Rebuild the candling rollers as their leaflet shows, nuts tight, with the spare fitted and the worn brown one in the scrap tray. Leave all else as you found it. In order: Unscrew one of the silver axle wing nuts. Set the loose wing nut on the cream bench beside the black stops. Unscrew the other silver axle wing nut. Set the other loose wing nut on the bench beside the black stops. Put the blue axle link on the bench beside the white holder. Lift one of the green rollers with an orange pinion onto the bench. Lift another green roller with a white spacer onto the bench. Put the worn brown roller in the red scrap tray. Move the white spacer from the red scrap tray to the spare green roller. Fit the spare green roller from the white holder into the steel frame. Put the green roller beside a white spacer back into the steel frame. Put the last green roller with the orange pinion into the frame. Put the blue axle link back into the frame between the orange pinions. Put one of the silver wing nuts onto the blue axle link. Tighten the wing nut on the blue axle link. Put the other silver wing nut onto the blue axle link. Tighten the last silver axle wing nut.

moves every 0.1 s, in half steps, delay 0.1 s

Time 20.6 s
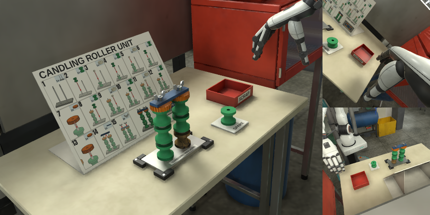C527 R590606530500600500415500553136t521485675i530648677m506649678r482650673l460647646e654509426

hold
Ri499500500m500498500
Ri497500500m500473498r500485502l500497502
Ri494500500m501437479r501441491l502469509
Ri493500499m502423446r502417458l509424494
Rm503446439r503431425l510414454
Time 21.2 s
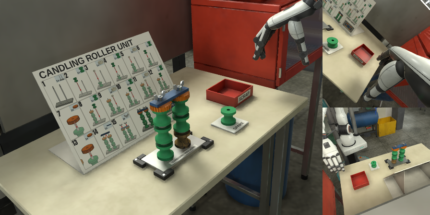C527 R590606530500600500415500553126t521485675i527648677m506616673r482625674l461637651e654509426

Rm502478458r502470435l506447436
Rm501496484r501494467l501487452
R500500500m500499491r501500492l499502479
Ri500501500r501500497l501501492
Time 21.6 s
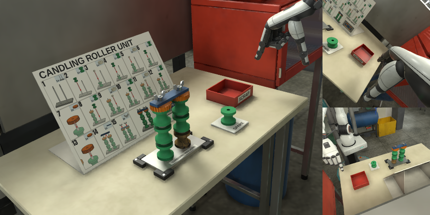C527 R590606530500600500415500553097t521484675i522643678m509562613r485557599l469553598e654509426

R490496490t500506501i500496500
R475490475500502500500t500511501i500490500
R457482456500504500500t500513501i500488500
R439478440500504500500t500513500i500489500
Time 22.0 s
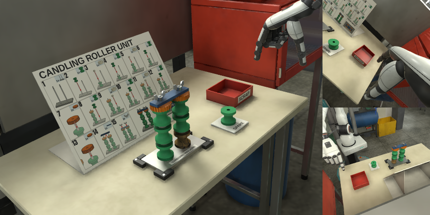C527 R588606529500600500415500553091t521488676i522640678m508562606r486557594l470555585e655509425

R430476432500504500500t500512500i500488500
R430474432500504500500t500512500i500488500
R429474430501504502500t500513500i500489500
R430474432499504503500t500512500i500496500
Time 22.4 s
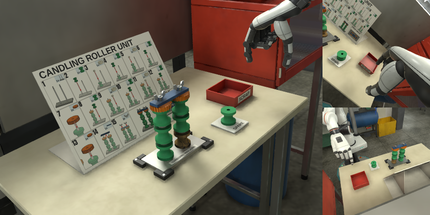C527 R573601514501600500417500556063t522507677i522621678m508561606r486557594l470555585e662510419

R428476428498504501500t500504500i500496500
R427476431498504501500t500503500
R427478431499506503500i500496500m500500499l500501499
R430478432497506504500t500510499i500490499m500500496r500501497l500501497
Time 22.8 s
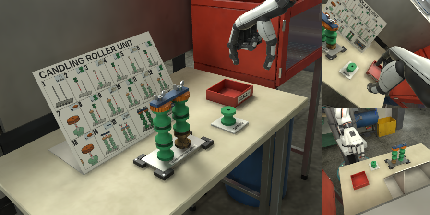C527 R557595498501600501419500559050t522516677i522615678m508561606r486557594l470555585e666510422

R429478430497504502500t500501500i500498500m500500499r499500500l500500499
R429478430498504501500t500499500i500503500m500500501l500500501
R428478428498504501500r500500502
R430478432498504501500
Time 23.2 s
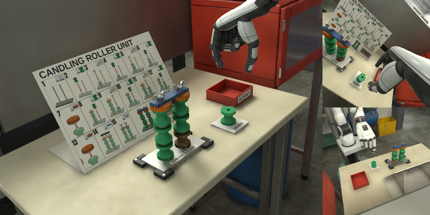C527 R541590483501600501422500563045t522520676i522611678m508561605r486557593l469556584e663509428

R430480432498504501500i499501500
R429480430498504501500
R430480432498504501500
R430480432499504503500
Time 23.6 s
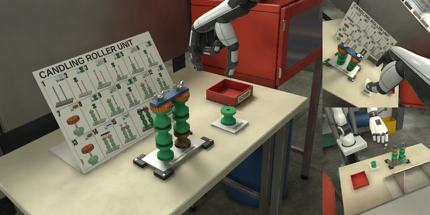C527 R525586467501600501425500566048t522519676i521614678m508562605r486557594l469556585e653509432

R431482431499504503500
R429482430498504501500
R440488442
R458496457498502501500
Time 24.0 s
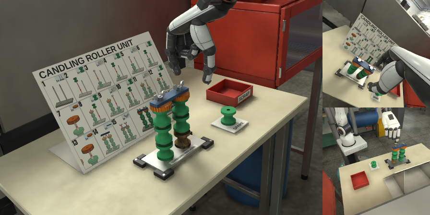C527 R509582452501600501427500569048t522518676i521614678m508562605r486557594l469556585e638510432

R477498476
R490498490
hold
hold
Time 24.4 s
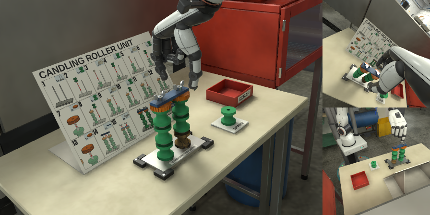C527 R502581445501600501428500570048t522518676i521614678m508562605r486557594l469556585e631511431

R503498501
hold
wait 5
R504498503
R505496502
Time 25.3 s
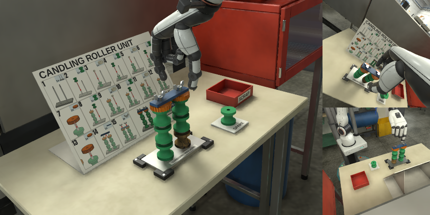C527 R501581445500600500428500569048t522518676i521614678m508562605r486557594l469556585e631511431

hold
hold
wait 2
R507500501
R511502499
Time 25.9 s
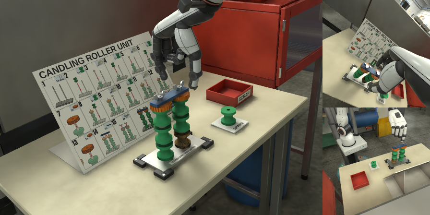C527 R502581445500600500428500569048t522518676i521614678m508562605r486557594l469556585e632511431

R512502498
R511502496498500501500
R513502495
R512502498
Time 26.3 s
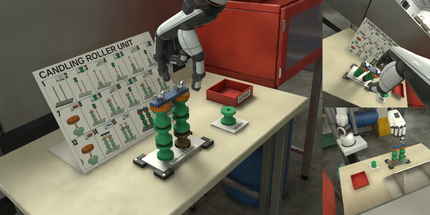C527 R504582444500600500428500569048t522518676i521614678m508562605r486557594l469556585e634510431

R507504501
R503508501
R503510501
R503510501
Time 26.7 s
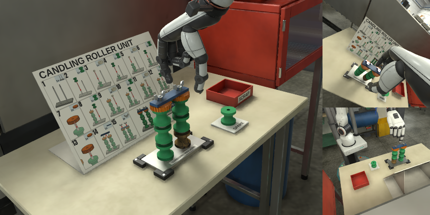C527 R505583444500600500428500569048t522518676i521614678m508562605r486557594l469556585e635510431

R503510501
R503510501
R503508501
R503508501
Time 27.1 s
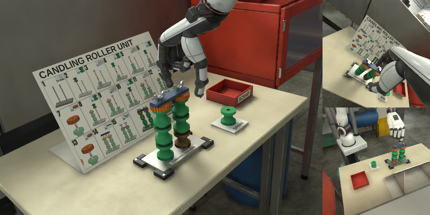C527 R505586444500600500428500569048t522518676i521614678m508562605r486557594l469556585e635510431

R503510501
R503510501
R503508501
R501508502
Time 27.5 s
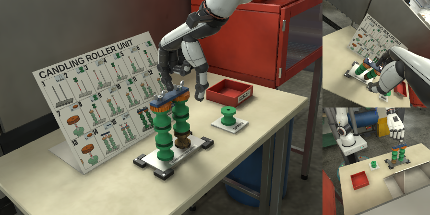C527 R505589444500600500428500569048t522518676i521614678m508562605r486557594l469556585e634510431

R501510502
R504508503
R503498501
R503498501
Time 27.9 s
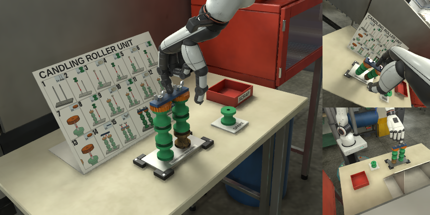C527 R505590444500600500428500569048t522518676i521614678m508562605r486557594l469556585e634510431

hold
hold
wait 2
R504494523
R506492540i501500500
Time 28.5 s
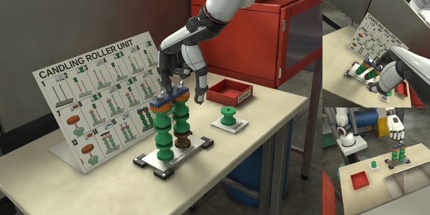C527 R505590444500600500428500569048t522518676i521614678m508562605r486557594l469556585e634510431

R516492516500500500500
R529494479
R544496476i500498500
R550498495
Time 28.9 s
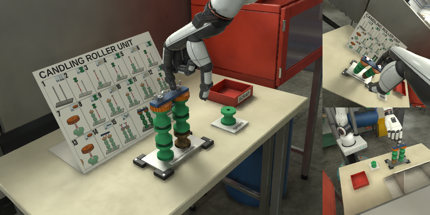C527 R509589446500600500428500569050t522518676i522618678m508562605r486557594l469556585e637510432

R544498521500500500500i499495500
R528498542i499495500
R504498548
R479498544i499501500
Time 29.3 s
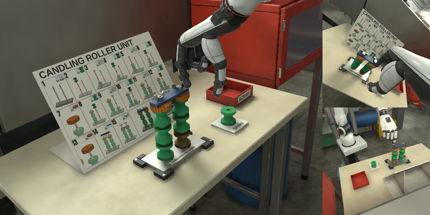C527 R516589451499600500428500569046t521518676i522610678m508562605r486557594l469556585e646509432

R462500526
R455500502i499505500
R462498478i499506500
R477498460i500505500
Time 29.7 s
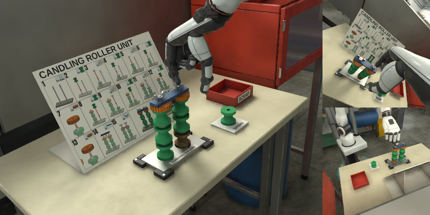C527 R508589454500600500428501569046t522518676i520611678m509562605r486557594l469556585e638510433

R501498453i501503500
R524498457
R542496476
R550496499i501494500
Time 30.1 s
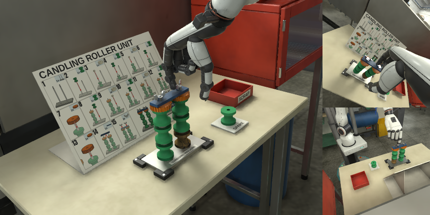C527 R509589445500600501428499569051t522518676i521620678m509562605r486557594l469556585e637510431

R543498524i500493500
R529498543i499493500
R503498551
R479498544
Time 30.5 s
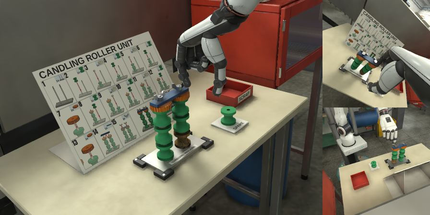C527 R516589451499600500428500569046t521518676i522611678m509562605r486557594l469556585e646509432

R461500524i499503500
R454500503i499505500
R462500478i500506500
R478498457i500505500
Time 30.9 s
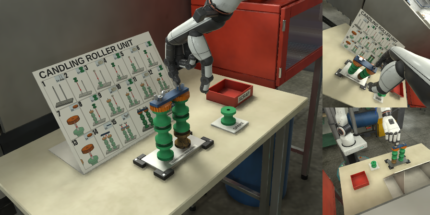C527 R508589454500600500428500569047t522519676i520612678m509562605r486557594l469556585e638510433

R503498452
R527498458
R546498479i501497500
R551496501i501494500
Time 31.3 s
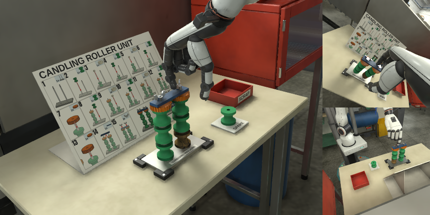C527 R509589445500600501428499569050t522519676i521620678m509562605r486557594l469556585e638510431

R542498527i500493500
R525498545i500495500
R498498549i499498500
R476498543i499501500
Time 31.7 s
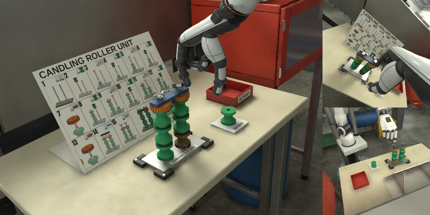C527 R516589451499600500428500569046t521518676i522611678m509562605r486557594l469556585e646509432

R460500522i499503500
R453500499i499506500
R465500474
R481498458i500505500
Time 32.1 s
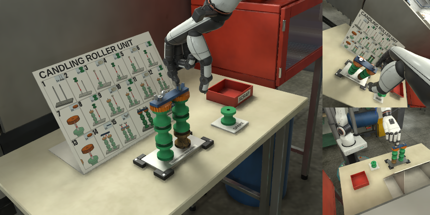C527 R509589455500600500428500569046t522519676i521611678m509562605r486557594l469556585e638510433

R506496453
R529498458
R547498481
R550498504i501494501
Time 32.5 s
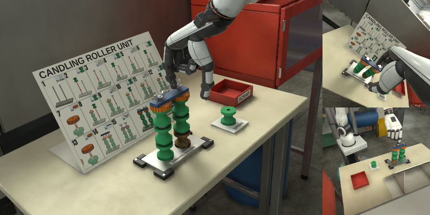C527 R510589445500600501428499569051t522519676i521620678m509562605r486557594l469556585e638510431

R542498529
R524498546i500494500
R498498549i499498500
R475498541
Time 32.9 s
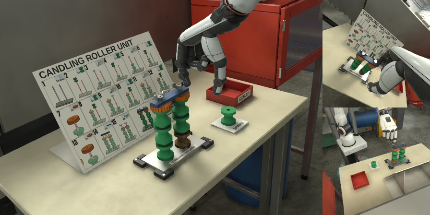C527 R516588451499600500428500569046t521518676i523610678m509562605r486557594l469556585e646509432

R459500521i499503500
R452500497i499506500
R464500472i499506500
R483498457i500505500
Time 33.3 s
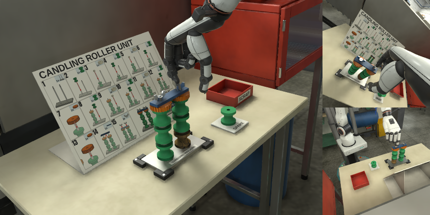C527 R507589454500600500428500569047t522519676i521612678m509562605r486557594l469556585e638510433

R509496454i500502500
R530496460
R548498482i501497500
R551498508i501498500
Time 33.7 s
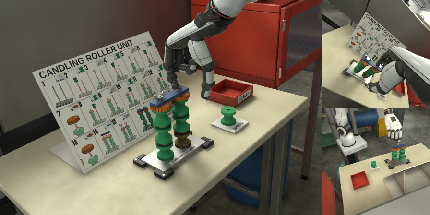C527 R510588445500600501428499569049t522518676i520616678m509562605r486557594l469556585e638510431

R537498530i501498500
R518496545
R492498548
R473500538
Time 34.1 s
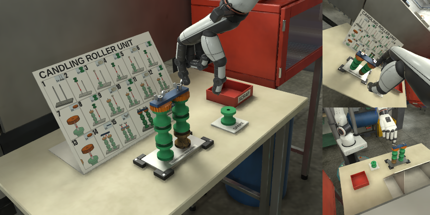C527 R516588450499600500428499569048t522518676i521615678m509562605r486557594l469556585e646509432

R459500516
R457498492
R469498469
R484498459
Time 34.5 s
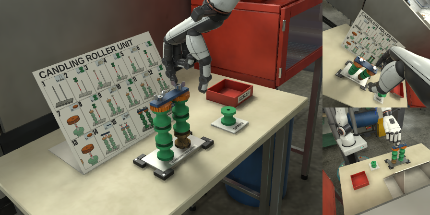C527 R507588453500600500428501569048t522518676i521614678m509562605r486557594l469556585e637510433

R483498470
R478498494
R485498538
R497500573
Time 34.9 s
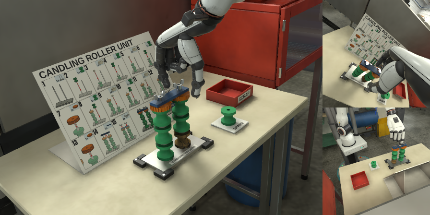C527 R503588449500600500428500569048t522518676i521614678m509562605r486557594l469556585e633511432

R502498556
R503498521
R503498501
hold
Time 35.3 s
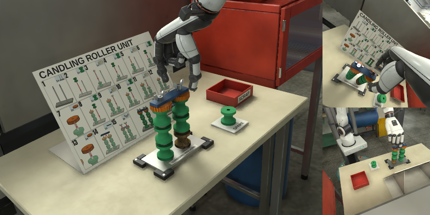C527 R502589458500600500428500569048t522518676i521614678m509562605r486557594l469556585e632511433

R503498501501496502500t500502500i500497497
R504500503501478502500t500506494i500492487
R506502506500460500500t501511486i502488479
R506502506500452500500t501509483i502490483
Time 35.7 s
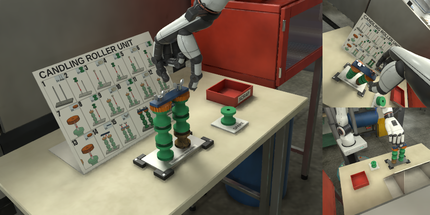C527 R502589459500600501420500560039t522523673i522606669m509562605r486557594l469556585e633511434

R504500503498450501500t500502492i502490492
R501504502498450501500t500504491i501490498
R500510504498452501500t501509494i501488500
R502516503499462503500t502511495i501495500
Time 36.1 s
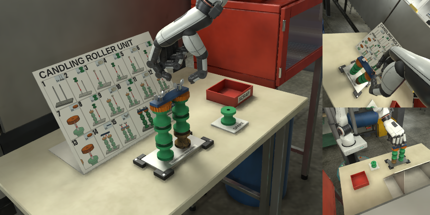C527 R502590459501600501403500526024t523532658i524593657m509561605r486557594l469556585e636510435

R504518503497482504500t502508499i501495500
R503518501t501505500
R503514501t500501500i500499500
R503508501t500500499i500497499m500500499r500500499l501500499
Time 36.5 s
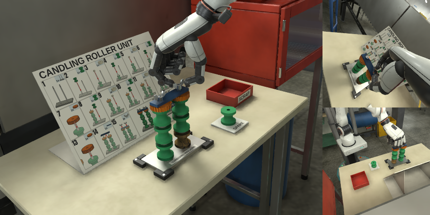C527 R502594459499600500401499513011t525542655i525587657m509561605r486557594l469556585e635510436

R503502501500500500500i500499500m500501500r500499500l501500500
R503498501t500505500
Rt500501500i500499500
Rt500504499i500496498m500500499r500501498l500500499
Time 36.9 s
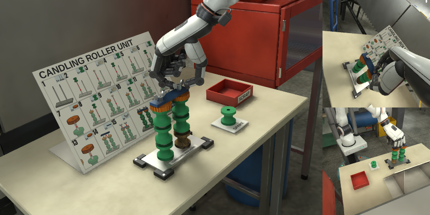C527 R502595459500600500401500513009t524544654i525587657m509562605r486557594l470556585e634510436

R503498501500494500500t500499500i500499500m500500501r500501500l500499500
R501498502499480498500t500503499i500498499m500500499r500500499l500500499
R501498502499468498500t500501501i500501501m500500501r500500501l500500501
R500500500497464499500t500501500i500499500l501500500
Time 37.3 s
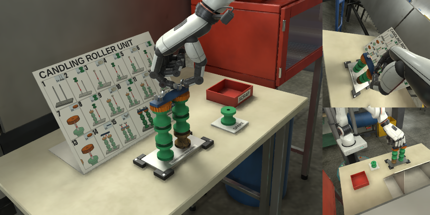C527 R502595459500600500400500503006t524546654i525585656m509562604r486557593l470555584e633511437

R500498500498464501500t500501501i500501501
R501498502498462501500
R501498502498464501500
R500500500498464501500
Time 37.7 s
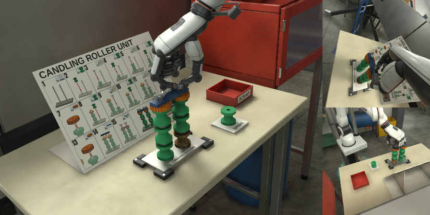C527 R502595459500600501402500478005t525547655i526586657m509562605r486557594l470555585e629512440

R502500499497464499500
R503498501497464499500
R503498501497464499500
R503500501499464498500
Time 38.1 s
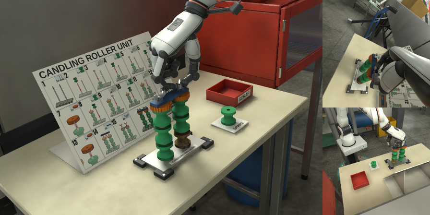C527 R502595459500600500414500449005t525547655i526586657m509562605r486557594l470555585e623514443

R502500499499464498500
R502500499499464498500
R502498499497464499500
R503500501499464498500
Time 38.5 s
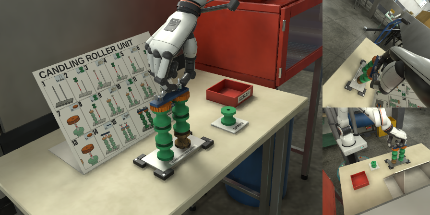C527 R501595459500600500431500427005t525547655i526586657m509562605r486557594l470555585e616518447

R503500501499464498500
R502500499499466498500
R502498499499466498500
R502498499499464498500
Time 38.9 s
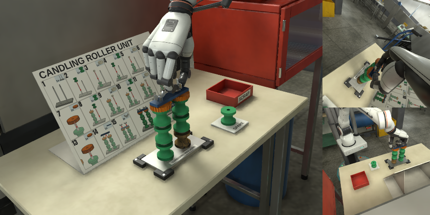C527 R501595459499600500454500411005t525547655i526586657m509562605r486557594l470555585e608522451

R502500499499464498500
R502500499499464498500
R502500499501464497500
R502500499501466497500
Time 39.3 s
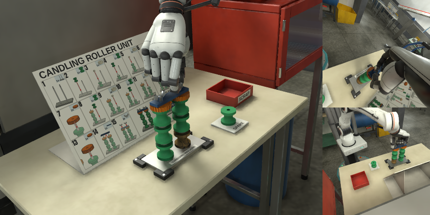C527 R501595458499600500481499402005t525547655i526586657m509562605r486557594l470555585e600529454

R503500498501472497500
hold
hold
R503498501499500498500
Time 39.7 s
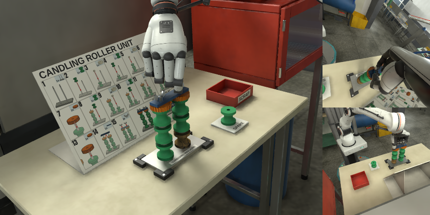C527 R501595458500600500496500400005t525547655i526586657m509562605r486557594l470555585e594534455

hold
hold
R503498501500518500500t500497500i499504499
R503496501500534500500
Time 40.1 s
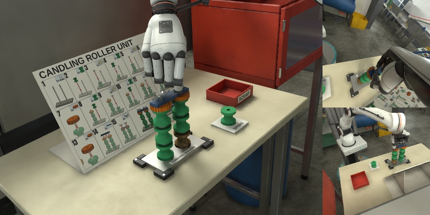C527 R501595458500600500495500400005t525547655i526586657m509562605r486557594l470555585e593535455

R504492503500540500500
R504492503501540502500
R504484503501534502500
R504474503501526502500
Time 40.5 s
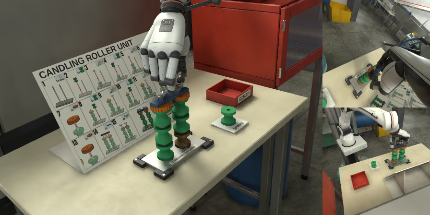C527 R501594458502600500466500406010t524544655i525590656m509562605r486557594l470555585e601528453

R504468503500524504500
R503468501500526504500t500498500i500502500
R503478501501538502500t499492500i499507500
R504488500500550500500t498487502i498512502
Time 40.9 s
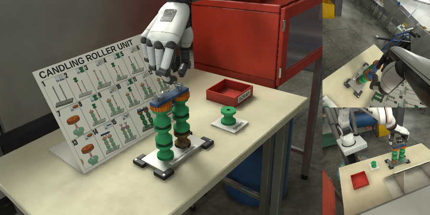C527 R501589459500600500450500413011t524544655i525590656m509562605r486557594l470555585e608523451

R504490500501558502500t496484511i497515512
R504490500502560503500t497486518i498513520
R504490500502560503500t501488518
R504492500502558503500t502493510
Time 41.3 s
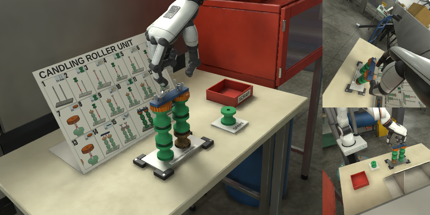C527 R502587459501600499416501446041t521524670i521610674m509562605r486557594l470555585e620516445

R503492498501556502500t501498504i500503503
R503490498503556501500t501499501
R503490498504556503500i500503501
R503492498504554503500t499499500
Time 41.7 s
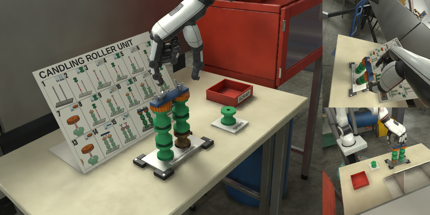C527 R502586459501600498402501482046t522520677i521613678m509562605r486557594l470555585e630512439

R503492498503552501500
R502492499503550501500
R502492499503550501500
R502492499504554500500
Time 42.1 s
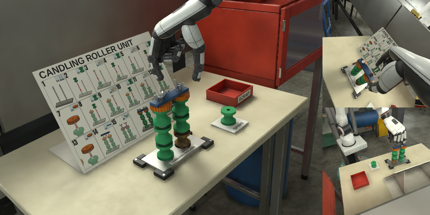C527 R502584458500600498404500528048t522519677i522614678m509562605r486557594l470555585e636510436

R503492501503556498500
R502492499503558498500
R502494499503546498500
R503496501503522498500
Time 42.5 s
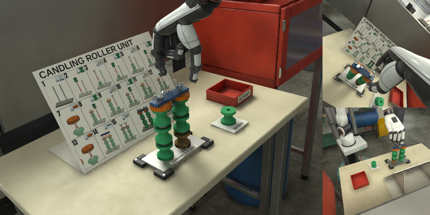C527 R502583458499600499424500565048t522519677i522614678m509562605r486557594l470555585e634510434

R502498503502506499500
R503500501
hold
R504514500
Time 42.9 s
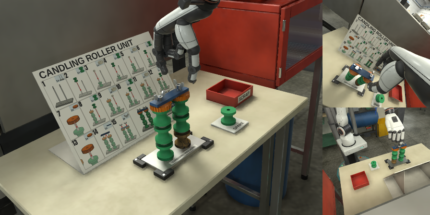C527 R502583458500600500428500570048t522519677i522614678m509562605r486557594l470555585e632511433

R506550503502498499500
R505552502
R502508499
R501474497
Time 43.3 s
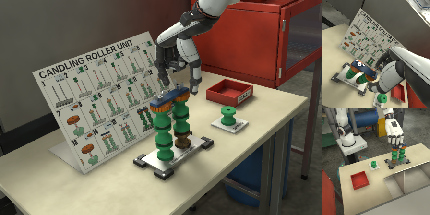C527 R503591459501600500428500569048t522519677i522614678m509562605r486557594l470555585e632511433

hold
R501498502500498500500
R501500502
hold
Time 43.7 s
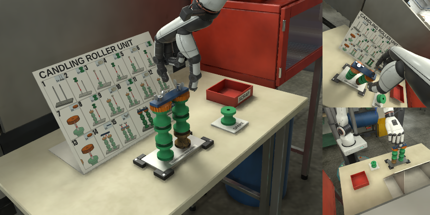C527 R502588458500600501427500568048t522519677i522614678m509562605r486557594l470555585e632511433

hold
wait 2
R507476501
R515458498500502500500
R538474495
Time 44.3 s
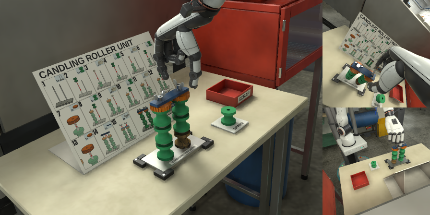C527 R503585458500600500427500569048t522519677i522614678m509562605r486557594l470555585e633511433

R555508492
R543530494
R514534497
R483524491
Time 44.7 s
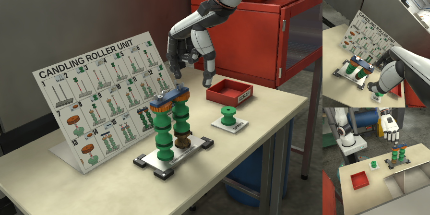C527 R511587457500600501428499569048t522519677i522614678m509562605r486557594l470555585e641509433

R467508477
R475500464
R493498456
R519496460
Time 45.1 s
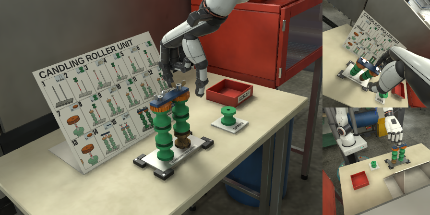C527 R506589451501600501428500569048t522519677i522614678m509562605r486557594l470555585e635510432

R537498472498500501500
R547498494
R546496516
R529498536
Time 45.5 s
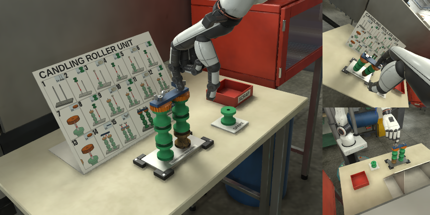C527 R513589446500600500428500569048t522519677i522614678m509562605r486557594l470555585e641509432

R510498547
R488500544
R468498532
R457498510
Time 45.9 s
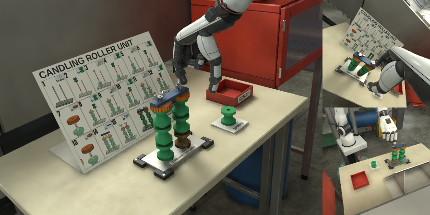C527 R513589455500600500428500569048t522519677i522614678m509562605r486557594l470555585e644509432

R458498487
R473498465
R493498456
R518498458
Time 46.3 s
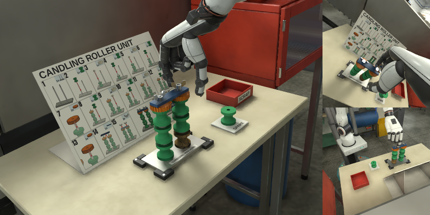C527 R506589452501600500428501569048t522519677i522614678m509562605r486557594l470555585e635510432

R536496471
R546496492
R547498515
R531498535
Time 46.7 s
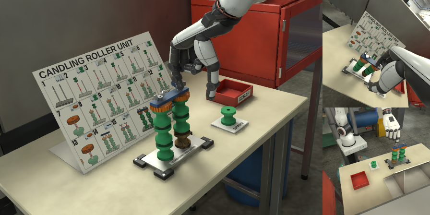C527 R513589446500600500428500569048t522519677i522614678m509562605r486557594l470555585e641509432

R512498546
R489498545
R470498533
R457500510
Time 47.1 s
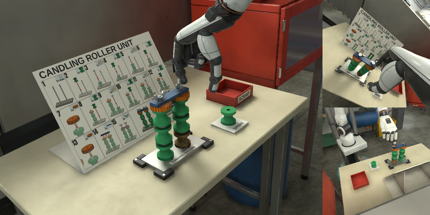C527 R513589455500600500428500569048t522519677i522614678m509562605r486557594l470555585e644509432

R456500488
R472498467
R492496457
R515496457
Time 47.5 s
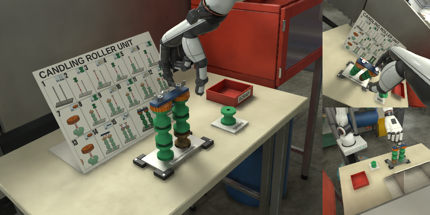C527 R506589451501600500428501569048t522519677i522614678m509562605r486557594l470555585e635510432

R534498467
R547498490
R548496512
R534498536
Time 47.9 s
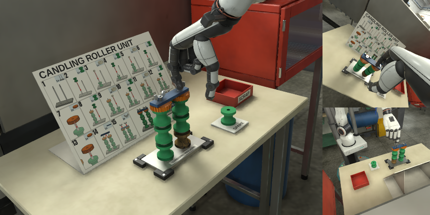C527 R513589446500600500428500569048t522519677i522614678m509562605r486557594l470555585e641509432

R515498547
R490500544
R470498533
R457498513
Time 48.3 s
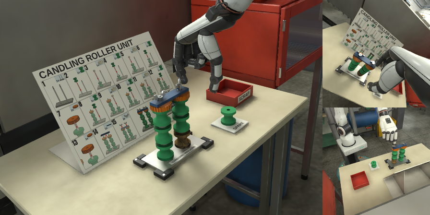C527 R514589455500600500428500569048t522519677i522614678m509562605r486557594l470555585e644509432

R457498489
R471498468
R490498457
R513498458
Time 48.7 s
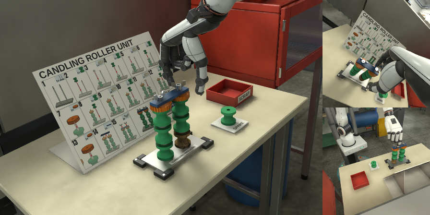C527 R506589451501600500428501569048t522519677i522614678m509562605r486557594l470555585e635510432

R534498467
R546498488
R547496510
R535498533
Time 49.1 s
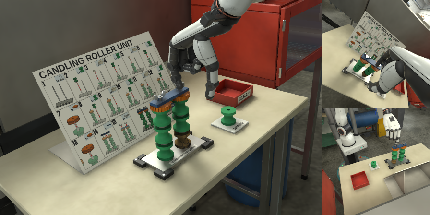C527 R513589446500600500428500569048t522519677i522614678m509562605r486557594l470555585e641509432

R517498546
R491498546
R472498536
R458498515
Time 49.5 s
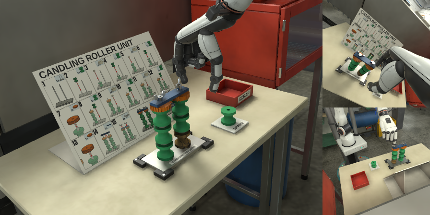C527 R514588455500600500428500569048t522519677i522614678m509562605r486557594l470555585e644509432

R457500492
R470498471
R485498460
R485498469
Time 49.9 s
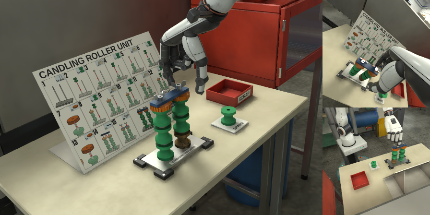C527 R506588452501600500428501569048t522519677i522614678m509562605r486557594l470555585e635510432

R477498492
R485498538
R497500573
R503498558
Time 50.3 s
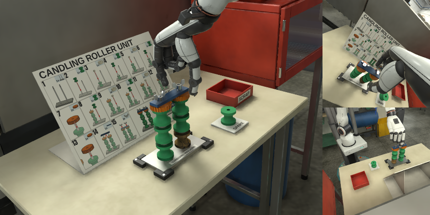C527 R502588454501600500428500569048t522519677i522614678m509562605r486557594l470555585e631511432

hold
R503498501
hold
Rt500502499i500497497
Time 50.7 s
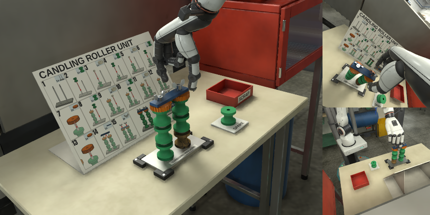C527 R502589459500600500428500569048t522519677i522614678m509562605r486557594l470555585e631511434

R505500504501486502500t500506493i500492487
R506502506501472502500t501511484i502488479
R506502506501466502500t501508483i502490483
R504504503500462500500t500502492i502490492
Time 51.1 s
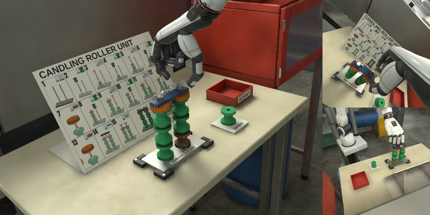C527 R502589460500600501419500559031t522529666i523602661m509562605r486557594l470555585e633511434

R502506503498460501500t501504492i501490498
R502512503498464501500t501510495i501488500
R504518503499478503500t501511495i500495500
R503520501t501508499i500495500
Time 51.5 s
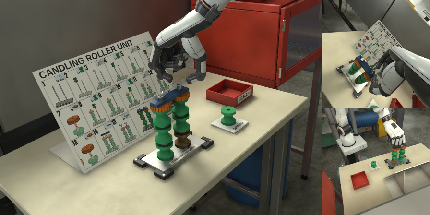C527 R502591460500600501407500536021t523534656i525591657m509562605r486557594l470555585e635510435

R502516499498500501500t501506500
R503512501t500498500i500499500
Rt500499499i501496499m500500499r500500499l500500499
Rt500501500i500499500m500500501r499500500l499500500
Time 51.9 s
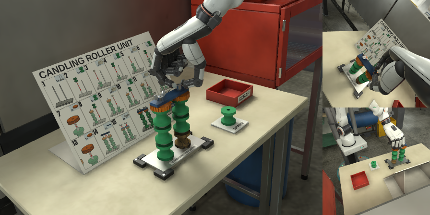C527 R502595460500600500406500533012t524541655i525587657m509562605r486557594l470555585e635510435

Rt500506500m500500501
Rt501502500i500500499l500500501
Rt501503499i501497499m500500499r500500499l501500499
Rt500499500i500499500m500501500r501500500l501500500
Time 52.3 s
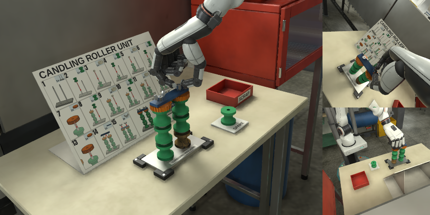C527 R502595460500600500406500533007t524545655i525586657m509561605r485557594l469555585e635510435

Rt500502499i500498499m500500499r500500499l501500499
Rt499502500i499501500m500500501r500500501l500500501
hold
Rt500501501
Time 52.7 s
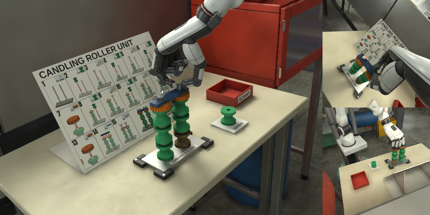C527 R502595460500600500406500533005t524546654i525585656m509561605r486557593l470555585e635510435

hold
R502498499500496500500
R500498500500484500500
R500498500498470501500
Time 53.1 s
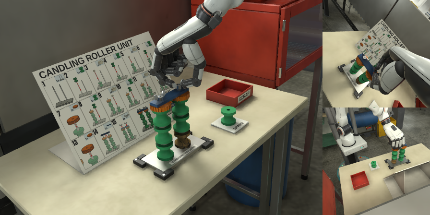C527 R502595460500600500405500530005t524547655i525586656m509561606r486557594l469555585e635510436

R501498502497464499500
R501500502499464498500t500501500
R501500502498464501500
R501498502498464501500
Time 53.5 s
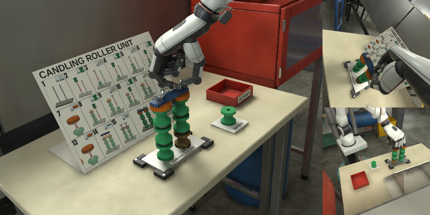C527 R502595460501600500400501504005t524547655i525586656m509561606r486557594l469555585e633511437

R502498503498464501500
R503500501498464501500
R503498501498464501500
R501498502497464499500
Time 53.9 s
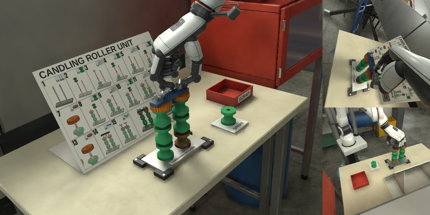C527 R502595460500600501403500476004t524548655i525586656m509561606r486557594l469555585e629512440

R501500502497464499500
R502500499497466499500
R503498501497466499500
R503500501499464498500
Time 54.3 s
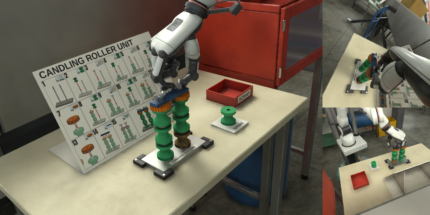C527 R501595460500600500413500450004t524548655i525586656m509561606r486557594l469555585e623514443

R503500501499464498500
R501500502499466498500
R501498502497466499500
R502500499497464499500
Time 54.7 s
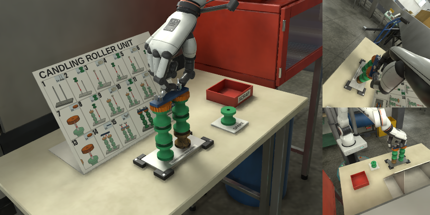C527 R501595460500600500430500428004t524548655i525586656m509561606r486557594l469555585e616518447

R502500499499464498500
R502500499499464498500
R503498498499464498500
R504500500499464498500
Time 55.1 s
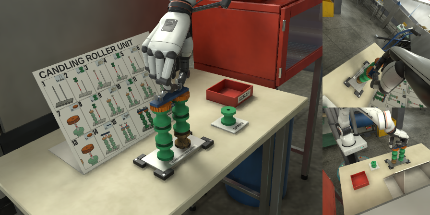C527 R501595459499600500453499412004t524548655i525586656m509561606r486557594l469555585e608523451

R502500499499464498500
R502500499501468497500
R503500501501480497500
hold
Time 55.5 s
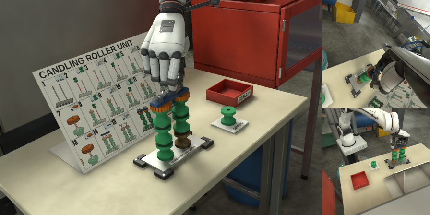C527 R501595459499600500477500403005t524548655i525586656m509561606r486557594l469555585e600529454

hold
hold
R503496501500518500500t500496500i500504500
R504496503500534500500
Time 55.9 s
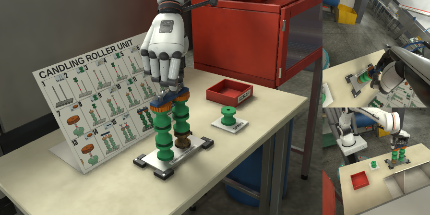C527 R501595459500600500476500403005t524548655i525586656m509561606r486557594l469555585e599530454

R505494502500540500500
R503492501501540502500
R503482501499534503500
R503474501499526503500
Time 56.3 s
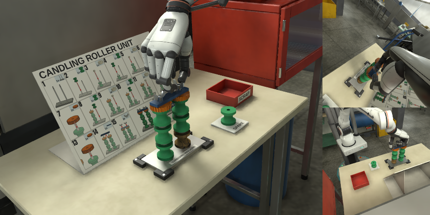C527 R501594459501600500449500414011t524544655i525590657m509561606r486557594l469555585e606524452

R503468501501524502500i499499500
R504470500501526502500t500498500i499501500
R504476500501538502500t500492500i499507500
R503486501501552502500t498487502i498512502
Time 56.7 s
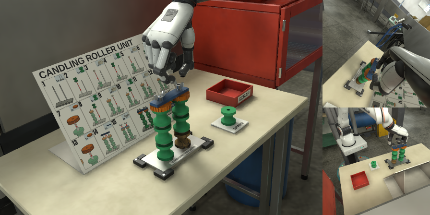C527 R501589460501600499432500427012t524543655i524591657m509561606r486557594l469555585e613519449

R503490498501558502500t496485511i497516512
R504490500501560502500t497486518i498513520
R504490500502560503500t501488518
R503490498504560503500t502493510
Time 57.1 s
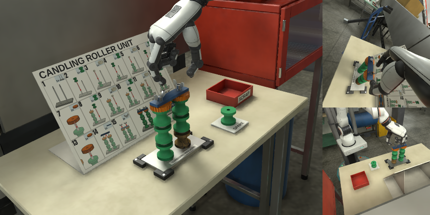C527 R501587460501600499407500464041t521524670i521610674m509561606r486557594l469555585e624514443

R503490498504556503500t501498504i500503502
R503490498503552501500t500499501
R503490498503550501500
R502490499503552501500t499499499i500501500
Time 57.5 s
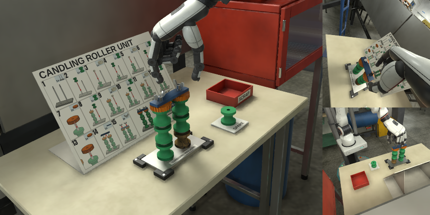C527 R502585459500600499400501506047t522519677i521613678m509561606r486557594l469555585e633511438

R503494498503552501500t499500500
R503492498503552501500
R502492499503554498500
R501492502503558498500
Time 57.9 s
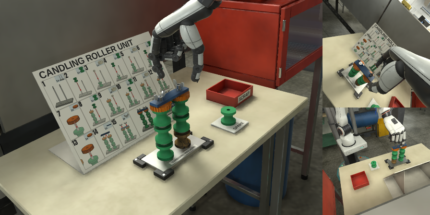C527 R502584459499600498411500545047t521519677i521614678m509561606r486557594l469555585e636510435

R501492502504552500500
R503494501503528501500
R502498499502508499500
R503500501
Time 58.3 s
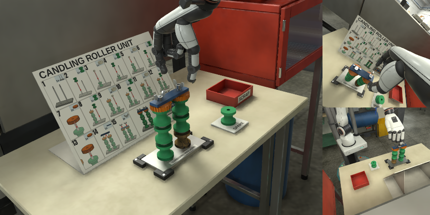C527 R502583459498600499428499569047t522519677i521614678m509561606r486557594l469555585e633511433

hold
R504508503
R506542503501500497500
R506556503
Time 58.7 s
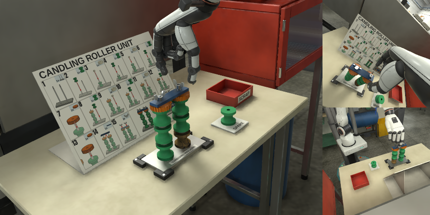C527 R502585459499600500428500569047t522519677i521614678m509561606r486557594l469555585e632511433

R503518501
R500478500
hold
hold
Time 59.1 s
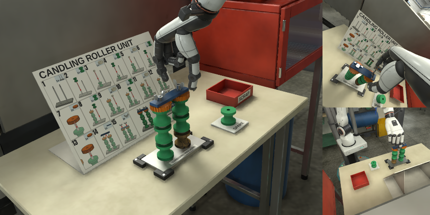C527 R502588459500600500428500569047t522519677i521614678m509561606r486557594l469555585e631511434

hold
hold
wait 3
R506474499
R516458496
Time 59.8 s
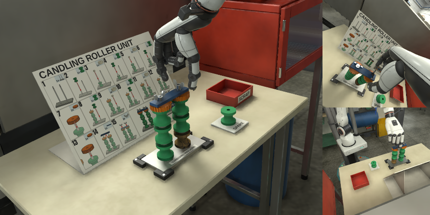C527 R502588459501600500428500569047t522519677i521614678m509561606r486557594l469555585e631511434

R538474490
R554508486
R541528491
R513534495
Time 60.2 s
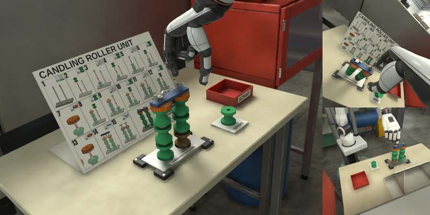C527 R510585457500600500428500569047t522519677i521614678m509561606r486557594l469555585e639510433

R484524488
R467508475
R476498461
R497498454
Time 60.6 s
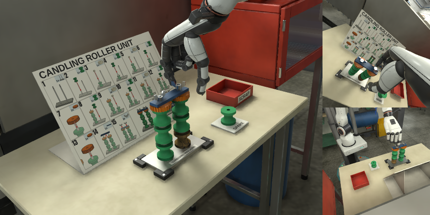C527 R506589453501600500428500569047t522519677i521614678m509561606r486557594l469555585e636510433

R523498459
R542498477
R548496500
R543496524
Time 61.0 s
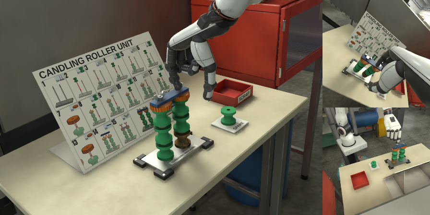C527 R511589446500600501428500569047t522519677i522614678m509561606r486557594l469555585e639510431

R523498542
R501500547
R477500541
R461498524
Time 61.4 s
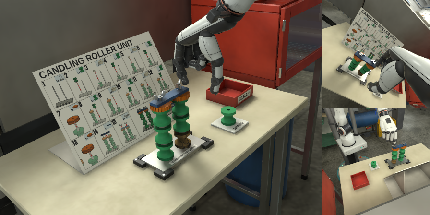C527 R515589453500600500428500569047t522519677i521614678m509561606r486557594l469555585e644509432

R457498497
R464498472
R485498458
R509498454
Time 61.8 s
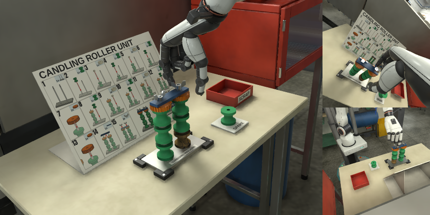C527 R506589452501600500428501569047t522519677i521614678m509561606r486557594l469555585e635510432

R532496466
R546498483
R547498510
R538498531
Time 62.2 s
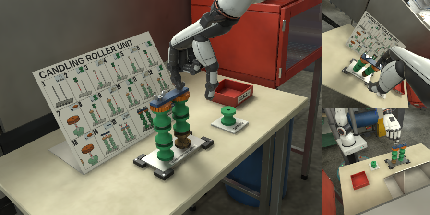C527 R511589446500600501428500569047t522519677i522614678m509561606r486557594l469555585e640509432

R514498545
R492498548
R470498533
R457498513
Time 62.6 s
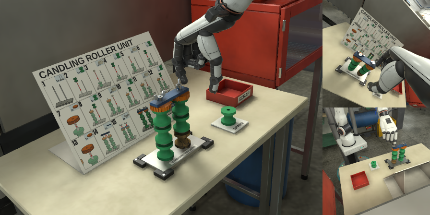C527 R514589455500600500428500569047t522519677i521614678m509561606r486557594l469555585e644509432

R456500488
R468498467
R493496456
R518498455
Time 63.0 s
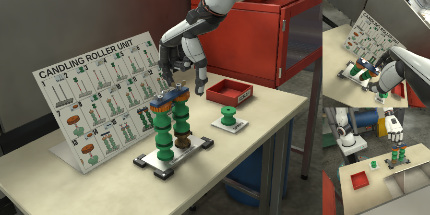C527 R505589451501600500428501569047t522519677i521614678m509561606r486557594l469555585e635510432

R539496471
R549498493
R545498518
R531498540
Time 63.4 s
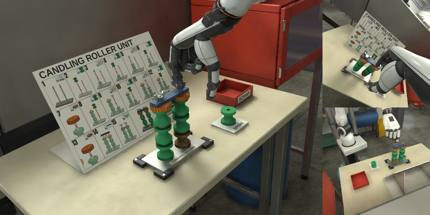C527 R512589446500600501428499569047t522519677i521614678m509561606r486557594l469555585e641509432

R506498547
R482498545
R462498526
R455498505
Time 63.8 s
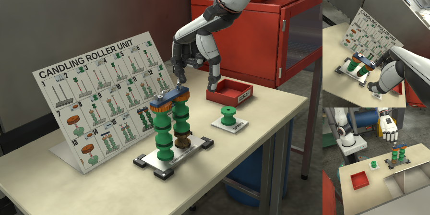C527 R513588455501600500428500569047t522519677i521614678m509561606r486557594l469555585e643509432

R463500479
R477498460
R503496452
R526498460
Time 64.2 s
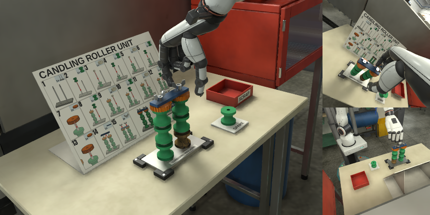C527 R505588450501600500428500569047t522519677i521614678m509561606r486557594l469555585e635510432

R544498480
R549498502
R541496528
R523498545
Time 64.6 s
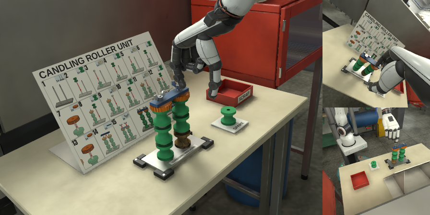C527 R514588447500600501428499569047t522519677i521614678m509561606r486557594l469555585e642509432

R497498548
R474498540
R458498519
R456500495
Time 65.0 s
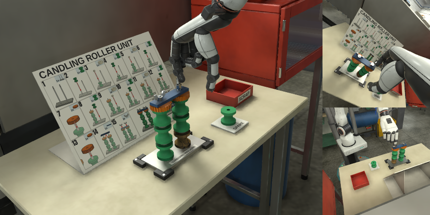C527 R513588455500600500428500569047t522519677i521614678m509561606r486557594l469555585e642509433

R468498472
R484498459
R482498469
R477498492
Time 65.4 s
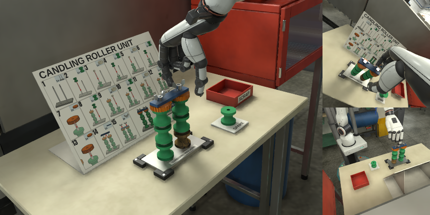C527 R506588450501600500428501569047t522519677i521614678m509561606r486557594l469555585e635510432

R485500538
R495500574
R503498558
R505498520
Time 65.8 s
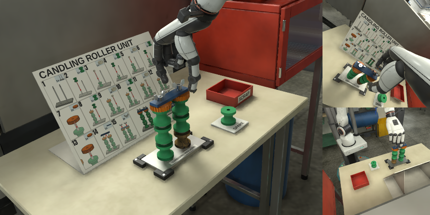C527 R502588457501600500428501569047t522519677i521614678m509561606r486557594l469555585e631511433

hold
hold
R503500505501482502500t500502499i500496495
R504502507499466503500t500506493i500491485
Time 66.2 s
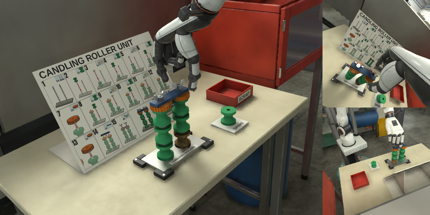C527 R502589459501600500426500568047t522519677i521614678m509561606r486557594l469555585e631511433

R506502506499458503500t501511484i502488480
R504502503498454501500t501508483i502490485
R501506502498454501500t500502492i502490494
R502512503499458503500t500504492i501491499
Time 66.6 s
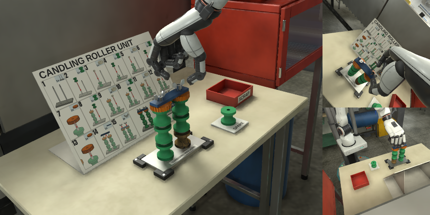C527 R502590460501600500408500540028t523530660i523599657m509561606r486557594l469555585e635510435

R502518503499476503500t501510495i501489500
R503518501498492501500t502511495i501494499
R503516501t502508499i501495500
R503510501t501506500
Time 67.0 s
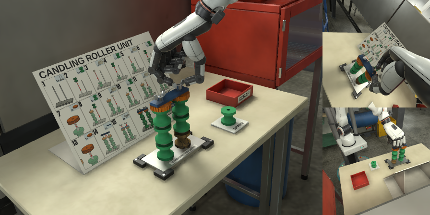C527 R502594460500600500403500525013t524540655i525588657m509561606r486557594l469555585e634510436

R503504501t500498500i500499500
Rt500500499i500496499m500500498r500500498l501500498
Rt500501500i500499500m500501500r500500499l501500500
Rt500506500r500500501
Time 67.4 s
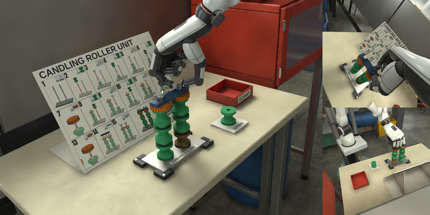C527 R502595460500600500403500525010t524541654i525585656m509561604r486557593l470555584e634511436

R503498501500498500500t500503499i500499499m500500501r500500501l500500501
R503498501500484500500t500502500i500501500
R503500501500472500500t500502500
R501500502498466501500
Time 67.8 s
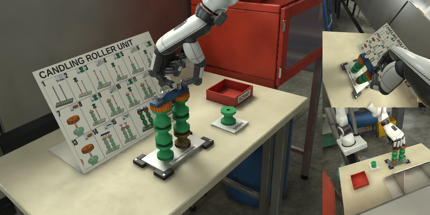C527 R502595460500600500402500520006t524545654i525585656m509562605r486557594l470555585e634511436

R501500502498464501500
R501498502498464501500
R501498502498464501500
R503498501498464501500
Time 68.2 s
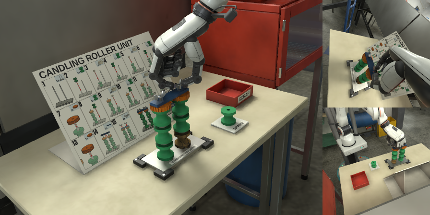C527 R502595460500600501400500493005t524547655i525586657m509562605r486557594l470555585e631511438

R501498502498464501500
R500498500497464499500
R500500500497464499500
R503498501497464499500
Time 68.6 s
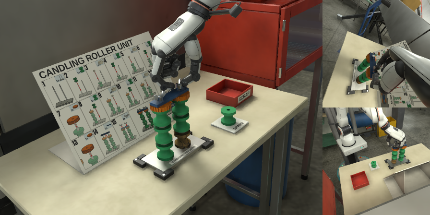C527 R501595460499600500408500462005t524547655i525586657m509562605r486557594l470555585e626513442

R503498501497464499500
R502500499497464499500
R502500499499464498500
R503498501500466500500
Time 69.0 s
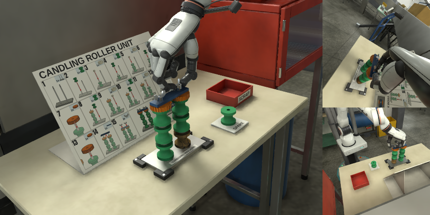C527 R501595459499600500422499438005t524547655i525586657m509562605r486557594l470555585e620516446

R501498502499466498500
R503498501499464498500
R502500499499464498500
R502500499499464498500
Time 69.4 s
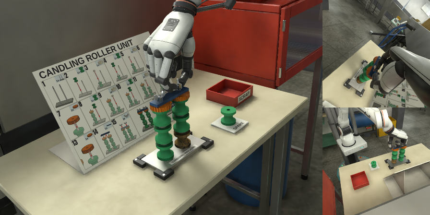C527 R501595460499600500442500419005t524547655i525587657m509562605r486557594l470555585e612520449

R502500499499464498500
R502500499499466498500
R502500499499464498500
R502500499499464498500i499499499
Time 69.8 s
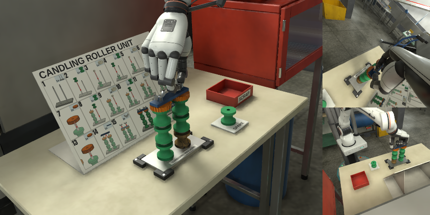C527 R501595459499600500466499406005t524547655i525587657m509561605r486557594l470555585e604526453

R503500501499468498500
R503500501499480498500
R503498501
R503498501501500497500
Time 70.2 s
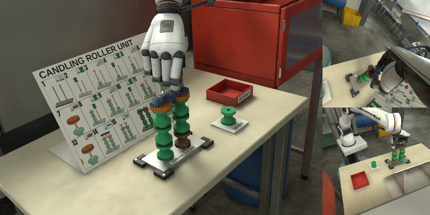C527 R501595459499600499486499401005t524547655i525587656m509561605r486557594l470555585e597532455

Ri500498500
R503498501499502498500t500497500i499501500
R504496503500516500500i499503500
R504496503500532500500t500497500
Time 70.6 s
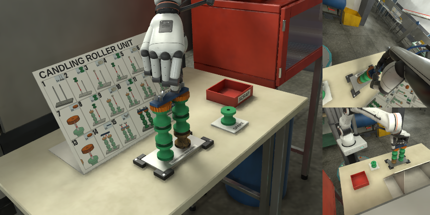C527 R501595459500600499483499401007t524546655i525587657m509561605r486557594l470555585e596532455

R505494502501540502500
R504494503501540502500i500501500
R503484501499534503500
R503474501499526503500
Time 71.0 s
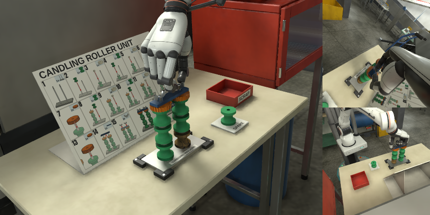C527 R501594459501600499456500410010t524544655i525590657m509561605r486557594l470555585e604525453

R503468501501524502500
R503468501501526502500t500498500i500502500
R504476500501538502500t499492500i499507500
R504486500501552502500t498487502i498512502
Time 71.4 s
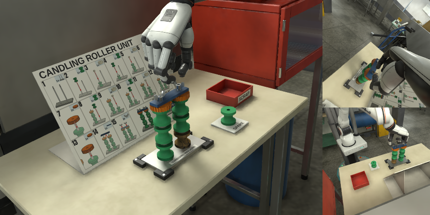C527 R501588460500600499438500422012t524543655i525591657m509561605r486557594l470555585e611521450

R504490500501560502500t496485511i496516512
R504490500501562502500t497486518i498513520
R504490500502564503500t501488518
R503490498504562503500
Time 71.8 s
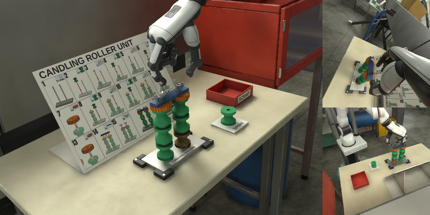C527 R501587460501600499410500457041t520524670i521610674m509561605r486557594l470555585e623514444

R503490498504558503500t501498504i500503502
R503490498504554503500t500499501
R503492498503552501500
R503492498503550501500t499499500
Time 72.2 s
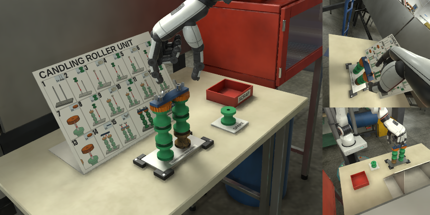C527 R502585459500600499400500501047t522519677i521613678m509561605r486557594l470555585e633511438

R503492498503550501500
R502492499503552501500
R502492499503554501500
R502492499503556498500
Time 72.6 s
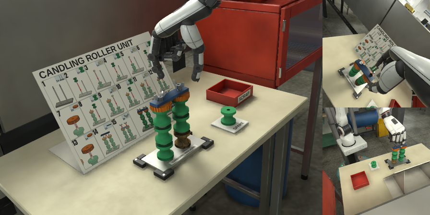C527 R502584459499600499408500539047t521519677i521614678m509561605r486557594l470555585e636510435

R503490501503560498500
R501494502504544500500
hold
R503498501
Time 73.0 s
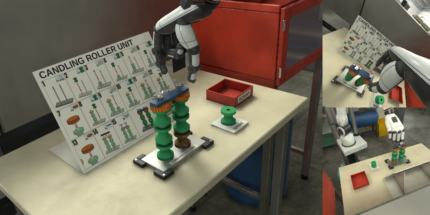C527 R502583459499600500428499569047t521519677i521614678m509561605r486557594l470555585e633511434

R503498501501500497500
hold
R503500501500500500500
R503498501
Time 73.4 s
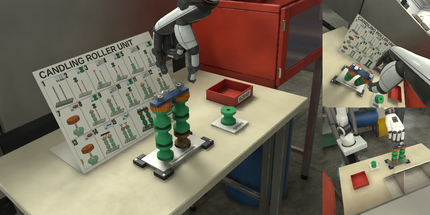C527 R502583459500600501428500569047t521519677i521614678m509561605r486557594l470555585e632511433

R503498501
R505524502
R506558503497500499500
hold
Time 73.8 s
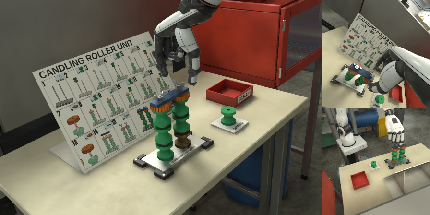C527 R502585459500600501428499569047t521519677i521614678m509561605r486557594l470555585e632511433

R500490500
R501470497
R502486499
R503502501
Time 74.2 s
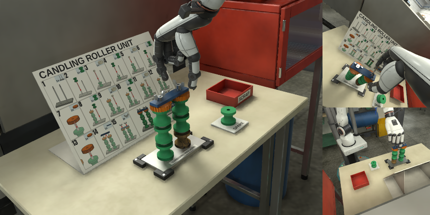C527 R502587459500600499428500569047t521519677i521614678m509561605r486557594l470555585e632511434

hold
hold
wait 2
R506474499
R514458497
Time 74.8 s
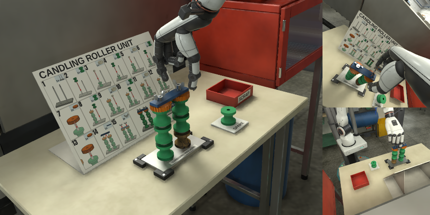C527 R502588459500600499428500569047t521519677i521614678m509561605r486557594l470555585e631511434

R536474491503500501500
R550510488
R541528491
R513534495
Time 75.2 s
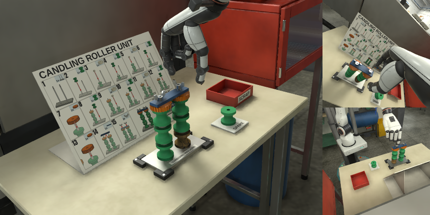C527 R508584457499600501428499569047t521519677i521614678m509561605r486557594l470555585e639510433

R485524485
R468508472
R480498461
R501498453
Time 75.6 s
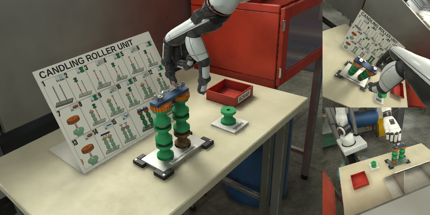C527 R506589454500600501428499569047t521519677i521614678m509561605r486557594l470555585e636510432

R527498462
R544498480
R550496504
R542496527
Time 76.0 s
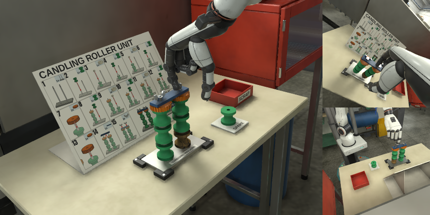C527 R510589446499600501428499569047t521519677i522614678m509561605r486557594l470555585e640509431

R520498544
R497500548
R473500538
R459498521
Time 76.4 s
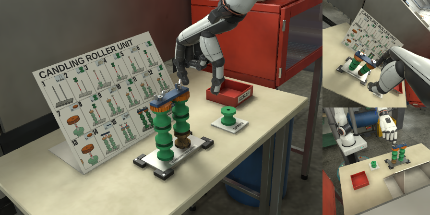C527 R515589453499600500428499569047t521519677i521614678m509561605r486557594l470555585e644509432

R458498494500500500500
R465498471
R487498457
R511498455
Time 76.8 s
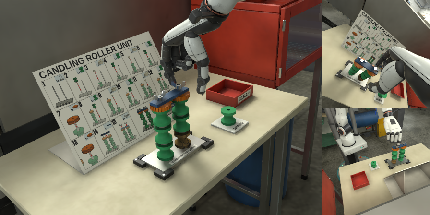C527 R507589454500600500428500569047t521519677i521614678m509561605r486557594l470555585e635510432

R534496467
R548496487
R548496512
R537498534
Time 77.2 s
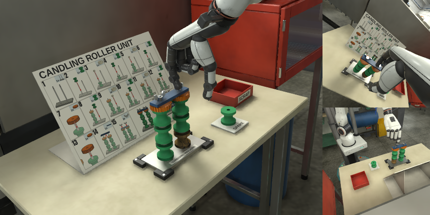C527 R511589446499600501428499569047t521519677i522614678m509561605r486557594l470555585e641509432

R512500546
R490500547
R467498530
R456498511
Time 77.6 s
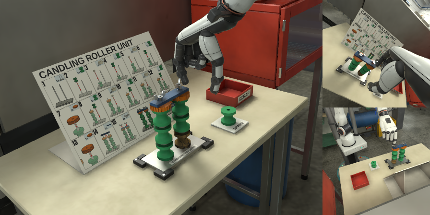C527 R514589454500600500428500569047t521519677i521614678m509561605r486557594l470555585e644509432

R460500486
R471498466
R495496455
R519498457
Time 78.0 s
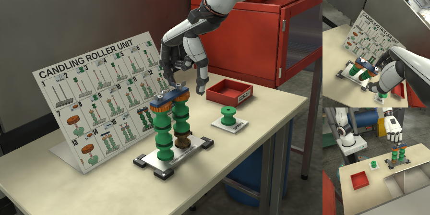C527 R506589452500600500428500569047t521519677i521614678m509561605r486557594l470555585e635510432

R538496474
R548498496
R546498520
R531498540
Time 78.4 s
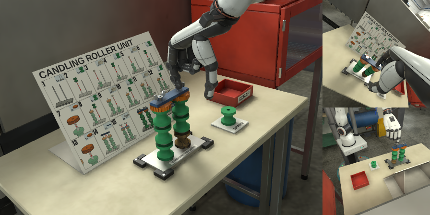C527 R512589446499600501428499569047t521519677i521614678m509561605r486557594l470555585e642509432

R504498548
R482498545
R462498526
R455498502
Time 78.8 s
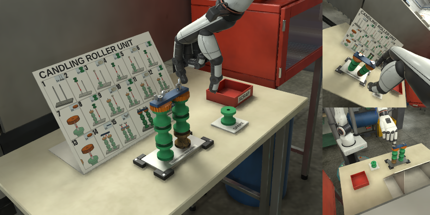C527 R515588454500600500428500569047t521519677i521614678m509561605r486557594l470555585e643509432

R462500478
R477498460
R504496454
R528496459
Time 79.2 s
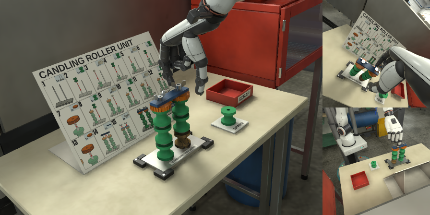C527 R505588451500600500428500569047t521519677i521614678m509561605r486557594l470555585e635510432

R544496480
R549498505
R539498529
R524498544
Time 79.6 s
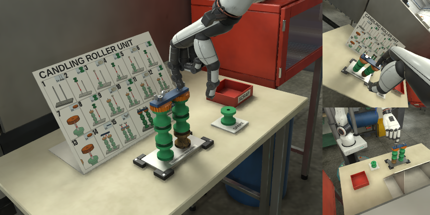C527 R513588446499600501428499569047t521519677i521614678m509561605r486557594l470555585e643509432

R496498546
R473498538
R458500519
R456500495
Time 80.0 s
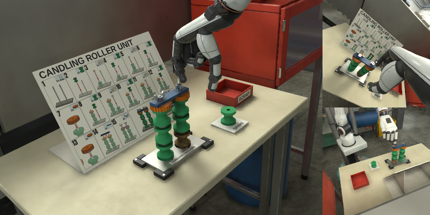C527 R513588455500600500428500569047t521519677i521614678m509561605r486557594l470555585e642509432

R470498471
R484498459
R482498469
R475498493
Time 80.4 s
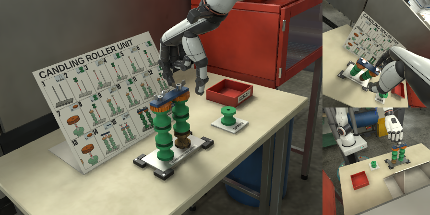C527 R506588450500600500428500569047t521519677i521614678m509561605r486557594l470555585e635510432

R485498538
R497500573
R503498558
hold
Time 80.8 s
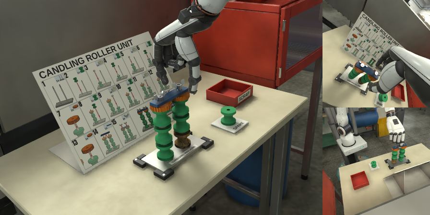C527 R502588457500600500428500569047t521519677i521614678m509561605r486557594l470555585e631511433

R503498501
hold
Rt500502499i500497496
R506500499500504500500t500507492i500492486
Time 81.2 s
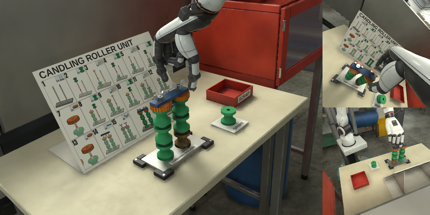C527 R502588459500600500428500569047t521519677i521614678m509561605r486557594l470555585e631511434

R510500497500510500500t502512482i502488479
R508500498501512502500t501508484i502490484
R504502500501514502500t500502492i502490493
R503508501500514500500t500504494i501491499
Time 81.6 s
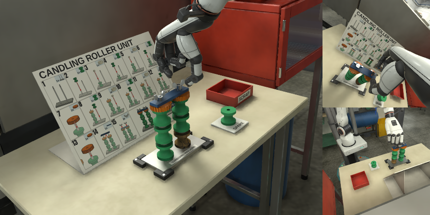C527 R503589459499600500432499573029t523531661i523600658m509561605r486557594l470555585e631511433

R503514501501512497500t502510495i501495500
R503520501501508497500t502510496i501497500
R503522501t501508499
R503516501t499497499i500496499m500500499r500500499l500500499
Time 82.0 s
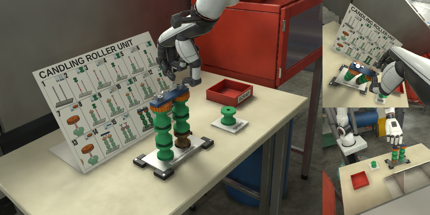C527 R503592459500600501439500579017t524539655i525592657m509561605r486557594l470555585e629512433

R503510501t500498500i500499500m500501500r500501500
Rt500498500r500501500
Rt501504499i500498499m500500499r500500499l501500499
Rt501504500i500501500m500500501r500499500l501500500
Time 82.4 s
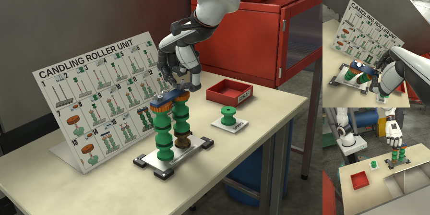C527 R503595459500600501439500579016t524538655i525590656m509562605r486557594l469555584e628512433

hold
Rr500500501l500500501
hold
Rt500502500i500498500
Rt500501499i500498499m500500499r500500499
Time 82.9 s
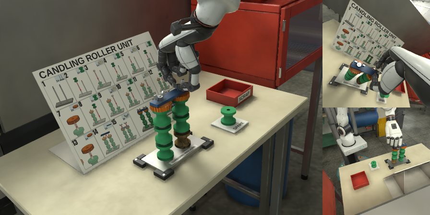C527 R503595459500600501439500579012t525543655i525591657m509562606r486557594l470555585e628512433

R500500500t500503498i500496498m500500496r500500496l501501497
Rt500504500i500496500m499500500r499500500l501500500
R503500501r500500501l500500501
Ri500497501m500500502
Rt500503500i501495500
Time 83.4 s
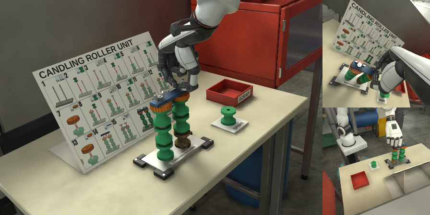C527 R503595459500600501439500579006t525547654i525587656m509562605r486557593l470555584e628512433

hold
Rt500503500i501495500
Rt500499500i500499500
Rt500501499i500498499m500500499r500500499l501500498
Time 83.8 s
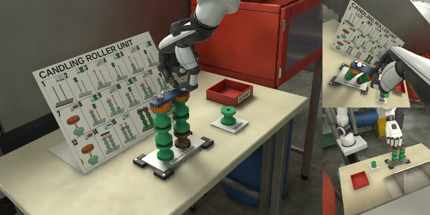C527 R503595459500600501439500579002t525549655i526583657m509562605r486557594l469556585e628512433

Rt500504497i500496497m500499495r500500496l501501496
Rt500506497
Rt501506498i501494498m500500495r500500496l501501496
Rm500500495r500500496l501501497
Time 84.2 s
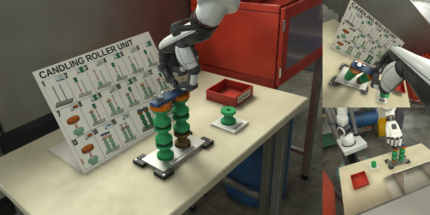C527 R503595459500600501439500579001t524549653i526582656m509561600r486557590l470556581e628512433

Rr500500496l501501497
Rm500500496r500501496l500501497
R503494501t500505498m500500496r500501496l500500497
R503478501m500500496r499501496l500501497
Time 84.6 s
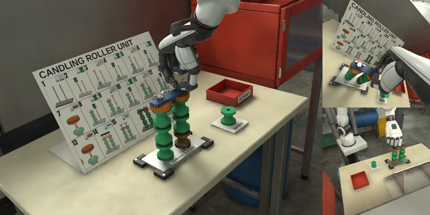C527 R503595459500600501439500579001t525549654i526582657m509561595r486557585l470558577e628512433

R505464497m500501496r499501496l500501497
R526468481498498501500
R547486462498496501500i501495497m500502498r500502498l500501498
R563508449500494500500
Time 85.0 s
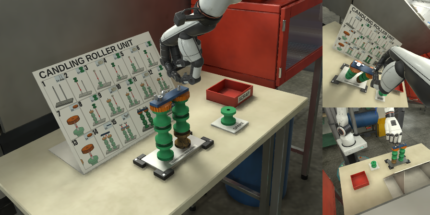C527 R506590456500600500438500579001t525549654i526582657m509562590r486558581l469559573e631511432

R564530446500494500500
R557554454500494500500m500501499r499502499
R547574465499494498500
R532586475499494498500
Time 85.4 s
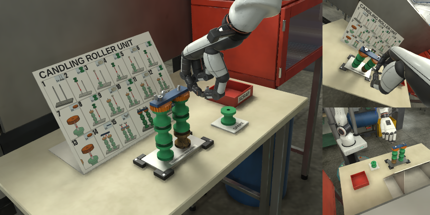C527 R519598445499600501435499576002t525549654i526582656m509564589r486561580l469560572e643509431

R521592484497494499500
R514596492497494499500
R510596497497494499500
R504592500498494501500
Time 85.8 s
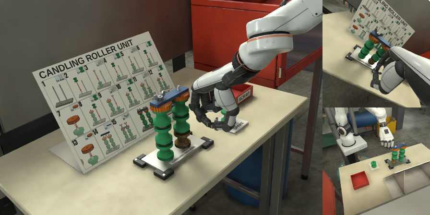C527 R522619442500600500431500573002t525549654i526582656m509564589r485561579l469560572e642509431

R503592501498494501500
R503576501498496501500
R504558503501496502500
R503536501
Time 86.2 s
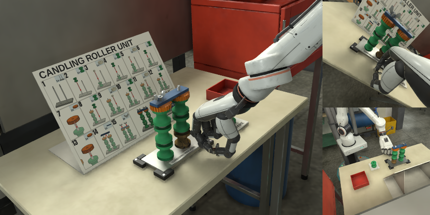C527 R523636441501600499429501570002t525549654i526582656m509564589r485561579l469560572e632511430

R501518502t500504499i500496498
R501508502t500501500i500499500
Rt500499500i500501500
Rt500499500i500501500
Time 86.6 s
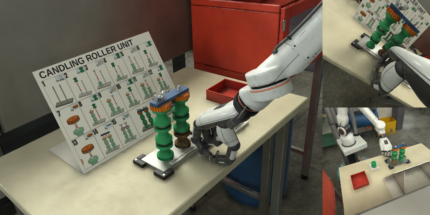C527 R523642442500600500428500569003t525549655i526582656m509564589r485561579l469560572e629512430

Rt500498500i500502500
Rt500498500i500502500
Rt500494500i499507500m500499503r500499502l500499502
Rt500496500i499507500m500499508l500500504
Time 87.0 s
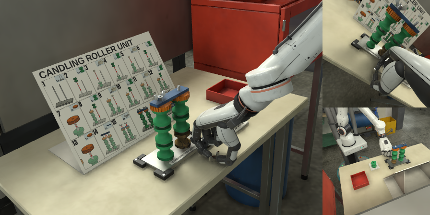C527 R523642441500600500428500569006t524546654i526585656m509564589r485561580l469560572e629512430

Ri499505500m500499508r500497508l500498505
Rm500500509r500498506l501497508
R503482501m500499508
R502460499t500499500i500501500m500499507r500500503l501500503
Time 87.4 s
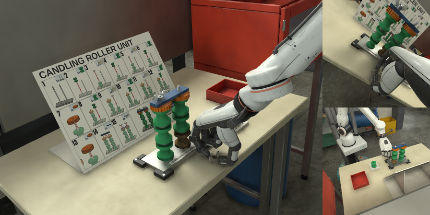C527 R523642442500600500428500569012t524543654i525591656m509563600r486558587l469556580e629512430

R495432491t499494500i499506500m499500503r500500503l501500502
R491414480t498489502i498511502m499500502r500500503l501500502
R485404469t496485511i497515511m500500501r500500503
R482404464t497486518i498516521r500500503l501499502
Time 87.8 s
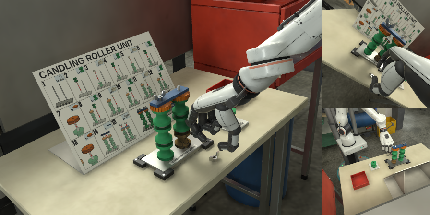C527 R521626438499600500428499569025t523535656i523599658m508562605r486558591l469556583e636510430

R479406466t502487518i499511517
R476402474t502493510i500505508r500499502
R472400486t500497504
R469402499t501499501
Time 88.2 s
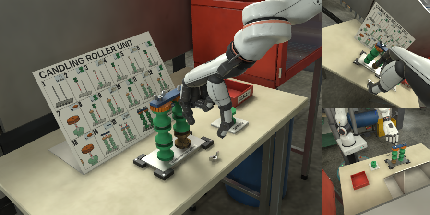C527 R516605432499600500428499569047t523519676i521614678m509562605r486557593l470555585e640509430

R466406512
R464410522t499499500
R467438528
R469478527t498500500
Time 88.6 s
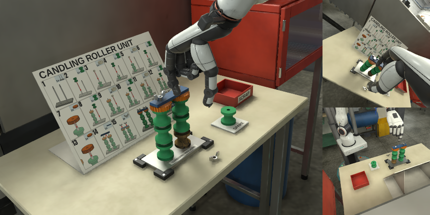C527 R508585434500600500428500569048t522519677i521614678m509562605r486557594l470555585e638510430

R480516518
R493534508
R504528503
R503510501
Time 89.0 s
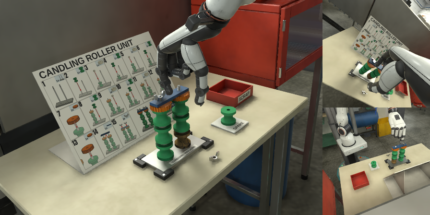C527 R505589437500600500428501569048t521519677i521614678m509562605r486557594l470555585e633511430

R503500501
hold
hold
R491498517
R477498533
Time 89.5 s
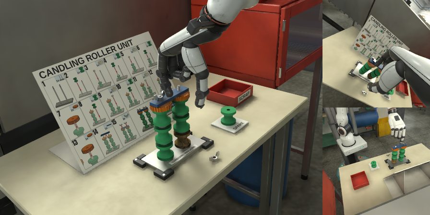C527 R505589437500600500428500569048t521519677i521614678m509562605r486557594l470555585e634511430

R464500529
R454500512i500504500
R459500484
R472498463i500504500
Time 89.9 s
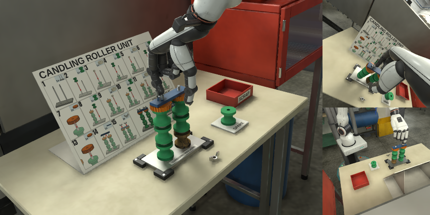C527 R497589442500600500428500569047t521519677i521612678m509562605r486557594l470555585e626512430

R495496455
R520496454
R542496472
R551496492i501496501
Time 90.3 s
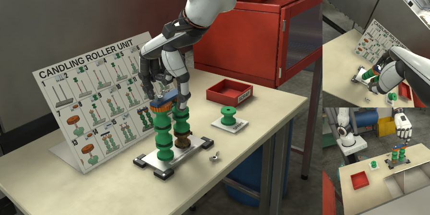C527 R495589433500600500428500569050t521519677i521619678m509562605r486557594l470555585e624513428

R543498519i501494501
R531498540i500494500
R510498550i499495500
R486498549
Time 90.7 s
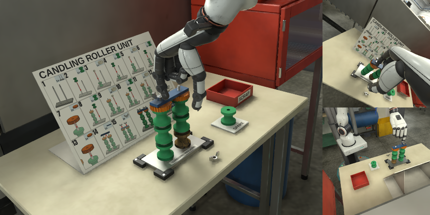C527 R503589436499600500427499569047t521518677i523612679m509562605r486557594l470555585e633511430

R465502531i498502500
R454500508i498505500
R460500481i499507500
R474498462i500507500
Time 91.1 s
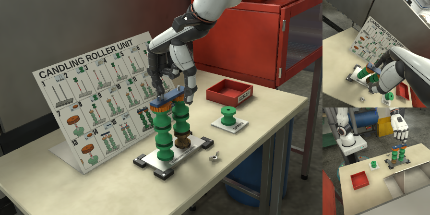C527 R497589442500600500428500569045t521519677i521609678m509562605r486557594l470555585e626512430

R498496455
R521496456
R541496475i502498500
R552496494i502495499
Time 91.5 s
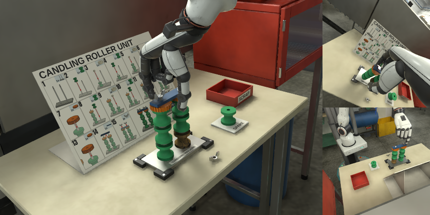C527 R495589433500600500428500569051t521519677i520620678m509562605r486557594l470555585e624513428

R546498520i501493499
R532498541i499493499
R506498552
R481498547i498500500
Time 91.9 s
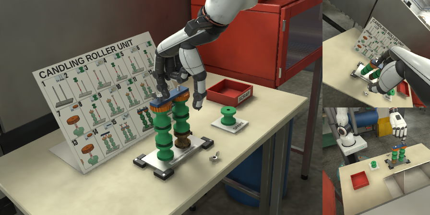C527 R503589436499600500427499569047t521518677i523612677m509562605r486557594l470555585e633511430

R463502528i498503501
R455500505i498505501
R461500480i499506501
R476498461i500504501
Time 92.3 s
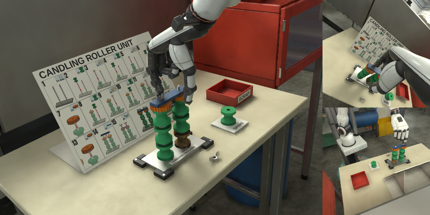C527 R497589442500600500428500569046t521519677i520611678m509562605r486557594l470555585e626513430

R500496454i501502500
R524496457i502500500
R544498476i502497500
R552496498i502495500
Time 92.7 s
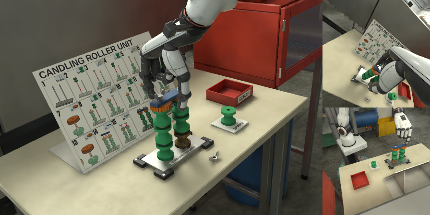C527 R495589433500600500428500569050t521519677i520619678m509562605r486557594l470555585e624513428

R543496524i501493500
R529498543i499494500
R503498551
R480498546
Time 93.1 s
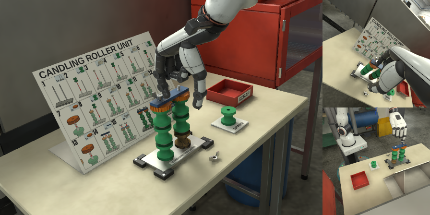C527 R503589436499600500427499569047t521518677i523611678m509562605r486557594l470555585e633511430

R462500526i499503500
R454500503i499505500
R462500478i499506500
R479498459i500505500
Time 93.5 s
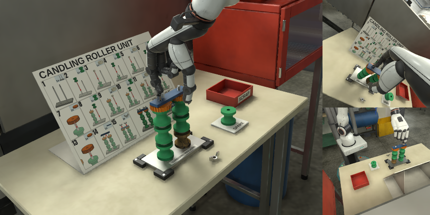C527 R496588442500600500428500569046t521519677i521610678m509562605r486557594l470555585e626513430

R503496452i501503500
R527496458
R545498477i501498500
R551496501i501495500
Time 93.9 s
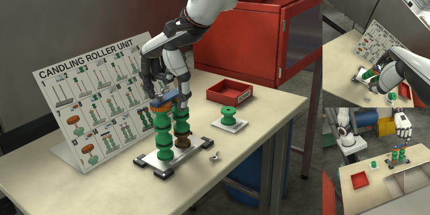C527 R494589434500600500428500569050t521519677i521619678m509562605r486557594l470555585e625513428

R542496527i500493500
R525498545i499494499
R501500550i498497499
R476498543
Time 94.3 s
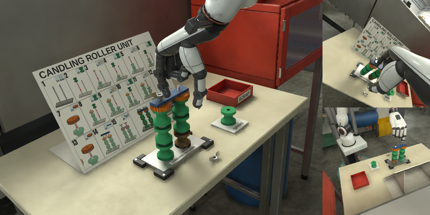C527 R503588437499600500427499569047t521518677i522611678m509562605r486557594l470555585e633511430

R461500524i499503500
R456498499i500502501
R467498475i500502501
R484498459
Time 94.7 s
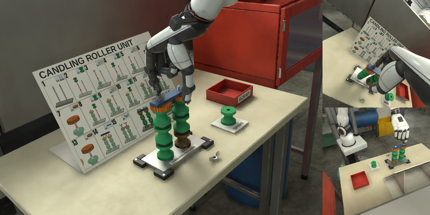C527 R496588442500600499428501569047t521519677i521613678m509562605r486557594l470555585e625513430

R486498467
R477496488
R483498530
R495500569
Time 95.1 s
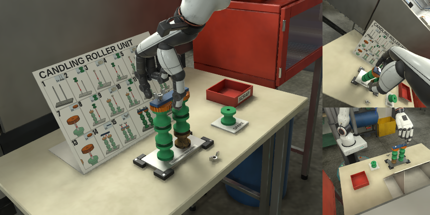C527 R491588435500600500428500569048t521519677i521614678m509562605r486557594l470555585e620515428

R503498563
R502498529
hold
hold
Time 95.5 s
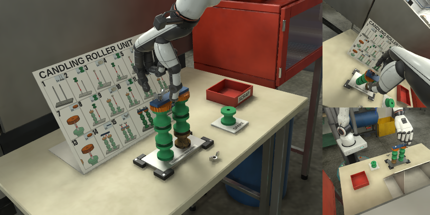C527 R490588446500600499428500569048t521519677i521614678m509562605r486557594l470555585e620515431

R506498503t500501500i500498499
R509498504t500506493i500493488
R506500503t501511485i502488479
R504502503500502500500t501509483i502490481
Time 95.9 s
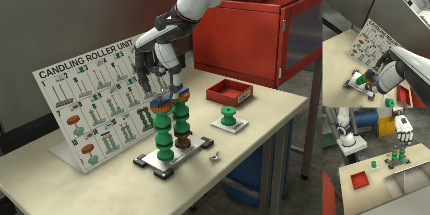C527 R490589446500600500428500569043t521521675i521610675m509562605r486557594l470555585e620514431

R503506501t500502492i502490491
R503512501t501504492i501490498
R503520501t502510495i501495500
R503522501t502511495i501496500
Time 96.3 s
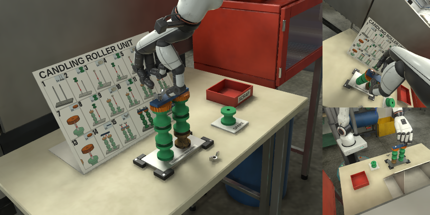C527 R490591446500600500428500570027t522530660i524595657m509562605r486557594l470555585e620515431

R503516501t501508498i500498500
R504508500t499496500i500496499r500500499l500500499
R503502501t500498499i501495498m500500497r500501497l500501497
R503498501t500502500i500499500m499500500r500501500l500501500
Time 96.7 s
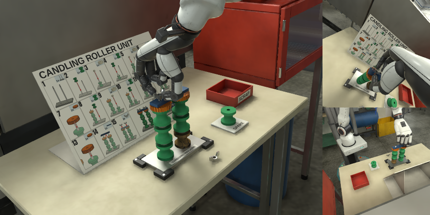C527 R490595446500600500428500570015t524540655i524591657m509562605r486557594l470555585e620515431

Rt501503499i500499500m500500501r500500501
Rt500504500i499502501m500500502l501499501
Rt500502500
hold
Rt500502500i500499500
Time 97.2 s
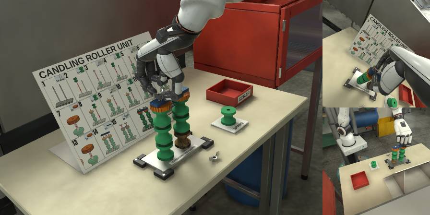C527 R490595446500600500428500570013t524542654i525590657m509562605r486557593l470555584e620515431

R501500502i500498499
R500502500t501503499i501496499m500500496r500501497l500501497
Rt500504500i500495500m500500501r500500501l500501500
Ri500496501m500500501r500500501l500500501
Rt500503501i501496501
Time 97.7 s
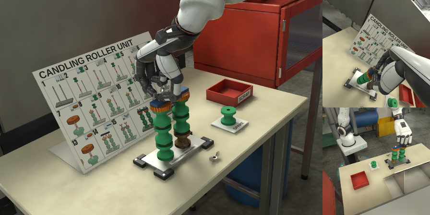C527 R490595446500600500428500570008t525545654i525587656m509562603r486557592l470556583e619515431

Rt500503500i501495500
Rt500503500i501494500
Rt500499500i500494500
Rt500501499i500498498
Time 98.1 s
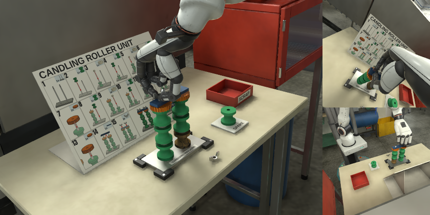C527 R490595446500600500428500570002t524548655i526582657m509561605r486557594l470555585e619515431

Rt500504498i500497497m500500497r500501497l501501497
Rt501507497i501496496m500499495r500500496l501501496
Rt501506498m500500495r500500496
Rt501506498i501495498m500500495r500500496l501501496
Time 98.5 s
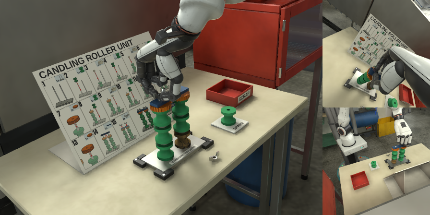C527 R490595446500600500428500570001t524548654i526581656m509561602r486558591l470556582e619515431

Rm500500495r500500496
Rm500500496r500501496l500501497
Rm500500496r500501496l500500497
R503494501m500500496r500501496l500501497
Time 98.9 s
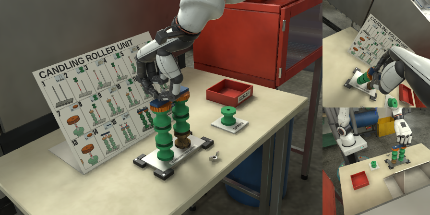C527 R490595446500600500428500570001t525549654i526581656m509561596r486557587l470557578e619515431

R503478501i501494497m500500496r499501496l500501497
R505462497
R525468479m500502498r499501497l500501497
R545488458
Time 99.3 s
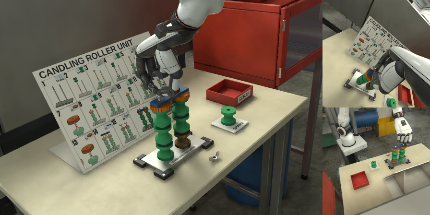C527 R490591446500600500428500570001t525549654i526581656m509561591r486559582l469559574e620515431

R556510445t500505498m500502498r500502498
R561530441
R553554447
R542572460
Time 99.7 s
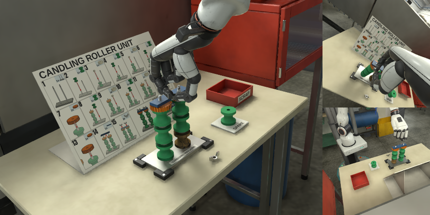C527 R501593435499600500428499570002t525549654i526581656m509564589r486560579l469559572e630512429

R531586473
R521590484
R513594490
R507596496
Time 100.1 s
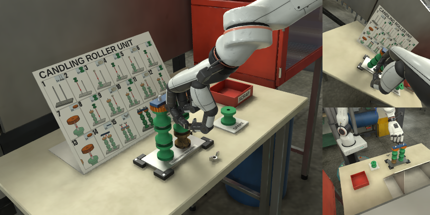C527 R508611428499600500428499570002t525549654i526581656m509564589r486560579l469559572e630511428

R504592500500500500500
R504592500
R503578501
R503558501
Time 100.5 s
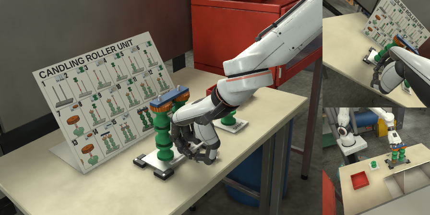C527 R509632427501600501428500570002t525549654i526581656m509564589r486560579l469559572e621514426

R504536503
R503518501t500504499i501496498
R501508502t500501500i500498500
Rt500499500i500501500
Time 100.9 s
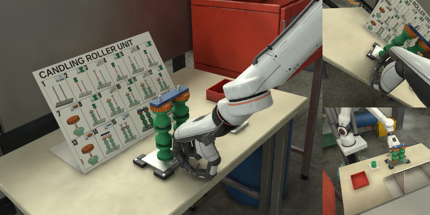C527 R509642427500600500428500570002t525549654i526581656m509564589r486560579l469559572e617516425

Rt500499500
Rt500499499i500503500
Rt500498499
Rt500494500i499508500m500499503r500499502l500499502
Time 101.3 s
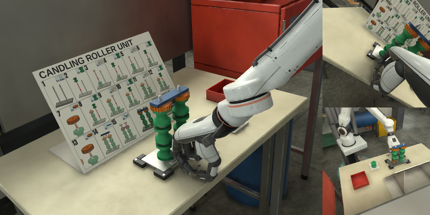C527 R508642427500600500428500570005t524547654i526583656m509564589r486560579l469559572e616516425

Ri498509500m500499508r500496504
Rt500498500i498509500m500497510r500498509l500499506
R503496501m500499510r500499506l502496506
R503478501t500501500m499500508r500500504l501498508
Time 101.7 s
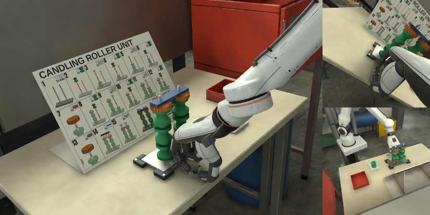C527 R508642427500600500428500570013t524542654i524592656m509562596r486557584l469558575e616516425

R505454504t500497500i500502500r500500503
R522432520t499494500i499503500m500500503r500500503l500501504
R544422537i500502500r500500503l501500502
R559424547501500502500t500496501m500500501r500500503
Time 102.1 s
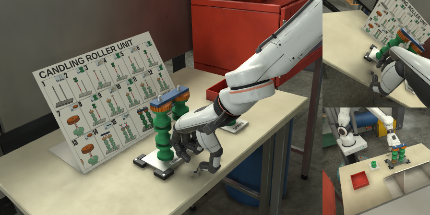C527 R510634429500600501428499570017t524540654i524596656m509562604r486557590l469556583e623514426

R563428552r500500503l501499501
R564426556
R556426556
R538418555502500499500
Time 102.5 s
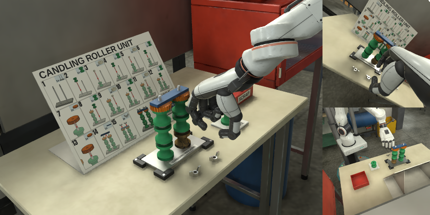C527 R523617440498600501428498570022t524536655i524597656m509562605r486557593l470555585e644509431

R513410552
R479410540
R450412530
R428424520503500498500
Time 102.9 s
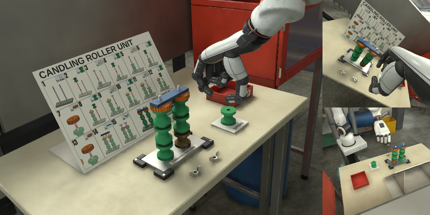C527 R526598450497600501428497569022t524536655i524597656m509562605r486557593l470555585e655509432

R417436512
R409458510
R411482509502500503500
R439514506
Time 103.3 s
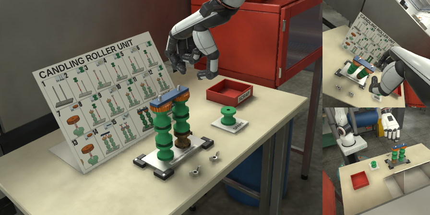C527 R511585453499600502428498569022t524536655i524597656m509562605r486557593l470555585e639510432

R472534504
R494530501
R501514502
R503502501
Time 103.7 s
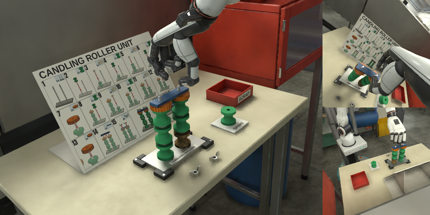C527 R500589454498600503428497569022t524536655i524597656m509562605r486557594l470555585e630511432

hold
hold
hold
hold
R490514494
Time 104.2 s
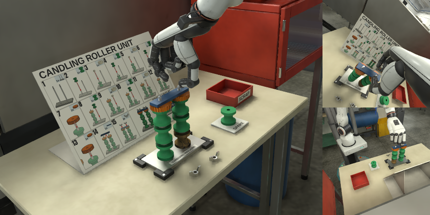C527 R500590454497600503428496569022t524536655i524597656m509562605r486557593l470555585e631511432

R479530487
R481538487499500498500
R493530492t500502500i500498500
R502520499t500504499i500498499m500500499r500500499l500500499
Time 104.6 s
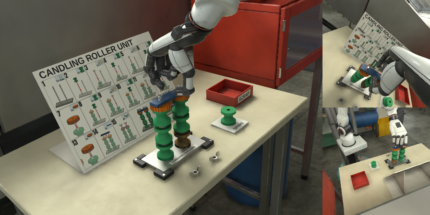C527 R496595452498600503428497569022t524536655i524597656m509562605r486557594l470555585e626513432

R503512501t500502500i500499500m500500501r500500501l500501500
Rt500502499i500499499m500500499r500500499l500500499
Rt500503499i500497499m500500496r500501497l500501497
Rt500504499i500496499r500500496l501501496
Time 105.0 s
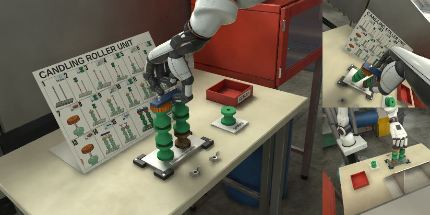C527 R496599452498600502428497569018t524539655i524595656m509562605r486557594l470556584e625513432

Rt500502501i500497501m500500502r500500502l500500501
Rt500502501i500497501
Rt500502501i500496501l500499503
Rt500503500i500495500
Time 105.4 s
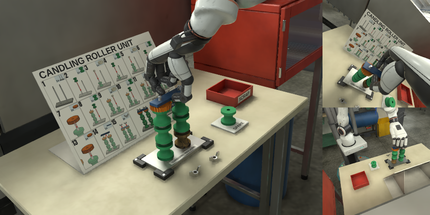C527 R496599452498600503428497569013t524542655i524592656m509561604r486557593l469556584e625513432

Rt500498500i501495500
Rt500501499i500498499r500500499
Rt501507497i501494497m500500496r500500496l501501497
Rt502513495i502490495l501501496
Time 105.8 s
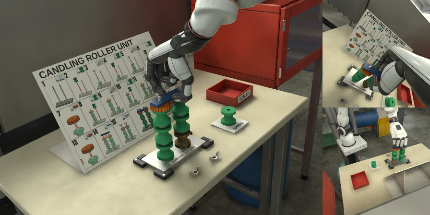C527 R496599452498600503428497569011t524542655i525588657m509561605r486557593l470555585e625513432

Rt501512495i502489495m500500495r500500496
Rt501512496i502488495m500500495r500500496l501501496
Rr500500496
Rm500500496r500500496l501501497
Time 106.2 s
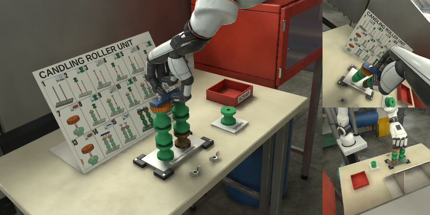C527 R496599452498600503428497569009t525544654i525588656m509562598r486557588l470557579e625513432

Rm500500496r499501496l500501497
R503490501
R503478501t501512495m500500496r500501496l500501497
R503464501
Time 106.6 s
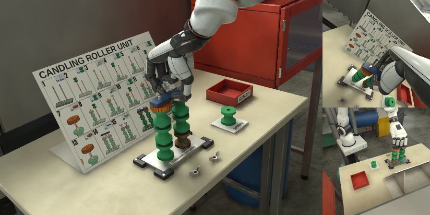C527 R496598452498600503428497569009t525544654i525588656m509562594r486558584l470558576e625513432

R503456501m500501497r500501497l500501497
R511454515500494500500
R522454538500482500500m500502498r499502498
R535468563498474501500
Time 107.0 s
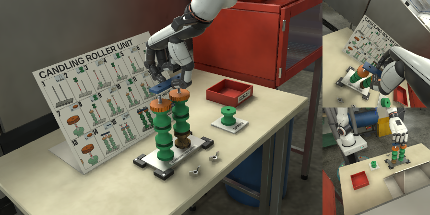C527 R497589454498600503425497567009t525544654i525588656m509563590r486559580l469559572e628512432

R546492582498472501500
R551516591498472501500
R551530591498470501500
R546540582501472502500
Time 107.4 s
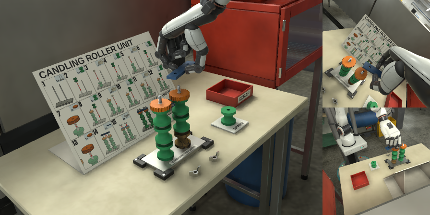C527 R506589471498600501413497548010t524544654i525588656m509564589r486560579l469559572e637510435

R541552573501472502500
R536566560500472500500
R529576548500474500500
R522586536500474500500
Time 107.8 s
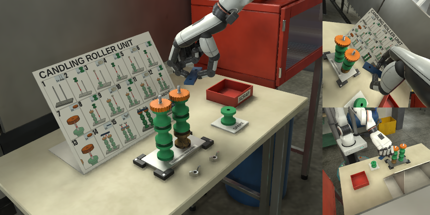C527 R514602486497600501404497528010t524544654i525588656m509564589r486560579l469559572e639510438

R515594523501472502500
R511600515501472502500
R507606508500470500500
R503600501498470501500
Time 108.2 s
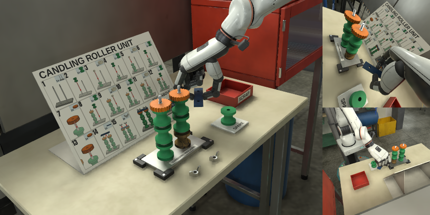C527 R517623491497600501400497506010t524544654i525588656m509564589r486560579l469559572e631512445

R503584498498476501500
R503562498499482503500
R501538497
R501520497t501508497i502491496r500501500
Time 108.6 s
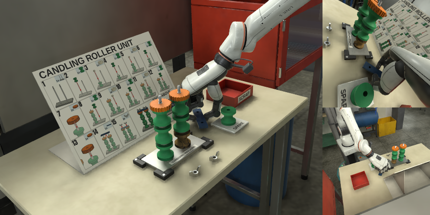C527 R517641491497600500401497490010t524544654i525588656m509564589r486560579l469559572e621517453

R502508499500500500500t500502499i500497499
Rt500499500i500501500r500499500
Rt500499500i500501500r500499500
Rt500498500i500502500
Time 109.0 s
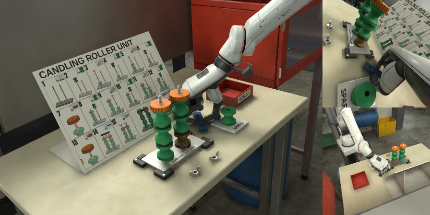C527 R517642491497600500401497489012t524543654i525589656m509564589r486560580l469559572e620518454

R503500498t500498500i500502500
Rt500493502i499507500m500499503r500499502l500499502
Rt500491502i499508500m500499508r500499505l500498505
R502500499t500491502i499507500m500499508r500499505
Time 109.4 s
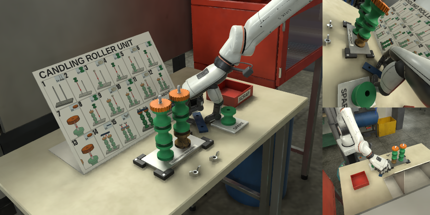C527 R517642491497600500401497489017t524540655i524594656m509563591r486559581l469558573e620518454

R502500499t500493501i500502500m500500509r500499509l501498507
R503484498t500495500i500499500m500500508l501500505
R502462499t500496499m500499507r500499506l500501504
R490434499489510504500t500501499l500500502
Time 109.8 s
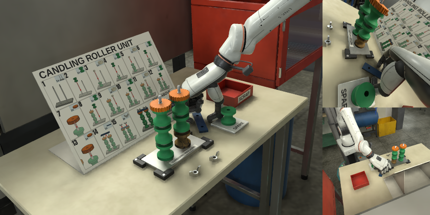C527 R517640491497600500401497489025t524533655i524597656m509562603r486557591l469557581e620517454

R476416495472524507500t500504500r500500503l500499502
R467410491464530509500
R464412488464530509500l501499501
R472412483464530509500t500501500l501499501
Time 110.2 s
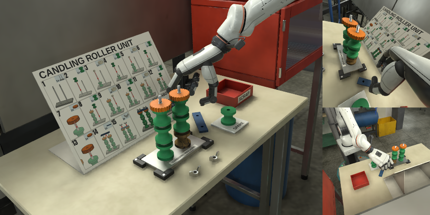C527 R511622488490597480401491508022t524536655i524597656m509561605r486557594l469556583e624515452

R485408477462532510500
R503410469465532511500
R520416461465532511500
R526452453462530510500
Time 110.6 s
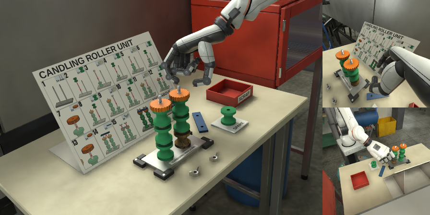C527 R508602481475587458407490535021t524537655i524597656m509561605r486557594l470555584e631512447

R522500446464528509500
R512534456470524508500
R505546476478518506500
R502536492486510503500
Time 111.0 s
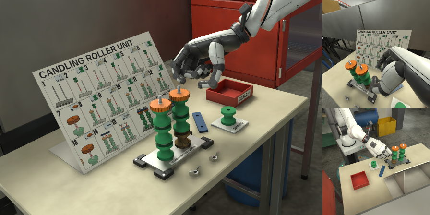C527 R510602471460573445417495555021t524537655i524597656m509561605r486557594l470555584e640510440

R501514497496504500500
hold
hold
R503498501
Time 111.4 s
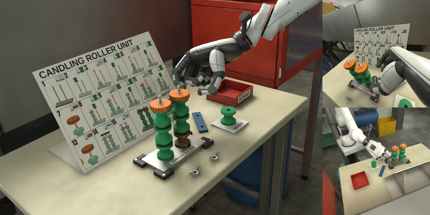C527 R510605470458571443418497558021t524537655i524597656m509561605r486557594l470555584e639510441

hold
Ri499501502
Rt501495507i498509511
Rt500477519i497527520
Rt501461521i498537518
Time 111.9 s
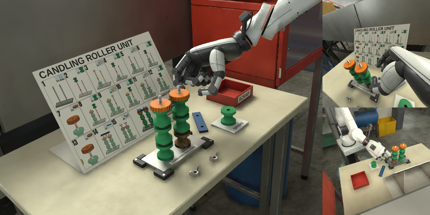C527 R510605470458571444418497558028t524533660i522604665m509561605r486557594l470555584e639510441

Rt500460512i500537507
Rt498472502i501519500
Ri501510498
Rt498494499
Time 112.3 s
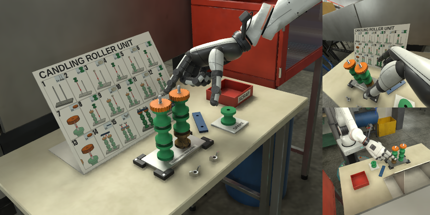C527 R510605470458571444418497558094t523488676i521645677m509561605r486557594l470555584e639510441

hold
Rt499502500i500497501
R501498497t500510502i500489502
R496498493498500501500t500515501i500488501
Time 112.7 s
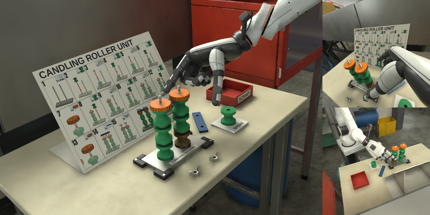C527 R510605470458571444418497558095t522487676i522646677m509561605r486557594l470555584e639510441

R494498490t500514500i500487500
R494500490t500510500i500489500
R495500491t500511500i500487500
R495498491t500514500i500487500
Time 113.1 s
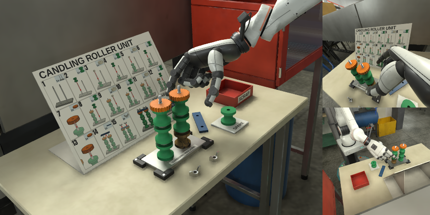C527 R509605468458570443418498558070t522504677i522628678m509561605r486557594l470555584e638510441

R493498488i500488500
R492498486t500511500i500488500
R491498484t500510500i500488500
R491498484t500510500i500488500
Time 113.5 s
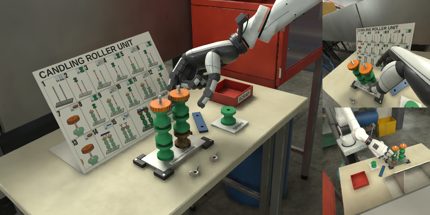C527 R507605465458570443418498558046t522519677i522612678m509561605r486557594l470555584e638510441

R489498481t500509500i500488500
R486498476t500509500i500495500
R487498477t500510500i500495500
R491498484500500500500t500501500i500496500r500500499
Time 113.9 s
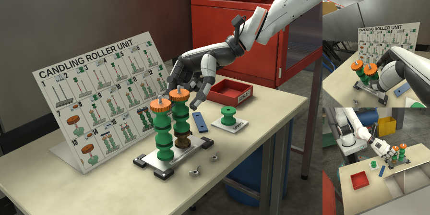C527 R504605461458570443418498558028t522531677i522600678m509561605r486557594l470555584e637510440

R498498492t500503499i500491499m500500497r500500496l500501498
Rt499502500i499498500m500501500r499500500l500500501
Rt500504499i500498499r499500500l501500500
Rt500500501i500502500m500500502r500500502l501500501
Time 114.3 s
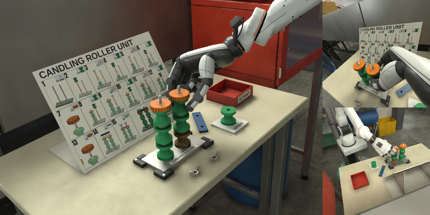C527 R503605459458571443418498558022t521535676i522595678m509562604r486557593l470555584e637510440

Rt500499500i499500500
Rt500502500i500496500m500500499r500500499l500500499
Rt500503500i500499500m499500500r500500501l500500501
Rt500503500i500498500r499500500l500500501
Rt500506499i500495499m500500498r500501498l500500498
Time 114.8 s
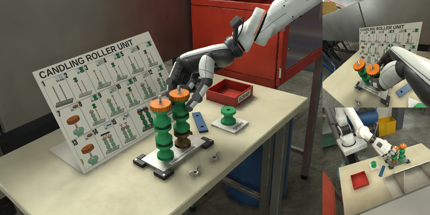C527 R503605459458570443418498558019t522537676i522594678m509562605r486557594l470555584e637510440

Rt500501500i499500500m500500501r500501500l501500500
Rt500504499i500497499m500500499r500500499l501500499
Rt501506499i501494499m500500496r500500496l501501497
Rt500508498i501492498r500500496
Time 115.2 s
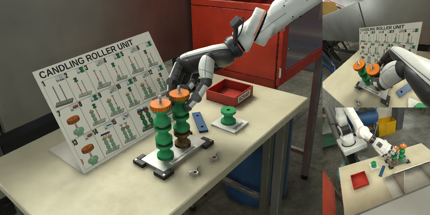C527 R503605459458570443418498558014t522541676i522591677m509561604r486557593l470556584e637510440

Rt500505499i500495499m500500495r500500496l501501496
Rt500506499i500495499m500500496r500500496l501501497
Rm500500496r500501496l501501497
Ri501494499m500500496r500501496l500501497
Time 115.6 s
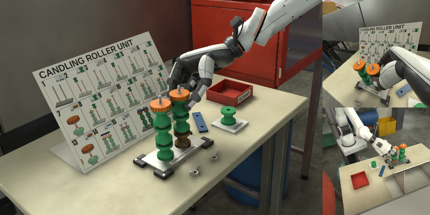C527 R503605459458570443418498558012t522542676i522590677m509562597r486558587l470557578e637510440

Rm500500496r500501496l500501497
Rt501507499i501493499m500500496r500501496l500501497
R501488502i501493498m500501496r500501496l500501497
R501470502t501508498i501492498r499501497
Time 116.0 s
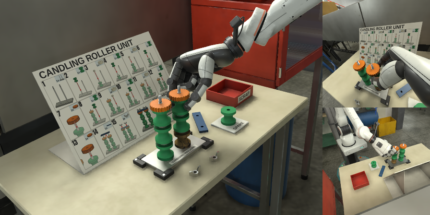C527 R503605459458570443418498558012t522542676i522590678m509562593r486559583l470558575e637510440

R502446499t501509498i501491498m500502498r499502498l500501498
R502424499
R501412502m500501499
R501410502
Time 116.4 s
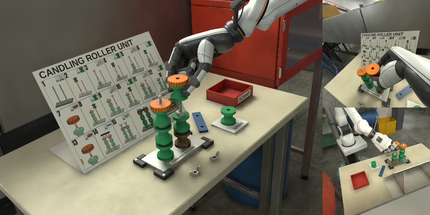C527 R503592459458570443418498558012t522543676i522589678m509564589r486560579l469560572e642509437

R518436520500500500500
R547482547500504500500
R563518568500506500500
R566536568500506500500
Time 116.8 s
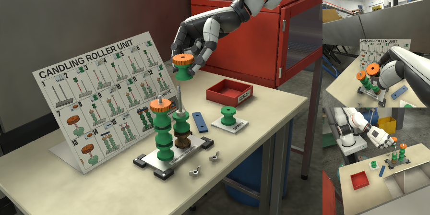C527 R509583466456571444420498560012t522543676i522589678m509564589r486561579l469560572e648509434

R565542567498506501500
R565546567500506500500
R558550571499506498500
R549552576499506498500
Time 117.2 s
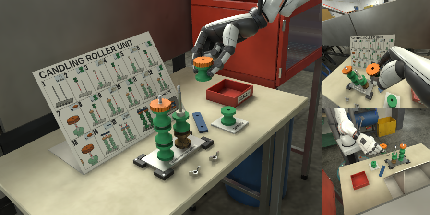C527 R523592481453570447423497564012t522543676i522589678m509564589r486561579l469560572e650509434

R535556579499506498500
R520558581500508500500
R501558580502508499500
R482556579502508499500
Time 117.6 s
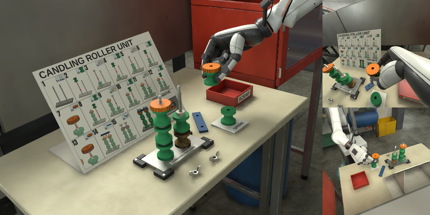C527 R529604499450570449426498568012t522543676i522589678m509564589r486561579l469560572e644510443

R464554575502508499500
R452550570502508499500
R446548567502510499500
R442546565501510502500
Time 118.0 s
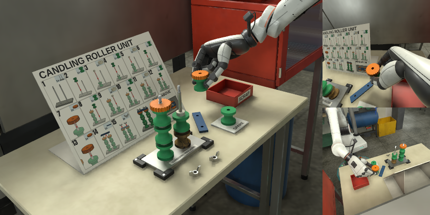C527 R521615514449570450429498570012t522543676i522589678m509564589r486561579l469560572e632515458

R439548564503510501500
R438550562503510501500
R447548553503510501500
R462546539504510503500
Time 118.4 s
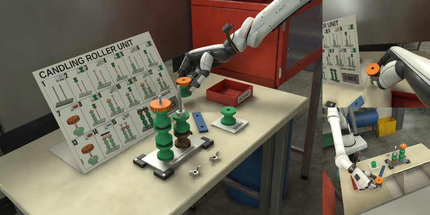C527 R507627530447571453433499574012t522543676i522589678m509564589r486561579l469560572e620525472

R479532523
R492520507
R497510499t500504499i500496499
R501506497500502500500t500499500i500501500
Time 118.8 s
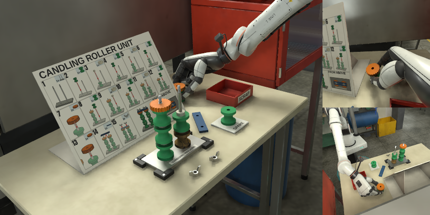C527 R503634534445570455435498576012t522543676i522589678m509564589r486561579l469560572e615531477

R500502500
Rt500498500i500502500
Rt500498500i500502500
Rt500497500i500504500
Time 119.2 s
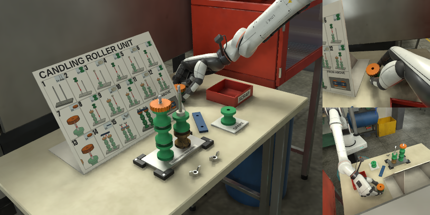C527 R502635535445570455436498577015t522540676i522591678m509564589r486561579l469560572e614531478

Rt500491500i500509500m500500503r500497504l500499502
Rm500498510r500497509l501497507
Rt500495500m500498512r500497509l501498505
Rm500498511r500499504l501498507
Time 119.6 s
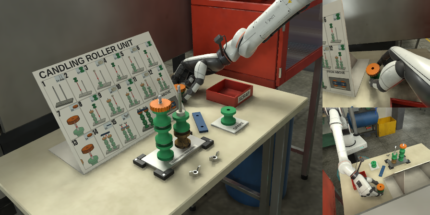C527 R502635534445570456436498577027t522532676i522600678m509562596r486557586l469557577e614531478

Rm500500507r500500503l501499506
Rr500500503l501499505
hold
Rr500500503l500499502
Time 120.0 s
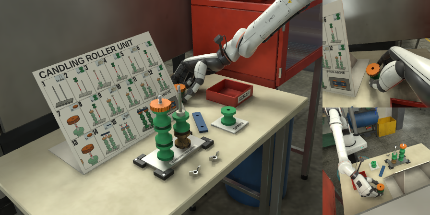C527 R502635535445570456436498577028t522532676i522601678m509562605r486557591l470556583e614531478

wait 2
R501498497
Rr500500501
R501498497
R501498497
hold
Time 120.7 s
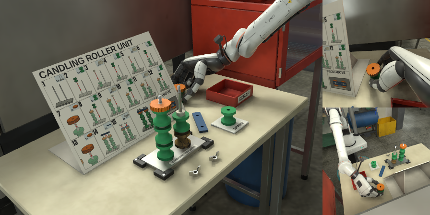C527 R502635534445570456436498577028t522532676i522601678m509562605r486557594l469555585e614531478

hold
R511498508
R524496519
R538490531
R546478536t500502500i500498500
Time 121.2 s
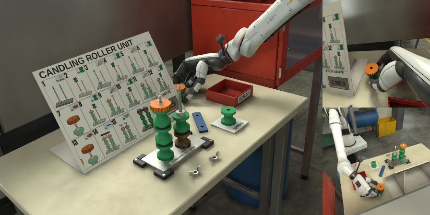C527 R505635536445571456436498577028t522532676i522601678m509562605r486557594l469555585e615531478

R546450520500496500500t500501500i500499500
R543424494500494500500t500504499i500495499m500500498r500501498l501501498
R548422466500492500500t499503500i499497500m499500501r500501500l501500500
R553442443500490500500t500502500i500498500m499500500r500500499l501500499
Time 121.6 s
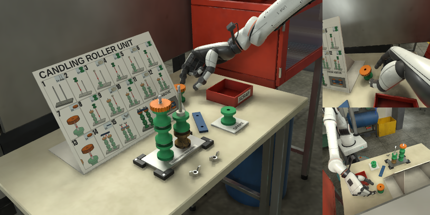C527 R514625540445570455435497576025t522534676i522599678m509562604r486557593l469555585e622526476

R553456427500490500500t500499501i500501501m500500502r500500501l500500501
R550464417499490498500t500500501i500498500m500500501
R538466408497488499500t500504500i500494499m500500498r500500499l500500498
R524466404497488499500t500501500i499498500m500501500r500500501l501500500
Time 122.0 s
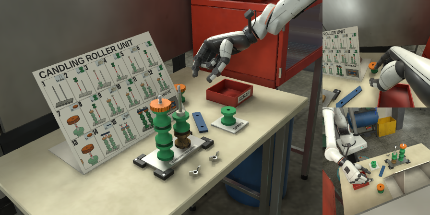C527 R526615526447571453431497572023t521535677i522598678m509561605r486557594l470555585e632517463

R507468402497488499500i499501500m500500501r500500501
R491470402499488498500r500500501l500500501
R477484403499490498500
R466500402497490499500
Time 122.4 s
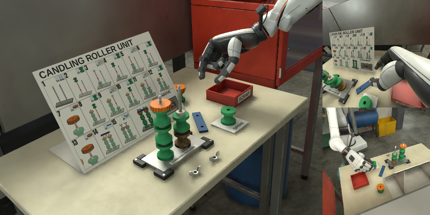C527 R528608505451571449426497567021t521536677i521597678m509561605r486557594l470555585e639511450

R459516411497490499500
R456524413498490501500
R454532418498490501500
R454538422500492500500
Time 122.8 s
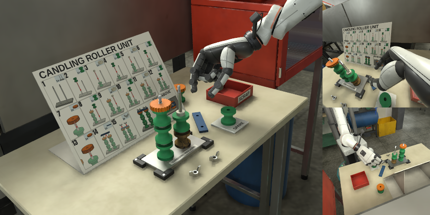C527 R519610485455571445422498562022t521536677i521597678m509561606r486557594l469555585e638511445

R463532443501494502500
R475522459
R488512479
R495502491498500501500
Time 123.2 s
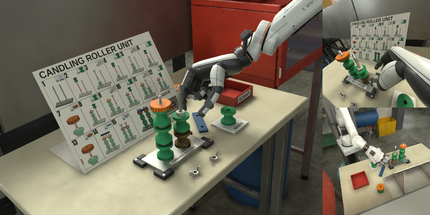C527 R511618471458571443418498558022t521536677i521597678m509561606r486557594l469555585e633512446

hold
R502500499
hold
R502498499
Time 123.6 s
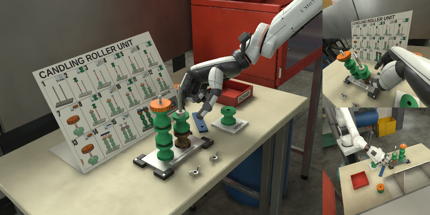C527 R510618470458570443418498558022t521536677i521597678m509561606r486557594l469555585e632512446

hold
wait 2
R482500476
R465500453502500499500
R467500454
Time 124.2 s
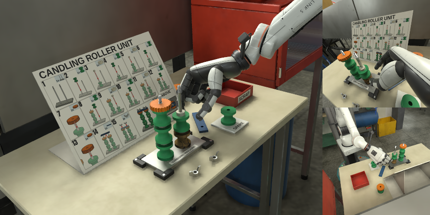C527 R508618468458570443418498558022t521536677i521597678m509561606r486557594l469555585e631512446

R477498467t500502500i500498500
R489498481501500502500t500504499i500497499m500500499r500500499
R496498489t500502500i500498500m500501500r499500500
R500496496t500502500i500498500r500500499
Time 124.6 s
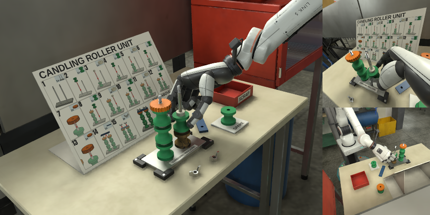C527 R502619460458571443418498557019t521538676i522596678m509561605r486557594l469555585e629512444

Rt500505499i500495499m500500497r500500497l501501498
R500498500t501509498i501491498m500499495r500500496l501501496
Rt500505499i500495499r500500496
Ri500498500m500500495r500500496l501501496
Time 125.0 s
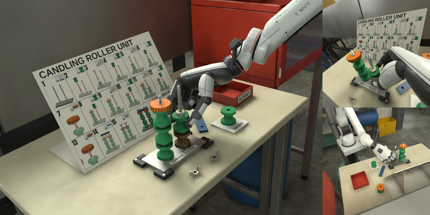C527 R502618459458571444418497557013t521541676i522590677m509562602r486557591l470556582e629512444

Rt500506499i500498500m500500495r500500496l501501497
Rt501507499i501496499r500501496l500501497
Rt501509499i501495499m500500496r500501496l500501497
Rt501509498i501494499m500500496r500501496l500501497
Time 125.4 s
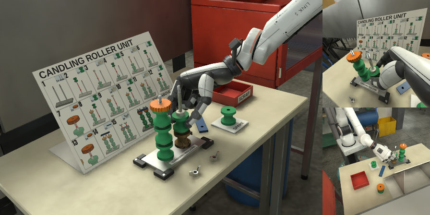C527 R502618459458571443418497557013t521541676i522589677m509561597r486557587l470557578e629512444

Ri500494499m500500496r500501496l500501497
R500496500m500501496l500501497
R500478500r499502498
R500454500t501509498m500502498r499502498
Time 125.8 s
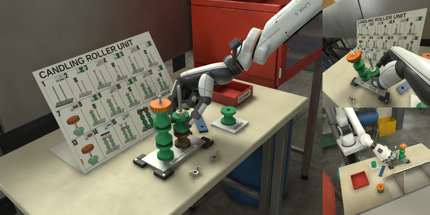C527 R502618459458571443418497557012t522542676i522589677m510562592r486558582l469559574e629512444

R501426502l500500499
R501408502r500502499
R500400500
R500396500
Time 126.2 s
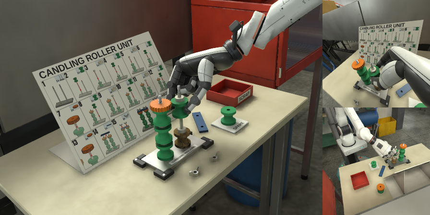C527 R502605459458571444418497558013t521541676i522589677m510564589r486560580l469559572e637510440

R498396501
R505404504
R535446522
R568488540t502510498i501493498
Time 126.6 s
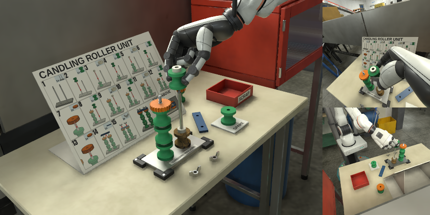C527 R502584459458571444418497558013t521542676i522589677m510564589r486561580l468559572e645509436

R583520550
R585534549
R584540547
R584542547
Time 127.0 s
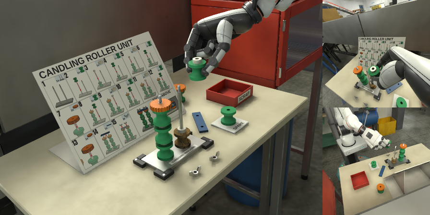C527 R518586469457571444419497558012t521543676i522589677m510564589r486561580l468559572e652509432

R584542547
R584544547
R581544546499498498500
R580546545
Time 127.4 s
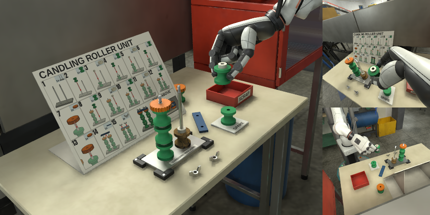C527 R536595479457571444419496558012t522543676i522589677m510564589r486561580l468559572e654509430

R577550544
R574556541
R570568539
R560578533
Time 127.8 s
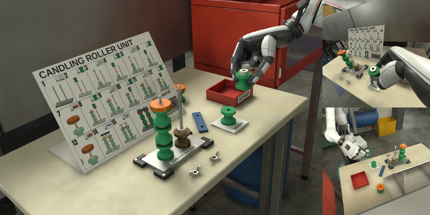C527 R553606489457571444419497558012t522543676i522589677m510564589r486561580l468559572e651509434

R547588526
R536592519t500508498i501492498
R522582511
R511562503
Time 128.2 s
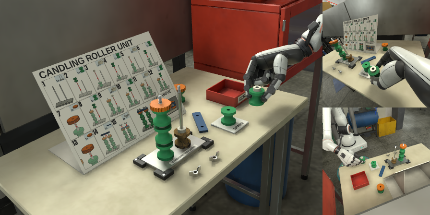C527 R564624495458571443418497557012t521543676i522589677m510564589r486561580l468559572e646510448

R504540500
R502522499t501506499i501494499
R502510499t500502500i500498500
R502504499t500499500i500501500
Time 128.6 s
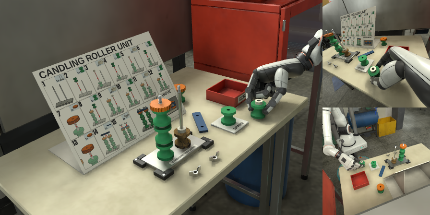C527 R565634496458571443418497557012t521543676i522590677m510564589r486561580l468559572e643513457

Rt500499500i500501500
Rt500498500i500502500
Rt500497500i500502500
Rt500493500i500506500m500499502r500499502l500499502
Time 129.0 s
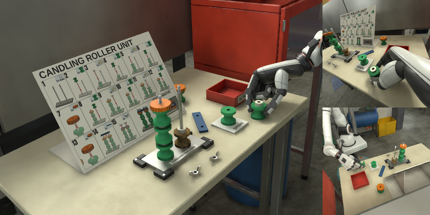C527 R565635496458571444418497557015t521541676i522592678m510564589r486561580l468559572e643513457

Rt501493500i500507500m500501505r500500505
Ri500506500m499499508r500499506l501497507
Rm499500509r500499504l501499504
Rt500499500i500502500r500496506l501498508
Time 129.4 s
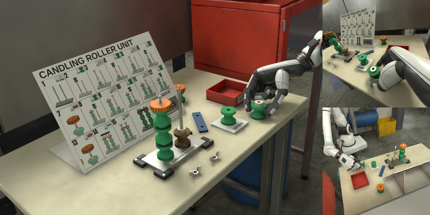C527 R565635496458571444418497557026t521534676i522599678m509564594r486561584l468557576e643513457

Rt500499500m500500503r500497505l501499506
Rm500500503r500498506l501499505
Rm500500503r500500503
Rm500500503r500500503
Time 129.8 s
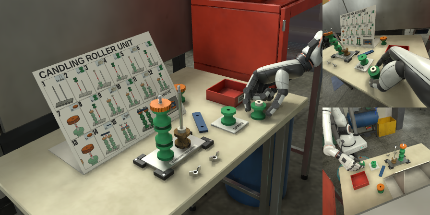C527 R565635496458571444418497557027t521533676i522601678m509563602r486557592l469555584e643513457

Rm500500503
hold
R501498502m500500502
R508498509
R517498522
R527492540
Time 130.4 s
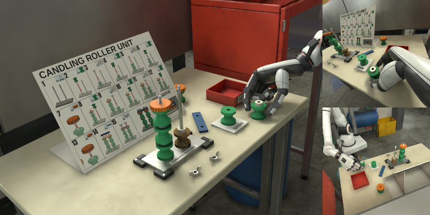C527 R565635497458571444418497558027t521533676i522601678m509562605r486557594l470555584e643513458

R529480548t500496500i500503500
R512446534501500497500t500494500i500505500
R486414512504498495500t500496500i499503500
R452412492508498493500t500496500i499503500
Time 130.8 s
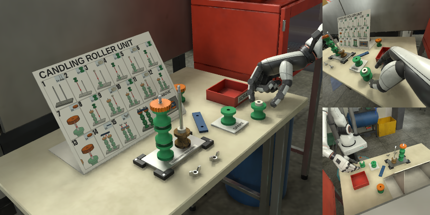C527 R570629505458571444418498558032t521529676i522604678m509562606r486557594l470555584e645513458

R426428482508498493500
R406448472508498493500i500502500
R404470467509500495500
R401482462507500496500
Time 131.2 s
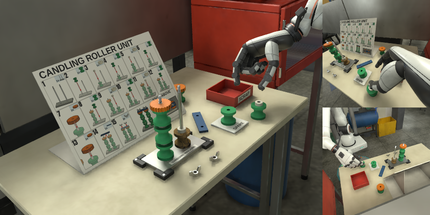C527 R556614502463577447417499556037t521526676i521607678m509562606r486557594l470555584e646510445

R400490457507500496500
R404502451508502498500
R408510442508502498500
R415516435510502497500
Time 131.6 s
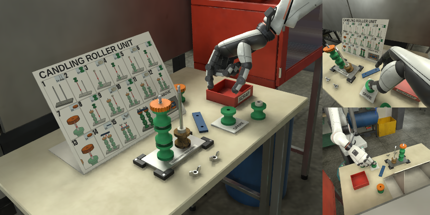C527 R534612493467581451417500556038t521526676i521607678m509562606r486557594l470555584e642510443

R422524431510500497500
R429534423508500498500
R439538424507502496500
R455532436505502497500
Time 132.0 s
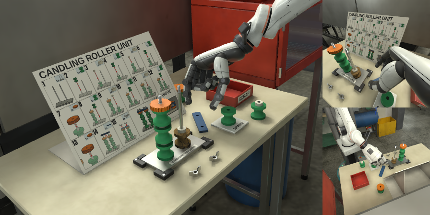C527 R516618478471585455416500555038t521526676i521607678m509562606r486557594l470555584e636511443

R470524455504500500500
R486514476503500501500
R496506489
hold
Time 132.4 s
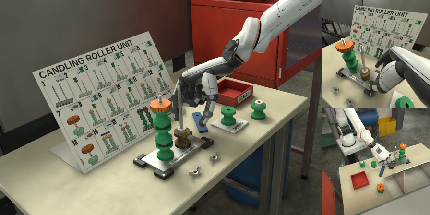C527 R508623468473587458417500555038t521526676i521607678m509562606r486557594l470555584e632512442

hold
hold
hold
hold
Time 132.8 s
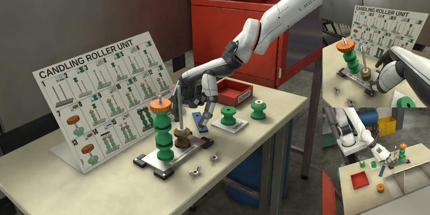C527 R508623467472587458417500555038t521526676i521607678m509562606r486557594l470555584e632512442

hold
hold
R503500501
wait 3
R487504482
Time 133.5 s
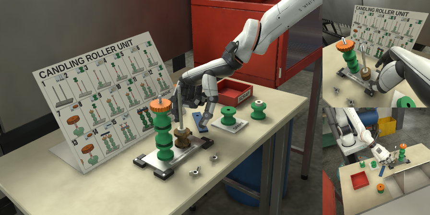C527 R508624467472587458417500555038t521526676i521607678m509562606r486557594l470555584e632512442

R473508465t500502500i500498500
R475512464t500504500i500497500m500499499r500500499
R483510473t500502500i500498500m500499500r499500500
R490506483501502502500t500501500r499500500
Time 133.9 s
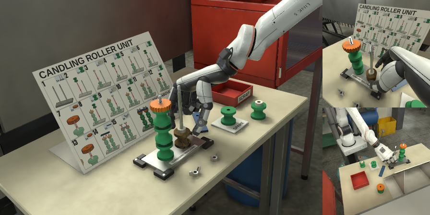C527 R504626462473587458417500555035t521527676i521606678m509562605r486557594l470555584e629512442

R495502491t500505500i500495500m500500499r500500499l501500499
Rt500502500i500498500m500501500r501500500l501500500
R502498499t500503500i500497500
Rt500499500i499500500m500500501r500500501l500500501
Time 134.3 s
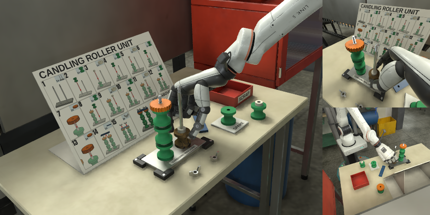C527 R502627459472587459417500556029t521531676i522603678m509562605r486557593l470555584e627513442

Rt500501500i500498500
Rt500504500i500495500
hold
Rt500499500i500495500
Ri500495500
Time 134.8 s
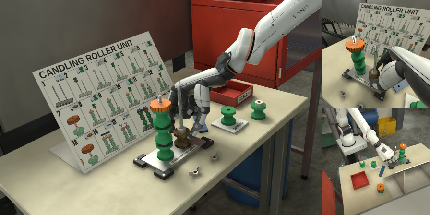C527 R502627459472587459417500556025t521534677i522599678m509561605r486557594l470555585e627513442

Rt500503500i500497500
Rt501509499i501494498m500500497r500501497l500501497
Rt501514498i501490497m500499495r500500496l501501496
Ri501489497r500500496
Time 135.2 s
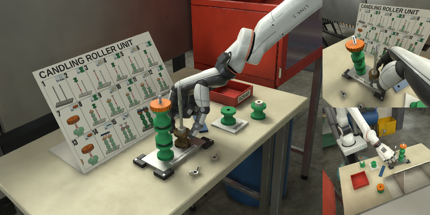C527 R502627459472587459417500556024t521533677i522597678m509562605r486557593l470556584e627513442

Rt501512498i501488498m500500495r500500496l501501496
Rm500500495r500500496
Rr500500496l501501497
Rm500500496r500501496l500501497
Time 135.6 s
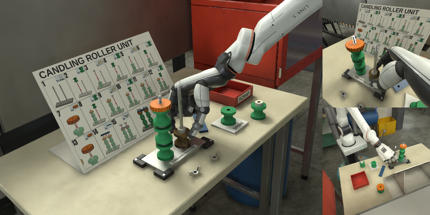C527 R502627459472587459417500556023t521534677i522596678m509561597r486557587l470557578e627513442

R503494501m500500496r500501496l500501497
R503474501
R502450499m500501497r499501496l500501497
R500428500
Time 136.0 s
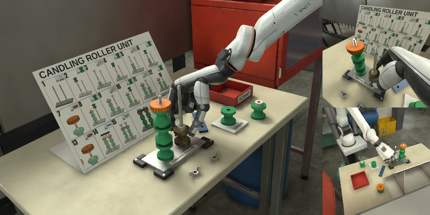C527 R502623459472587459417499556023t521534677i521596678m509561593r486558583l470558575e629512441

R500412500m500502498r499502498l500501498
R501402502
R501396502t501513497m500502498r500502499
R501396502
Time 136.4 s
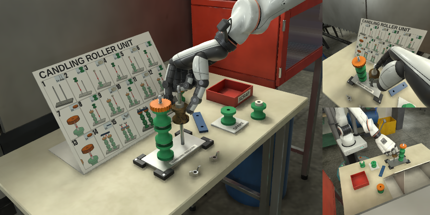C527 R502604459472587459417499556024t521534677i521596678m509563590r486560580l469560573e637510438

R500392500
R500392500
R502396503
R518434524500510500500
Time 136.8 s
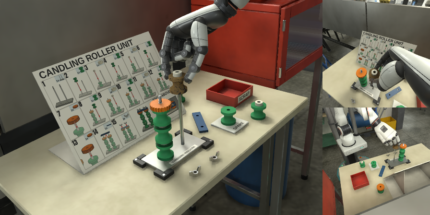C527 R502582459472587459417499556024t521534677i521596678m509564589r486560580l469560572e644509435

R538482552500526500500
R549514567498534501500
R550528568500534500500
R550536568499534498500
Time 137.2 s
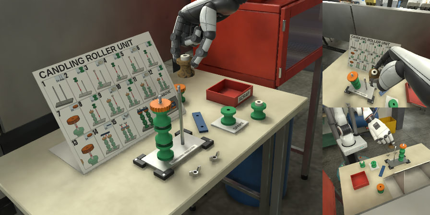C527 R510579471464586465430500571024t521535676i521596678m509564589r486560580l469559572e651509432

R550538568501536497500
R549538567502536499500
R547538568502536499500
R547538568502536499500
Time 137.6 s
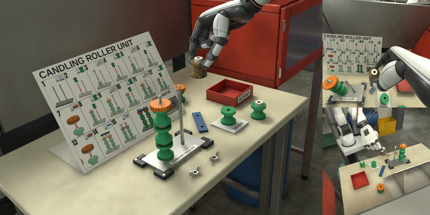C527 R520587486456586475452500588024t521535676i521596678m509564589r486560580l469559572e656509430

R547538568502536499500t500512498i502488497
R550540568501536497500
R549540567501536497500
R547540568503536496500
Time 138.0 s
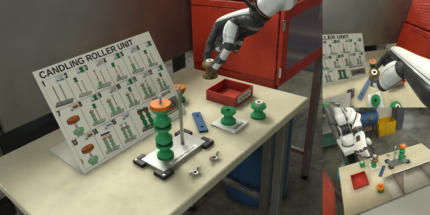C527 R530595502451586488477501597024t521534677i522596678m509564589r486560580l469559572e657509429

R547540568503536496500
R546540566502536499500
R546542566502538499500
R546544566501538497500
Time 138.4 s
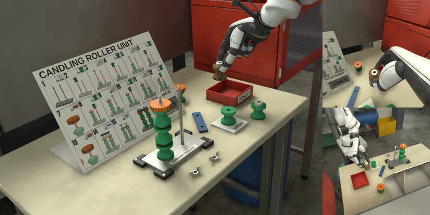C527 R540604517450586501503501600024t521534677i522596678m509564589r486560580l469559572e654509431

R541544562502536499500
R535542549502532499500
R523538533502524499500
R513524518502514499500
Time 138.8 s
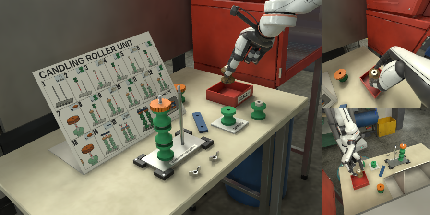C527 R548613530451586513527501596024t521534677i522596678m509564589r486560580l469560572e647509436

R507512508501508497500
R505504502
hold
hold
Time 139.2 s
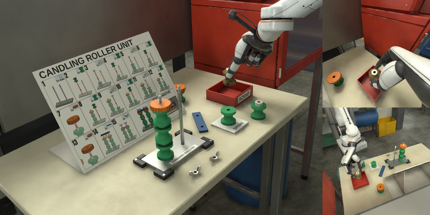C527 R549616532453587516532500595024t521534677i522596678m509564589r486560580l469559572e644509438

hold
R499520503
R496540505
R497552504
R500548500501500502500
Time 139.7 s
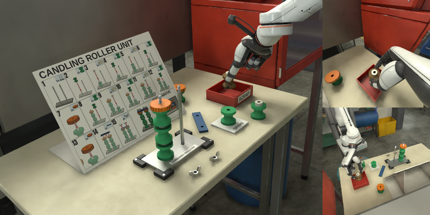C527 R548620533453587516532500595024t521534677i522596678m509564589r486560580l469559572e641510440

R503536498
R503518498t501510498i501492498
R502506499t500503499i500497499
R500502500t500499500i500501500
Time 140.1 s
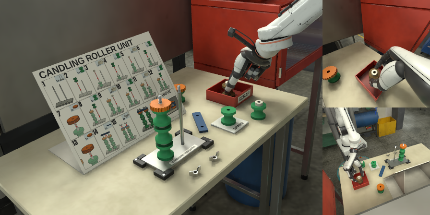C527 R548628533453587516532500595024t521534677i522596678m509564589r486560580l469559572e637511443

Rt500498500i500501500
Rt500498500i500502500
Rt500498500i500502500
Rt500495500i500506500m500499503r500499502l500499502
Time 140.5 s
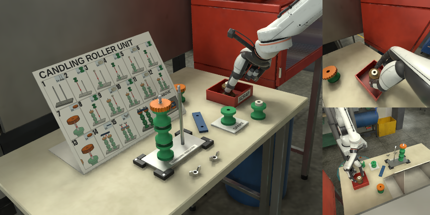C527 R548629533453587516532500595027t520532677i522598678m509564589r486560580l469559572e636511443

Rt501495500i500507500m500499508r500498506l500500504
Rm500499508r500498505l500499505
Rm499500509r500498509l501497508
R504492500m499499508
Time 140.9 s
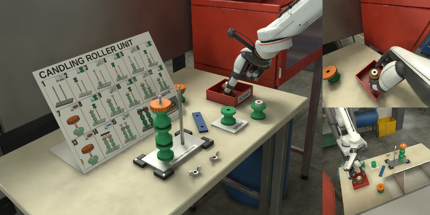C527 R548629533453587516532500595036t521527677i522605678m509563596r486558585l469559576e637511443

R506482499m500499507r500499506l501499503
R508468498m500500503r500500503l501500502
R510456497m500500502r500500502l501500502
R507464496
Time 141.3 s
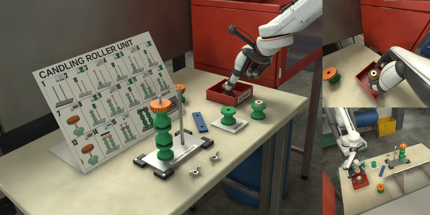C527 R549626533453587516532500595036t521526677i522606678m509562604r486557592l469556582e639510442

Rr500500501l500499501
hold
hold
hold
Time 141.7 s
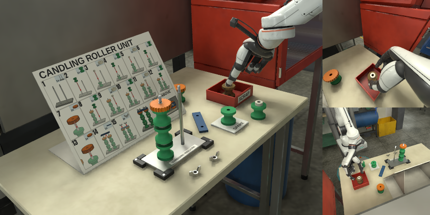C527 R550621532453587516532500595036t521526677i522606678m509562605r486557594l470555584e642509439

R503498501t500497501i500504501
Rt500486502i499517502
Rt500475502i499526502
Rt500465498i500534497
Rt500472496
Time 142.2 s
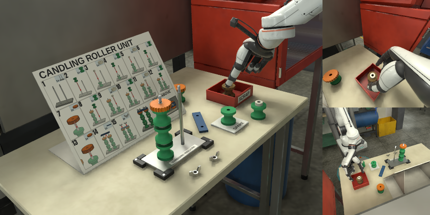C527 R550621532453587516532500595059t521512679i521624680m509562605r486557594l470555584e642509439

Ri501514497
hold
hold
R502496499t500502501i500498501
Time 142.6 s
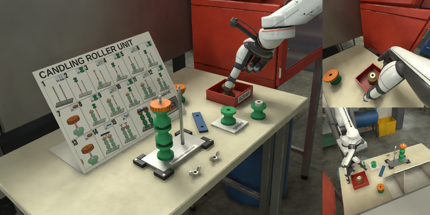C527 R550621532453587516532500595099t521485675i522648676m509562605r486557594l470555584e642509439

R510484497499500498500t500512502i500487502
R518470495499500494500t500517502i499482502
R522462494500502491500
R521460493498502492500t500509499i500490499
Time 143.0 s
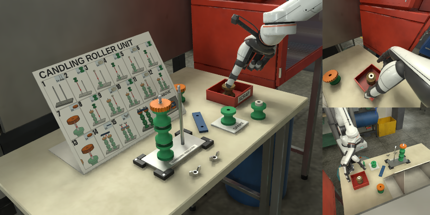C527 R552618532455588516532499595081t521496677i521635678m509562605r486557594l470555584e645509437

R525462491498500492500t500509500i500490500
R527468492498500492500t500511500i500489500
R519486494498500492500t500512500i500487499
R508508498498500492500t500509500i500489494
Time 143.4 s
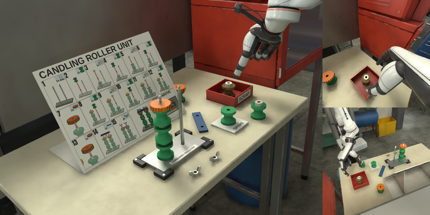C527 R558610530460590516533498594061t521509677i521621678m509562605r486557594l470555584e651509433

R493528504498500492500t501508498i501488485
R483538507500500491500t500508493i502488480
R481542506500500491500t500510485i502490486
R482542505498502492500t500508485i502490494
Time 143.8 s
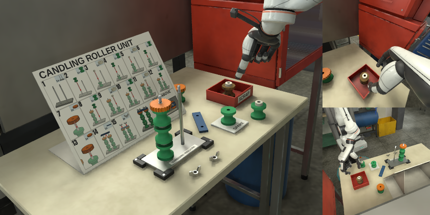C527 R557615530466593514533497594040t522521674i522603663m509562605r486557594l470555584e646509436

R485536506499502494500t500504491i500498499
R487528505500500496500t502506492i501496500
R490516503t502511494
R496508500499500498500t500501501i501497499r500500499
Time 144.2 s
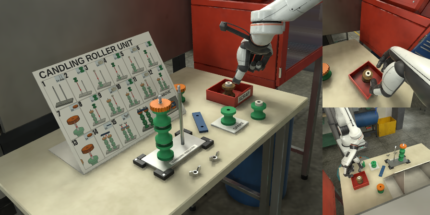C527 R553623532471595514534497594027t522530659i524596657m509562605r486557594l470555584e638510442

Rt500497499i500498500r499500500
Rt500499498
hold
Rt501504499
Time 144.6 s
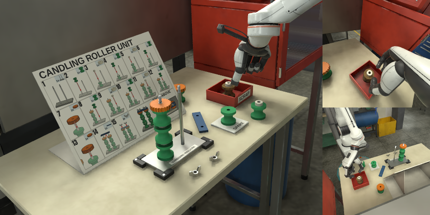C527 R553624532472595513534497594023t523533656i525593657m509562605r485557594l469555584e636511443

Ri500499499r501500500
Rt500505499i500497498m500500498r501501498l501501499
Rt500503500i500500499m500500501r500501500l501500500
Rt500501500i500499500m500500501
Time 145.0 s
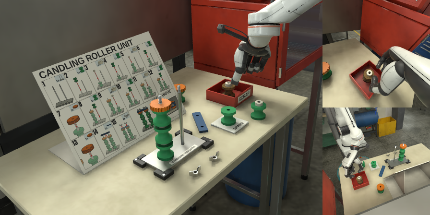C527 R553624532472595513534497594017t524538654i525591656m509562604r486557593l470556584e636511443

R498500501t500502499i500498499m500500498r500500498l500500499
R486508503t500504499i500495499m500499495r500500496l501500496
R474516507t500501501i499501501m500500501r500500501l500500501
R474520507t500499501i499503501
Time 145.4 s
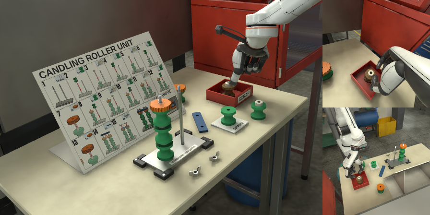C527 R550626532472595513533497594012t524542654i525589655m509561602r486557591l470555582e635511443

R482522505i500502501
R492518502t500501500
R500512500i500499500
hold
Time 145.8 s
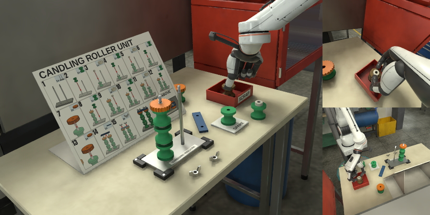C527 R547630533472595513534497594014t524541655i525592657m509562605r486557594l470555585e629513447

hold
R503502501t500502500i500497500
Rt500504500i501495500
hold
Rt500503500i501495500
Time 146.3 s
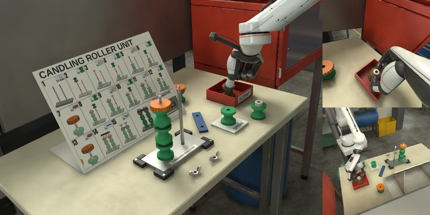C527 R547630533472595513534497594011t525543654i525590657m509561605r486557594l470555585e629513447

Ri500495500
Rt500499501i499500500
Rt500500499i500499499m500500499r500500499l501500499
Rt500502499i501497498m500500496r500500496l501501497
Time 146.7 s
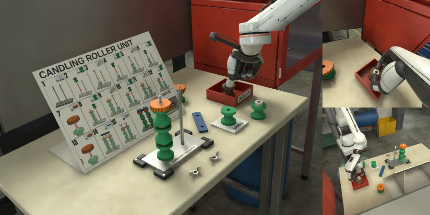C527 R547630533472595513534497594007t525545654i525586657m509562605r486557594l470555585e629513447

Rt500504498i501494497m500499495l501501496
Rm500500495r500500496l501501496
Rt500506499i501495499m500500495r500500496l501501496
Rt500504500i501497500m500500496r500500496
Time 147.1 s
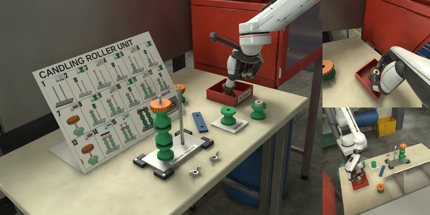C527 R547631533472595513534497594006t525545654i526584656m509561600r486557590l470556581e629513447

Ri500498500m500500496r500501496l500501497
R500498500t500504499i500496498m500500496r500501496l500501497
R500490500m500500496r500501496l500501497
R502482499500496500500m500500496r499501496l500501497
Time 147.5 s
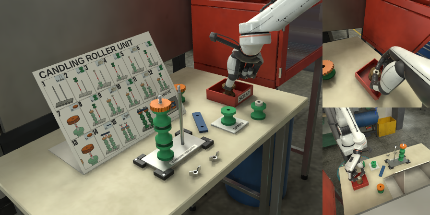C527 R547630533472595513534497594006t525545654i525584657m509561595r486558585l470558577e629513447

R501478493500484500500t500502499i501498499m500502498
R499480487501472502500i500498499m500502500r499502500l501500500
R497482483501464502500m500501502r500501501l501499501
R498488480500464500500t500503499i500497499
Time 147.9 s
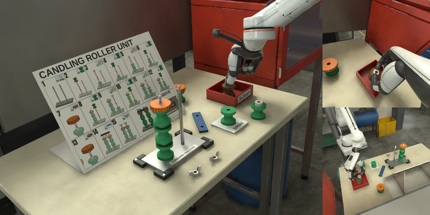C527 R547627532470595510522496597007t525545654i526584656m509563592r486559581l469559574e634511444

R497490479500464500500t500504499m500500499
R497492479498464501500t500505498i501496498r500501498l500501499
R498494476498464501500i501495498m500501497l500501498
R497494479499466503500t500505498r500501497
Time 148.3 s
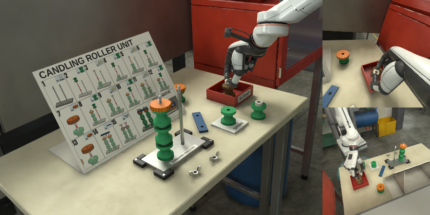C527 R545625527470595501494497600007t525545654i525585657m509563592r486560582l470558575e640510441

R496496481499470503500
R497496486500474500500t500506498i501494498m500500499r499501499
R498496488500478500500
R499498487498480501500
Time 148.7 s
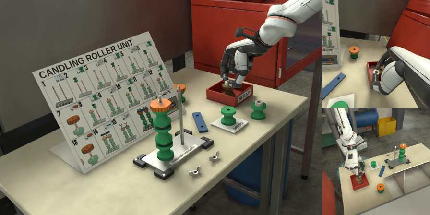C527 R544624522470595494471496596007t524545654i525584657m509564590r486560580l469559573e643509440

R499498489498484501500
R500498491500484500500
R499498489500484500500t501505498i501496498r500501499
R499500489500484500500t500504499
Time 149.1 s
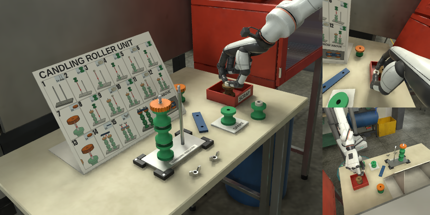C527 R544624520471595491460497591007t524546654i525584657m509564589r485561580l469559573e644509440

R498498488498482501500t500503499i500497499m500500502r500500501l501500501
R498498488498480501500t500504499m500499503r500499502l501499502
R498496488501480502500m500499503r500499503
R496498484500476500500i501496498
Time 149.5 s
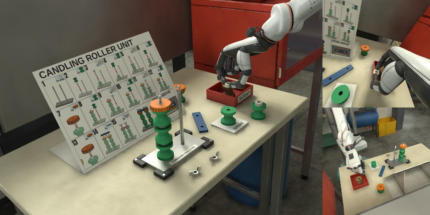C527 R544624517472595487448497585007t524545654i525584657m509564590r486561580l469559573e644509440

R495496480498468501500t501505498r500500499
R494496478498464501500i501495498m500501498r500501498l500501499
R492494477499464503500t501506498l500501498
R493496476498464501500t501507497i501494497m500501498r500501498
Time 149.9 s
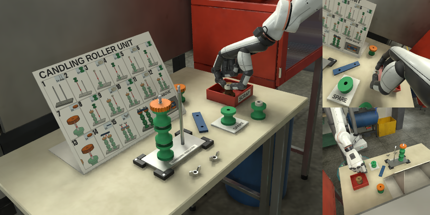C527 R543624513476595481431497573007t525545655i526584657m509563592r486560582l469558575e643510442

R494498478498464501500m500500498
R494498478498464501500
R493498476498464501500t500506498
R495500475498464501500
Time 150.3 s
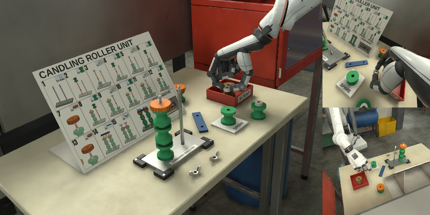C527 R541623507482595475412496548006t525546654i525584657m509564589r486561580l469559573e641510446

R493500476498464501500
R493500476497464499500
R495500475497464499500
R495500475498464501500
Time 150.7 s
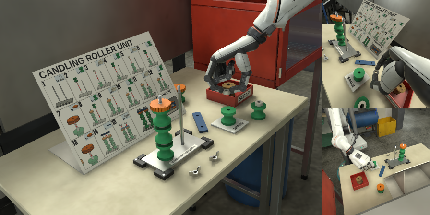C527 R539623502490595471403496522006t525546654i525584657m509564589r486561580l469559573e637512451

R493500476498464501500
R493502476499464498500
R495502475499464498500
R494504473497464499500
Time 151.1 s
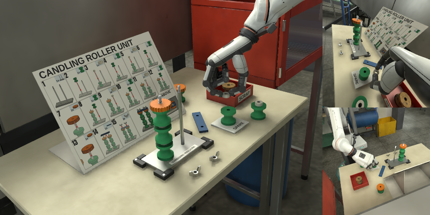C527 R538623496498595470400496495006t525546654i525584657m509564589r486561580l469559573e632514456

R494504473497464499500
R494508478497464499500
R496510481497466499500
R498510488499476498500
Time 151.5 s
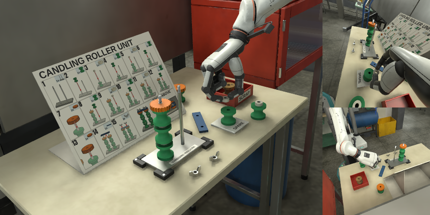C527 R537624491507595470406496468006t525546654i525584657m509564589r486561580l469559573e625518460

R499506494499490498500
R501500497498496501500
Rt500504498i500496498
Rt500503499i500497499m500500502r500500501l501500501
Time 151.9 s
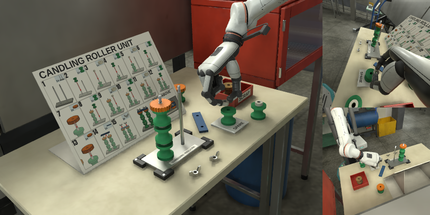C527 R536626489511595471410497457006t525546654i525584657m509564589r486561580l469559573e622520463

Rm500499504r500499502l501499502
Rm500499504r500499503l501499503
Rm500499503
hold
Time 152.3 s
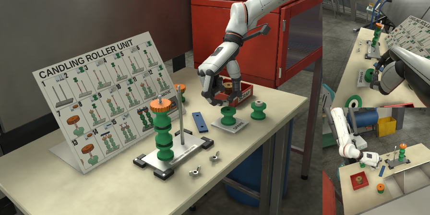C527 R537626489510595470410496456007t525545655i525584657m509563592r486560582l469558575e622520463

hold
R508504489502502499500m500500501r500499501l501500501
R513508479
R514508481
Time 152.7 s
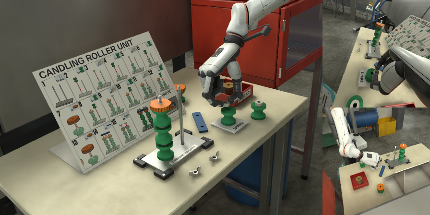C527 R537627488511595471410497457006t525545655i525584657m509562594r486559584l470558576e622519462

R510508490
R504506495
R503504496t500502499i500498499
Rt500501500i500499500
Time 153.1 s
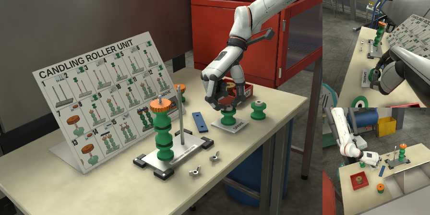C527 R539629486510595471410497457006t525545655i525584657m509562594r486559584l470558576e623519461

Rt500499500i500501500
Rt500499500i500501500
Rt500498500i500502500
Rt500497500i500502500
Rt500494500i499507500m500500502r500500501l500499501
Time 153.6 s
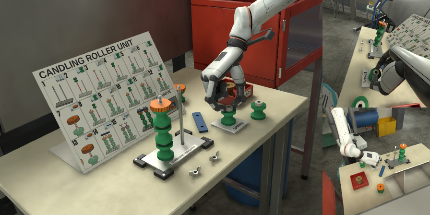C527 R539629486511595471410497457009t524544655i525586657m509562594r486559584l470558576e623519461

Rt500496500i499507499m500499506r500498504l500499502
Rt500498500m500499508r500497505l500499502
Rm500500507r500497505l500499502
Rt500501500m500501504r500500503l500500502
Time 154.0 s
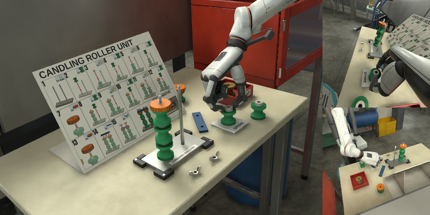C527 R539629486511595471410497457017t524539655i524593657m509561599r486558587l469557578e623519461

Rm500501503r500500503l500500502
Rl501500502
Rr500501502l500500502
Ri500499500r499501502l500500502
Rl500500502
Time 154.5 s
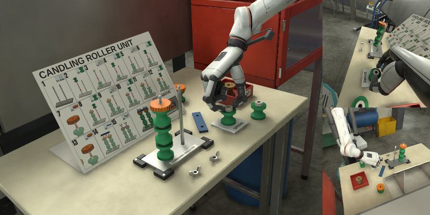C527 R539629486511595471410497457017t524540655i524594657m509562605r486556592l470556581e623519461

Rl501500502
R502494499
R503476501l501499501
R500456504497500499500
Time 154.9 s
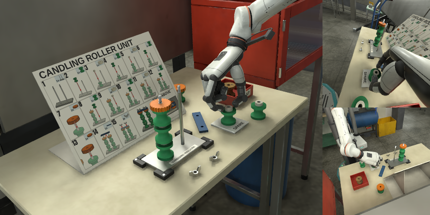C527 R539628486511595471410497457016t524540655i524594657m509562605r485557594l470556584e623518461

R489450522481500490500
R480462541464500481500
R474482556458500478500
R475494558459500480500
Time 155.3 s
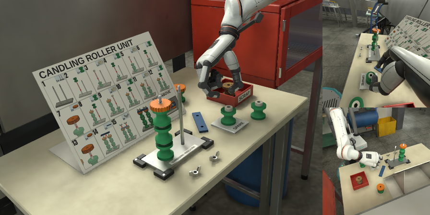C527 R536618491519588455409498458016t524540655i524593657m509562605r486557594l470555584e619523467

R482508545463500484500
R491518525472500486500
R497516511483500491500
hold
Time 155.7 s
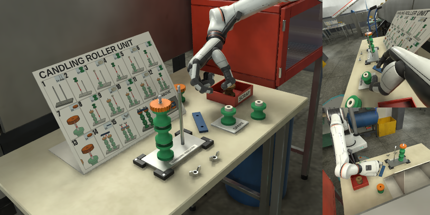C527 R533619498527573437409498458016t524540655i524593657m509562605r486557594l470555584e608540483

R502500499
hold
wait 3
R501498497
hold
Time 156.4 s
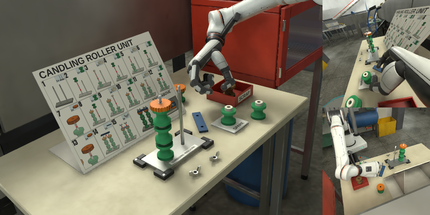C527 R533620499528571436409498458016t524540655i524593657m509562605r486557594l470555584e607542485

hold
hold
Rt500498502i499503504
Rt500487514i497517516
Rt500472522i496537521
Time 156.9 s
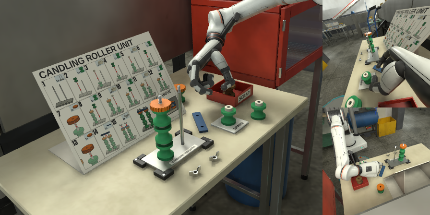C527 R533620498528571436409498458017t524540655i524594658m509562605r486557594l470555584e607542485

Rt499456518i499542514
Rt499462507i501531503
Rt498476499
Rt498489497i501507498
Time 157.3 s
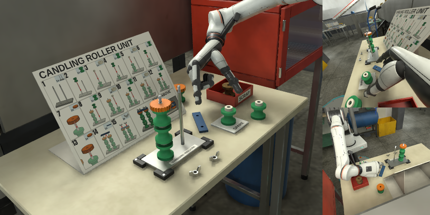C527 R533620498528571436409498458085t524495678i521641678m509562605r486557594l470555584e607542485

hold
Ri500503499
R502504499498500501500t499506501i499496501
R501518497t499511501i499490501
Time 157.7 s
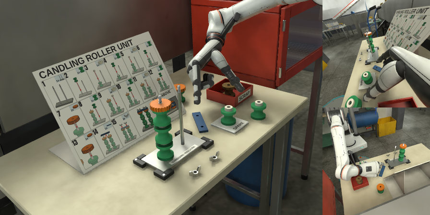C527 R533620498528571436409498458098t522484675i522646677m509562605r486557594l470555584e607542485

R502530495t500512501i500489501
R504536491t500512500i500489500
R508536489t500512500i500490500
R508532486t500512500i500489500
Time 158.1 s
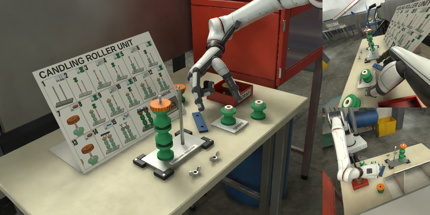C527 R533627497528570435409498458075t521501677i521631678m509562605r486557594l470555584e606544486

R508524486t500512500i500490500
R508518486t500511500i500490500
R509510483t500510500i500489500
R510506481t500510500i500489500
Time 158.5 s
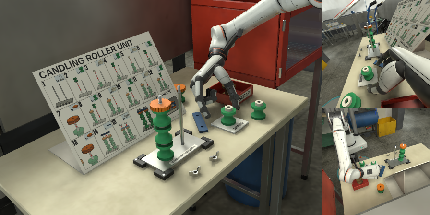C527 R535632494528570435409498458053t521515677i521618678m509562605r486557594l470555584e605544485

R512502480t500510500i500488500
R513500474t500509500i500488500
R513496474t500509500i500488500
R512498480t500509500i500493500
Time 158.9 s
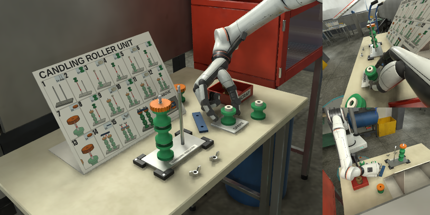C527 R537633489528571435409497458034t521527677i521603678m509562605r486557594l470555584e607540483

R508498489t500501500i500496499
Rt500499500
R502498499t500504500i500499500
Rt500504500i500497500m500500499r500500499
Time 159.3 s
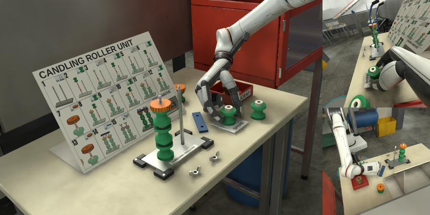C527 R538633487528571435409498458027t521531677i522597678m509562605r486557594l470555584e608538481

Rt500501500i500501500m499500500
Rt500504500i500498500
Rt500504499i500497499
Rt500501500i499500500
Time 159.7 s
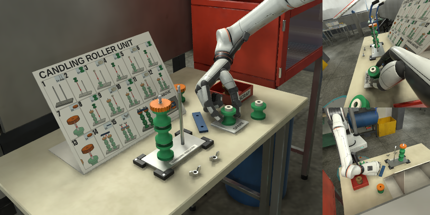C527 R538633487528571435409498458022t521536677i522596678m508562605r486557594l470555584e608538481

Rt500501500i499500500
Rt500504499i500497499m500500499r500500499l500500499
Rt500502500i500499500m501500500r501500500l500500501
Rt500502500i500498500r500500499l501500500
Rt500505499i500496499m500500496r500501497l501501497
Rt501509498i501491498r500500496
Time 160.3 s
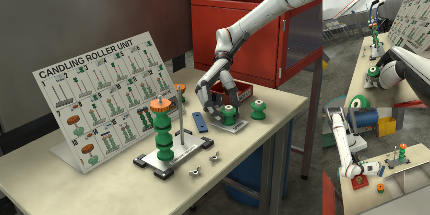C527 R538633487528571435409498458017t522539676i522594678m509562605r486557593l470555584e608538481

Rt500507499i500494499m500500495r500500496l501501496
Rm500500496r500500496l501501496
Rt500505499i500496499m500500496r500500496
Rt501507499i501494499m500500496r500501496l500501497
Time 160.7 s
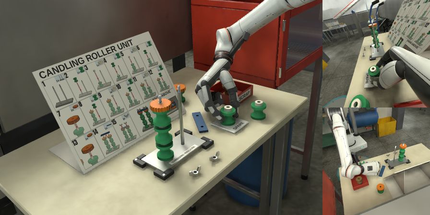C527 R538633487528571435409498458012t522542676i522590677m509562598r486557587l470557579e608538481

Rm500500496r500501496l500500497
Rm500500496r500501496l500501497
Rt500508498i500493498m500500496r499501496l500501497
Ri501492498m500500496l500501497
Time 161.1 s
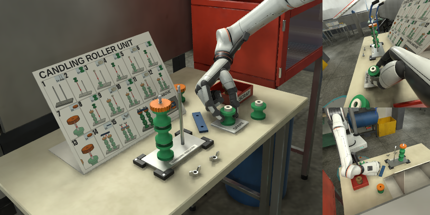C527 R538633487528571435409498458012t522543676i522590677m509562593r486558582l470558575e608538481

R501496497m500501497r499502498l500501498
R501490497m500502498
R502478499
R500464500t501509498r500502499
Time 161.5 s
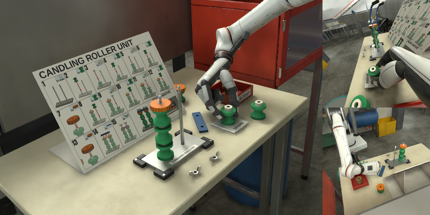C527 R538632487528571435409498458013t521543676i522590677m509564589r486560580l469559572e608538481

R497454499498506501500
R492448493500518500500
R487442489500530500500
R481440486500534500500
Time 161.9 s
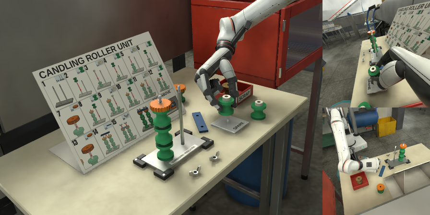C527 R537623486524570433407497464013t521543676i522590677m509564589r486561579l469559572e611533478

R477444483500536500500
R473444481500536500500
R475446480501536502500
R475446480501536502500
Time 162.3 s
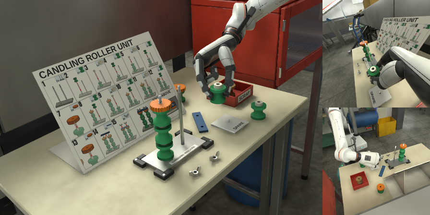C527 R529609482503570429400498493013t521543676i522590677m509564589r486561579l469559572e620523468

R475446480501536502500
R473446481501534502500
R472448479502534499500
R473448476502536499500
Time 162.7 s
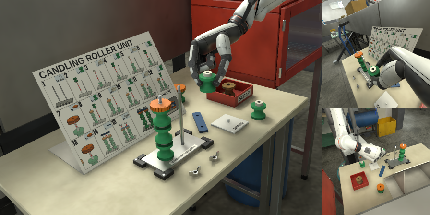C527 R522598478484570430402498520013t521543676i522590677m509564589r486561579l469559572e630515455

R472446474501538502500
R472450474501536502500
R469452474503534501500
R472466474503530501500
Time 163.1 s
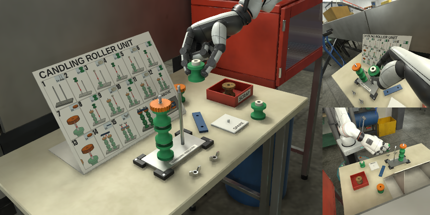C527 R516588474468570436410498543013t521543676i522590677m509564589r486561579l469559572e640510442

R477480476503524501500
R489492485503512501500
R497494495501504502500
hold
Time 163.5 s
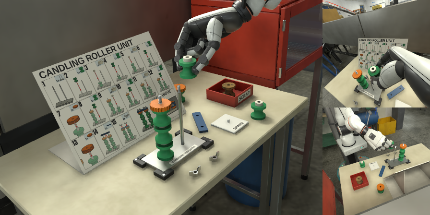C527 R510583469458571443418497557013t521543676i522590677m509564589r486561579l469559572e647509436

hold
R500500500
hold
hold
hold
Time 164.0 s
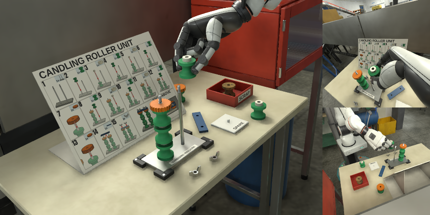C527 R510583469457570443418497558013t521543676i522590677m509564589r486561579l469559572e647509436

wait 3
R490498478
R477498458
R470500450
R473500456
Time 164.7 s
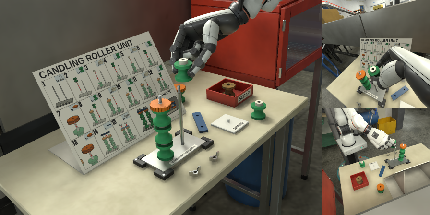C527 R507583465458570443418497557013t521543676i522590677m509564589r486561579l469559572e646509436

R485504474
R498506492
R503510501
R503510501
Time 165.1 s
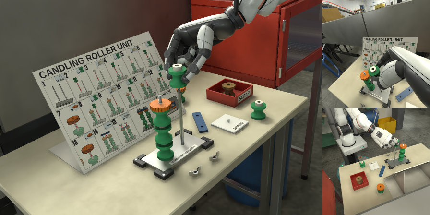C527 R503585458458570443418497557013t521543676i522590677m509564589r486561579l469559572e645509436

R503506501
hold
hold
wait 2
R503510501
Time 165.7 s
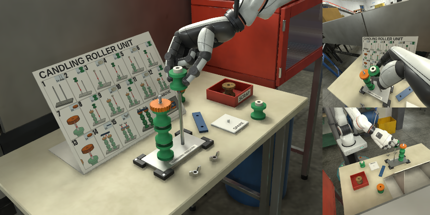C527 R503586459457570443418497558013t521543676i522590677m509564589r486561579l469559572e645509436

R503522501
R503524501
R503516501
R502508499
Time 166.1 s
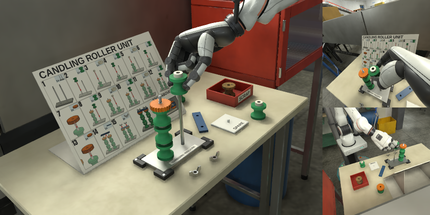C527 R503590459457570443418497557013t521543676i522590677m509564589r486561579l469559572e644509436

Rt502508498
hold
R503496501
R503498501
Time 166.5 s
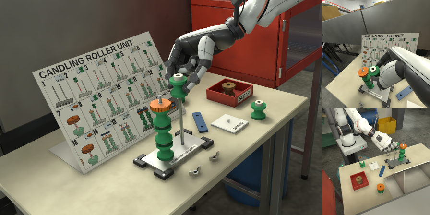C527 R503592459457570443418497558012t522543676i522590677m509564589r486561579l469559572e643509437

R503504501
R503512501
R502514499
R502514499
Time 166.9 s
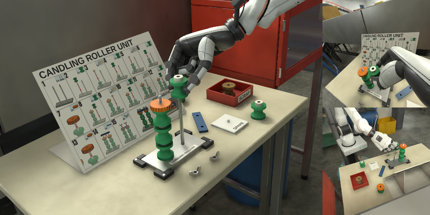C527 R503593459457570443418497558012t522543676i522590677m509564589r486561579l469559572e643509437

R503512501
R503510501
R502510499
R502508499
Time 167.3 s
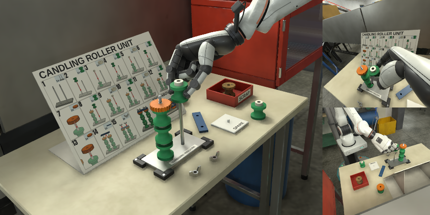C527 R503596459457570443418497557012t522543676i522590677m509564589r486561579l469559572e641509438

R503506501
R503504501
hold
hold
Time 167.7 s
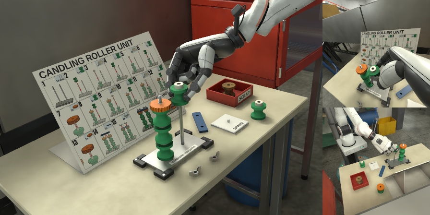C527 R503598459457570443418497557012t522543676i522590677m509564589r486561579l469559572e641510438

hold
R502512499
R502526499
R503540501
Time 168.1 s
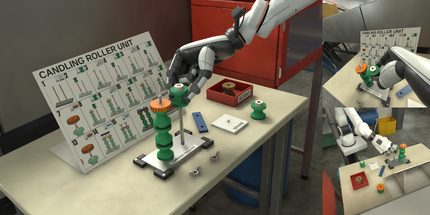C527 R503600459457570443418497558012t522543676i522590677m509564589r486561579l469559572e640510438

R503550501
R502562499
R503570498
R504574500500502500500
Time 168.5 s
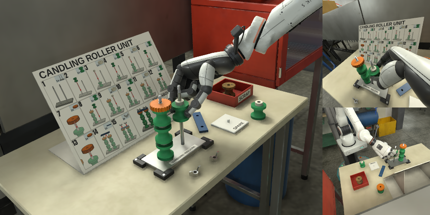C527 R503612459457570443418497557012t522543676i522590677m509564589r486561579l469559572e634511441

R504576500
R503564498
R503552498
R503536498
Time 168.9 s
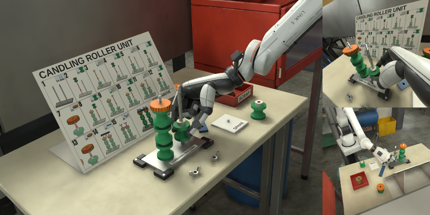C527 R503627459457570443418497558012t522543676i522590677m509564589r486561579l469559572e625514446

R503522498t500506499i500494499
R503510498t500502500i500498500
R503504498t500499500i501500500
Rt501498500i501501500
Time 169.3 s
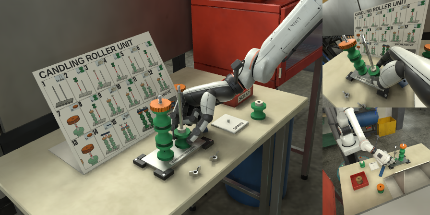C527 R503632459457570443419497558013t522543676i522591678m509564589r486561579l469559572e622515448

R502500499t500497500i500501500
Rt500497500i500502500
Rt500493500i500506500m500499502r500499502l500499502
Rt499493500i499509500m500499508
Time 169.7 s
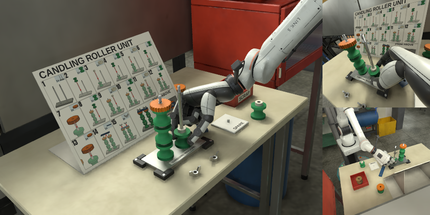C527 R503632459457570443419497558017t522540676i522594678m509564589r486561579l469559572e621516448

Rt499494500i499507500m500499508r500497508l501497507
Ri499502500m499500509r500498505l501499504
Rt500498500m499499508r500496506l501498507
Rm500500503r500498505l501499506
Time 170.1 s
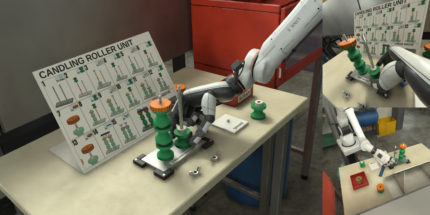C527 R503632459457570443419497558027t522534676i522601678m509563598r486558586l469557578e621516448

Rm500500503r500498504
Rm500500503r500500503
Rm500500503r500501502l500500501
R504498503m500500502r500501502
R509498511r500501502
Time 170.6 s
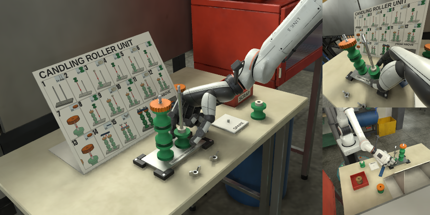C527 R503632459457570443419497558027t522533676i521601678m509562604r486556592l470556584e621516448

R517496522
R528490537
R537484550t500502500i500498500
R557476557t500501500
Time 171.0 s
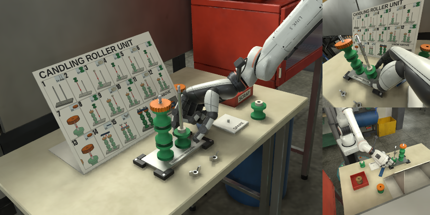C527 R506631463457570444419497558027t522533676i521601678m509562605r486557594l470556584e623515449

R578472562t500505499i500495499m500500498r500501498l501500498
R585472558t500499500i499500500m500500501r499500500l501500500
R590476558499498498500t500502500i500497500m500500499r500500499
R590478555t500499501i500500501m500500501r500500501
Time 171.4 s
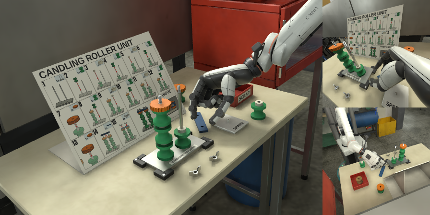C527 R519627475456570444419496559023t522535676i522598677m509562604r486557593l470556583e633512449

R593478556i500499500
R589478553t500505500i500494499m500500499r500500498l500500499
R590478555t500501500i500499500m500500501r500500501l500500501
R593480556r500500501l500500501
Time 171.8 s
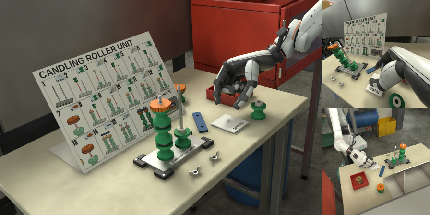C527 R539622487456570444419496559023t522535677i522598678m509562605r486557593l470556584e642510447

R592482554
R592488554
R587498550
R562514534
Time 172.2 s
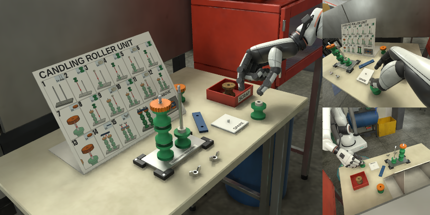C527 R562617501456571444419496559022t522536677i522597678m509562605r486557594l470555585e646510447

R537526516
R516522505
R507510501
hold
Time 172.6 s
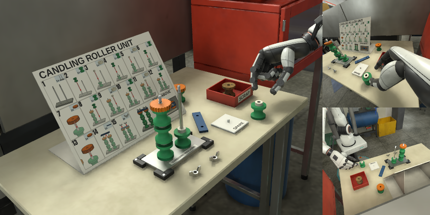C527 R572621506457570443419497558022t522536677i522597678m509562605r486557594l470555585e647511453

hold
hold
hold
hold
R499522498
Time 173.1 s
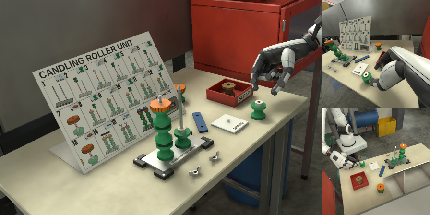C527 R572622506458571443418498558022t522536677i522597678m509562605r486557594l470555585e647511453

R495546496
R490556487
R488548479
R485534474
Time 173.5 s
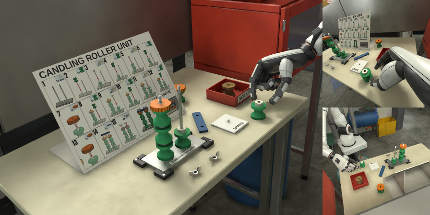C527 R570631504458570443418498557022t522536677i522597678m509562605r486557594l470555585e645513459

R483518473
R482508471
R484502472t500502500i500497500
R488498479t500503499i500496499m500500499r500500499l500500499
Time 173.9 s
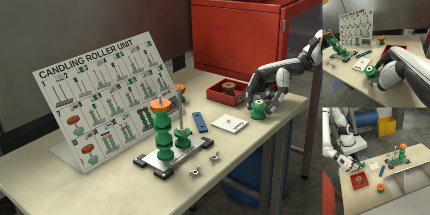C527 R566635498458571443418498558022t522536677i522597678m509562605r486557594l470555585e643513460

R493498488t500502500i500498500m499500500r499500500l501500500
R497498495t500502500i500497500r500500499l500500499
Rt500505499i500494499m500500497r500500497l500500498
Rt499500500i500499500m500501500r501500500l501500500
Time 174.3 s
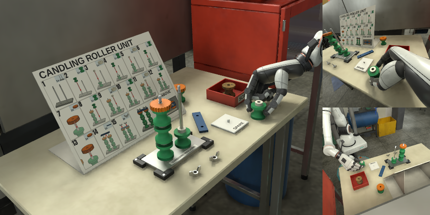C527 R565635496458571443418498558018t522538676i522595678m509561605r486557594l470555585e643513458

Rt499501500i499498500r500500501l501500501
Rt500499500m500500502
Rt500504500i500494499m500500498r499501498l500500498
Rt501508499i501492498m500500495r500500496l501500496
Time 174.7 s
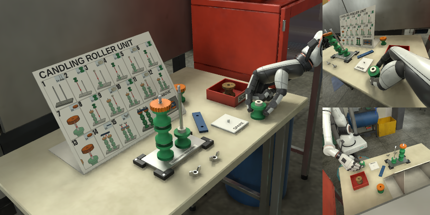C527 R565635496458571443418497558015t521540676i522591678m509562605r486557594l470555584e643513458

Rt500498501i499500500m500500501r500500501l500500501
Rt500501500i500498500m500500502r500500502l500500502
Rt501505499i501494499m500500499r500501498l500501499
Rt501508498i501492498m500500495r500500496l501501496
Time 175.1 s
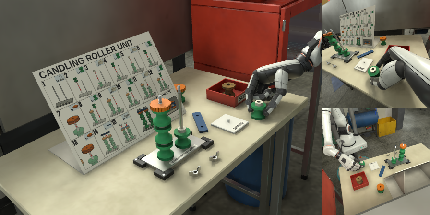C527 R565635496458571443418497558014t521540677i522590678m509562604r486557593l470556584e643513458

Rt501509498i501491498r500500496
Rt501509498m500500496r500500496l501501497
Rm500500496r500500496l501501497
Rm500500496r500501496l500501497
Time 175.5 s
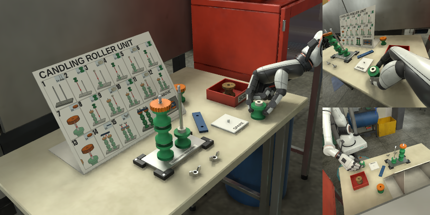C527 R565635496458571443418497558012t521541676i522588678m509562598r486557587l470557579e643513458

Ri501492498m500500496r500501496l500501497
R502498499m500500496r499501496l500501497
R502484499m500500496r499501496l500501497
R496466497m500501496l500501497
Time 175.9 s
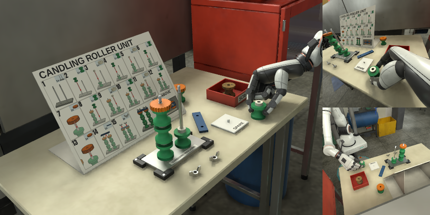C527 R565635496458571443418497558012t521541676i522588678m509562594r486558583l470558575e643513457

R473442488
R448426477t500510498i501491498m500502498r500502498
R432422469
R428426465r500502499
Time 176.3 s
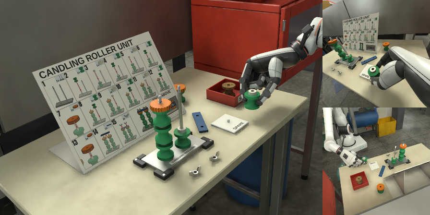C527 R559624493458571443418498558013t521542676i522588678m510564590r486559580l469559573e645510447

R423428465t501509498
R421428466
R423430465
R422430463
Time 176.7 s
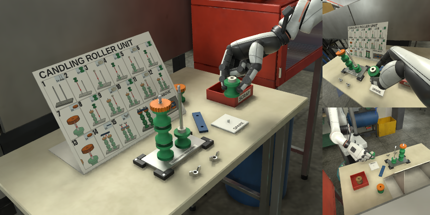C527 R540606485459571443418498557013t521542676i522589678m510564589r486561579l469559572e648509438

R422432463
R423434465
R422434463
R421438462
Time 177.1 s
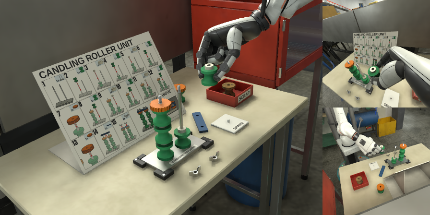C527 R523592476459571443418498557013t521542676i522589678m510564589r486561579l469559572e649509435

R435458466
R454480475
R473490485
R490496494
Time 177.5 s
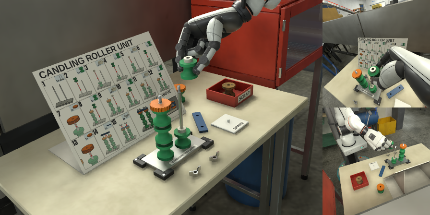C527 R509584469459571443418498557013t521542676i522589678m510564589r486561579l469559572e646509436

hold
Rt502506499i501494498
Rt501503499i500496499m499499502r500500501l501499501
Rm499499503r500499503l501499502
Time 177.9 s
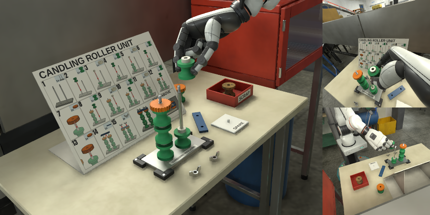C527 R509584469458571443418498558013t521542676i522589678m510564589r486561580l469559572e646509436

Rm500499504l501499503
Rm500499504r500499503
hold
hold
hold
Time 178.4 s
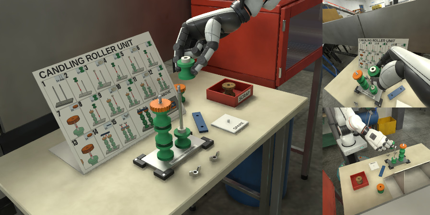C527 R509584469458571443418498558013t521541676i522589678m509562594r486559584l470558576e646509436

hold
R489498481498500501500m500500501l500499501
R478498462495500503500
R474498453
R477500458t501505499
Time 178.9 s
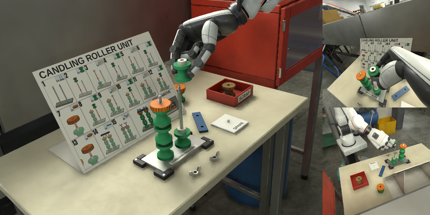C527 R505584463457569441418498558013t521541676i522589678m509562595r486559584l469557576e646509436

R486504476t501506499i501494498m500501499r499500499l501501499
R498508492t501507499i501493498m500501497r499501498l501501498
R503510501t501508499i501492498m500501497r500501497l500501497
R503510501t501505499i501495499m500501497l500501498
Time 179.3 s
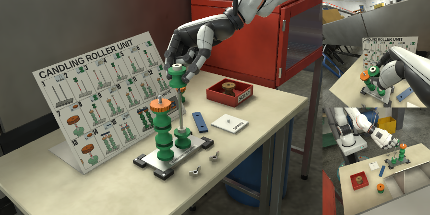C527 R502585459457569441418498558013t521542676i522589678m509563593r486559583l469558575e645509436

R503506501t500504499i500496499m500500501r500501500l501500500
Rr500500502l501499502
Rm500499503r500499502
Rt501504499r500499502
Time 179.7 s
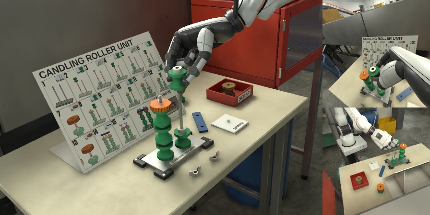C527 R503586459457569441418498558013t521542676i522589678m509563593r486560583l469558575e644509436

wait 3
R503498501
hold
hold
R501510502
R501522502
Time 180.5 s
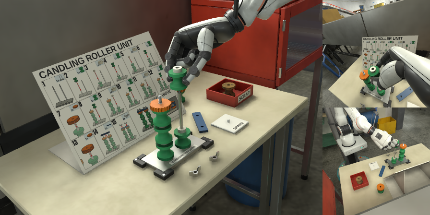C527 R503586459457569441418498558013t521542676i522589678m510562594r486559584l469557576e644509436

R503524501
R503514501i501495499m500500501l500500501
R503508501t500504499i501496499
hold
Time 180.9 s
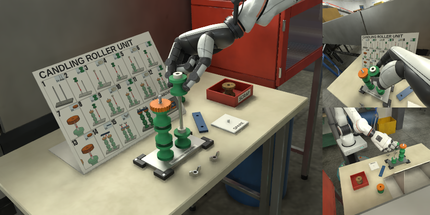C527 R503591459457569441418498558013t522542676i522589678m510562594r486559584l469557576e642509437

Rt499505499i500495499l501500500
R502502499t499506499i500494499m499501499r500500499l501501499
Rt499507498i500493498m500501497r499501497l501501498
R500500500t499508498i501491498m500501497l500501497
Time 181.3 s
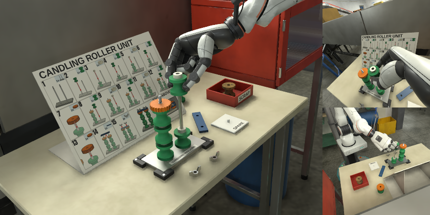C527 R503591459457568441418498558012t522542676i522589678m509562594r486559584l470558576e642509437

R500498500t499509498m500501497r500501497
R499498498l500501498
R501498497t500508498i501493498m500500498r500501498
Rt500505499i501496499m500500499
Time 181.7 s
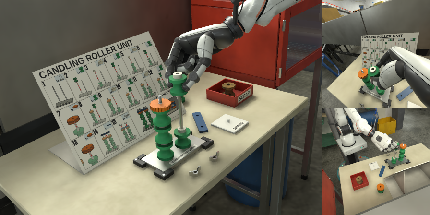C527 R502591459457569441418498558013t522542676i522588678m509564591r486560581l469559573e642509437

R505498497t500504499i500497499m500499502r500500501l501499502
R506498499m500499504r500499503
Rr500499503l501499503
R504498503m500500503r500499502l501499502
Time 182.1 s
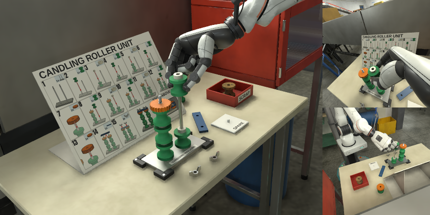C527 R503591459457569441418498558013t521542676i522589678m509563592r486560581l469559574e643509437

R503498505
hold
R499498503
R498498501
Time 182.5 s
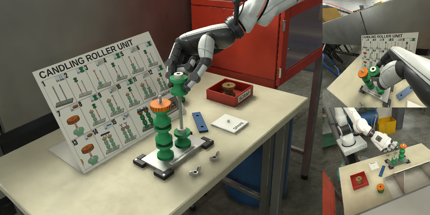C527 R503591459457569441418498558013t521542676i522589678m510563594r486559584l470558576e643509437

R498498501
R500500500
R504502500t501505499i501495499
R504502500t500506499i501494499m500500499
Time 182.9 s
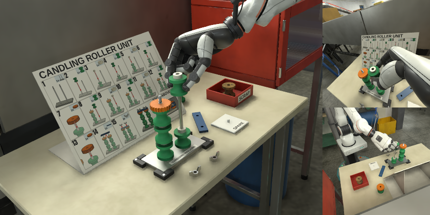C527 R502591459457569441418498558013t521541676i522589678m510563594r486559584l470558576e642509437

Rt500504499i500496499
Ri500496499m499500500
hold
Rm500500501r500500501
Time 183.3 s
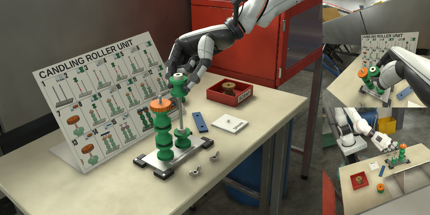C527 R503591459457569441418498558013t521541676i522589678m509563594r486559584l470558576e642509437

R503504501
R503512501
R502516499
R502514499
R503510501
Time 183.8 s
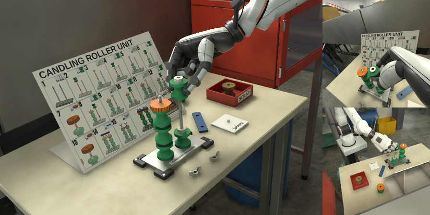C527 R503594459457569441418498558013t521541676i522589678m510562594r486559584l470557576e641509438

R501508502
R503508501
R503508501
R503506501
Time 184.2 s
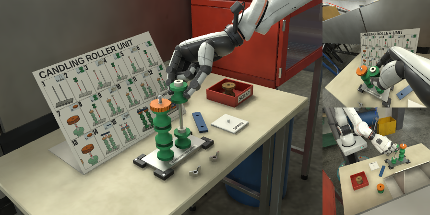C527 R503596459457569441418498558013t521541676i522589678m510562594r486559584l470557576e640510438

R503506501
hold
hold
hold
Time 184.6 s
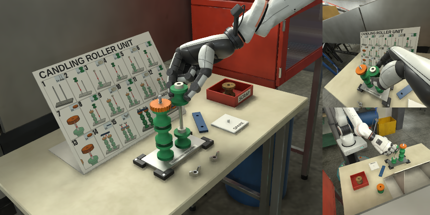C527 R503598459457569441418498558013t521541676i522589678m510562594r486559584l470557576e640510439

R502512499
R502530499
R503550501t501505499
R503558501
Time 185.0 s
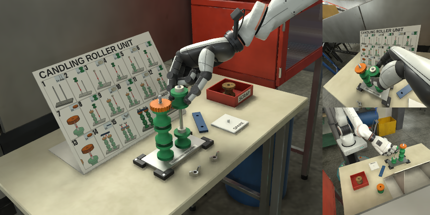C527 R503600459457569442418498558013t521541676i522589678m510562594r486559584l470557576e638510440

R503564501t501506499i501495499r499500499
R503558501t501507499i501494499m500501499r499501498l500501499
R503538501t501508499i501493498m500501497r499501497l500501498
R502522499t501506499i501494498r500501498
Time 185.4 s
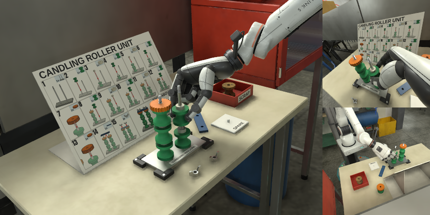C527 R503613459457569441418498557012t521542676i522589678m510562594r486559584l470558576e631512443

R502510499t500502499i500498499m500499500r500499500l501499500
R503504501t500500499i500501500m500499502r500499502l500499502
Rt500499500
Rt500498500i500502500
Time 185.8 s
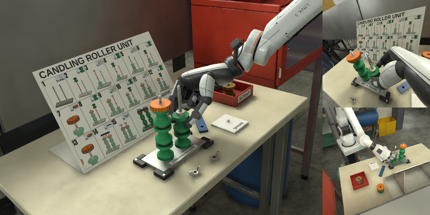C527 R502618459457568441418498558013t521541676i522590678m510562593r486559583l469558575e629513444

Rt500497500i500502500m500500501l501500500
Rt499494500i499507500m500500502r500500501l501500501
R502498499t500491500i499511500m499501504r500500503l501500502
Rt500494500i499508500m499501505l500500504
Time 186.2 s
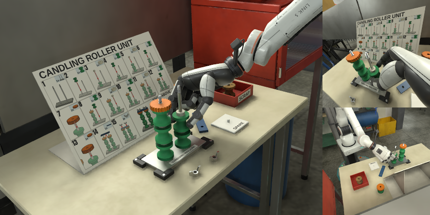C527 R503619459457569442418498558021t521537676i522595678m510562595r486559585l469557577e629513444

Rm499501505r500500503l500500504
Rm500500503r500500503
Ri500499500m500500503r500500503l501500502
Rt500500501m500500503r500500503l501500502
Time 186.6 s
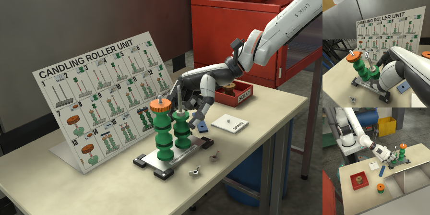C527 R503619459457569441418498558029t521532676i521602678m509563600r486559589l469557581e629513444

Rm500500503r500500503
Rm500500503l500499501
R504498503r500499502l500499501
R509498511m500499502l501499501
R516496521l501499501
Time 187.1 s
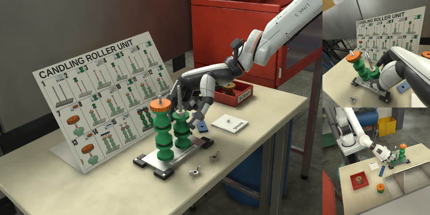C527 R503618459457569441418498558028t521532677i521601678m509563604r486559592l469557583e629513444

R527490535r500499501
R536484551t500504500i500497500
R544472570500504500500t500504499
R545464585502508499500t501508499i501493499m500500497r500500497l501500498
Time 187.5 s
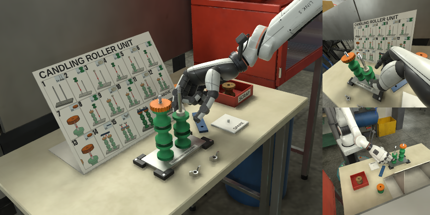C527 R508617467456569442419498558027t521533677i521600678m509562605r486557594l470555584e632512445

R540468597502510499500t500501500i500499500m500500501r500501500l501500500
R531478604501510497500t500503499i500496499m500501500r500500499l501500500
R521492607501510497500t499497500i499501500m500500502r500500502l500500502
R512500608502510499500t500498500l500500501
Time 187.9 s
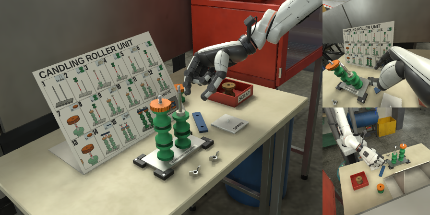C527 R516610488453569446423498564020t521538676i522597678m509562605r486557593l470555584e636511447

R503508608500510500500r500500501
R496514608502510499500
R492520608502512499500
R490522604502512499500
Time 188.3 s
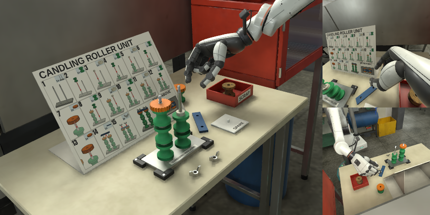C527 R517612512450570449428498569022t521536676i521597678m509561605r486557594l470555585e630515459

R490524604503512501500
R488526601503512501500
R487528574503510501500
R487524546504508500500
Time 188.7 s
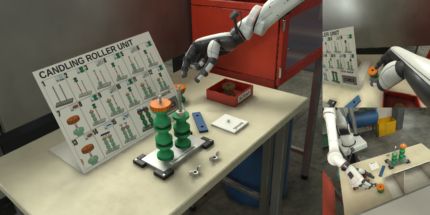C527 R514618536447570453433499574022t521536676i521597678m509561605r486557594l470555585e624523472

R490514524
R495504507503504501500
R498500501
hold
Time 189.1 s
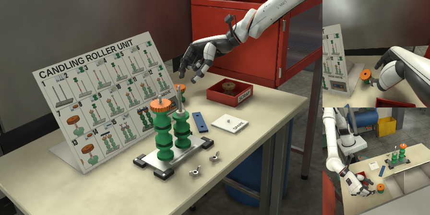C527 R512622543445571455435498576022t521536676i521597678m509561605r486557594l470555585e622527477

R501498497500502500500
hold
hold
hold
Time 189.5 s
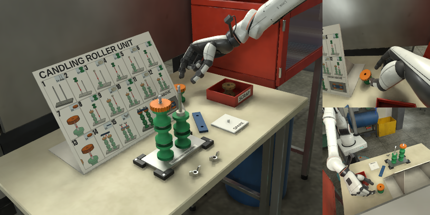C527 R512622543445571456436498577022t521536676i521597678m509561605r486557594l470555585e622527476

hold
hold
R501498497
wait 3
R498520497
R493544492
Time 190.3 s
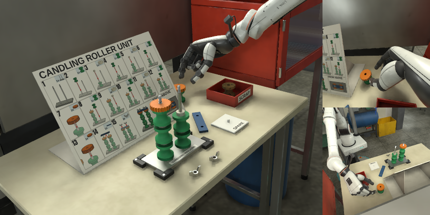C527 R512622543445571456436498577022t521536676i521597678m509561605r486557594l470555585e622527476

R488554486
R484548484
R482532480
R477518476
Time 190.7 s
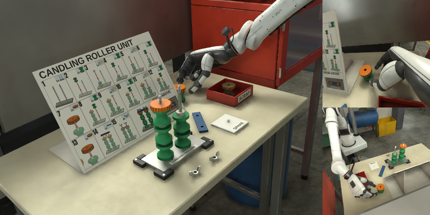C527 R509632540445571456436498577022t521536676i521597678m509561605r486557594l470555585e618530479

R476506477
R477502479t500502500i500499500
R483498482501500502500r500500499
R491498489t501506499i501495499m500500497r500500497l500500498
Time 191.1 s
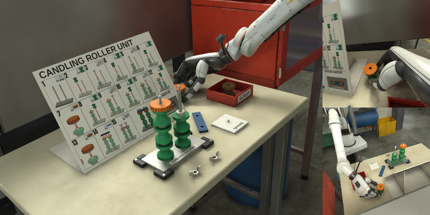C527 R503635536445571456436498577021t521536676i521597678m509561605r486557594l470555585e615531478

R497496495t500499500i500501500m500501500r499500500l501500500
Rt500502500i500498500m500501500r499500500l501500500
Rt500505499i500495499m500500497r500501497l500501497
Rt500505499i500495499m500500495r500500496l501500496
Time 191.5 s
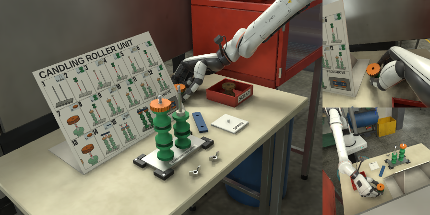C527 R502635534444571456436497577019t522538676i522596678m509562604r485557593l470555584e614531477

Rt500505499i500495499r500500496l501501496
Rt500504499m500500496r500500496l501501497
Rt500505499i500495499m500500496r500501496l501501497
Rt500506499i501495499m500500496r500501496l500501497
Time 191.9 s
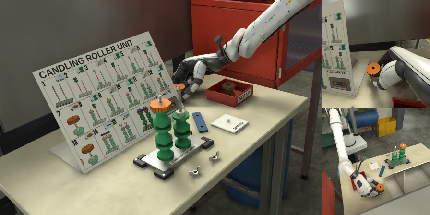C527 R502635534444571456436497577013t522542675i522591677m509562599r486557588l470557579e614531477

Rm500500496r500501496l500501497
Rt500506499i501495499m500500496r500501496l500501497
Rt500506499i500494499m500500496r500501496l500501497
Rm500501496l500501497
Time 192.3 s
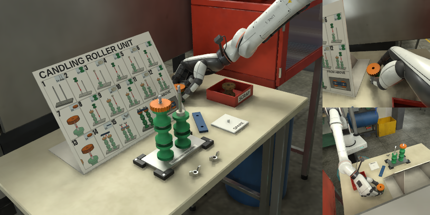C527 R502635534444571456436497577012t522543676i522591677m510562593r486558583l469558575e614531477

R502496499t500507499r499502498
R502484499i501493499m499502498
R504466495t501508498r499502499
R521444477500496500500i501492498
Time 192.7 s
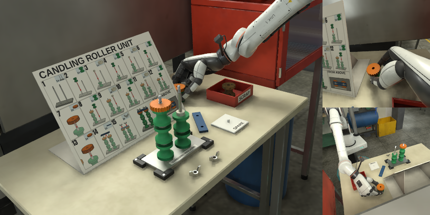C527 R502634534444570456436497577012t521543676i522591677m509563589r486560580l469559572e615531477

R541430454500492500500
R555428439500490500500
R560436434500490500500
R559438430499490498500
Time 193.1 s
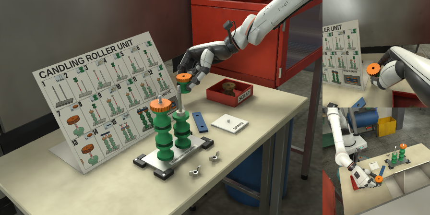C527 R510620526446570454433497574012t522543676i522590677m509564589r485561580l469559572e623521468

R555438426497488499500
R542438419497486499500
R528436415497488499500
R508434413499488498500
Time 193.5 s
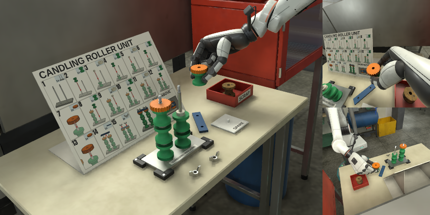C527 R521607509449570451429496570012t522543676i522590677m509564589r485561580l469559572e636513453

R492434413499486498500
R477438414499488498500
R465440414497488499500
R457444416498488501500
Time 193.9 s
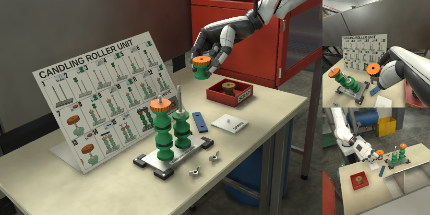C527 R521595493452571448424497565012t522543676i522590677m509564589r485561580l469559572e645509440

R454448418498490501500
R465468433500492500500
R475484452500494500500
R487494473498496501500
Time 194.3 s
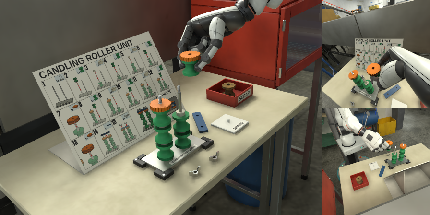C527 R511584473457571445419497559012t522543676i522590677m509564589r485561580l469559572e647509436

R494498490
R499498498
hold
hold
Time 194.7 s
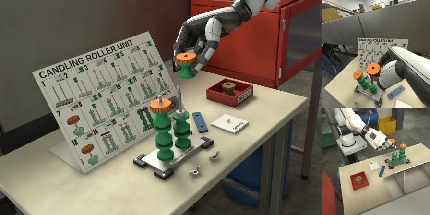C527 R509583469458571443418498558012t522543676i522590677m509564589r485561580l469559572e647509436

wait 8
R503498501
hold
hold
hold
R489500481
R477500460
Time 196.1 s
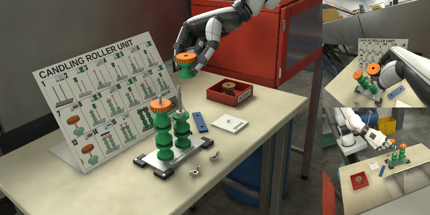C527 R509583469458571443418498558012t522543676i522590677m509564589r485561580l469559572e647509436

R472502449
R475502455
R485504474
R496506493
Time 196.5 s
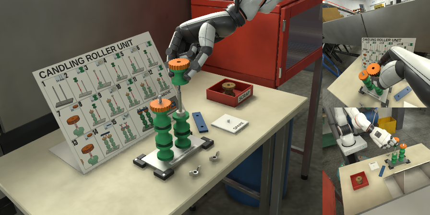C527 R503584459458571443418498558012t522543676i522590677m509564589r485561580l469559572e646509435

R503510501
R503510501
R503506501
hold
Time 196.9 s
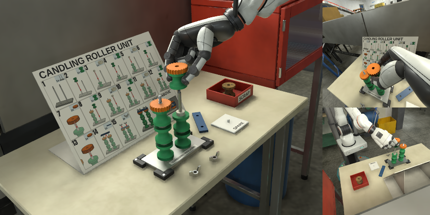C527 R503586458458571443418498558012t522543676i522590677m509564589r485561580l469559572e645509436

hold
R503512501
R503522501
R503522501
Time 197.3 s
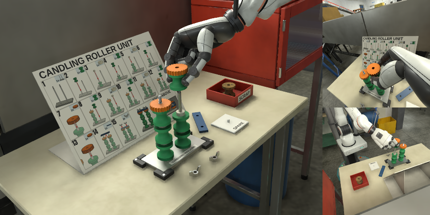C527 R503588458458571443418498558012t522543676i522590677m509564589r485561580l469559572e644509436

R503514501
R502508499
Rt500508498i501492498
hold
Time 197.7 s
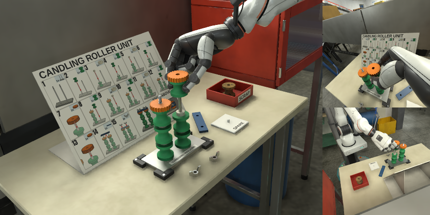C527 R503592459458571443418498558012t522543676i522590677m509564589r485561580l469559572e643509437

hold
R503504501
R503510501
R503514501
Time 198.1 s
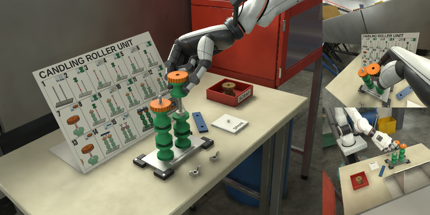C527 R503592458458571443418498558012t521543676i522590677m509564589r485561580l469559572e643509437

R503514501
R503514501
R501510502
R503508501
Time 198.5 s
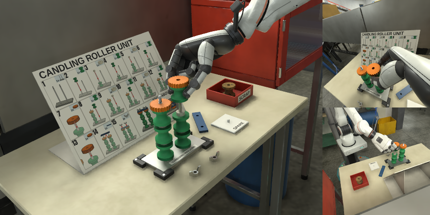C527 R503595458458571443418498558012t521543676i522590677m509564589r485561580l469559572e641509438

R502506499
R502506499
R502504499
R503502501
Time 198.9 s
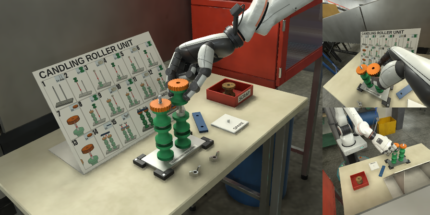C527 R503598458458571443418497558012t521543676i522590677m509564589r485561580l469559572e641510438

hold
hold
hold
R502506499
R503516501
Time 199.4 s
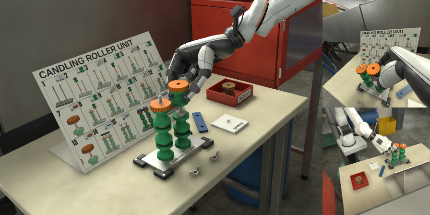C527 R503598459458571443418498558012t521543676i522590677m509564589r485561580l469559572e640510438

R503520501
R503520501
R502518499
R502516499t501506499i501494499
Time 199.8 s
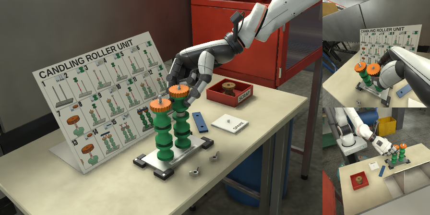C527 R503603459458571443418498558012t521543676i522590677m509564589r485561580l469559572e638510439

R503510501t500502500i500498500
R503504501t500499500i500501500
Rt500499500
Rt500498500i500502500
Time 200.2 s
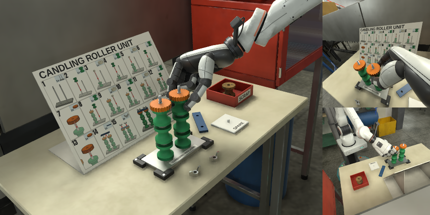C527 R503605459457570443418497558014t522542676i522591678m509564589r485561580l469559572e637510440

Rt500497500i500503500
Rt499493500i499507500m500499502r500499502l500499502
Rt499492500i499509500m500500503r500498506
Rt500494500i500505500m500499509r500498505l501497507
Rm500500508r500498509l501499504
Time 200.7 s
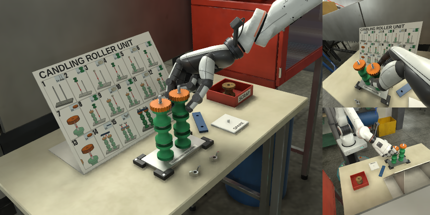C527 R503605459458571443418497558024t521536676i521598678m509564590r485559582l468558574e637510440

Rm500500509l501498507
Rm500500504r500499507l501499506
Rm500500503r500500503l501499505
Rm500500503r500500502
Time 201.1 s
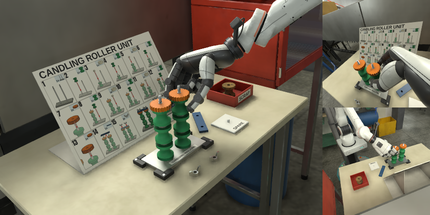C527 R503605459458571443418497558027t521533676i522601678m509563601r486557592l469555582e637510440

hold
R503498501
R509498511m500499502
R517496522
R528490537m500499502
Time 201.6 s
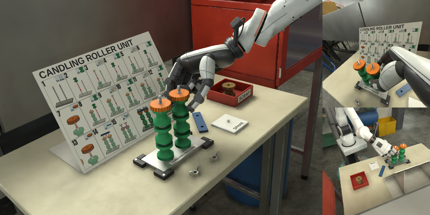C527 R503605459458571443418497558027t521533676i522601678m509563604r486557594l469555584e637510440

R533486546
R522490531
hold
hold
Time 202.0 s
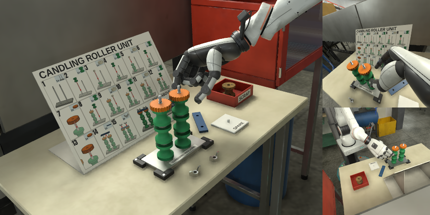C527 R508603467457570443419497558026t521533676i522600678m509561605r486557594l469555584e640510440

hold
hold
Rt500498501i499503501
Rt500488503i499514503
Rt500472503i499531502
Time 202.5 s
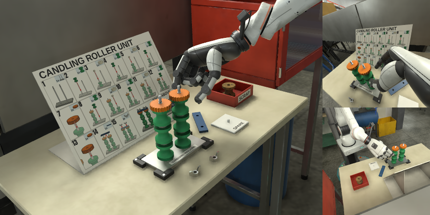C527 R509603467458571443418497558027t521532676i522601678m509561605r486557594l469555584e639510440

Rt500465500i500535499
Rt501466497i501531496
Rt500478496
hold
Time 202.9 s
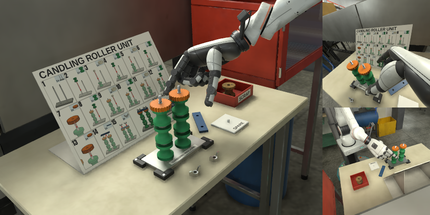C527 R508603467458571443418497558085t521495678i521641678m509562606r486557594l469555584e639510440

Rt500497499
Ri500501500
R503502505503496501500t500505501i500490501
R507508517511490499500t500511501i500484502
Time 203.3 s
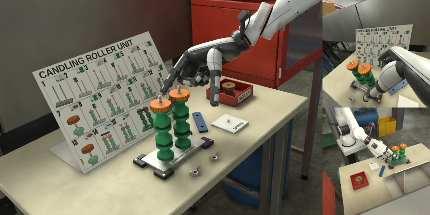C527 R508603467458571443418497558099t521485675i522648676m509562606r486557594l469555584e639510440

R507516526518486495500t500515501i500490501
R509522529522482494500t500513500i500493500
R509524529522480494500t500512500i500490500
R509526529522480494500t500513500i500488500
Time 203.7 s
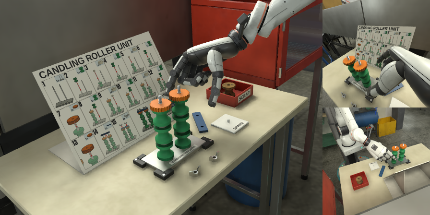C527 R510607471464577447414494550078t522498677i522634678m509562606r486557594l469555584e636511443

R508526530522480494500t500513500i500488500
R507524528524480493500t500511500i500488500
R508526527524480493500t500509498i500488494
R508528527524482493500t500509492i500488486
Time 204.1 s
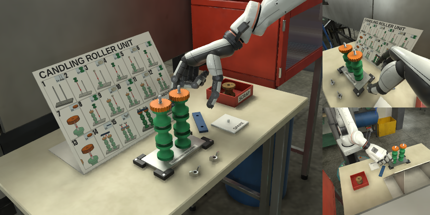C527 R512614479477588458406490533052t522515677i522617678m509562606r486557594l469555584e632512447

R508528527525482495500t500510485i501488479
R509526525523480496500i502490485
R509528525522480494500t500503491i501497493
R507528526522480494500t502507492i501497499
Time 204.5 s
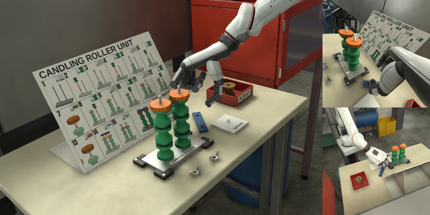C527 R514620485485594471402490519032t522527665i523601660m509562606r486557594l469555584e628514450

R508530523524480493500t500503497
R508530523524482493500t500504499i500496499m500500497r500500498l501500498
R508532518522482494500t501500498i500499500m500501500r500500501l501500501
R507528512520484495500t502503497m500500501r500500501
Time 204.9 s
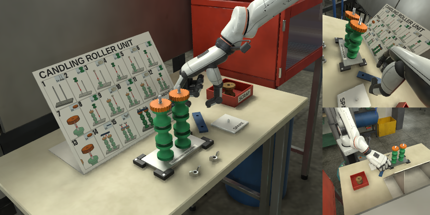C527 R516627492493599486400493501025t522533657i524597656m509562606r486557594l470555584e625516453

R505524509517488497500
R504512503509492500500t500502499
R503504501
Rt500501500
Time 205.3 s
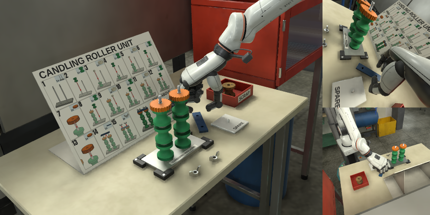C527 R517634495497600499401497489022t524535655i524596656m509562606r486557594l470555585e622517454

hold
hold
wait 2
R499514487502498499500
R497528474
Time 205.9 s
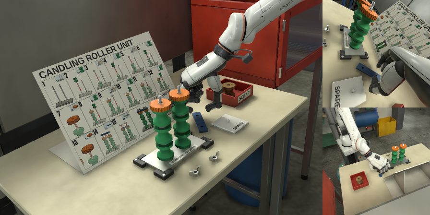C527 R517634495496600499401496489021t524536655i524596656m509562606r486557594l470555585e622517454

R499534478
R503530489t500502500i500498500
R502524495t500503499i500498499m500500499r500500499l500500499
R501512497t500502500i500499500m500500499
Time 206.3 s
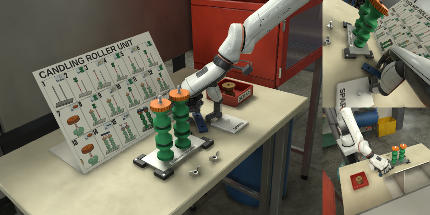C527 R516642491497600500401497488020t524537655i524596656m509562606r486557594l470555585e620518454

R502504499t500502499i500498499
Rt500504499i500496499m500500496r500500496l501501497
Rt501509497i501492497m500500495l501501496
Rt502513496i502489496m500500495r500500496
Rt502512497i502491497m500500495r500500496l501501496
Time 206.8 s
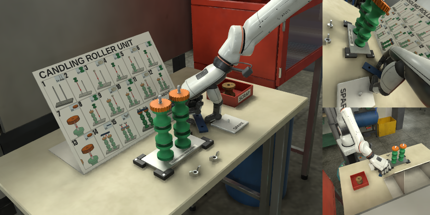C527 R516643491497600500401497488015t523540653i525591655m509562601r486557591l470556581e619518454

Ri501493498m500500496r500501496
Rt502509498i501492498m500500496r500501496l500501497
Rt501510497i501491497m500500496r500501496l500501497
Ri502490497m500500496r500501496l500501497
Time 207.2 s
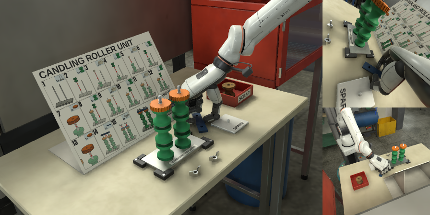C527 R516642491497600500401497488009t524544653i525588654m509562596r486558586l470557577e619518454

Rt502511497m500500496r500501496l500501497
hold
R502500499i501490496m500502498r499502498l500501498
R502490499
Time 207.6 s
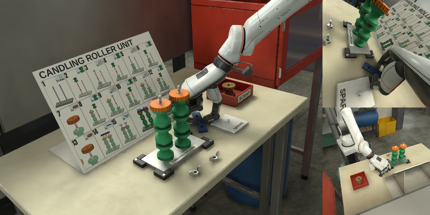C527 R516642491497600500401497488009t524544654i526588655m509562591r486559581l469559574e619518454

R502470499500504500500
R502444499500512500500t501507497i501494498m500501499r500502498
R502420499500522500500t500508496i501493497
R500404500500528500500t501509495i502491496r500501499
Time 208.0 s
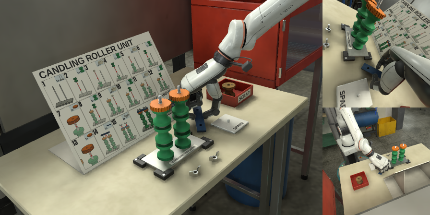C527 R516636491497600500400497492010t525545655i525588655m509564590r485561580l469559572e623516452

R499396498500530500500t501511495i502490495
R496396493502532499500
R490398483502532499500t501513495i502488495
R483406473502528499500
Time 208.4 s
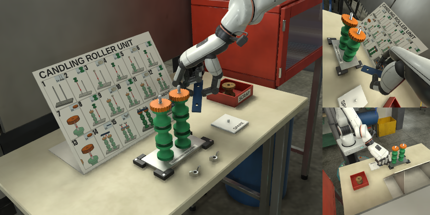C527 R516615490497600500401497516010t525545654i525588655m509564589r486561579l469559572e634511443

R474416462502528499500
R467430450502528499500
R459440436502530499500
R452456426502530499500
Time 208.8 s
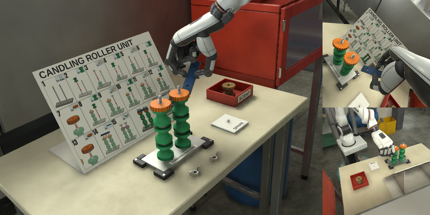C527 R511597482497600501407497537010t525545655i526588656m509564589r486561579l469559572e639510437

R447470417500530500500
R444482412500530500500
R449490416502530499500t501506499i501495500
R460500437500522500500i500497501
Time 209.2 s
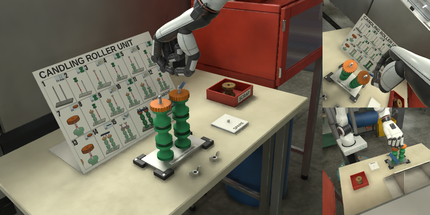C527 R501590467497600502417497556000t525556650i527577651m509564589r486561579l469559572e632511435

R479506466500512500500t499495505i499502506m500498517r500496515l501496513
R494504490t499499504i499501504
R502500499t499501503i500499503
Rt499504501i500496501
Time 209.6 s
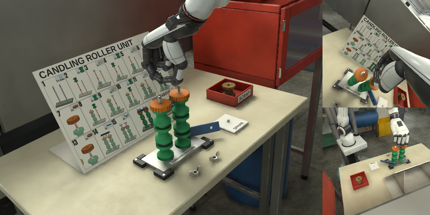C527 R493590456498600503426496568000t525555654i527578656m509562602r486557591l470555583e625513433

R503498501500500500500t500502499i500498499m499500500r500499500l501500500
Rt501507496i501493496m500500496r500500496l501501497
Rt501506497i501494497m500499495l501501496
R506494503500502500500t500503499i500497499m500500497r500500497
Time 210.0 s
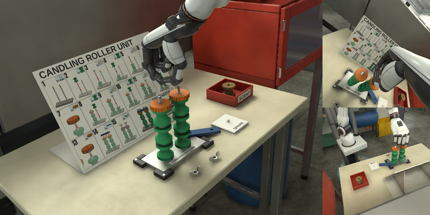C527 R493590456498600503426496567000t525558654i527575656m509562604r486557593l470556584e625513433

R518482515499506503500t500500499i500501500m500499500r500499500l501500500
R535476529497510504500t500497500i500504500m500500503r500500502l500499502
R558496543496514505500t500490501i499511500m500500503r500500503
R572524547495518507500t500485501i498515500m500501503l500500502
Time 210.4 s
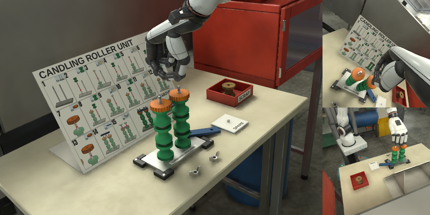C527 R497587459497600502429496570000t524557654i527576657m509561603r486557591l470556582e628512433

R568552540495520507500t499482502i497518500
R563570534496520505500t499487500m500500501r500500501l500500501
R557580528497520504500
R555586524496520505500t500498499
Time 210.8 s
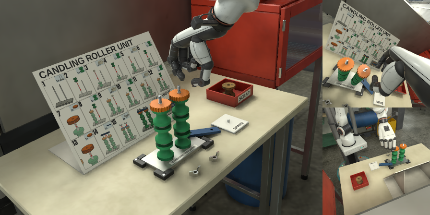C527 R509595467492600499439496579017t524540656i524594657m509562605r486557593l470556584e639510434

R551584522497520506500
R552584523497520506500
R551586522496520505500
R545578518496520505500
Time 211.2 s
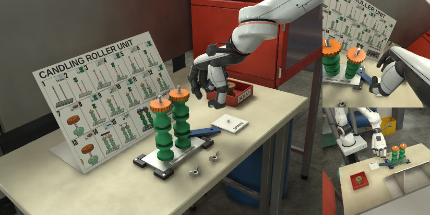C527 R522617473486599497453496588022t524536655i524597657m509562606r486557594l470555585e642509434

R530562513497516504500
R520544507499510503500
R509522504
R506508503
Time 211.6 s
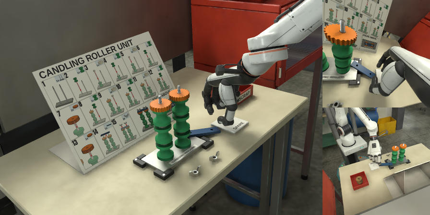C527 R528630476483598496463497593022t524536655i524597657m509562606r486557594l470555585e638510435

hold
R503500501500502500500
R500498500
hold
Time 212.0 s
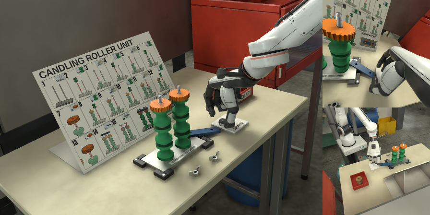C527 R529633476482598497465497594022t524536655i524597657m509562606r486557594l470555585e638510435

hold
R488516500502500499500t500501500i500499500
R476532498503502496500t500502500
R478538498t500501500
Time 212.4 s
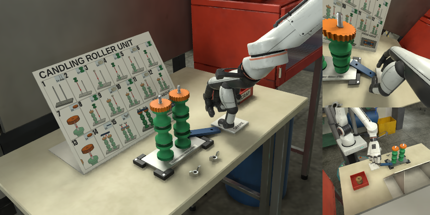C527 R528634476483598497465496594022t524536655i524597657m509562606r486557594l470555585e636510435

R490532499
R499522498t500502499i500497499m500500499r500500499l501500499
R502512499t500501500i500498500m499500500r500501500l501500500
Rt500502499i500498499m500500499r500500499
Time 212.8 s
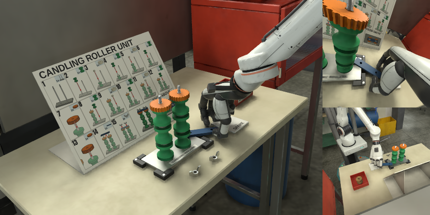C527 R525641476484599498466497594020t524538654i524596656m509562605r486557594l470555584e628512436

Rt500500501i500500501m500500501r500500501
hold
Rt500501500i500498500
Rt501504500i501494500
Rt501505500
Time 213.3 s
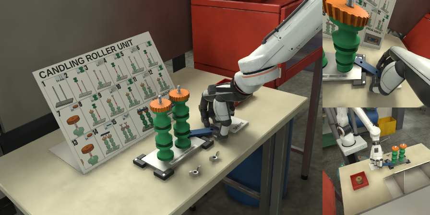C527 R525642476484599498466496594018t524539655i524595657m509562606r486557594l470555585e627512436

Ri500495500
Rt500502500i500494500
Rt500499499i500497499m500500499r500500499
Rt500504497i501494496m500500496r500501497l500500497
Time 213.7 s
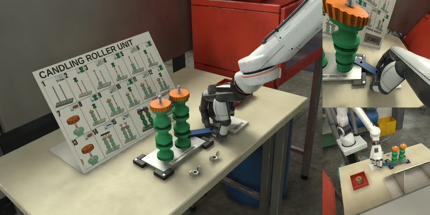C527 R525642476484599498466496594011t525543655i525589657m509562606r486557594l470555585e627512436

Rt501509495i502490494m500499495r500500496l500500496
Rt501511496i502490495m500500495r500500496l501500496
Rt501512496i502489496m500500495r500500496l501501496
Rm500500495r500500496l501501496
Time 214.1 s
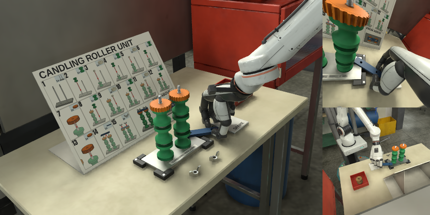C527 R525642476484599498466496594009t525543653i525587655m509561601r486557590l470556581e627512436

Rt501512496i502488495m500500496r500501496
Rm500500496r500501496l500501497
R503498501m500500496r499501496l500501497
R505490502m500500496r499501496l500501497
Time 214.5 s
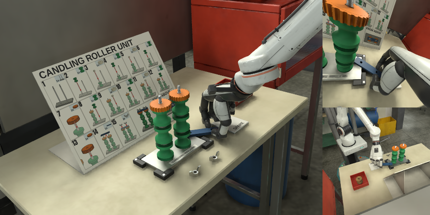C527 R525642476484599498466496594009t525544654i525586656m509561595r486558585l470557577e627512436

R510482506
R516474516502494499500m500502498r500502498l500501498
R521468525503490496500
R523460528502488495500t499511497i502487494m500502498r500502498l500501499
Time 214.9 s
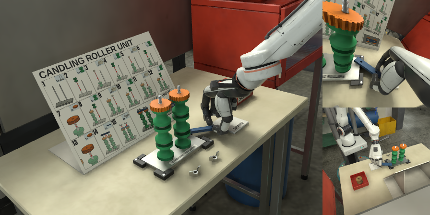C527 R526638477484599498464496593007t526546653i525586657m509562591r486559581l469558573e631511436

R516448525503486496500
R508430518503484496500
R497416511503480494500t499509497i503485492r499501499
R492410507505478493500
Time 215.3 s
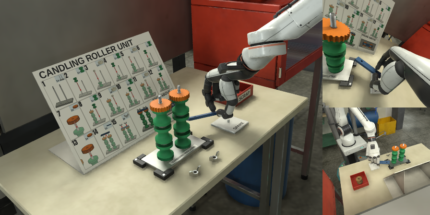C527 R530627482488599499454496589007t526547653i525587658m509564589r486560580l469559572e641509435

R491410508503478494500
R491410509503478494500
R493412508503480494500
R491410508504480495500
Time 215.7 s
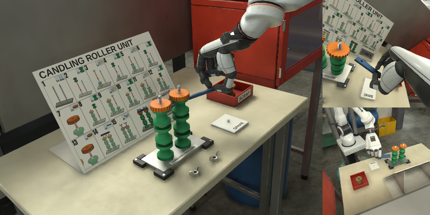C527 R528610484492600500441495581007t526547653i525587658m509564589r485561579l469559572e649509433

R488414502504480495500
R471434484502484495500
R453456465501490497500
R440486451
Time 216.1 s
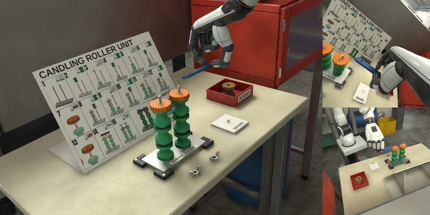C527 R524590483497600502429496570007t526547653i525587658m509564589r485561579l469559572e650509433

R436502444500498500500
R435510442
R439508445t498508498i503485491
R451506454
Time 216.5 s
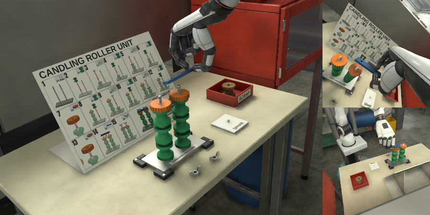C527 R512589473498600503427497569007t526547653i525587658m509564589r485561579l469559572e639510434

R465504467
R481500483
R494498494
R499496498
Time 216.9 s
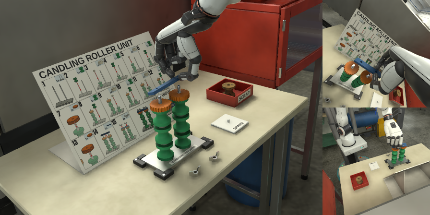C527 R502590464498600503427497569007t525547654i525587658m509564589r485561579l469559572e632511434

hold
R503498501
hold
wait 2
Ri503484490
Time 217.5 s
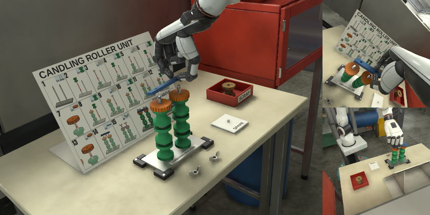C527 R501590464498600503427496569007t525546654i525587658m509564589r485561579l469559572e632511434

hold
hold
R503496498503500505500
R506494494503498510500
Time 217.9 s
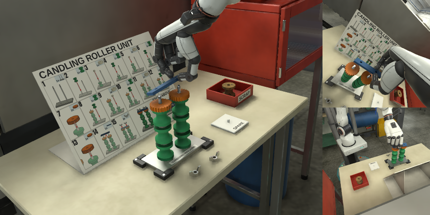C527 R501590464498600503427496569008t525546654i525586658m509564589r485561579l469559572e632511434

R507494492506496515500
R508496489509494520500
R509498488510494522500
R511500487508494523500
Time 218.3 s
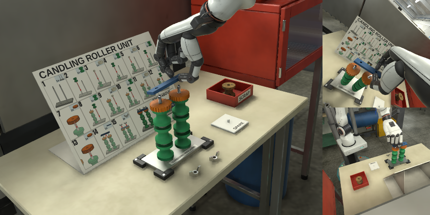C527 R501590462487599508426485566008t525546654i525586658m509564589r485561579l469559572e638510433

R508502486507494521500
R508504489506496519500
R505504493506496515500
R505502493503496510500
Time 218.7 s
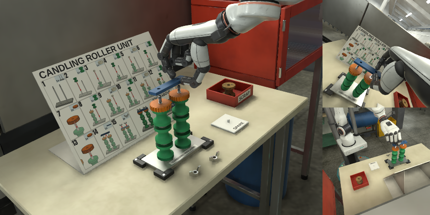C527 R502590460471595513428469562008t525546654i525586658m509564589r485561579l469559572e646509432

R504500495501498506500
hold
hold
hold
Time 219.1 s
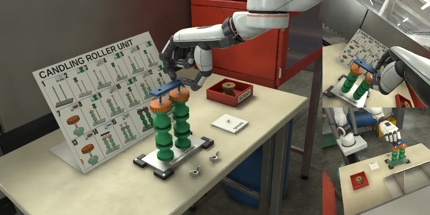C527 R502590459466593514428464560008t525546654i525586658m509564589r485561579l469559572e648509432

hold
hold
hold
R502500503
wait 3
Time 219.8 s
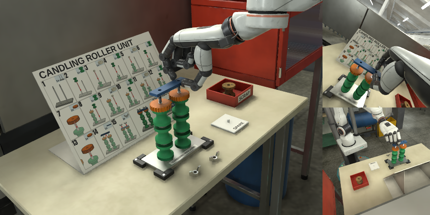C527 R502591459466593514428464560008t525546654i525586658m509564589r485561579l469559572e648509432

R501500502
R501502502500502500500
R501502502
R501502502
R501504502
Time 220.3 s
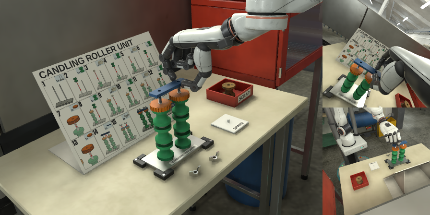C527 R502591459466593515429465560008t525546654i525586658m509564589r485561579l469559572e647509432

R503506501
R503504501
R503502501
R503502501500498500500
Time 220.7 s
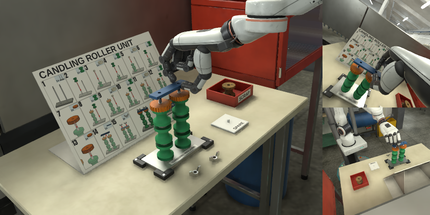C527 R502593459466593515429464560008t525546654i525586658m509564589r485561579l469559572e647509432

R503502501
R501500502501502502500
R501502502
R503502501
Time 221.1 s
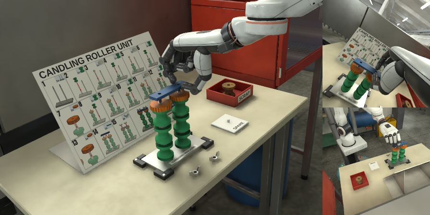C527 R502593459466593515429464560008t525545654i525586658m509564589r485561579l469559572e646509432

R503500501
R503500501
hold
hold
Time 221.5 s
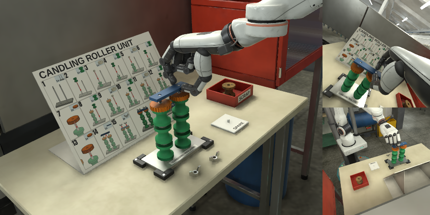C527 R502594459466593515429464560008t525545654i525586658m509564589r485561579l469559572e646509432

hold
R501502502498500497500
R501506502499498494500t499509498i504484490
R501506502496500493500
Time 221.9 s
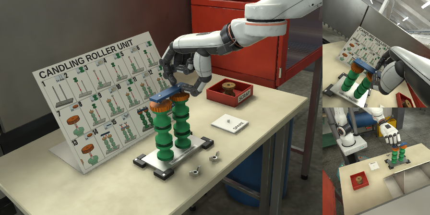C527 R502595459467593515428466560008t525545654i525586658m509564589r485561579l469559572e646509432

R501504502493500492500
R501504502494500494500
R500502500495500496500t499508498i501488493
Rt500503499i500496498
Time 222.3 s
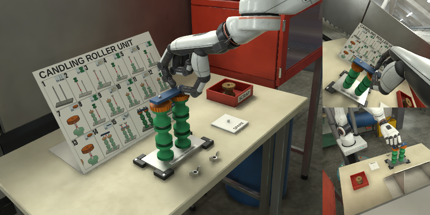C527 R502596459472595512427471562009t525544655i527586657m509564589r485561579l469559572e644509432

Rt500500499i500501500
Rt500499499i500502500
Rt500498500i500502500
Rt500498500i500503500
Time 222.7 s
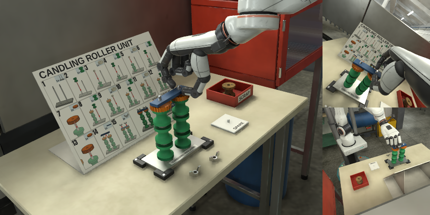C527 R502597459473596510426472562011t525543655i526587657m509564589r485561579l469559572e643509432

Rt500495500i500507500m500499503r500499502l500499502
Rt499491500i498509499m500499508
Rt499493500m500499508r500497508l501497507
Rt499495500i498503500m500500509r500498506l501499504
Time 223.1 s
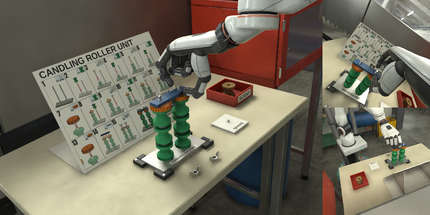C527 R502596459473596510426472562021t524536655i525595657m509563594r486560582l468558574e643509432

Ri499500500m500500508l501498507
R503498501m500499507r500500503l501499506
Rr500500503
Rt500501500r500500503
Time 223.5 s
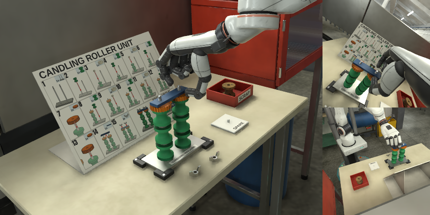C527 R502596459473596510426472562024t524533655i524597657m509562604r486558589l469555583e643509432

Rt500502500r500500503l501500501
Rr500500503
Rt500503500
R503494501r500499502
R503474501
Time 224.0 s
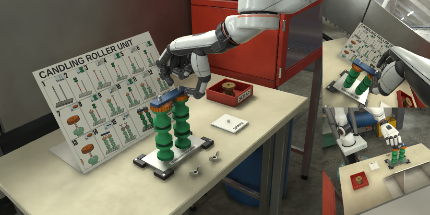C527 R502596459473596510426472562022t524536655i524597656m509562605r486558593l470555584e643509432

R506454499t500502500i500497500
R531456482498500497500t501504500i501495500
R557470463497502490500
R574488452496504489500t500503500
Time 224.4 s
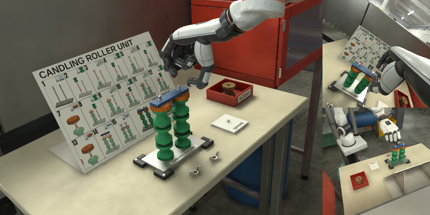C527 R506589456474596510426474562016t524539655i524593657m509562605r486557594l470555584e648509432

R574510452495504487500t500498500
R564540459495502487500t500501499i500497499m500500499r500501499l500500499
R551566469495502487500i500499500m500500501r500501500l500500501
R536584478495504487500i500498499m499500500l501500500
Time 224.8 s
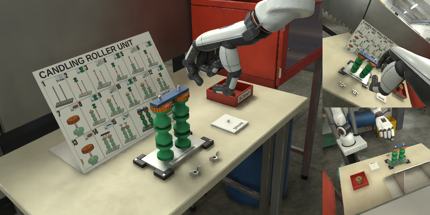C527 R521594446482598507426482565014t524540654i525590656m509561604r486557593l470555584e659509433

R520590487495504487500t500505499i500496499m500500497r500500497l501501498
R512596493492502486500t500501500i500501500m500500501r500499500l501500500
R506594499493502488500t500500501r500500501l500500501
R503592501496504489500
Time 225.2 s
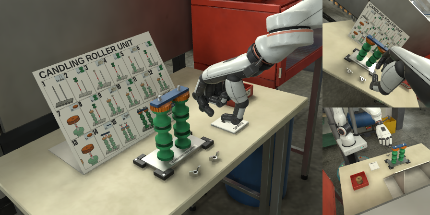C527 R526614443492600504427492567010t524543654i525590656m509561604r486557593l470556584e652509432

R501592502496504489500
R499568503496502493500
R501546502498502497500
R503522501
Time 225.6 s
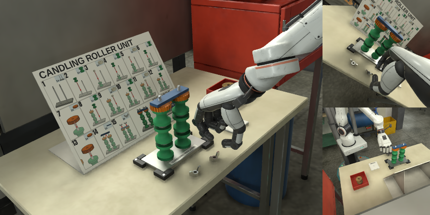C527 R526632443499600501428499569012t524542655i525591656m509561606r486557594l470556585e639510431

R503510501500500500500
hold
hold
hold
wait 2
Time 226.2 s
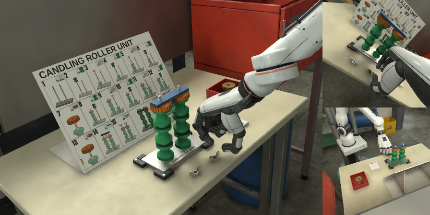C527 R526634443500600501428499569012t524542655i525591656m509561606r486557594l470556585e637510431

R492514498497506499500
R484530493497510499500
R486536492
R494530494t500502500i500498500
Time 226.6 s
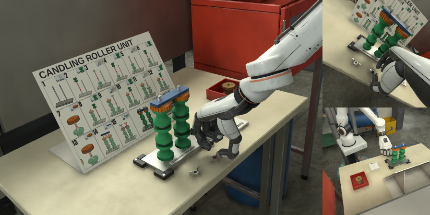C527 R523638442501600500431501572012t524542655i525591656m509561606r486557594l470556585e632511430

R499522498498500501500t500502499m500501499r500500499l500500499
R500512500t500502500m500501500l501500500
R503504501t500501500m500500499
Rt500503499i500498499m500500497r500500497l500500498
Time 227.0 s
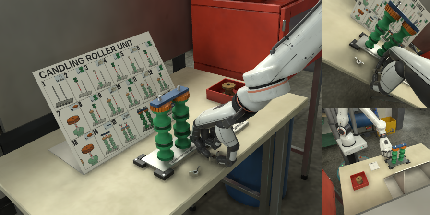C527 R522643442500600499431501573010t525544654i525589656m509562605r486557593l470556584e627512430

Rt500505498i500495499m500499495r500500496l500500496
Rt500503499i500497500m500500495r500500496l501500496
Rt500503499i500497499m500500495r500500496l501501496
Rt500503499i500497499m500500496r500500496l501501496
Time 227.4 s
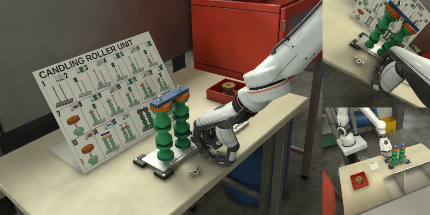C527 R523643442500600499431501573004t525548653i525585655m509562600r486557589l470556581e627512430

Rt500504499m500500496r500501496
Ri500497500m500500496r500501496l500501497
Rt500503500m500500496r500501496l500501497
Rt501504500i501497500m500500496r499501496l500501497
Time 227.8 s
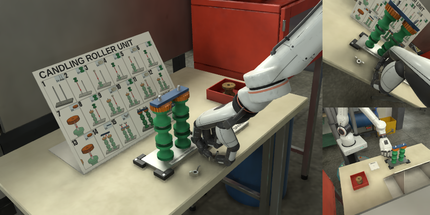C527 R523643442500600499431501573001t524550653i526584655m509562594r486558584l470557576e627512430

Ri501496499m500501496l500501497
Rt501504499r499502498
R501498502t500505499i500495499m500502498r500502498l500501498
R501490502l500501499
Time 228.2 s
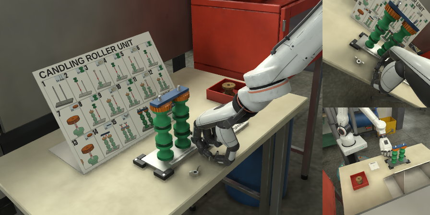C527 R523643442500600499431501573001t525551654i526583655m509563590r486559581l469559573e628512430

R501478502500498500500r500502499
R501460502501488502500
R501444502501474502500t501506498i501494498
R503436501500468500500
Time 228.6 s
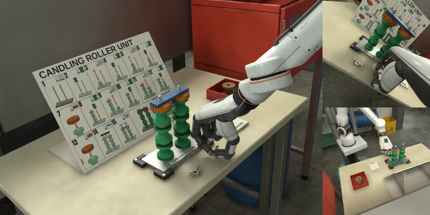C527 R522638442500600500428500570001t524551654i526583656m509564589r486561579l469560572e631511430

R501432502499466498500
R501428502498464501500
R499430503498464501500
R498434505498466501500
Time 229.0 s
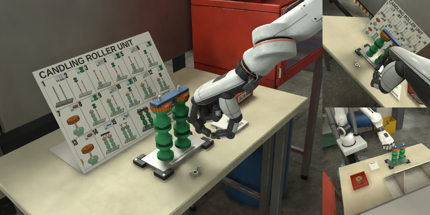C527 R523622442500600500411500545001t525551655i525583657m509564589r486561579l469560572e644509432

R497438506499468498500
R495438507499468498500
R491438509497468499500
R485440515497468499500
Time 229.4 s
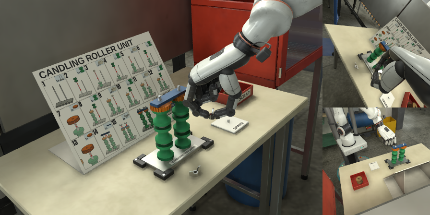C527 R522610443501600500403500525001t525551655i526583657m509564589r486561579l469560572e651509432

R479438519498466501500
R473442525498464501500
R467452530497464499500
R461464536497466499500
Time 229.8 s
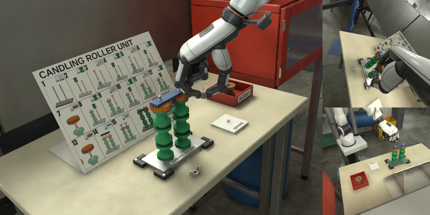C527 R516595447500600500400500495001t525551655i526583657m509564589r486561579l469560572e648509433

R455474542498466501500
R453482543498464501500
R451488544500464500500
R456496541500468500500
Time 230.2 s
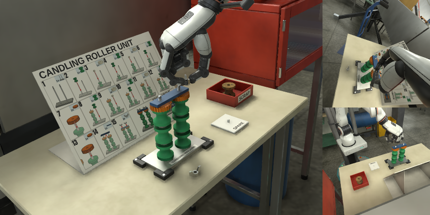C527 R506590456500600500405501468001t525551655i526583657m509564589r486561579l469560572e634511438

R467508532498474501500
R481510520498484501500
R491504509500492500500
R499500503
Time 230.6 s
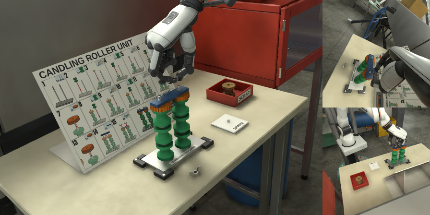C527 R499591461501600500412501452001t525551655i526583657m509564589r486561579l469560572e621515444

hold
hold
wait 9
R503496498
hold
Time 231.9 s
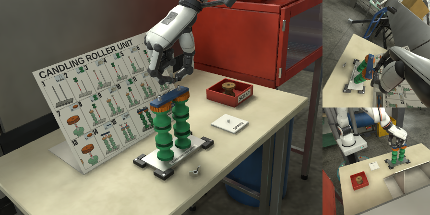C527 R499591462501600500413501451001t525551655i526583657m509564589r486561579l469560572e620516445

hold
R503498498
R512502489
R519504480
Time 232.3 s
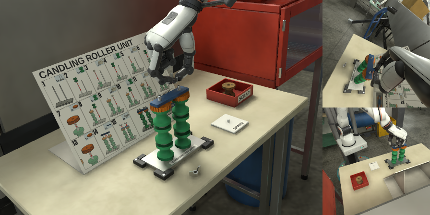C527 R499591461501600500413501451001t525551655i526583657m509564589r486561579l469560572e620515445

R516504484
R507504496
R501504502
R501504502
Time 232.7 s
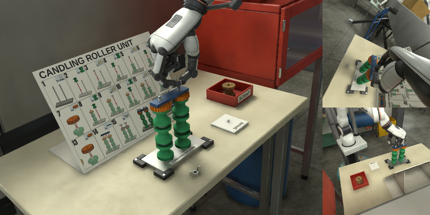C527 R501593458501600500413501451001t525551655i526583657m509564589r486561579l469560572e623514443

R503506501
R504508503
hold
hold
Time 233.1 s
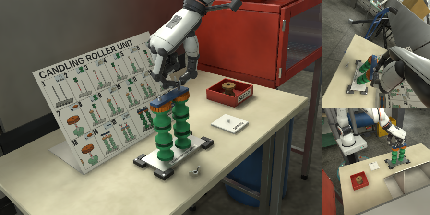C527 R501593458501600500413501451001t525552654i525583657m509564589r486561579l469560572e623514443

hold
R501502502
R501498502
R501498502
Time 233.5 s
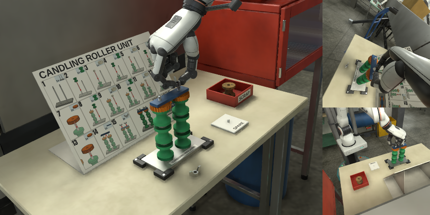C527 R501593458501600500413501451001t525552654i525583657m509564589r486561579l469560572e623514443

R502500499
R503500498
R505500497
R506500499
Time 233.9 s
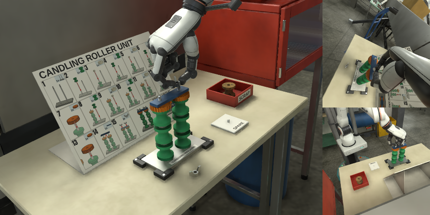C527 R501593458501600500413501451001t525552654i525583657m509564589r486561579l469560572e623514443

R505500502
R505500504
R505500504
R503500505
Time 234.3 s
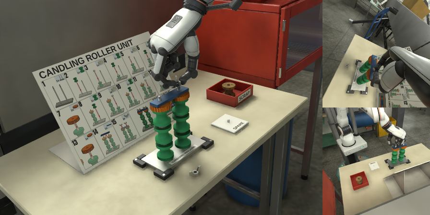C527 R502593458501600500413501451000t525552654i525583657m509564589r486561579l469560572e623514443

hold
R498500501t499505498i501494496
hold
R501500497
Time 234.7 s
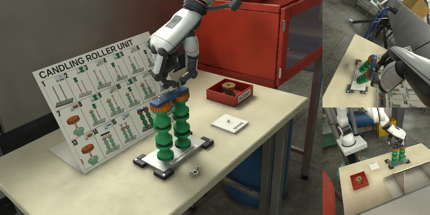C527 R501593459501600500413501451000t525552654i526582656m509564589r486561579l469560572e623514443

R503502498
Rt500504499i500497499
Ri501496499
Rt501505498
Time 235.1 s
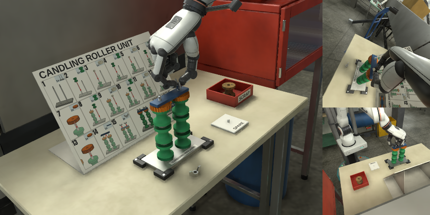C527 R501593459501600500413501451000t524551655i526581655m509564589r486561579l469560572e623514443

Rt501506497i501495498
R503500498t501505498i501497499
R503504498t500502499i500499499
R503506498t500499500i500501500
R502508499t500498500
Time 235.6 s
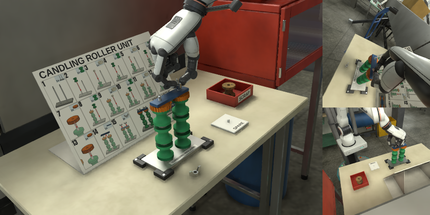C527 R501594459501600500413501451000t524551655i526581656m509564589r486561579l469560572e623514443

R502508499t500499501
Rt500498501i499501500
Rt500495501i499505500
Rt501489502i499511501m500498507r500497504l501498505
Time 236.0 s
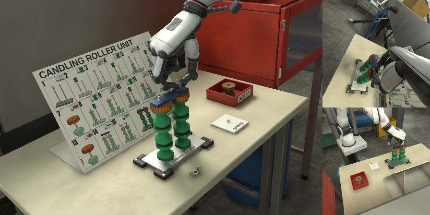C527 R501595458501600500413501451003t523549655i526582655m509564589r486561579l469560572e622514443

Rt501489502i499509501m500499508r500496506l500498504
Rt500495500m500500508r500497509l501497508
Rt500501498m500500509r500499505l500499505
Rl500500504
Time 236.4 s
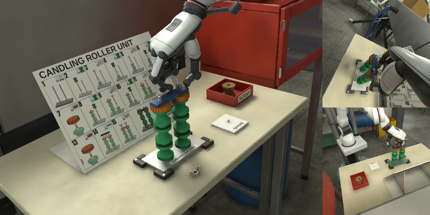C527 R501595458501600500413501451017t524539656i525592656m509563598r486557587l469556579e622514443

Rm499499506r500500503l501500502
Rl501500502
Rr500500503l501500502
Rr500500503l500500502
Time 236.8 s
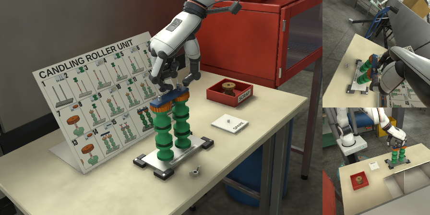C527 R501595458501600500413501451014t524541654i525593656m508562605r486557591l469557583e622514443

hold
Rt499497500i499503500l501499501
R504488500498500501500t499491501i499508500l501499501
R505478497t497487509i497513509
R504466495t496486517i497516520
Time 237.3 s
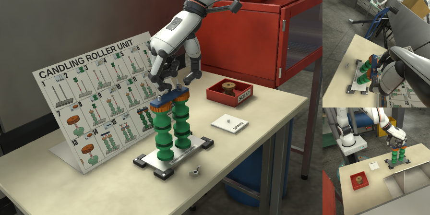C527 R502594458501600499413500451023t523535655i524598657m508562605r486557594l470556584e623514443

R507462496501500502500t498487519i498513519
R515470503t502493512
R522484511t501498505
R521496525t501499501
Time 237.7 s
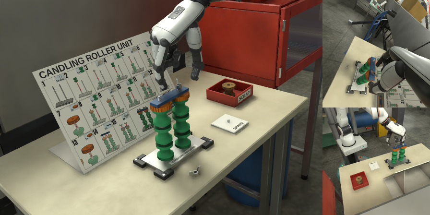C527 R503587458500600500413500451046t521520675i521614678m508562605r486557594l470555585e625513442

R518502536t500499500
R517506534t499498500
R518504529t499499500
R530500525500504500500
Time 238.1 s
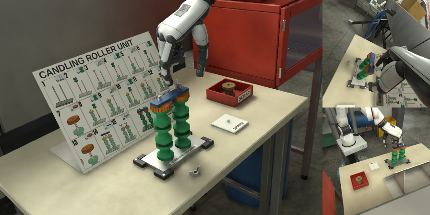C527 R507588465499600500413499451047t521520676i521614678m508562605r486557594l470555585e627513444

R545498518500510500500
R550498499500512500500
R546498476501510497500
R528498457501510497500i501495500
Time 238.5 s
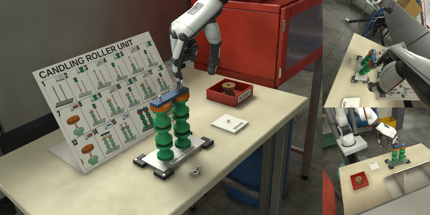C527 R515588467499600499410499457049t521519676i520617678m508562605r486557594l470555585e634511441

R508498445500510500500
R483500450500510500500i502498500
R464500468502510499500
R458500494500508500500i501503500
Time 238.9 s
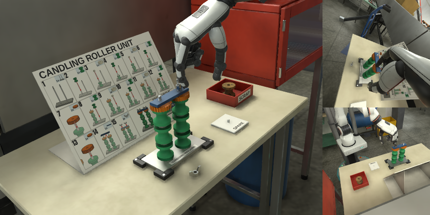C527 R515588457500600500406499466045t521519676i522610678m508562605r486557594l470555585e640509437

R461500517498510501500i500505500
R479498537500510500500i499506500
R502498545501510502500i499505500
R528498537501512502500i498504500
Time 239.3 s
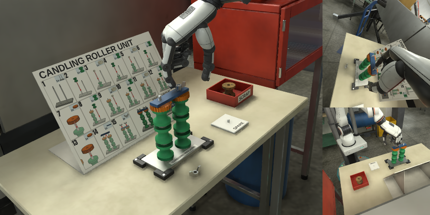C527 R509588461501600500404501473047t521519676i523614678m508562605r486557594l470555585e634511439

R546498520501512502500
R550498495501512502500i499497500
R544498473500512500500
R524498452502510499500i500493500
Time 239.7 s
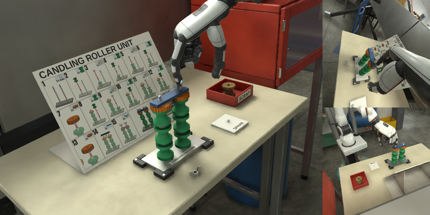C527 R517589464499600499402499482050t521519676i520620678m508562605r486557594l470555585e642509437

R503498443502510499500i501492500
R477500451499510498500i502495500
R460500470499508498500
R454500496500508500500
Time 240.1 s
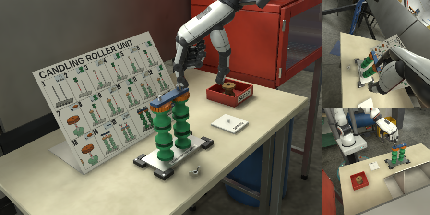C527 R516588454500600500400500491045t521519676i521609678m508562605r486557594l470555585e647509434

R462500522500510500500i501504500
R483498539500512500500i500505501
R508500543501512502500i499506501
R532498533499510503500i499505500
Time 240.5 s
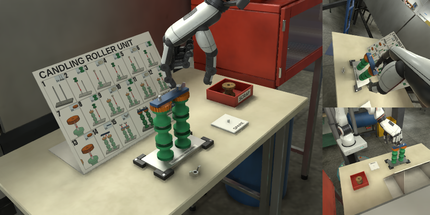C527 R509589457501600500400501497045t521519676i523611678m508562605r486557594l470555585e640510436

R547498515501510502500i499502500
R549498489501512502500i499498500
R539498467500512500500i499495500
R518498451501512497500i500492500
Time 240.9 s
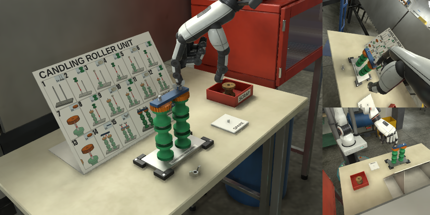C527 R518589460499600499400499507050t521519676i520621678m508562605r486557594l470555585e648509434

R495498446501510497500i501492500
R471500457502508499500i502494500
R454500475500508500500
R454500503499510498500i501501500
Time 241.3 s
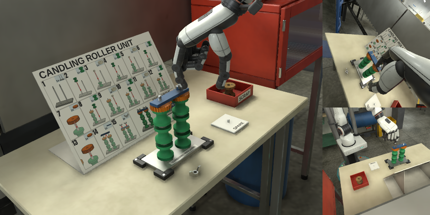C527 R515589451499600500401499516045t521519676i521610678m508562605r486557594l470555585e650509433

R465502527500510500500i500504500
R489500541499510503500i500505500
R513498543499510503500i499505500
R534498529501512502500i499506500
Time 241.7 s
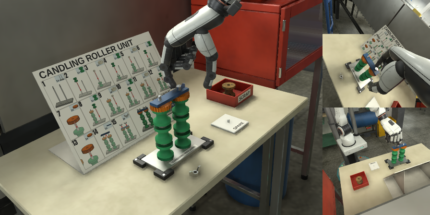C527 R509589456500600499403500523046t521519676i523611678m508562605r486557594l470555585e642509434

R548498512502512499500
R546498484502512499500
R536498462500512500500i499496500
R513498449500510500500i500494500
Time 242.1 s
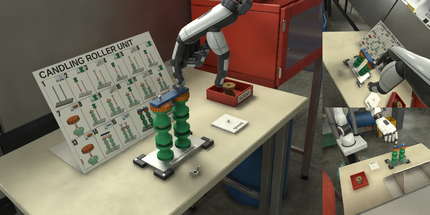C527 R517589456499600500405499532050t521519676i521620678m508562605r486557594l470555585e650509433

R488498447501510497500i501492500
R464502461501510497500i502494500
R451502482500510500500
R455500509500508500500
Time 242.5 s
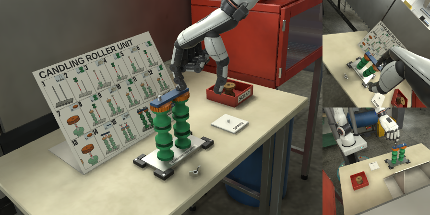C527 R514589448499600500409499541045t521519676i521610678m508562605r486557594l470555585e649509432

R468500532500508500500i500503500
R491500542498510501500
R513498539498510501500i499506500
R503498526501506502500i499506501
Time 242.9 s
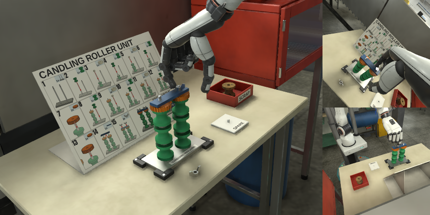C527 R508589454500600499412500547045t521519676i522610678m508562605r486557594l470555585e641509433

R483498514
R468498509
R468498509i500499500
R481498506i500498499
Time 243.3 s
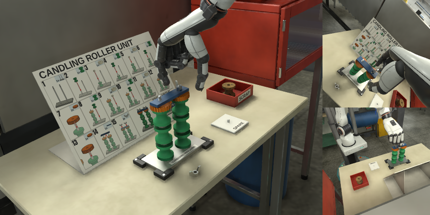C527 R504589457500600500413500549048t521519676i521616679m508562605r486557594l470555585e638510434

hold
hold
hold
R504500503500494500500t501501499i500496495
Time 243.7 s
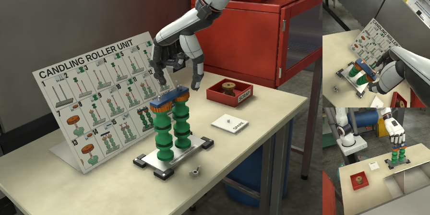C527 R502589457500600500413500549047t521519676i521614678m508562605r486557594l470555585e635510434

R506500506499486498500t501506493i501491485
R504498507500482500500t502511484i502488480
R502500503501482502500t501508484i502490485
R503508501500482500500t500502492i502490494
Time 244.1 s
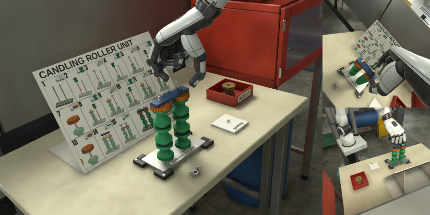C527 R502589458500600500408500539031t523529665i523601659m508562605r486557594l470555585e636510435

R503514501498484501500t500504493i501490499
R501518502498490501500t501510495i501489500
R503520501t501511495i500495500
R503516501i500495500
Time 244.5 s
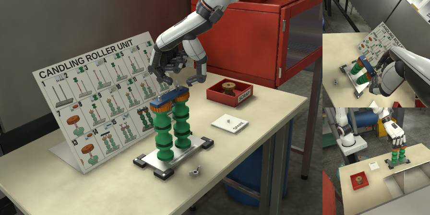C527 R502593458500600500404500529017t523537655i525589657m508561605r486557594l470555585e635510435

R503510501t501506500i500497500
Rt500498500i500499499
Rt501500499i501496498m500501499r500500499l500500499
Rt500501500i500498500m500501501r500500501l501500500
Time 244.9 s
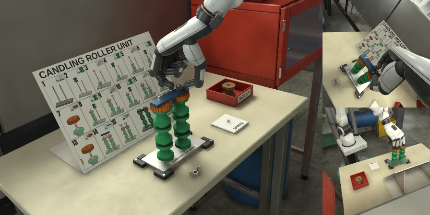C527 R502595458500600500405500530012t524541655i525588657m508561605r486557594l470555585e635510435

Rt500506500i500499500l500500501
Rt500501500m500500501r500500501l500500501
Rt500503499i500497499m500500499r500500498l500500499
Rt500502500i500499500m500500501r500500499l500500499
Rt500502500i500498499m500500499
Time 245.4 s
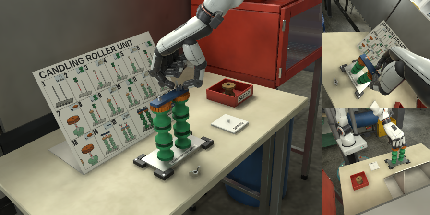C527 R502595458500600500405500530008t524544654i525586656m509562605r486557594l470555585e635510435

Ri500501500m500500501r500500501
Rt500501500
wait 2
R504498500500516500500
R503498498500538500500
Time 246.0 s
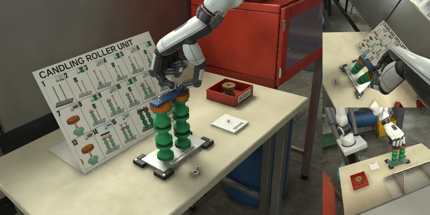C527 R502595458500600500405500531005t524547654i525586656m509561605r486557594l470555584e635510435

R503498498500550500500
R502498499502558499500
R503498501502566499500
R502498499502568499500t501501500
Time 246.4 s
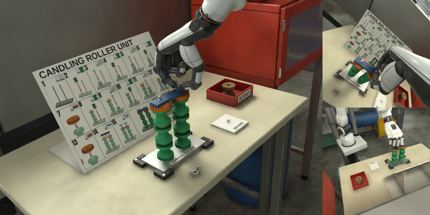C527 R503595458500600499425501566006t524547654i525586656m509561605r486557594l470555584e633511434

R502498499503568498500
R502500499503564498500
R502500499503556496500
R502500499501552497500i500499500
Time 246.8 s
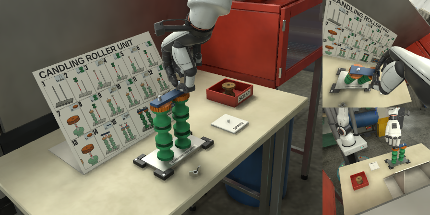C527 R503595458499600500466500594006t524547655i525587657m509562605r486557594l470555584e623513432

R504500500501550497500
R504500500501550497500t502502500
R504500500501550497500i499498500
R504500500499550498500
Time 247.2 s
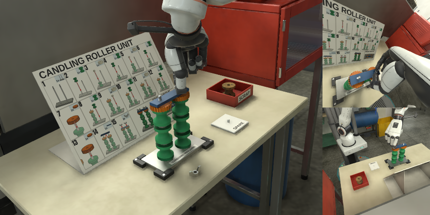C527 R503595457499600500503500600006t524547655i526587657m509562605r486557594l470555584e611519430

R504500500499550498500i499498499
R506502499499550498500t503502499
R506502499499552498500t503503499
R506500499499542498500t504503499
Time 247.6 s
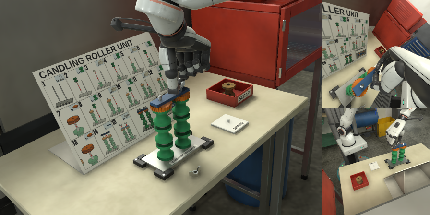C527 R503595457499600500540500592007t523546655i525587657m509561605r486557594l470555584e599526430

R504500500499530498500
R506500499499522498500t505504499
R504498500500492500500t506505499
Rt507505498
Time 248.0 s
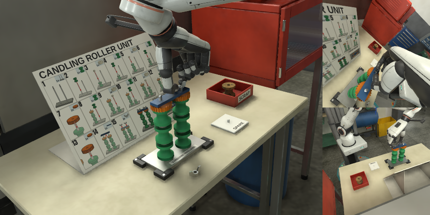C527 R502595457499600500556500583007t522546655i525587657m509562605r486557594l470555584e591533430

Rt506505498i500497499
hold
Rt505505498i500497498
R504496500500498500500t505502498i499500498
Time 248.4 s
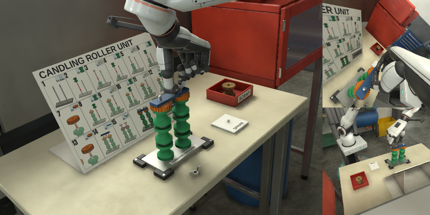C527 R502595457499600501550500587006t524546655i525587657m509562605r486557594l470555584e594531430

R507496501497476499500t505500498i499502498
R509492500497454499500t503502499i500499499
R507476501500456500500t499503500i500497500m500500499r500500499
R505460497500466500500t498504499i501495499m500500497r500500498l501500498
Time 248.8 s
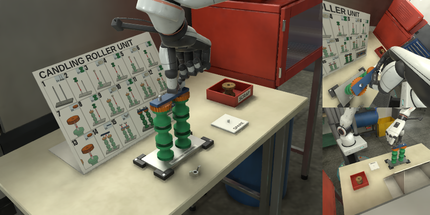C527 R503594457501600500529500596006t527547654i525588656m509562605r486557594l470555584e599526430

R511460471498468501500t498501500i500498500m500500498l501500499
R522468437499464503500t499496500i500502500m500500501r499500500
R528488415501462502500t499493501i499506501r500500502l500500502
R531508412501460502500m500501502
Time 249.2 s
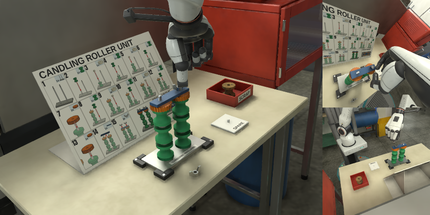C527 R506587448500600499503501600005t525547654i525586656m509561604r486557593l470555583e610519428

R528538423500460500500
R525560438498462501500
R517580456498462501500
R512586473498460501500
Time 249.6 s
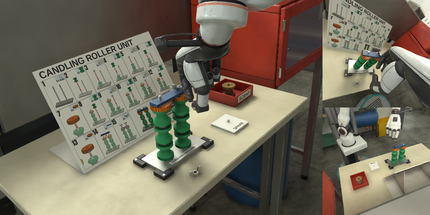C527 R511597432500600501473500596012t524543654i525591656m509562605r486557594l470555585e622514425

R508592486497460499500
R506596494497462502500
R504596500497462502500
R504592503497462502500
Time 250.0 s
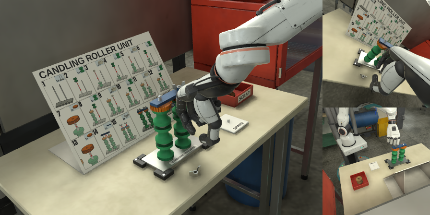C527 R512618429501600500446500584012t524543654i525591656m509562605r486557594l470555585e625513426

R504574503499470503500
R503550501499480503500
R501528502499488503500
R500512504
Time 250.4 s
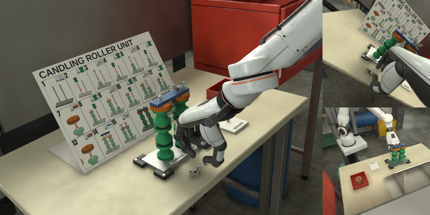C527 R512633428501600500429501571012t524543654i525591656m509562605r486557594l470555585e624513426

R502502503
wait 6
R501498502
hold
hold
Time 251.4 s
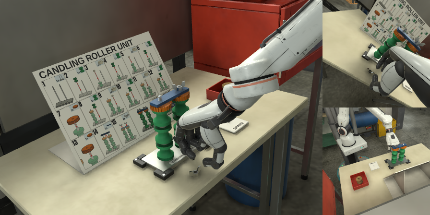C527 R512634429500600500429500570012t524543654i525591656m509562605r486557594l470555585e624513426

hold
R492514498500512500500
R483530494498522501500
R484538493500516500500
R494532497500506500500t500502500
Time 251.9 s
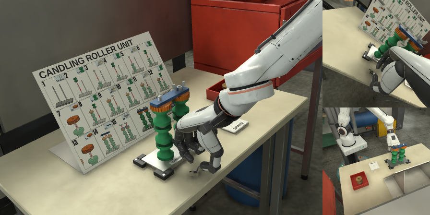C527 R510636428500600500433500575012t524543654i525591656m509562605r486557594l470555585e619515425

R499522498i500498500
R503512501
R503504501
hold
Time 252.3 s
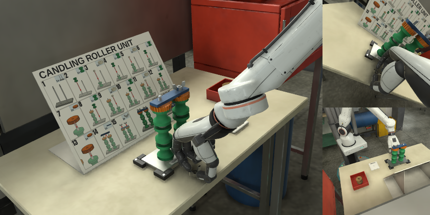C527 R508642428500600500437501578010t524544654i525590656m509562605r486557594l470555585e614517424

hold
Rt500501500i500498501
Rt500504500i500496501
hold
Rt500504500i500496501
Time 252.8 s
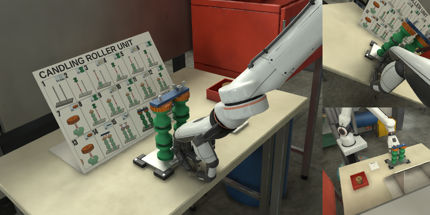C527 R508642428500600500437500578006t525547654i525586656m509562605r486557594l470555585e614517424

Rt500503500i501496501
Ri501496501
Rt500499499i500501500
Rt500501498i500499499m500500498r500501498l500500498
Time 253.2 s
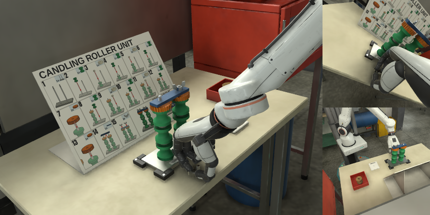C527 R508642428500600500437500578002t524549655i526583656m509562605r486557594l470555585e614517424

Rt501504498i500497498m500499495r500500496l501500496
Ri500496499r500500496l501501496
Rt500505499i500496499m500500495r500500496l501501496
Rm500500495r500500496l501501496
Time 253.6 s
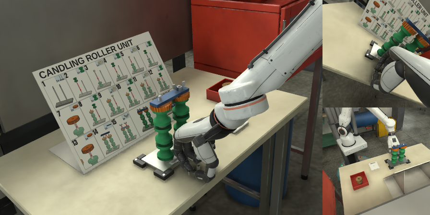C527 R508643428500600499437500578001t525549654i526582655m509561601r486557591l470556581e614518424

Ri501496499r500500496
Rt501505498m500500496r499501496l500501497
Rm500500496r499501496l500501497
hold
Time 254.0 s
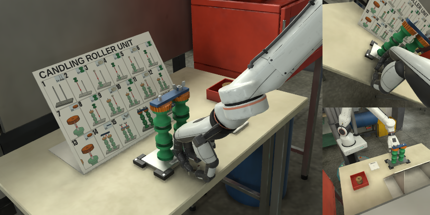C527 R508643428500600499437500578001t525550654i526582655m509562595r486558585l470557576e614517424

R503492501i500495499m500501496r500501496l500501497
R503480501500498500500
R503460501500486500500
R503446501500474500500m500501498r499502498l500501499
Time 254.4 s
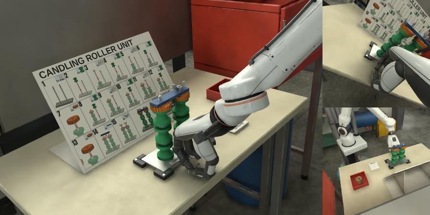C527 R509640427500600500436500577001t525550654i526582656m509563590r486558581l469559573e615517424

R501438502500468500500
R503438501500466500500
R500434500498464501500
R501434502498464501500
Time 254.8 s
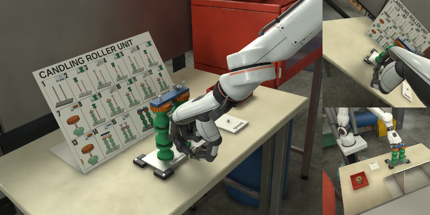C527 R509627427500600500418500558001t525550654i526582656m509564589r485560580l469560572e626513427

R501436502498466501500
R501436502498466501500
R501436502500466500500
R501436502500466500500
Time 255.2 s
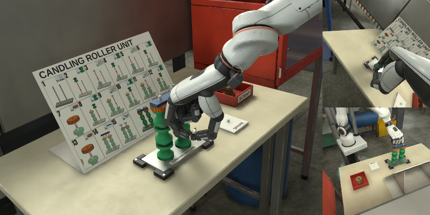C527 R509615427500600500407500537001t525550654i526582656m509564589r485560580l469560572e635510430

R501436502497464499500
R498436505497464499500
R495436507498466501500
R493438508497466499500i501494497r500502499
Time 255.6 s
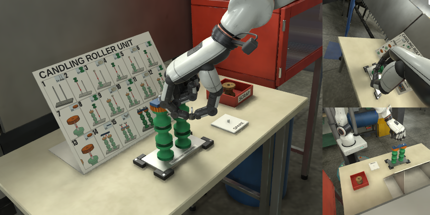C527 R508599428500600501400500507001t525550654i526582656m509564589r485560580l469560572e641509432

R489440513497466499500
R485444518497466499500
R476450523499464498500
R468458529499464498500
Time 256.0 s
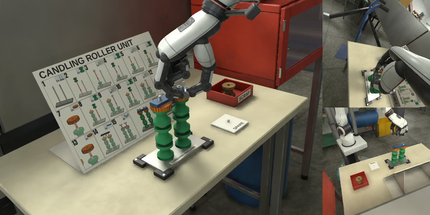C527 R505586431500600500402500481001t525550654i526582656m509564589r486561579l469560572e639510433

R461474536497464499500
R457490542497466499500
R456504543497466499500
R456512541497466499500
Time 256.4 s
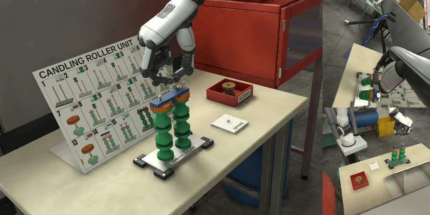C527 R496581438500600500411500454001t525550654i526582656m509564589r486561579l469560572e626513437

R460522539500466500500
R466530533500468500500
R477536524498470501500
R488536516498476501500
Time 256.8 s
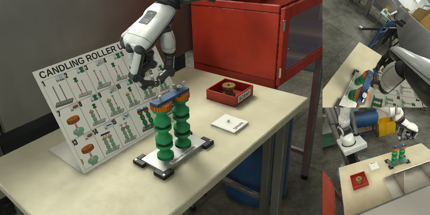C527 R487587446501600500426501433001t525550654i526582656m509564589r486561579l469560572e609521444

R498522505500486500500
R501508502
hold
hold
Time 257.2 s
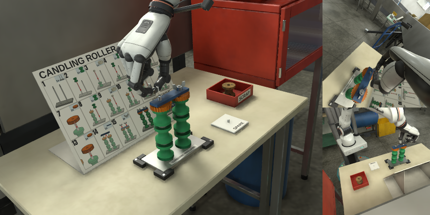C527 R486591447500600500432500426001t525550654i526582656m509564589r486561579l469560572e603525447

hold
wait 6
R517500493
R527504487
R521502488
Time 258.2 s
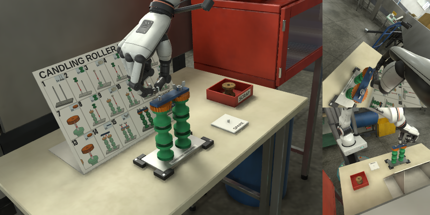C527 R486592447501600500432501427001t525550654i526582656m509564589r486561579l469560572e604524446

R509502495
R503504501
R503504501
R503502501
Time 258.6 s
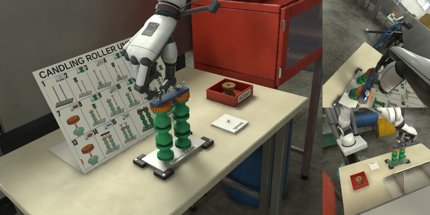C527 R489593445500600500432500427001t525550654i526582656m509564589r486561579l469560572e606522445

R503502501
R503502501t500505499i501494497
hold
hold
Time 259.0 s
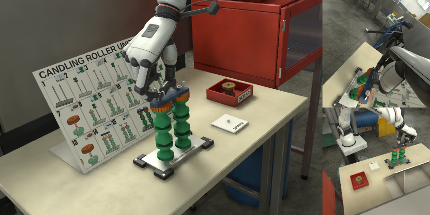C527 R489594445500600500432500427001t525550654i526582656m509564589r486561579l469560572e606523445

R503502501t500502499i500497498
R503504501t500500499i500500501
R503506501t500499499i500501500
hold
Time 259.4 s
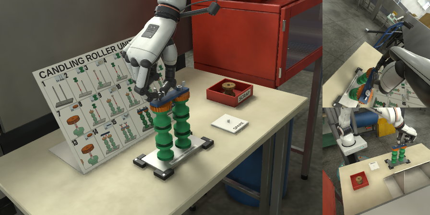C527 R489594445501600500432501427002t525549654i526582656m509564589r486561579l469560572e606523445

Rt500499500i500500499
Rt501498501i500501500
Rt500491502i499509499m500499504r500499502l500499502
Rt500489503i499510500m500498509r501495505l501497507
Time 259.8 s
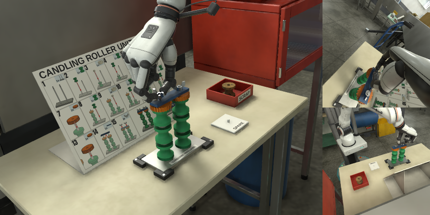C527 R489594445501600501432501427003t525549653i525584656m509564589r486561579l469560572e606523445

Rt500487503i499507500m500498512r500499507l501498505
Rt500487503i500501501m500499510r500499505l501498507
Rt500487502m500500507r499502506l501499506
hold
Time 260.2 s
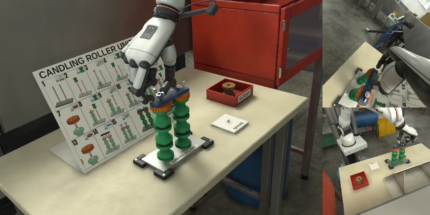C527 R488594444501600501432502426011t524545654i524593656m509561601r486559586l469557579e606523445

Rt501488502r500500503
Rm499501501r500499502l501499501
R508508509497500502500t501489503r500499502
Rt501489503r500499502l500500501
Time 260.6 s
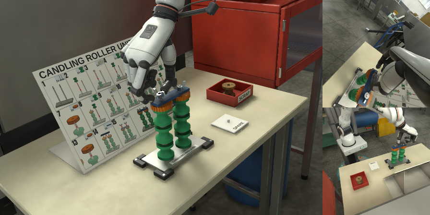C527 R488594444501600501432502426014t524541653i525592657m509561605r486559591l470556584e605523445

R507508508m500500501r500499502
hold
R505502504t501494502r500499501
R504494500
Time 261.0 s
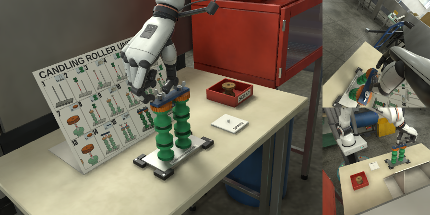C527 R489594445502600501432502426018t524537655i525592657m509562605r486557593l469556585e605523445

R503488498497504504500t500496502
R502488499497510504500t500499501
R504490503497520504500t499506499
R506496506499530503500t500508498
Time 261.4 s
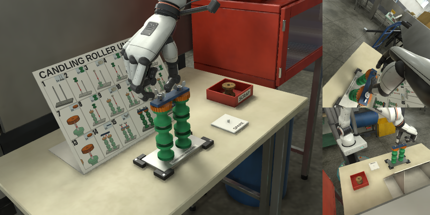C527 R488592444501600500428500430022t525533657i525592657m509562606r486557594l469556585e607522445

R507498505501536502500t500507498
R507500505501538502500
R506500503501538502500
R505502502501538502500
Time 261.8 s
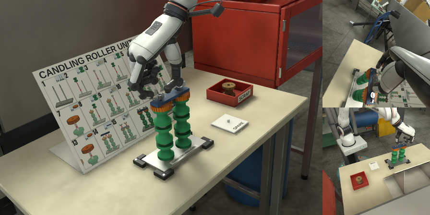C527 R489593446500600499412500452014t525541655i525592657m509562606r486557594l469556585e614518442

R503504501501530502500
R503502501501518502500
R504502500503510501500
hold
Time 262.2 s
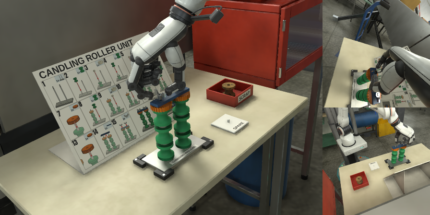C527 R489594446500600499404500471014t525541655i525592657m509562606r486557594l469556585e619515440

R503498501500500500500
hold
hold
hold
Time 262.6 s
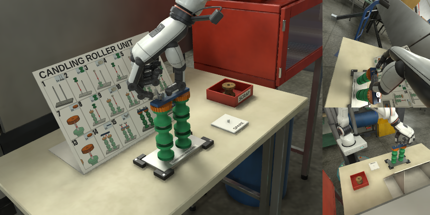C527 R490594446500600500404500471014t525541655i525592657m509562606r486557594l469556585e619515439

R503492501500504500500t499496500i499504500
R503486501501508502500t498491501i498510500
R505472497501508502500t494487510i497514510
R509464495500508500500t496486517i497516520
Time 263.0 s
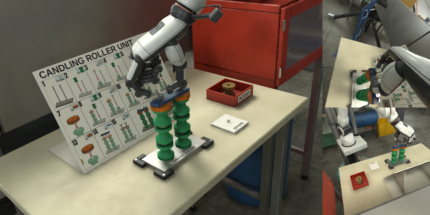C527 R489593446500600500403500474020t524537655i524596657m509562606r486557594l469556585e620515439

R515470498502508499500t499486519i499508517
R523484503500506500500t503492512
R527496508500504500500t501497505i500502503
R526500513t501498501i500503501
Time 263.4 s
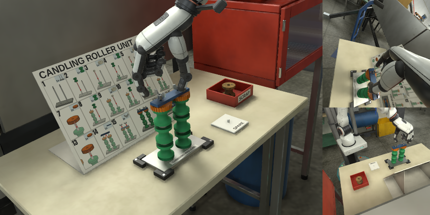C527 R493587445500600500402500480046t522519676i522611677m509562606r486557594l469556585e624513438

R520504512t500500499
R513502511t500499500
R519500521
R530500533500502500500
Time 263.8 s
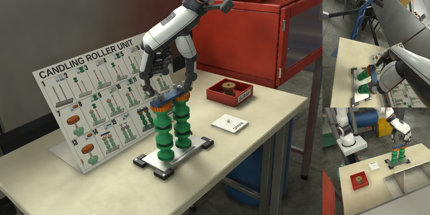C527 R496588448500600500402500481047t522519677i521614678m509562606r486557594l469556585e628512437

R543498524
R550498504499502498500
R543498478501504497500
R528498459i500495501
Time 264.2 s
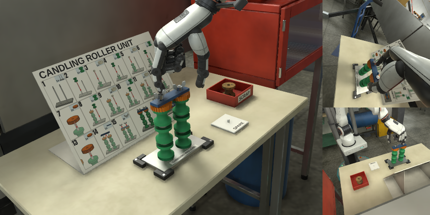C527 R505588451500600500402500482050t521518677i521617678m509562606r486557594l469556585e635510437

R503498452500502500500
R479500454i501496501
R460502474i501500500
R452502497499502498500
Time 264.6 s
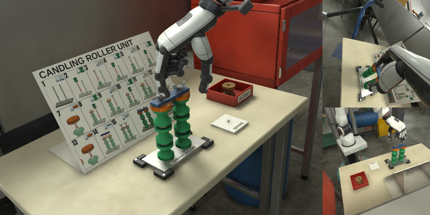C527 R504588442499600500401500485046t521518677i521609679m509562606r486557594l469556585e637510435

R463500523i501504500
R480498541501502502500i500506500
R506498547i500506500
R529498543501504502500i499504499
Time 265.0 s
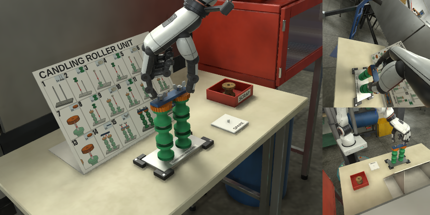C527 R497589447500600500401500486048t522518677i523613678m509562606r486557594l469556585e629512437

R545496523i499501499
R552496498i499498499
R542496472500502500500i499496500
R524498457500504500500i500493500
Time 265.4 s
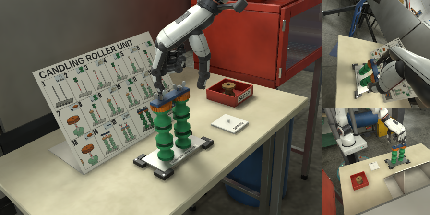C527 R505589450499600500401499488051t521518677i521620677m509562606r486557594l469556585e636510436

R498498451i501493501
R476500456499500498500i501495501
R459500480499500498500
R453502506500502500500i501502500
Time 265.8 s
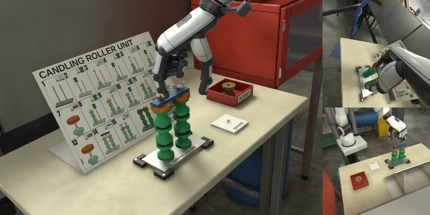C527 R503588441500600500400500490046t521518677i521610678m509562606r486557594l469556585e638510434

R466500529500502500500i501504500
R485498543i500506500
R510498547499502503500i499506500
R532498541501504502500
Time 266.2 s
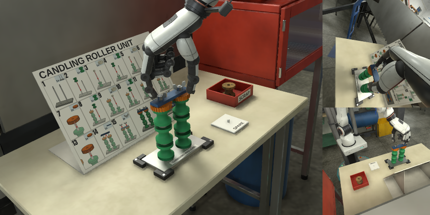C527 R497589447501600500400501491048t522518677i523614678m509562606r486557594l469556585e630512436

R546496517501504502500i499501500
R550498490500504500500i499498500
R537498468i499496500
R517498453502502499500i500494500
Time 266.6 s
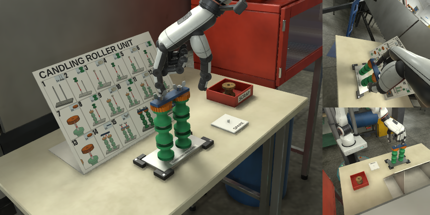C527 R506589449500600500400499494051t521518677i520620678m509562606r486557594l469556585e637510435

R491498452500502500500i502493500
R471500461499502498500
R457502485
R456502511500500500500
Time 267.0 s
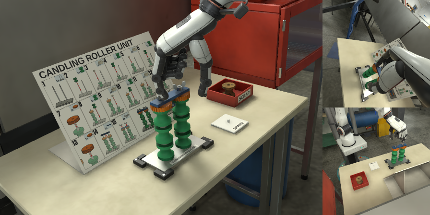C527 R503589440500600500400500496046t522518677i521610678m509562606r486557594l469556585e638510434

R470500533i500504500
R490498547499502503500i500505500
R515496547499504503500i500505500
R537498537500504500500i499503500
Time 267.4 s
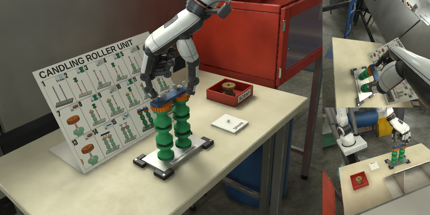C527 R497589447500600500400500497048t522518677i522614678m509562606r486557594l469556585e631511436

R550498511500504500500
R549498486i499498500
R532496464502502499500i499496500
R512498452502502499500i500494500
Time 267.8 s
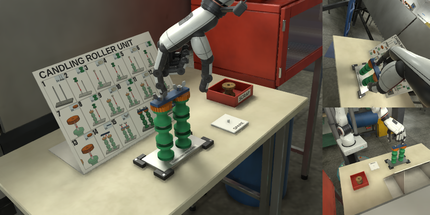C527 R506589448499600500400499499050t521518677i520619678m509562606r486557594l469556585e639510435

R487500452500502500500i501494500
R467500466499502498500i502497500
R454500491499502498500
R456500516
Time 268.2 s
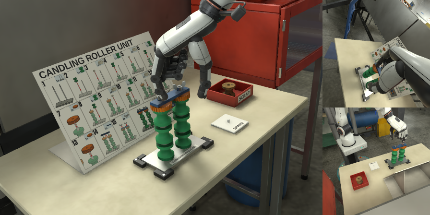C527 R502589440500600500400500502046t521518677i521610678m509562606r486557594l469556585e638510434

R475500537500502500500i500504501
R492498543i500506501
R490496526
R480498505i499503500
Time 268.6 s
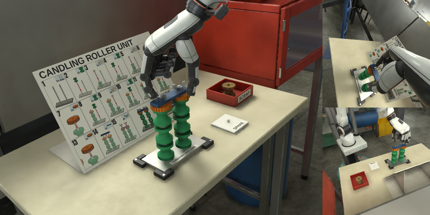C527 R497589446501600500400501503048t522518677i522614679m509562606r486557594l469556585e631511435

R470498492
R470498492i499500500
R482498496i500499500
hold
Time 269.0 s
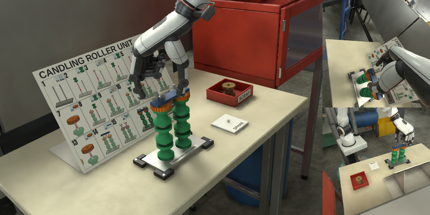C527 R490589445501600500400501503049t521518677i521615678m509562606r486557594l469556585e625513436

R503496501
hold
Rt500502499i500497497
R505498504499494503500t500506493i500492487
R504498507499488503500t501510485i502488479
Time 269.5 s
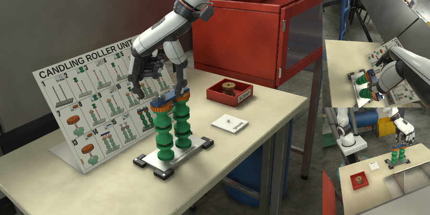C527 R490589445501600500400501503047t522519677i522613678m509562606r486557594l469556585e624513436

R502500508499484503500t501508483i502490483
R501502502498484501500t500502492i502490491
R503508501500484500500t501504492i501490498
R503512501500484500500t501510495i501489500
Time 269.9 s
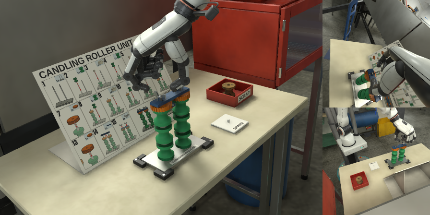C527 R490590446499600500400499493030t523529661i524600657m509562606r486557594l469556585e624513437

R503518501t502512495i501495500
R503520501498498501500i500495500
R503516501t501505500i500496500
R503510501t500507500
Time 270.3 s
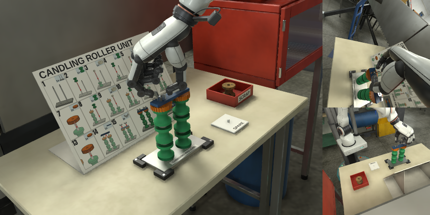C527 R490594446499600500401499484013t524540655i525589657m509562606r486557594l469556585e622514438

Rt500499499i501497499m500500499r500500499l501500499
Rt500499499i500499499m500501500r500500501l501500500
Rt500502500
Rt500503499i500498499m500501500r500501500l500500499
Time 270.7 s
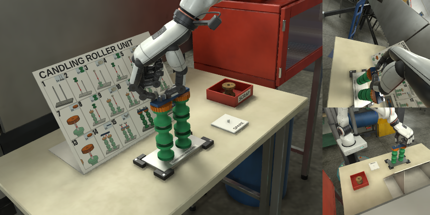C527 R490595446499600500401499485009t524544655i525586657m509561605r486557593l470556584e622514438

Rt500502500i500499500m500500501l500499500
Rt500501500l500500499
Rt500503499i500497499m500500498r500500498l500500498
R504496500t500501500i500499500m499500500r500499500l501500500
Rt500501500i500501500m500500501
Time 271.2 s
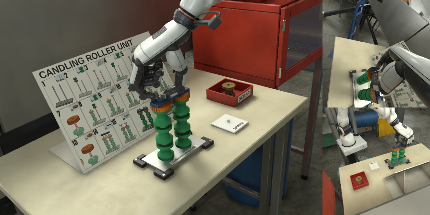C527 R490595446499600500401499485006t525546654i525586656m509562605r486558593l470555584e622514438

Rt500500501l500500502
Rr500500501
hold
R503500501500510500500
R503500501501530497500
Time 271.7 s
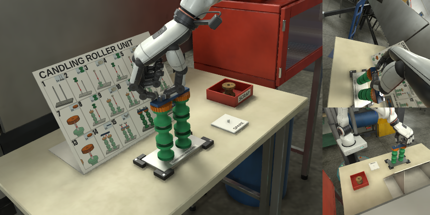C527 R490595446499600500401499485005t525547655i525586656m509562606r486557594l469555585e622514438

R503500501501544497500
R503498501502550499500
R504496500503550501500
R503494498503550501500
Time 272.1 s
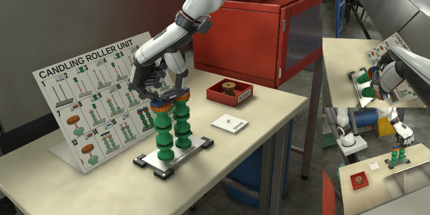C527 R490596446501600499401501514005t524547655i525586656m509562606r486557594l469555585e624513436

R503496498503552501500
R502498499503558501500i500499500
R502496499503562501500
R502496499503558498500
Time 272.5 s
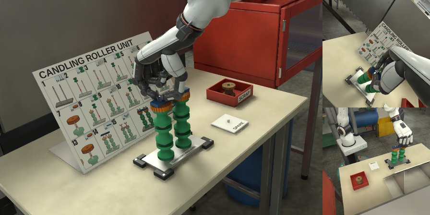C527 R491596446500600499415500553006t524547655i525587656m509562606r486557594l469555585e623513433

R502498499503554498500
R502498499502550499500
R502496499502550499500t502502499
R502498499501550497500i499499500
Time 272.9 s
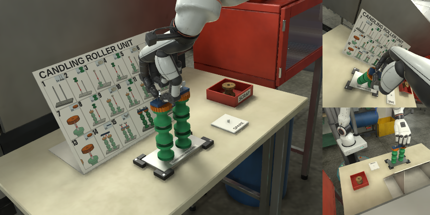C527 R491596446499600499444500583006t523546655i525586657m509562606r486557594l469555585e616516429

R502498499501550497500
R502498499501550497500t503503499
R502498499501552497500
R502498499501550497500t504503499
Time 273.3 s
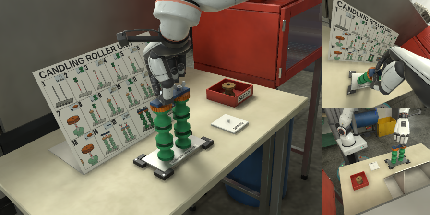C527 R491596445499600499479500598006t522546655i525587657m509562606r486557594l469555585e605522427

R502498499502546499500i500498499
R504498500502532499500t506504498
R503498501499522498500
R503498501500498500500t507504498
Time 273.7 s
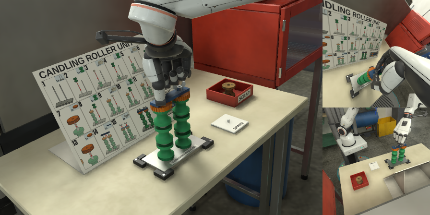C527 R491595445499600501510500599007t522546655i525587657m509562606r486557594l469555585e596529425

hold
Rt507504499i500497499
hold
Rt506505499
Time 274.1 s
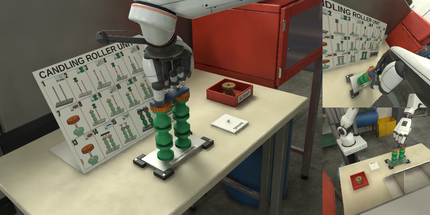C527 R491596445499600501508499600006t524546655i525587657m509562606r486557594l469555585e596529425

Rt506502499i499500499
R503494501500480500500t506500499i499503499
R503490501499456498500t506501498i499501499
R503472501497456499500t505495499i498506499
R504452503498466501500t502498499i499502500
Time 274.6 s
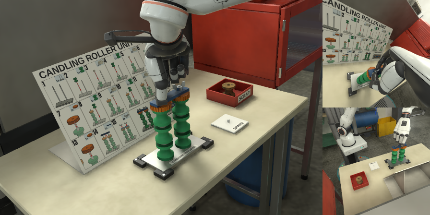C527 R491595445500600500487500599008t528546654i525589656m509562606r486557594l469555585e601525426

R516430505499478503500t499492500i499506500
R533418506501488502500t495488503i499509501
R560426512500492500500t493484511i497514510
R586450518500492500500t494486517i497516520
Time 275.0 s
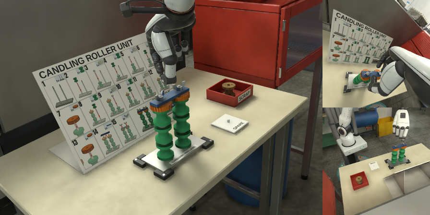C527 R494582446500600500472500596020t528538654i524596656m509562606r486557594l469555585e611519427

R599468520500494500500t496485518i498516518
R600474519500494500500t500484512i500511509
R588482517499494498500t500484505i500516503
R567486513499496498500t501482501i501518501
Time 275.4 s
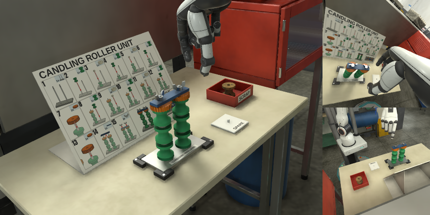C527 R514573450499600500467500594051t522517675i521617677m509562606r486557594l469555585e633511430

R534492508501498497500t499482500i500519500
Rt501482499i501516499
R501500502t499485498i500513498
Ri500508499
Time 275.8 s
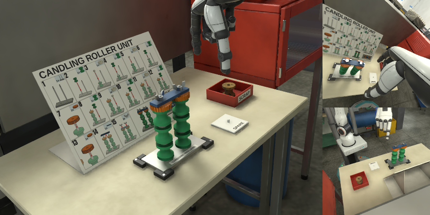C527 R523572452499600500464500593090t522491676i521643677m509562606r486557594l469555585e643509431

hold
hold
Rt500499500
hold
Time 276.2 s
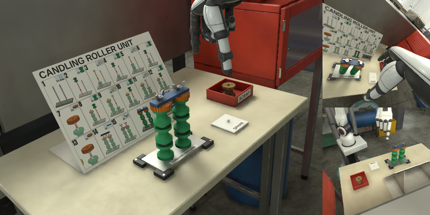C527 R523572452500600500465500594099t521485675i521648676m509562606r486557594l469555585e642509431

hold
hold
hold
hold
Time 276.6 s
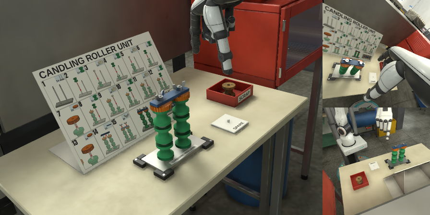C527 R523572452500600500465500594099t521484675i521648676m509562606r486557594l469555585e642509431

hold
hold
hold
hold
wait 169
done
